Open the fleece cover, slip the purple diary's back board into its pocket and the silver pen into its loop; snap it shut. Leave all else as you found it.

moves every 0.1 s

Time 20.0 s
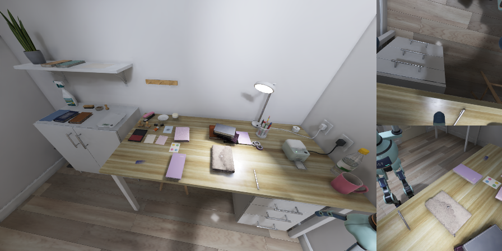C537 R627640274499600499409500541142t500418647i571541647m429541647e575520235 E525537

hold
B502502503
B507507510
B514515519
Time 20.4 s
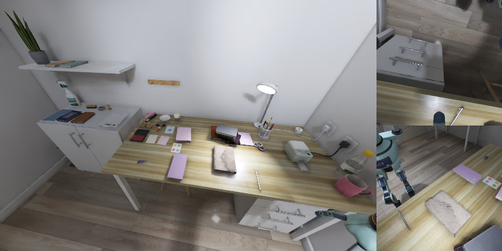C537 R627640275499600500409499541142t500418647i571541647m429541647e575520235 E525537

B521522527
B527527535
B530531540
B532533544
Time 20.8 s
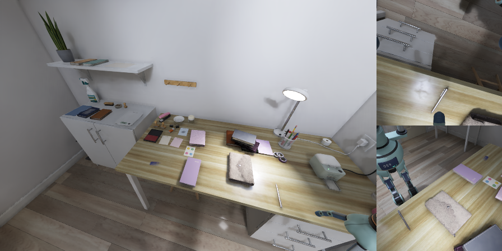C537 R626640275499600499409500541142t500418647i571541647m429541647e576520233 E525537

B533534544
B531533542
B528530539
B525526534
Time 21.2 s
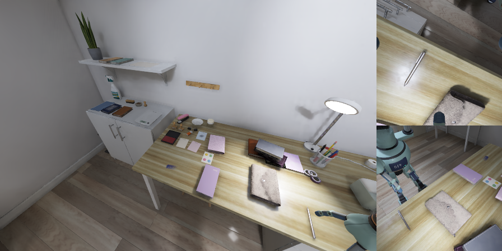C537 R627640274500600499409500541142t500418647i571541647m429541647e576520233 E525537

B520520526
B513513518
B506506509
hold
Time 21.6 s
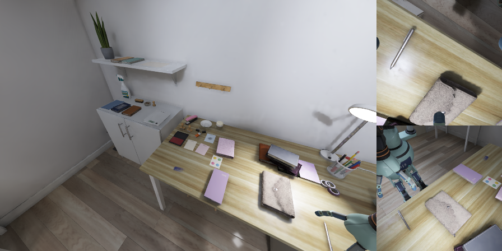C537 R627640274500600499409500541142t500418647i571541647m429541647e575520235 E525537

hold
hold
hold
hold
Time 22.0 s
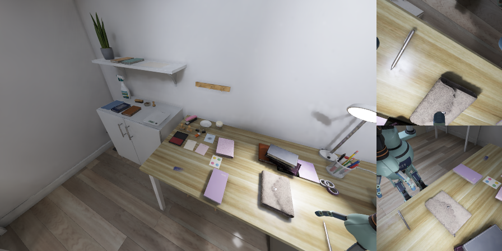C537 R627640274499600499409500541142t500418647i571541647m429541647e575520235 E525537

E489504
E463514
E430527
E400538
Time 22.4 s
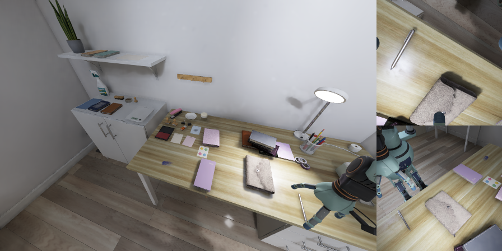C541 R616638298500600499403500524142t500418647i571541647m429541647e572519250 E514541

E382544
E379545
E394540
E424529
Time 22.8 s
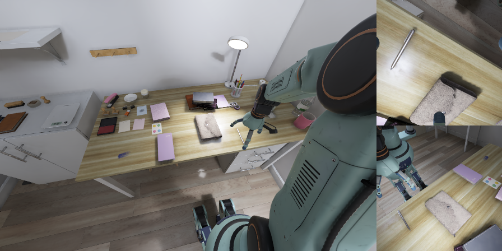C552 R568634347500600499404500474142t500418647i571541647m429541647e553515284 E485552

hold
hold
hold
hold
hold
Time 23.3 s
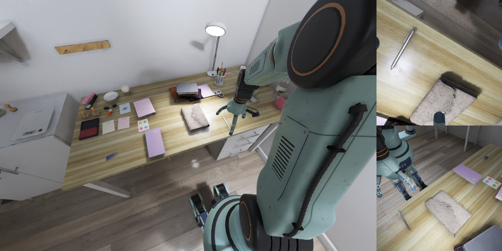C554 R556634354500600499407500464142t500418647i571541647m429541647e548514290 E480554

hold
hold
R487503509500513500500t500511500i491495500m509495500
R475505519500526500500t500512500i490494500m510494500
R470506522500530500500t500511499i491495499m509495499
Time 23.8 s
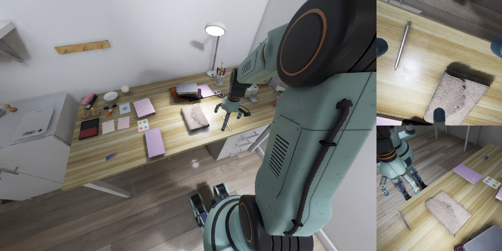C554 R549635359500600499401500489126t500429647i562536647m438536647e546516293 E480554

R470506522501530501500t500500501i497498501m503498501
R471506521501530501500t500510502i485491502m515491502
R471507521501531500500t500499500i499499500m501499500
R471507522501531500500t500500499
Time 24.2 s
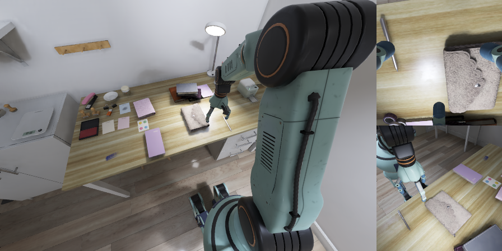C554 R538638367501600500404501529109t500435648i553530648m447530648e542521300 E480554

R471506522500530501500t500501499i498499499m502499499
R470506521500530501500t500500499i503502499m497502499
R471506521501530501500
R471506522501531501500
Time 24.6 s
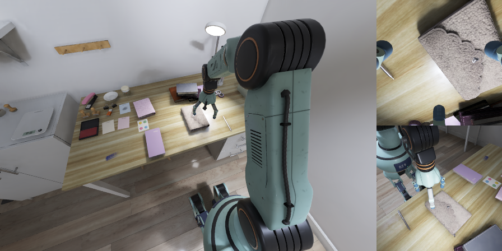C554 R525640377501600500428501569117t500433647i557533647m443533647e537527307 E480554

R471506521500530501500
R472506520500528501500
R476505517501524501500
R487503509501514500500
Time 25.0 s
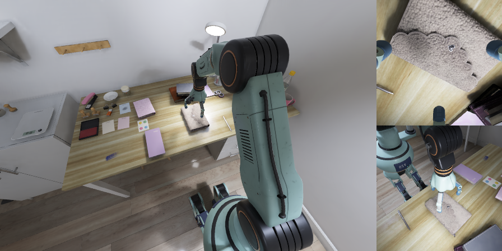C554 R512643386500600500465500594120t500432647i559534647m441534647e532535314 E480554

R496501503
hold
hold
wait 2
R494507516497500499500
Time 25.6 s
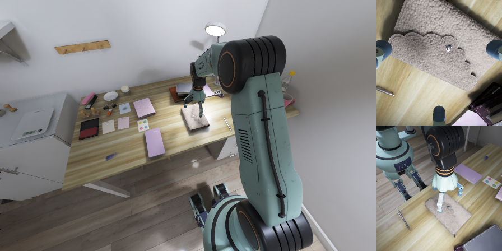C554 R512643386501600500466500594120t500432647i559534647m441534647e531535314 E480554

R487514532494500498500
R484518539492500498500
R485517538493501498500
R488516529495501498500
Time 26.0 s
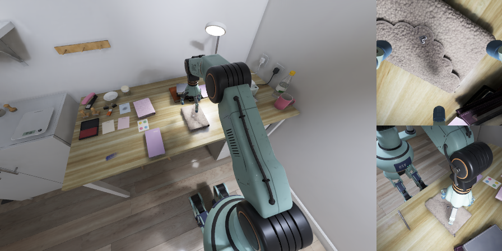C554 R505649401504599489467511594120t500432647i559534647m441534647e526559329 E480554

R491515521496500499500
R492515519497500499500
R494519514498500499500
R497524506
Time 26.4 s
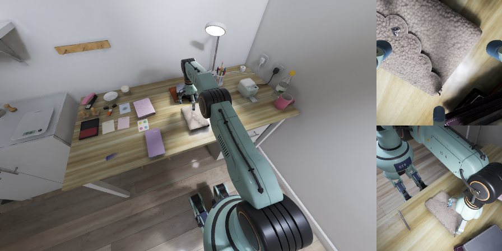C554 R502655409506599484467517593120t500432647i559534647m441534647e524586336 E480554

R499522502
R499517501500500500500
R500512497
R503505490
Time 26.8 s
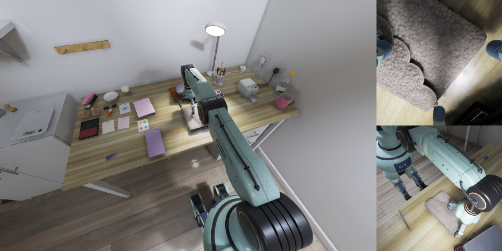C554 R502665409506598483467518593120t500432647i559534647m441534647e524592337 E480554

R504499484
R504499482
R505499477
R506499471
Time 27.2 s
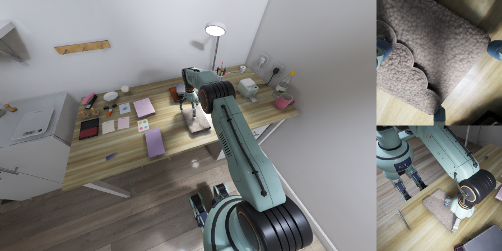C554 R503665402506599484467517593120t500432647i559534647m441535647e524572333 E480554

R506499467
R506500467
R506500469
R505500473m500499500
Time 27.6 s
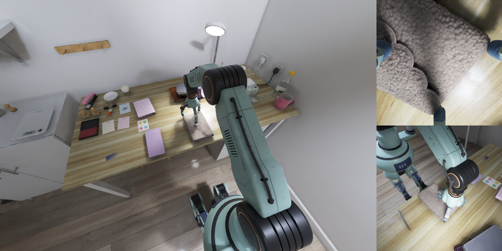C554 R507664387506599484467517593121t500432647i559534647m441535647e525556327 E480554

R505500478
R504498484t500505500m504497500
R502482491500502500500
R501466496501504500500t500501500i497498500m502498500
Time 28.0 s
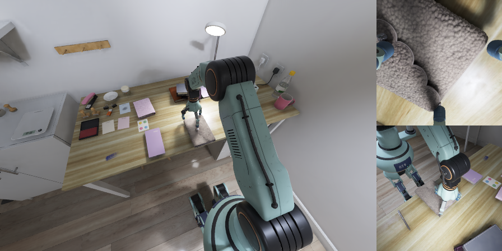C554 R508661379506599484468517593116t500436646i559534647m443533646e526548322 E480554

R505470492502509500500t500509501i485491501m513492501
R508482485504514500500t500520500i471483499m527485499
R510490481505516501500t500499500i500500499m499501500
R510494480505515501500t500492499i510506499
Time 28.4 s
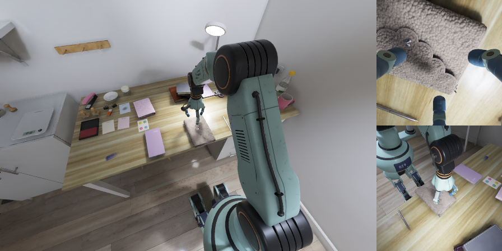C554 R511652374502599490486510598081t500448647i540523647m460523647e530536315 E480554

R510495480505515500500
R509495480505516500500
R509495480505516500500i502501500
R509495481504515501500
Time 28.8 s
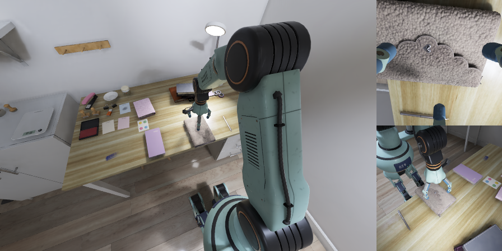C554 R515650365501600498510502599110t500437646i555531647m446532647e533527306 E480554

R506497488502509501500
R503499496501503500500
hold
hold
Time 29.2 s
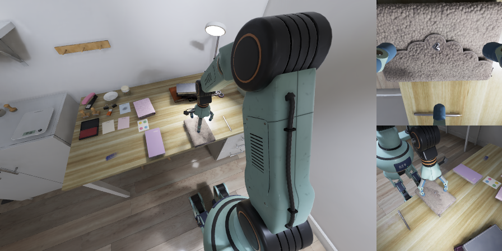C554 R517649362500600501519499598110t500437646i555532647m445532647e534524303 E480554

R501508499501500494500
R502516498503501488500
R501520498504501487500
R501519499504501489500
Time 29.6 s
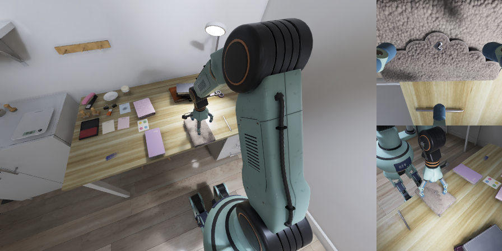C554 R518654362513599504519493598110t500437646i555532647m445532647e530527305 E480554

R501517499503501493500
R500514500501500497500
R500511500
R500508500
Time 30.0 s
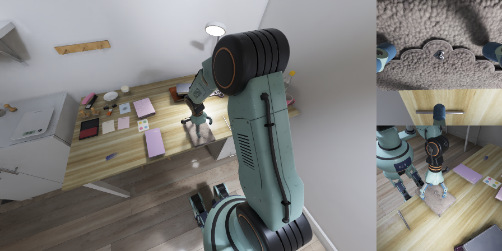C554 R519661362520598506519490598110t500437646i555532647m445532647e527531308 E480554

R500507500
R500506500
R500505500
hold
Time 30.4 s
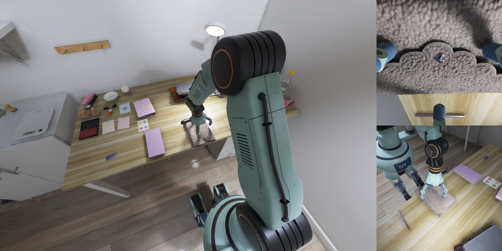C554 R519662362519598506519490598110t500437646i554532646m445532647e526532310 E480554

R502502501t500500501
R504500501
R506499502
R507500502
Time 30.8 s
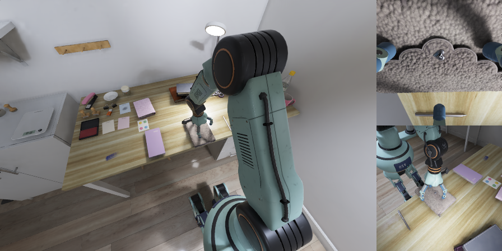C554 R520662362519598506519490598111t500437647i555531647m445532647e527532309 E480554

R506499502
R505498502
R505495502501500497500
R505491502502500494500
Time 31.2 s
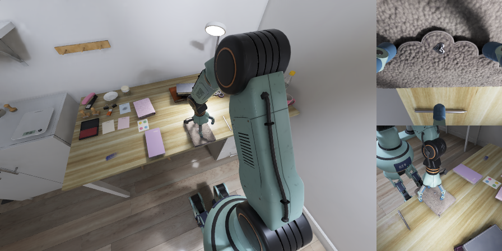C554 R522662363520598506519490598110t500437647i555531647m445532647e528531309 E480554

R506487502502500493500
R508486503502500494500
R512485504502500494500
R514484505502500495500
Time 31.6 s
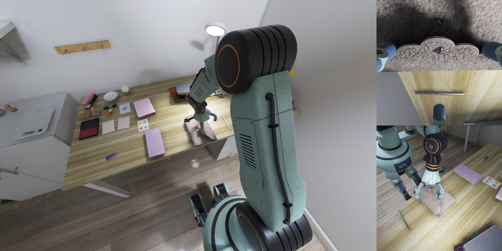C554 R527655364530595510517484597111t500437647i555531647m445532647e528529307 E480554

R517485506501501496500
R519487507501500497500
R521490508501500498500
R522493507501500498500
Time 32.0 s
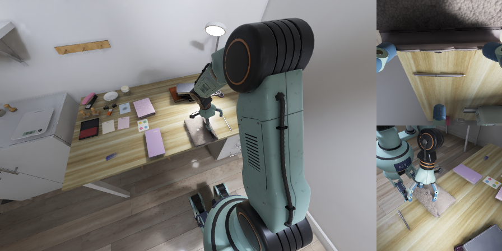C554 R535649368534593512517482597110t500437647i555531647m445532647e531526305 E480554

R521497507
R520501507500500499500
R519503507500500497500
R516504506501501497500
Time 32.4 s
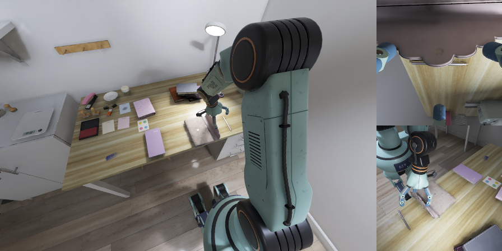C554 R544649371537592512516481597110t500437647i555531647m445532647e534527306 E480554

R505503502501506503500
R494502499500511509500
R489502497499514511500
R489502497499514512500
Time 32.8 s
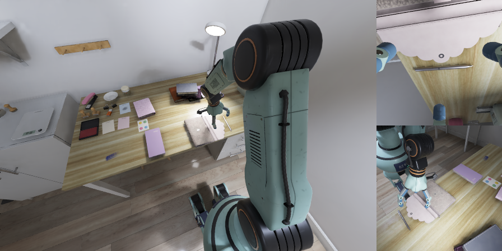C554 R544650371531595508529483594110t500437647i555531647m445532647e536527308 E480554

R489502497500513512500
R490502497500513512500
R490503497499514512500
R490503498498514512500
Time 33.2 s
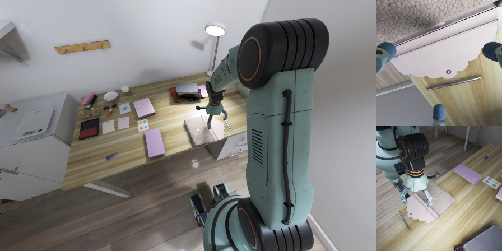C554 R538651369514599503550490586110t500437647i555531647m445532647e538527308 E480554

R491503498497515512500
R493503498497515511500
R494504497496515510500
R495504497496514510500
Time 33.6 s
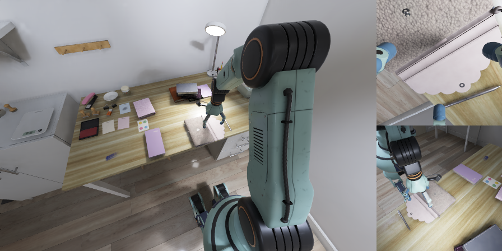C554 R534653368498600497569504572110t500437647i555531647m445532647e541528310 E480554

R495504498495514510500
R496504498494515509500
R496505498494515509500
R496505498495515509500
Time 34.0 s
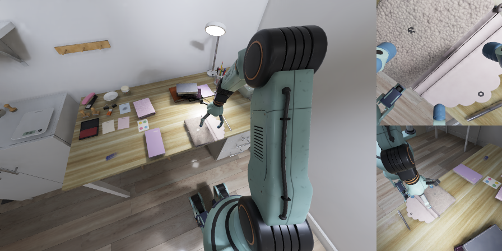C554 R531655367480598490583522551110t500437647i555531647m445532647e544531313 E480554

R497504498495515509500
R497504498495514508500
R499503499497508505500
hold
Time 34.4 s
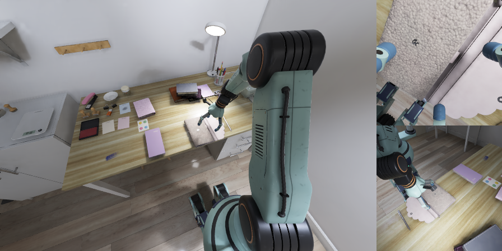C554 R530656366469594489588533533110t500437647i555531647m445532647e546533315 E480554

R500500500
hold
R499501500500500499500
R495508499500500497500
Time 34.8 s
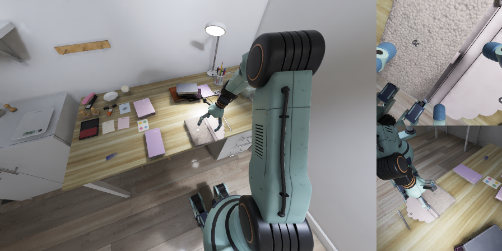C554 R529656366468594489588534533110t500437647i555531647m445532647e546533315 E480554

R491514497501500496500
R491514497502500496500
R494513498502500497500
R496511499
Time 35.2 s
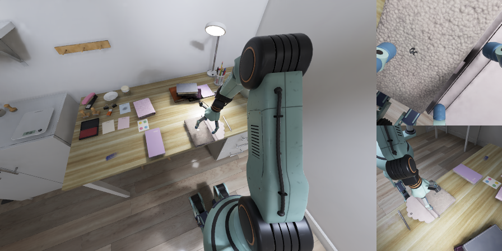C554 R526663365474596491590528533110t500437647i555531647m445532647e543535316 E480554

R497508499500500499500
R496505499
R494503498501500498500
R494503498
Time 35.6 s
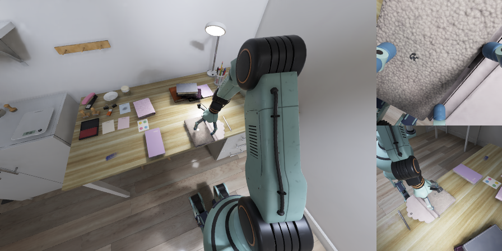C554 R524665364475597491591526533110t500437647i555531647m445532647e542536317 E480554

R494502498
R496501498
R496499498499500501500
R497495498498500505500
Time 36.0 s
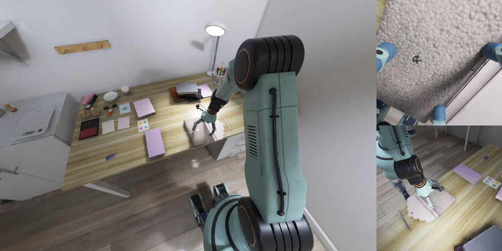C554 R522665363474596490590527533111t500437647i555532647m445532647e541536317 E480554

R498490499497500509500
R498485500496500511500
R496482499496499512500
R495480498496499512500
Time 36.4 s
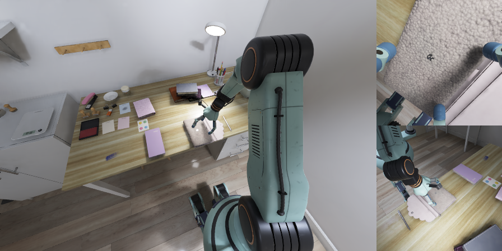C554 R520658362459590485584543532111t500437647i555532647m445532647e544535317 E480554

R493478497496500512500
R490477497497500509500
R486477496498500505500
R481476493499500500500
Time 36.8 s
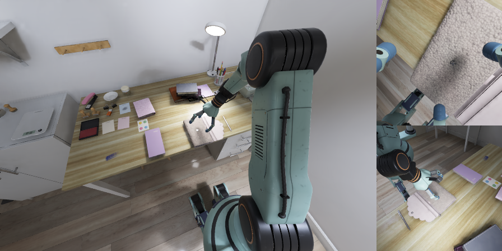C554 R515648361450585482579553530111t500437647i555532647m445532647e545532314 E480554

R477477491501500495500
R472480490503500491500
R467483489504500489500
R465488488504500488500
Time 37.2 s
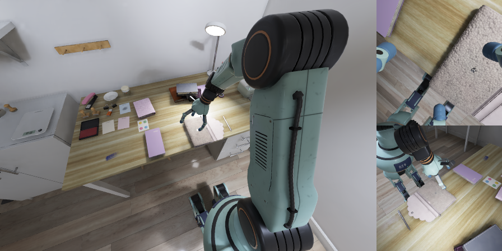C554 R502640356463592486586540532111t500437647i555532647m445532647e538524303 E480554

R463492487504500488500
R462497486504500489500
R463502487503500491500
R465508488502500494500
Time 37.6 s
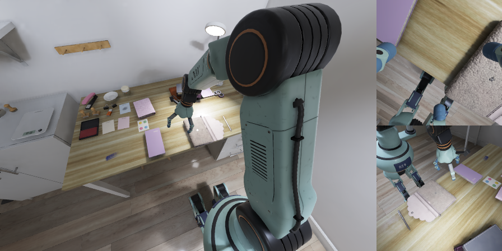C554 R487639350478597492591524534111t500437647i555532647m445532647e530521297 E480554

R469511489502500496500
R481507493
R494502498
hold
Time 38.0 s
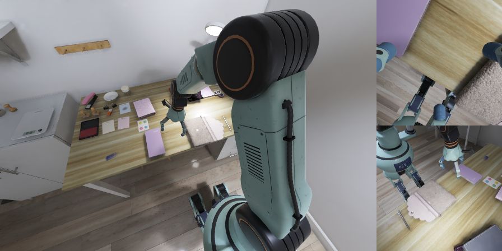C554 R480642348481598493592521534111t500437647i555532647m445532647e525522297 E480554

R501500500500500500500
R500500500
hold
R503501501500500501500
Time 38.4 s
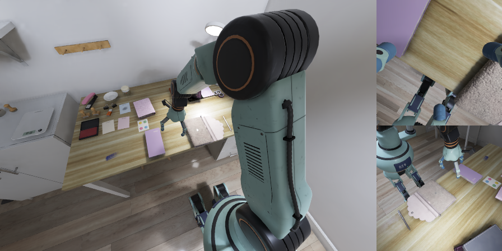C554 R480642348481598493592521534111t500437647i555532647m445532647e525522297 E480554

R521504507499500504500
R541508515497500507500
R550510518497500508500
R549510517497500508500
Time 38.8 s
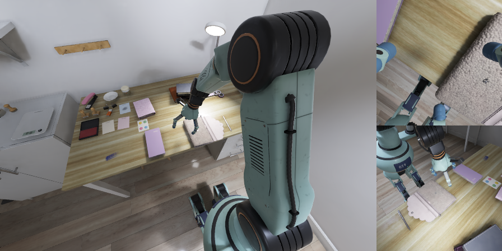C554 R494645353472595490589530533111t500437647i555532647m445532647e532524301 E480554

R548510517497500508500
R548513517497500508500
R548516517497500509500
R545518516497500509500
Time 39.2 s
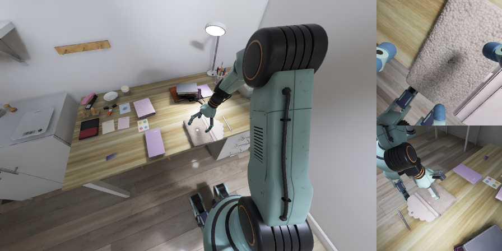C554 R517651361457589484583545531111t500437647i555532647m445532647e542530311 E480554

R539518513497500508500
R529515510498500506500
R516509506499500504500
hold
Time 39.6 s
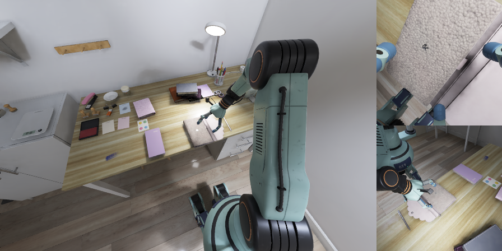C554 R527656365450585482579553530111t500437647i555532647m445532647e551538319 E480554

hold
hold
R500508499499500502500
R500516499498500504500
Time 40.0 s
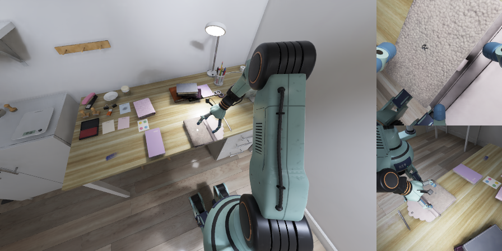C554 R527658365448583481578555529111t500437647i555532647m445532647e551539321 E480554

R499516499
R498513498500500501500
R497510498500500501500
R498508499
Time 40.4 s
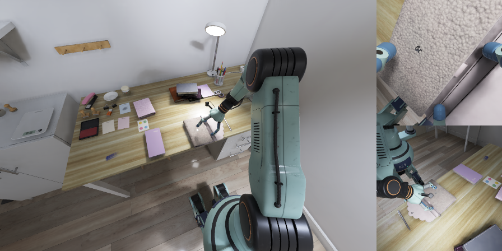C554 R526664364446582480577557529111t500437647i555532647m445532647e552544324 E480554

hold
hold
hold
R497501499501500497500
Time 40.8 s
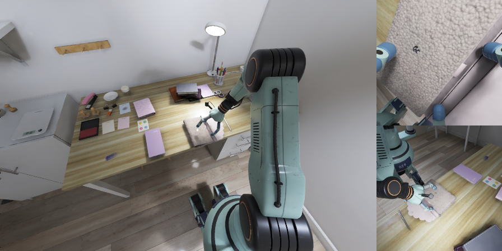C554 R526664365447582480577557529110t500437647i555532647m445531646e552544324 E480554

R496501499503500494500
R495501498503501495500
R494501498m501501500
R495500498500500502500
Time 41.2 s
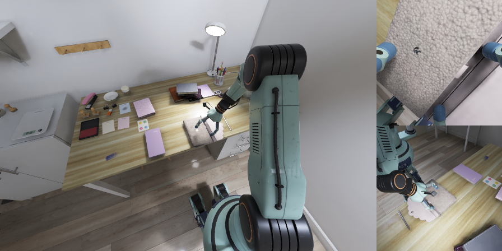C554 R525664364453586482581550530111t500437647i555532647m445533646e549541322 E480554

R496498499498500506500
R497495499497500509500m501498501
R498492499497500510500
R498488499497500511500m500499500
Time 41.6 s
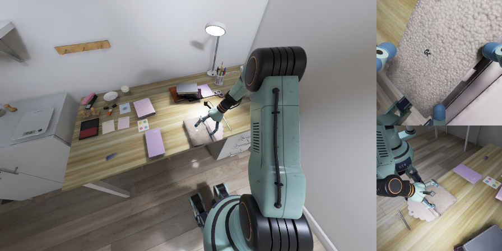C554 R523661363442579478574561528110t500437647i555532647m445532647e551543323 E480554

R496484499496500511500
R493481498497500508500
R490479496
R485478494501500497500
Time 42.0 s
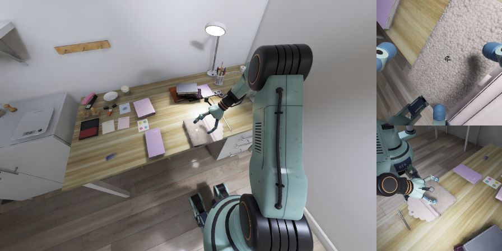C554 R519652362436573476568568526110t500437647i555532647m445532647e552541322 E480554

R479477493503500492500
R475476491504500488500
R472477490505500486500
R469480490505500485500
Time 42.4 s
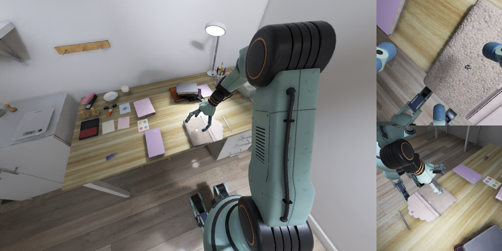C554 R508642358451585482580552530110t500437647i555532647m445532647e543528310 E480554

R466484489505500485500
R464488488505500485500
R463492487505500486500
R463498487504500489500
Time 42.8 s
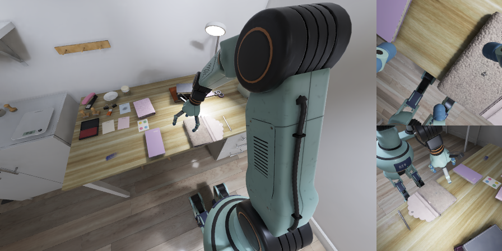C554 R493638352472595489589530533110t500437647i555532647m445532647e534521299 E480554

R464503487503500491500
R466508487502500493500
R469510489502500496500
R481507493
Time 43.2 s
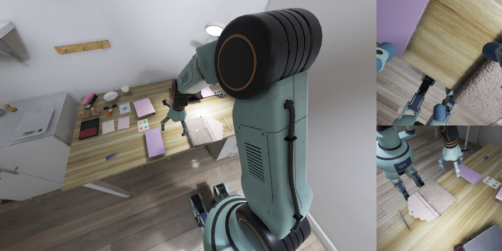C554 R480642347481598493592521534110t500437647i555532647m445532647e526522297 E480554

R494502498
R500500500
hold
hold
hold
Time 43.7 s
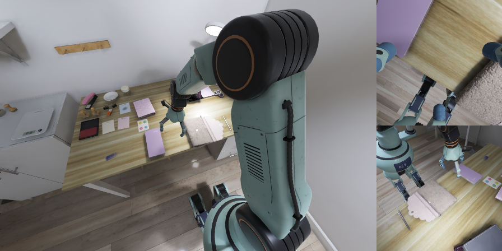C554 R479642347480598493591521534110t500437647i555532647m445532647e525522297 E480554

R520504507499501502500
R540508515498501505500
R548510518498500506500
R546509517498500506500
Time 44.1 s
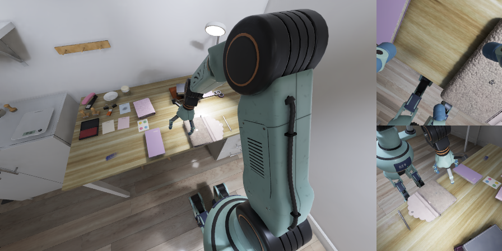C554 R492645352474596491590528533110t500437647i555532647m445532647e530523300 E480554

R546509516498500506500
R545510516498500506500
R546514516497500507500
R545517516497500508500
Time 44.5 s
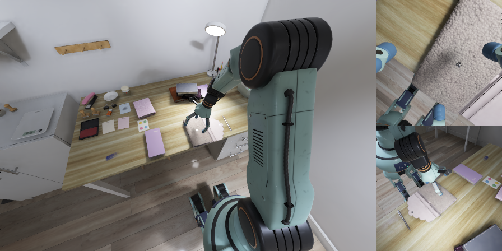C554 R512649359464592487587538532110t500437647i555532647m445532647e540528309 E480554

R540520514497500509500
R534522512497500508500
R520523507498500505500
R507523502
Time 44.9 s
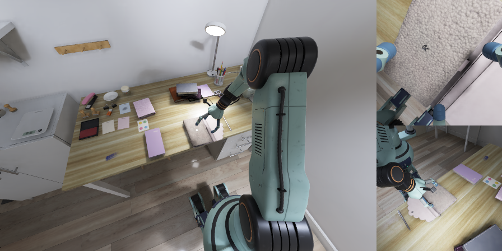C554 R525658364453587483582550530110t500437647i555532647m445532647e549538319 E480554

R499518499
R497512499
R495507498
R494502498
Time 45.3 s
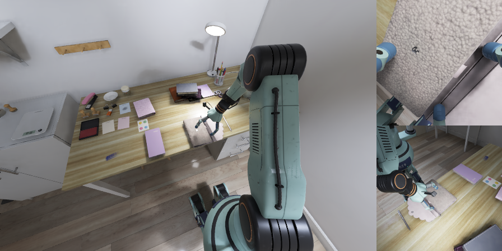C554 R525664364453587483582550530110t500437647i555532647m445532647e549541322 E480554

R492501497
R492501497500500501500
R494500498499501504500
R496498499498501506500
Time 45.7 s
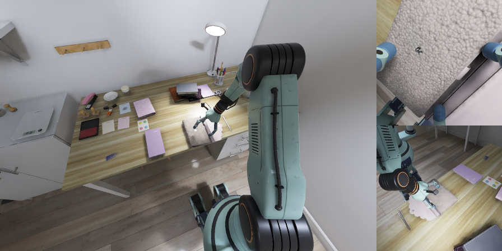C554 R522664363452586482581551529111t500437647i555532647m445532646e548541322 E480554

R498494500498500509500m501499501
R498491500497500511500
R498487499496500511500
R497486499497500510500
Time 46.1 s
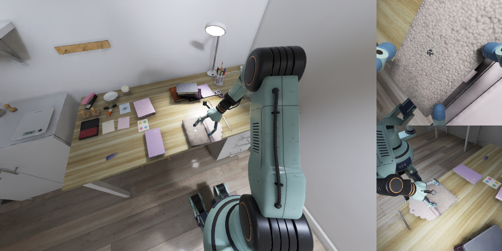C554 R521660363440577478573564526110t500437647i555532647m445531647e551543323 E480554

R498491499498500506500
R499497499
hold
R500500500
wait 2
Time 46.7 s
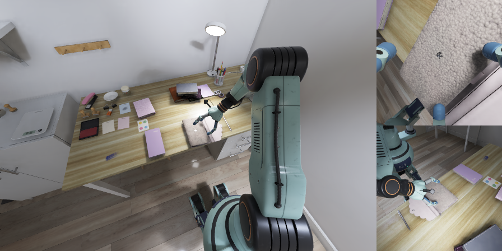C554 R520657362436574477569568525110t500437647i555532647m446531647e552543323 E480554

hold
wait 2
R500497494507501501500
R500494487514501502500
R501492484517501502500
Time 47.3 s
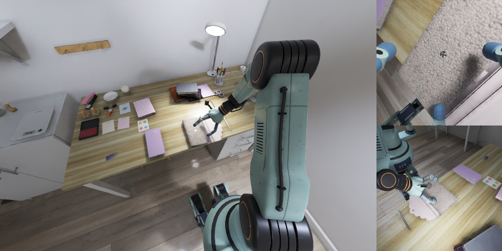C554 R520656360435574485568566531110t500437647i555532647m446531647e552538320 E480554

R500492485517502502500
R500493485517502502500
R501493485516501501500
R500493485516501501500
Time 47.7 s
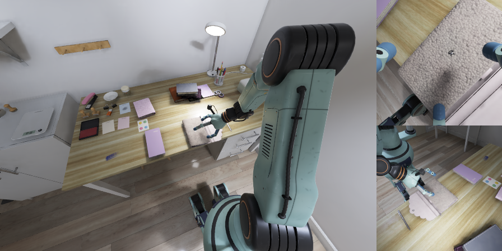C554 R520653354432573506567558546110t500437647i555532647m446531647e552529311 E480554

R500494485517501502500
R500494485517502502500
R500494485516501502500
R501495482516499503500
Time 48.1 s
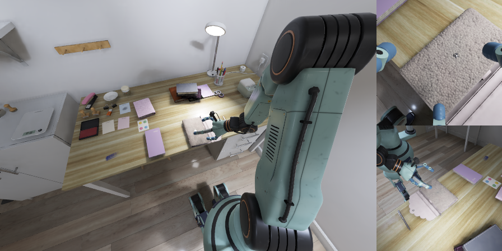C554 R520649347430566528566546559110t500437647i555532647m446531647e553525307 E480554

R502498479515498504500
R504505476512494506500
R505513476507491508500
R503519485503493506500
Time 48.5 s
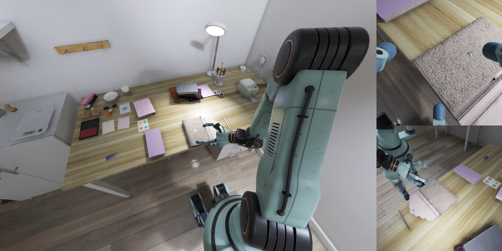C554 R521652337422554531557542571110t500437647i555532647m446531647e559531312 E480554

R500520494
R499513498
hold
hold
hold
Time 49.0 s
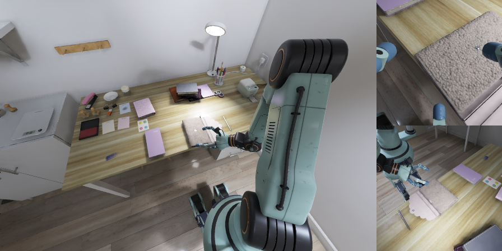C554 R521656336421553530555542572110t500437647i555532647m446531647e562537318 E480554

R497503503
R494505506
R495503506
R497501506
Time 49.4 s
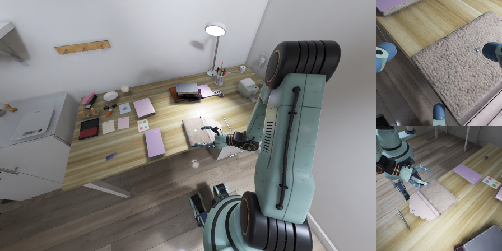C554 R520658338421553530555542572110t500437647i555532647m446531647e561538319 E480554

R499498505501500501500
R500496504501500502500
R501496502501500502500
R500495501501500502500m501501500
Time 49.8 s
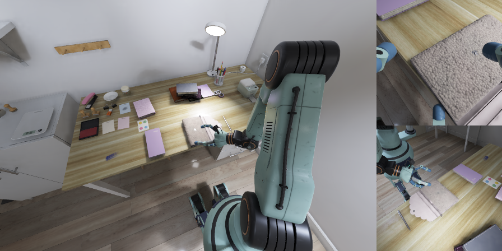C554 R519657340419551530554543572110t500437647i555532647m445531647e561538319 E480554

R500494501501499503500
R500493501501498504500
R500490500501497504500m501500499
R499488499502497504500
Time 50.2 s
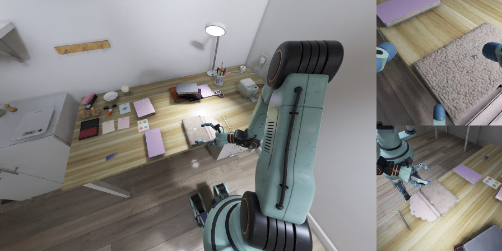C554 R519653340416547528550544574111t500437647i555532647m445532647e562538318 E480554

R498487499502497505500
R497488499501496505500
R498492500
hold
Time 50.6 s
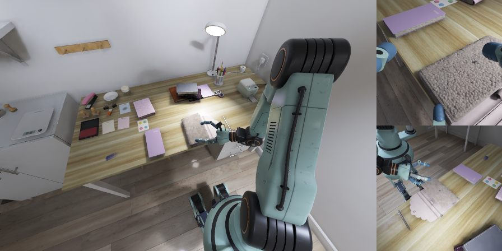C554 R518648339412541525544546577110t500437647i555532647m445532646e562536317 E480554

hold
Rm501500501
R500499500
R498495499501498501500
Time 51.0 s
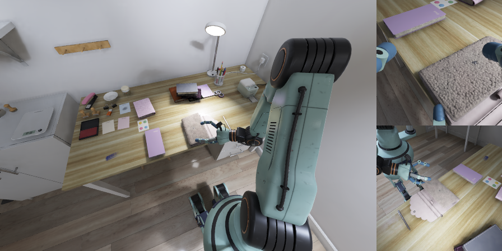C554 R518648339412541525544546577111t500437647i555532647m445532647e562536317 E480554

R496490499501496502500
R493486498501494502500
R489485497501493502500
R485485497500492501500
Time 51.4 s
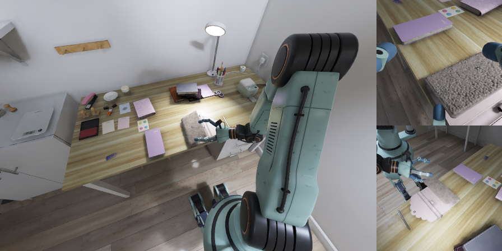C554 R515642338409538519536546581110t500437647i555532647m445532647e560533315 E480554

R482485497500491499500
R478487496500490497500
R475489495499489496500
R473491494499489495500
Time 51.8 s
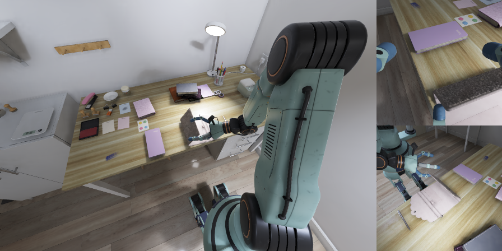C554 R506636336409542504525546585110t500437647i555532647m445532647e553527309 E480554

R472494494500489494500
R471498494501489492500
R471501494501491491500
R471504493501493491500m499500500
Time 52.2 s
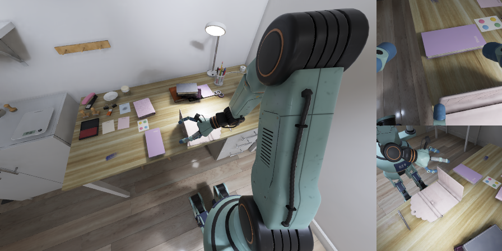C554 R495636333414551492517543589110t500437647i555532647m446532647e544523304 E480554

R473507493501495491500
R476509495501498492500
R479509496501500492500
R487506498501500495500
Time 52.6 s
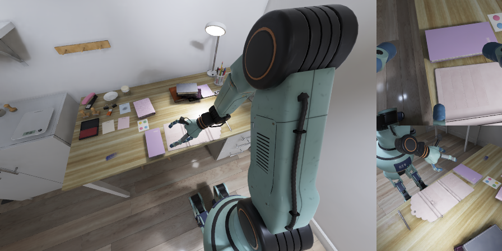C554 R484639330422562488517539590110t500437647i555532647m445532647e537522301 E480554

hold
hold
hold
R496500508495509492500t500493500i506503500m495503500
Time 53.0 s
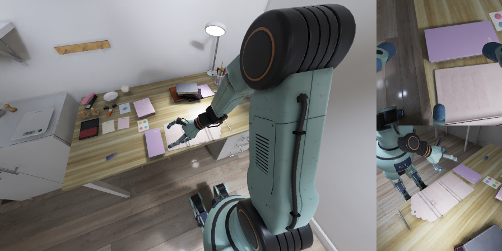C554 R482640329424564488518538591110t500437647i555532647m445532647e536522300 E480554

R491500517491518484500t500482500i516509500m484509500
R489500519490521481500t500484500i515509500
R489500520490521481500
R489500521490521481500t500496499
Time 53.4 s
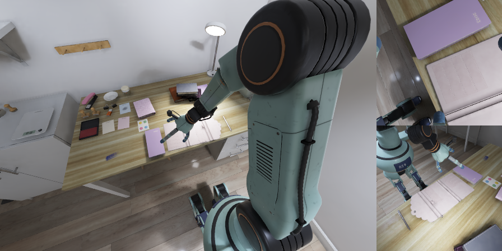C554 R478641338442581497553541574142t500420647i571541647m429541647e533519294 E480554

R489500520491521482500
R489500520491521483500t500499500
R489500520490521483500
R490501520490521482500
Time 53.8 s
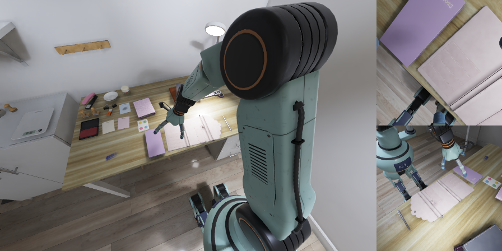C554 R474642346462593499579533552142t500417647i571541647m429541647e526521296 E480554

R490502520490521482500
R494501514494515487500
hold
R501500500
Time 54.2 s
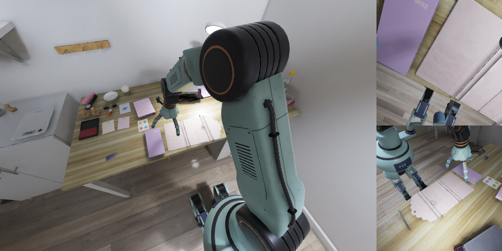C554 R472642352483598495595517527142t500418647i571541647m429541647e521526300 E480554

hold
R498501499
R486501492501499497500
R472502483502498493500
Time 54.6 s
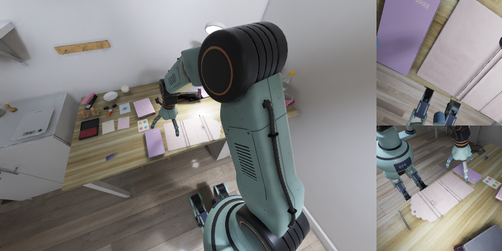C554 R470643352484599496595517528142t500418647i571541647m429541647e519526299 E480554

R465503478502497492500
R464504477502497492500
R468503481502497493500
R474502484502498494500
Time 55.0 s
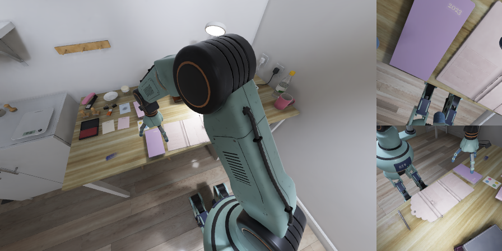C554 R455644342497600499594503533142t500418647i571541647m429541647e509530296 E480554

R486501491
R495500497
hold
hold
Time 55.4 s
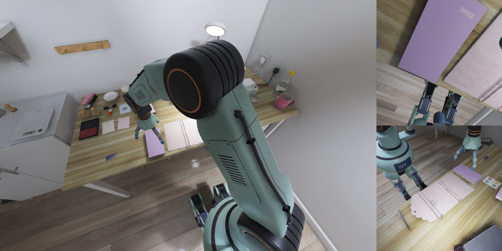C554 R451644339500600500594500533142t500418647i571541647m429541647e506531295 E480554

R503523504
R505544508
R504546509500500501500
R503539507
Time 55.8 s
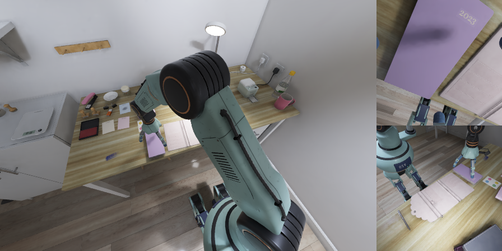C554 R452658342500600500594500533142t500418647i571541647m429541647e503538301 E480554

R502532503
R499523500
R498515500
R499511499
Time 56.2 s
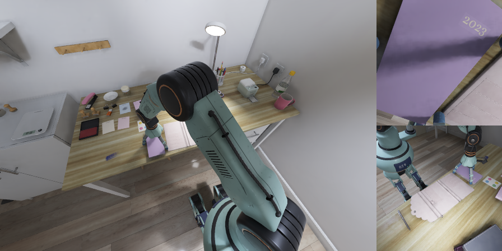C554 R452669343499600500594501533142t500418647i571541647m429541647e499544304 E480554

hold
R500502500
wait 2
Rt500505500i495497500m505498500
hold
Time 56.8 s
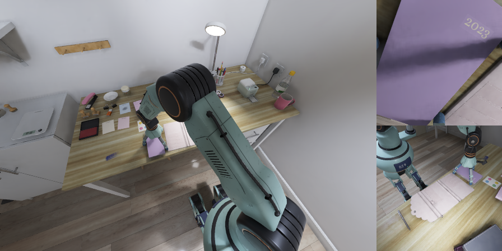C554 R452671343499600500594501533142t500418647i571541647m429541647e499545305 E480554

hold
Rt500504500i496498500m506497501
Ri495497500m506496501
Rt500503500m506496501
Rt500502500i495497500m506496501
Rt500502499i495497500m507496501
Rt500503499i495497500m507496501
Rt500498500i494497501m507496501
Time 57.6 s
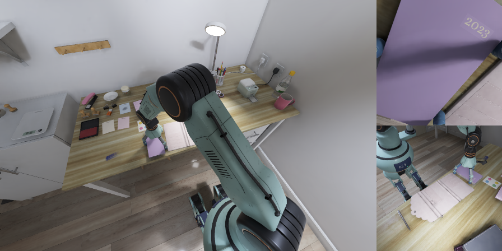C554 R452671343500600500594500533129t500427646i560535646m435537645e499545305 E480554

Ri494496500m507496501
Ri494496501m507496502
Ri494496501m507496501
Ri494496501m507496501
Rm507496501
Rm507496501
Ri495497500m507496501
Ri495497500m507496501
Ri494497500m507496501
Ri494496501m508496501
Ri494496501
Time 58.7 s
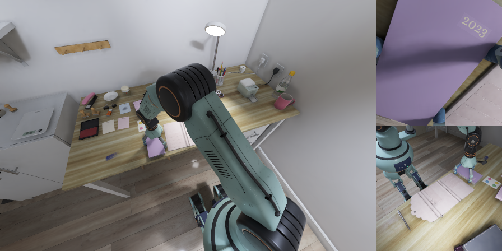C554 R452671343500600500594500533120t500424647i553531646m442534645e498545305 E480554

Rm503498501
Rt500509501i494496501m507496502
R499502499t500517502i485491501m517490502
Rt500523502i477485498m527484500
Rt500523502i475483497m529482499
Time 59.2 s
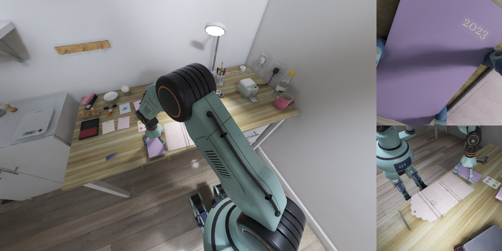C554 R452670343500600500594500533106t500428647i543531647m451531646e498545305 E480554

Ri481483497m523483498
Ri488482498m516484499
Ri491480498m513484499
hold
Ri492479498m512483499
Ri493478498m511483499
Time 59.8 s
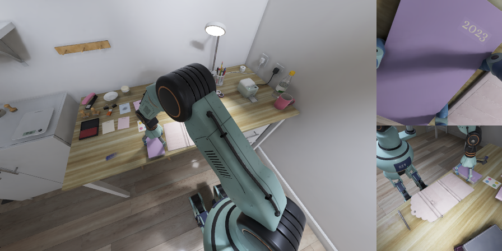C554 R452670343500600500594500533101t500427646i539530646m455530646e498545305 E480554

hold
Rt500524502i494478498m510483499
R499501501
R499500501i495477498m508483499
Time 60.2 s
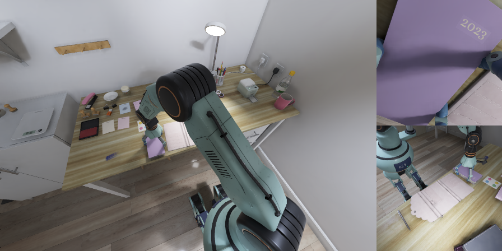C554 R452670343500600500594500533102t500426646i541528647m456529647e499545305 E480554

R499499500
R500497500i494479497m506484499
R500495500i494479497m504484499
R500493500
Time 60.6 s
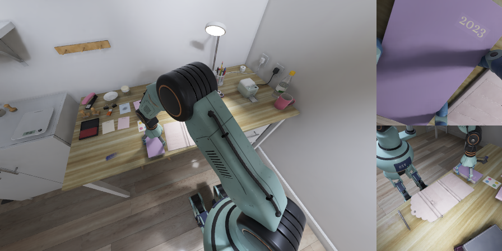C554 R452669343499600500594501533102t500424645i542527647m457528647e499544304 E480554

R500490500t500527503i494480498m503483499
R500487500i494481498m502482499
R500483500
R500478500
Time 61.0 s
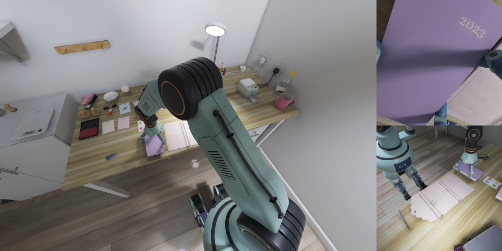C554 R452663343499600500594501533102t500424645i542527647m456528647e501541302 E480554

R500474500
R500474499
R500473499499500500500
R500472500
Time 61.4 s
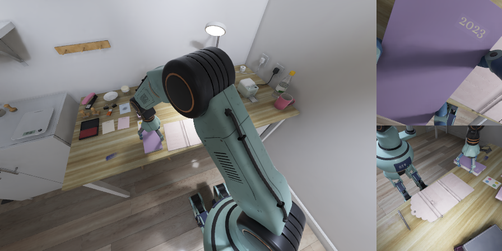C554 R452651342499600500594501533102t500424645i542527647m456527647e504535299 E480554

R500472501
R500473500
R500473500
R500475500
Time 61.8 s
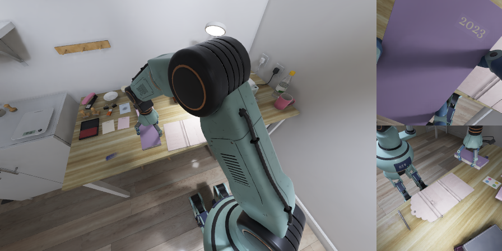C554 R452640342499600500594501533102t500424645i542527647m456527647e508530296 E480554

R500484500
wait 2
Rt501529503i494481497m502483498
Rt501527504i495482498m501484499
Rt501525503i497485498m500487499
Rt501523504i499486499m498489500
Rt501521503i500488499m498491499
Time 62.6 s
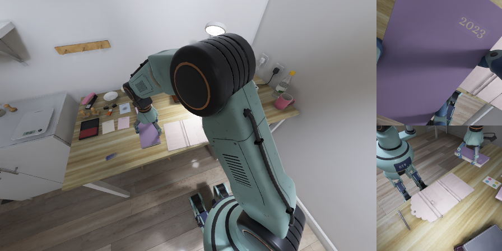C554 R452637342499600500594501533103t500424645i542527647m456528647e509528295 E480554

Rt501520503i501489499m497491499
Rt501519503m497492499
Ri501490499m497492500
Rt501518503
Rm497493500
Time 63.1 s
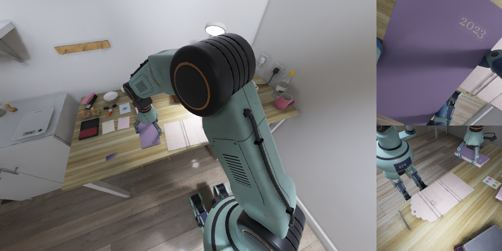C554 R452637342499600500594501533104t500424645i543527647m455528647e509528295 E480554

R500502500i502490500
R499519500t501517503
R498538500
R498547500
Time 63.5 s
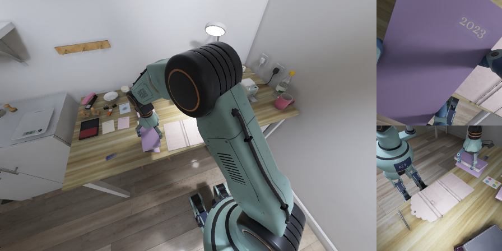C554 R452645343499600499594501533104t500424645i543527647m455528647e506532297 E480554

R499545499
R500540499
R499534499
R499527499
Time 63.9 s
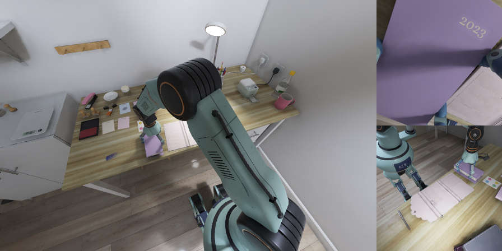C554 R451665342499600499594501533104t500424645i543527647m455528647e500541302 E480554

R499519500
R500513500
R500510500
hold
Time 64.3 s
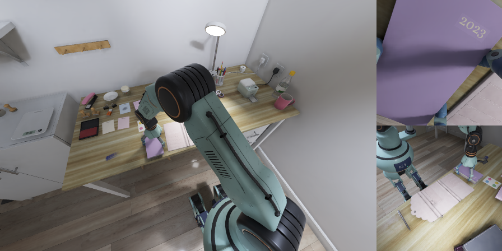C554 R451670342499600499594501533104t500424645i543527647m454529647e498545304 E480554

R500502499
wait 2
R500503500t500508502i500496500m499497500
Rt500499500i499500500m500500501
Rt500498500i502501500m498501500
Rt500496499i505502500m496502500
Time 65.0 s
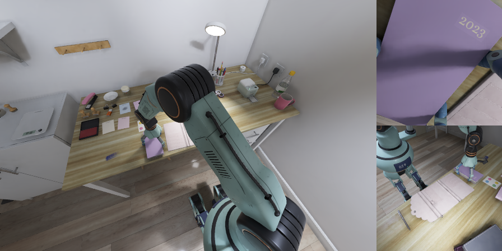C554 R451670342499600499594501533106t500422645i543528647m454529647e498545304 E480554

Rt500494499i517508500m486507500
Rt500491499i529514498m475512499
Rt500499502i530514496m472514497
R501503499t500504502i514506498m477511495
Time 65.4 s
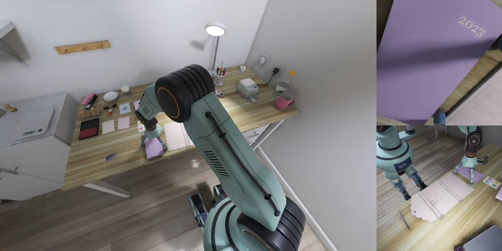C554 R451671342499600499594501533142t500415645i572542645m429541645e498546304 E480554

Rt500506502i500499501m488506496
Rt500505501i494497502m499500500
Rm508496503
Ri496498501m510494504
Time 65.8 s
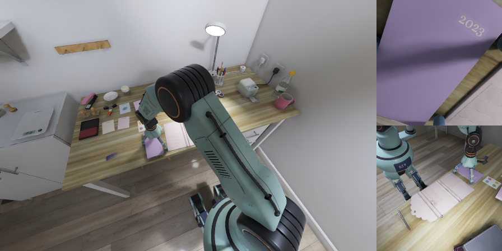C554 R451671342499600500594501533142t500421646i569540646m427542645e498545304 E480554

Ri497498501
Rt500501500m505497501
Rm504498501
R500500500t500501500m504498501
R500498500501500498500
hold
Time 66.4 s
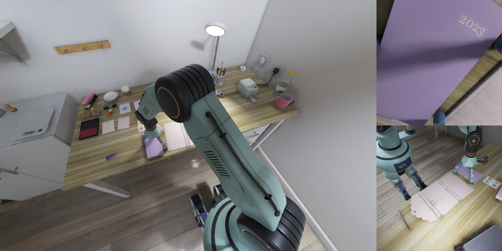C554 R451671342500600500594500533140t500422646i567539647m432539646e498545304 E480554

R499499500t500501500i501500500m501500500
Rm499501500
R500500500
Rt500499500
Rt500505500i496498500m504497500
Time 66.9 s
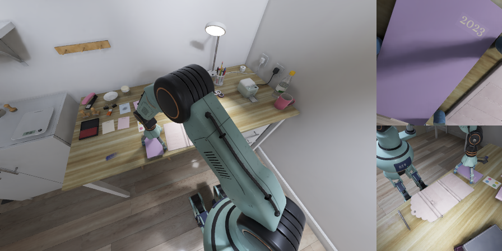C554 R451670342501600500594499533139t500422646i568539647m433539647e498545304 E480554

Rm504497500
Rt500501501i496498500m504498500
Ri497498500m504498500
Rt500498500i497498500m504498500
Ri497498500
Ri497498500m503498500
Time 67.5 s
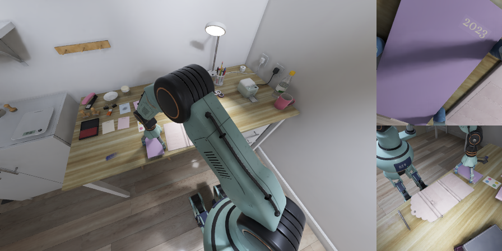C554 R451670342501600500594499533125t500424647i559534647m441534647e498545304 E480554

Rt500499500i497498500m504498500
Ri497498500
Ri497498500m504498500
Ri496498500m504497500
Ri496498500m504497500
Ri496498500m504497500
Ri496498500m504497500
Ri496498500m504497500
Ri496497500m504497500
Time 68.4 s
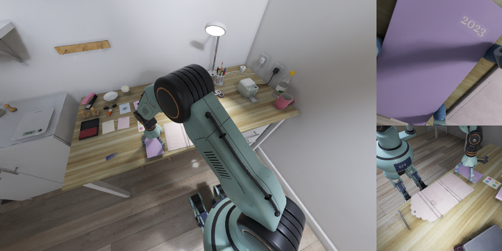C554 R451670342501600500594499533116t500422647i552531647m449530646e498545304 E480554

Ri496497500m505497500
Ri496497500m505497500
Ri496497500m505497500
Ri496497500m504496500
Ri500499500m504496500
Rm504496500
Ri501500500m504496500
Rm504496500
Rm504496500
Rt500514501i495496500m505496500
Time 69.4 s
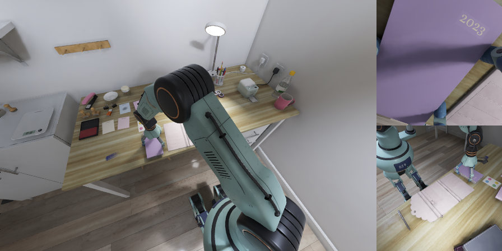C554 R451670342501600500594499533111t500421646i549529646m454528646e498545304 E480554

Rt500522502i485491499m514491499
Rt500528502i476486497m523485496
Rt500526502i477483496m524481495
Rt500526502i484483497m518480496
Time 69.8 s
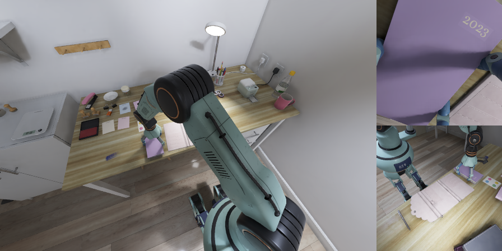C554 R451670342501600500594499533096t500426646i538529646m464529646e498545304 E480554

Ri489483497m513480496
Ri491482497m511480496
Rm510479496
hold
R500499500i492481498m509479497
R500498500
R500497500i493481498m508478497
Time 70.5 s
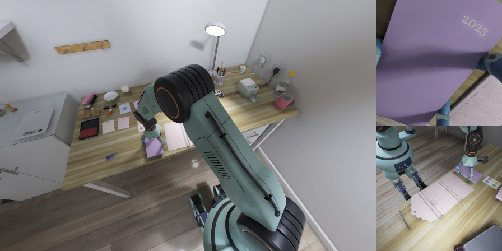C554 R451670342501600500594499533095t500425645i538528646m465528646e498545304 E480554

R500495500
R500493500
R500491500i494482498m507478497
R500488500i486486497m515485496
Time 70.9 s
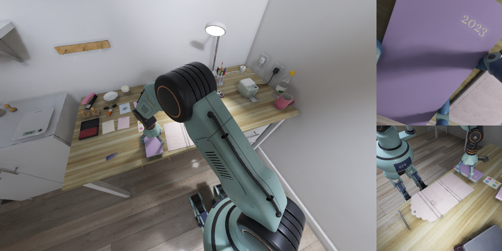C554 R451667342501600501594499533095t500425645i538527647m464527646e499544303 E480554

R500484500
R500480499
R500477499
R500475500m513482496
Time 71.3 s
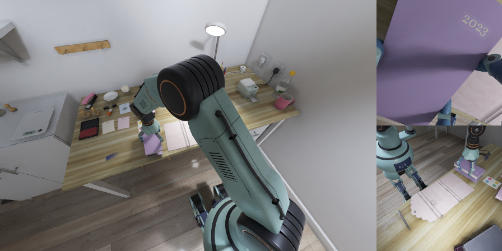C554 R451658342501600501594499533094t500426645i536528646m466529646e501539301 E480554

R500472500
R500473500
R500472500
R500473500i488484497m512481496
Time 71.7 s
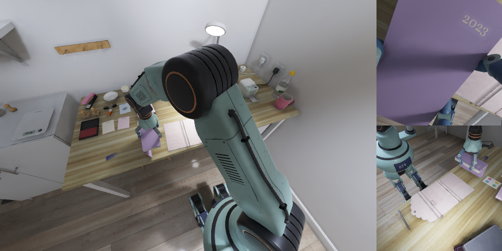C554 R451645342501600501594499533094t500426645i536528646m466529646e505533297 E480554

R500473500
R499472500
R500478500
R500491500
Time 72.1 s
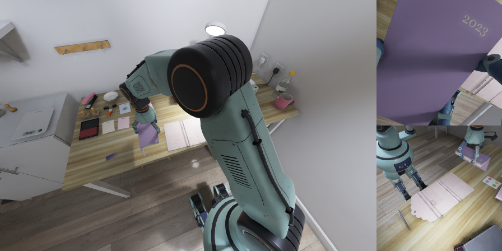C554 R451636342501600501594499533093t500426645i536528646m466529646e508529294 E480554

hold
Ri489483497m511480496
hold
R509499507
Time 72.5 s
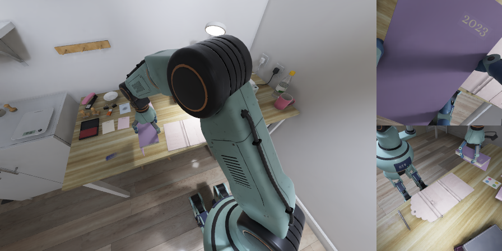C554 R451636342501600501594499533093t500426645i536528646m466528646e508529294 E480554

R525499521
R537500531500501500500
R540500533
R539500532501501500500
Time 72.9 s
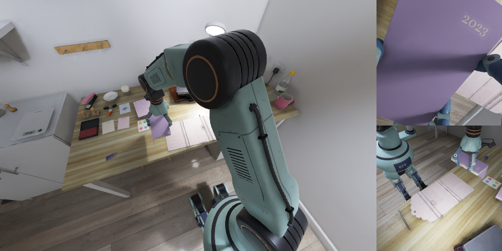C554 R467636356501600500595499532093t500426645i536528646m466528646e514528298 E480554

R539499533501501500500
R538499532500501500500i490482497m511480496
R539500533500501500500
R540500533501501500500
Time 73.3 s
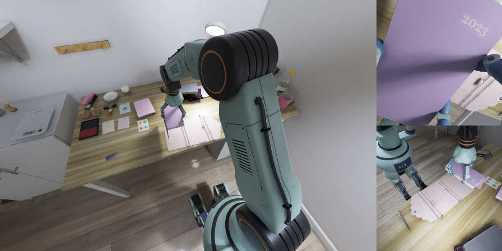C554 R483636370500600501595499531093t500426645i536528646m466528646e520530304 E480554

R539500533501501500500
R539500533501501500500
R539500532501501500500
R539499532
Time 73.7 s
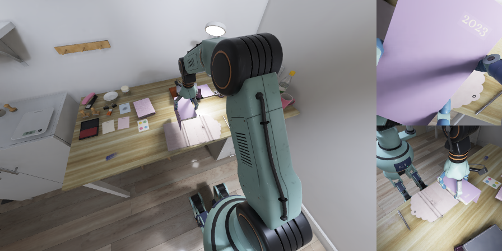C554 R501636385500600501596500529093t500426645i536528646m466528646e527533311 E480554

R538499532500501500500
R539500533500502500500
R539500532
R539502531501501500500i491482497m510479496
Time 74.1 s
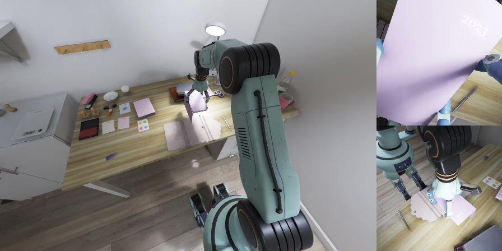C554 R517636400500600501596500528093t500426645i536528647m466528646e533540319 E480554

R538506529
R532513522
R520520512
R503519502
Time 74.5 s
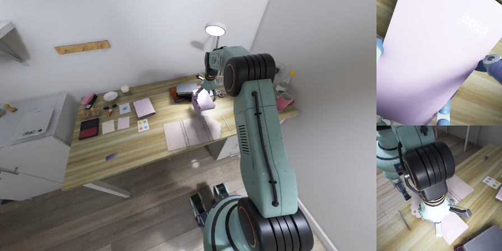C554 R529643408499600501596500527093t500426645i536528646m466528646e538549326 E480554

R487510496
R478504494
R474503493
R475503493
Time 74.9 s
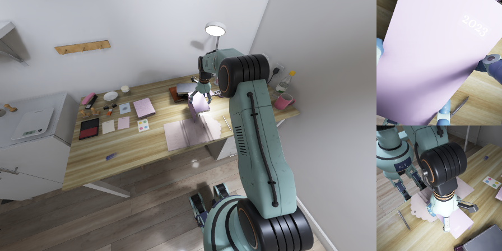C554 R519646405500600502596500527093t500426645i536528646m466528646e535549326 E480554

R475503493
R475505493
R475507494
R477510494500501501500
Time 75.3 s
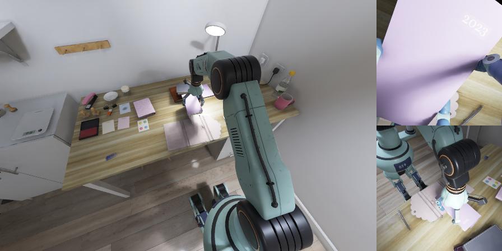C554 R509647402500600502596500527093t500425645i536528647m465528646e530549325 E480554

R480513495500502500500i492481497m509479496
R483515495501502499500i488486497m514485496
R487517495502503499500
R494517496503504499500
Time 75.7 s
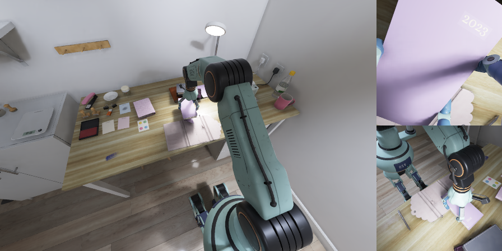C554 R502655400501600504597498523092t500426645i535529646m467529646e526552325 E480554

R502517498503505497500i488485497m512483496
R508516499503505496500
R510513499503505496500
R509510498503504497500
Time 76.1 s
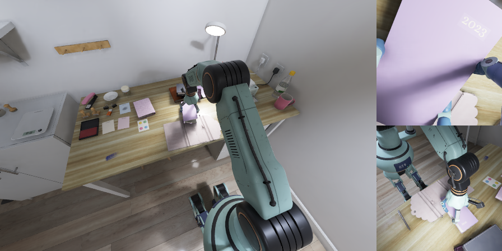C554 R505662399507599508599492515086t500427645i531529646m473525644e524553325 E480554

R506508498502502498500i493485497m505488498
R504505500501501498500
hold
hold
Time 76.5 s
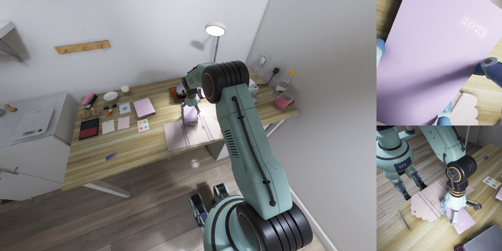C554 R507664399509599509599490513085t500427645i530528645m473525644e524553325 E480554

hold
R501501498501499501500
R501502497502499502500
R501501498503499503500i495486499m504489499
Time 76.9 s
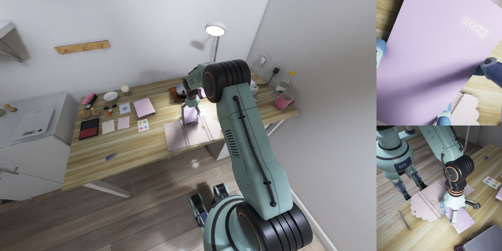C554 R507664399507599511599491514083t500427646i530528645m474524644e525552325 E480554

R502501498503499503500
R502502498502499503500
R501503498502499503500t500524499i484484494m514487495
R502505497502499503500t500527496i484487494m514489495
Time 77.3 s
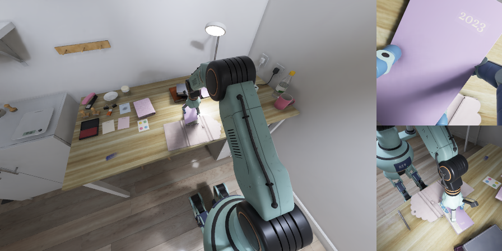C554 R507665398502599515599496515060t500442647i525518644m479514643e526549324 E480554

R503505497502499502500t500526496i486488494m512491495
Rt500525496i490490496m508494497
Rt500517498i499494500m499499502
Rt500510499i506499503m493503504
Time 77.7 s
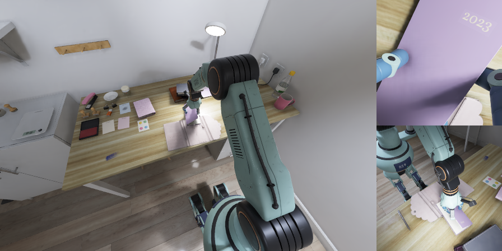C554 R507665398499599517599499515038t500451646i514513641m489508640e527548323 E480554

Rt500506500i511502504m488506505
hold
Rt500506500m494502502
R501502499t500498502i512504504m488506505
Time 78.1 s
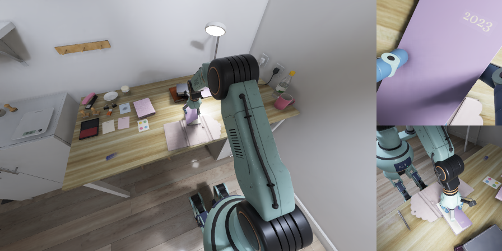C554 R507665398499599517599499515052t500451646i523516645m479513644e527548323 E480554

R501499499t500482503i528513506m468518507
Rt500473501i542522502m455526502
Rt500472498i535519498
R500502500t500485498i524513496m468518493
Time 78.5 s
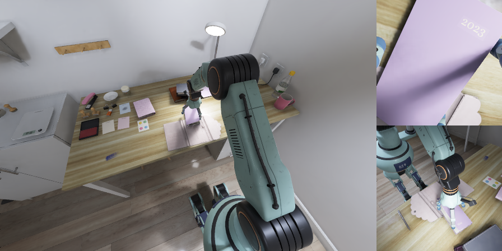C554 R508664397500599516599497516135t500421647i564537648m436537649e527547323 E480554

Rt500493499i511506497m483509494
R500500500499500500500i504502499
R501499500497500500500m502499501
R502499501496500500500m504498502
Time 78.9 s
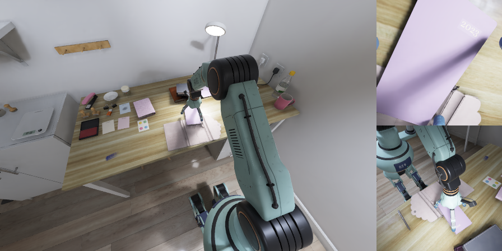C554 R508664397500599514599498516142t500417647i571541647m424543645e527548323 E480554

R502500501497500500500
R501500501497501500500m503499501
R501499501496501500500
R502499501496500500500
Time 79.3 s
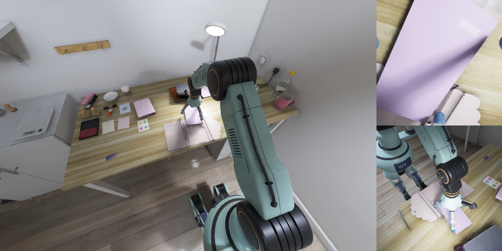C554 R509664398500600508599498515142t500417647i571541647m429541647e528550325 E480554

R502499501497500500500
R502500500497500500500
R502500500496500500500
R502500501496500501500
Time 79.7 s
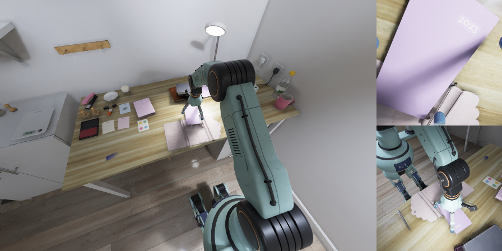C554 R509664398500600502599499515142t500418647i571541647m429541647e528553326 E480554

R501499501497500501500
R501499500498500500500
R500500500
hold
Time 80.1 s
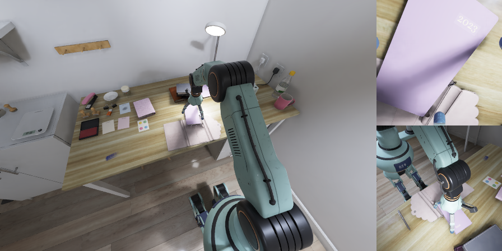C554 R510664398500600500599500515142t500418647i571541647m429541647e529554327 E480554

hold
hold
R500507499499501500500t500503500i497498501m503498501
R500513499497501499500t500507502i491495503m509494503
R500513500497500499500t500503500i496498501m503498501
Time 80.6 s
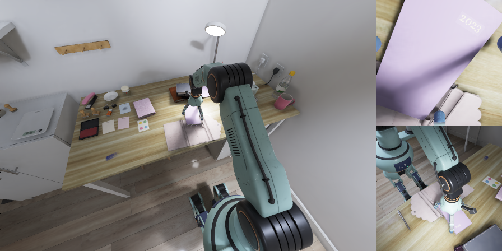C554 R510666397500600499599500514142t500420647i569540647m431540647e528557329 E480554

R499509499498500500500t500507502i491495503m508495503
R500504499t500497499i504502498m496502498
R500502500m495502498
Rm494503497
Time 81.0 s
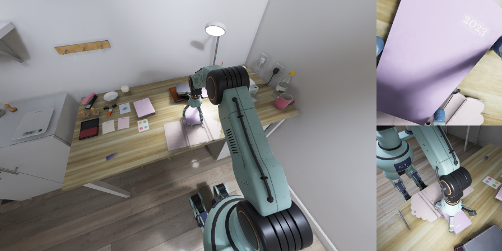C554 R510669397501600496599500514139t500421648i566538648m433539648e528559330 E480554

Rm495502498
Rt500505500i497498500m502499499
Ri496498500m504498500
Rt500505499m505498500
Rt500503499i497498499m505497500
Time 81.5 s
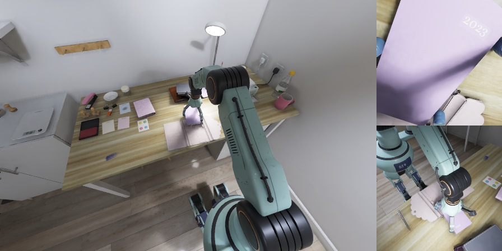C554 R510669397501600496599500514134t500425647i564537647m434538646e528559329 E480554

Ri497498499m505497500
Rt500497500i496498499m505497500
Ri496498500m505497500
Ri495497500m505497500
Ri495497500m506497500
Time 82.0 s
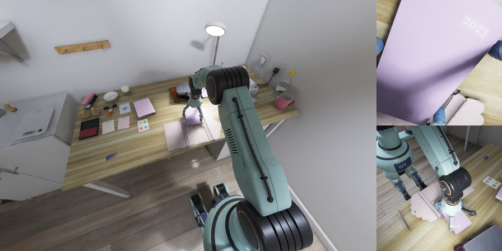C554 R510669397501600496599500514127t500423646i559534646m440535646e528559330 E480554

Ri495497500m506497500
Ri495497500m506497500
Ri494497501m506496501
Ri494497501m506496501
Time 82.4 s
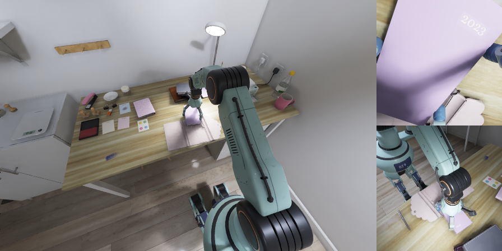C554 R510669397501600496599500514117t500423646i553531646m447531646e528559329 E480554

Ri495497500m506496500
Ri496497500m505497500
Ri496497500m505497500
Ri496497500m505497500
Ri496497500m505496500
Ri496497500
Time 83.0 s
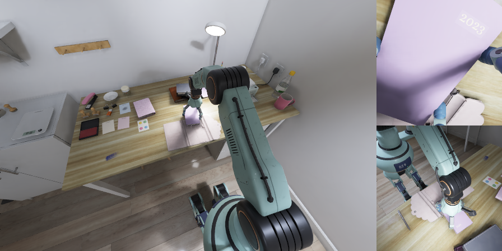C554 R510669397501600496599500514110t500421646i547528646m453528646e528559329 E480554

Ri496497500m505496500
Ri500499500
hold
Rm504496500
hold
Rm500499500
Rt500518502i491494500m509494500
Rt500526502i482489498m518488498
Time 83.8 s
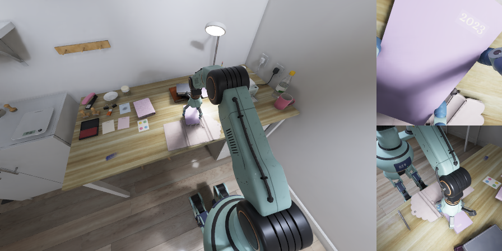C554 R510669397501600496599500514104t500424646i545528647m457528646e528559329 E480554

Rt500530501i475485495m525483495
Rt500528502i479483496m521482495
Ri486482496m516481495
Ri490482497m511481496
Ri491482497m510480496
hold
R500499500i492481497
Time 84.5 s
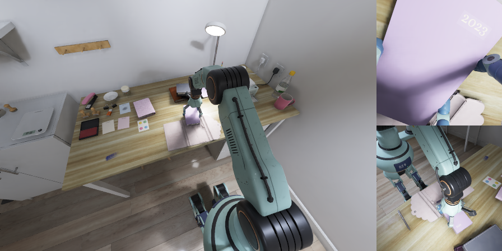C554 R510669397501600496599500514093t500425645i535527646m465528646e528559329 E480554

R499495499502500498500m509480496
R497491499504500496500
R495490500505500495500i493481497m508479496
R495493501506500495500
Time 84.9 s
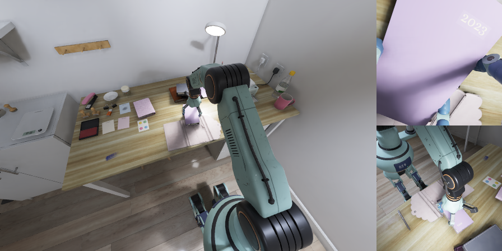C554 R509666397506600501599494514093t500425645i535527646m465527646e526556327 E480554

R495495501505500496500i495480498m507479497
R496497500504500497500
Rm506479497
R500501498501500500500
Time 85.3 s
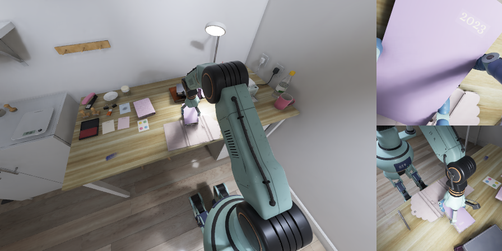C554 R507665397511599507598489514093t500424645i536526646m466527646e524553325 E480554

R501501496i495481497m504478497
R502500495
R502500496
R502500496i496480497m504479497
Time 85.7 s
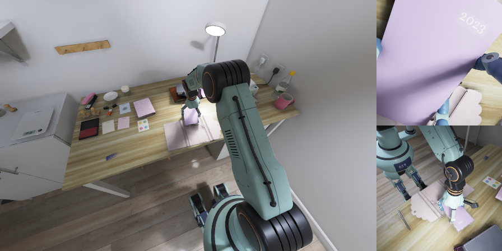C554 R508665396510599508598489514094t500424645i536525646m465526646e524552325 E480554

R502501496
R502501496499500500500
R501503497498500498500
R499505499499501497500
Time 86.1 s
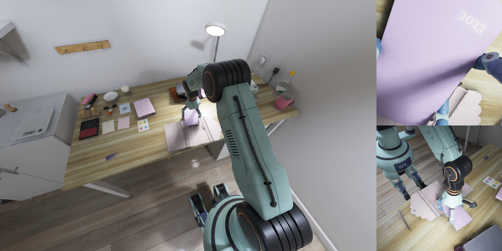C554 R509666394512599506598488514094t500423644i537525646m465526646e524552325 E480554

R498505500499501497500
R499506500498500496500
R500505500499501497500
R501504499500503499500
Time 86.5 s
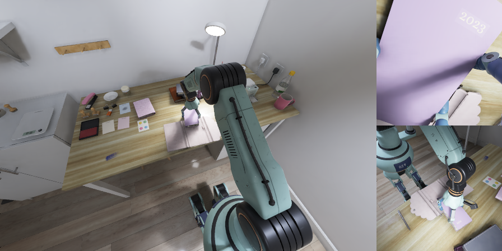C554 R508667394515599504598485513094t500423644i537525646m465525646e523554326 E480554

R502503498500504499500
R502503498499504498500
R502503498499504498500
R503503498500504499500
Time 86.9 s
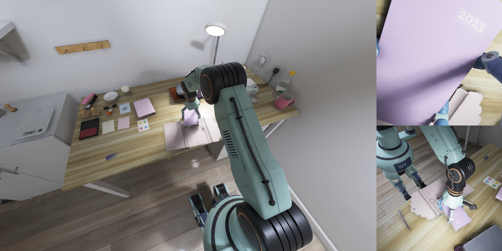C554 R509667394515599504598485508094t500422644i537524646m466525646e523554326 E480554

R503503498500504499500
R503502498499504498500
R502502499499503498500
hold
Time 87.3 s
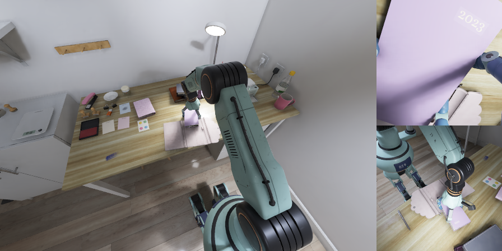C554 R510667393515599503599485504094t500422644i537524646m466525646e523554326 E480554

hold
hold
Rt500532504i495482497m503480497
hold
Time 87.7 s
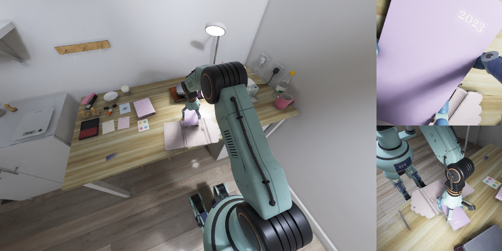C554 R510668393515599503599485504094t500422644i537524646m466525646e523554326 E480554

hold
hold
R501500499
R501497499
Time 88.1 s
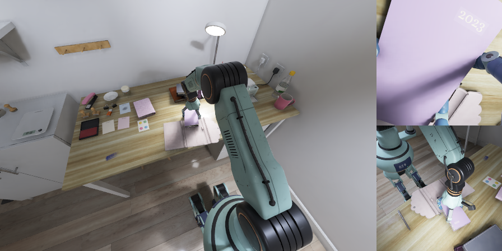C554 R510667393515599503599485504093t500422644i537524646m466525646e523554325 E480554

R501496500502501499500
R500496500504500500500
R499495499504500501500
R499496500505500501500
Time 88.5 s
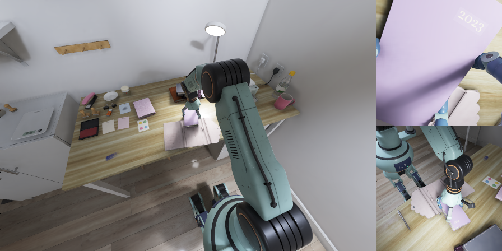C554 R510666393515599508599485503093t500422644i537524646m465524646e524551324 E480554

R499496500505500501500
R499496500505500501500
hold
R500499500t500533503i494481496m503484497
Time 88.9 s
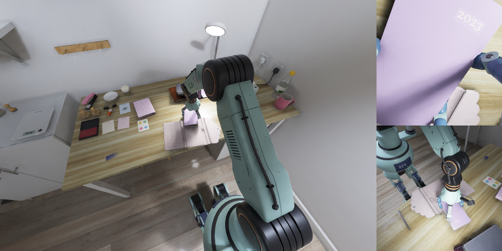C554 R509665393514598514599485502092t500422644i537524646m465522646e524548322 E480554

hold
hold
hold
R502503501500499503500
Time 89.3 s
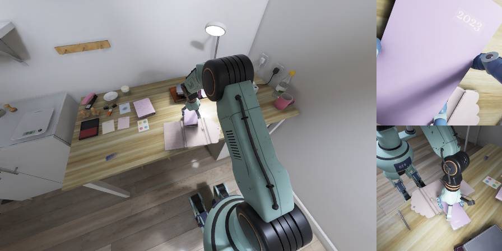C554 R509664393514598514599485502092t500423644i536524646m466522645e524548322 E480554

R503505502500499505500
R504506503500500506500
R503506503500500505500
R502504501500500503500
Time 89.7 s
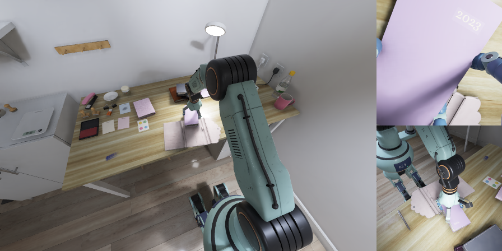C554 R510666394507599514600492502091t500423644i536524646m466521644e526548323 E480554

R502504500t500528503i486490497m512494498
Rt500532499i478487494m521492495
hold
Rt500531498i486488495m514492496
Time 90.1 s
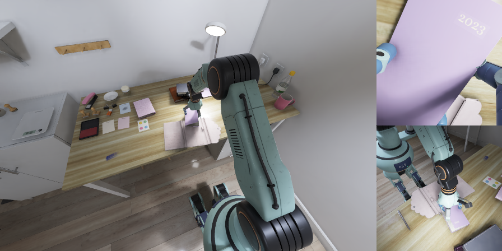C554 R510666395503599514600496503061t500437646i523517643m479513642e527547323 E480554

Rt500529498i490491496m508494497
R502506499t500514502i505499505m494503506
R502506499t500486505i534517512m465519512
Rt500463502i552528508m447530508
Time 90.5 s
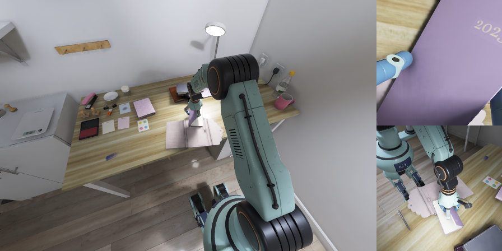C554 R510666395504599514600496502039t500456647i517512643m484510643e527548323 E480554

Rt500464498i544524500m454526501
Rt500481497i529516495m452527495
Rt500493498i513507496m451525487
Rm457521482
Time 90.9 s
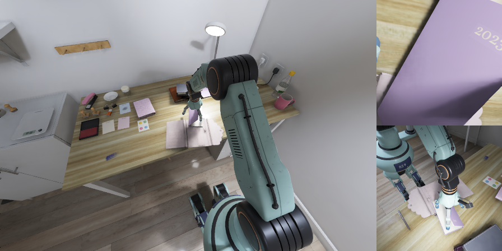C554 R511666395506599512600493503142t500418647i570540647m432541648e527548323 E480554

Ri502501499m474511484
Rm490503493
Rt500501500m504498503
R500500500t500501500m514493509
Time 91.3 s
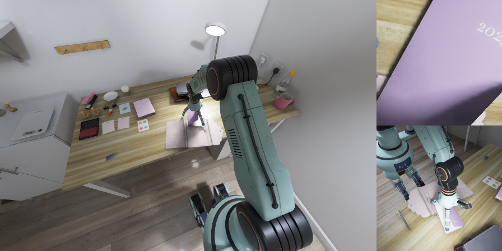C554 R511667394506599514600494503142t500417647i572541646m410550636e527548323 E480554

R501500500m517492510
R501498500498500501500i499500500m514492507
R499495501495500502500m510494504
R498494501494500502500m507496503
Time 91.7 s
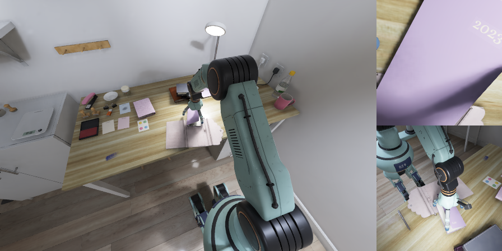C554 R511666395504599510600496503142t500418647i571541647m428541646e527549324 E480554

R498494501494500502500m502499501
R498493501494500503500m499501500
R499493501494499503500i501499500
R499496500
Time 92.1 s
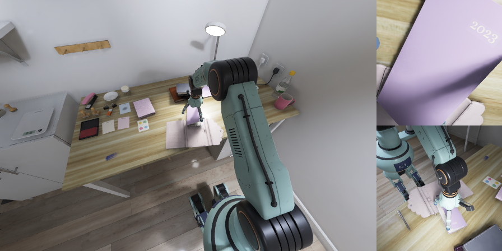C554 R510663395501600501600499504142t500418647i571542646m430541647e528551325 E480554

hold
hold
hold
R503503501
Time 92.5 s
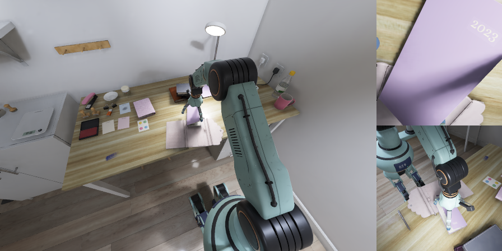C554 R510663394500600500600500504142t500418647i572541646m429541647e528551325 E480554

R506505501i499499501
R507505500
R506505500
R506505501
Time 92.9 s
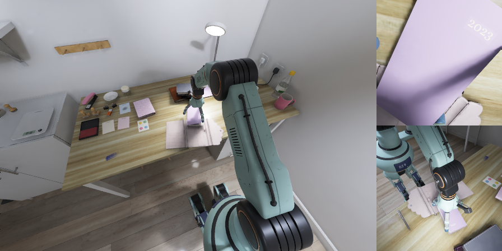C554 R512665395500600500600500504142t500418647i571541647m429541647e529552326 E480554

R506504501
R504502500
hold
hold
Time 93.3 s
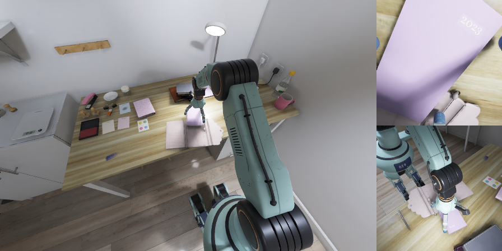C554 R514666395500600500600500504142t500418647i571541647m429541647e530552327 E480554

R500491500
R500483500500499500500
R499484499500491500500
R497490498500480500500
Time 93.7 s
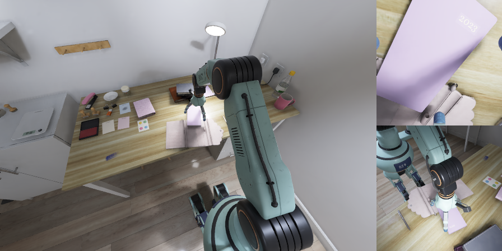C554 R514662395500600501600500506142t500418647i571541647m429541647e531549325 E480554

R496495497500469500500
R495498496499462499500
R495499495500459499500
R495500495500457500500
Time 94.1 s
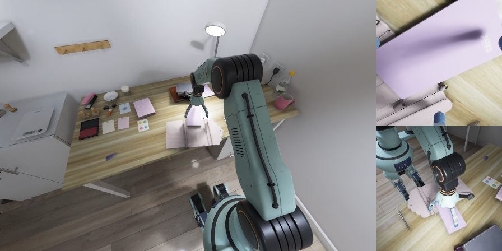C554 R512660393500600500584500554142t500418647i571540647m429541647e530548324 E480554

R495500496500457500500
R494500496500457500500
R494500495500457499500
R495500495500458499500
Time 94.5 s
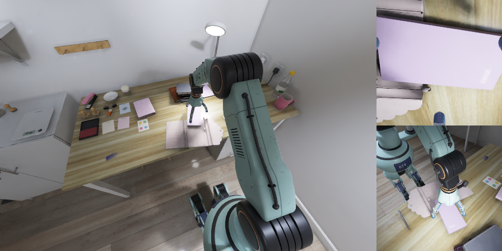C554 R510660391500600500527500596142t500418647i571540647m429541647e529547323 E480554

R495501495500457500500
R495502496500458500500
R495502496500458499500
R495502495500458499500
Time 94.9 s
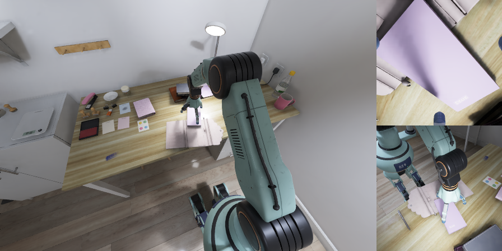C554 R508660389500600500469500595142t500418647i571540647m429541647e527546322 E480554

R495502495500458500500
R495502495500458500500
R494503495500458500500
R494503495500458499500
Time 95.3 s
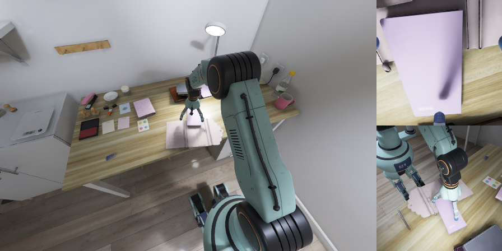C554 R505661387500600500418500557142t500418647i571540647m429541647e526545321 E480554

R495502496500458499500
R495502496500461500500
R497501497500476500500
R499500499
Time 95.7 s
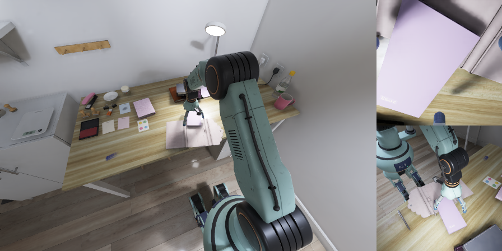C554 R503662385500600500400500501142t500418647i571540647m429541647e525545321 E480554

R500500500500499500500
hold
hold
R500508500498500501500
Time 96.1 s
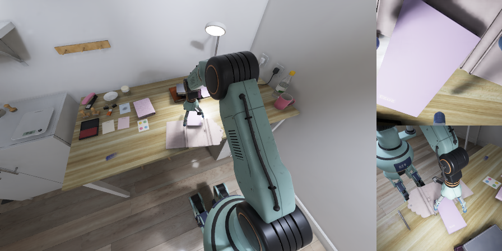C554 R503662385500600500400500498142t500418647i571540647m429541647e525545321 E480554

R500516501497500502500
R500516501497500502500
R500511500498500501500
R500505500
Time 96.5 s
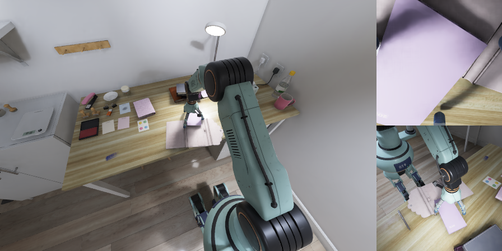C554 R503668385498600496400498498142t500418647i571540647m429541647e525550324 E480554

Ri500501499
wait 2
Rt500505500i496497500m504497500
hold
Rt500504500i496497500m503498500
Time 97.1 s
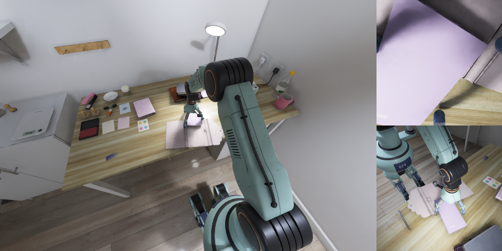C554 R503668385498600496400498498139t500422647i567539647m433539647e525550324 E480554

Rt500499500i496498500m503498500
Rt500498500i496498500m504498500
Ri496498500
Ri496498500m503498500
Ri496498500m503498500
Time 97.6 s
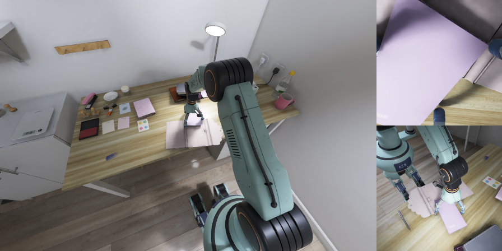C554 R503668385498600496400498498130t500420647i560535647m439535647e525550324 E480554

Ri496498500m503498500
Ri496498500m503498500
Ri496498500m503498500
Ri496498500m503498500
Ri496498500m503498500
Ri496498500m503498500
Ri496497500m503498500
Ri496497500m503498500
Ri496497500m503498500
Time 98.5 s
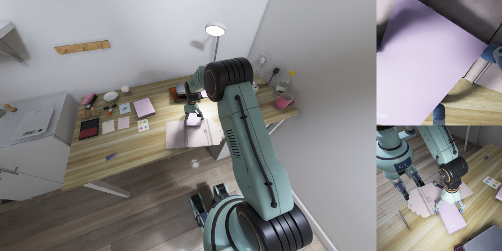C554 R503668385498600496400498498118t500420647i551530647m446531647e525550324 E480554

Ri496497500m504498500
Ri496497500
Ri496497500m504498500
Ri496497500
Ri500499500m504498500
Rt500510501i497497500
Rt500516502i490494500m509495500
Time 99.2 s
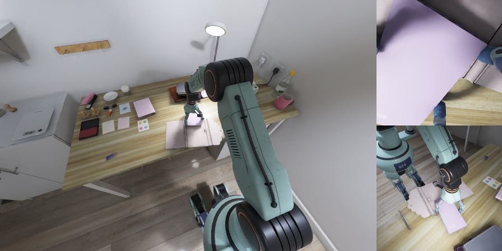C554 R503668385498600496400498498111t500422646i548529646m452529647e525550324 E480554

Rt500520502i484490499m514491499
Rt500519503i483488499m515489499
Ri487487499
Rm510489499
R500501500i491487499m508489499
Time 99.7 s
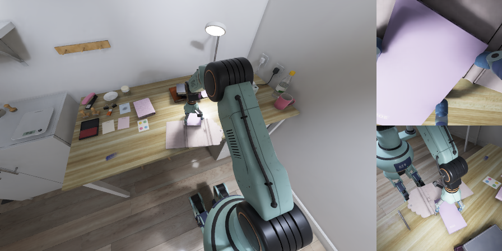C554 R503668385498600496400498498103t500424646i541529647m457529647e525550324 E480554

hold
R500501500499500499500i492486498m507488499
hold
R500502500500500499500
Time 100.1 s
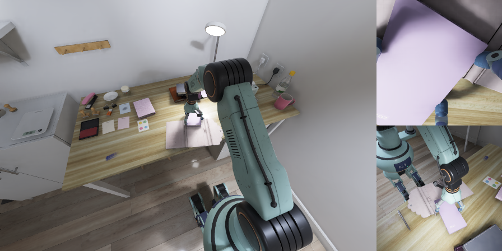C554 R503669385498600495400498498103t500423646i541529647m457529647e525551324 E480554

Ri493486498m506487499
R500502500500500499500i489489498m510490499
hold
hold
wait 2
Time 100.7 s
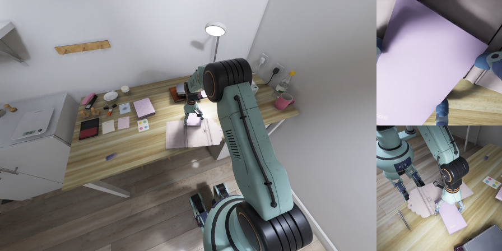C554 R503669385499600496400499498102t500424646i540529646m459529647e525551324 E480554

hold
R499498499502500495500
R498495499504500491500
R498495499505500490500
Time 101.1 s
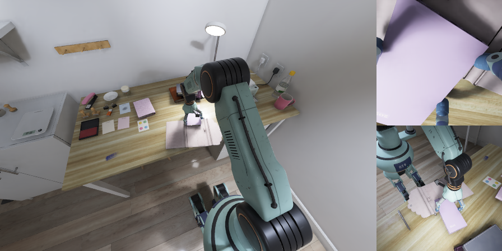C554 R503668385508600500400508498101t500424646i540530646m460529647e523550323 E480554

R498495499505499489500i492487499m507489499
R498495498505499489500
R498495497505499489500
hold
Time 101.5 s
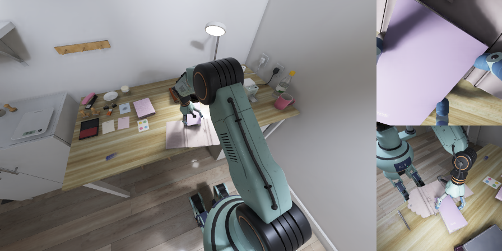C554 R503666384523597507403523498101t500424646i540529646m460529647e518549320 E480554

R499499499501500498500
hold
hold
R501502501498500504500i493486499
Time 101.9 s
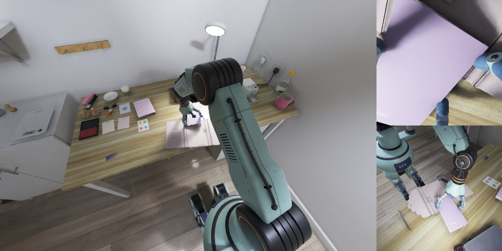C554 R503666384524597507403524498101t500424646i540529646m460529647e517549320 E480554

R502504502496500509500
R503505503495501512500
R502505502495501512500
R501505502496501511500
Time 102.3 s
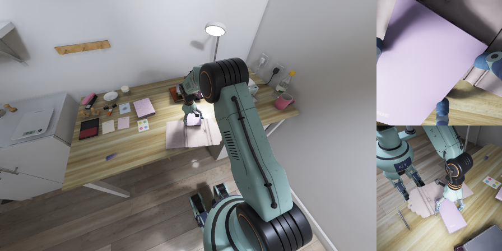C554 R503668385507600498400507498100t500424646i540529646m460529647e522550323 E480554

R501505502496501509500t500518503i493486499m505488499
R501504502498500506500
hold
hold
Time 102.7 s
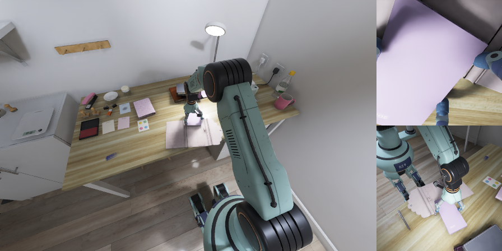C554 R503669385499600496400499498100t500423645i541528646m461528646e525551324 E480554

hold
Rt500522504i488484498m507486499
Rt500532503i477478493m518480495
Rt500535503i475477492m521478494
Ri477477492
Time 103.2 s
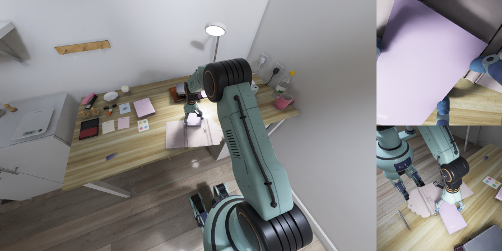C554 R503669385499600496400499498094t500423645i533527646m465528646e525551324 E480554

Ri484477494m517477494
Ri486476494
R500501499500500499500
R500500499501500497500i487476494m514477494
R500498498503500495500
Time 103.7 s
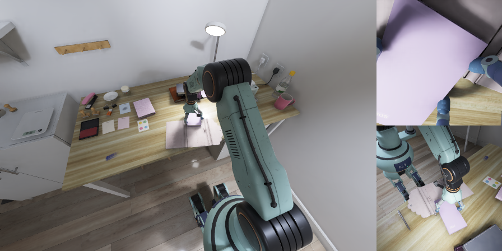C554 R503669385501600497400501498093t500423645i532527646m465528646e524551324 E480554

R499497498505500494500
R499496498506499493500i488475494m513476494
R499496497506499493500
R499497498505499495500i489475495m512476495
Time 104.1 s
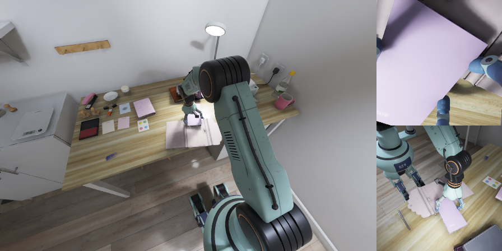C554 R503667384511599505401511498093t500423645i532527646m465527646e521548321 E480554

R500498499503499497500
Ri490475495m511476495
hold
hold
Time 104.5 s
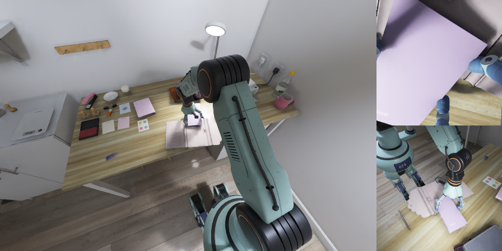C554 R503667384513599507401514497093t500423645i533526646m465527646e521547320 E480554

R500501501498500502500t500535503i491475495m510476495
R500502502495500505500
R500503503493500507500i492475495m509476495
R501504502494500508500
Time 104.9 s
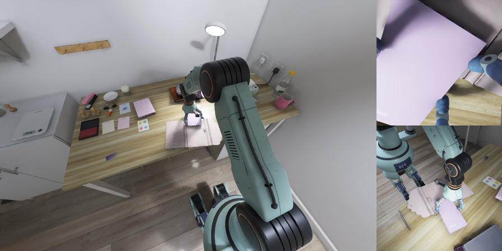C554 R503668385507600500400507497092t500422645i533525646m465526646e522550322 E480554

R501503501496500505500
Ri493475495m508476495
hold
Rm507476495
Rt500533504i496478497m503478497
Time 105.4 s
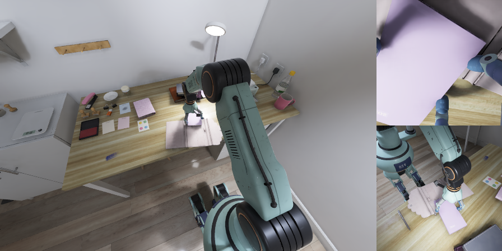C554 R503668385503600497400503497093t500421645i534525646m465525647e524551324 E480554

Rt500527504i501483498m499483498
Rt500523504i504486499m496487499
R501502500499500500500t500520504i506489500m494490500
R501503500498500500500t500518504i507491500m493491500
R500504501498499500500t500516504i507492500m493492500
R500505501498499500500t500515504i507493500m492493500
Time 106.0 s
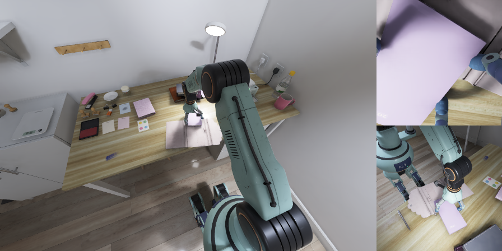C554 R503669385503600495400503496097t500421645i536526646m462526646e523552325 E480554

R500504500i507493500m493494500
R500503500499500501500t500514503i507494500m495494500
Rm497494500
Rm497495500
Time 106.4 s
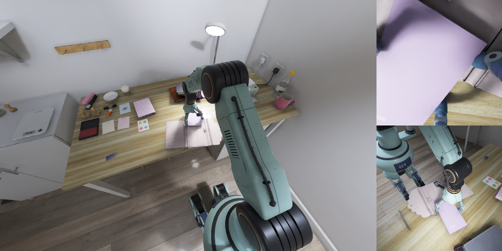C554 R503669385503600493400503496102t500422645i539527646m458527647e524553325 E480554

R499502500500500500500t500517504i501492500m500492500
Rt500525504i490485498m511485498
R499501500t500535504i479479494m523478494
Rt500536504i479479494
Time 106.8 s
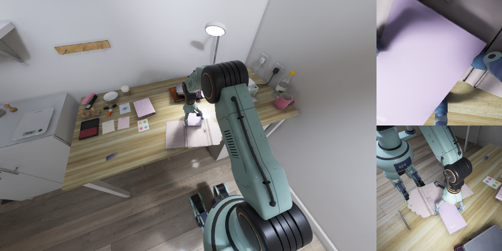C554 R503669385503600493400503496098t500422645i537526646m460527646e524553325 E480554

Rt500535504i482479494m520479494
Rm514479495
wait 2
R500499500502500498500i486478495m513478495
R499497500505500496500
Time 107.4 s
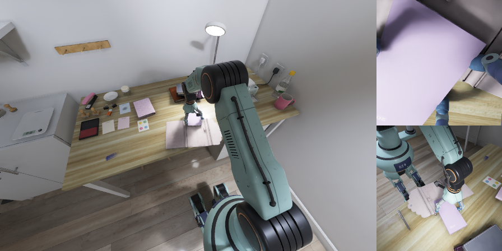C554 R503669385505600494400505496094t500422645i535526646m464526646e523552325 E480554

R499496500506500494500
R498496499505500493500
R498496498505500493500
R499497498505500494500i488478495m512478495
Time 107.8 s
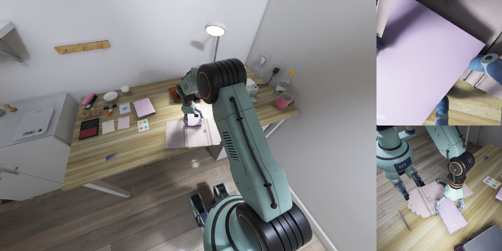C554 R503668385514599502401514497090t500425646i534524646m465524646e520550322 E480554

R499498499t500533502i477482491m523483492
R500500500501500499500t500528493i475491490m524491490
Rt500522493i480493492
Ri489494496m509496497
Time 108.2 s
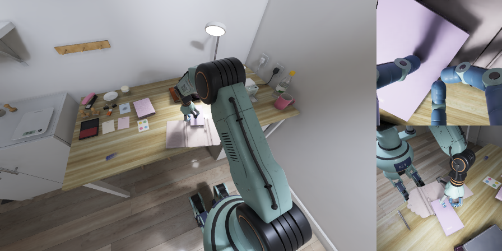C554 R503667385517598505402518497014t500471644i506504636m492504636e519549321 E480554

R500501500t500516494i487492495m513493496
Rt500513496i487493495
Rt500495506i510507510m491507510
Rt500497508i507508509m493508509
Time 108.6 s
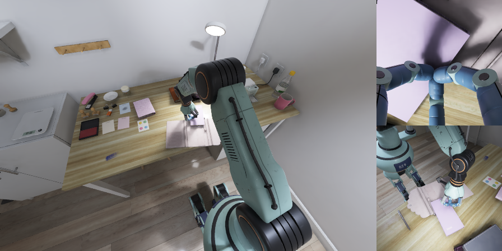C554 R503667385517598505402517497004t500483641i505499639m493500639e519549321 E480554

Rt500466508i505507507m495507507
Rt500453502i502504505m498503504
Rt500457499i501502503m500501502
Rt500481497i500501503m501500502
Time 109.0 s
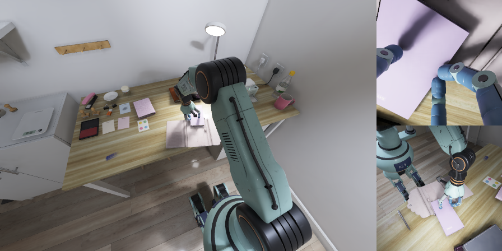C554 R502666385517598505402517497034t500444649i507503644m490505645e519549321 E480554

Rt500500498i499501502m502500501
Rt500510499i499501502m502500501
Rt500511500i498500502m503499501
Rt500510500i498500501m504499500
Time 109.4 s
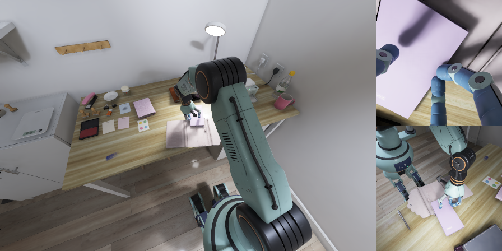C554 R502666385517598505402517497034t500441646i506502645m491504646e519549321 E480554

Rt500507500m504499500
Rt500505500m505499500
R502506499t500505500
Rt500505500
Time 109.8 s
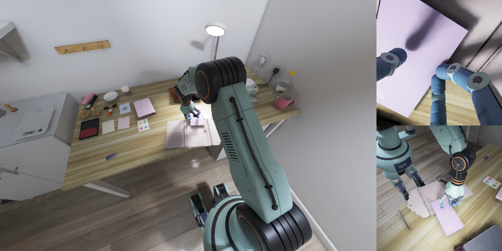C554 R502665385517598506401517497026t500450646i506501646m493503647e519548321 E480554

Rt500505500
Rt500505500
Rt500505500
Rt500505500
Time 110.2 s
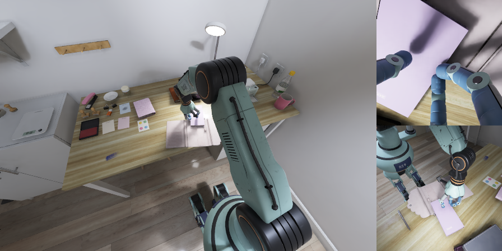C554 R502665385517598506401517497022t500456646i506501646m493503647e519548321 E480554

Rt500505500
Rt500505500
Rt500505500
Rt500505500
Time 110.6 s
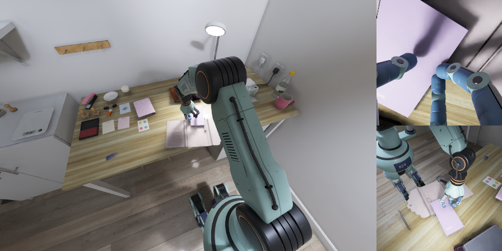C554 R502665385517598506401517497018t500463647i506501646m493503647e519548321 E480554

Rt500505500
Rt500505500
Rt500505500
Rt500505500
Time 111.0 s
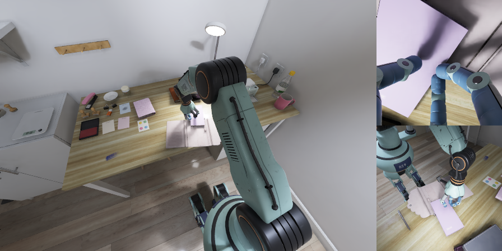C554 R502665385517598506401517497014t500468647i506501646m493503647e519548321 E480554

R502503499t500505500
R502500499t500505500
Rt500505500
Rt500505500
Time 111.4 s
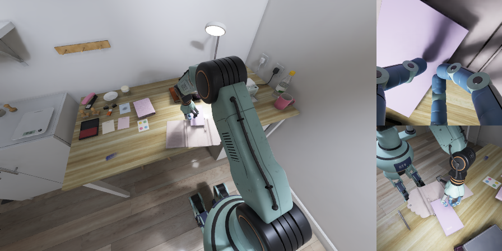C554 R502665385517598505402517497010t500475647i506502647m493504648e520548320 E480554

R500500500500500500500t500505500
Rt500505500
Rt500505500
Rt500505500
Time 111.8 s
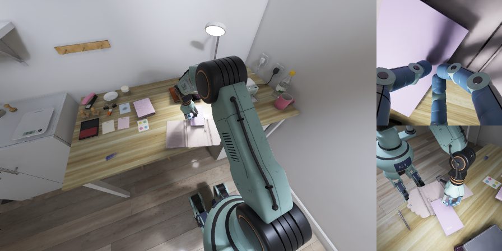C554 R502665385517598506402517497005t500482647i506502647m493503648e520548320 E480554

Rt500505500
Rt500505500
R500499500t500498500i509507500m491505499
R501491499t500484500i519513500m481511499
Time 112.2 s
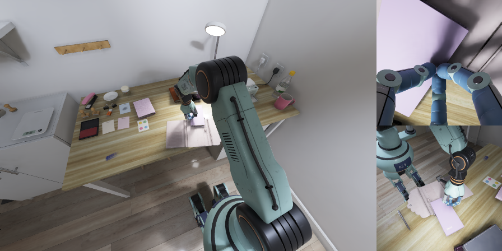C554 R502665385517598505402517497004t500486647i508503647m492504648e520548320 E480554

R502485497499499500500t500474500i528518500m474516499
R507489492498492502500t500471501i533520500m467519500
R511496488497485504500t500463500i534520500m465520500
R513498486497483504500t500466499i531518499m468518499
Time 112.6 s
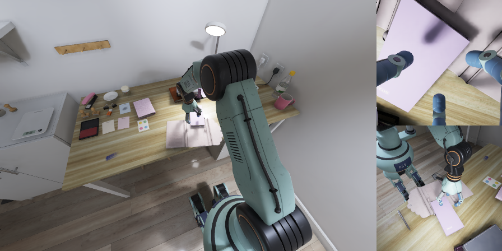C554 R505660381513599505402514485082t500451648i543525648m457524648e523542317 E480554

R513499485497483504500t500477499
R514500485497483504500t500489499m490506499
R513499486497483504500
R513499486497483505500
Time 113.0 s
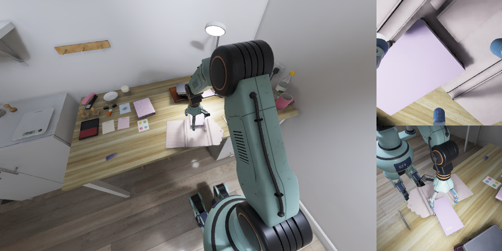C554 R511660375506600503409507459129t500428647i563536647m437536647e527537315 E480554

R512499487498484504500
R507499493499491502500
R502500497
hold
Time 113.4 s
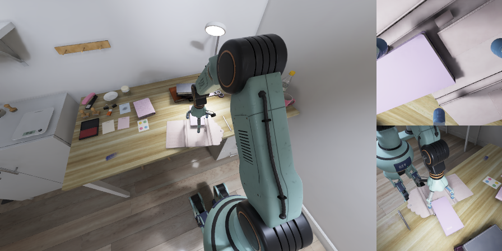C554 R514660371502600501416502446130t500427647i563536647m437536647e530534313 E480554

hold
hold
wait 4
R501508497498500499500t500504501i496498501m503498501
R502516493497499499500t500514502i484491503m516491503
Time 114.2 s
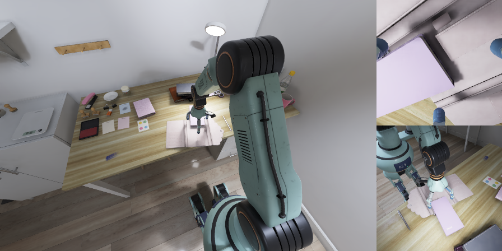C554 R514662370503600499416502446125t500429647i561535647m438535647e530535314 E480554

R501516494498499499500t500504501i496498501m504498501
R501512497t500512500i484491501m516491501
R501510498499500500500t500495499i506503498m495503498
R501507499t500502500i493496500m506496500
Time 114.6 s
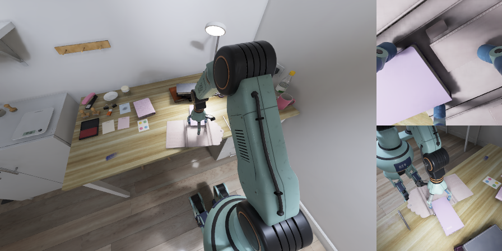C554 R515667369503600497416501446109t500435648i552530648m446532648e529538316 E480554

R500504500t500493499i509505498m492504498
Rt500496499
Rt500496499m492504498
Rm498501499
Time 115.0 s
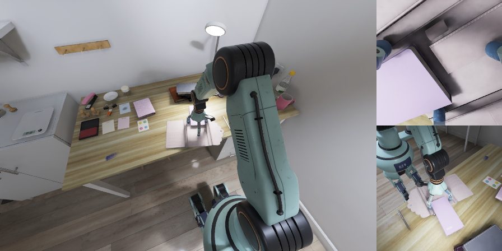C554 R515668369503600497416501446121t500431647i558534647m440535646e529539317 E480554

hold
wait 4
R499500502t500504500i497498501m504498501
Rt500511501i488493502m512493502
R500500502t500511500i491495500m509495500
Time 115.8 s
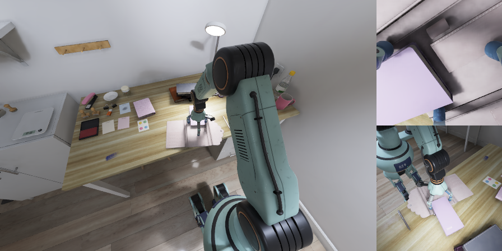C554 R515668369503600497416501446112t500436647i555532648m445532647e529539317 E480554

Rt500504500i495497500m506497500
Rt500510500i487493500m515490500
Rt500519499i477486498m527482498
Rt500521499i477486497m527482497
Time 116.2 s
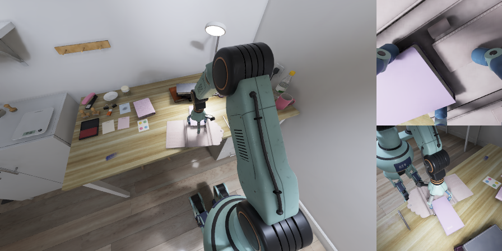C554 R515668370503600497416501446092t500441647i539523648m452533647e529539317 E480554

Rt500527497i480488494m527477494
Rt500521498i496498498m516477496
Rt500515499i508505501m508477498
Rt500511500i514509503m503479499
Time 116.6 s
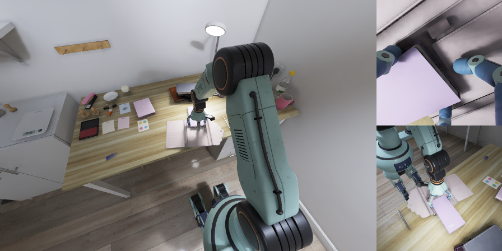C554 R515668370503600497416501446078t500443646i524514644m456537647e529539317 E480554

Rt500508500i514508503m502483500
Rt500507500i511506501m504486500
Rt500506500i508504500m505489500
Rt500505500i506504500m505491500
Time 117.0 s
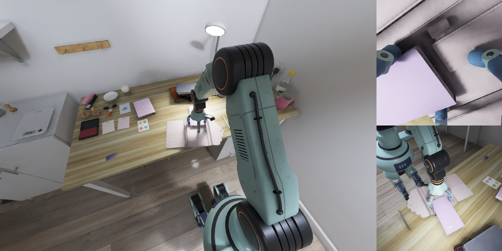C554 R515668370503600497416501445095t500442646i541523647m449533646e529539317 E480554

R499499500501500498500t500505500i505503500m505492500
R498498500502500497500t500504500
R498497500503500497500i503501500m505493500
R497497500504500496500t500506500i499500500m507491500
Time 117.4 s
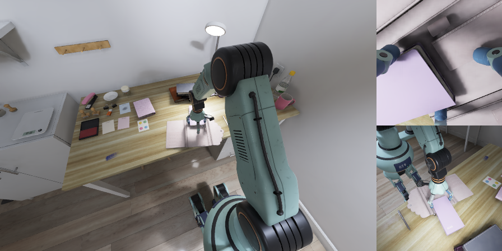C554 R514668370506600499416505445099t500441646i545526647m448533646e528539316 E480554

R494498499503502497500t500513500i489494499m517485499
R492499499502504498500t500522498i478488496m528479496
R492499499503504499500t500528497i474485494m534475494
R491500499503504500500t500525497i485491496m527475495
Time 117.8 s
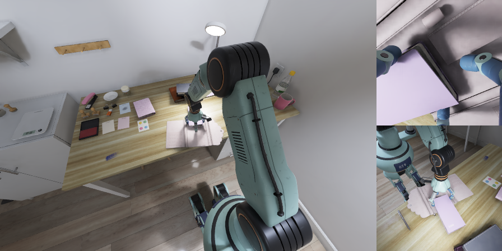C554 R511667369510599504414511450081t500444646i527516644m455536646e525538315 E480554

R493501499502503500500t500517499i502501501m515474498
R497502500501502499500t500512500i513507504m507476499
R499502500t500509500i516509504m503479500
Rt500508500i513507502m501483500
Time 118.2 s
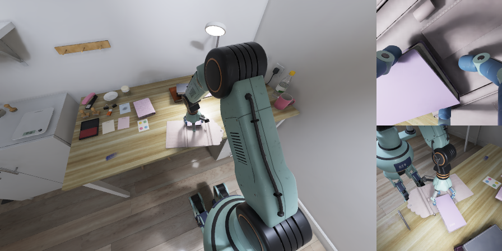C554 R509667369511599506413512453083t500443646i530517645m455536646e524538315 E480554

R500502500t500507500i510506501m502486500
Rt500506500i507504500m503489500
Rt500505500i505503500
Rt500509500i499500500m508486500
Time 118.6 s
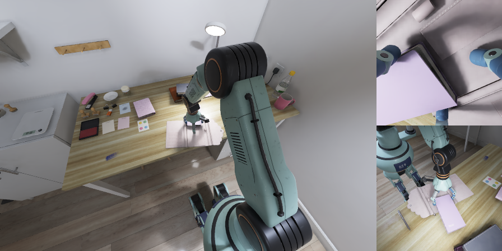C554 R509668369511599506413512453095t500442646i542524646m450534646e524538315 E480554

Rt500513500i493496500m512482500
R501500501497500502500t500514500i491495499m514481500
R501499502493500504500
R501500502493502506500
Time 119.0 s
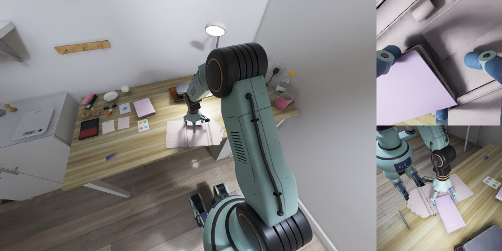C554 R510668369508600503413509452090t500443646i536521646m450534646e525539316 E480554

R501501502495504506500
R502502502496504505500
R501502502497503503500
R501502501498501502500
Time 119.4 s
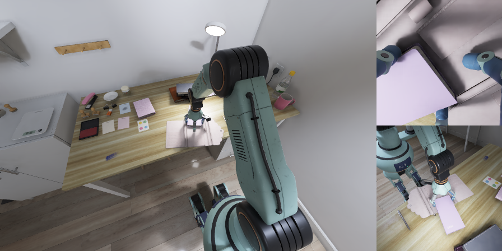C554 R509668370500600494410497457088t500443646i534520645m451534646e527541318 E480554

R501503500m512480499
R500502500499500501500
hold
hold
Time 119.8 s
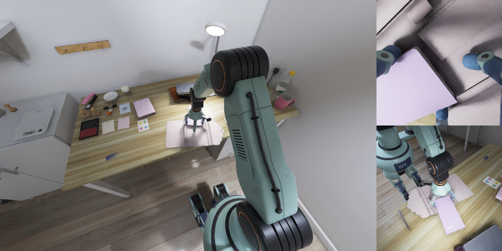C554 R510668370498600493410495457088t500443646i534520645m451533646e528541319 E480554

hold
hold
hold
hold
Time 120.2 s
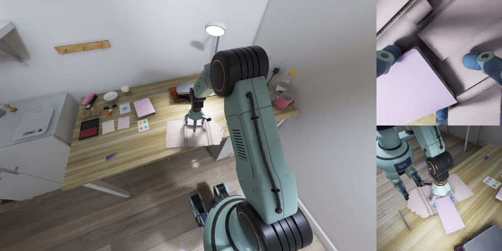C554 R510668370498600493410495457088t500443646i534520645m450533646e528542319 E480554

R500501500501500498500t500515499i499499500m513479499
R499500500503500496500i498499500m514478499
R499500499505500495500
R499500499505500495500
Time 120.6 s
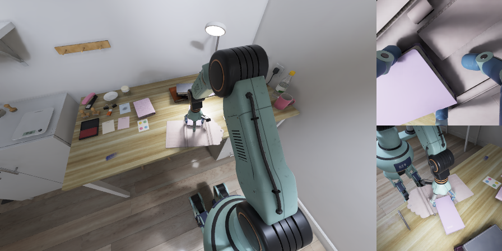C554 R510668370502600498410501456087t500443646i533519645m450533646e527540317 E480554

R499499499505500494500
R499499499506500494500
R499500500
R499501500501500499500
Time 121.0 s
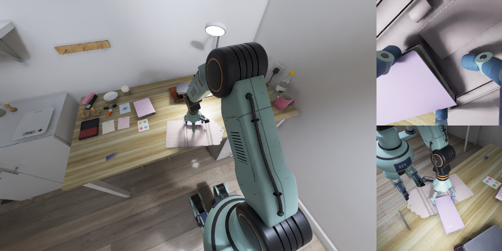C554 R509668370508600505411510456087t500443646i532519645m450533646e525539315 E480554

hold
R500501500500500499500
hold
hold
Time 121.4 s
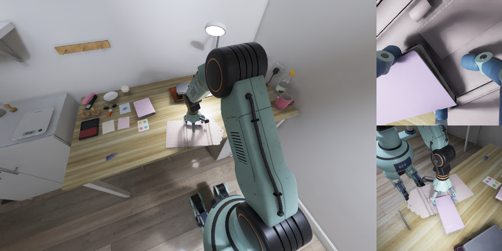C554 R509668370509599506411510456087t500443646i532519645m450533646e524539315 E480554

hold
R501500501496500503500
R502499502492500506500
R502500502493500506500
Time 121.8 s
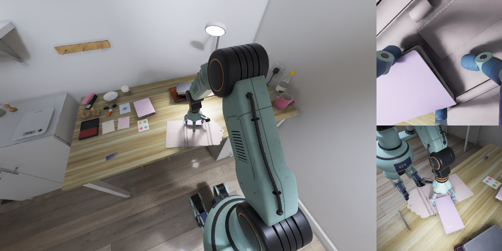C554 R509668370504600500410503456087t500443646i532519645m449533647e526540317 E480554

R502500501496501506500
R501499501498500504500
R500499500499500501500
R500500500
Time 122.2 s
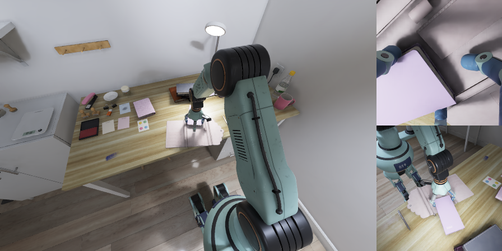C554 R510668370499600495410497456087t500443646i532519645m449532647e528540318 E480554

hold
Rt500512500m514488500
R500500500t500504500m504494500
Rt500499500i501501500m499500500
Rt500496500i503502500m497500500
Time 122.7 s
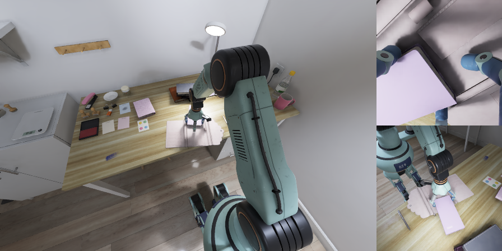C554 R510668370499600495410497456088t500443646i532519645m449534646e528541318 E480554

Rt500495500i505503500m495501500
Rt500485500i525514501m485506500
Rt500488500i525514501m485505500
Rt500495500m494502500
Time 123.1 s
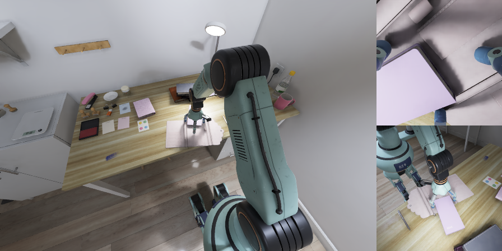C554 R510668370499600495410497456122t500429646i552530647m435539647e528541318 E480554

Rt500502500m503497500
Rm507495500
hold
hold
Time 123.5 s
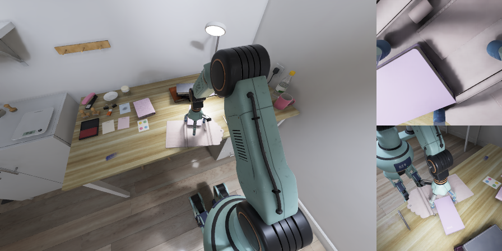C554 R510668370499600495410497456123t500431646i559534647m439535647e528541318 E480554

hold
R500494500
R500488500
R500486500
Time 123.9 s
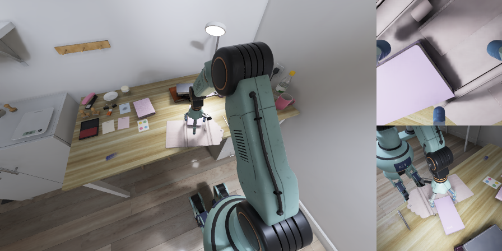C554 R510665370499600495410497456122t500431646i559534647m440534647e528539317 E480554

R500488500
R500492500
hold
hold
hold
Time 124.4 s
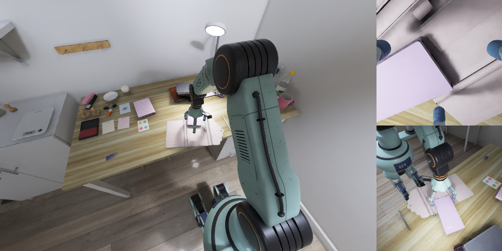C554 R510662370499600495410497456122t500431646i559534647m440534647e529537315 E480554

R500500500500519500500t500502501i496498501m503498501
R500500499501539499500t500506501i491495501m509495501
R500500499501545498500t500502501i497498501m503498501
R500500499501546499500t500499499i503502499m498501499
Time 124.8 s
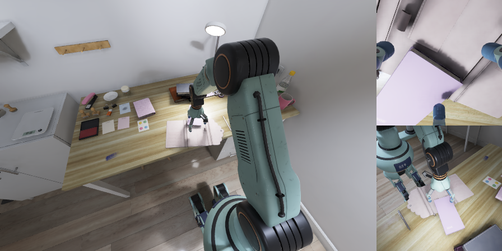C554 R510662370499600497400499502110t500435647i553531647m446531648e529536315 E480554

R500500499501545499500t500497499
R500500499501545499500m497502499
R500499500500545499500
R500499500500546499500i501500500
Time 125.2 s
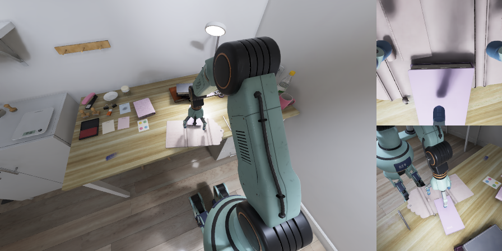C554 R510662370500600499418500558119t500432646i558534646m442533647e528536314 E480554

R500500500500546499500
R499500499499546500500
R499500499499546500500
R500500500499542500500
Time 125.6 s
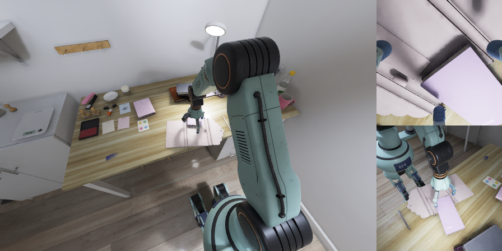C554 R510662369500600498484502599120t500432646i559534646m442534647e528536314 E480554

R500500500500526500500
R501500500500508500500
hold
R500500500
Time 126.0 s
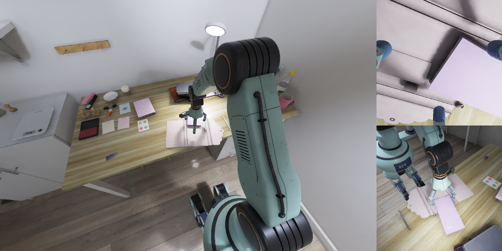C554 R510662369500600498507502600120t500432646i559534646m442534647e528536314 E480554

R500501500
R500507501499499502500
R500513502497499503500
R501514502497499503500
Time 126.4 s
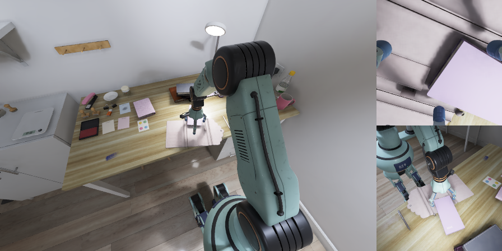C554 R510665370498600496506505600120t500432646i559534646m441534647e528538316 E480554

R500510502
R500507500
R500505500500500501500
R500503500
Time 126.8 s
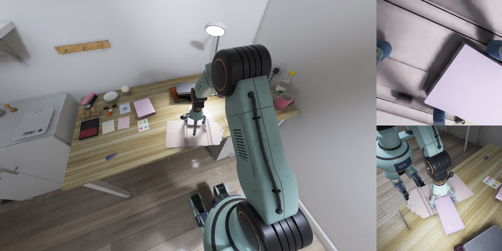C554 R510668370496600495506506600120t500432646i559534646m441533646e529541318 E480554

hold
hold
R500500501500500499500
R500499502500500498500t500506500i495497500m505498500
hold
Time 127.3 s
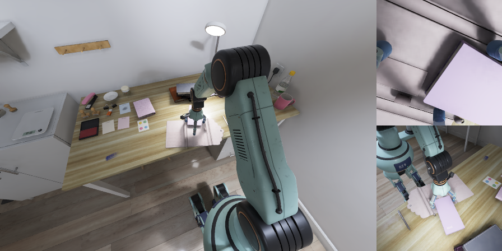C554 R510668370497600495506506600118t500433646i558533646m442533646e528541318 E480554

Ri495497500m505497500
R500500501i495497500m505497500
Rt500501500i499500500m505497500
Rt500502500m505497500
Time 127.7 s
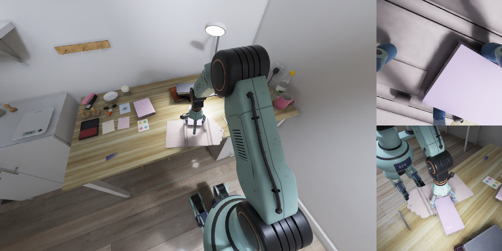C554 R510668371498600495506506600107t500438646i554531646m447530646e528541318 E480554

Rt500503500m500500501
Rt500504500m499500500
Rt500504500
hold
Rt500502500
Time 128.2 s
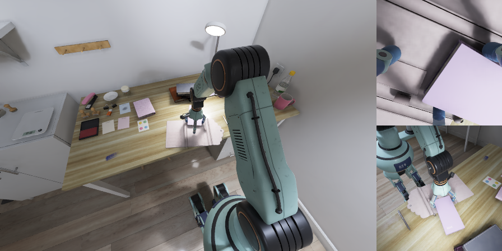C554 R510668371498600495506506600104t500444646i555531646m447530646e528541318 E480554

Rt500502500
hold
Rt500499501i495497501m505498501
Rt500503501i490494501m510495501
Rt500506500i486492500m514493500
hold
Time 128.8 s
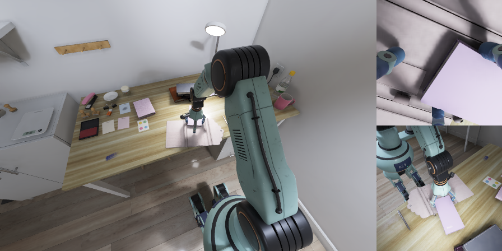C554 R510668371498600495506505600096t500448647i553527647m450526647e528541318 E480554

hold
Ri487497501m512496500
hold
hold
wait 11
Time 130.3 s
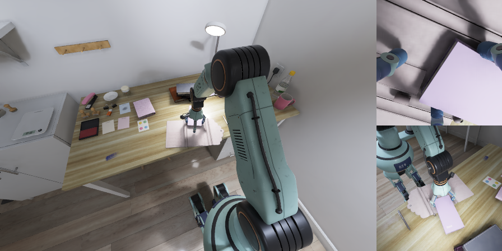C554 R510668371497600495506505600094t500450646i553526647m449525647e528541318 E480554

hold
hold
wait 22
R499500500500500498500t500502500i486496500m514496500
R499501500501500497500t500503500i485495500m515495500
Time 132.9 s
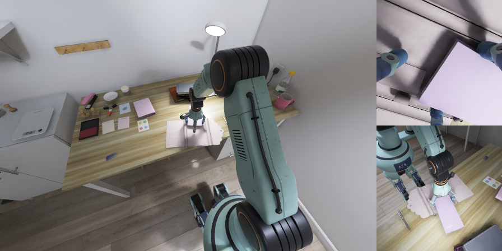C554 R509668371499600495506505600093t500451646i552526647m449524647e528541318 E480554

R499501500502500496500m515496499
R499500499502500495500i485496500
R499501499503500495500i484496500m515497499
R499501499504500495500
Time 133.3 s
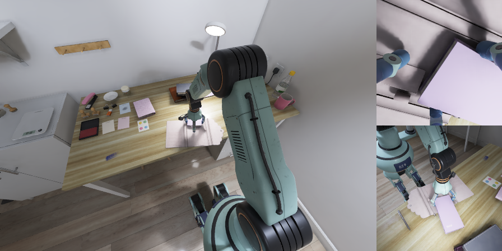C554 R509668371504600499506501600091t500453646i552525647m450523647e526540317 E480554

hold
hold
hold
hold
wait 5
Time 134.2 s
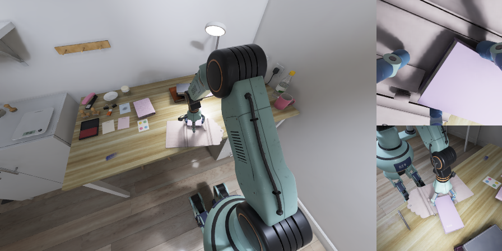C554 R509668371506600501506498600091t500453646i552525647m450523647e525540317 E480554

hold
hold
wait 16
R500502499503500499500
R500503499506500499500
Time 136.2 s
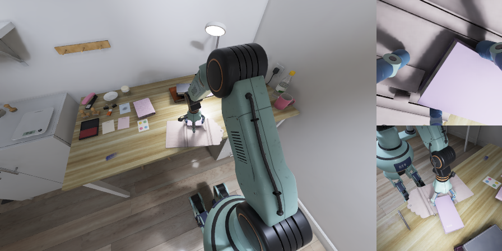C554 R509668371506600505506495600091t500453646i552524647m450523647e525539316 E480554

R500503498506499498500
R500504499505499498500
hold
R500503500
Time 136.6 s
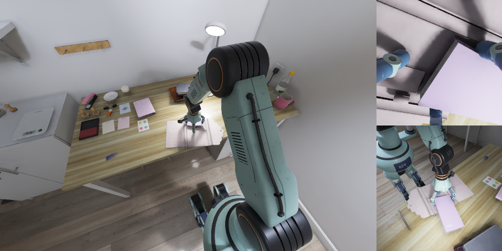C554 R509668371507599510505489599090t500453646i552524647m450523647e525538315 E480554

R500503500
hold
Rt500502500i481495499m518496499
R500503499501501499500t500508499i475491498m525492497
R501503498501502499500i474490497m526491496
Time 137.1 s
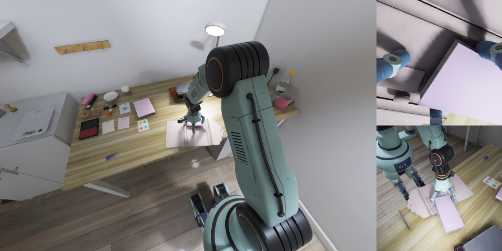C554 R509668371507599510505489599089t500455646i552524647m450523647e524538315 E480554

R501503498501503500500m526491497
R502503497501503499500t500503500i473491498
R502503496
R501503496500502499500
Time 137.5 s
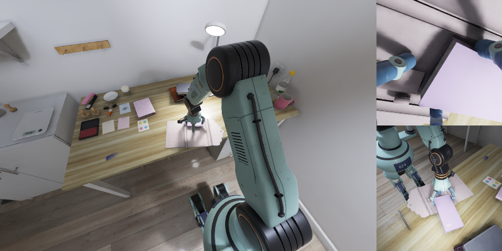C554 R509668370507599512508488599084t500461645i553522646m451523647e525537314 E480554

R501503496500503499500
R502503497500503499500
hold
R501503498
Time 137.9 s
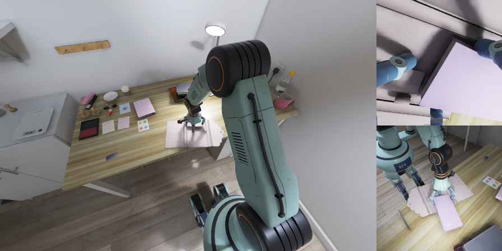C554 R509668369507599512511488599084t500461645i553522646m451523647e525537314 E480554

hold
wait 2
R501500500496501500500t500498501i475495499m522492498
R500498501492501500500t500497501i477496499m520493498
R501497503492502500500t500496500i479497499m520496498
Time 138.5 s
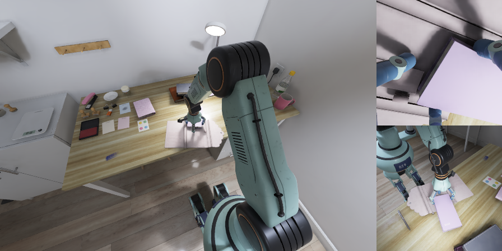C554 R509668369507600506511493599084t500460646i552521647m450521647e525538315 E480554

R502497504494503501500t500497500i480498499m519497498
R502498505497504501500t500497501i481498500m518497499
R502500504498505500500t500498501i481499500
R502501502i482499500m517498499
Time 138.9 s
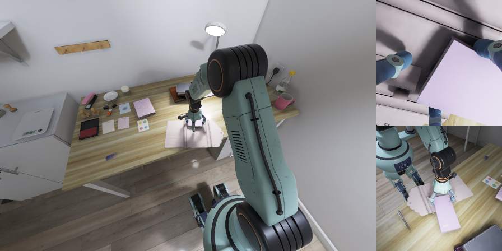C554 R510667371506600499517500599087t500456647i553521647m450521647e526540317 E480554

R501502501500502499500t500499500
R500503500501501499500
R500503500502500499500
Ri482499500
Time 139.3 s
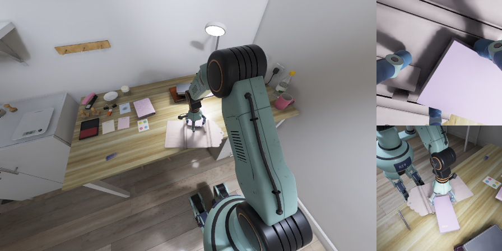C554 R510668371507600501518498598088t500455647i553521647m450521647e526540317 E480554

hold
R500502500
Rm516498499
hold
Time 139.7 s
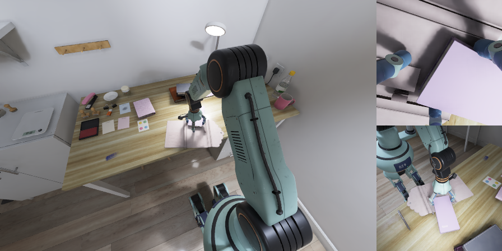C554 R510668371507600501518498598088t500455647i553521647m450521647e526540317 E480554

hold
hold
hold
R500499500
R500497500499499500500
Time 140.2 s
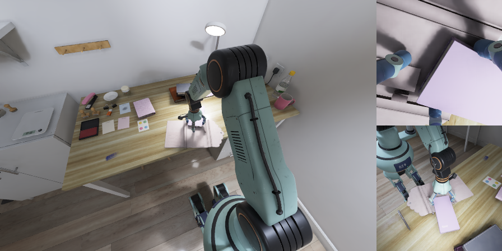C554 R510668371507600501518498598088t500455647i553521647m450521647e526540317 E480554

R500497500499498500500
R500498499499497501500
R500499499498496502500
R501500500497495503500
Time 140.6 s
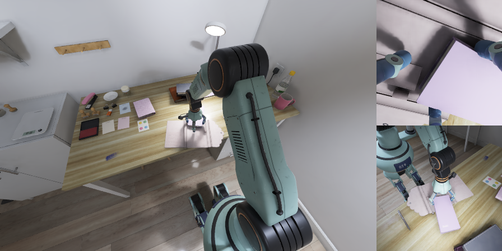C554 R510667371505600499514500599088t500455647i552523647m450521647e526540317 E480554

R501501501496497504500
R501502500496499505500
hold
hold
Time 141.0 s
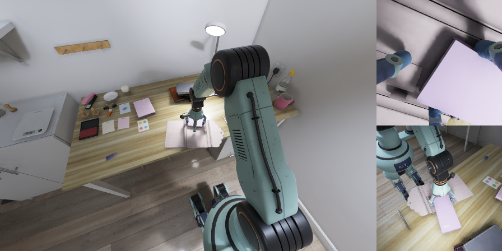C554 R510668370499600494511506599088t500455647i552523647m450521647e528541318 E480554

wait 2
Rt500499500i485495500m514496500
Rt500492501i493500501m506500501
Rt500483500i501507500m496506500
Rt500481500i506510500m491509500
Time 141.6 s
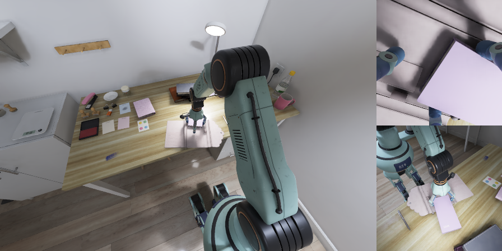C554 R510668370499600494511506599096t500447647i553524647m448523647e528541318 E480554

Rt500486499i507509499m491510499
Ri505506499m495509499
Ri501502500m500505500
Ri500501500m501502500
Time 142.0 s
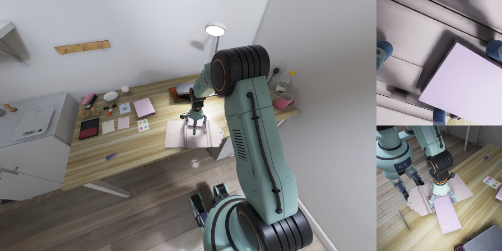C554 R510668370499600494511506599119t500433646i558534647m441534646e528541318 E480554

hold
hold
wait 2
R500499490501500502500
R499498482502500503500
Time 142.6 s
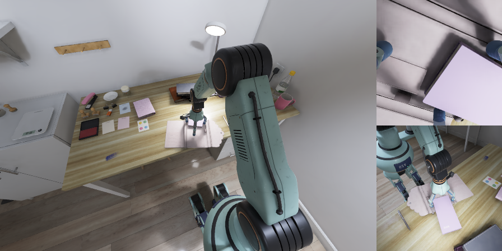C554 R510668367497600495511505599119t500433646i558534647m442534647e528540317 E480554

R499498486
R500500495
R500501500
hold
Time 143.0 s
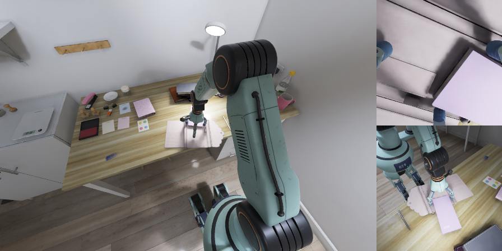C554 R510667365497600496511504599119t500433646i558534647m442534647e529537316 E480554

hold
Rt500505500i496498500m504497500
hold
Ri496497500m504497500
Rt500502500i496497500m505498500
Ri496497500m505498500
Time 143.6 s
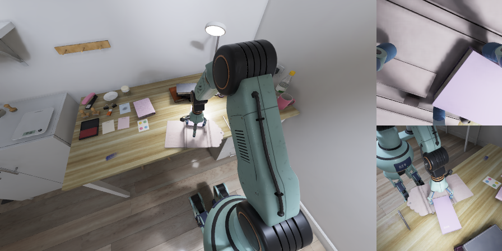C554 R510667365497600496511504599109t500437646i554531647m446531647e529538316 E480554

Rt500502500i499500500m505498500
Rt500503500m500500501
Rt500504500i500501500m499500500
hold
Rt500503500
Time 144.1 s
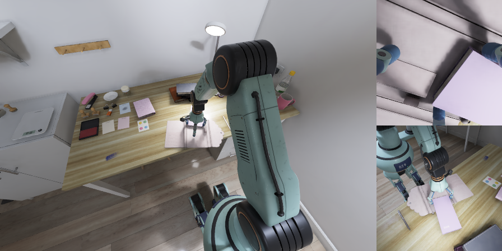C554 R510668365497600496511504599106t500441646i554531646m447530647e529538316 E480554

hold
Rt500502500
Rt500498500i498499500m502499500
Rt500501501i493496501m507496501
Rt500506500i487493500m513493500
Rt500512500i482490500m518490500
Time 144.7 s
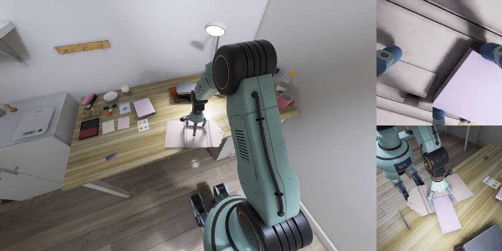C554 R510667365497600496511504599100t500445647i553529647m448528647e529538316 E480554

hold
Rt500505500
hold
hold
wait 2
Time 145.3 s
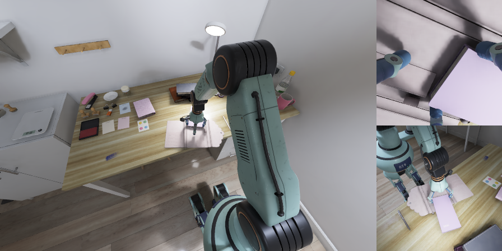C554 R510667365497600496511504599090t500454647i552525647m449524647e529538316 E480554

hold
hold
hold
hold
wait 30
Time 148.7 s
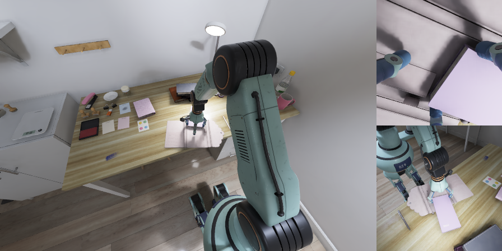C554 R510667365497600496511504599090t500454647i552524647m449523647e529538316 E480554

R500501500501500499500
R500501500502500498500
R499501499503500496500
R499502499503500495500
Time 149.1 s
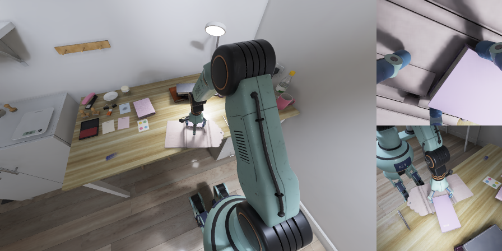C554 R510668365501600500511500599090t500454647i552524647m450523647e527537315 E480554

R499502499504500495500m516497499
R499501499505500496500
hold
hold
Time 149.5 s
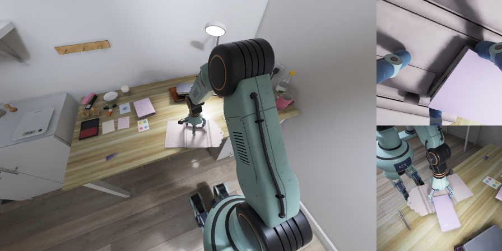C554 R510668365505600505511495599090t500454647i552524647m449523647e526536314 E480554

R500501501500500499500
hold
hold
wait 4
R501501501497500502500
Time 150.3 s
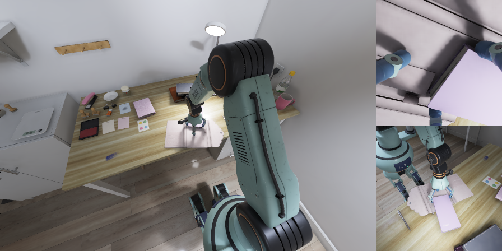C554 R510668365505600505511494599089t500454647i552524647m449522647e526536314 E480554

R502500501495501504500
R502501502495502504500
R502502502496501503500
R501502501497500502500
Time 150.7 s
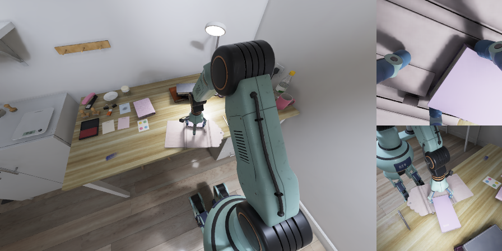C554 R510668366500600499512501599089t500454647i552522647m450522647e528538316 E480554

R501503501498500502500
hold
R500502500499501500500
hold
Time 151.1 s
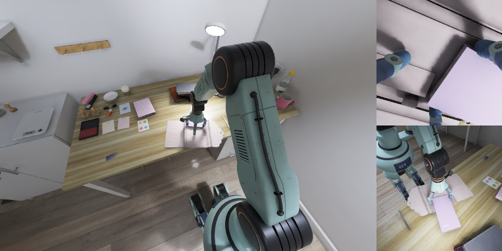C554 R510669366498600496512504599089t500454647i553522647m450522647e528538316 E480554

hold
hold
hold
hold
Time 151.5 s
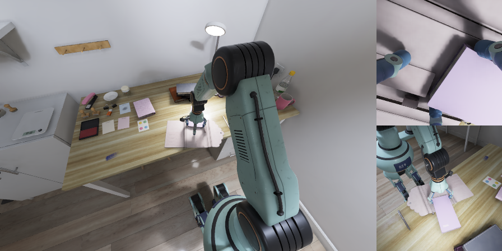C554 R510669366498600496513504599089t500454647i552522647m450522647e528538316 E480554

hold
R501502499503500500500
R501503499506501500500
R500504499507501500500
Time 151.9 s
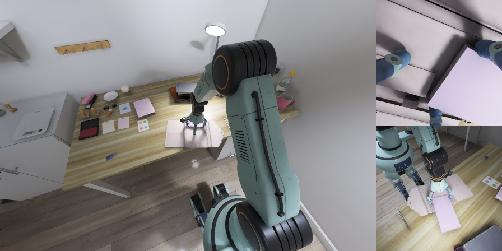C554 R511669366498600500513501599089t500454647i553522647m450522647e528537315 E480554

R500504499506501499500
R500503499504500499500
R500504499502500500500
hold
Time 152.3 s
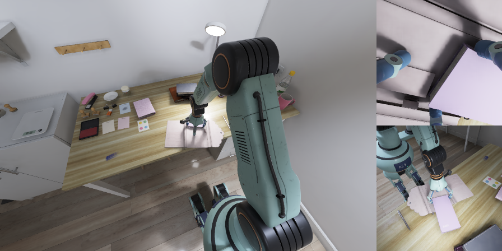C554 R510669366498600507513494599089t500455646i552523647m450523647e528536314 E480554

hold
hold
hold
hold
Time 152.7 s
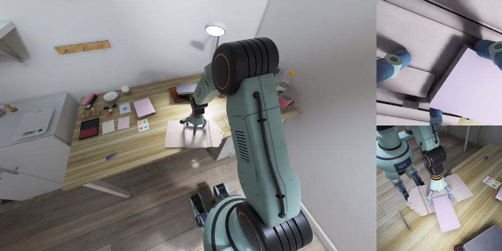C554 R510669366498600506513494599089t500455646i552523647m450523647e528536314 E480554

R500503499t500505499i476494498m522493498
R500503498502501500500t500506500i474493498m524492498
R500503497t500506500
R500503498502501500500
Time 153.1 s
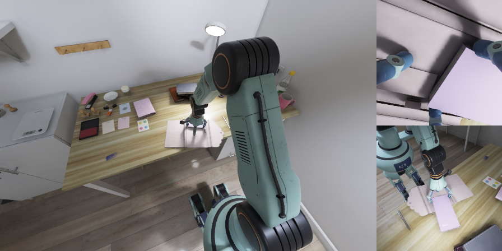C554 R510669365498600507514494599086t500458646i552521647m450522647e528535314 E480554

R500503498
R500504499501501500500
R500504499
Rt500502500
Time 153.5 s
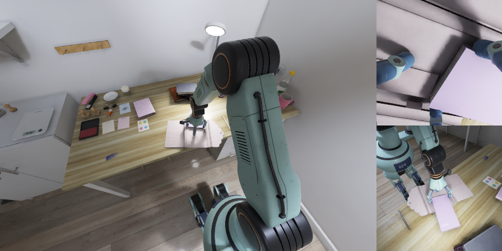C554 R510669365498600507515494599085t500459646i552521647m450523647e528535314 E480554

Rm525492497
hold
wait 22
R500503500502500499500
R500503500503500498500
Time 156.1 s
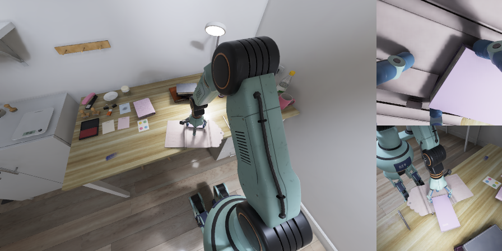C554 R510669365499600507514493599085t500459646i552521647m450523647e528535313 E480554

R499503500503501497500
R499502500503501497500
R499502500504500497500
R499502500504500497500
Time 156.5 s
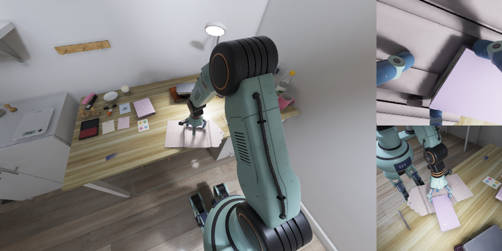C554 R510669364504599510514489598085t500459645i551521647m450523647e526535312 E480554

hold
R500503500
hold
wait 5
R501502501499500501500
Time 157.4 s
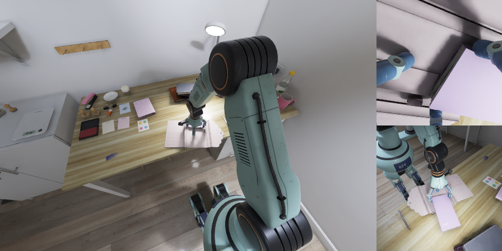C554 R510669364504599510514489598085t500459645i551521647m450523647e526535312 E480554

R501501501495500504500
R501500501493500504500
R501499501493500503500i475495498
R500499501495500502500
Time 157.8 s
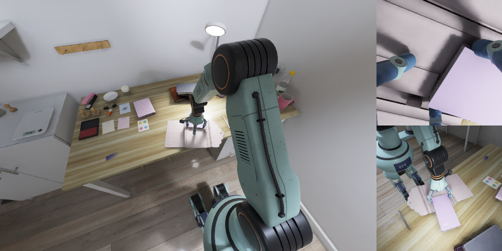C554 R511668364499600501514499599084t500461646i552520647m450522647e528536314 E480554

hold
hold
hold
Ri478491498m523491498
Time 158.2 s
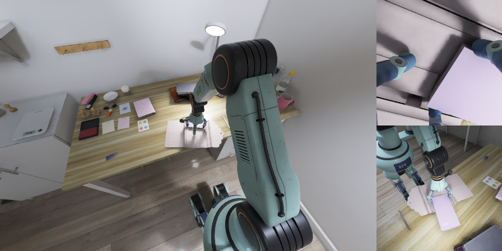C554 R510668365499600499514501599083t500461646i551520647m450521646e528537315 E480554

Rt500495501i484495499m517494499
Rt500483502i496503501m504502501
Rt500476501i506510500m494509500
Rt500480500i508511500m492510500
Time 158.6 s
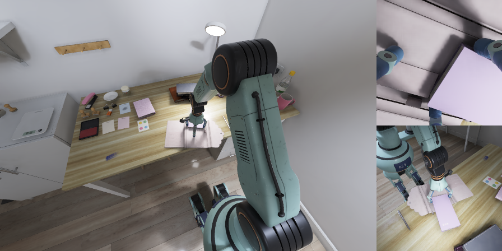C554 R510668364499600499514501599102t500441648i555524647m447525647e528537315 E480554

Rt500489499i508510499m492510499
R500500500i502509499m497507499
Ri499505500m500504500
Ri498502500m501501500
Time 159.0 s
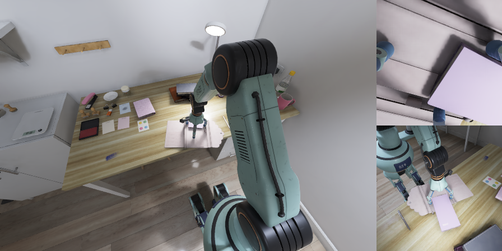C554 R510668364498600499514501599117t500434647i558533647m442534646e528537315 E480554

hold
hold
hold
R501500510499499500500
R502499518498497500500t500501500i499500500m501499500
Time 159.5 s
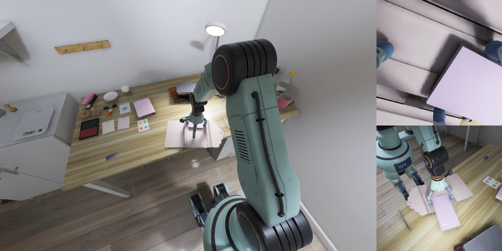C554 R510668366499600499514501599116t500434647i558533647m442533646e528538316 E480554

R502499514t500506500i492496501m508495501
R501500504499499500500t500502500i498499500m503499500
R500500500t500507501i491495501m509495501
Rt500499500i501501500m499501500
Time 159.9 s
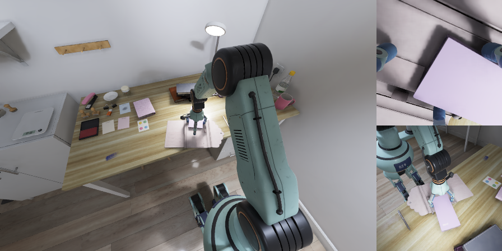C554 R511668370499600497511503599107t500438647i553531647m447531647e528540317 E480554

R500501500499500499500m498501500
R500502500498500498500i503502499
hold
hold
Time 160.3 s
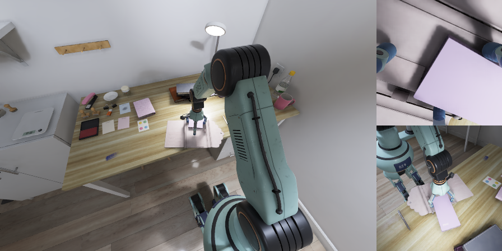C554 R511668370500600495511505599110t500437647i555532646m445532647e528541318 E480554

hold
hold
Rt500507500i495497500m504498500
hold
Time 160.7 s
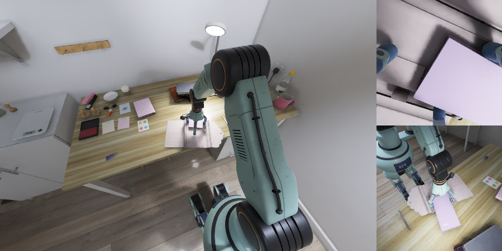C554 R511668370500600495511505599106t500441647i554531646m446531647e528541318 E480554

Rt500505500m504498500
Rt500501500i500500501m500501500
Rm499501500
hold
Rt500502500
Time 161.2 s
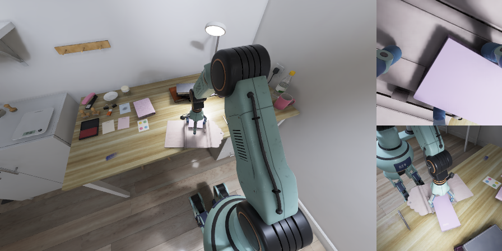C554 R511668370500600495511505599105t500443647i554531647m446531647e528541318 E480554

hold
Rt500502500
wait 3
Rt500499500i495498500m505497500
Rt500505500i489494500m511494500
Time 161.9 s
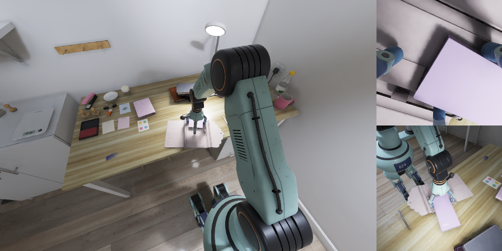C554 R511668370500600495511505599103t500445647i554531647m447531647e528541318 E480554

Rt500510500i482490500m518490500
Rt500511500i481490500m518490500
Rt500507499
hold
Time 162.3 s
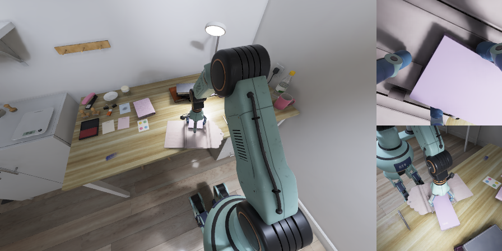C554 R511668370500600495511505599089t500456647i552525647m449524647e528541318 E480554

hold
hold
hold
hold
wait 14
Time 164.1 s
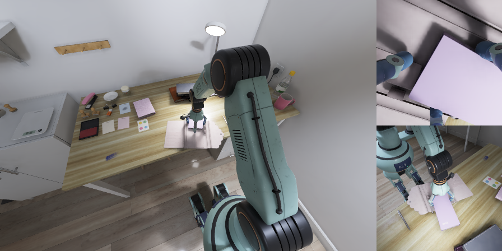C554 R511668370500600495511505599088t500457646i552525647m449524647e528541318 E480554

hold
hold
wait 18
R499500499502500498500i481494499m518495499
R499500499503500497500
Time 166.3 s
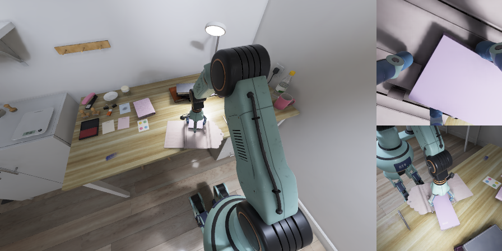C554 R511668369501600496511504599088t500457646i552524647m449523647e528540318 E480554

R499500499505500496500t500501500m519495499
R500500499506500496500i481495499
R500501499506500496500
R499501499506500497500
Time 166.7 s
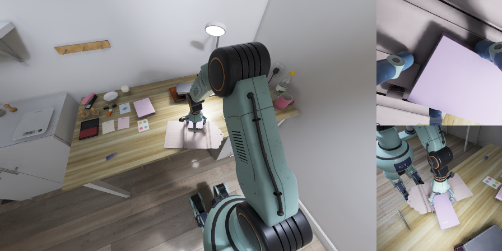C554 R511669369507600505511495599087t500458646i552523647m449522647e526538315 E480554

R499501500504499498500
hold
hold
hold
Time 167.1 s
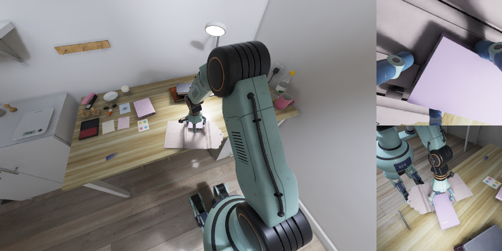C554 R511669369508599508510491599087t500458646i552523647m449522647e525538315 E480554

R501500502494500502500t500499500i482496499m517497499
R502500503489500504500t500498501i483497500m516498500
R501502503490500504500t500497501i485498500m514499500
R501503501492500503500t500497500i485499500
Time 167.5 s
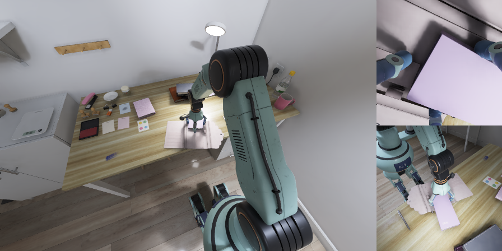C554 R511669370503600495511505599088t500455647i552523647m449522647e527541318 E480554

R500503500494500501500i486499500m513500500
R500504500496500499500t500498500i487499500m512500500
hold
R500504500498500499500
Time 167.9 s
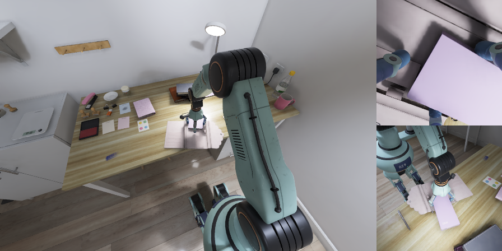C554 R511669370502600491511509599090t500453646i552523646m449522647e527543320 E480554

Rt500499500i488499501m512500500
hold
Ri488500501
hold
hold
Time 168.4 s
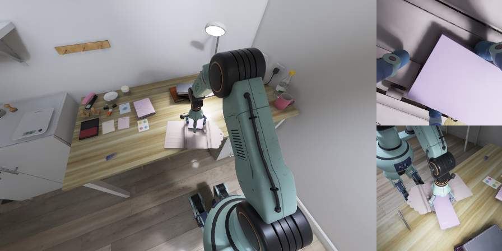C554 R511669370502600490511509599091t500452646i552523646m449522647e527543320 E480554

hold
Rt500506500i480495500m520496499
Rt500513498i471490497m529490496
Rt500513498i470489497m530490496
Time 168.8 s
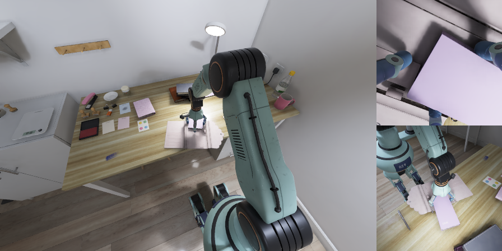C554 R511669370502600491511509599086t500458646i551523646m449521647e527543320 E480554

hold
Rt500502500
hold
hold
hold
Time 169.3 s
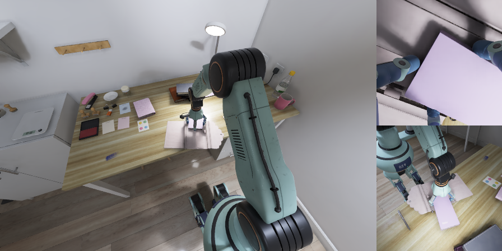C554 R511669370502600491511509599080t500466645i551521646m449519647e527543320 E480554

R500500500500500500500
hold
hold
hold
hold
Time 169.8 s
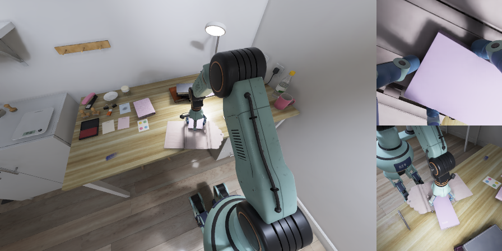C554 R511668370502600491511509599079t500465645i551519646m449518647e527543319 E480554

R500500499502500500500
R500500499505500499500t500499500i472494497m528495497
R500500499507500498500i473495497
R500500499508499497500t500498500m527496497
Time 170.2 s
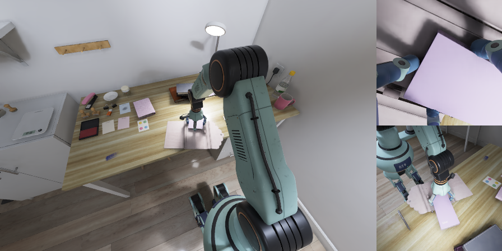C554 R511669370503600496511504599079t500465645i551518646m449518647e527541318 E480554

R500500498509499496500i474496497m526496497
R499500498509500496500
R499500499506500498500t500499500i474496498m526497497
hold
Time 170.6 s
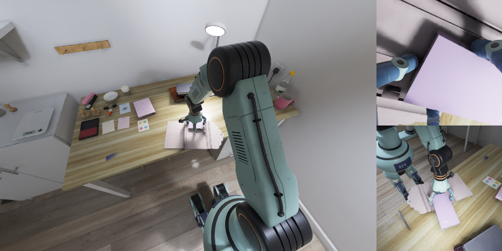C554 R511669370508599510510490599081t500463645i551518646m449518647e525538315 E480554

Ri475497498
R500500500t500499500m525497498
hold
R501501500500500502500
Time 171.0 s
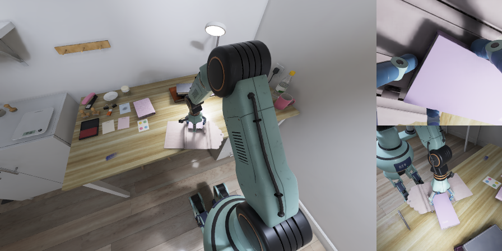C554 R511669370507599510510490599081t500463645i551518646m449518647e525538315 E480554

R501503500500500505500
R501503500500500505500
R501504500500500504500
R501504500500500503500t500499501
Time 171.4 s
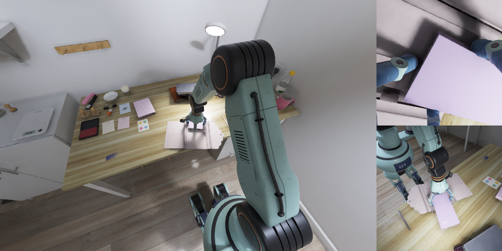C554 R511669370500600509511491599081t500463644i551519647m449518647e527537315 E480554

R501504500500500502500
R500504500500498501500
R499504500500497501500
hold
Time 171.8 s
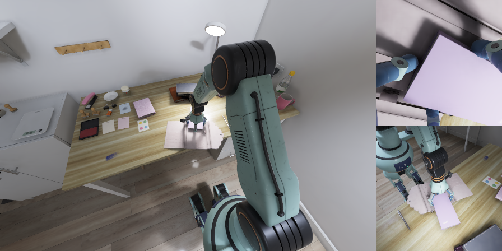C554 R511669370499600508508492599081t500463645i551519647m449518647e528538316 E480554

R500504500501499500500
hold
hold
hold
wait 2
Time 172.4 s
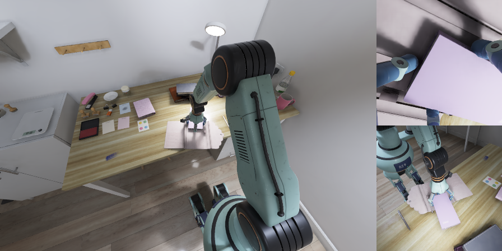C554 R511669370499600508508492599081t500464645i551519647m449518647e528538316 E480554

R500504500502500499500
R500503500504500498500
R500503500504499497500
R499503500504499497500
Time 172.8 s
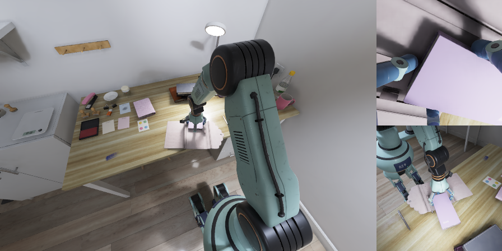C554 R511669370502599511507489599081t500463645i551519647m449518647e527537315 E480554

R499503499504500497500
R500503500504500497500
R500503500
R500503500502500499500
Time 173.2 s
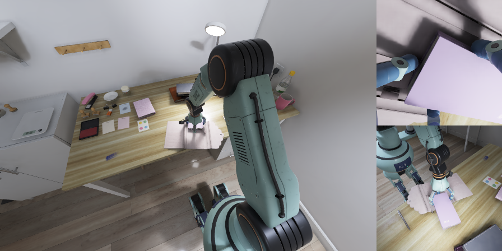C554 R511669370506599514507485599081t500464644i551519647m449519647e526536314 E480554

hold
hold
hold
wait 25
R500503501500500500500
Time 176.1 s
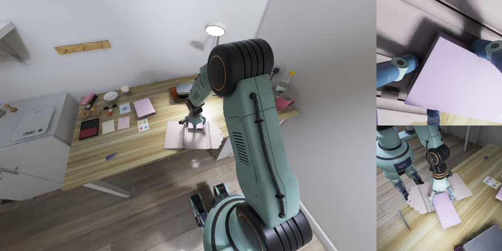C554 R511669370506599514506485599081t500464644i551519647m449519647e525536314 E480554

R500502501498500500500
R500500501496500500500
R500499501494501500500
R500499501493501501500
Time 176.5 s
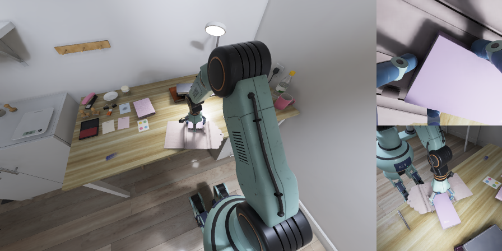C554 R511668370506600506507493600082t500462645i551519647m449519647e526538315 E480554

R500499501494500501500i477494498m524494497
R500499500497500501500t500495501i482497499m518497499
R500499500499500500500t500485501i493503500m507504500
Rt500480501i501508500m499509500
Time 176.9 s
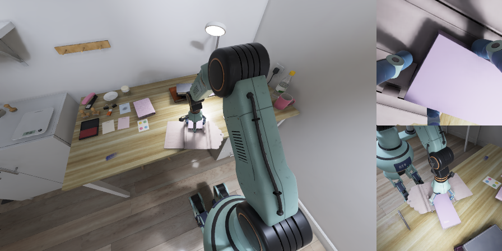C554 R511668370505600502507498600090t500452647i552520647m448520647e526539316 E480554

R500500500t500484500i502509500m498510500
Ri501509500m499509500
Ri501507500m501506499
Ri500507500m502505499
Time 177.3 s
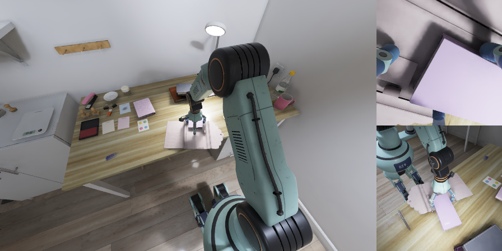C554 R511668370505600502507498600105t500441646i553530647m446531646e526539316 E480554

hold
Ri499503500m502502500
hold
Ri498500500m502500500
Rm502499500
Rt500493500i504502500m496502501
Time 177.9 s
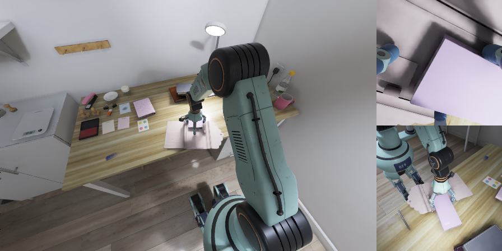C554 R511668370505600502507498600107t500440646i553533647m447532646e526539316 E480554

R500497500t500485500i513507499m487507500
R500494500i515508499m487507500
R500489500i509503500m493503500
R500487500500501500500i501499500m499499500
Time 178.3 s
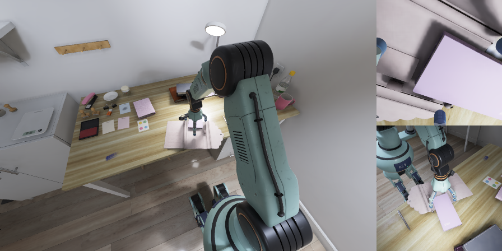C554 R511665370505600502507498600136t500426647i567540646m435539646e527537315 E480554

R501491502500508501500
R502496504500515501500i498498500
R503498505500518501500
R503499505500519501500
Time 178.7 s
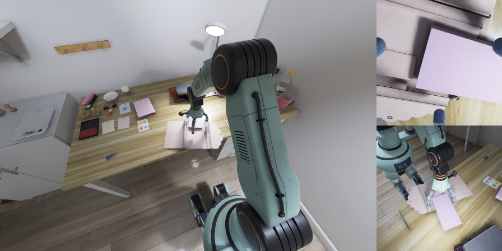C554 R511663372504600501530498595133t500425646i564537646m436537647e528537314 E480554

R502499504500518502500
R502499504500518502500
R503499505500519501500
R503499505500518501500
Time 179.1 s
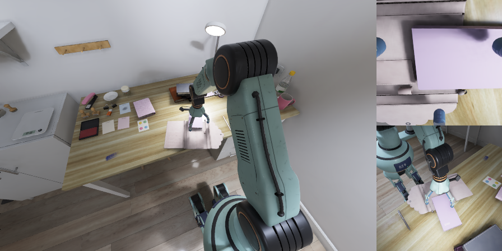C554 R512662374502600500555499583133t500425646i564537646m436537647e529537315 E480554

R502499504500518501500
R502499504500518501500
R502500505500518501500
R502500505500518501500
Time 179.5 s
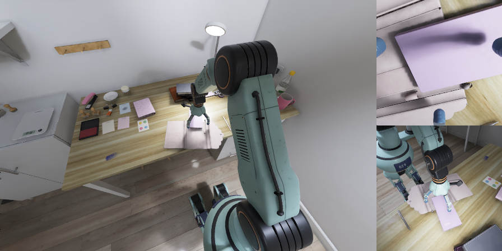C554 R513662376501600500576500565133t500425646i564537646m436537647e530538316 E480554

R502500504500518501500
R503500504500518500500
R503500504500518500500
R502500504500518500500
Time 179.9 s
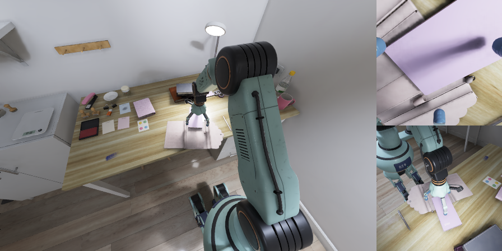C554 R514662377500600499591500541133t500425646i564537646m436537647e530539317 E480554

R502500505500518500500
R502501505500518500500
R502501504500518500500
R502500504501518500500
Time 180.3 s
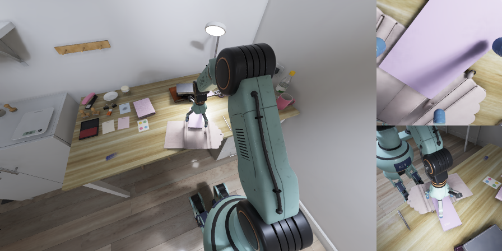C554 R515662379500600499598500517133t500425646i564537646m436537647e531540318 E480554

R502500504501518500500
R502500504500516500500
R501500503500510500500
hold
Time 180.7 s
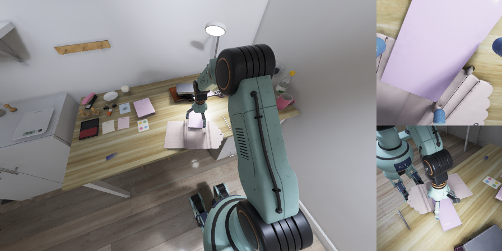C554 R516662381500600500600500494133t500425646i564537646m436537647e531541319 E480554

R500500500500501500500
hold
hold
R502508504498499502500t500498500i502501500m498501500
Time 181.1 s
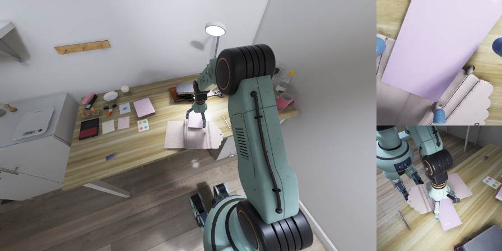C554 R516662381500600500600500494133t500425646i564537646m436537647e531541319 E480554

R503516508496498503500
R502517506m498501500
R500512502
R499506500
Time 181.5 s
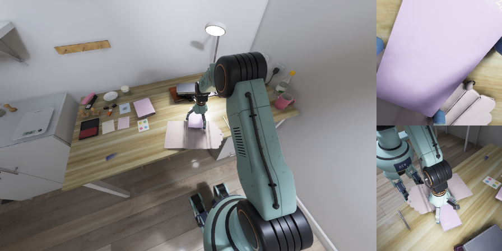C554 R516668383498600496600502495137t500423646i566538646m433539646e532547323 E480554

R500502500500500500500
R500500500
hold
Rt500507500i495497500m505497500
hold
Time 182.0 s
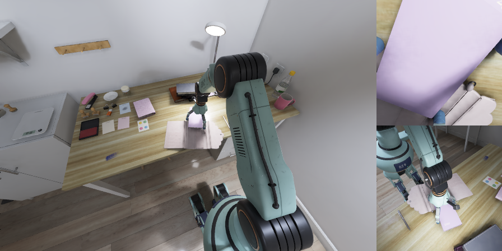C554 R516669383498600496600502495134t500425646i565538646m435538647e531547324 E480554

Ri495497500
Rt500497500i495497500m504497500
Ri499500500m504497500
Rm505497500
Rm505497500
Rm505497500
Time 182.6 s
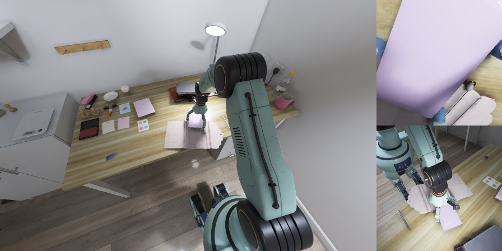C554 R516669383498600496600502495125t500425646i560535646m442534646e531547324 E480554

Rm505497500
Rt500502500i499499500m501499500
Rt500511502i489493502m509494502
Rt500518502i480488502m519489501
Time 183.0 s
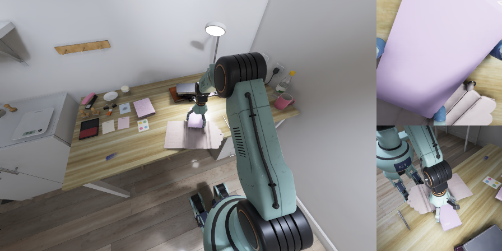C554 R516669383498600496600502495120t500427646i558534647m446532646e531547324 E480554

Rt500523502i475485501m526484499
Rt500523502i482486500m520484498
Rt500528500i487485498m514483497
Rt500525500i492485498m510482497
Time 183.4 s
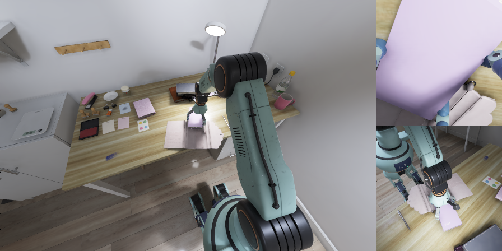C554 R516669383498600496600502495102t500428646i544531648m459531647e531547324 E480554

Ri493484499m509480498
hold
R500499500501500499500t500526502i494483499m508479498
R499499500502500498500i495483499m507479498
R499499499503500496500
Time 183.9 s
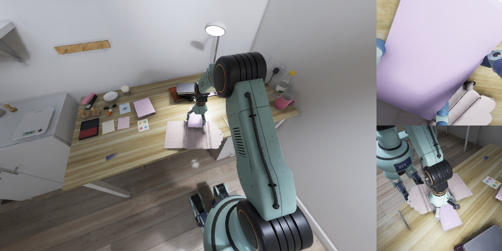C554 R516669383499600497600501495102t500427645i544530648m459529647e531547323 E480554

R499499499503500495500i496483499m506478498
R498500499502500495500
R498501500501501495500i498483499m505478497
R499501499
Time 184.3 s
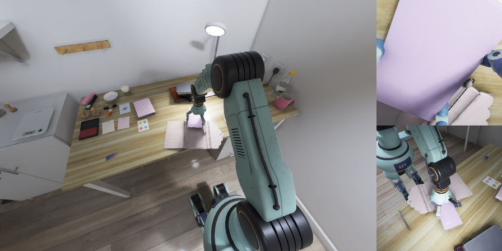C554 R516668383506600500600494495102t500427645i545529648m458529647e529546322 E480554

R500502498500502498500
R500502498500503498500i499483498m503479498
R500502498501503499500
R500502498501503499500
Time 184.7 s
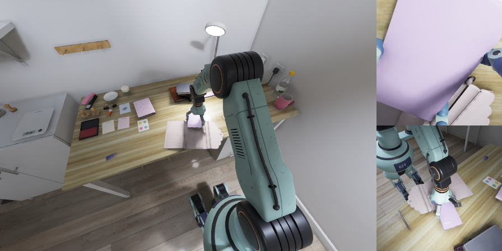C554 R516668382507600500599493492102t500426645i546528648m459529647e528546322 E480554

R500501498500504499500
R500501498500504499500
R501502498501504499500
R500502498501504499500
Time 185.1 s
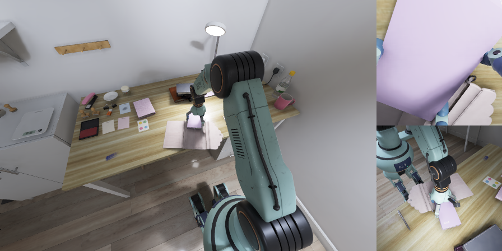C554 R516668381507600500599493487103t500426645i546528647m459529647e529545322 E480554

R500501498500504499500
R500501498500504499500
hold
R500501499501502499500t500529503i498484499
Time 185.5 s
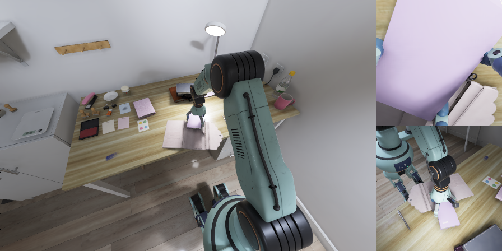C554 R516668381507600499598493483103t500426645i546528647m459529647e529545322 E480554

hold
hold
hold
hold
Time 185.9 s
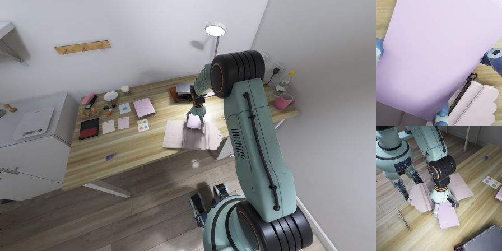C554 R516668380507600499598493482103t500426645i546528647m459529647e529545322 E480554

hold
hold
hold
R500501500501501497500
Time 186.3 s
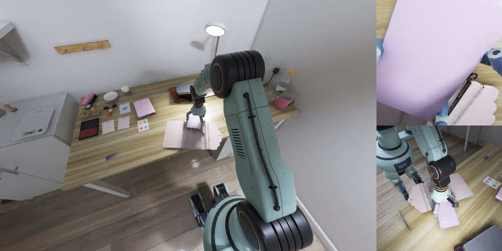C554 R516668380507600499598493482103t500426645i546528647m459529647e529545322 E480554

R499500500502501496500
R499499500502501496500
R499499499501501495500
R499500499501502496500
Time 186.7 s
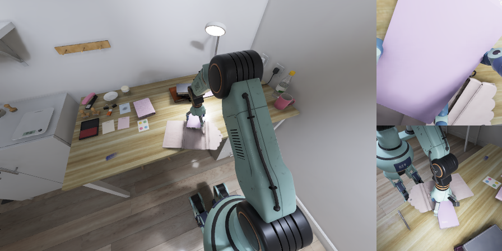C554 R516668380512599501597488481103t500425645i546528647m459528647e527545321 E480554

R500501498500503498500t500531503
R501501498500503499500
R501501498500503499500
R501501498500503499500
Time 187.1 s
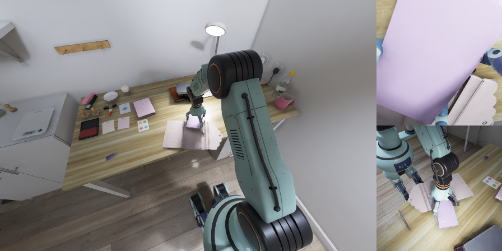C554 R516668380513599501596487477103t500425645i546527647m459528647e527544321 E480554

R501501498500504499500
hold
R500501499
hold
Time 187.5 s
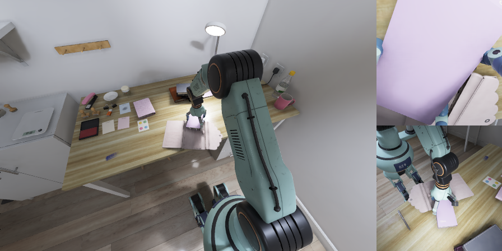C554 R516668379513599500596487474103t500425645i546527647m459528647e527544320 E480554

hold
hold
hold
hold
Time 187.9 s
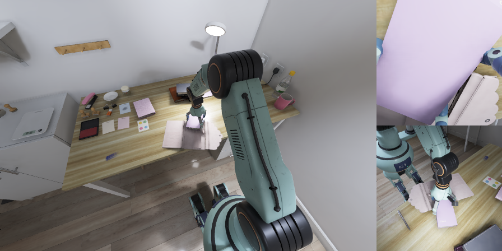C554 R516668379513599500596487474103t500425645i546527647m459528647e527544320 E480554

R501501500499500502500
R502501500499500504500
R502501501499500505500
R502500501499500505500
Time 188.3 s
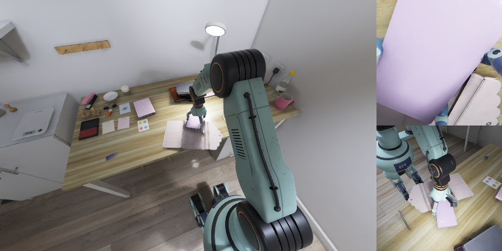C554 R516668379508600499596492474103t500425645i546527647m459528647e528544321 E480554

hold
R500500500
R498500500
hold
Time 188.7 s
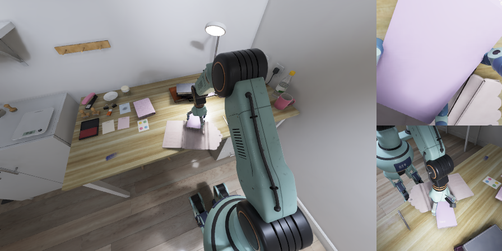C554 R516668379505600499596495474103t500425645i546528647m459528647e529544321 E480554

hold
R499500501t500523504i495493500m505488499
Rt500508502i499496500m501495500
Rt500499500i501500500m499500500
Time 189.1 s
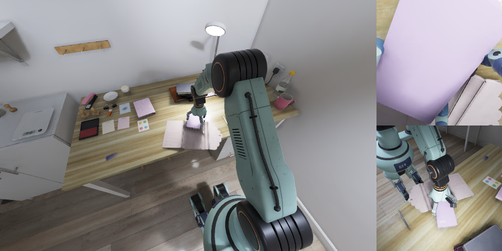C554 R516668379505600499596495474103t500425645i545529647m458529647e529544321 E480554

Rt500496499i504500500m497501500
Rt500495499i506501500m495502500
Rt500491499i519508499m477510499
Rt500494501i524511498m476510499
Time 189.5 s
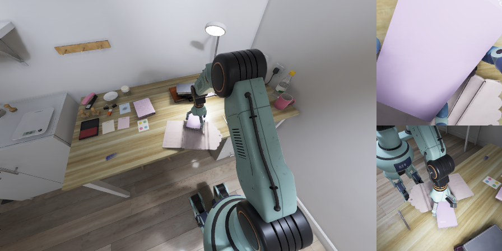C554 R516668379505600499596495474119t500418644i553532648m450533647e529544321 E480554

Rt500501502i515508499m483506499
Rt500506502i504502499m494501499
Rt500506501
Rt500505500
hold
Rt500501500m497500499
Rm496500499
hold
Rt500495500i505503500m491504499
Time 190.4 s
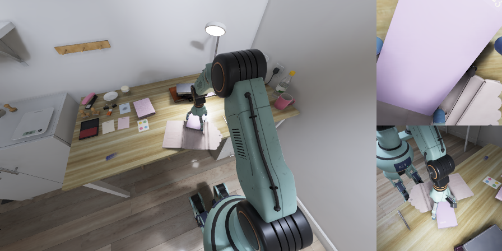C554 R516668380505600499597494474136t500423646i566538646m435537647e529544321 E480554

R500497499m490505498
R500494499m491505498
R500490500m497502499
R500487500m502500501
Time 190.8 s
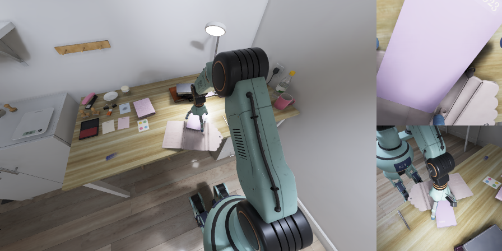C554 R516665379505600499596495474142t500418646i572541646m425543645e529543320 E480554

R500484500m504499501
R500483500m503499501
R500489500m502499501
hold
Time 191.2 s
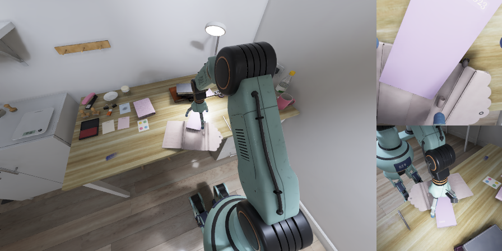C554 R516659379505600499596495474142t500418646i572541646m428541646e530539317 E480554

hold
R500510500499500504500t500505500i495497500m505497500
R501518499498500506500t500508503i490494504m509495504
R501519499498500505500t500504501i497498500m503498500
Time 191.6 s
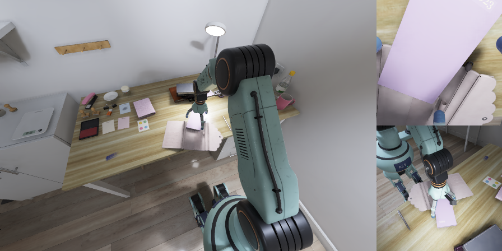C554 R516663379501600497597498474138t500422647i567538647m433539648e531541319 E480554

R500515500t500507502i490495503m509495503
R500511500t500517502i478488503m522487503
R500507500t500501500i498499500m502499500
R500505500t500494498i510504496m491504496
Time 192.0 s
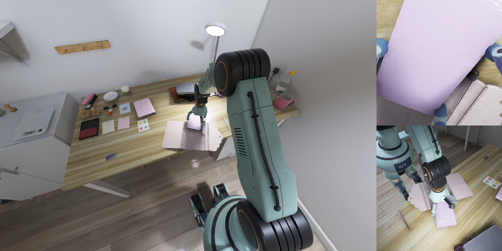C554 R516668379499600496597500474117t500429648i554534650m445534651e531544322 E480554

Rt500494498i516506495m485506495
R500501500500499500500t500496498i510504496m490504496
Rt500499500i503502500m497501499
Ri499500500
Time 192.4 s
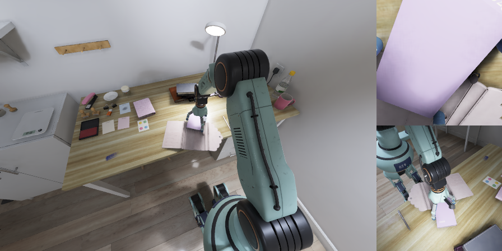C554 R516669379498600496597501475141t500422646i569539646m432539646e531544322 E480554

Rt500508501i494497501m506497501
Rt500507500
Rt500504499i495497500m505497500
Rt500496500i496497500m504498500
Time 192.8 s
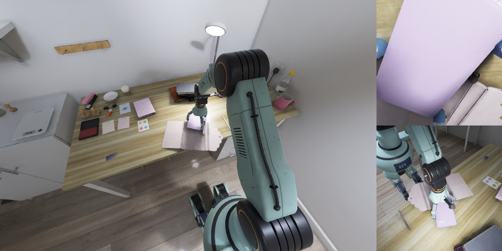C554 R516669379499600496597500475128t500428646i562536647m438536647e531544322 E480554

Ri496497500m504497500
Ri499500500m505497500
Ri501501500m505497500
Ri501501500m505497500
Rm505497500
Rm505497500
Rm505497500
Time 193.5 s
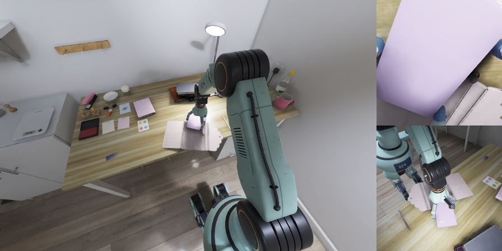C554 R516669379498600496597501475124t500424647i561536646m446532646e531544322 E480554

Rt500508500i494496501m506496501
Rt500515502i484490502m514491501
Rt500522502i475485501m523486499
Rt500522502i478486500m522485498
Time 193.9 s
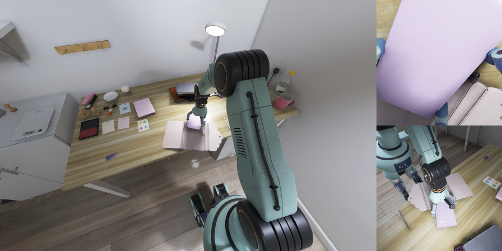C554 R516669379499600496597500475104t500428647i546531648m458530647e531544322 E480554

Rt500527500i483485498m519482496
Ri491486499m513480497
Rt500526501i493486499m511479497
Ri494485499m510478497
R500499500i495485499m510477497
R499497500501500499500m509476497
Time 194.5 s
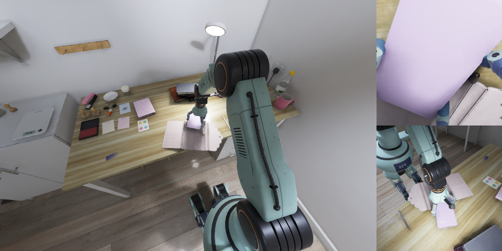C554 R516669379499600496597500475101t500427646i543530648m460530646e531544322 E480554

R499495500503500497500i496485499m508476497
R499494500504500496500
R499494499504500495500i498485499m508476497
R498494500503498495500
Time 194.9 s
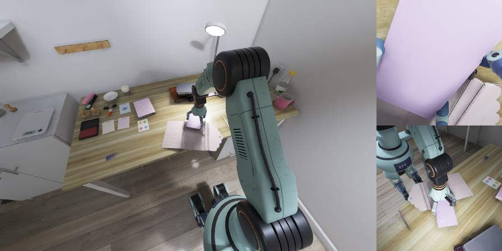C554 R516667379504600501597496475101t500427645i543529648m459529647e529542320 E480554

R499495501502497495500i499485499m507476497
R500497501502496496500
R500498500502496498500i500484499
R500499499501497499500
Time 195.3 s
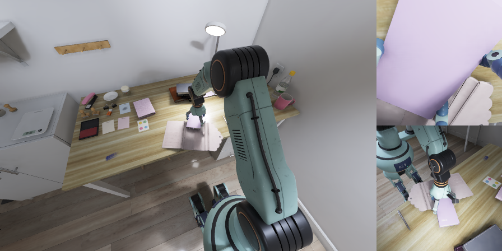C554 R516665379510599504598492480101t500426645i543529648m459528647e528541318 E480554

R501500499t499529502i501483498m506478497
Rt500527502i485489498m516486497
hold
hold
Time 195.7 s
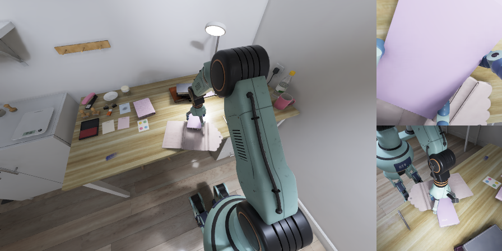C554 R516665379510599505598491482100t500427645i543529647m461530647e528541318 E480554

R500501500499498501500t500526502i489487498m514482497
R500502500i491486498m512481497
R500501498500499500500
R500500497500499500500
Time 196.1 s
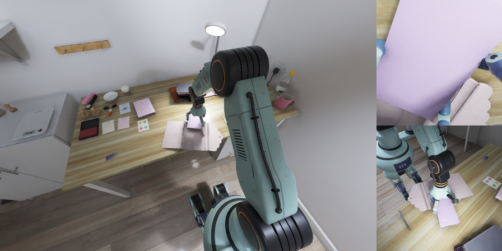C554 R516666379509599504598492483097t500427645i540530647m463530646e528541319 E480554

R500499496i492485499m511480497
R500499496
R499499496
R500500497
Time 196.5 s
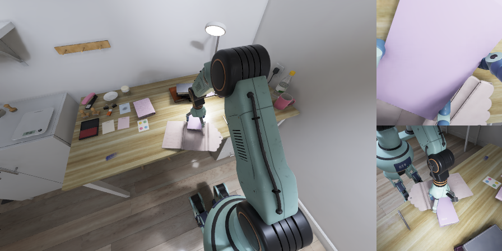C554 R516666377509599504598491484097t500427645i540530647m463530646e528541318 E480554

R500500498i492484498m510479497
R500499499
hold
hold
hold
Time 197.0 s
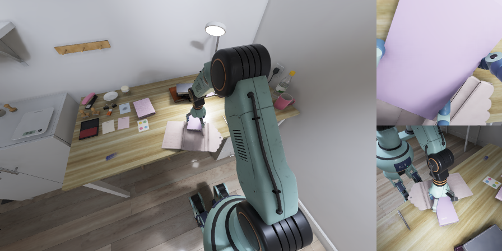C554 R516666377509599504598491484097t500427645i540529647m463530646e528540318 E480554

R500501501499500499500i493484499m509479497
R499502501498500498500
R499502500498501498500
R499502500498501497500
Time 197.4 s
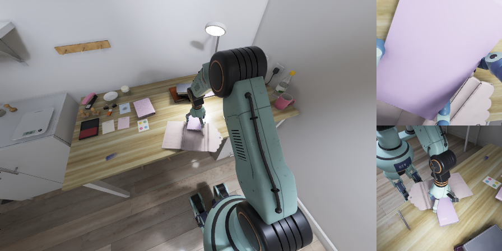C554 R516667377512599501598489484098t500427645i540529648m462530646e527542319 E480554

R499502501498500497500
R499503501499500497500
R499503500499501497500i494484498m508478497
R499503498499502498500
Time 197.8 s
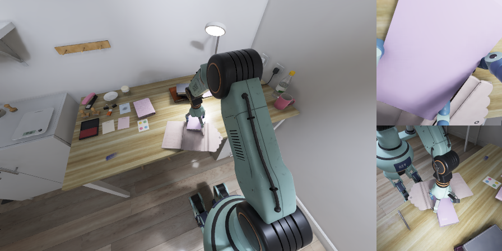C554 R515667377515599499598485484098t500427645i540529648m462529646e526544320 E480554

R500503498500502499500
R500503498500503499500i495484499
R500503498500503498500
R500502498500503498500
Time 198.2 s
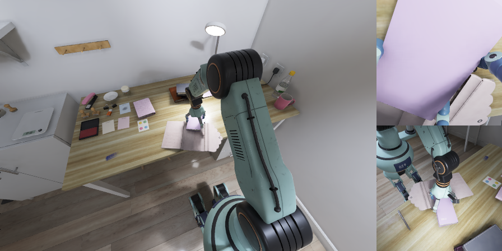C554 R515667377515599498597485480098t500426645i540528648m462529646e526544320 E480554

R500502497500503499500
R500502497500504499500i496485498m507478497
hold
R500502498500503499500
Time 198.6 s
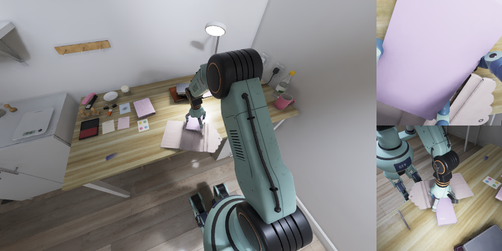C554 R515667376515599498596485476098t500426645i541528648m463529646e526543320 E480554

hold
hold
Rm505478497
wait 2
R500502499500501498500
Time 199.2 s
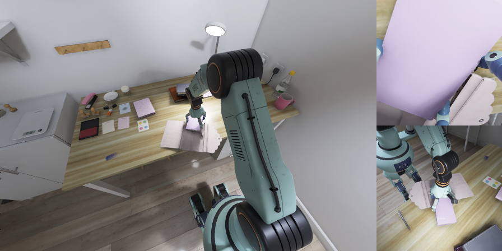C554 R515667376514599498596485474098t500426645i541528648m463529646e526543319 E480554

R500502498500502498500i497485499
R500502498500503499500
R500502498500503499500
R500501498500503499500
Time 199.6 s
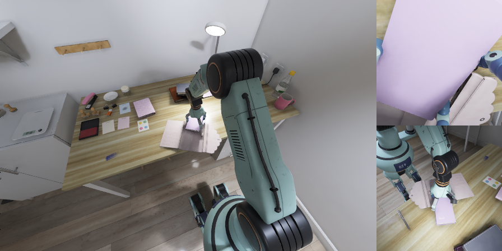C554 R515667375515599497595485471098t500426644i541528648m463529646e526543319 E480554

R499501498500503499500
hold
hold
hold
R500501499501501500500
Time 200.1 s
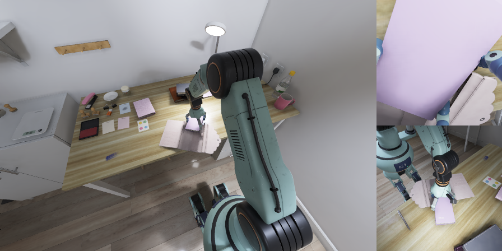C554 R515667374514599497594485469098t500426644i541528648m463529646e526543319 E480554

R501500499
R501499499502501501500
R501499499503500501500
R501499499502501501500i497484499m504479498
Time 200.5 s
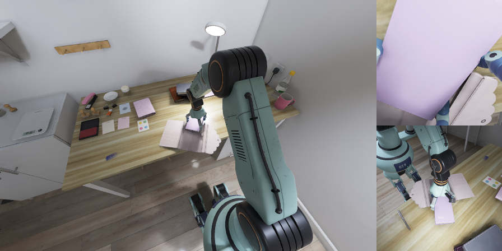C554 R516667374512599499594488468098t500426644i541528648m463528646e527541318 E480554

R500500499501502500500
R501500498500503500500
R501500498500503500500
R501500498500503500500
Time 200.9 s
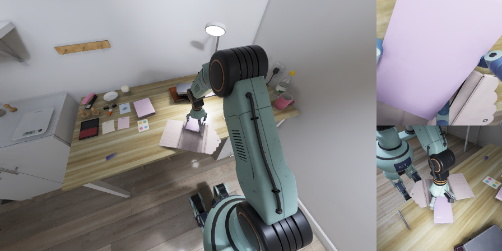C554 R516667373512599499593489464098t500426644i541527648m462528646e527541318 E480554

R501500498500503499500
hold
hold
hold
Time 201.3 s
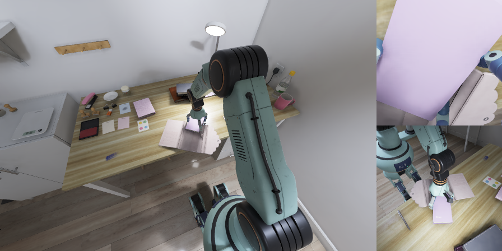C554 R516667373512599499592488462098t500426644i541528648m462528646e527541318 E480554

R500501500501500502500
R501502500501500503500
R501501500501500502500
R499500500
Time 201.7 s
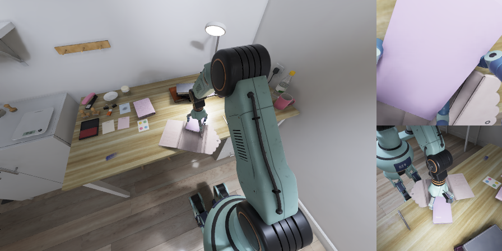C554 R516668373509600500592492462098t500426644i541527648m462528646e528540318 E480554

hold
R499500501t500527503i498484498m503480498
R499500501t500525503i500486498m501482498
R498500501t500517503i498495499m503490499
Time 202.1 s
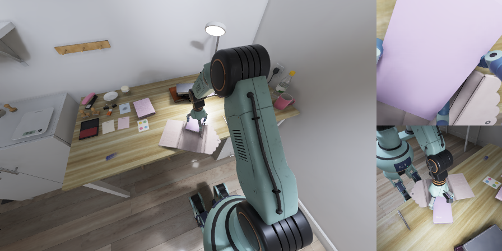C554 R516668373509600499592492463098t500426645i541528648m462529646e528541318 E480554

Rt500506501i500497500m501496500
Rt500499500i501500501m499500501
Rt500497499i503500500m497500500
Rt500495499i504501500m495501500
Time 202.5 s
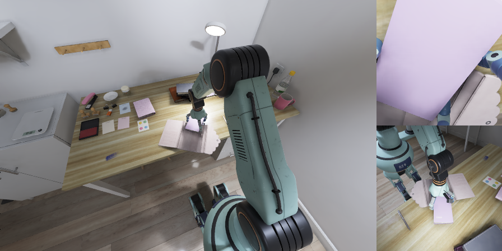C554 R516668373509600500592492463103t500423644i543529648m461531647e528541318 E480554

Rt500491500i521509499m476510499
Rt500492502i529512497m468513498
Rt500500502i519508498m474508498
Rt500507502i506502499m489502499
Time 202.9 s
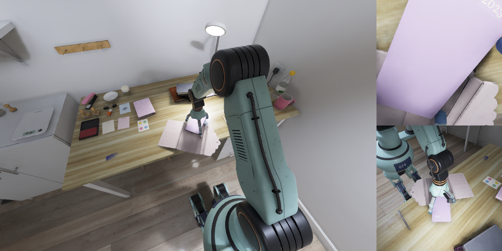C554 R516667373509600500592492462142t500417646i568540646m432541646e528541318 E480554

Rt500507501m497498499
Rt500504501m499498500
Rt500502500i499499500m499498500
Rm501499500
Rt500501500m502500500
Ri500499500
Rt500495500i505502500m496503500
R500498500
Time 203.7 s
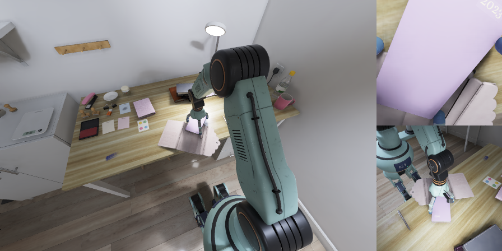C554 R516668373509600500592492462141t500422647i568539646m432539646e528541318 E480554

R500494500
R500488499
R500483499
R500477500
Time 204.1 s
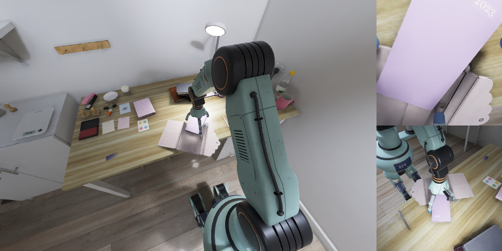C554 R516664373509600500592492462142t500418646i571541646m429541646e528538316 E480554

R500473500
R500482500
hold
hold
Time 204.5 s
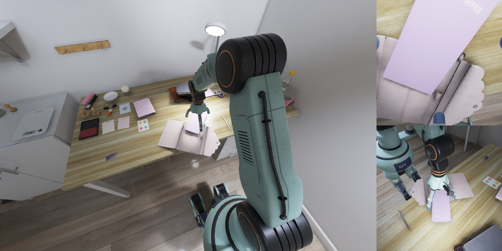C554 R515655373509600500592492462142t500418646i571541646m429541646e529534313 E480554

hold
hold
Rt500495498i504502498m496502498
Rt500486492i512507493m488507493
Rt500478486i519511487m480511487
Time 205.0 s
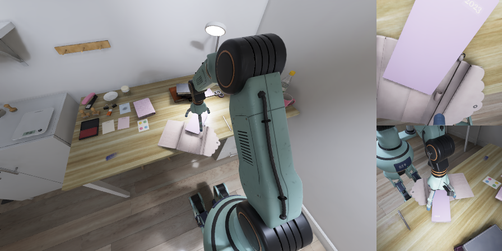C554 R516655373509600500592492462142t500412644i576544644m425543644e529534312 E480554

Rt500478484i520511485m480512485
Rt500485488i514508488m486508488
Rt500494493i507504493
Rt500499498
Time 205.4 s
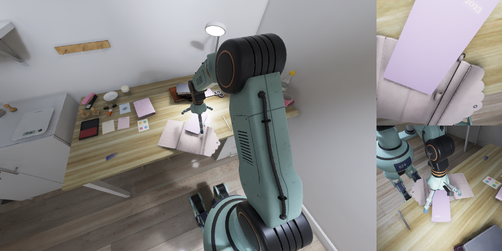C554 R516655373509600500592492462142t500391627i595554630m405555630e529534312 E480554

hold
R500500501500499500500i499500500m501500500
R499504503500493500500t500503503i496498504m504498504
R498509505500487501500t500501500i499500500m500499500
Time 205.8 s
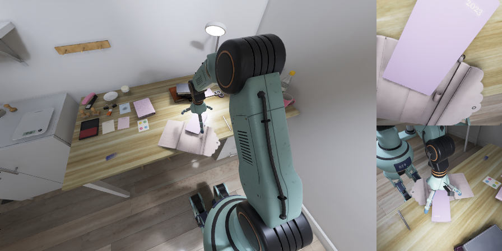C554 R515656374509600500594492467142t500392628i594554630m406555630e529534313 E480554

R497511506500484502500t500501500m500499500
R498511506501483502500m499500499
R498510506501484501500
R498510506500484501500
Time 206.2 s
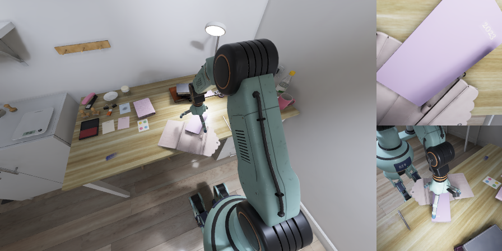C554 R514661376506600502599494491142t500393628i592553631m406554630e529537316 E480554

R497510506500484501500
R497511506501483502500
R497512506501483502500
R498513506500484501500
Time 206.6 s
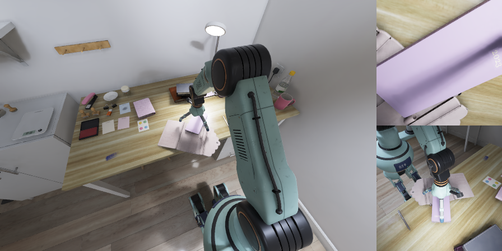C554 R513665379504600504599496513142t500393628i592553631m406554630e528541318 E480554

R499516505500488501500
R499518503500492501500
R499515502501496501500
R500511501
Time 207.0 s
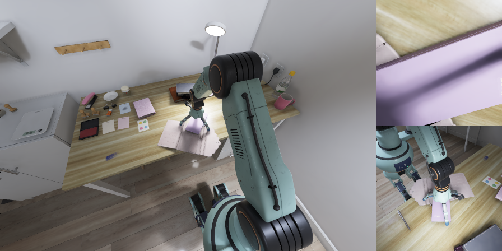C554 R512673381501600504595497530142t500392628i592553631m405554629e528546322 E480554

R501507500500500500500t500500501
Rm502500501
hold
R500503499t500501501
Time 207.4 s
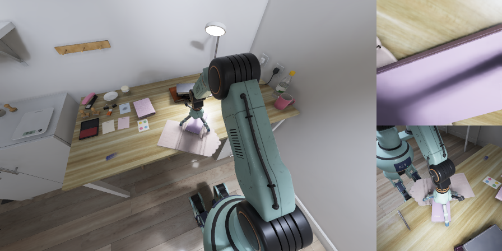C554 R512674381502600503595497530142t500392628i592553631m405554629e528547323 E480554

R499503500
R497503501502497501500m502500501
R494503503502494501500t500502501
R491503505501493501500m503500502
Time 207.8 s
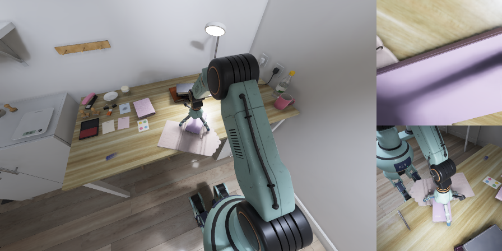C554 R511674381502600503594497534142t500392628i592553631m404554629e527547323 E480554

R489503507501491501500m504500502
R488503507502490501500
R487502507502489501500m505500503
R487503508501489501500
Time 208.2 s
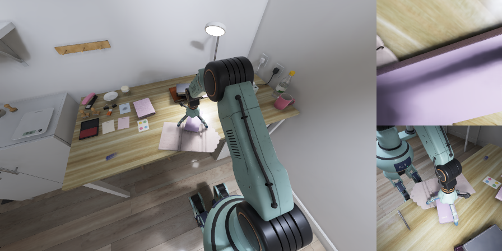C554 R506674384501600503588497547142t500393628i592553631m405555629e525550324 E480554

R486503508501488501500m505499503
R485503507502488501500
R486503507502488501500
R486503507501488501500
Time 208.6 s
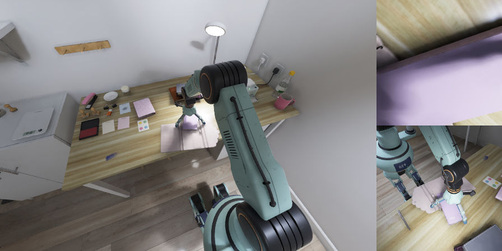C554 R501674387501600503579497561142t500393628i592553631m406555629e522553325 E480554

R486503506501489502500
R487503505501489502500
R489503504501490501500t500501500m504498503
R490503504501492502500
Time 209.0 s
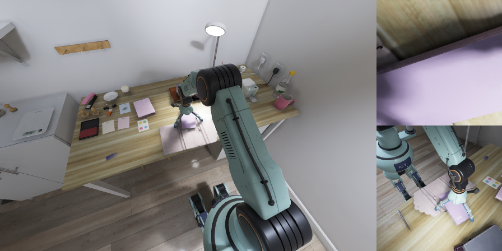C554 R495674389501600503567497574142t500392628i592553631m406555629e520555325 E480554

R492502504501494502500t500501501i500499500
R495502502501495502500t500507506i491495507m509495508
R498501499t500514509i482489512m518490513
R499500497501498502500t500522512i471483515m530484518
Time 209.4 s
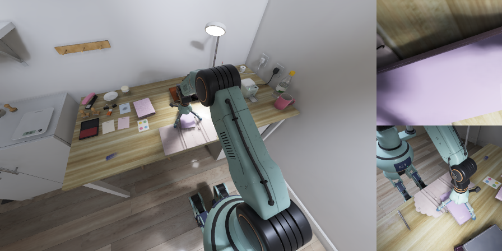C554 R494673389499600503564498577142t500396631i585549637m406554630e520556325 E480554

R500500497t500524512i468481514m534481519
R500501497501498501500t500525512i468482510m537479518
R499502497t500529513i468482507m541475516
R500503496501498501500t500529513i471484506m540476514
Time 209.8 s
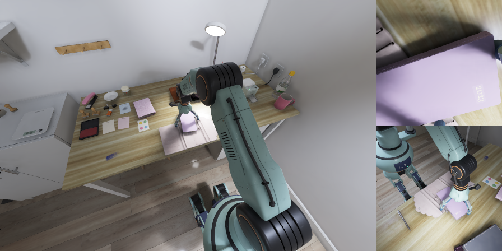C554 R493671388499600504563498578142t500408638i559535648m421547640e520554324 E480554

R501505496t500523511i485491504m530481511
R501506496502497501500t500519509i492496503m523485509
R500506496t500520508i491496503m523485509
R500506495502497500500t500515506i498499502m517488508
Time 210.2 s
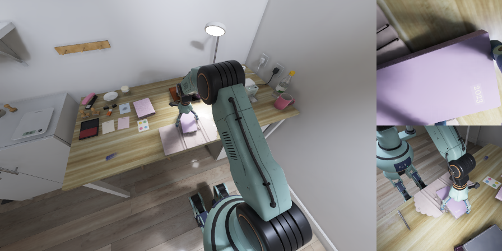C554 R493669387497600503561499579141t500415645i557533650m427544644e520552323 E480554

R500506495503497499500t500501501i509505496m499498501
R500506495503497499500i510505496m500497501
R500506494t500505502i504502499m501497501
R500505494502498499500t500511503i495497502m509493504
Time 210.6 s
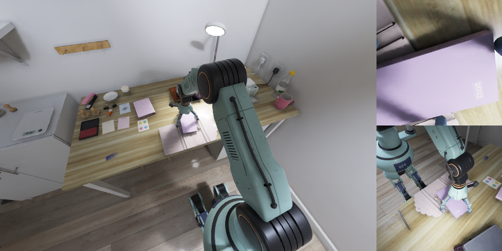C554 R493669386496600504558499581142t500418646i566538648m426546644e521550323 E480554

R500505495502497499500t500518505i483490504m516488507
R500505495t500527505i470482503m529479508
R500505495503498499500t500534504i461477500m539474507
R500506495503498499500t500530503i464480499m538474507
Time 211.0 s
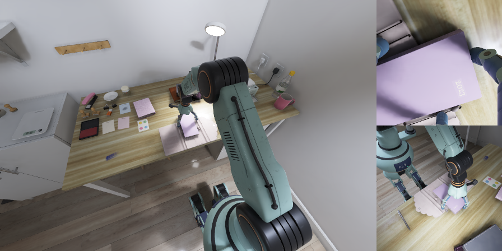C554 R493668385496600505555498583110t500430649i535520651m434543647e521549322 E480554

R500508496502497499500t500532499i478488494m541471506
Rt500531495i488493492m530479497
Rt500521496i500501496m513490496
Rt500514498i506504498m506493497
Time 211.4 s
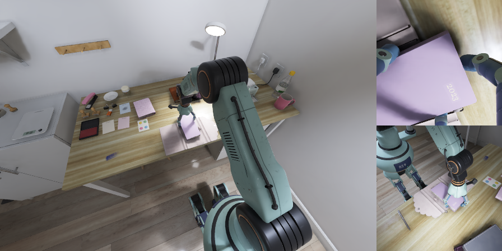C554 R493668384497600504554498584086t500441647i530518646m451532649e520549321 E480554

Rt500509500i510505500m502495499
Rt500506500i512506501m499497500
R502506500t500503500i508505501m498498500
R502502500t500501500i498499500m500499500
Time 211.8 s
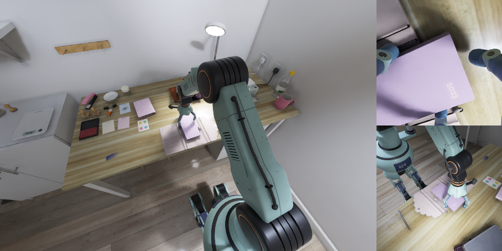C554 R493669384497600505554498584096t500440646i541524647m449533648e521548321 E480554

R501497500t500499500i493496499m501500500
R501489500t500506500i497498499m500497499
R500481500t500509500i499499499m501496499
R500476500t500508501i501501500m500497500
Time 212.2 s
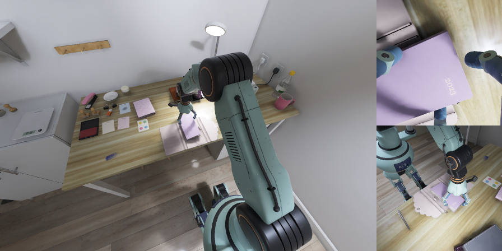C554 R493663384497600506553497584088t500446646i536521646m449531647e521545319 E480554

R500477499t500501500i511506500m504495499
R500485500
Rm503498500
hold
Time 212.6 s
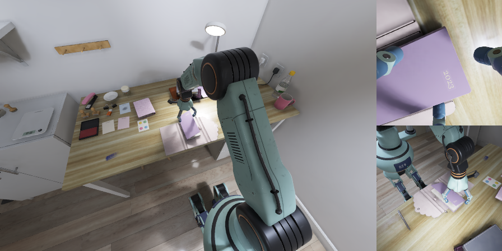C554 R493657384497600506553496584093t500445646i546526646m452527646e522542317 E480554

hold
Rt500495500i505503500m497502500
Rt500483501i515509501m486508500
Rt500473500i521512501m479512500
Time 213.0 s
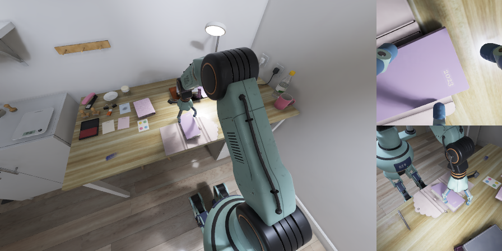C554 R493658384497600506553497584106t500438647i553530647m448530647e522542317 E480554

Rt500469493i530517491m470517491
Rt500466482i533519482m467519482
Rt500475483i526515482m474515482
Rt500484487m484509488
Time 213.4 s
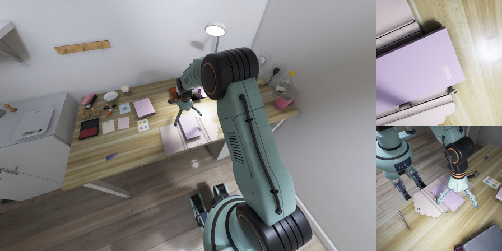C554 R493658384497600506553497584142t500395631i592553632m408553631e522542317 E480554

hold
hold
R508511486500502500500t500501500i502501498m501500500
R516521473499504499500i502501499m501500501
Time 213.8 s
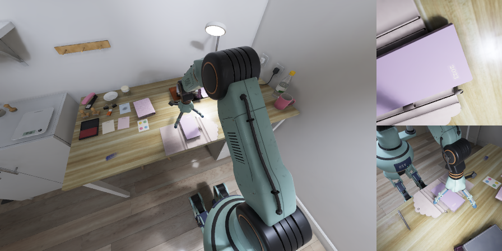C554 R496661380497600506555497583142t500392628i593553631m406554630e523541316 E480554

R517523471499505499500
R514522475499504500500
R509520484499503500500
R505518493
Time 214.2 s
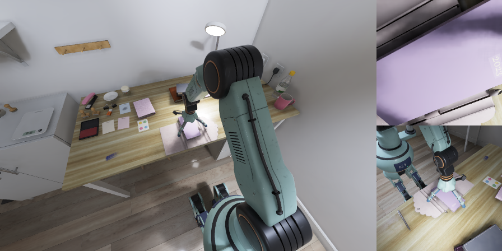C554 R501670371498600505560497580142t500393628i595554630m406555630e524540316 E480554

R502515497
R500511499
R500506500
hold
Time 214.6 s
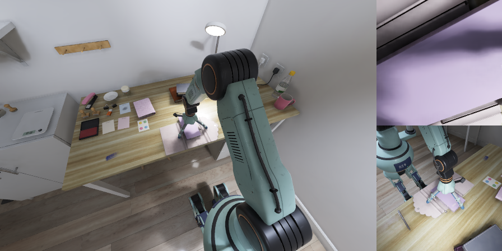C554 R501674370499600504560497580142t500392628i595554630m404556628e523543318 E480554

R500503500m502498502
hold
Rt500503503i496498502m506496504
R501501499t500508506i491495507m510494509
R501501498t500517511i480489514m521487515
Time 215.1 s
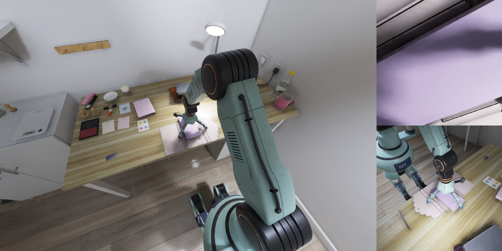C554 R502673370499600504560497580142t500394629i590552633m407555630e523543318 E480554

R500501497t500526514i469482517m533480519
R501500496t500525513i470482516
R501501496t500529514i467481512m537476518
R501503496501499501500t500528513i472483507m536476515
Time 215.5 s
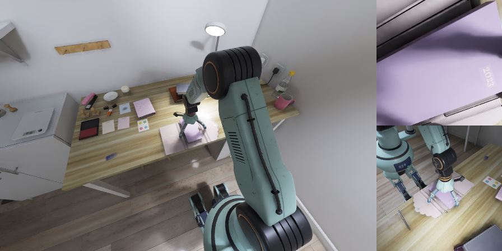C554 R502671369499600504560498580142t500404636i565538647m417552637e523541317 E480554

R501503496t500530513i474484504m537474514
R501504497t500530512i483490503m535475513
R501505497t500522510i494496502m525481511
R500506496503499500500t500513506i503502500m516486508
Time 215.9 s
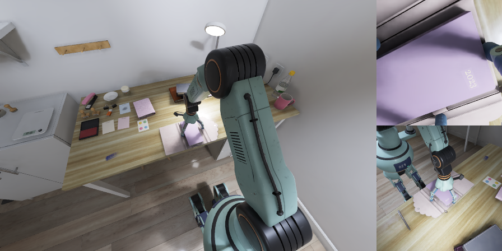C554 R502669368498600503559499580133t500420646i553531650m431543645e524539316 E480554

R500507496t500514506i498499502m517487508
R501507496503499500500t500512504i500500502m515488507
R502506496t500507503i503502501m511490506
R502506495t500502500i509505498m504494503
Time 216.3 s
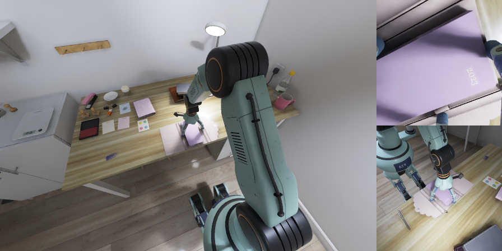C554 R502669367497600504559498581133t500423648i556533651m432545646e524538315 E480554

R502506495t500497499i513507496m500496501
R502506495502498500500t500500499i508505496m501493500
R502505494t500507501i498499500m505490503
R502505494t500513502i487493503m514486506
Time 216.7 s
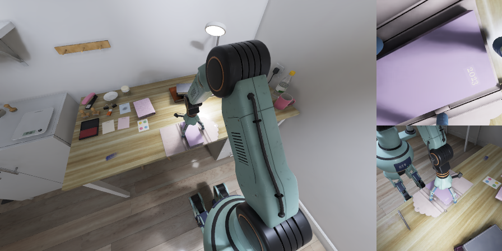C554 R503669366497600505559497581141t500422647i565538648m432545645e525537314 E480554

Rt500516503i483490503m519483506
Rt500513503i489494502m516484506
Ri495497501m513485505
Rt500511502i498499500m511487504
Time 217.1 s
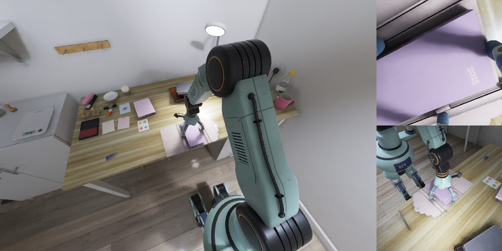C554 R503669365497600505558497581132t500424647i557533650m434545646e525537314 E480554

R501506498t500509502i500500499m509488504
R501505498t500508501i501500499m509491503
R501501498t500506501i503502499m507492503
R501495499t500501501i506504499m503494502
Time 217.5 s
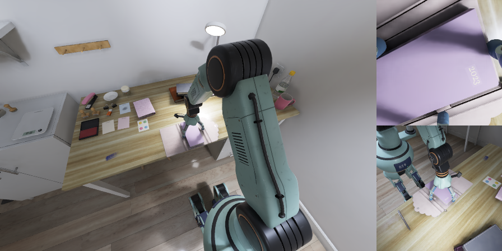C554 R503668365498600505558497581131t500426647i560534649m435544647e525536313 E480554

R500488500t500497500i508505498m499494501
R500482500i507504498m497497499
R500477500m497499499
R500477500
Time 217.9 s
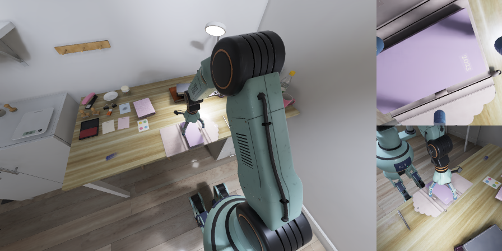C554 R503661365497600506558497582138t500423647i567539647m433539647e526532309 E480554

R500486500
R500496500
hold
hold
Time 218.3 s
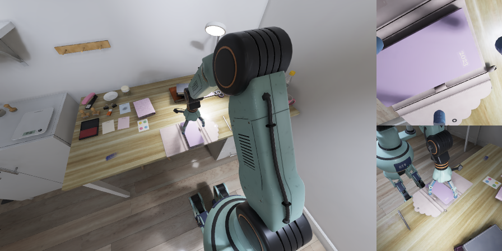C554 R503657365497600506558497582139t500422647i567539647m433539647e527530308 E480554

hold
Rt500499500m499500500
Rt500498500i502501500m498501500
Rt500497500i503502500m497501500
Rt500497500i503502500m497501500
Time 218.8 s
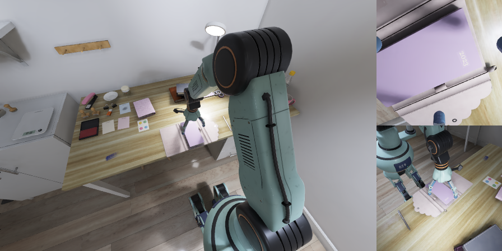C554 R503657365497600506558497582142t500420647i569540647m431540647e527530308 E480554

Rm498501500
hold
hold
hold
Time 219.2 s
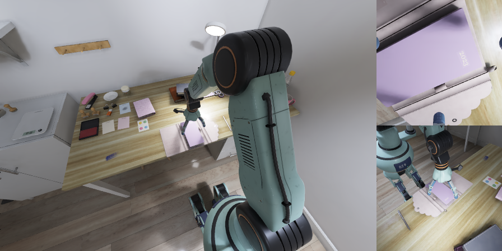C554 R503657365497600506558497582142t500418647i571541647m428541646e527530308 E480554

hold
R516497502500482499500t500506500i495497500m506497500
R532493504499464498500t500512500i490494500m511494500
R538492505499459498500t500512500i490494500m510494500
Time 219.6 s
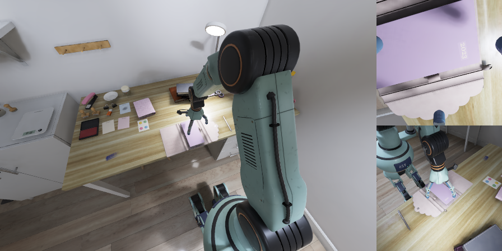C554 R510656366497600505534497594135t500425647i565538647m435538647e530529308 E480554

R538492505499459497500t500509500i491495500m509495500
R537493505499458497500t500506500i491495500m510494500
R537493505498458497500t500505500i491495500m510494500
R538494504499458497500t500505500i491495500m510495500
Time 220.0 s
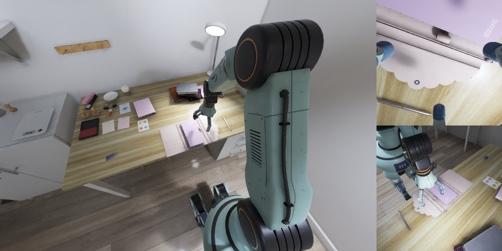C554 R527653368498600501471498596109t500435647i554531647m447530647e537527308 E480554

R538496504499459497500t500506500i491495500m510494500
R538498504499459498500t500507500i491494500m510494500
R538500505500458498500t500508500i491494500m510494499
R537502505500458499500t500509500i490494497m510494494
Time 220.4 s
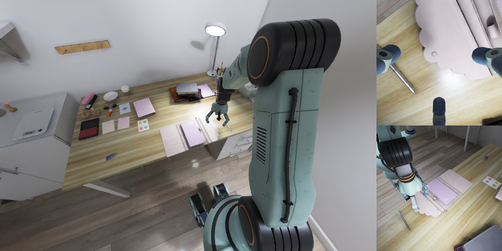C554 R544652370500600500420500560086t500443647i543525647m459524647e544527309 E480554

R537503504500458499500t500509500i490495493m504498498
R538504504500458499500t500508500i496498497m504498495
R537504504500458499500t500511494i497498496
R535504504500461499500t500502499i496498498m504497498
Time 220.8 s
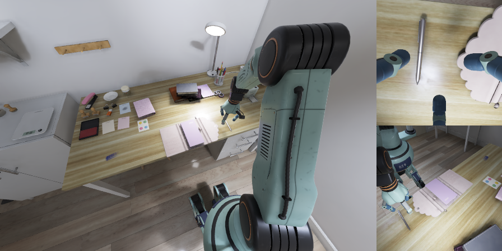C554 R558653372500600499400500508068t500453647i535520642m466520642e551529312 E480554

R530503503500467499500t500511499i486492494m513492495
R517501502500480499500t500504498i499499500m502499500
R505500501t500511496i493496498m508496497
Rt500498497i507504501m493504501
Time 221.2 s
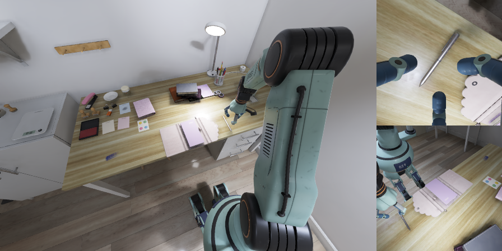C554 R568654373500600499405500468051t500463643i527516639m473516639e554531313 E480554

Rt500498498m494504501
R499503499t500498497i501501494m499501494
R495517497501502500500t500510492i492496493m508496493
R491531496500503500500t500512493i491495495m509495495
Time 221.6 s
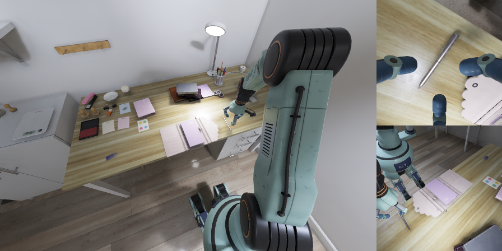C554 R568657373500600500405500469049t500466638i527516635m473516634e554532314 E480554

R492532497500502500500i492495498m508495498
R496526498t500504498
R499519499t500502499
R500515500t500502500
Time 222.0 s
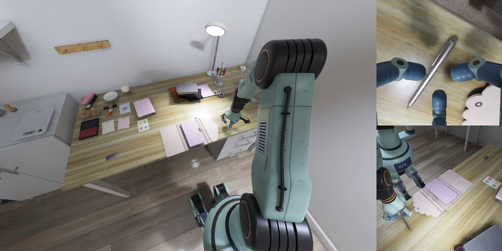C554 R565669372500600500404500471031t500475633i520511633m480511633e554538320 E480554

R500512500t500493502i498499499m502499499
R500509500t500502500i500500501m500500501
R500507500i500500501m499500500
R500505500i501500500m499500500
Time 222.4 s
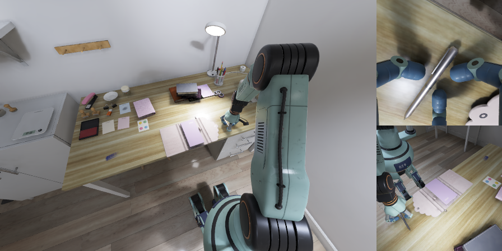C554 R565673372500600500404500471031t500474633i519511633m481511633e554541322 E480554

R500503500
hold
hold
Rt500505500i496498500m504498500
hold
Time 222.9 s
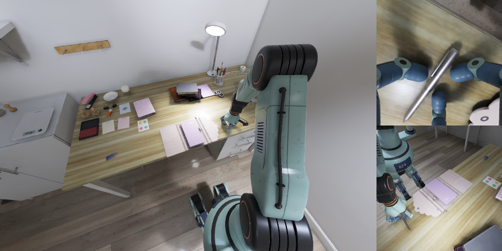C554 R565674372500600500404500471029t500478633i520511632m481511632e554541322 E480554

Ri496498500m504498500
Rt500504500i496498500m504498500
Ri496498500m504498500
Rt500504500i496498500m504498500
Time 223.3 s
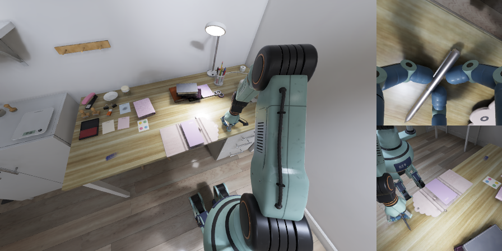C554 R565674372500600500404500471016t500484633i514508632m486508633e554541322 E480554

Rt500499500i496497500m504497500
Ri496497500m504497500
Ri496497500m505497500
Ri495497500m505497500
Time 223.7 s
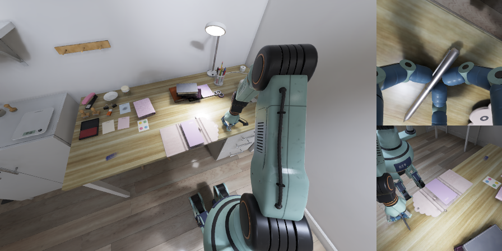C554 R565674372500600500404500471011t500482633i510506633m490506633e554541322 E480554

Ri495497500m505497500
Ri495497499m505497499
Rt500503499i498498498m502498498
Rt500507496i494496494m507496494
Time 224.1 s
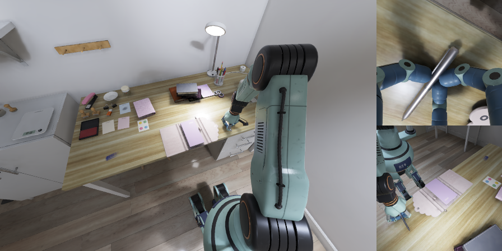C554 R565674372500600500404500471007t500482633i507505633m493504634e554541322 E480554

Rt500511493i489493489m511493489
Rt500511493i487492488m513492488
Rt500509495i488493491m512494491
Rt500507496i491495494m509495494
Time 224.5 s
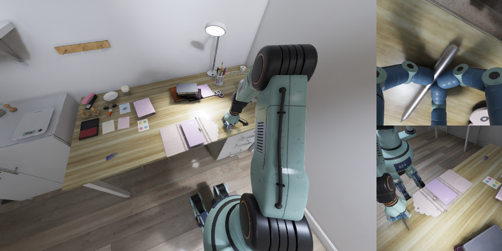C554 R565674372500600500404500471002t500485632i506503631m495502631e554541322 E480554

Rt500504498i494497497m505497497
Rt500503498i496498498m504498498
hold
R500500500m504498497
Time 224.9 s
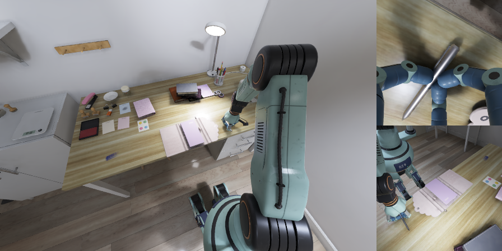C554 R565674372500600500404500471003t500484632i506503632m495503632e554541322 E480554

R500498500t500505498i495497497m505497496
R500495500t500505497i494497496m506497495
R500492500t500506497i494496495m507496495
R500491500m507496494
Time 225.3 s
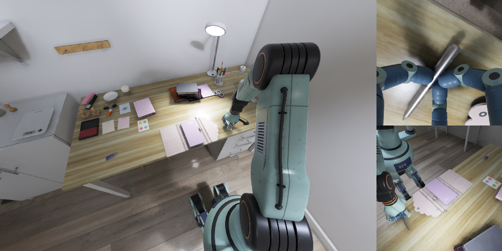C554 R565672372500600500404500471004t500484632i506504632m495504633e554540321 E480554

R500487500i493495495m507495494
R500483500t500507496i492495494m508495493
R500480500i492494493
R500480500i491494493m509494492
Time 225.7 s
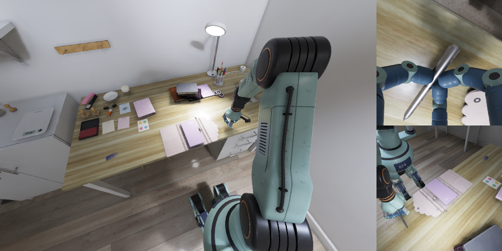C554 R565665372500600500404500471004t500485632i506504632m495504633e554535317 E480554

R500487500
hold
hold
hold
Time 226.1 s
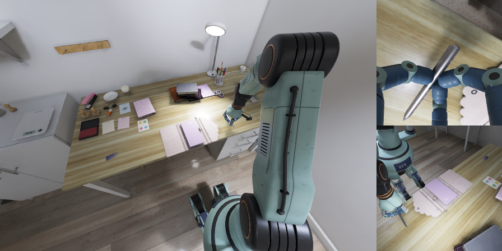C554 R565662372500600500404500471004t500484632i506504632m495504633e553534316 E480554

R490497505500516500500
R480494510500532500500
R476492511500537501500t500508495i491494492
R477493511500536501500t500509495i489493491m511493491
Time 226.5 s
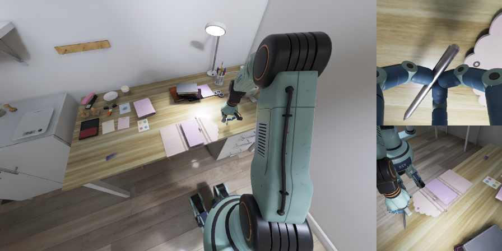C554 R557659376500600500401500516003t500485632i506504632m495504633e550534316 E480554

R477493511500536500500t500510494i488492490m512492489
R477493511500537500500i488492489
R477493511500537501500
R477493511501537501500
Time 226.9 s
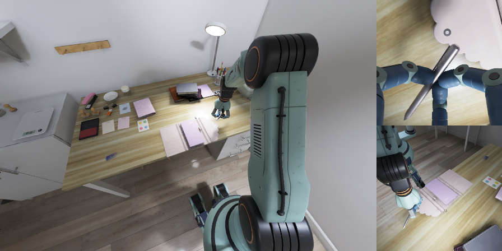C554 R548656380501600499421501561003t500485632i506504632m495504633e546535316 E480554

R478494510501536501500
R477495511503537501500
R476497511504537500500
R477498511506536500500
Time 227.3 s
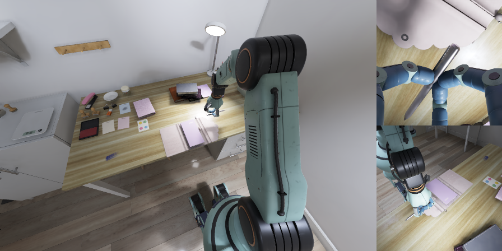C554 R537654385502600504472497596003t500485632i506504632m495504633e541535317 E480554

R477501510508536500500
R476502510509536500500
R476503509510535499500
R477504509511535498500
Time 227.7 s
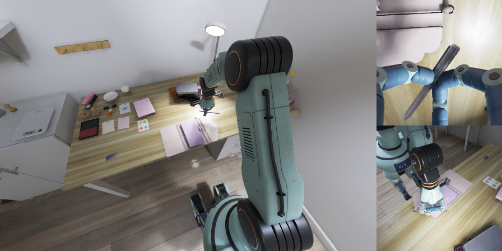C554 R526655390509598516525482595003t500485632i506504632m495504633e535536316 E480554

R476506510512536498500
R476506510512535498500
R476505510512535498500
R476505510512535498500
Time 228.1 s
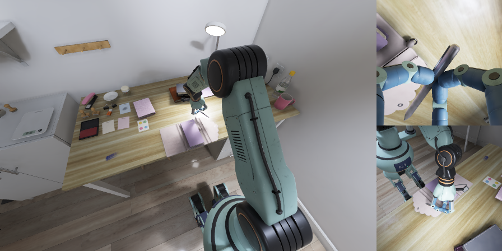C554 R518657394522595524564468570003t500485632i506504632m495504633e526541317 E480554

R476506511512536498500
R478507510511533498500
R487512506507520499500
R496517502503507500500
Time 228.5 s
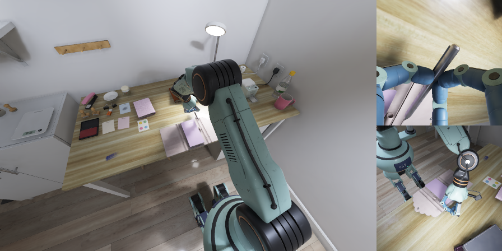C554 R509662398535590525586458530003t500485632i506504632m495504633e517550321 E480554

R500517500t500508495i490493491m511493491
R500514500t500507496i491494493m509494493
R500508500m509494492
hold
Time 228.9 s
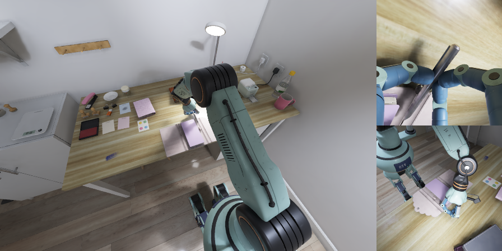C554 R509666398535590525586458529003t500485632i506504632m495504633e516554323 E480554

hold
hold
R500501497498499506500
R501502495495499512500
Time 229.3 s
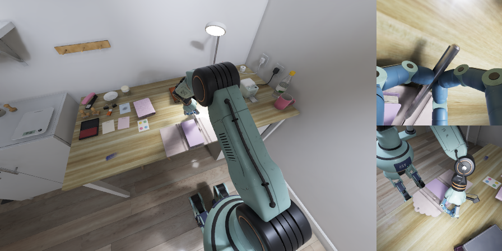C554 R509667397530593523588464531003t500485632i506504632m495504633e518553322 E480554

R501502495495498514500i491494492
R501502495495498514500t500509495i490493491m511493491
R501502494495498514500t500508495i491494492m509494491
R502502494495499513500i490493491m511493491
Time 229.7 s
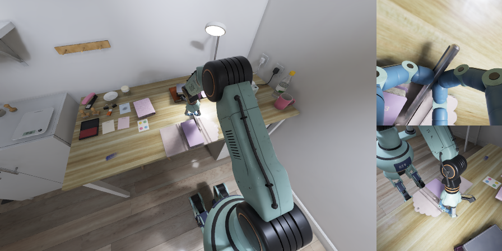C554 R509668394509598516592485535003t500485632i506504632m495504633e524549323 E480554

R502502494497499509500t500509494i488492490m512492489
R502502495498499505500t500510493i488492489
R502501495t500507496i491494493m509494493
R503500494m509494492
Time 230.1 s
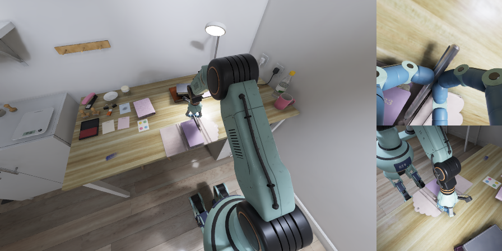C554 R510669392503599514593493536003t500485632i506504632m495504633e527548323 E480554

R502500494
R502500494
R502501494
R502500494
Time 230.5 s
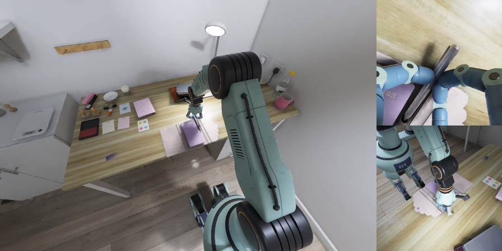C554 R511669389502599514593493536003t500485632i506504632m495504633e527546322 E480554

R502500494
R502500495
R501500497
hold
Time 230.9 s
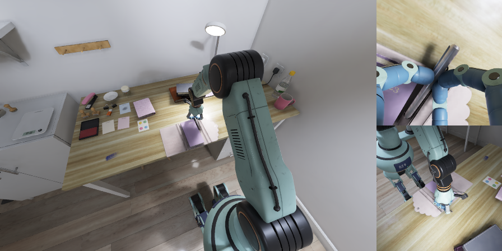C554 R512669387502599514593493536003t500485632i506504632m495504633e528545321 E480554

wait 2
Rt500506496i493495494m507495493
Rt500502498i501499497m499500497
Rt500497500i509504500m491505499
Rt500495501i512506501m488506501
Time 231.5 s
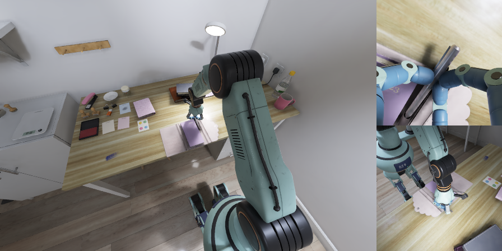C554 R511669387503599514593493536007t500484632i508506631m492505631e528545321 E480554

Rt500495501i511505502m489505502
Ri506503501m494503501
Rt500499500i502501500
hold
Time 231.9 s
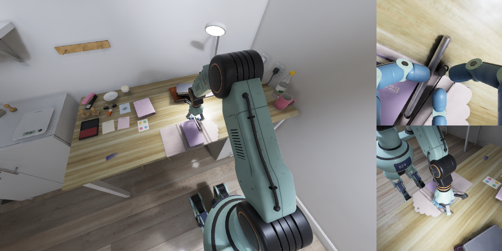C554 R511669387503599514593493536025t500479633i518510633m482510633e528545321 E480554

R500499500t500498500i502501500m498501500
R500496500
R500491500t500497500i503502500m497501500
R500486500m498501500
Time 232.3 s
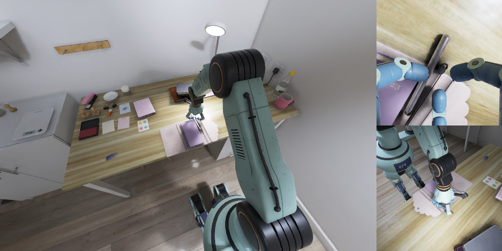C554 R511667387503599514593493536029t500477633i520511633m480511633e528543320 E480554

R500479500i501501500
R500473500
R500477500
R500489500
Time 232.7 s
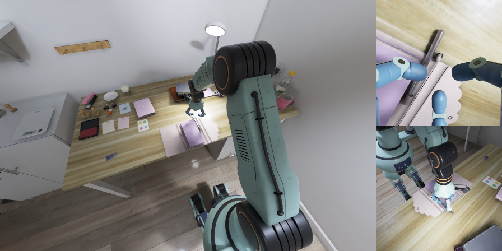C554 R511658387502599514593493536032t500476633i521512633m479512633e529538316 E480554

hold
hold
Rt500498502i502501502m498501502
Rt500486510i512507510m488507510
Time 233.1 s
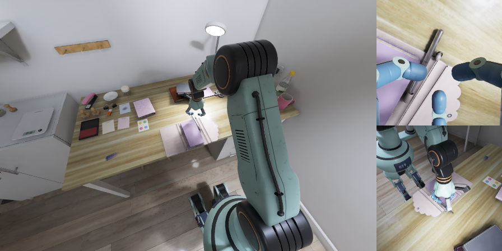C554 R511657387503599514593493536033t500476633i521512633m479512633e529538316 E480554

Rt500465516i531518516m469518516
Rt500452512i541523512m459524512
Rt500463503i536521503m464521503
Rt500476497i522513497m478513497
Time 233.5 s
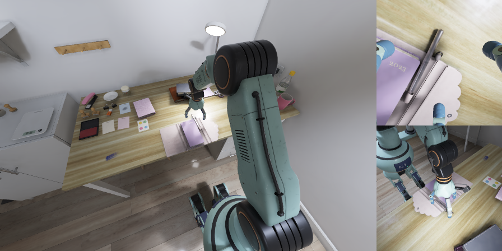C554 R511657387503599514593493536114t500434650i556532649m444532650e529538316 E480554

hold
Rt500494499i504502499
Rt500498500m499501500
hold
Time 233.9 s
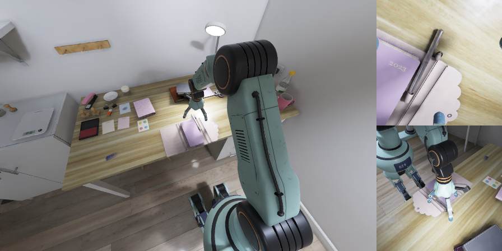C554 R511657387503599514593493536142t500417647i571541646m429541646e529538316 E480554

R500500500499498501500
R500501498496491502500
R501502496494485502500
R501502496493483503500
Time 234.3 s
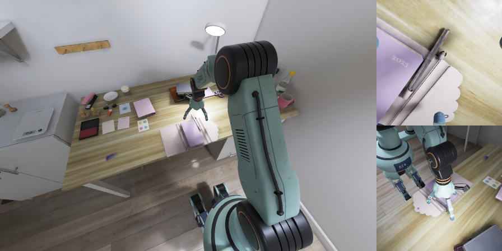C554 R511657386499600508588497548142t500418647i571541647m429541647e530539317 E480554

R500502497493484503500t500501500i499500500
R500503496493484503500
R500503496493483503500
R500502496493483503500
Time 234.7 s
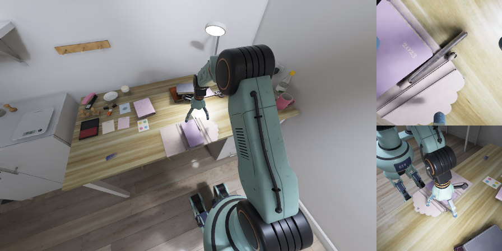C554 R511658384494600498575506566142t500419647i570541647m429541647e531542320 E480554

R500502497494486502500
R500501499497493501500
hold
hold
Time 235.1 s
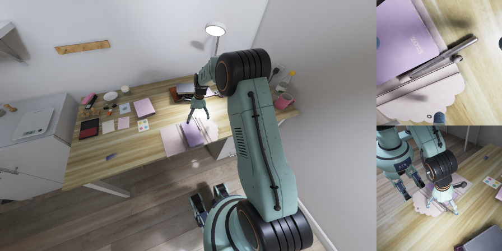C554 R511658383493599490563512577142t500419647i570541647m429541647e532544322 E480554

R499511499498499499500
R498520498497499498500
R498520499
R499516499499500500500
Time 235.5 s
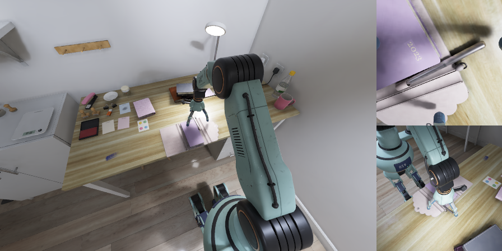C554 R511665382495599487562513577142t500419647i570541647m429541647e530548324 E480554

R500512499
R500509500
hold
R500503500
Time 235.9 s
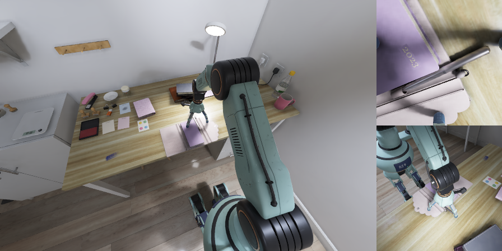C554 R511668382495599487562514577142t500418647i570541647m428541646e530551326 E480554

R501503500500500500500
Rm502500500
hold
Rt500502500i500499500m502500500
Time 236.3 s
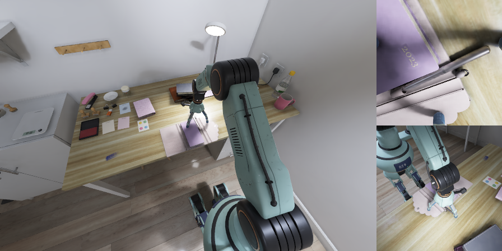C554 R511668382495599486562514577142t500418646i570541647m428541646e530551326 E480554

Rt500506502i493496502m507496503
R500502499t500513504i485491505m515492506
R501502498t500522505i473485505m528484507
R501503498500500501500t500525505i473484504m532482506
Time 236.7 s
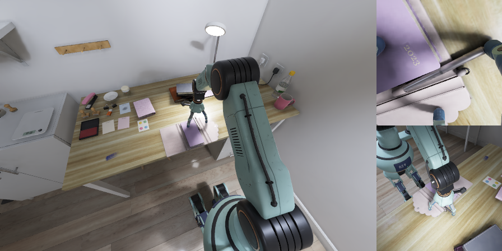C554 R511667382495599486562514577124t500426649i557533651m438535650e530551326 E480554

Rt500527503i471483500m536480502
R501507498t500522502i474485500m527486500
R502507497500500501500t500520502i473485500m520490500
R502508497t500516501i489493499m512493500
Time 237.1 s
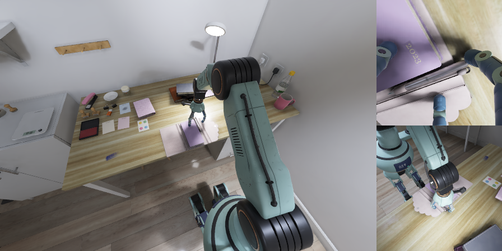C554 R511667382494599485562516577087t500437650i537521652m458525652e530551326 E480554

R501508498500500500500t500489497i523513495m482510495
R500508497t500498495i524514493m483509493
R501507497501500501500t500493495i525515493m476512492
R501504497502500501500t500499495i507504497m483510493
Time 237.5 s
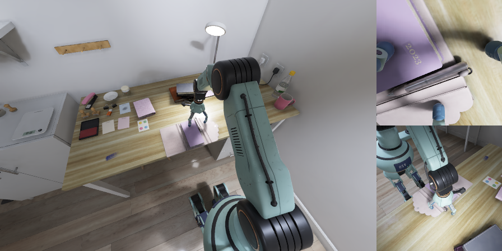C554 R512668381494599484562516577118t500433646i560534646m443532646e531551326 E480554

R501503497503500501500i499500500m488508495
R501501498502499502500t500503499i494497501m496503497
R501500498502499502500t500504501m501501500
Rt500506502i495497501m508496503
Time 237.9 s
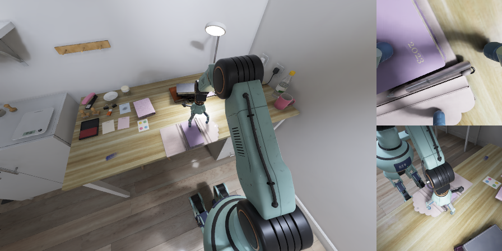C554 R512668380492599487561515577120t500434644i556532646m436537642e531549325 E480554

R501501499t500509503i492495501m516491505
R501502498500500501500t500519502i479488500m529483503
Rt500530499i468481495m540477497
Rt500531497i469482493m536479494
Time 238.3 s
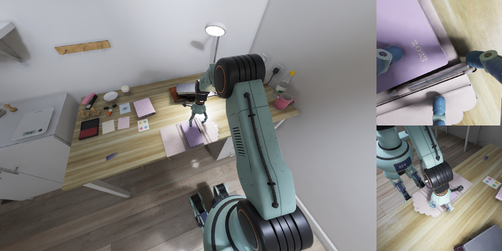C554 R512667380490599486561517577080t500444646i537522647m461522646e532548325 E480554

Rt500495501i516509500m486508501
Rt500486501i529517502m473516503
Rt500482500i526515502m474515502
R500505499t500487499m483511500
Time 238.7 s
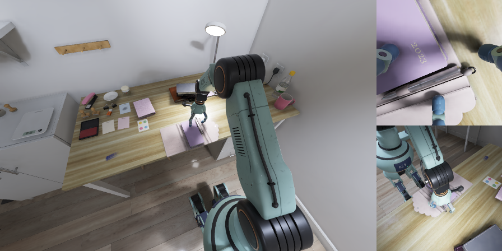C554 R512668380490599487561516577094t500438647i552530647m461521646e532548325 E480554

Rm481512500
Rm479514500
Rt500501500m481513498
Rt500503500m488509498
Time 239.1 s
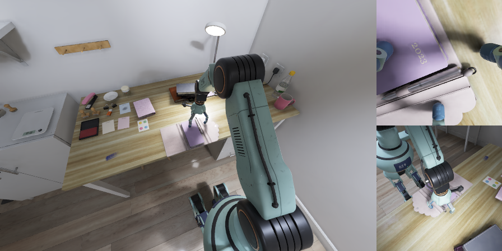C554 R512668380491599487561515578110t500434646i553530647m445530646e532548325 E480554

Rt500507501i498499500m497504500
Rt500511500i494497500m509496501
R501503499499500501500t500517500i485492500m519490501
R501503499t500525499i476486498m530483498
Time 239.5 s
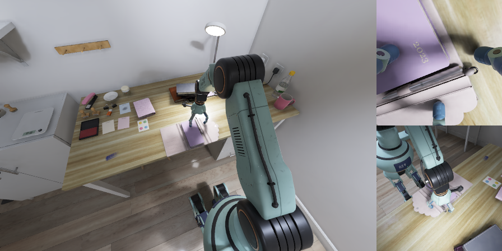C554 R512668379491599486561517577091t500442646i543525647m454526646e531548325 E480554

R501503499500500501500t500527498i473485495m531482495
R501504499500500501500t500526497i480488495m525486495
Rt500497501i515508502m488507502
R502505500499500500500t500492501
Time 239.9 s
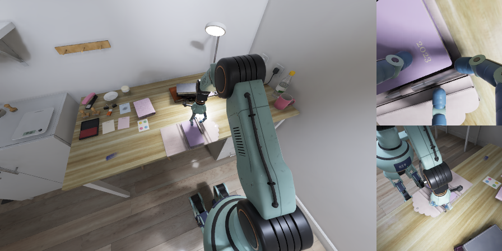C554 R512667379489598484561519577062t500455646i531518646m469518646e532549325 E480554

R502505499t500498502i514508503m487508503
R501505498499500499500t500495501i506504500m491506501
Rt500500501i499500499m491505501
R502505498499500500500m490506501
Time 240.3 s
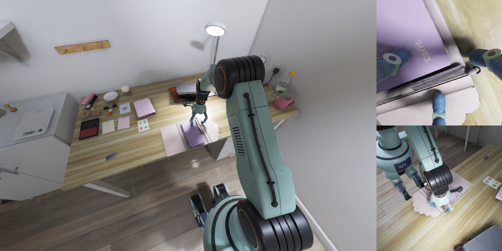C554 R512667379489598482561521576074t500452647i541523647m465520645e532550326 E480554

R502505497498499500500t500503500i497498500m494504501
Rt500504499i496497500m501500501
R501504497499500500500t500510498i488493498m510494499
R502504497499500501500t500519496i479488494m519488495
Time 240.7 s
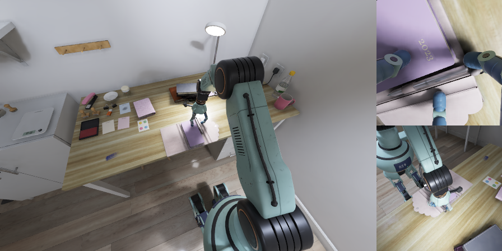C554 R513668378488597479561523576061t500455646i533519645m471517645e533550326 E480554

R502504498499500501500t500524495i475486492m524486491
R502503499499500500500i483491495m514492495
R502504500499500500500t500499502i514507505m483510506
R502505498t500493503i524512507
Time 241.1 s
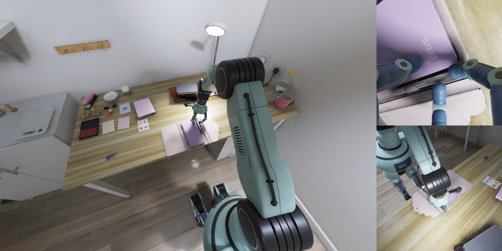C554 R513668378486596477560526575039t500467645i522513644m479512644e533551327 E480554

R502505495t500491504i526513506
R502504492t500491503i518510502
R502505491t500492502i511507500m495503500
R502505493t500495501
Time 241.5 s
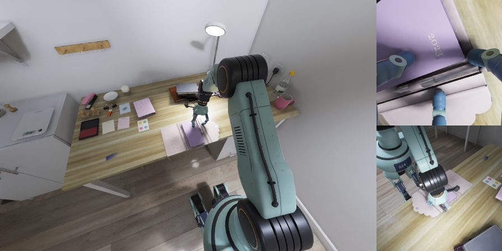C554 R514668375487597478560526576066t500458648i540522647m470518646e534549326 E480554

R501505495i504504501m494503501
Rt500499500i501502501m494503501
R500504498t500501499i499501501m494504501
Rt500502499i497500501m494504501
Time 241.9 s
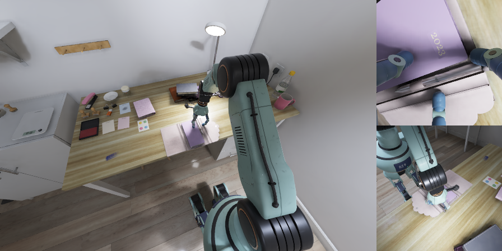C554 R514668374487597479560525576070t500457647i542524647m467518646e534548325 E480554

Ri495499501
Rt500503500i494498501m494504502
Rt500495499i500501500m488508501
R501499498t500495500i500501500m487509501
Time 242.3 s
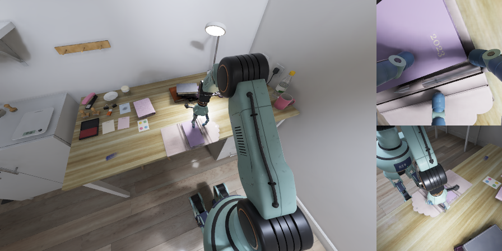C554 R514667374487597479560525576072t500456647i541524647m464519646e534548325 E480554

R501493498m487510501
R501486499i500499500m489509501
R500479500i499499500m500501500
R499474500m505496500
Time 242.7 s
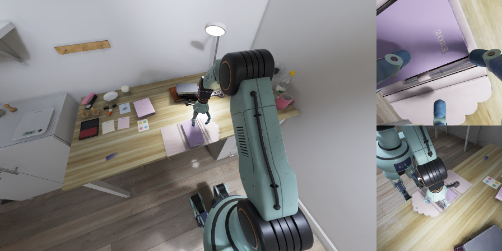C554 R515662374487597478560525576083t500454647i541524647m453528647e534545323 E480554

R500471500m506495500
R500481500
hold
hold
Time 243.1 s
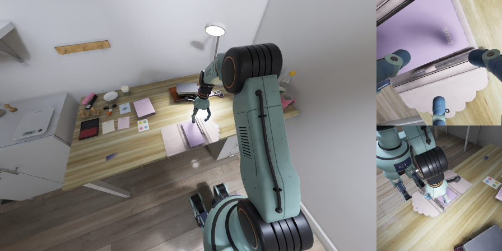C554 R514654374487597478560525576077t500454647i540524647m459523647e535541320 E480554

Rm501500499
hold
Rt500509502i497498502m503498502
Rt500532504i490496505m509495506
Rt500553498i481492508m518489508
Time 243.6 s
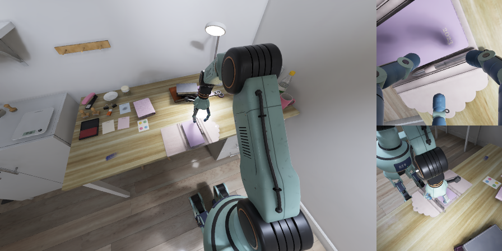C554 R514654374487597478560525576057t500474651i535522651m464521651e535541320 E480554

Rt500564484i479492506m520488506
Rt500546481i480492503m518489503
hold
Rt500511492
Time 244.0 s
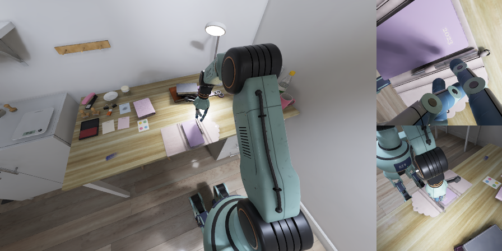C554 R514654374487597478560525576031t500529633i515514656m482510656e535541320 E480554

Rt500501499i495496497m505497497
Rt500495503i495495486m506497487
Rt500477513i499495469m504499469
Rt500471514i507500460m496503460
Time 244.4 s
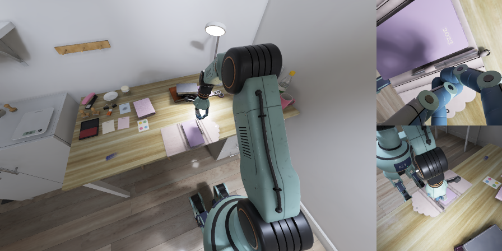C554 R514654374487597478560525576012t500522638i509505635m491504635e535541320 E480554

Rt500477509i510503468m492505468
Ri502503482m496505480
Rt500492503i502502492m497503495
Rm498501497
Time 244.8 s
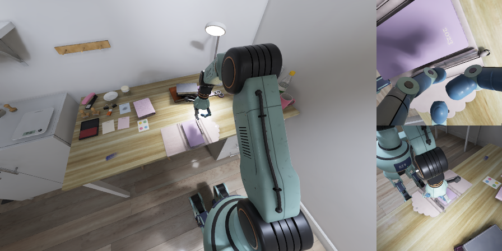C554 R514654374487597478560525576008t500501646i515508611m484509610e535541320 E480554

hold
Rt500490504i503502509m498502508
Rt500466508i516509529m485509529
Rt500444506i538522537m462522537
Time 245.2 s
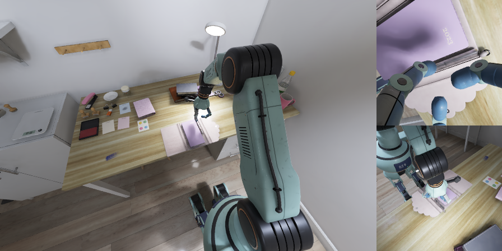C554 R514654374487597478560525576036t500478654i524514630m475514630e535541320 E480554

Rt500439498i546527526m454526526
Rt500452492i539523509m462522509
Rt500472492
Rm491505499
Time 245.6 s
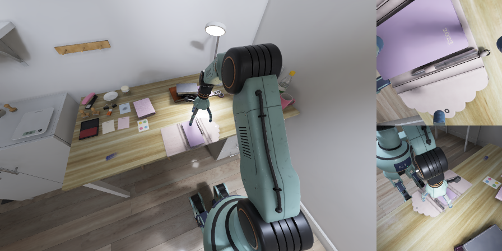C554 R514654374487597478560525576142t500420648i570540647m431540647e535541320 E480554

hold
Rt500504500i496498500m504498500
R498501501499504498500t500515500i490494500m511494500
R495502502498510495500t500513500i490494500
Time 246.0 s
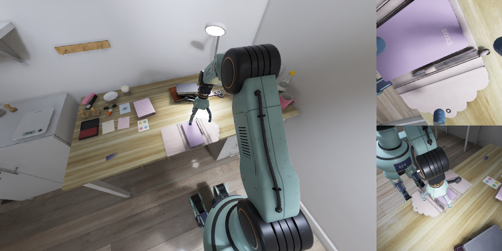C554 R514654374489597477564525572129t500428647i563537647m437536647e534541320 E480554

R493503502498513494500t500509499i491495499m508495499
R492504502498513494500t500505499i491495499m509495499
R493503502499512494500t500504500i490494500m509494500
R493503502499512495500t500505500i490494500m510494500
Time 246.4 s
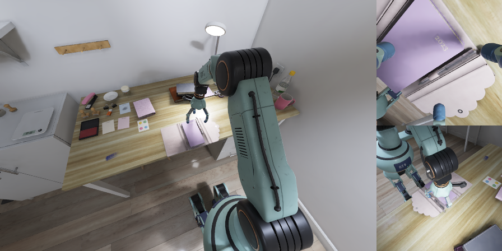C554 R511655375493597477579519558107t500436647i552530647m448530647e532543321 E480554

R493503502498513495500t500506500i495497500m505497500
R494503503498513494500t500508500i496498500m504498500
R494503503498512494500t500508500m503499500
R493504502498512494500t500502501i490494500m510495500
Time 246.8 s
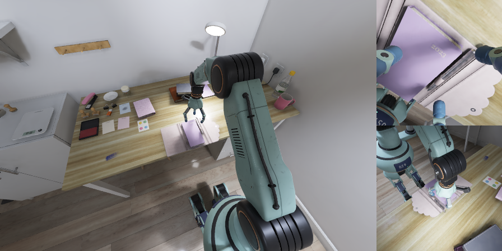C554 R508657376497597475589514542094t500444647i547527647m452527647e529547323 E480554

R493504502499513494500t500499500i499499500m502499500
R493503502499513494500t500499500i498499500m502499500
R494503502498512494500t500503500i503502500m497502500
R494503502498512495500t500503500
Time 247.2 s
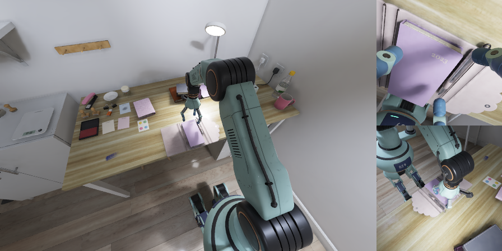C554 R505658377501596473597505522089t500445647i544526647m456526647e527550324 E480554

R495502501499508497500i502501500m498501500
R498501500
hold
hold
R501507500
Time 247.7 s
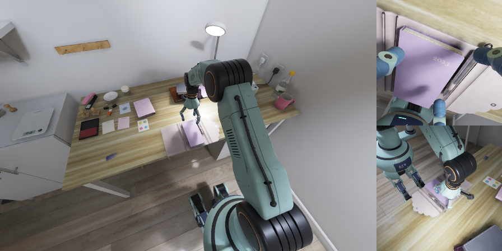C554 R504659377502596472598503517090t500447647i545526647m455527647e526552325 E480554

R502514500
R502515501
R502512501
R501509500
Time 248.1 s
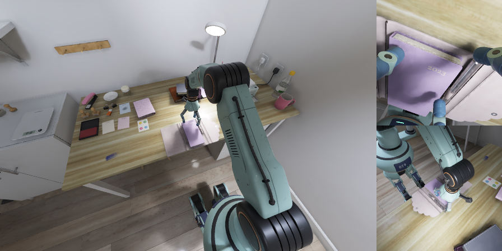C554 R505664377502596472598503517090t500447647i545526647m455527647e526555327 E480554

R501506500500501500500
R500503499500503500500
R501502497500506499500
R501502496500508499500t500501500
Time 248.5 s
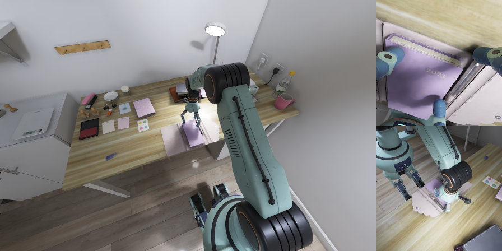C554 R505666377500596472599504512090t500446647i546526647m455527647e526555327 E480554

R501502496500509499500
R501502496500509499500i500502500
R501502496500509499500
R501502496500510499500
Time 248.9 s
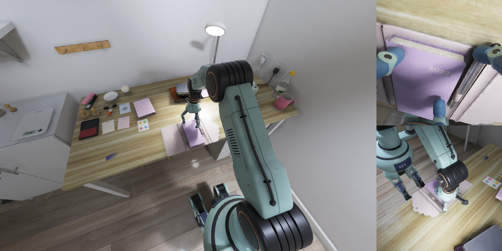C554 R506666375497596472600504501090t500447646i546525647m455526647e527553326 E480554

R501502496500509499500i500502500
R501502495500506499500
R502502495i498503500
R502502494
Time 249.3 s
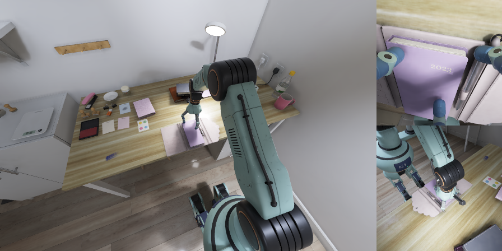C554 R506666373494596473600504491091t500446646i547526646m455526647e528551325 E480554

R502502493i498502500
R503502492i497502500
R503502493t500502500
R502502495
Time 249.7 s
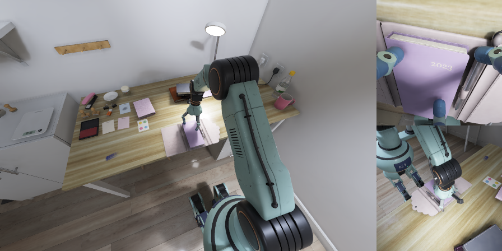C554 R507666371494596473599504491091t500446646i547527646m455526647e528549324 E480554

hold
hold
hold
Rt500502501i497501501
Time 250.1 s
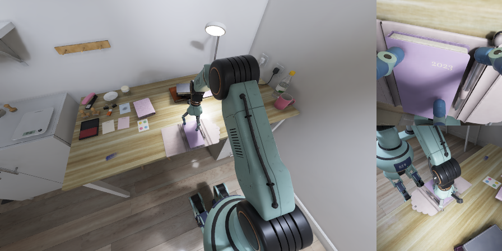C554 R507666371494596473599504491090t500447646i546527646m455526647e528549324 E480554

R500500499
R500495499
R500489499t500502500i498500500
R500482500t500500499
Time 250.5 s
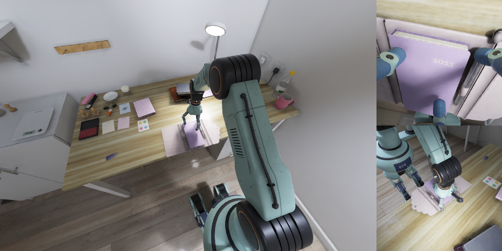C554 R507664370494596473600503491089t500448647i545528647m455526647e528547323 E480554

R500477500t500499499i499499499
R500474500i501499500
R500478500t500499500i502499500
R500489500
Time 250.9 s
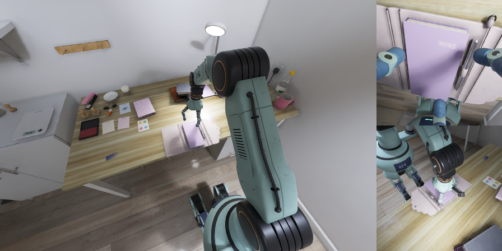C554 R507653370495596473600503491089t500447646i545527647m455527647e529542320 E480554

hold
R500500500
hold
R497503503499501498500t500505500i496497500m504497500
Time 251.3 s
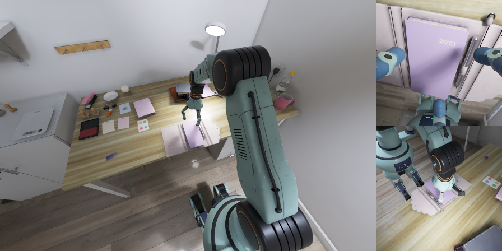C554 R507652370495596473600503491089t500447646i545527647m455527647e529542319 E480554

R490510509498504493500
R484515513497506489500t500505500m504497500
R483518513496506488500t500505500i496498500m504498500
R487519510497505490500t500502500
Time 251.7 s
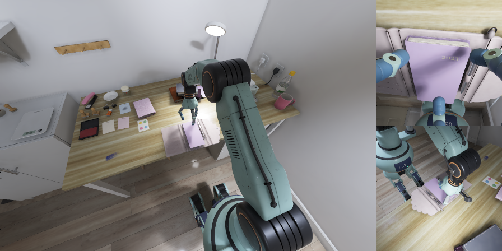C554 R502658375506595469598488484078t500453646i541524647m459523647e523553325 E480554

R492519506499503494500t500511498i486492497m514492497
R497517503500501498500t500504500i495497499m505497499
R499514500t500500501i501500500m499501500
R501509498t500496501i505503501
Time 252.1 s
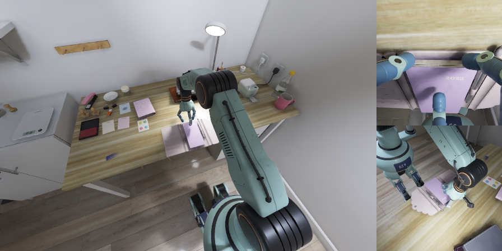C554 R499665377511594467597482481064t500459646i534520646m466520646e520562328 E480554

R502504494m496502501
R502501492500499500500
R501500491500498500500
R500500491500496500500
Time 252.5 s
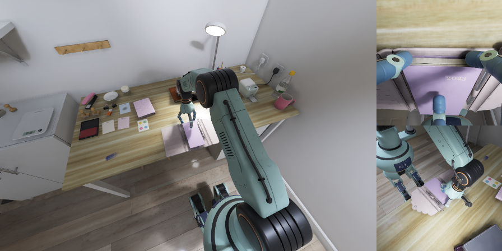C554 R500666374511594467597482482071t500456647i537522646m462522647e520559327 E480554

R500500490500496500500
R500492492500497500500
R500476496
R501468496
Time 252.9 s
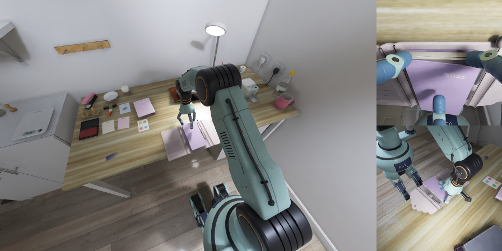C554 R500662370513594468598482487071t500456647i538522646m462522647e520554324 E480554

R503470492
R503478492
R501490496
hold
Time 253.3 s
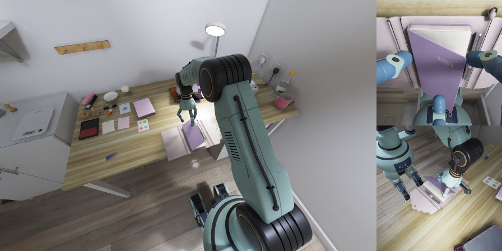C554 R501652368512594468598483487071t500456647i538522646m462522647e522547320 E480554

R500500500
hold
R501502500
R504507502
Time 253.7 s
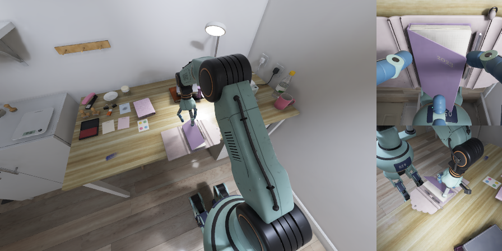C554 R501652368513594468598482487071t500456647i538522646m462522647e522547320 E480554

R506511504
R506513505
R505513505
R505512504
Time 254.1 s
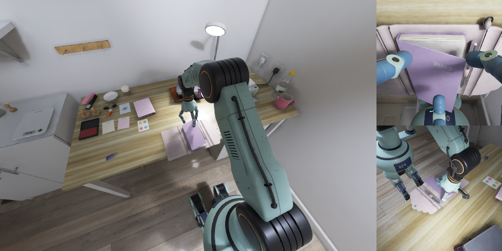C554 R504658370513594468598482487071t500456647i538522646m462522647e522550323 E480554

R504510505
R505507507
R505503509
R505498511
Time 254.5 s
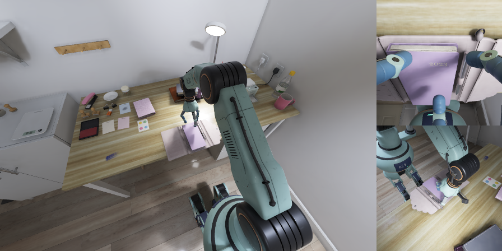C554 R506661373513594468598482487071t500456647i538522646m462522647e523554325 E480554

R505491510
R503482506
R501481503
R500490501
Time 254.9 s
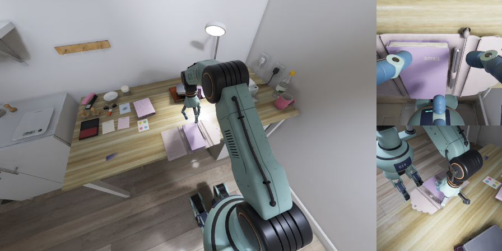C554 R507655376512594468598483487071t500456647i538522646m462522647e524553325 E480554

hold
hold
hold
Rt500503501i499500501m501500501
Rt500517504i500501504m504498502
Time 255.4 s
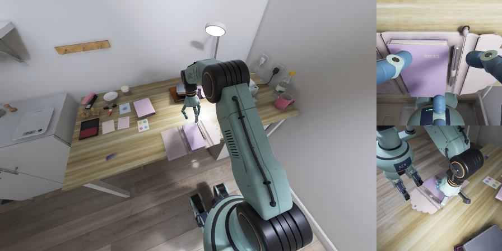C554 R507654376513594468598482487071t500457647i538522647m462522647e524552325 E480554

Rt500539502i487495507m512493507
Rt500557493i480492507m518489508
Rt500560479i479491505m518489506
Rt500537482m513492502
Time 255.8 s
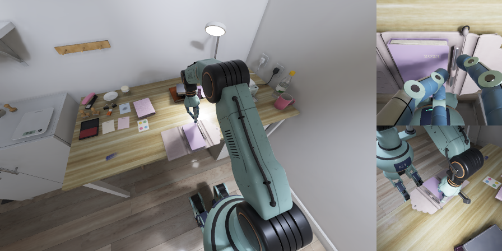C554 R507654376513594468598482487029t500504647i526518655m473515655e524552325 E480554

Rt500518488i492497500m506496500
Rt500501499i493497499m505496499
Rt500495504i492494492m506496493
Rt500478513i495494478m507497477
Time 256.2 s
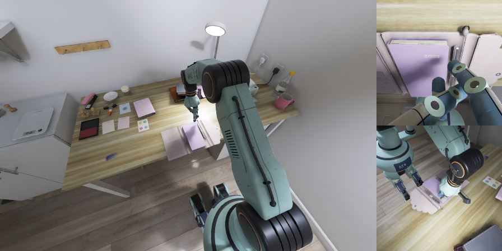C554 R507654376513594468598482487029t500530633i514513655m483509656e524552325 E480554

Rt500478511i501497462m501500461
Rt500478509i509502462m494505462
Rm494506474
Rt500486506i501503488m499503489
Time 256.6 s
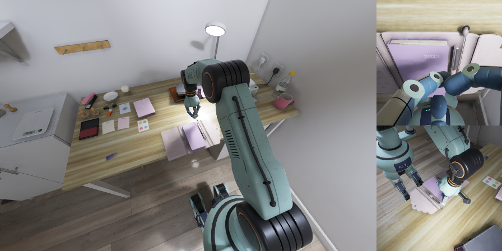C554 R507654376513594468598482487009t500505645i514508612m486508612e524552325 E480554

Rt500495501i502502497m498501497
Ri501501498m499501498
R497500495501496500500
R490499484503490501500i501500499
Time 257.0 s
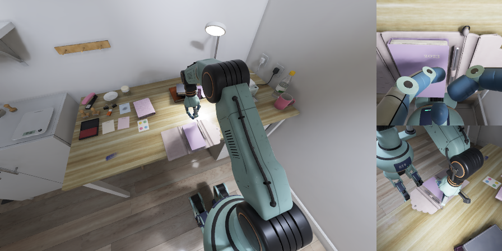C554 R507654375513594469598483489009t500500646i516509608m484510608e524551324 E480554

R485498475505485501500
R484497472506484501500
R484497473506484501500
R484498474506483501500
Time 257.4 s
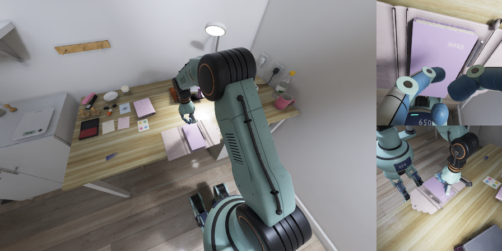C554 R500653364517596480598484511009t500500646i517509608m484510608e520540315 E480554

R484498474505483501500
R483498473505484501500
R484498473506484501500
R484498473506484500500
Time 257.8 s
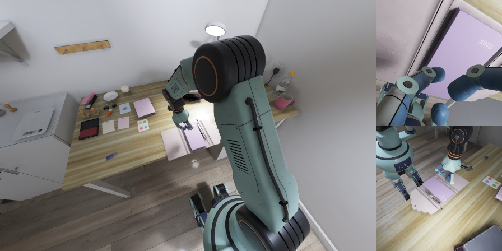C554 R494653354519598492594484531009t500500646i517509608m484510608e517532305 E480554

R484498473505484500500
R484498473505484501500
R482499470506485500500
R479502465506486499500
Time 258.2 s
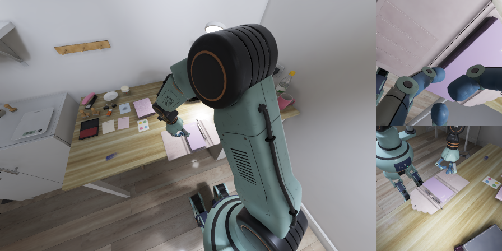C554 R487652342519598506583481552009t500500646i517509608m484510608e515526295 E480554

R475505461507489496500
R473509460507495493500
R472512460507500492500
R472514461507503491500
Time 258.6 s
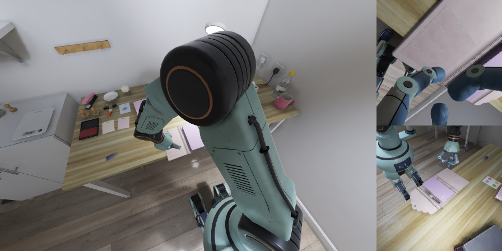C554 R477655325525595519574469559009t500500646i517509608m484510608e505527288 E480554

R475514464506503491500
R479512470505503493500
R485508479504502495500
R494504490
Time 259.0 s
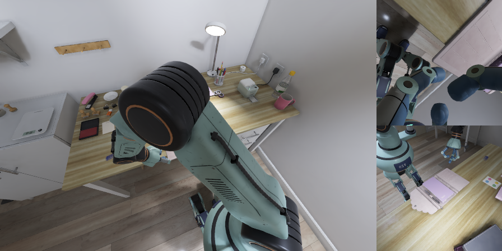C554 R467660310538588527571453552009t500500646i517509608m484510608e492534282 E480554

R499501498
hold
hold
R501520501
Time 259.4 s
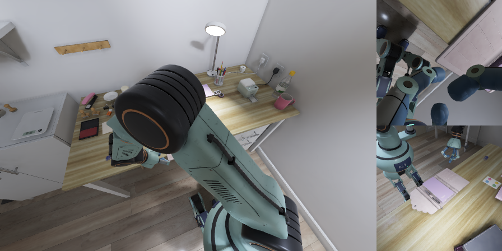C554 R466660310538588527571453552009t500500646i517509608m484510608e491534282 E480554

R502538502
R502537502
R505526503
R520514509
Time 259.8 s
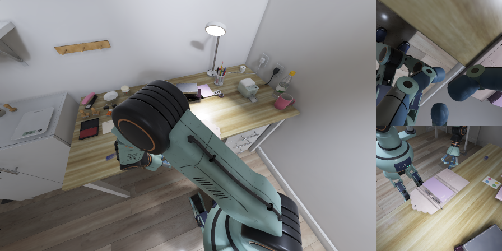C554 R467674310538588527571453552009t500500646i517509608m484510608e485543286 E480554

R533502515
R526491512
R511482505
R502475503
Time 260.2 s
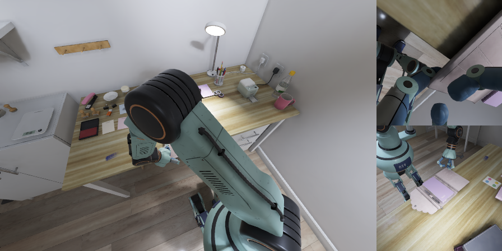C554 R477672315538589527571454552010t500500647i517509608m484510608e491539288 E480554

R501470505
R504466509
R507463511499501501500
R513464513497501503500
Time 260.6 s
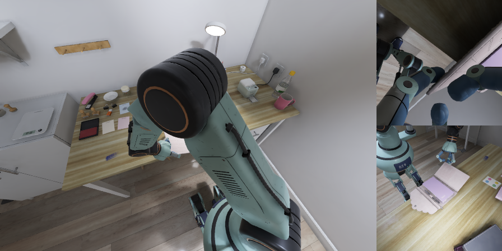C554 R479659318537589527572454552010t500500647i517509608m484510608e501529286 E480554

R519466515496500505500
R526471515496500506500
R531475514495500507500
R535481514495500508500
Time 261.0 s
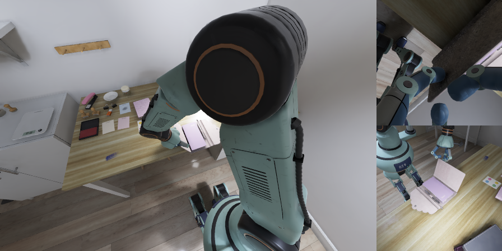C554 R490644325528594520576466555010t500500647i517509608m484510608e518518283 E480554

R537488515494500508500
R538496516494500508500
R537501515494500508500
R523501509497500505500
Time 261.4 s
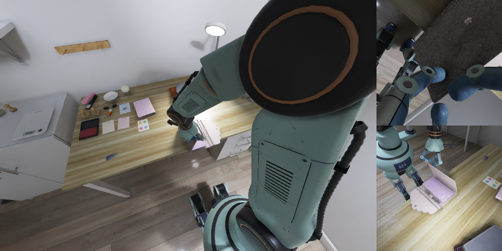C554 R506642331515598511580481557010t500500647i517509608m484510608e531513282 E480554

hold
R500500500
hold
R502500500500498500500
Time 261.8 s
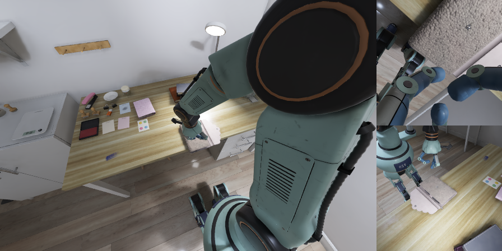C554 R508642332514598510580482557010t500500647i517509608m484510608e532513282 E480554

R509500502499487500500
R517500504500476499500
R521499504500472500500
R522499504500471500500
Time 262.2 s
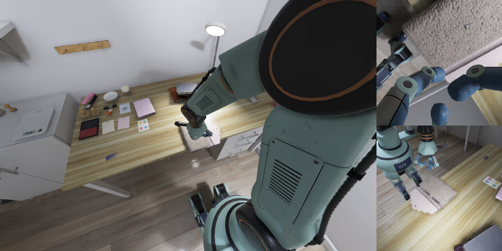C554 R512642333511598513564483575010t500500647i517509608m484510608e535511280 E480554

R522499505501470500500
R523500505501470499500
R523501504501471499500
R523503503502471500500
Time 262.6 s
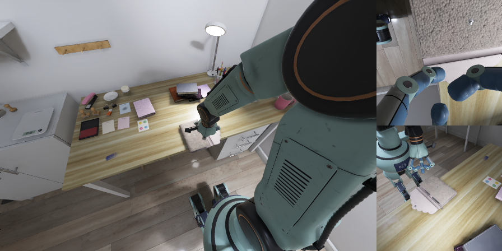C554 R523642336503598517519482597010t500500647i517509608m484510608e539510278 E480554

R522505502502473500500
R520506502503477500500
R519507501503478501500
R517508500503481501500
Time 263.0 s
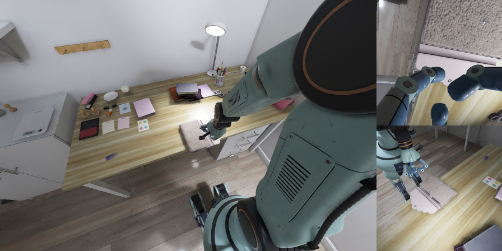C554 R532645336494598520484479596010t500500647i517509608m484510608e542510278 E480554

R515509500503484501500
R515509499503485501500
R515510499503484501500
R515510499504484501500
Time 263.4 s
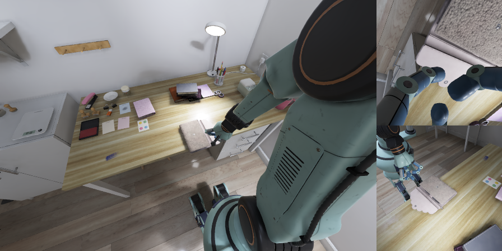C554 R538648336486597522462474589010t500500647i517509608m484510608e544511282 E480554

R515511499504484502500
R516511499504484502500
R521514499505480502500
R525517499507474503500
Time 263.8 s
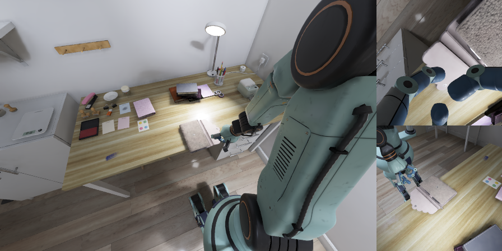C554 R544653336478595524445468577010t500500647i517509608m484510608e549514290 E480554

R526518499507473503500
R524516499506476503500
R515510499504484502500
R506504499
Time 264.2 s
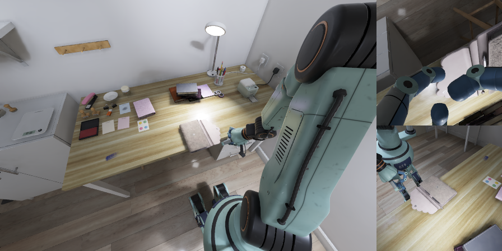C554 R554660336464591522423458548010t500500647i517509608m484510608e559521300 E480554

hold
hold
hold
hold
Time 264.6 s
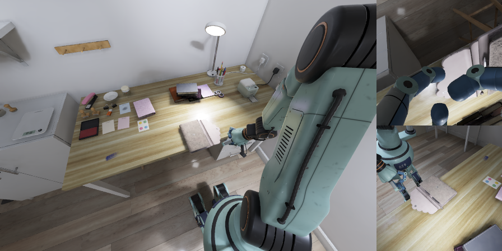C554 R554660336464591522423458547010t500500647i517509608m484510608e560521300 E480554

R496518500498499497500
R493535501497497495500
R494534502497497495500
R495525502498499496500
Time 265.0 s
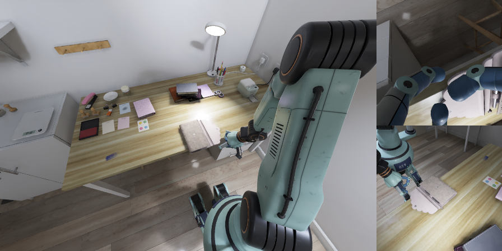C554 R553671336468593517419464546010t500500647i517509608m484510608e560528310 E480554

R490513511
R486504520
R491493516
R497485506
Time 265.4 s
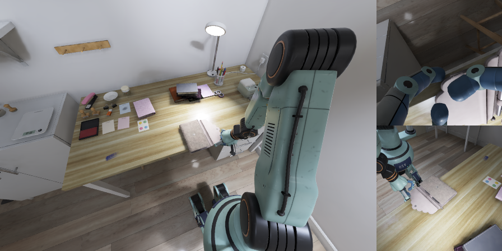C554 R548674342470594517418466546010t500500647i517509608m484510608e556531312 E480554

R498481505
R496481508
R494480507501499502500
R492480504502499504500
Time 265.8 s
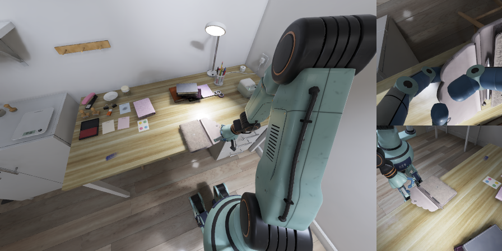C554 R547665344469593517418464545010t500500647i517509608m484510608e554525306 E480554

R490479502503500505500
R488480501502500505500
R485483499501500503500
R482486497
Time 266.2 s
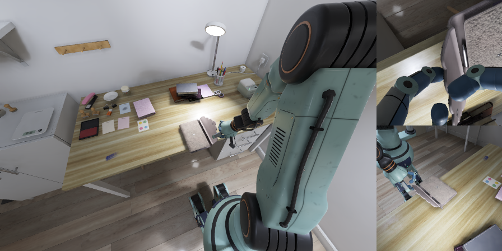C554 R541657345464591520421458544010t500500647i517509608m484510608e552520300 E480554

R480489495499500499500
R479492494498500497500
R478496494498500495500
R478500493497500495500
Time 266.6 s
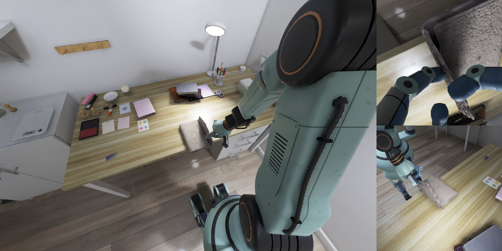C554 R532653342468593518419463545010t500500647i517509608m484510608e546516294 E480554

R479502493496500494500
R481503495496500493500
R488502498497500496500
R496500499
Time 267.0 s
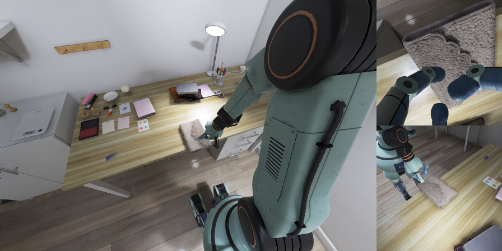C554 R525654340476596514416472547010t500500647i517509608m484510608e542516293 E480554

hold
hold
hold
R493500504496501495500
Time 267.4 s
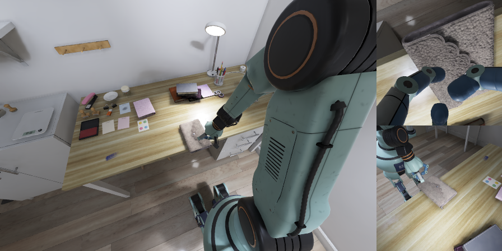C554 R525654339476596513416473547010t500500647i517509608m484510608e542516292 E480554

R487500507493502491500
R485501509492503489500
R485501510491504487500
R484501511490505486500
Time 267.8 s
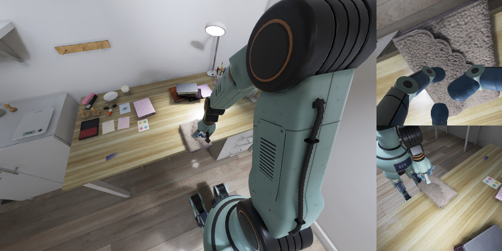C554 R519654343493600502415493553010t500500647i517509608m484510608e536519296 E480554

R484501511490505486500
R484501511490504485500
R484501511490504485500
R484502511491505486500
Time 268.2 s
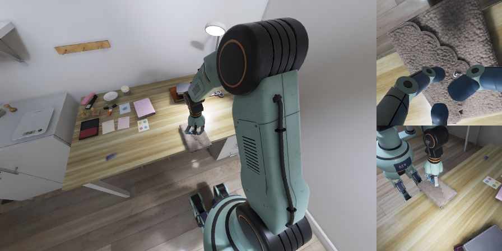C554 R513654347515598486420520557010t500500647i517509608m484510608e527527304 E480554

R484503510491505486500
R487506508491503488500
R491512506494502492500
R495513503497502495500
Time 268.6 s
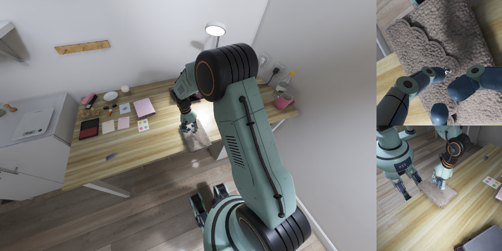C554 R508657350531591474429541558010t500500647i517509608m484510608e518539313 E480554

hold
hold
R500500500
hold
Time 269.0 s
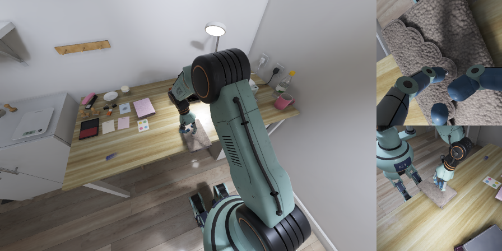C554 R507659351533590473430543558010t500500647i517509608m484510608e517541314 E480554

R500503501
R501507501
R501508501
R500507500
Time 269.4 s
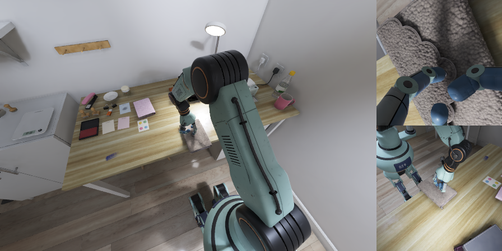C554 R507661351533590473430543558010t500500647i517509608m484510608e517543315 E480554

R500506500
R500507500
R500509500t500501500
R500510500
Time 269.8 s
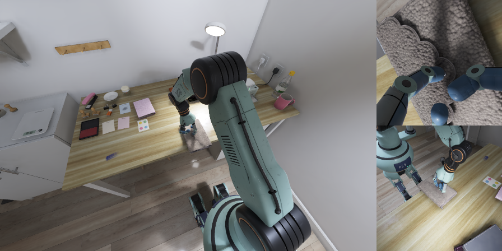C554 R507662352533590473431543558011t500498647i517509608m484510608e516543316 E480554

R500511500t500502500
Rt500503500
R501511499
Rt500504500
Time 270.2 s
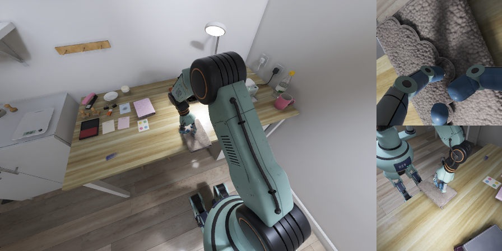C554 R507661352533590473431543558011t500498647i517509608m484510608e516544316 E480554

hold
R501509500t500504499
R501505501t500504499
R499503505
R497502511t500505498
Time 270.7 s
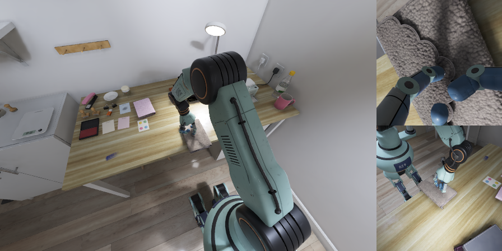C554 R507661352533590473431543558011t500498649i517509608m484510608e516544316 E480554

R495503516t500505498
R493503519t500507496
R494501517t500500499
R495501516
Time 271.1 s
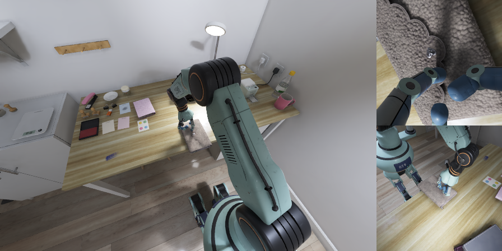C554 R504661358533590473431543558010t500501647i517509608m484510608e515548319 E480554

R496501513
hold
R499501501
Rt500499500
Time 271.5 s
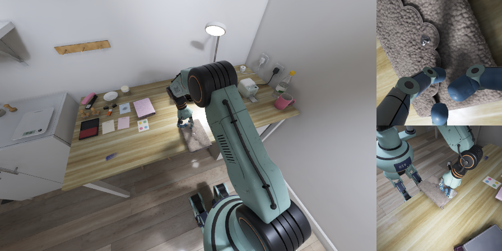C554 R503662362533590473430543558010t500501646i517509608m484510608e515551320 E480554

hold
hold
R500498500
R500496500
R500493500
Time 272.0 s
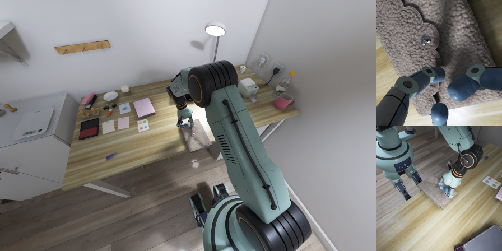C554 R503661362533590473430543558010t500500646i517509608m484510608e515550320 E480554

R500492500
R500495500
hold
hold
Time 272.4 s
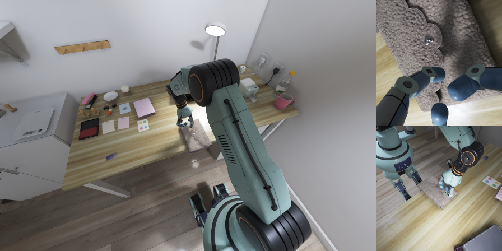C554 R503659362533591473430543558010t500500646i517509608m484510608e515549319 E480554

R504500489
R508500478
R509499474
R508499476
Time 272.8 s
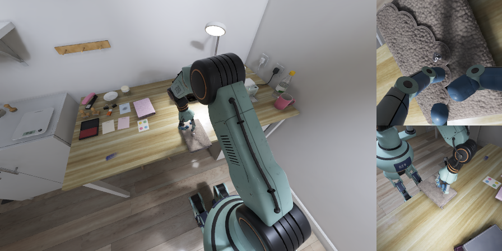C554 R506659355533591473430542558010t500500646i517509608m484510608e516544316 E480554

R505500485
R502500496
hold
hold
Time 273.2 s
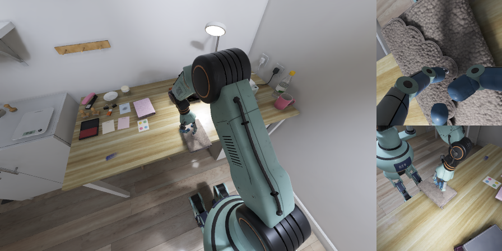C554 R507659351533591473430542558010t500500646i517509608m484510608e517541314 E480554

R489501496
R479502492
R481505493
R487508495
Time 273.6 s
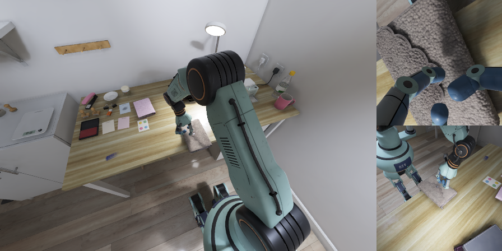C554 R501660349533590473430543558010t500500646i517509608m484510608e514542313 E480554

R494509498
R498509499
R500506500
R500502500
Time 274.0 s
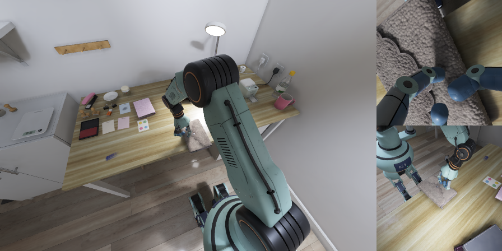C554 R499663348533590473430543558010t500500646i517509608m484510608e512545314 E480554

hold
hold
R502500501
R505500502t500501500
R505500502
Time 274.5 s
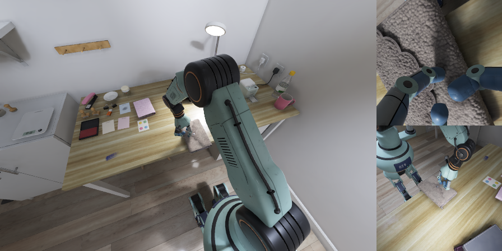C554 R500663348533590473430543558010t500500646i517509608m484510608e513544314 E480554

R504500501
R504500501
R503500501
Rt500499501
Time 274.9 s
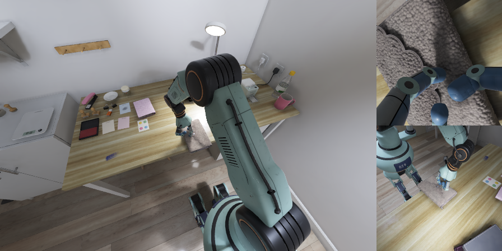C554 R502663349533590473430543558010t500501646i517509608m484510608e514544315 E480554

hold
hold
R502501501
hold
R502501501
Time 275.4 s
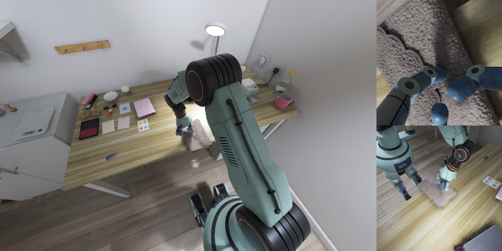C554 R502663349533590473430543558010t500501647i517509608m484510608e514544315 E480554

R502501501t500498501
hold
hold
hold
R505493507
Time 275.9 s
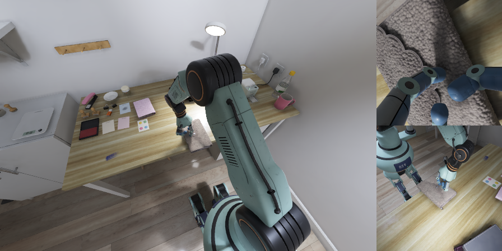C554 R502663349533590473430543558010t500501647i517509608m484510608e514544315 E480554

R510487514t500498500
R513490517
R513498515t500500499
R509506510t500501500
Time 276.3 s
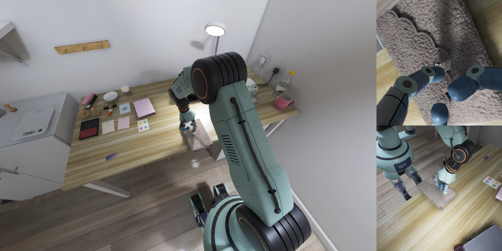C554 R507660356533590473430543558010t500499647i517509608m484510608e517544316 E480554

R504509505
R501508501
R500506500
R499506501
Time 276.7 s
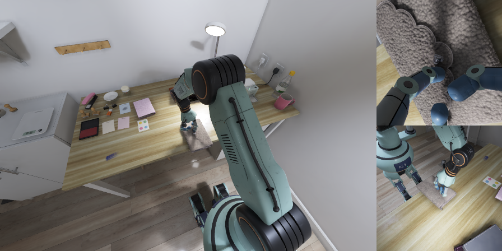C554 R508662357533590473430543558010t500500647i517509608m484510608e517546318 E480554

R499506504
R497506510
R495506516t500503499
R494506519
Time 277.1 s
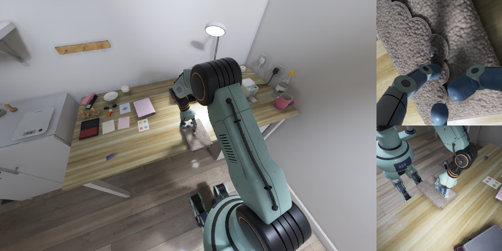C554 R507662361533590472431543558014t500493650i517509608m484510608e516549320 E480554

R494506519
R494506519
R494506518t500510495
R496506512t500511495
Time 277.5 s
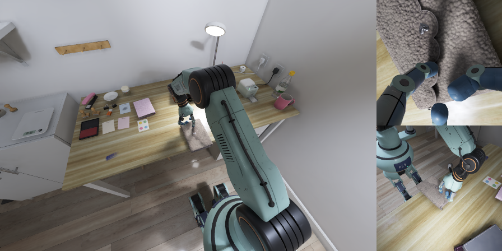C554 R504662368534590472431544558017t500489651i517509608m484510608e515555323 E480554

Rt500516492
Rt500519491
R499507503t500520490
R499505503t500521490
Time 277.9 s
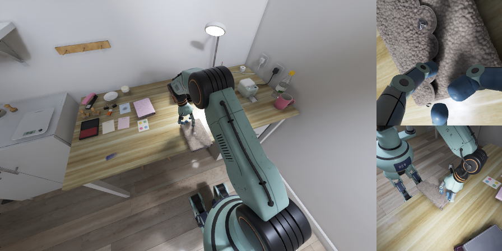C554 R504662369534590472431544558016t500490651i517509608m484510608e515556324 E480554

R499499501501501502500t500522489
R501493495501502502500t500519489
R507490479t500506496
R512489464t500493504
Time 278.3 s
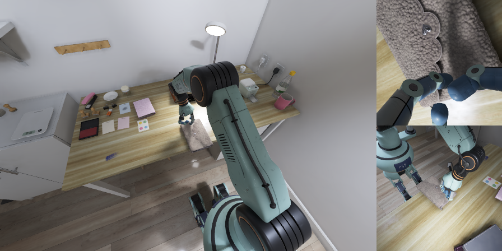C554 R505660366532590472432543559016t500510641i517509608m484510608e517550320 E480554

R514493457t500490506
R515498457
R515500457t500496502
R514499457
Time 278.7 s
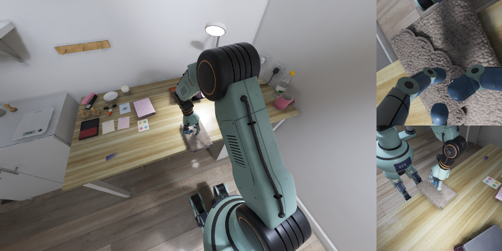C554 R512657346532591473431542559010t500501646i517509608m484510608e520536311 E480554

R515499456
R515501457
R512507463
R508513473
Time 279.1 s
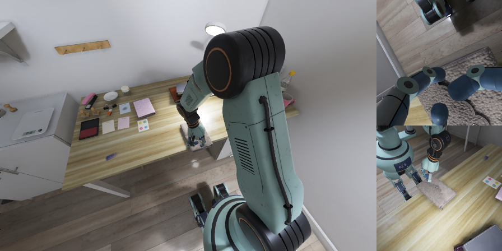C554 R518658329532591473431542559009t500500647i517509608m484510608e522529304 E480554

R504518487
R501519498
R500512501
hold
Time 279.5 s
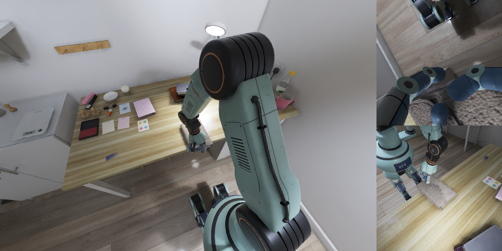C554 R520665324532591472431542559009t500500647i517509608m484510608e521532307 E480554

hold
R499500505
R497500510
R496500512
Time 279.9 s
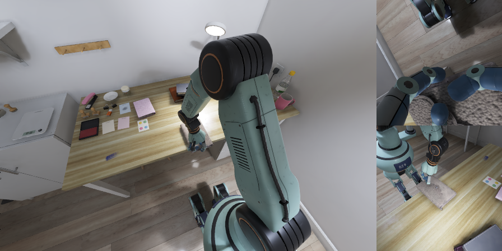C554 R519665326532591472431542559009t500500647i517509608m484510608e521533308 E480554

R496500512
R496500513
R495500514
R495500514t500502499
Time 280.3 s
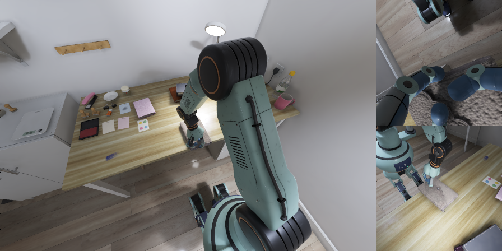C554 R517665332532591472431542559010t500499647i517509608m484510608e520535310 E480554

R496500514
R496500514
R496501512
R497501508t500502499
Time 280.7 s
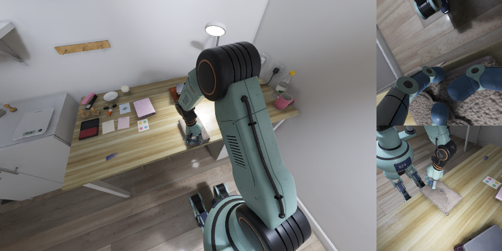C554 R515665338532591472431542559010t500499647i517509608m484510608e519538312 E480554

hold
hold
hold
R505484491
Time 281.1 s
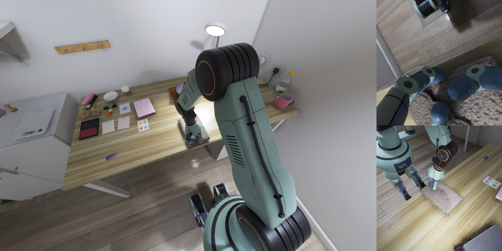C554 R515666338532591472431542559010t500499647i517509608m484510608e519538312 E480554

R510469484501501500500t500503499
R515464488504504503500t500501500
R517465497507506506500t500499500
R518470502509507508500
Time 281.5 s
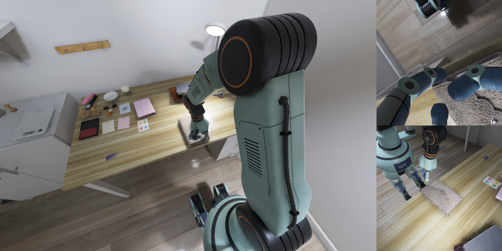C554 R521649335524595478433532567010t500501646i517509608m484510608e528524300 E480554

R519474503510508509500
R520475503511509509500
R520475503511509510500
R520476502511509510500
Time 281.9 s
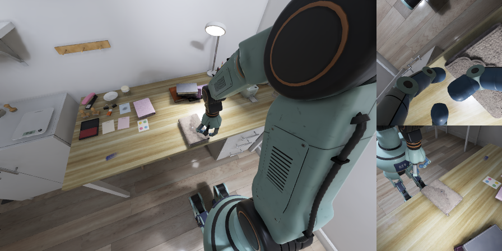C554 R530639336507599492440510579010t500500646i517509608m484510608e538513286 E480554

R518478502510508508500
R510486502506505504500
R503496501
R500500501500500500500
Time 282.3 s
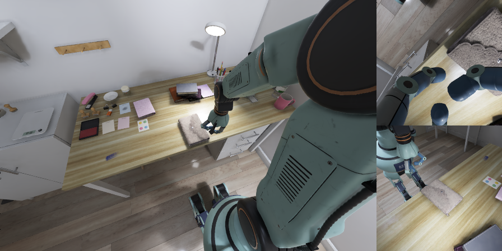C554 R533634337500600499444501583010t500500646i517509608m484510608e542509277 E480554

R500500500
hold
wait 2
Rt500496502i501501504m499500504
Rt500476508i508505521m491504521
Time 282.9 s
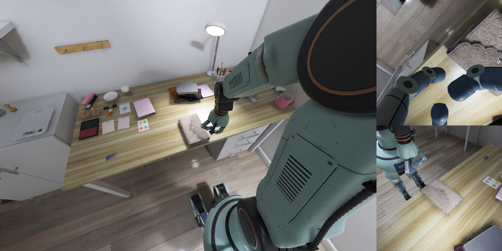C554 R533634337500600499444501583010t500500646i517509608m484510608e542509277 E480554

Rt500449508i529517537m471516537
Rt500432500i543525533m457525533
Rt500449495i544526516m456526516
Rt500467492i528516502
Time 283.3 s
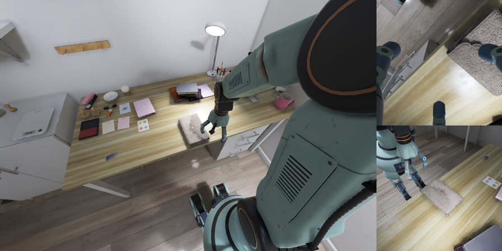C554 R533634337500600499444501583118t500432652i558534649m442533649e542509277 E480554

Rm487508498
Rt500493497i504502499
hold
hold
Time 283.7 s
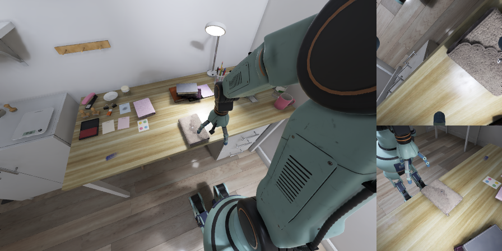C554 R533634337500600499444501583142t500418647i570541647m430541647e542509277 E480554

hold
hold
hold
hold
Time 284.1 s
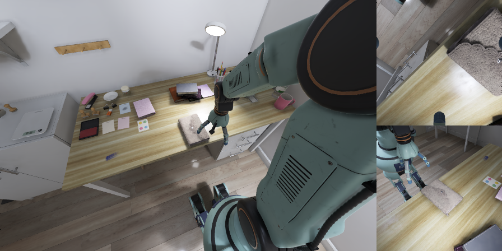C554 R533634337500600499444501583142t500418646i571541647m430541647e542509277 E480554

hold
hold
hold
hold
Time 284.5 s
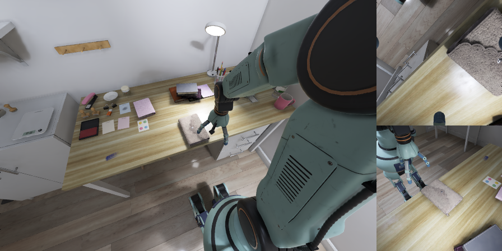C554 R533634337500600499444501583142t500418646i571541647m430541647e542509277 E480554

done
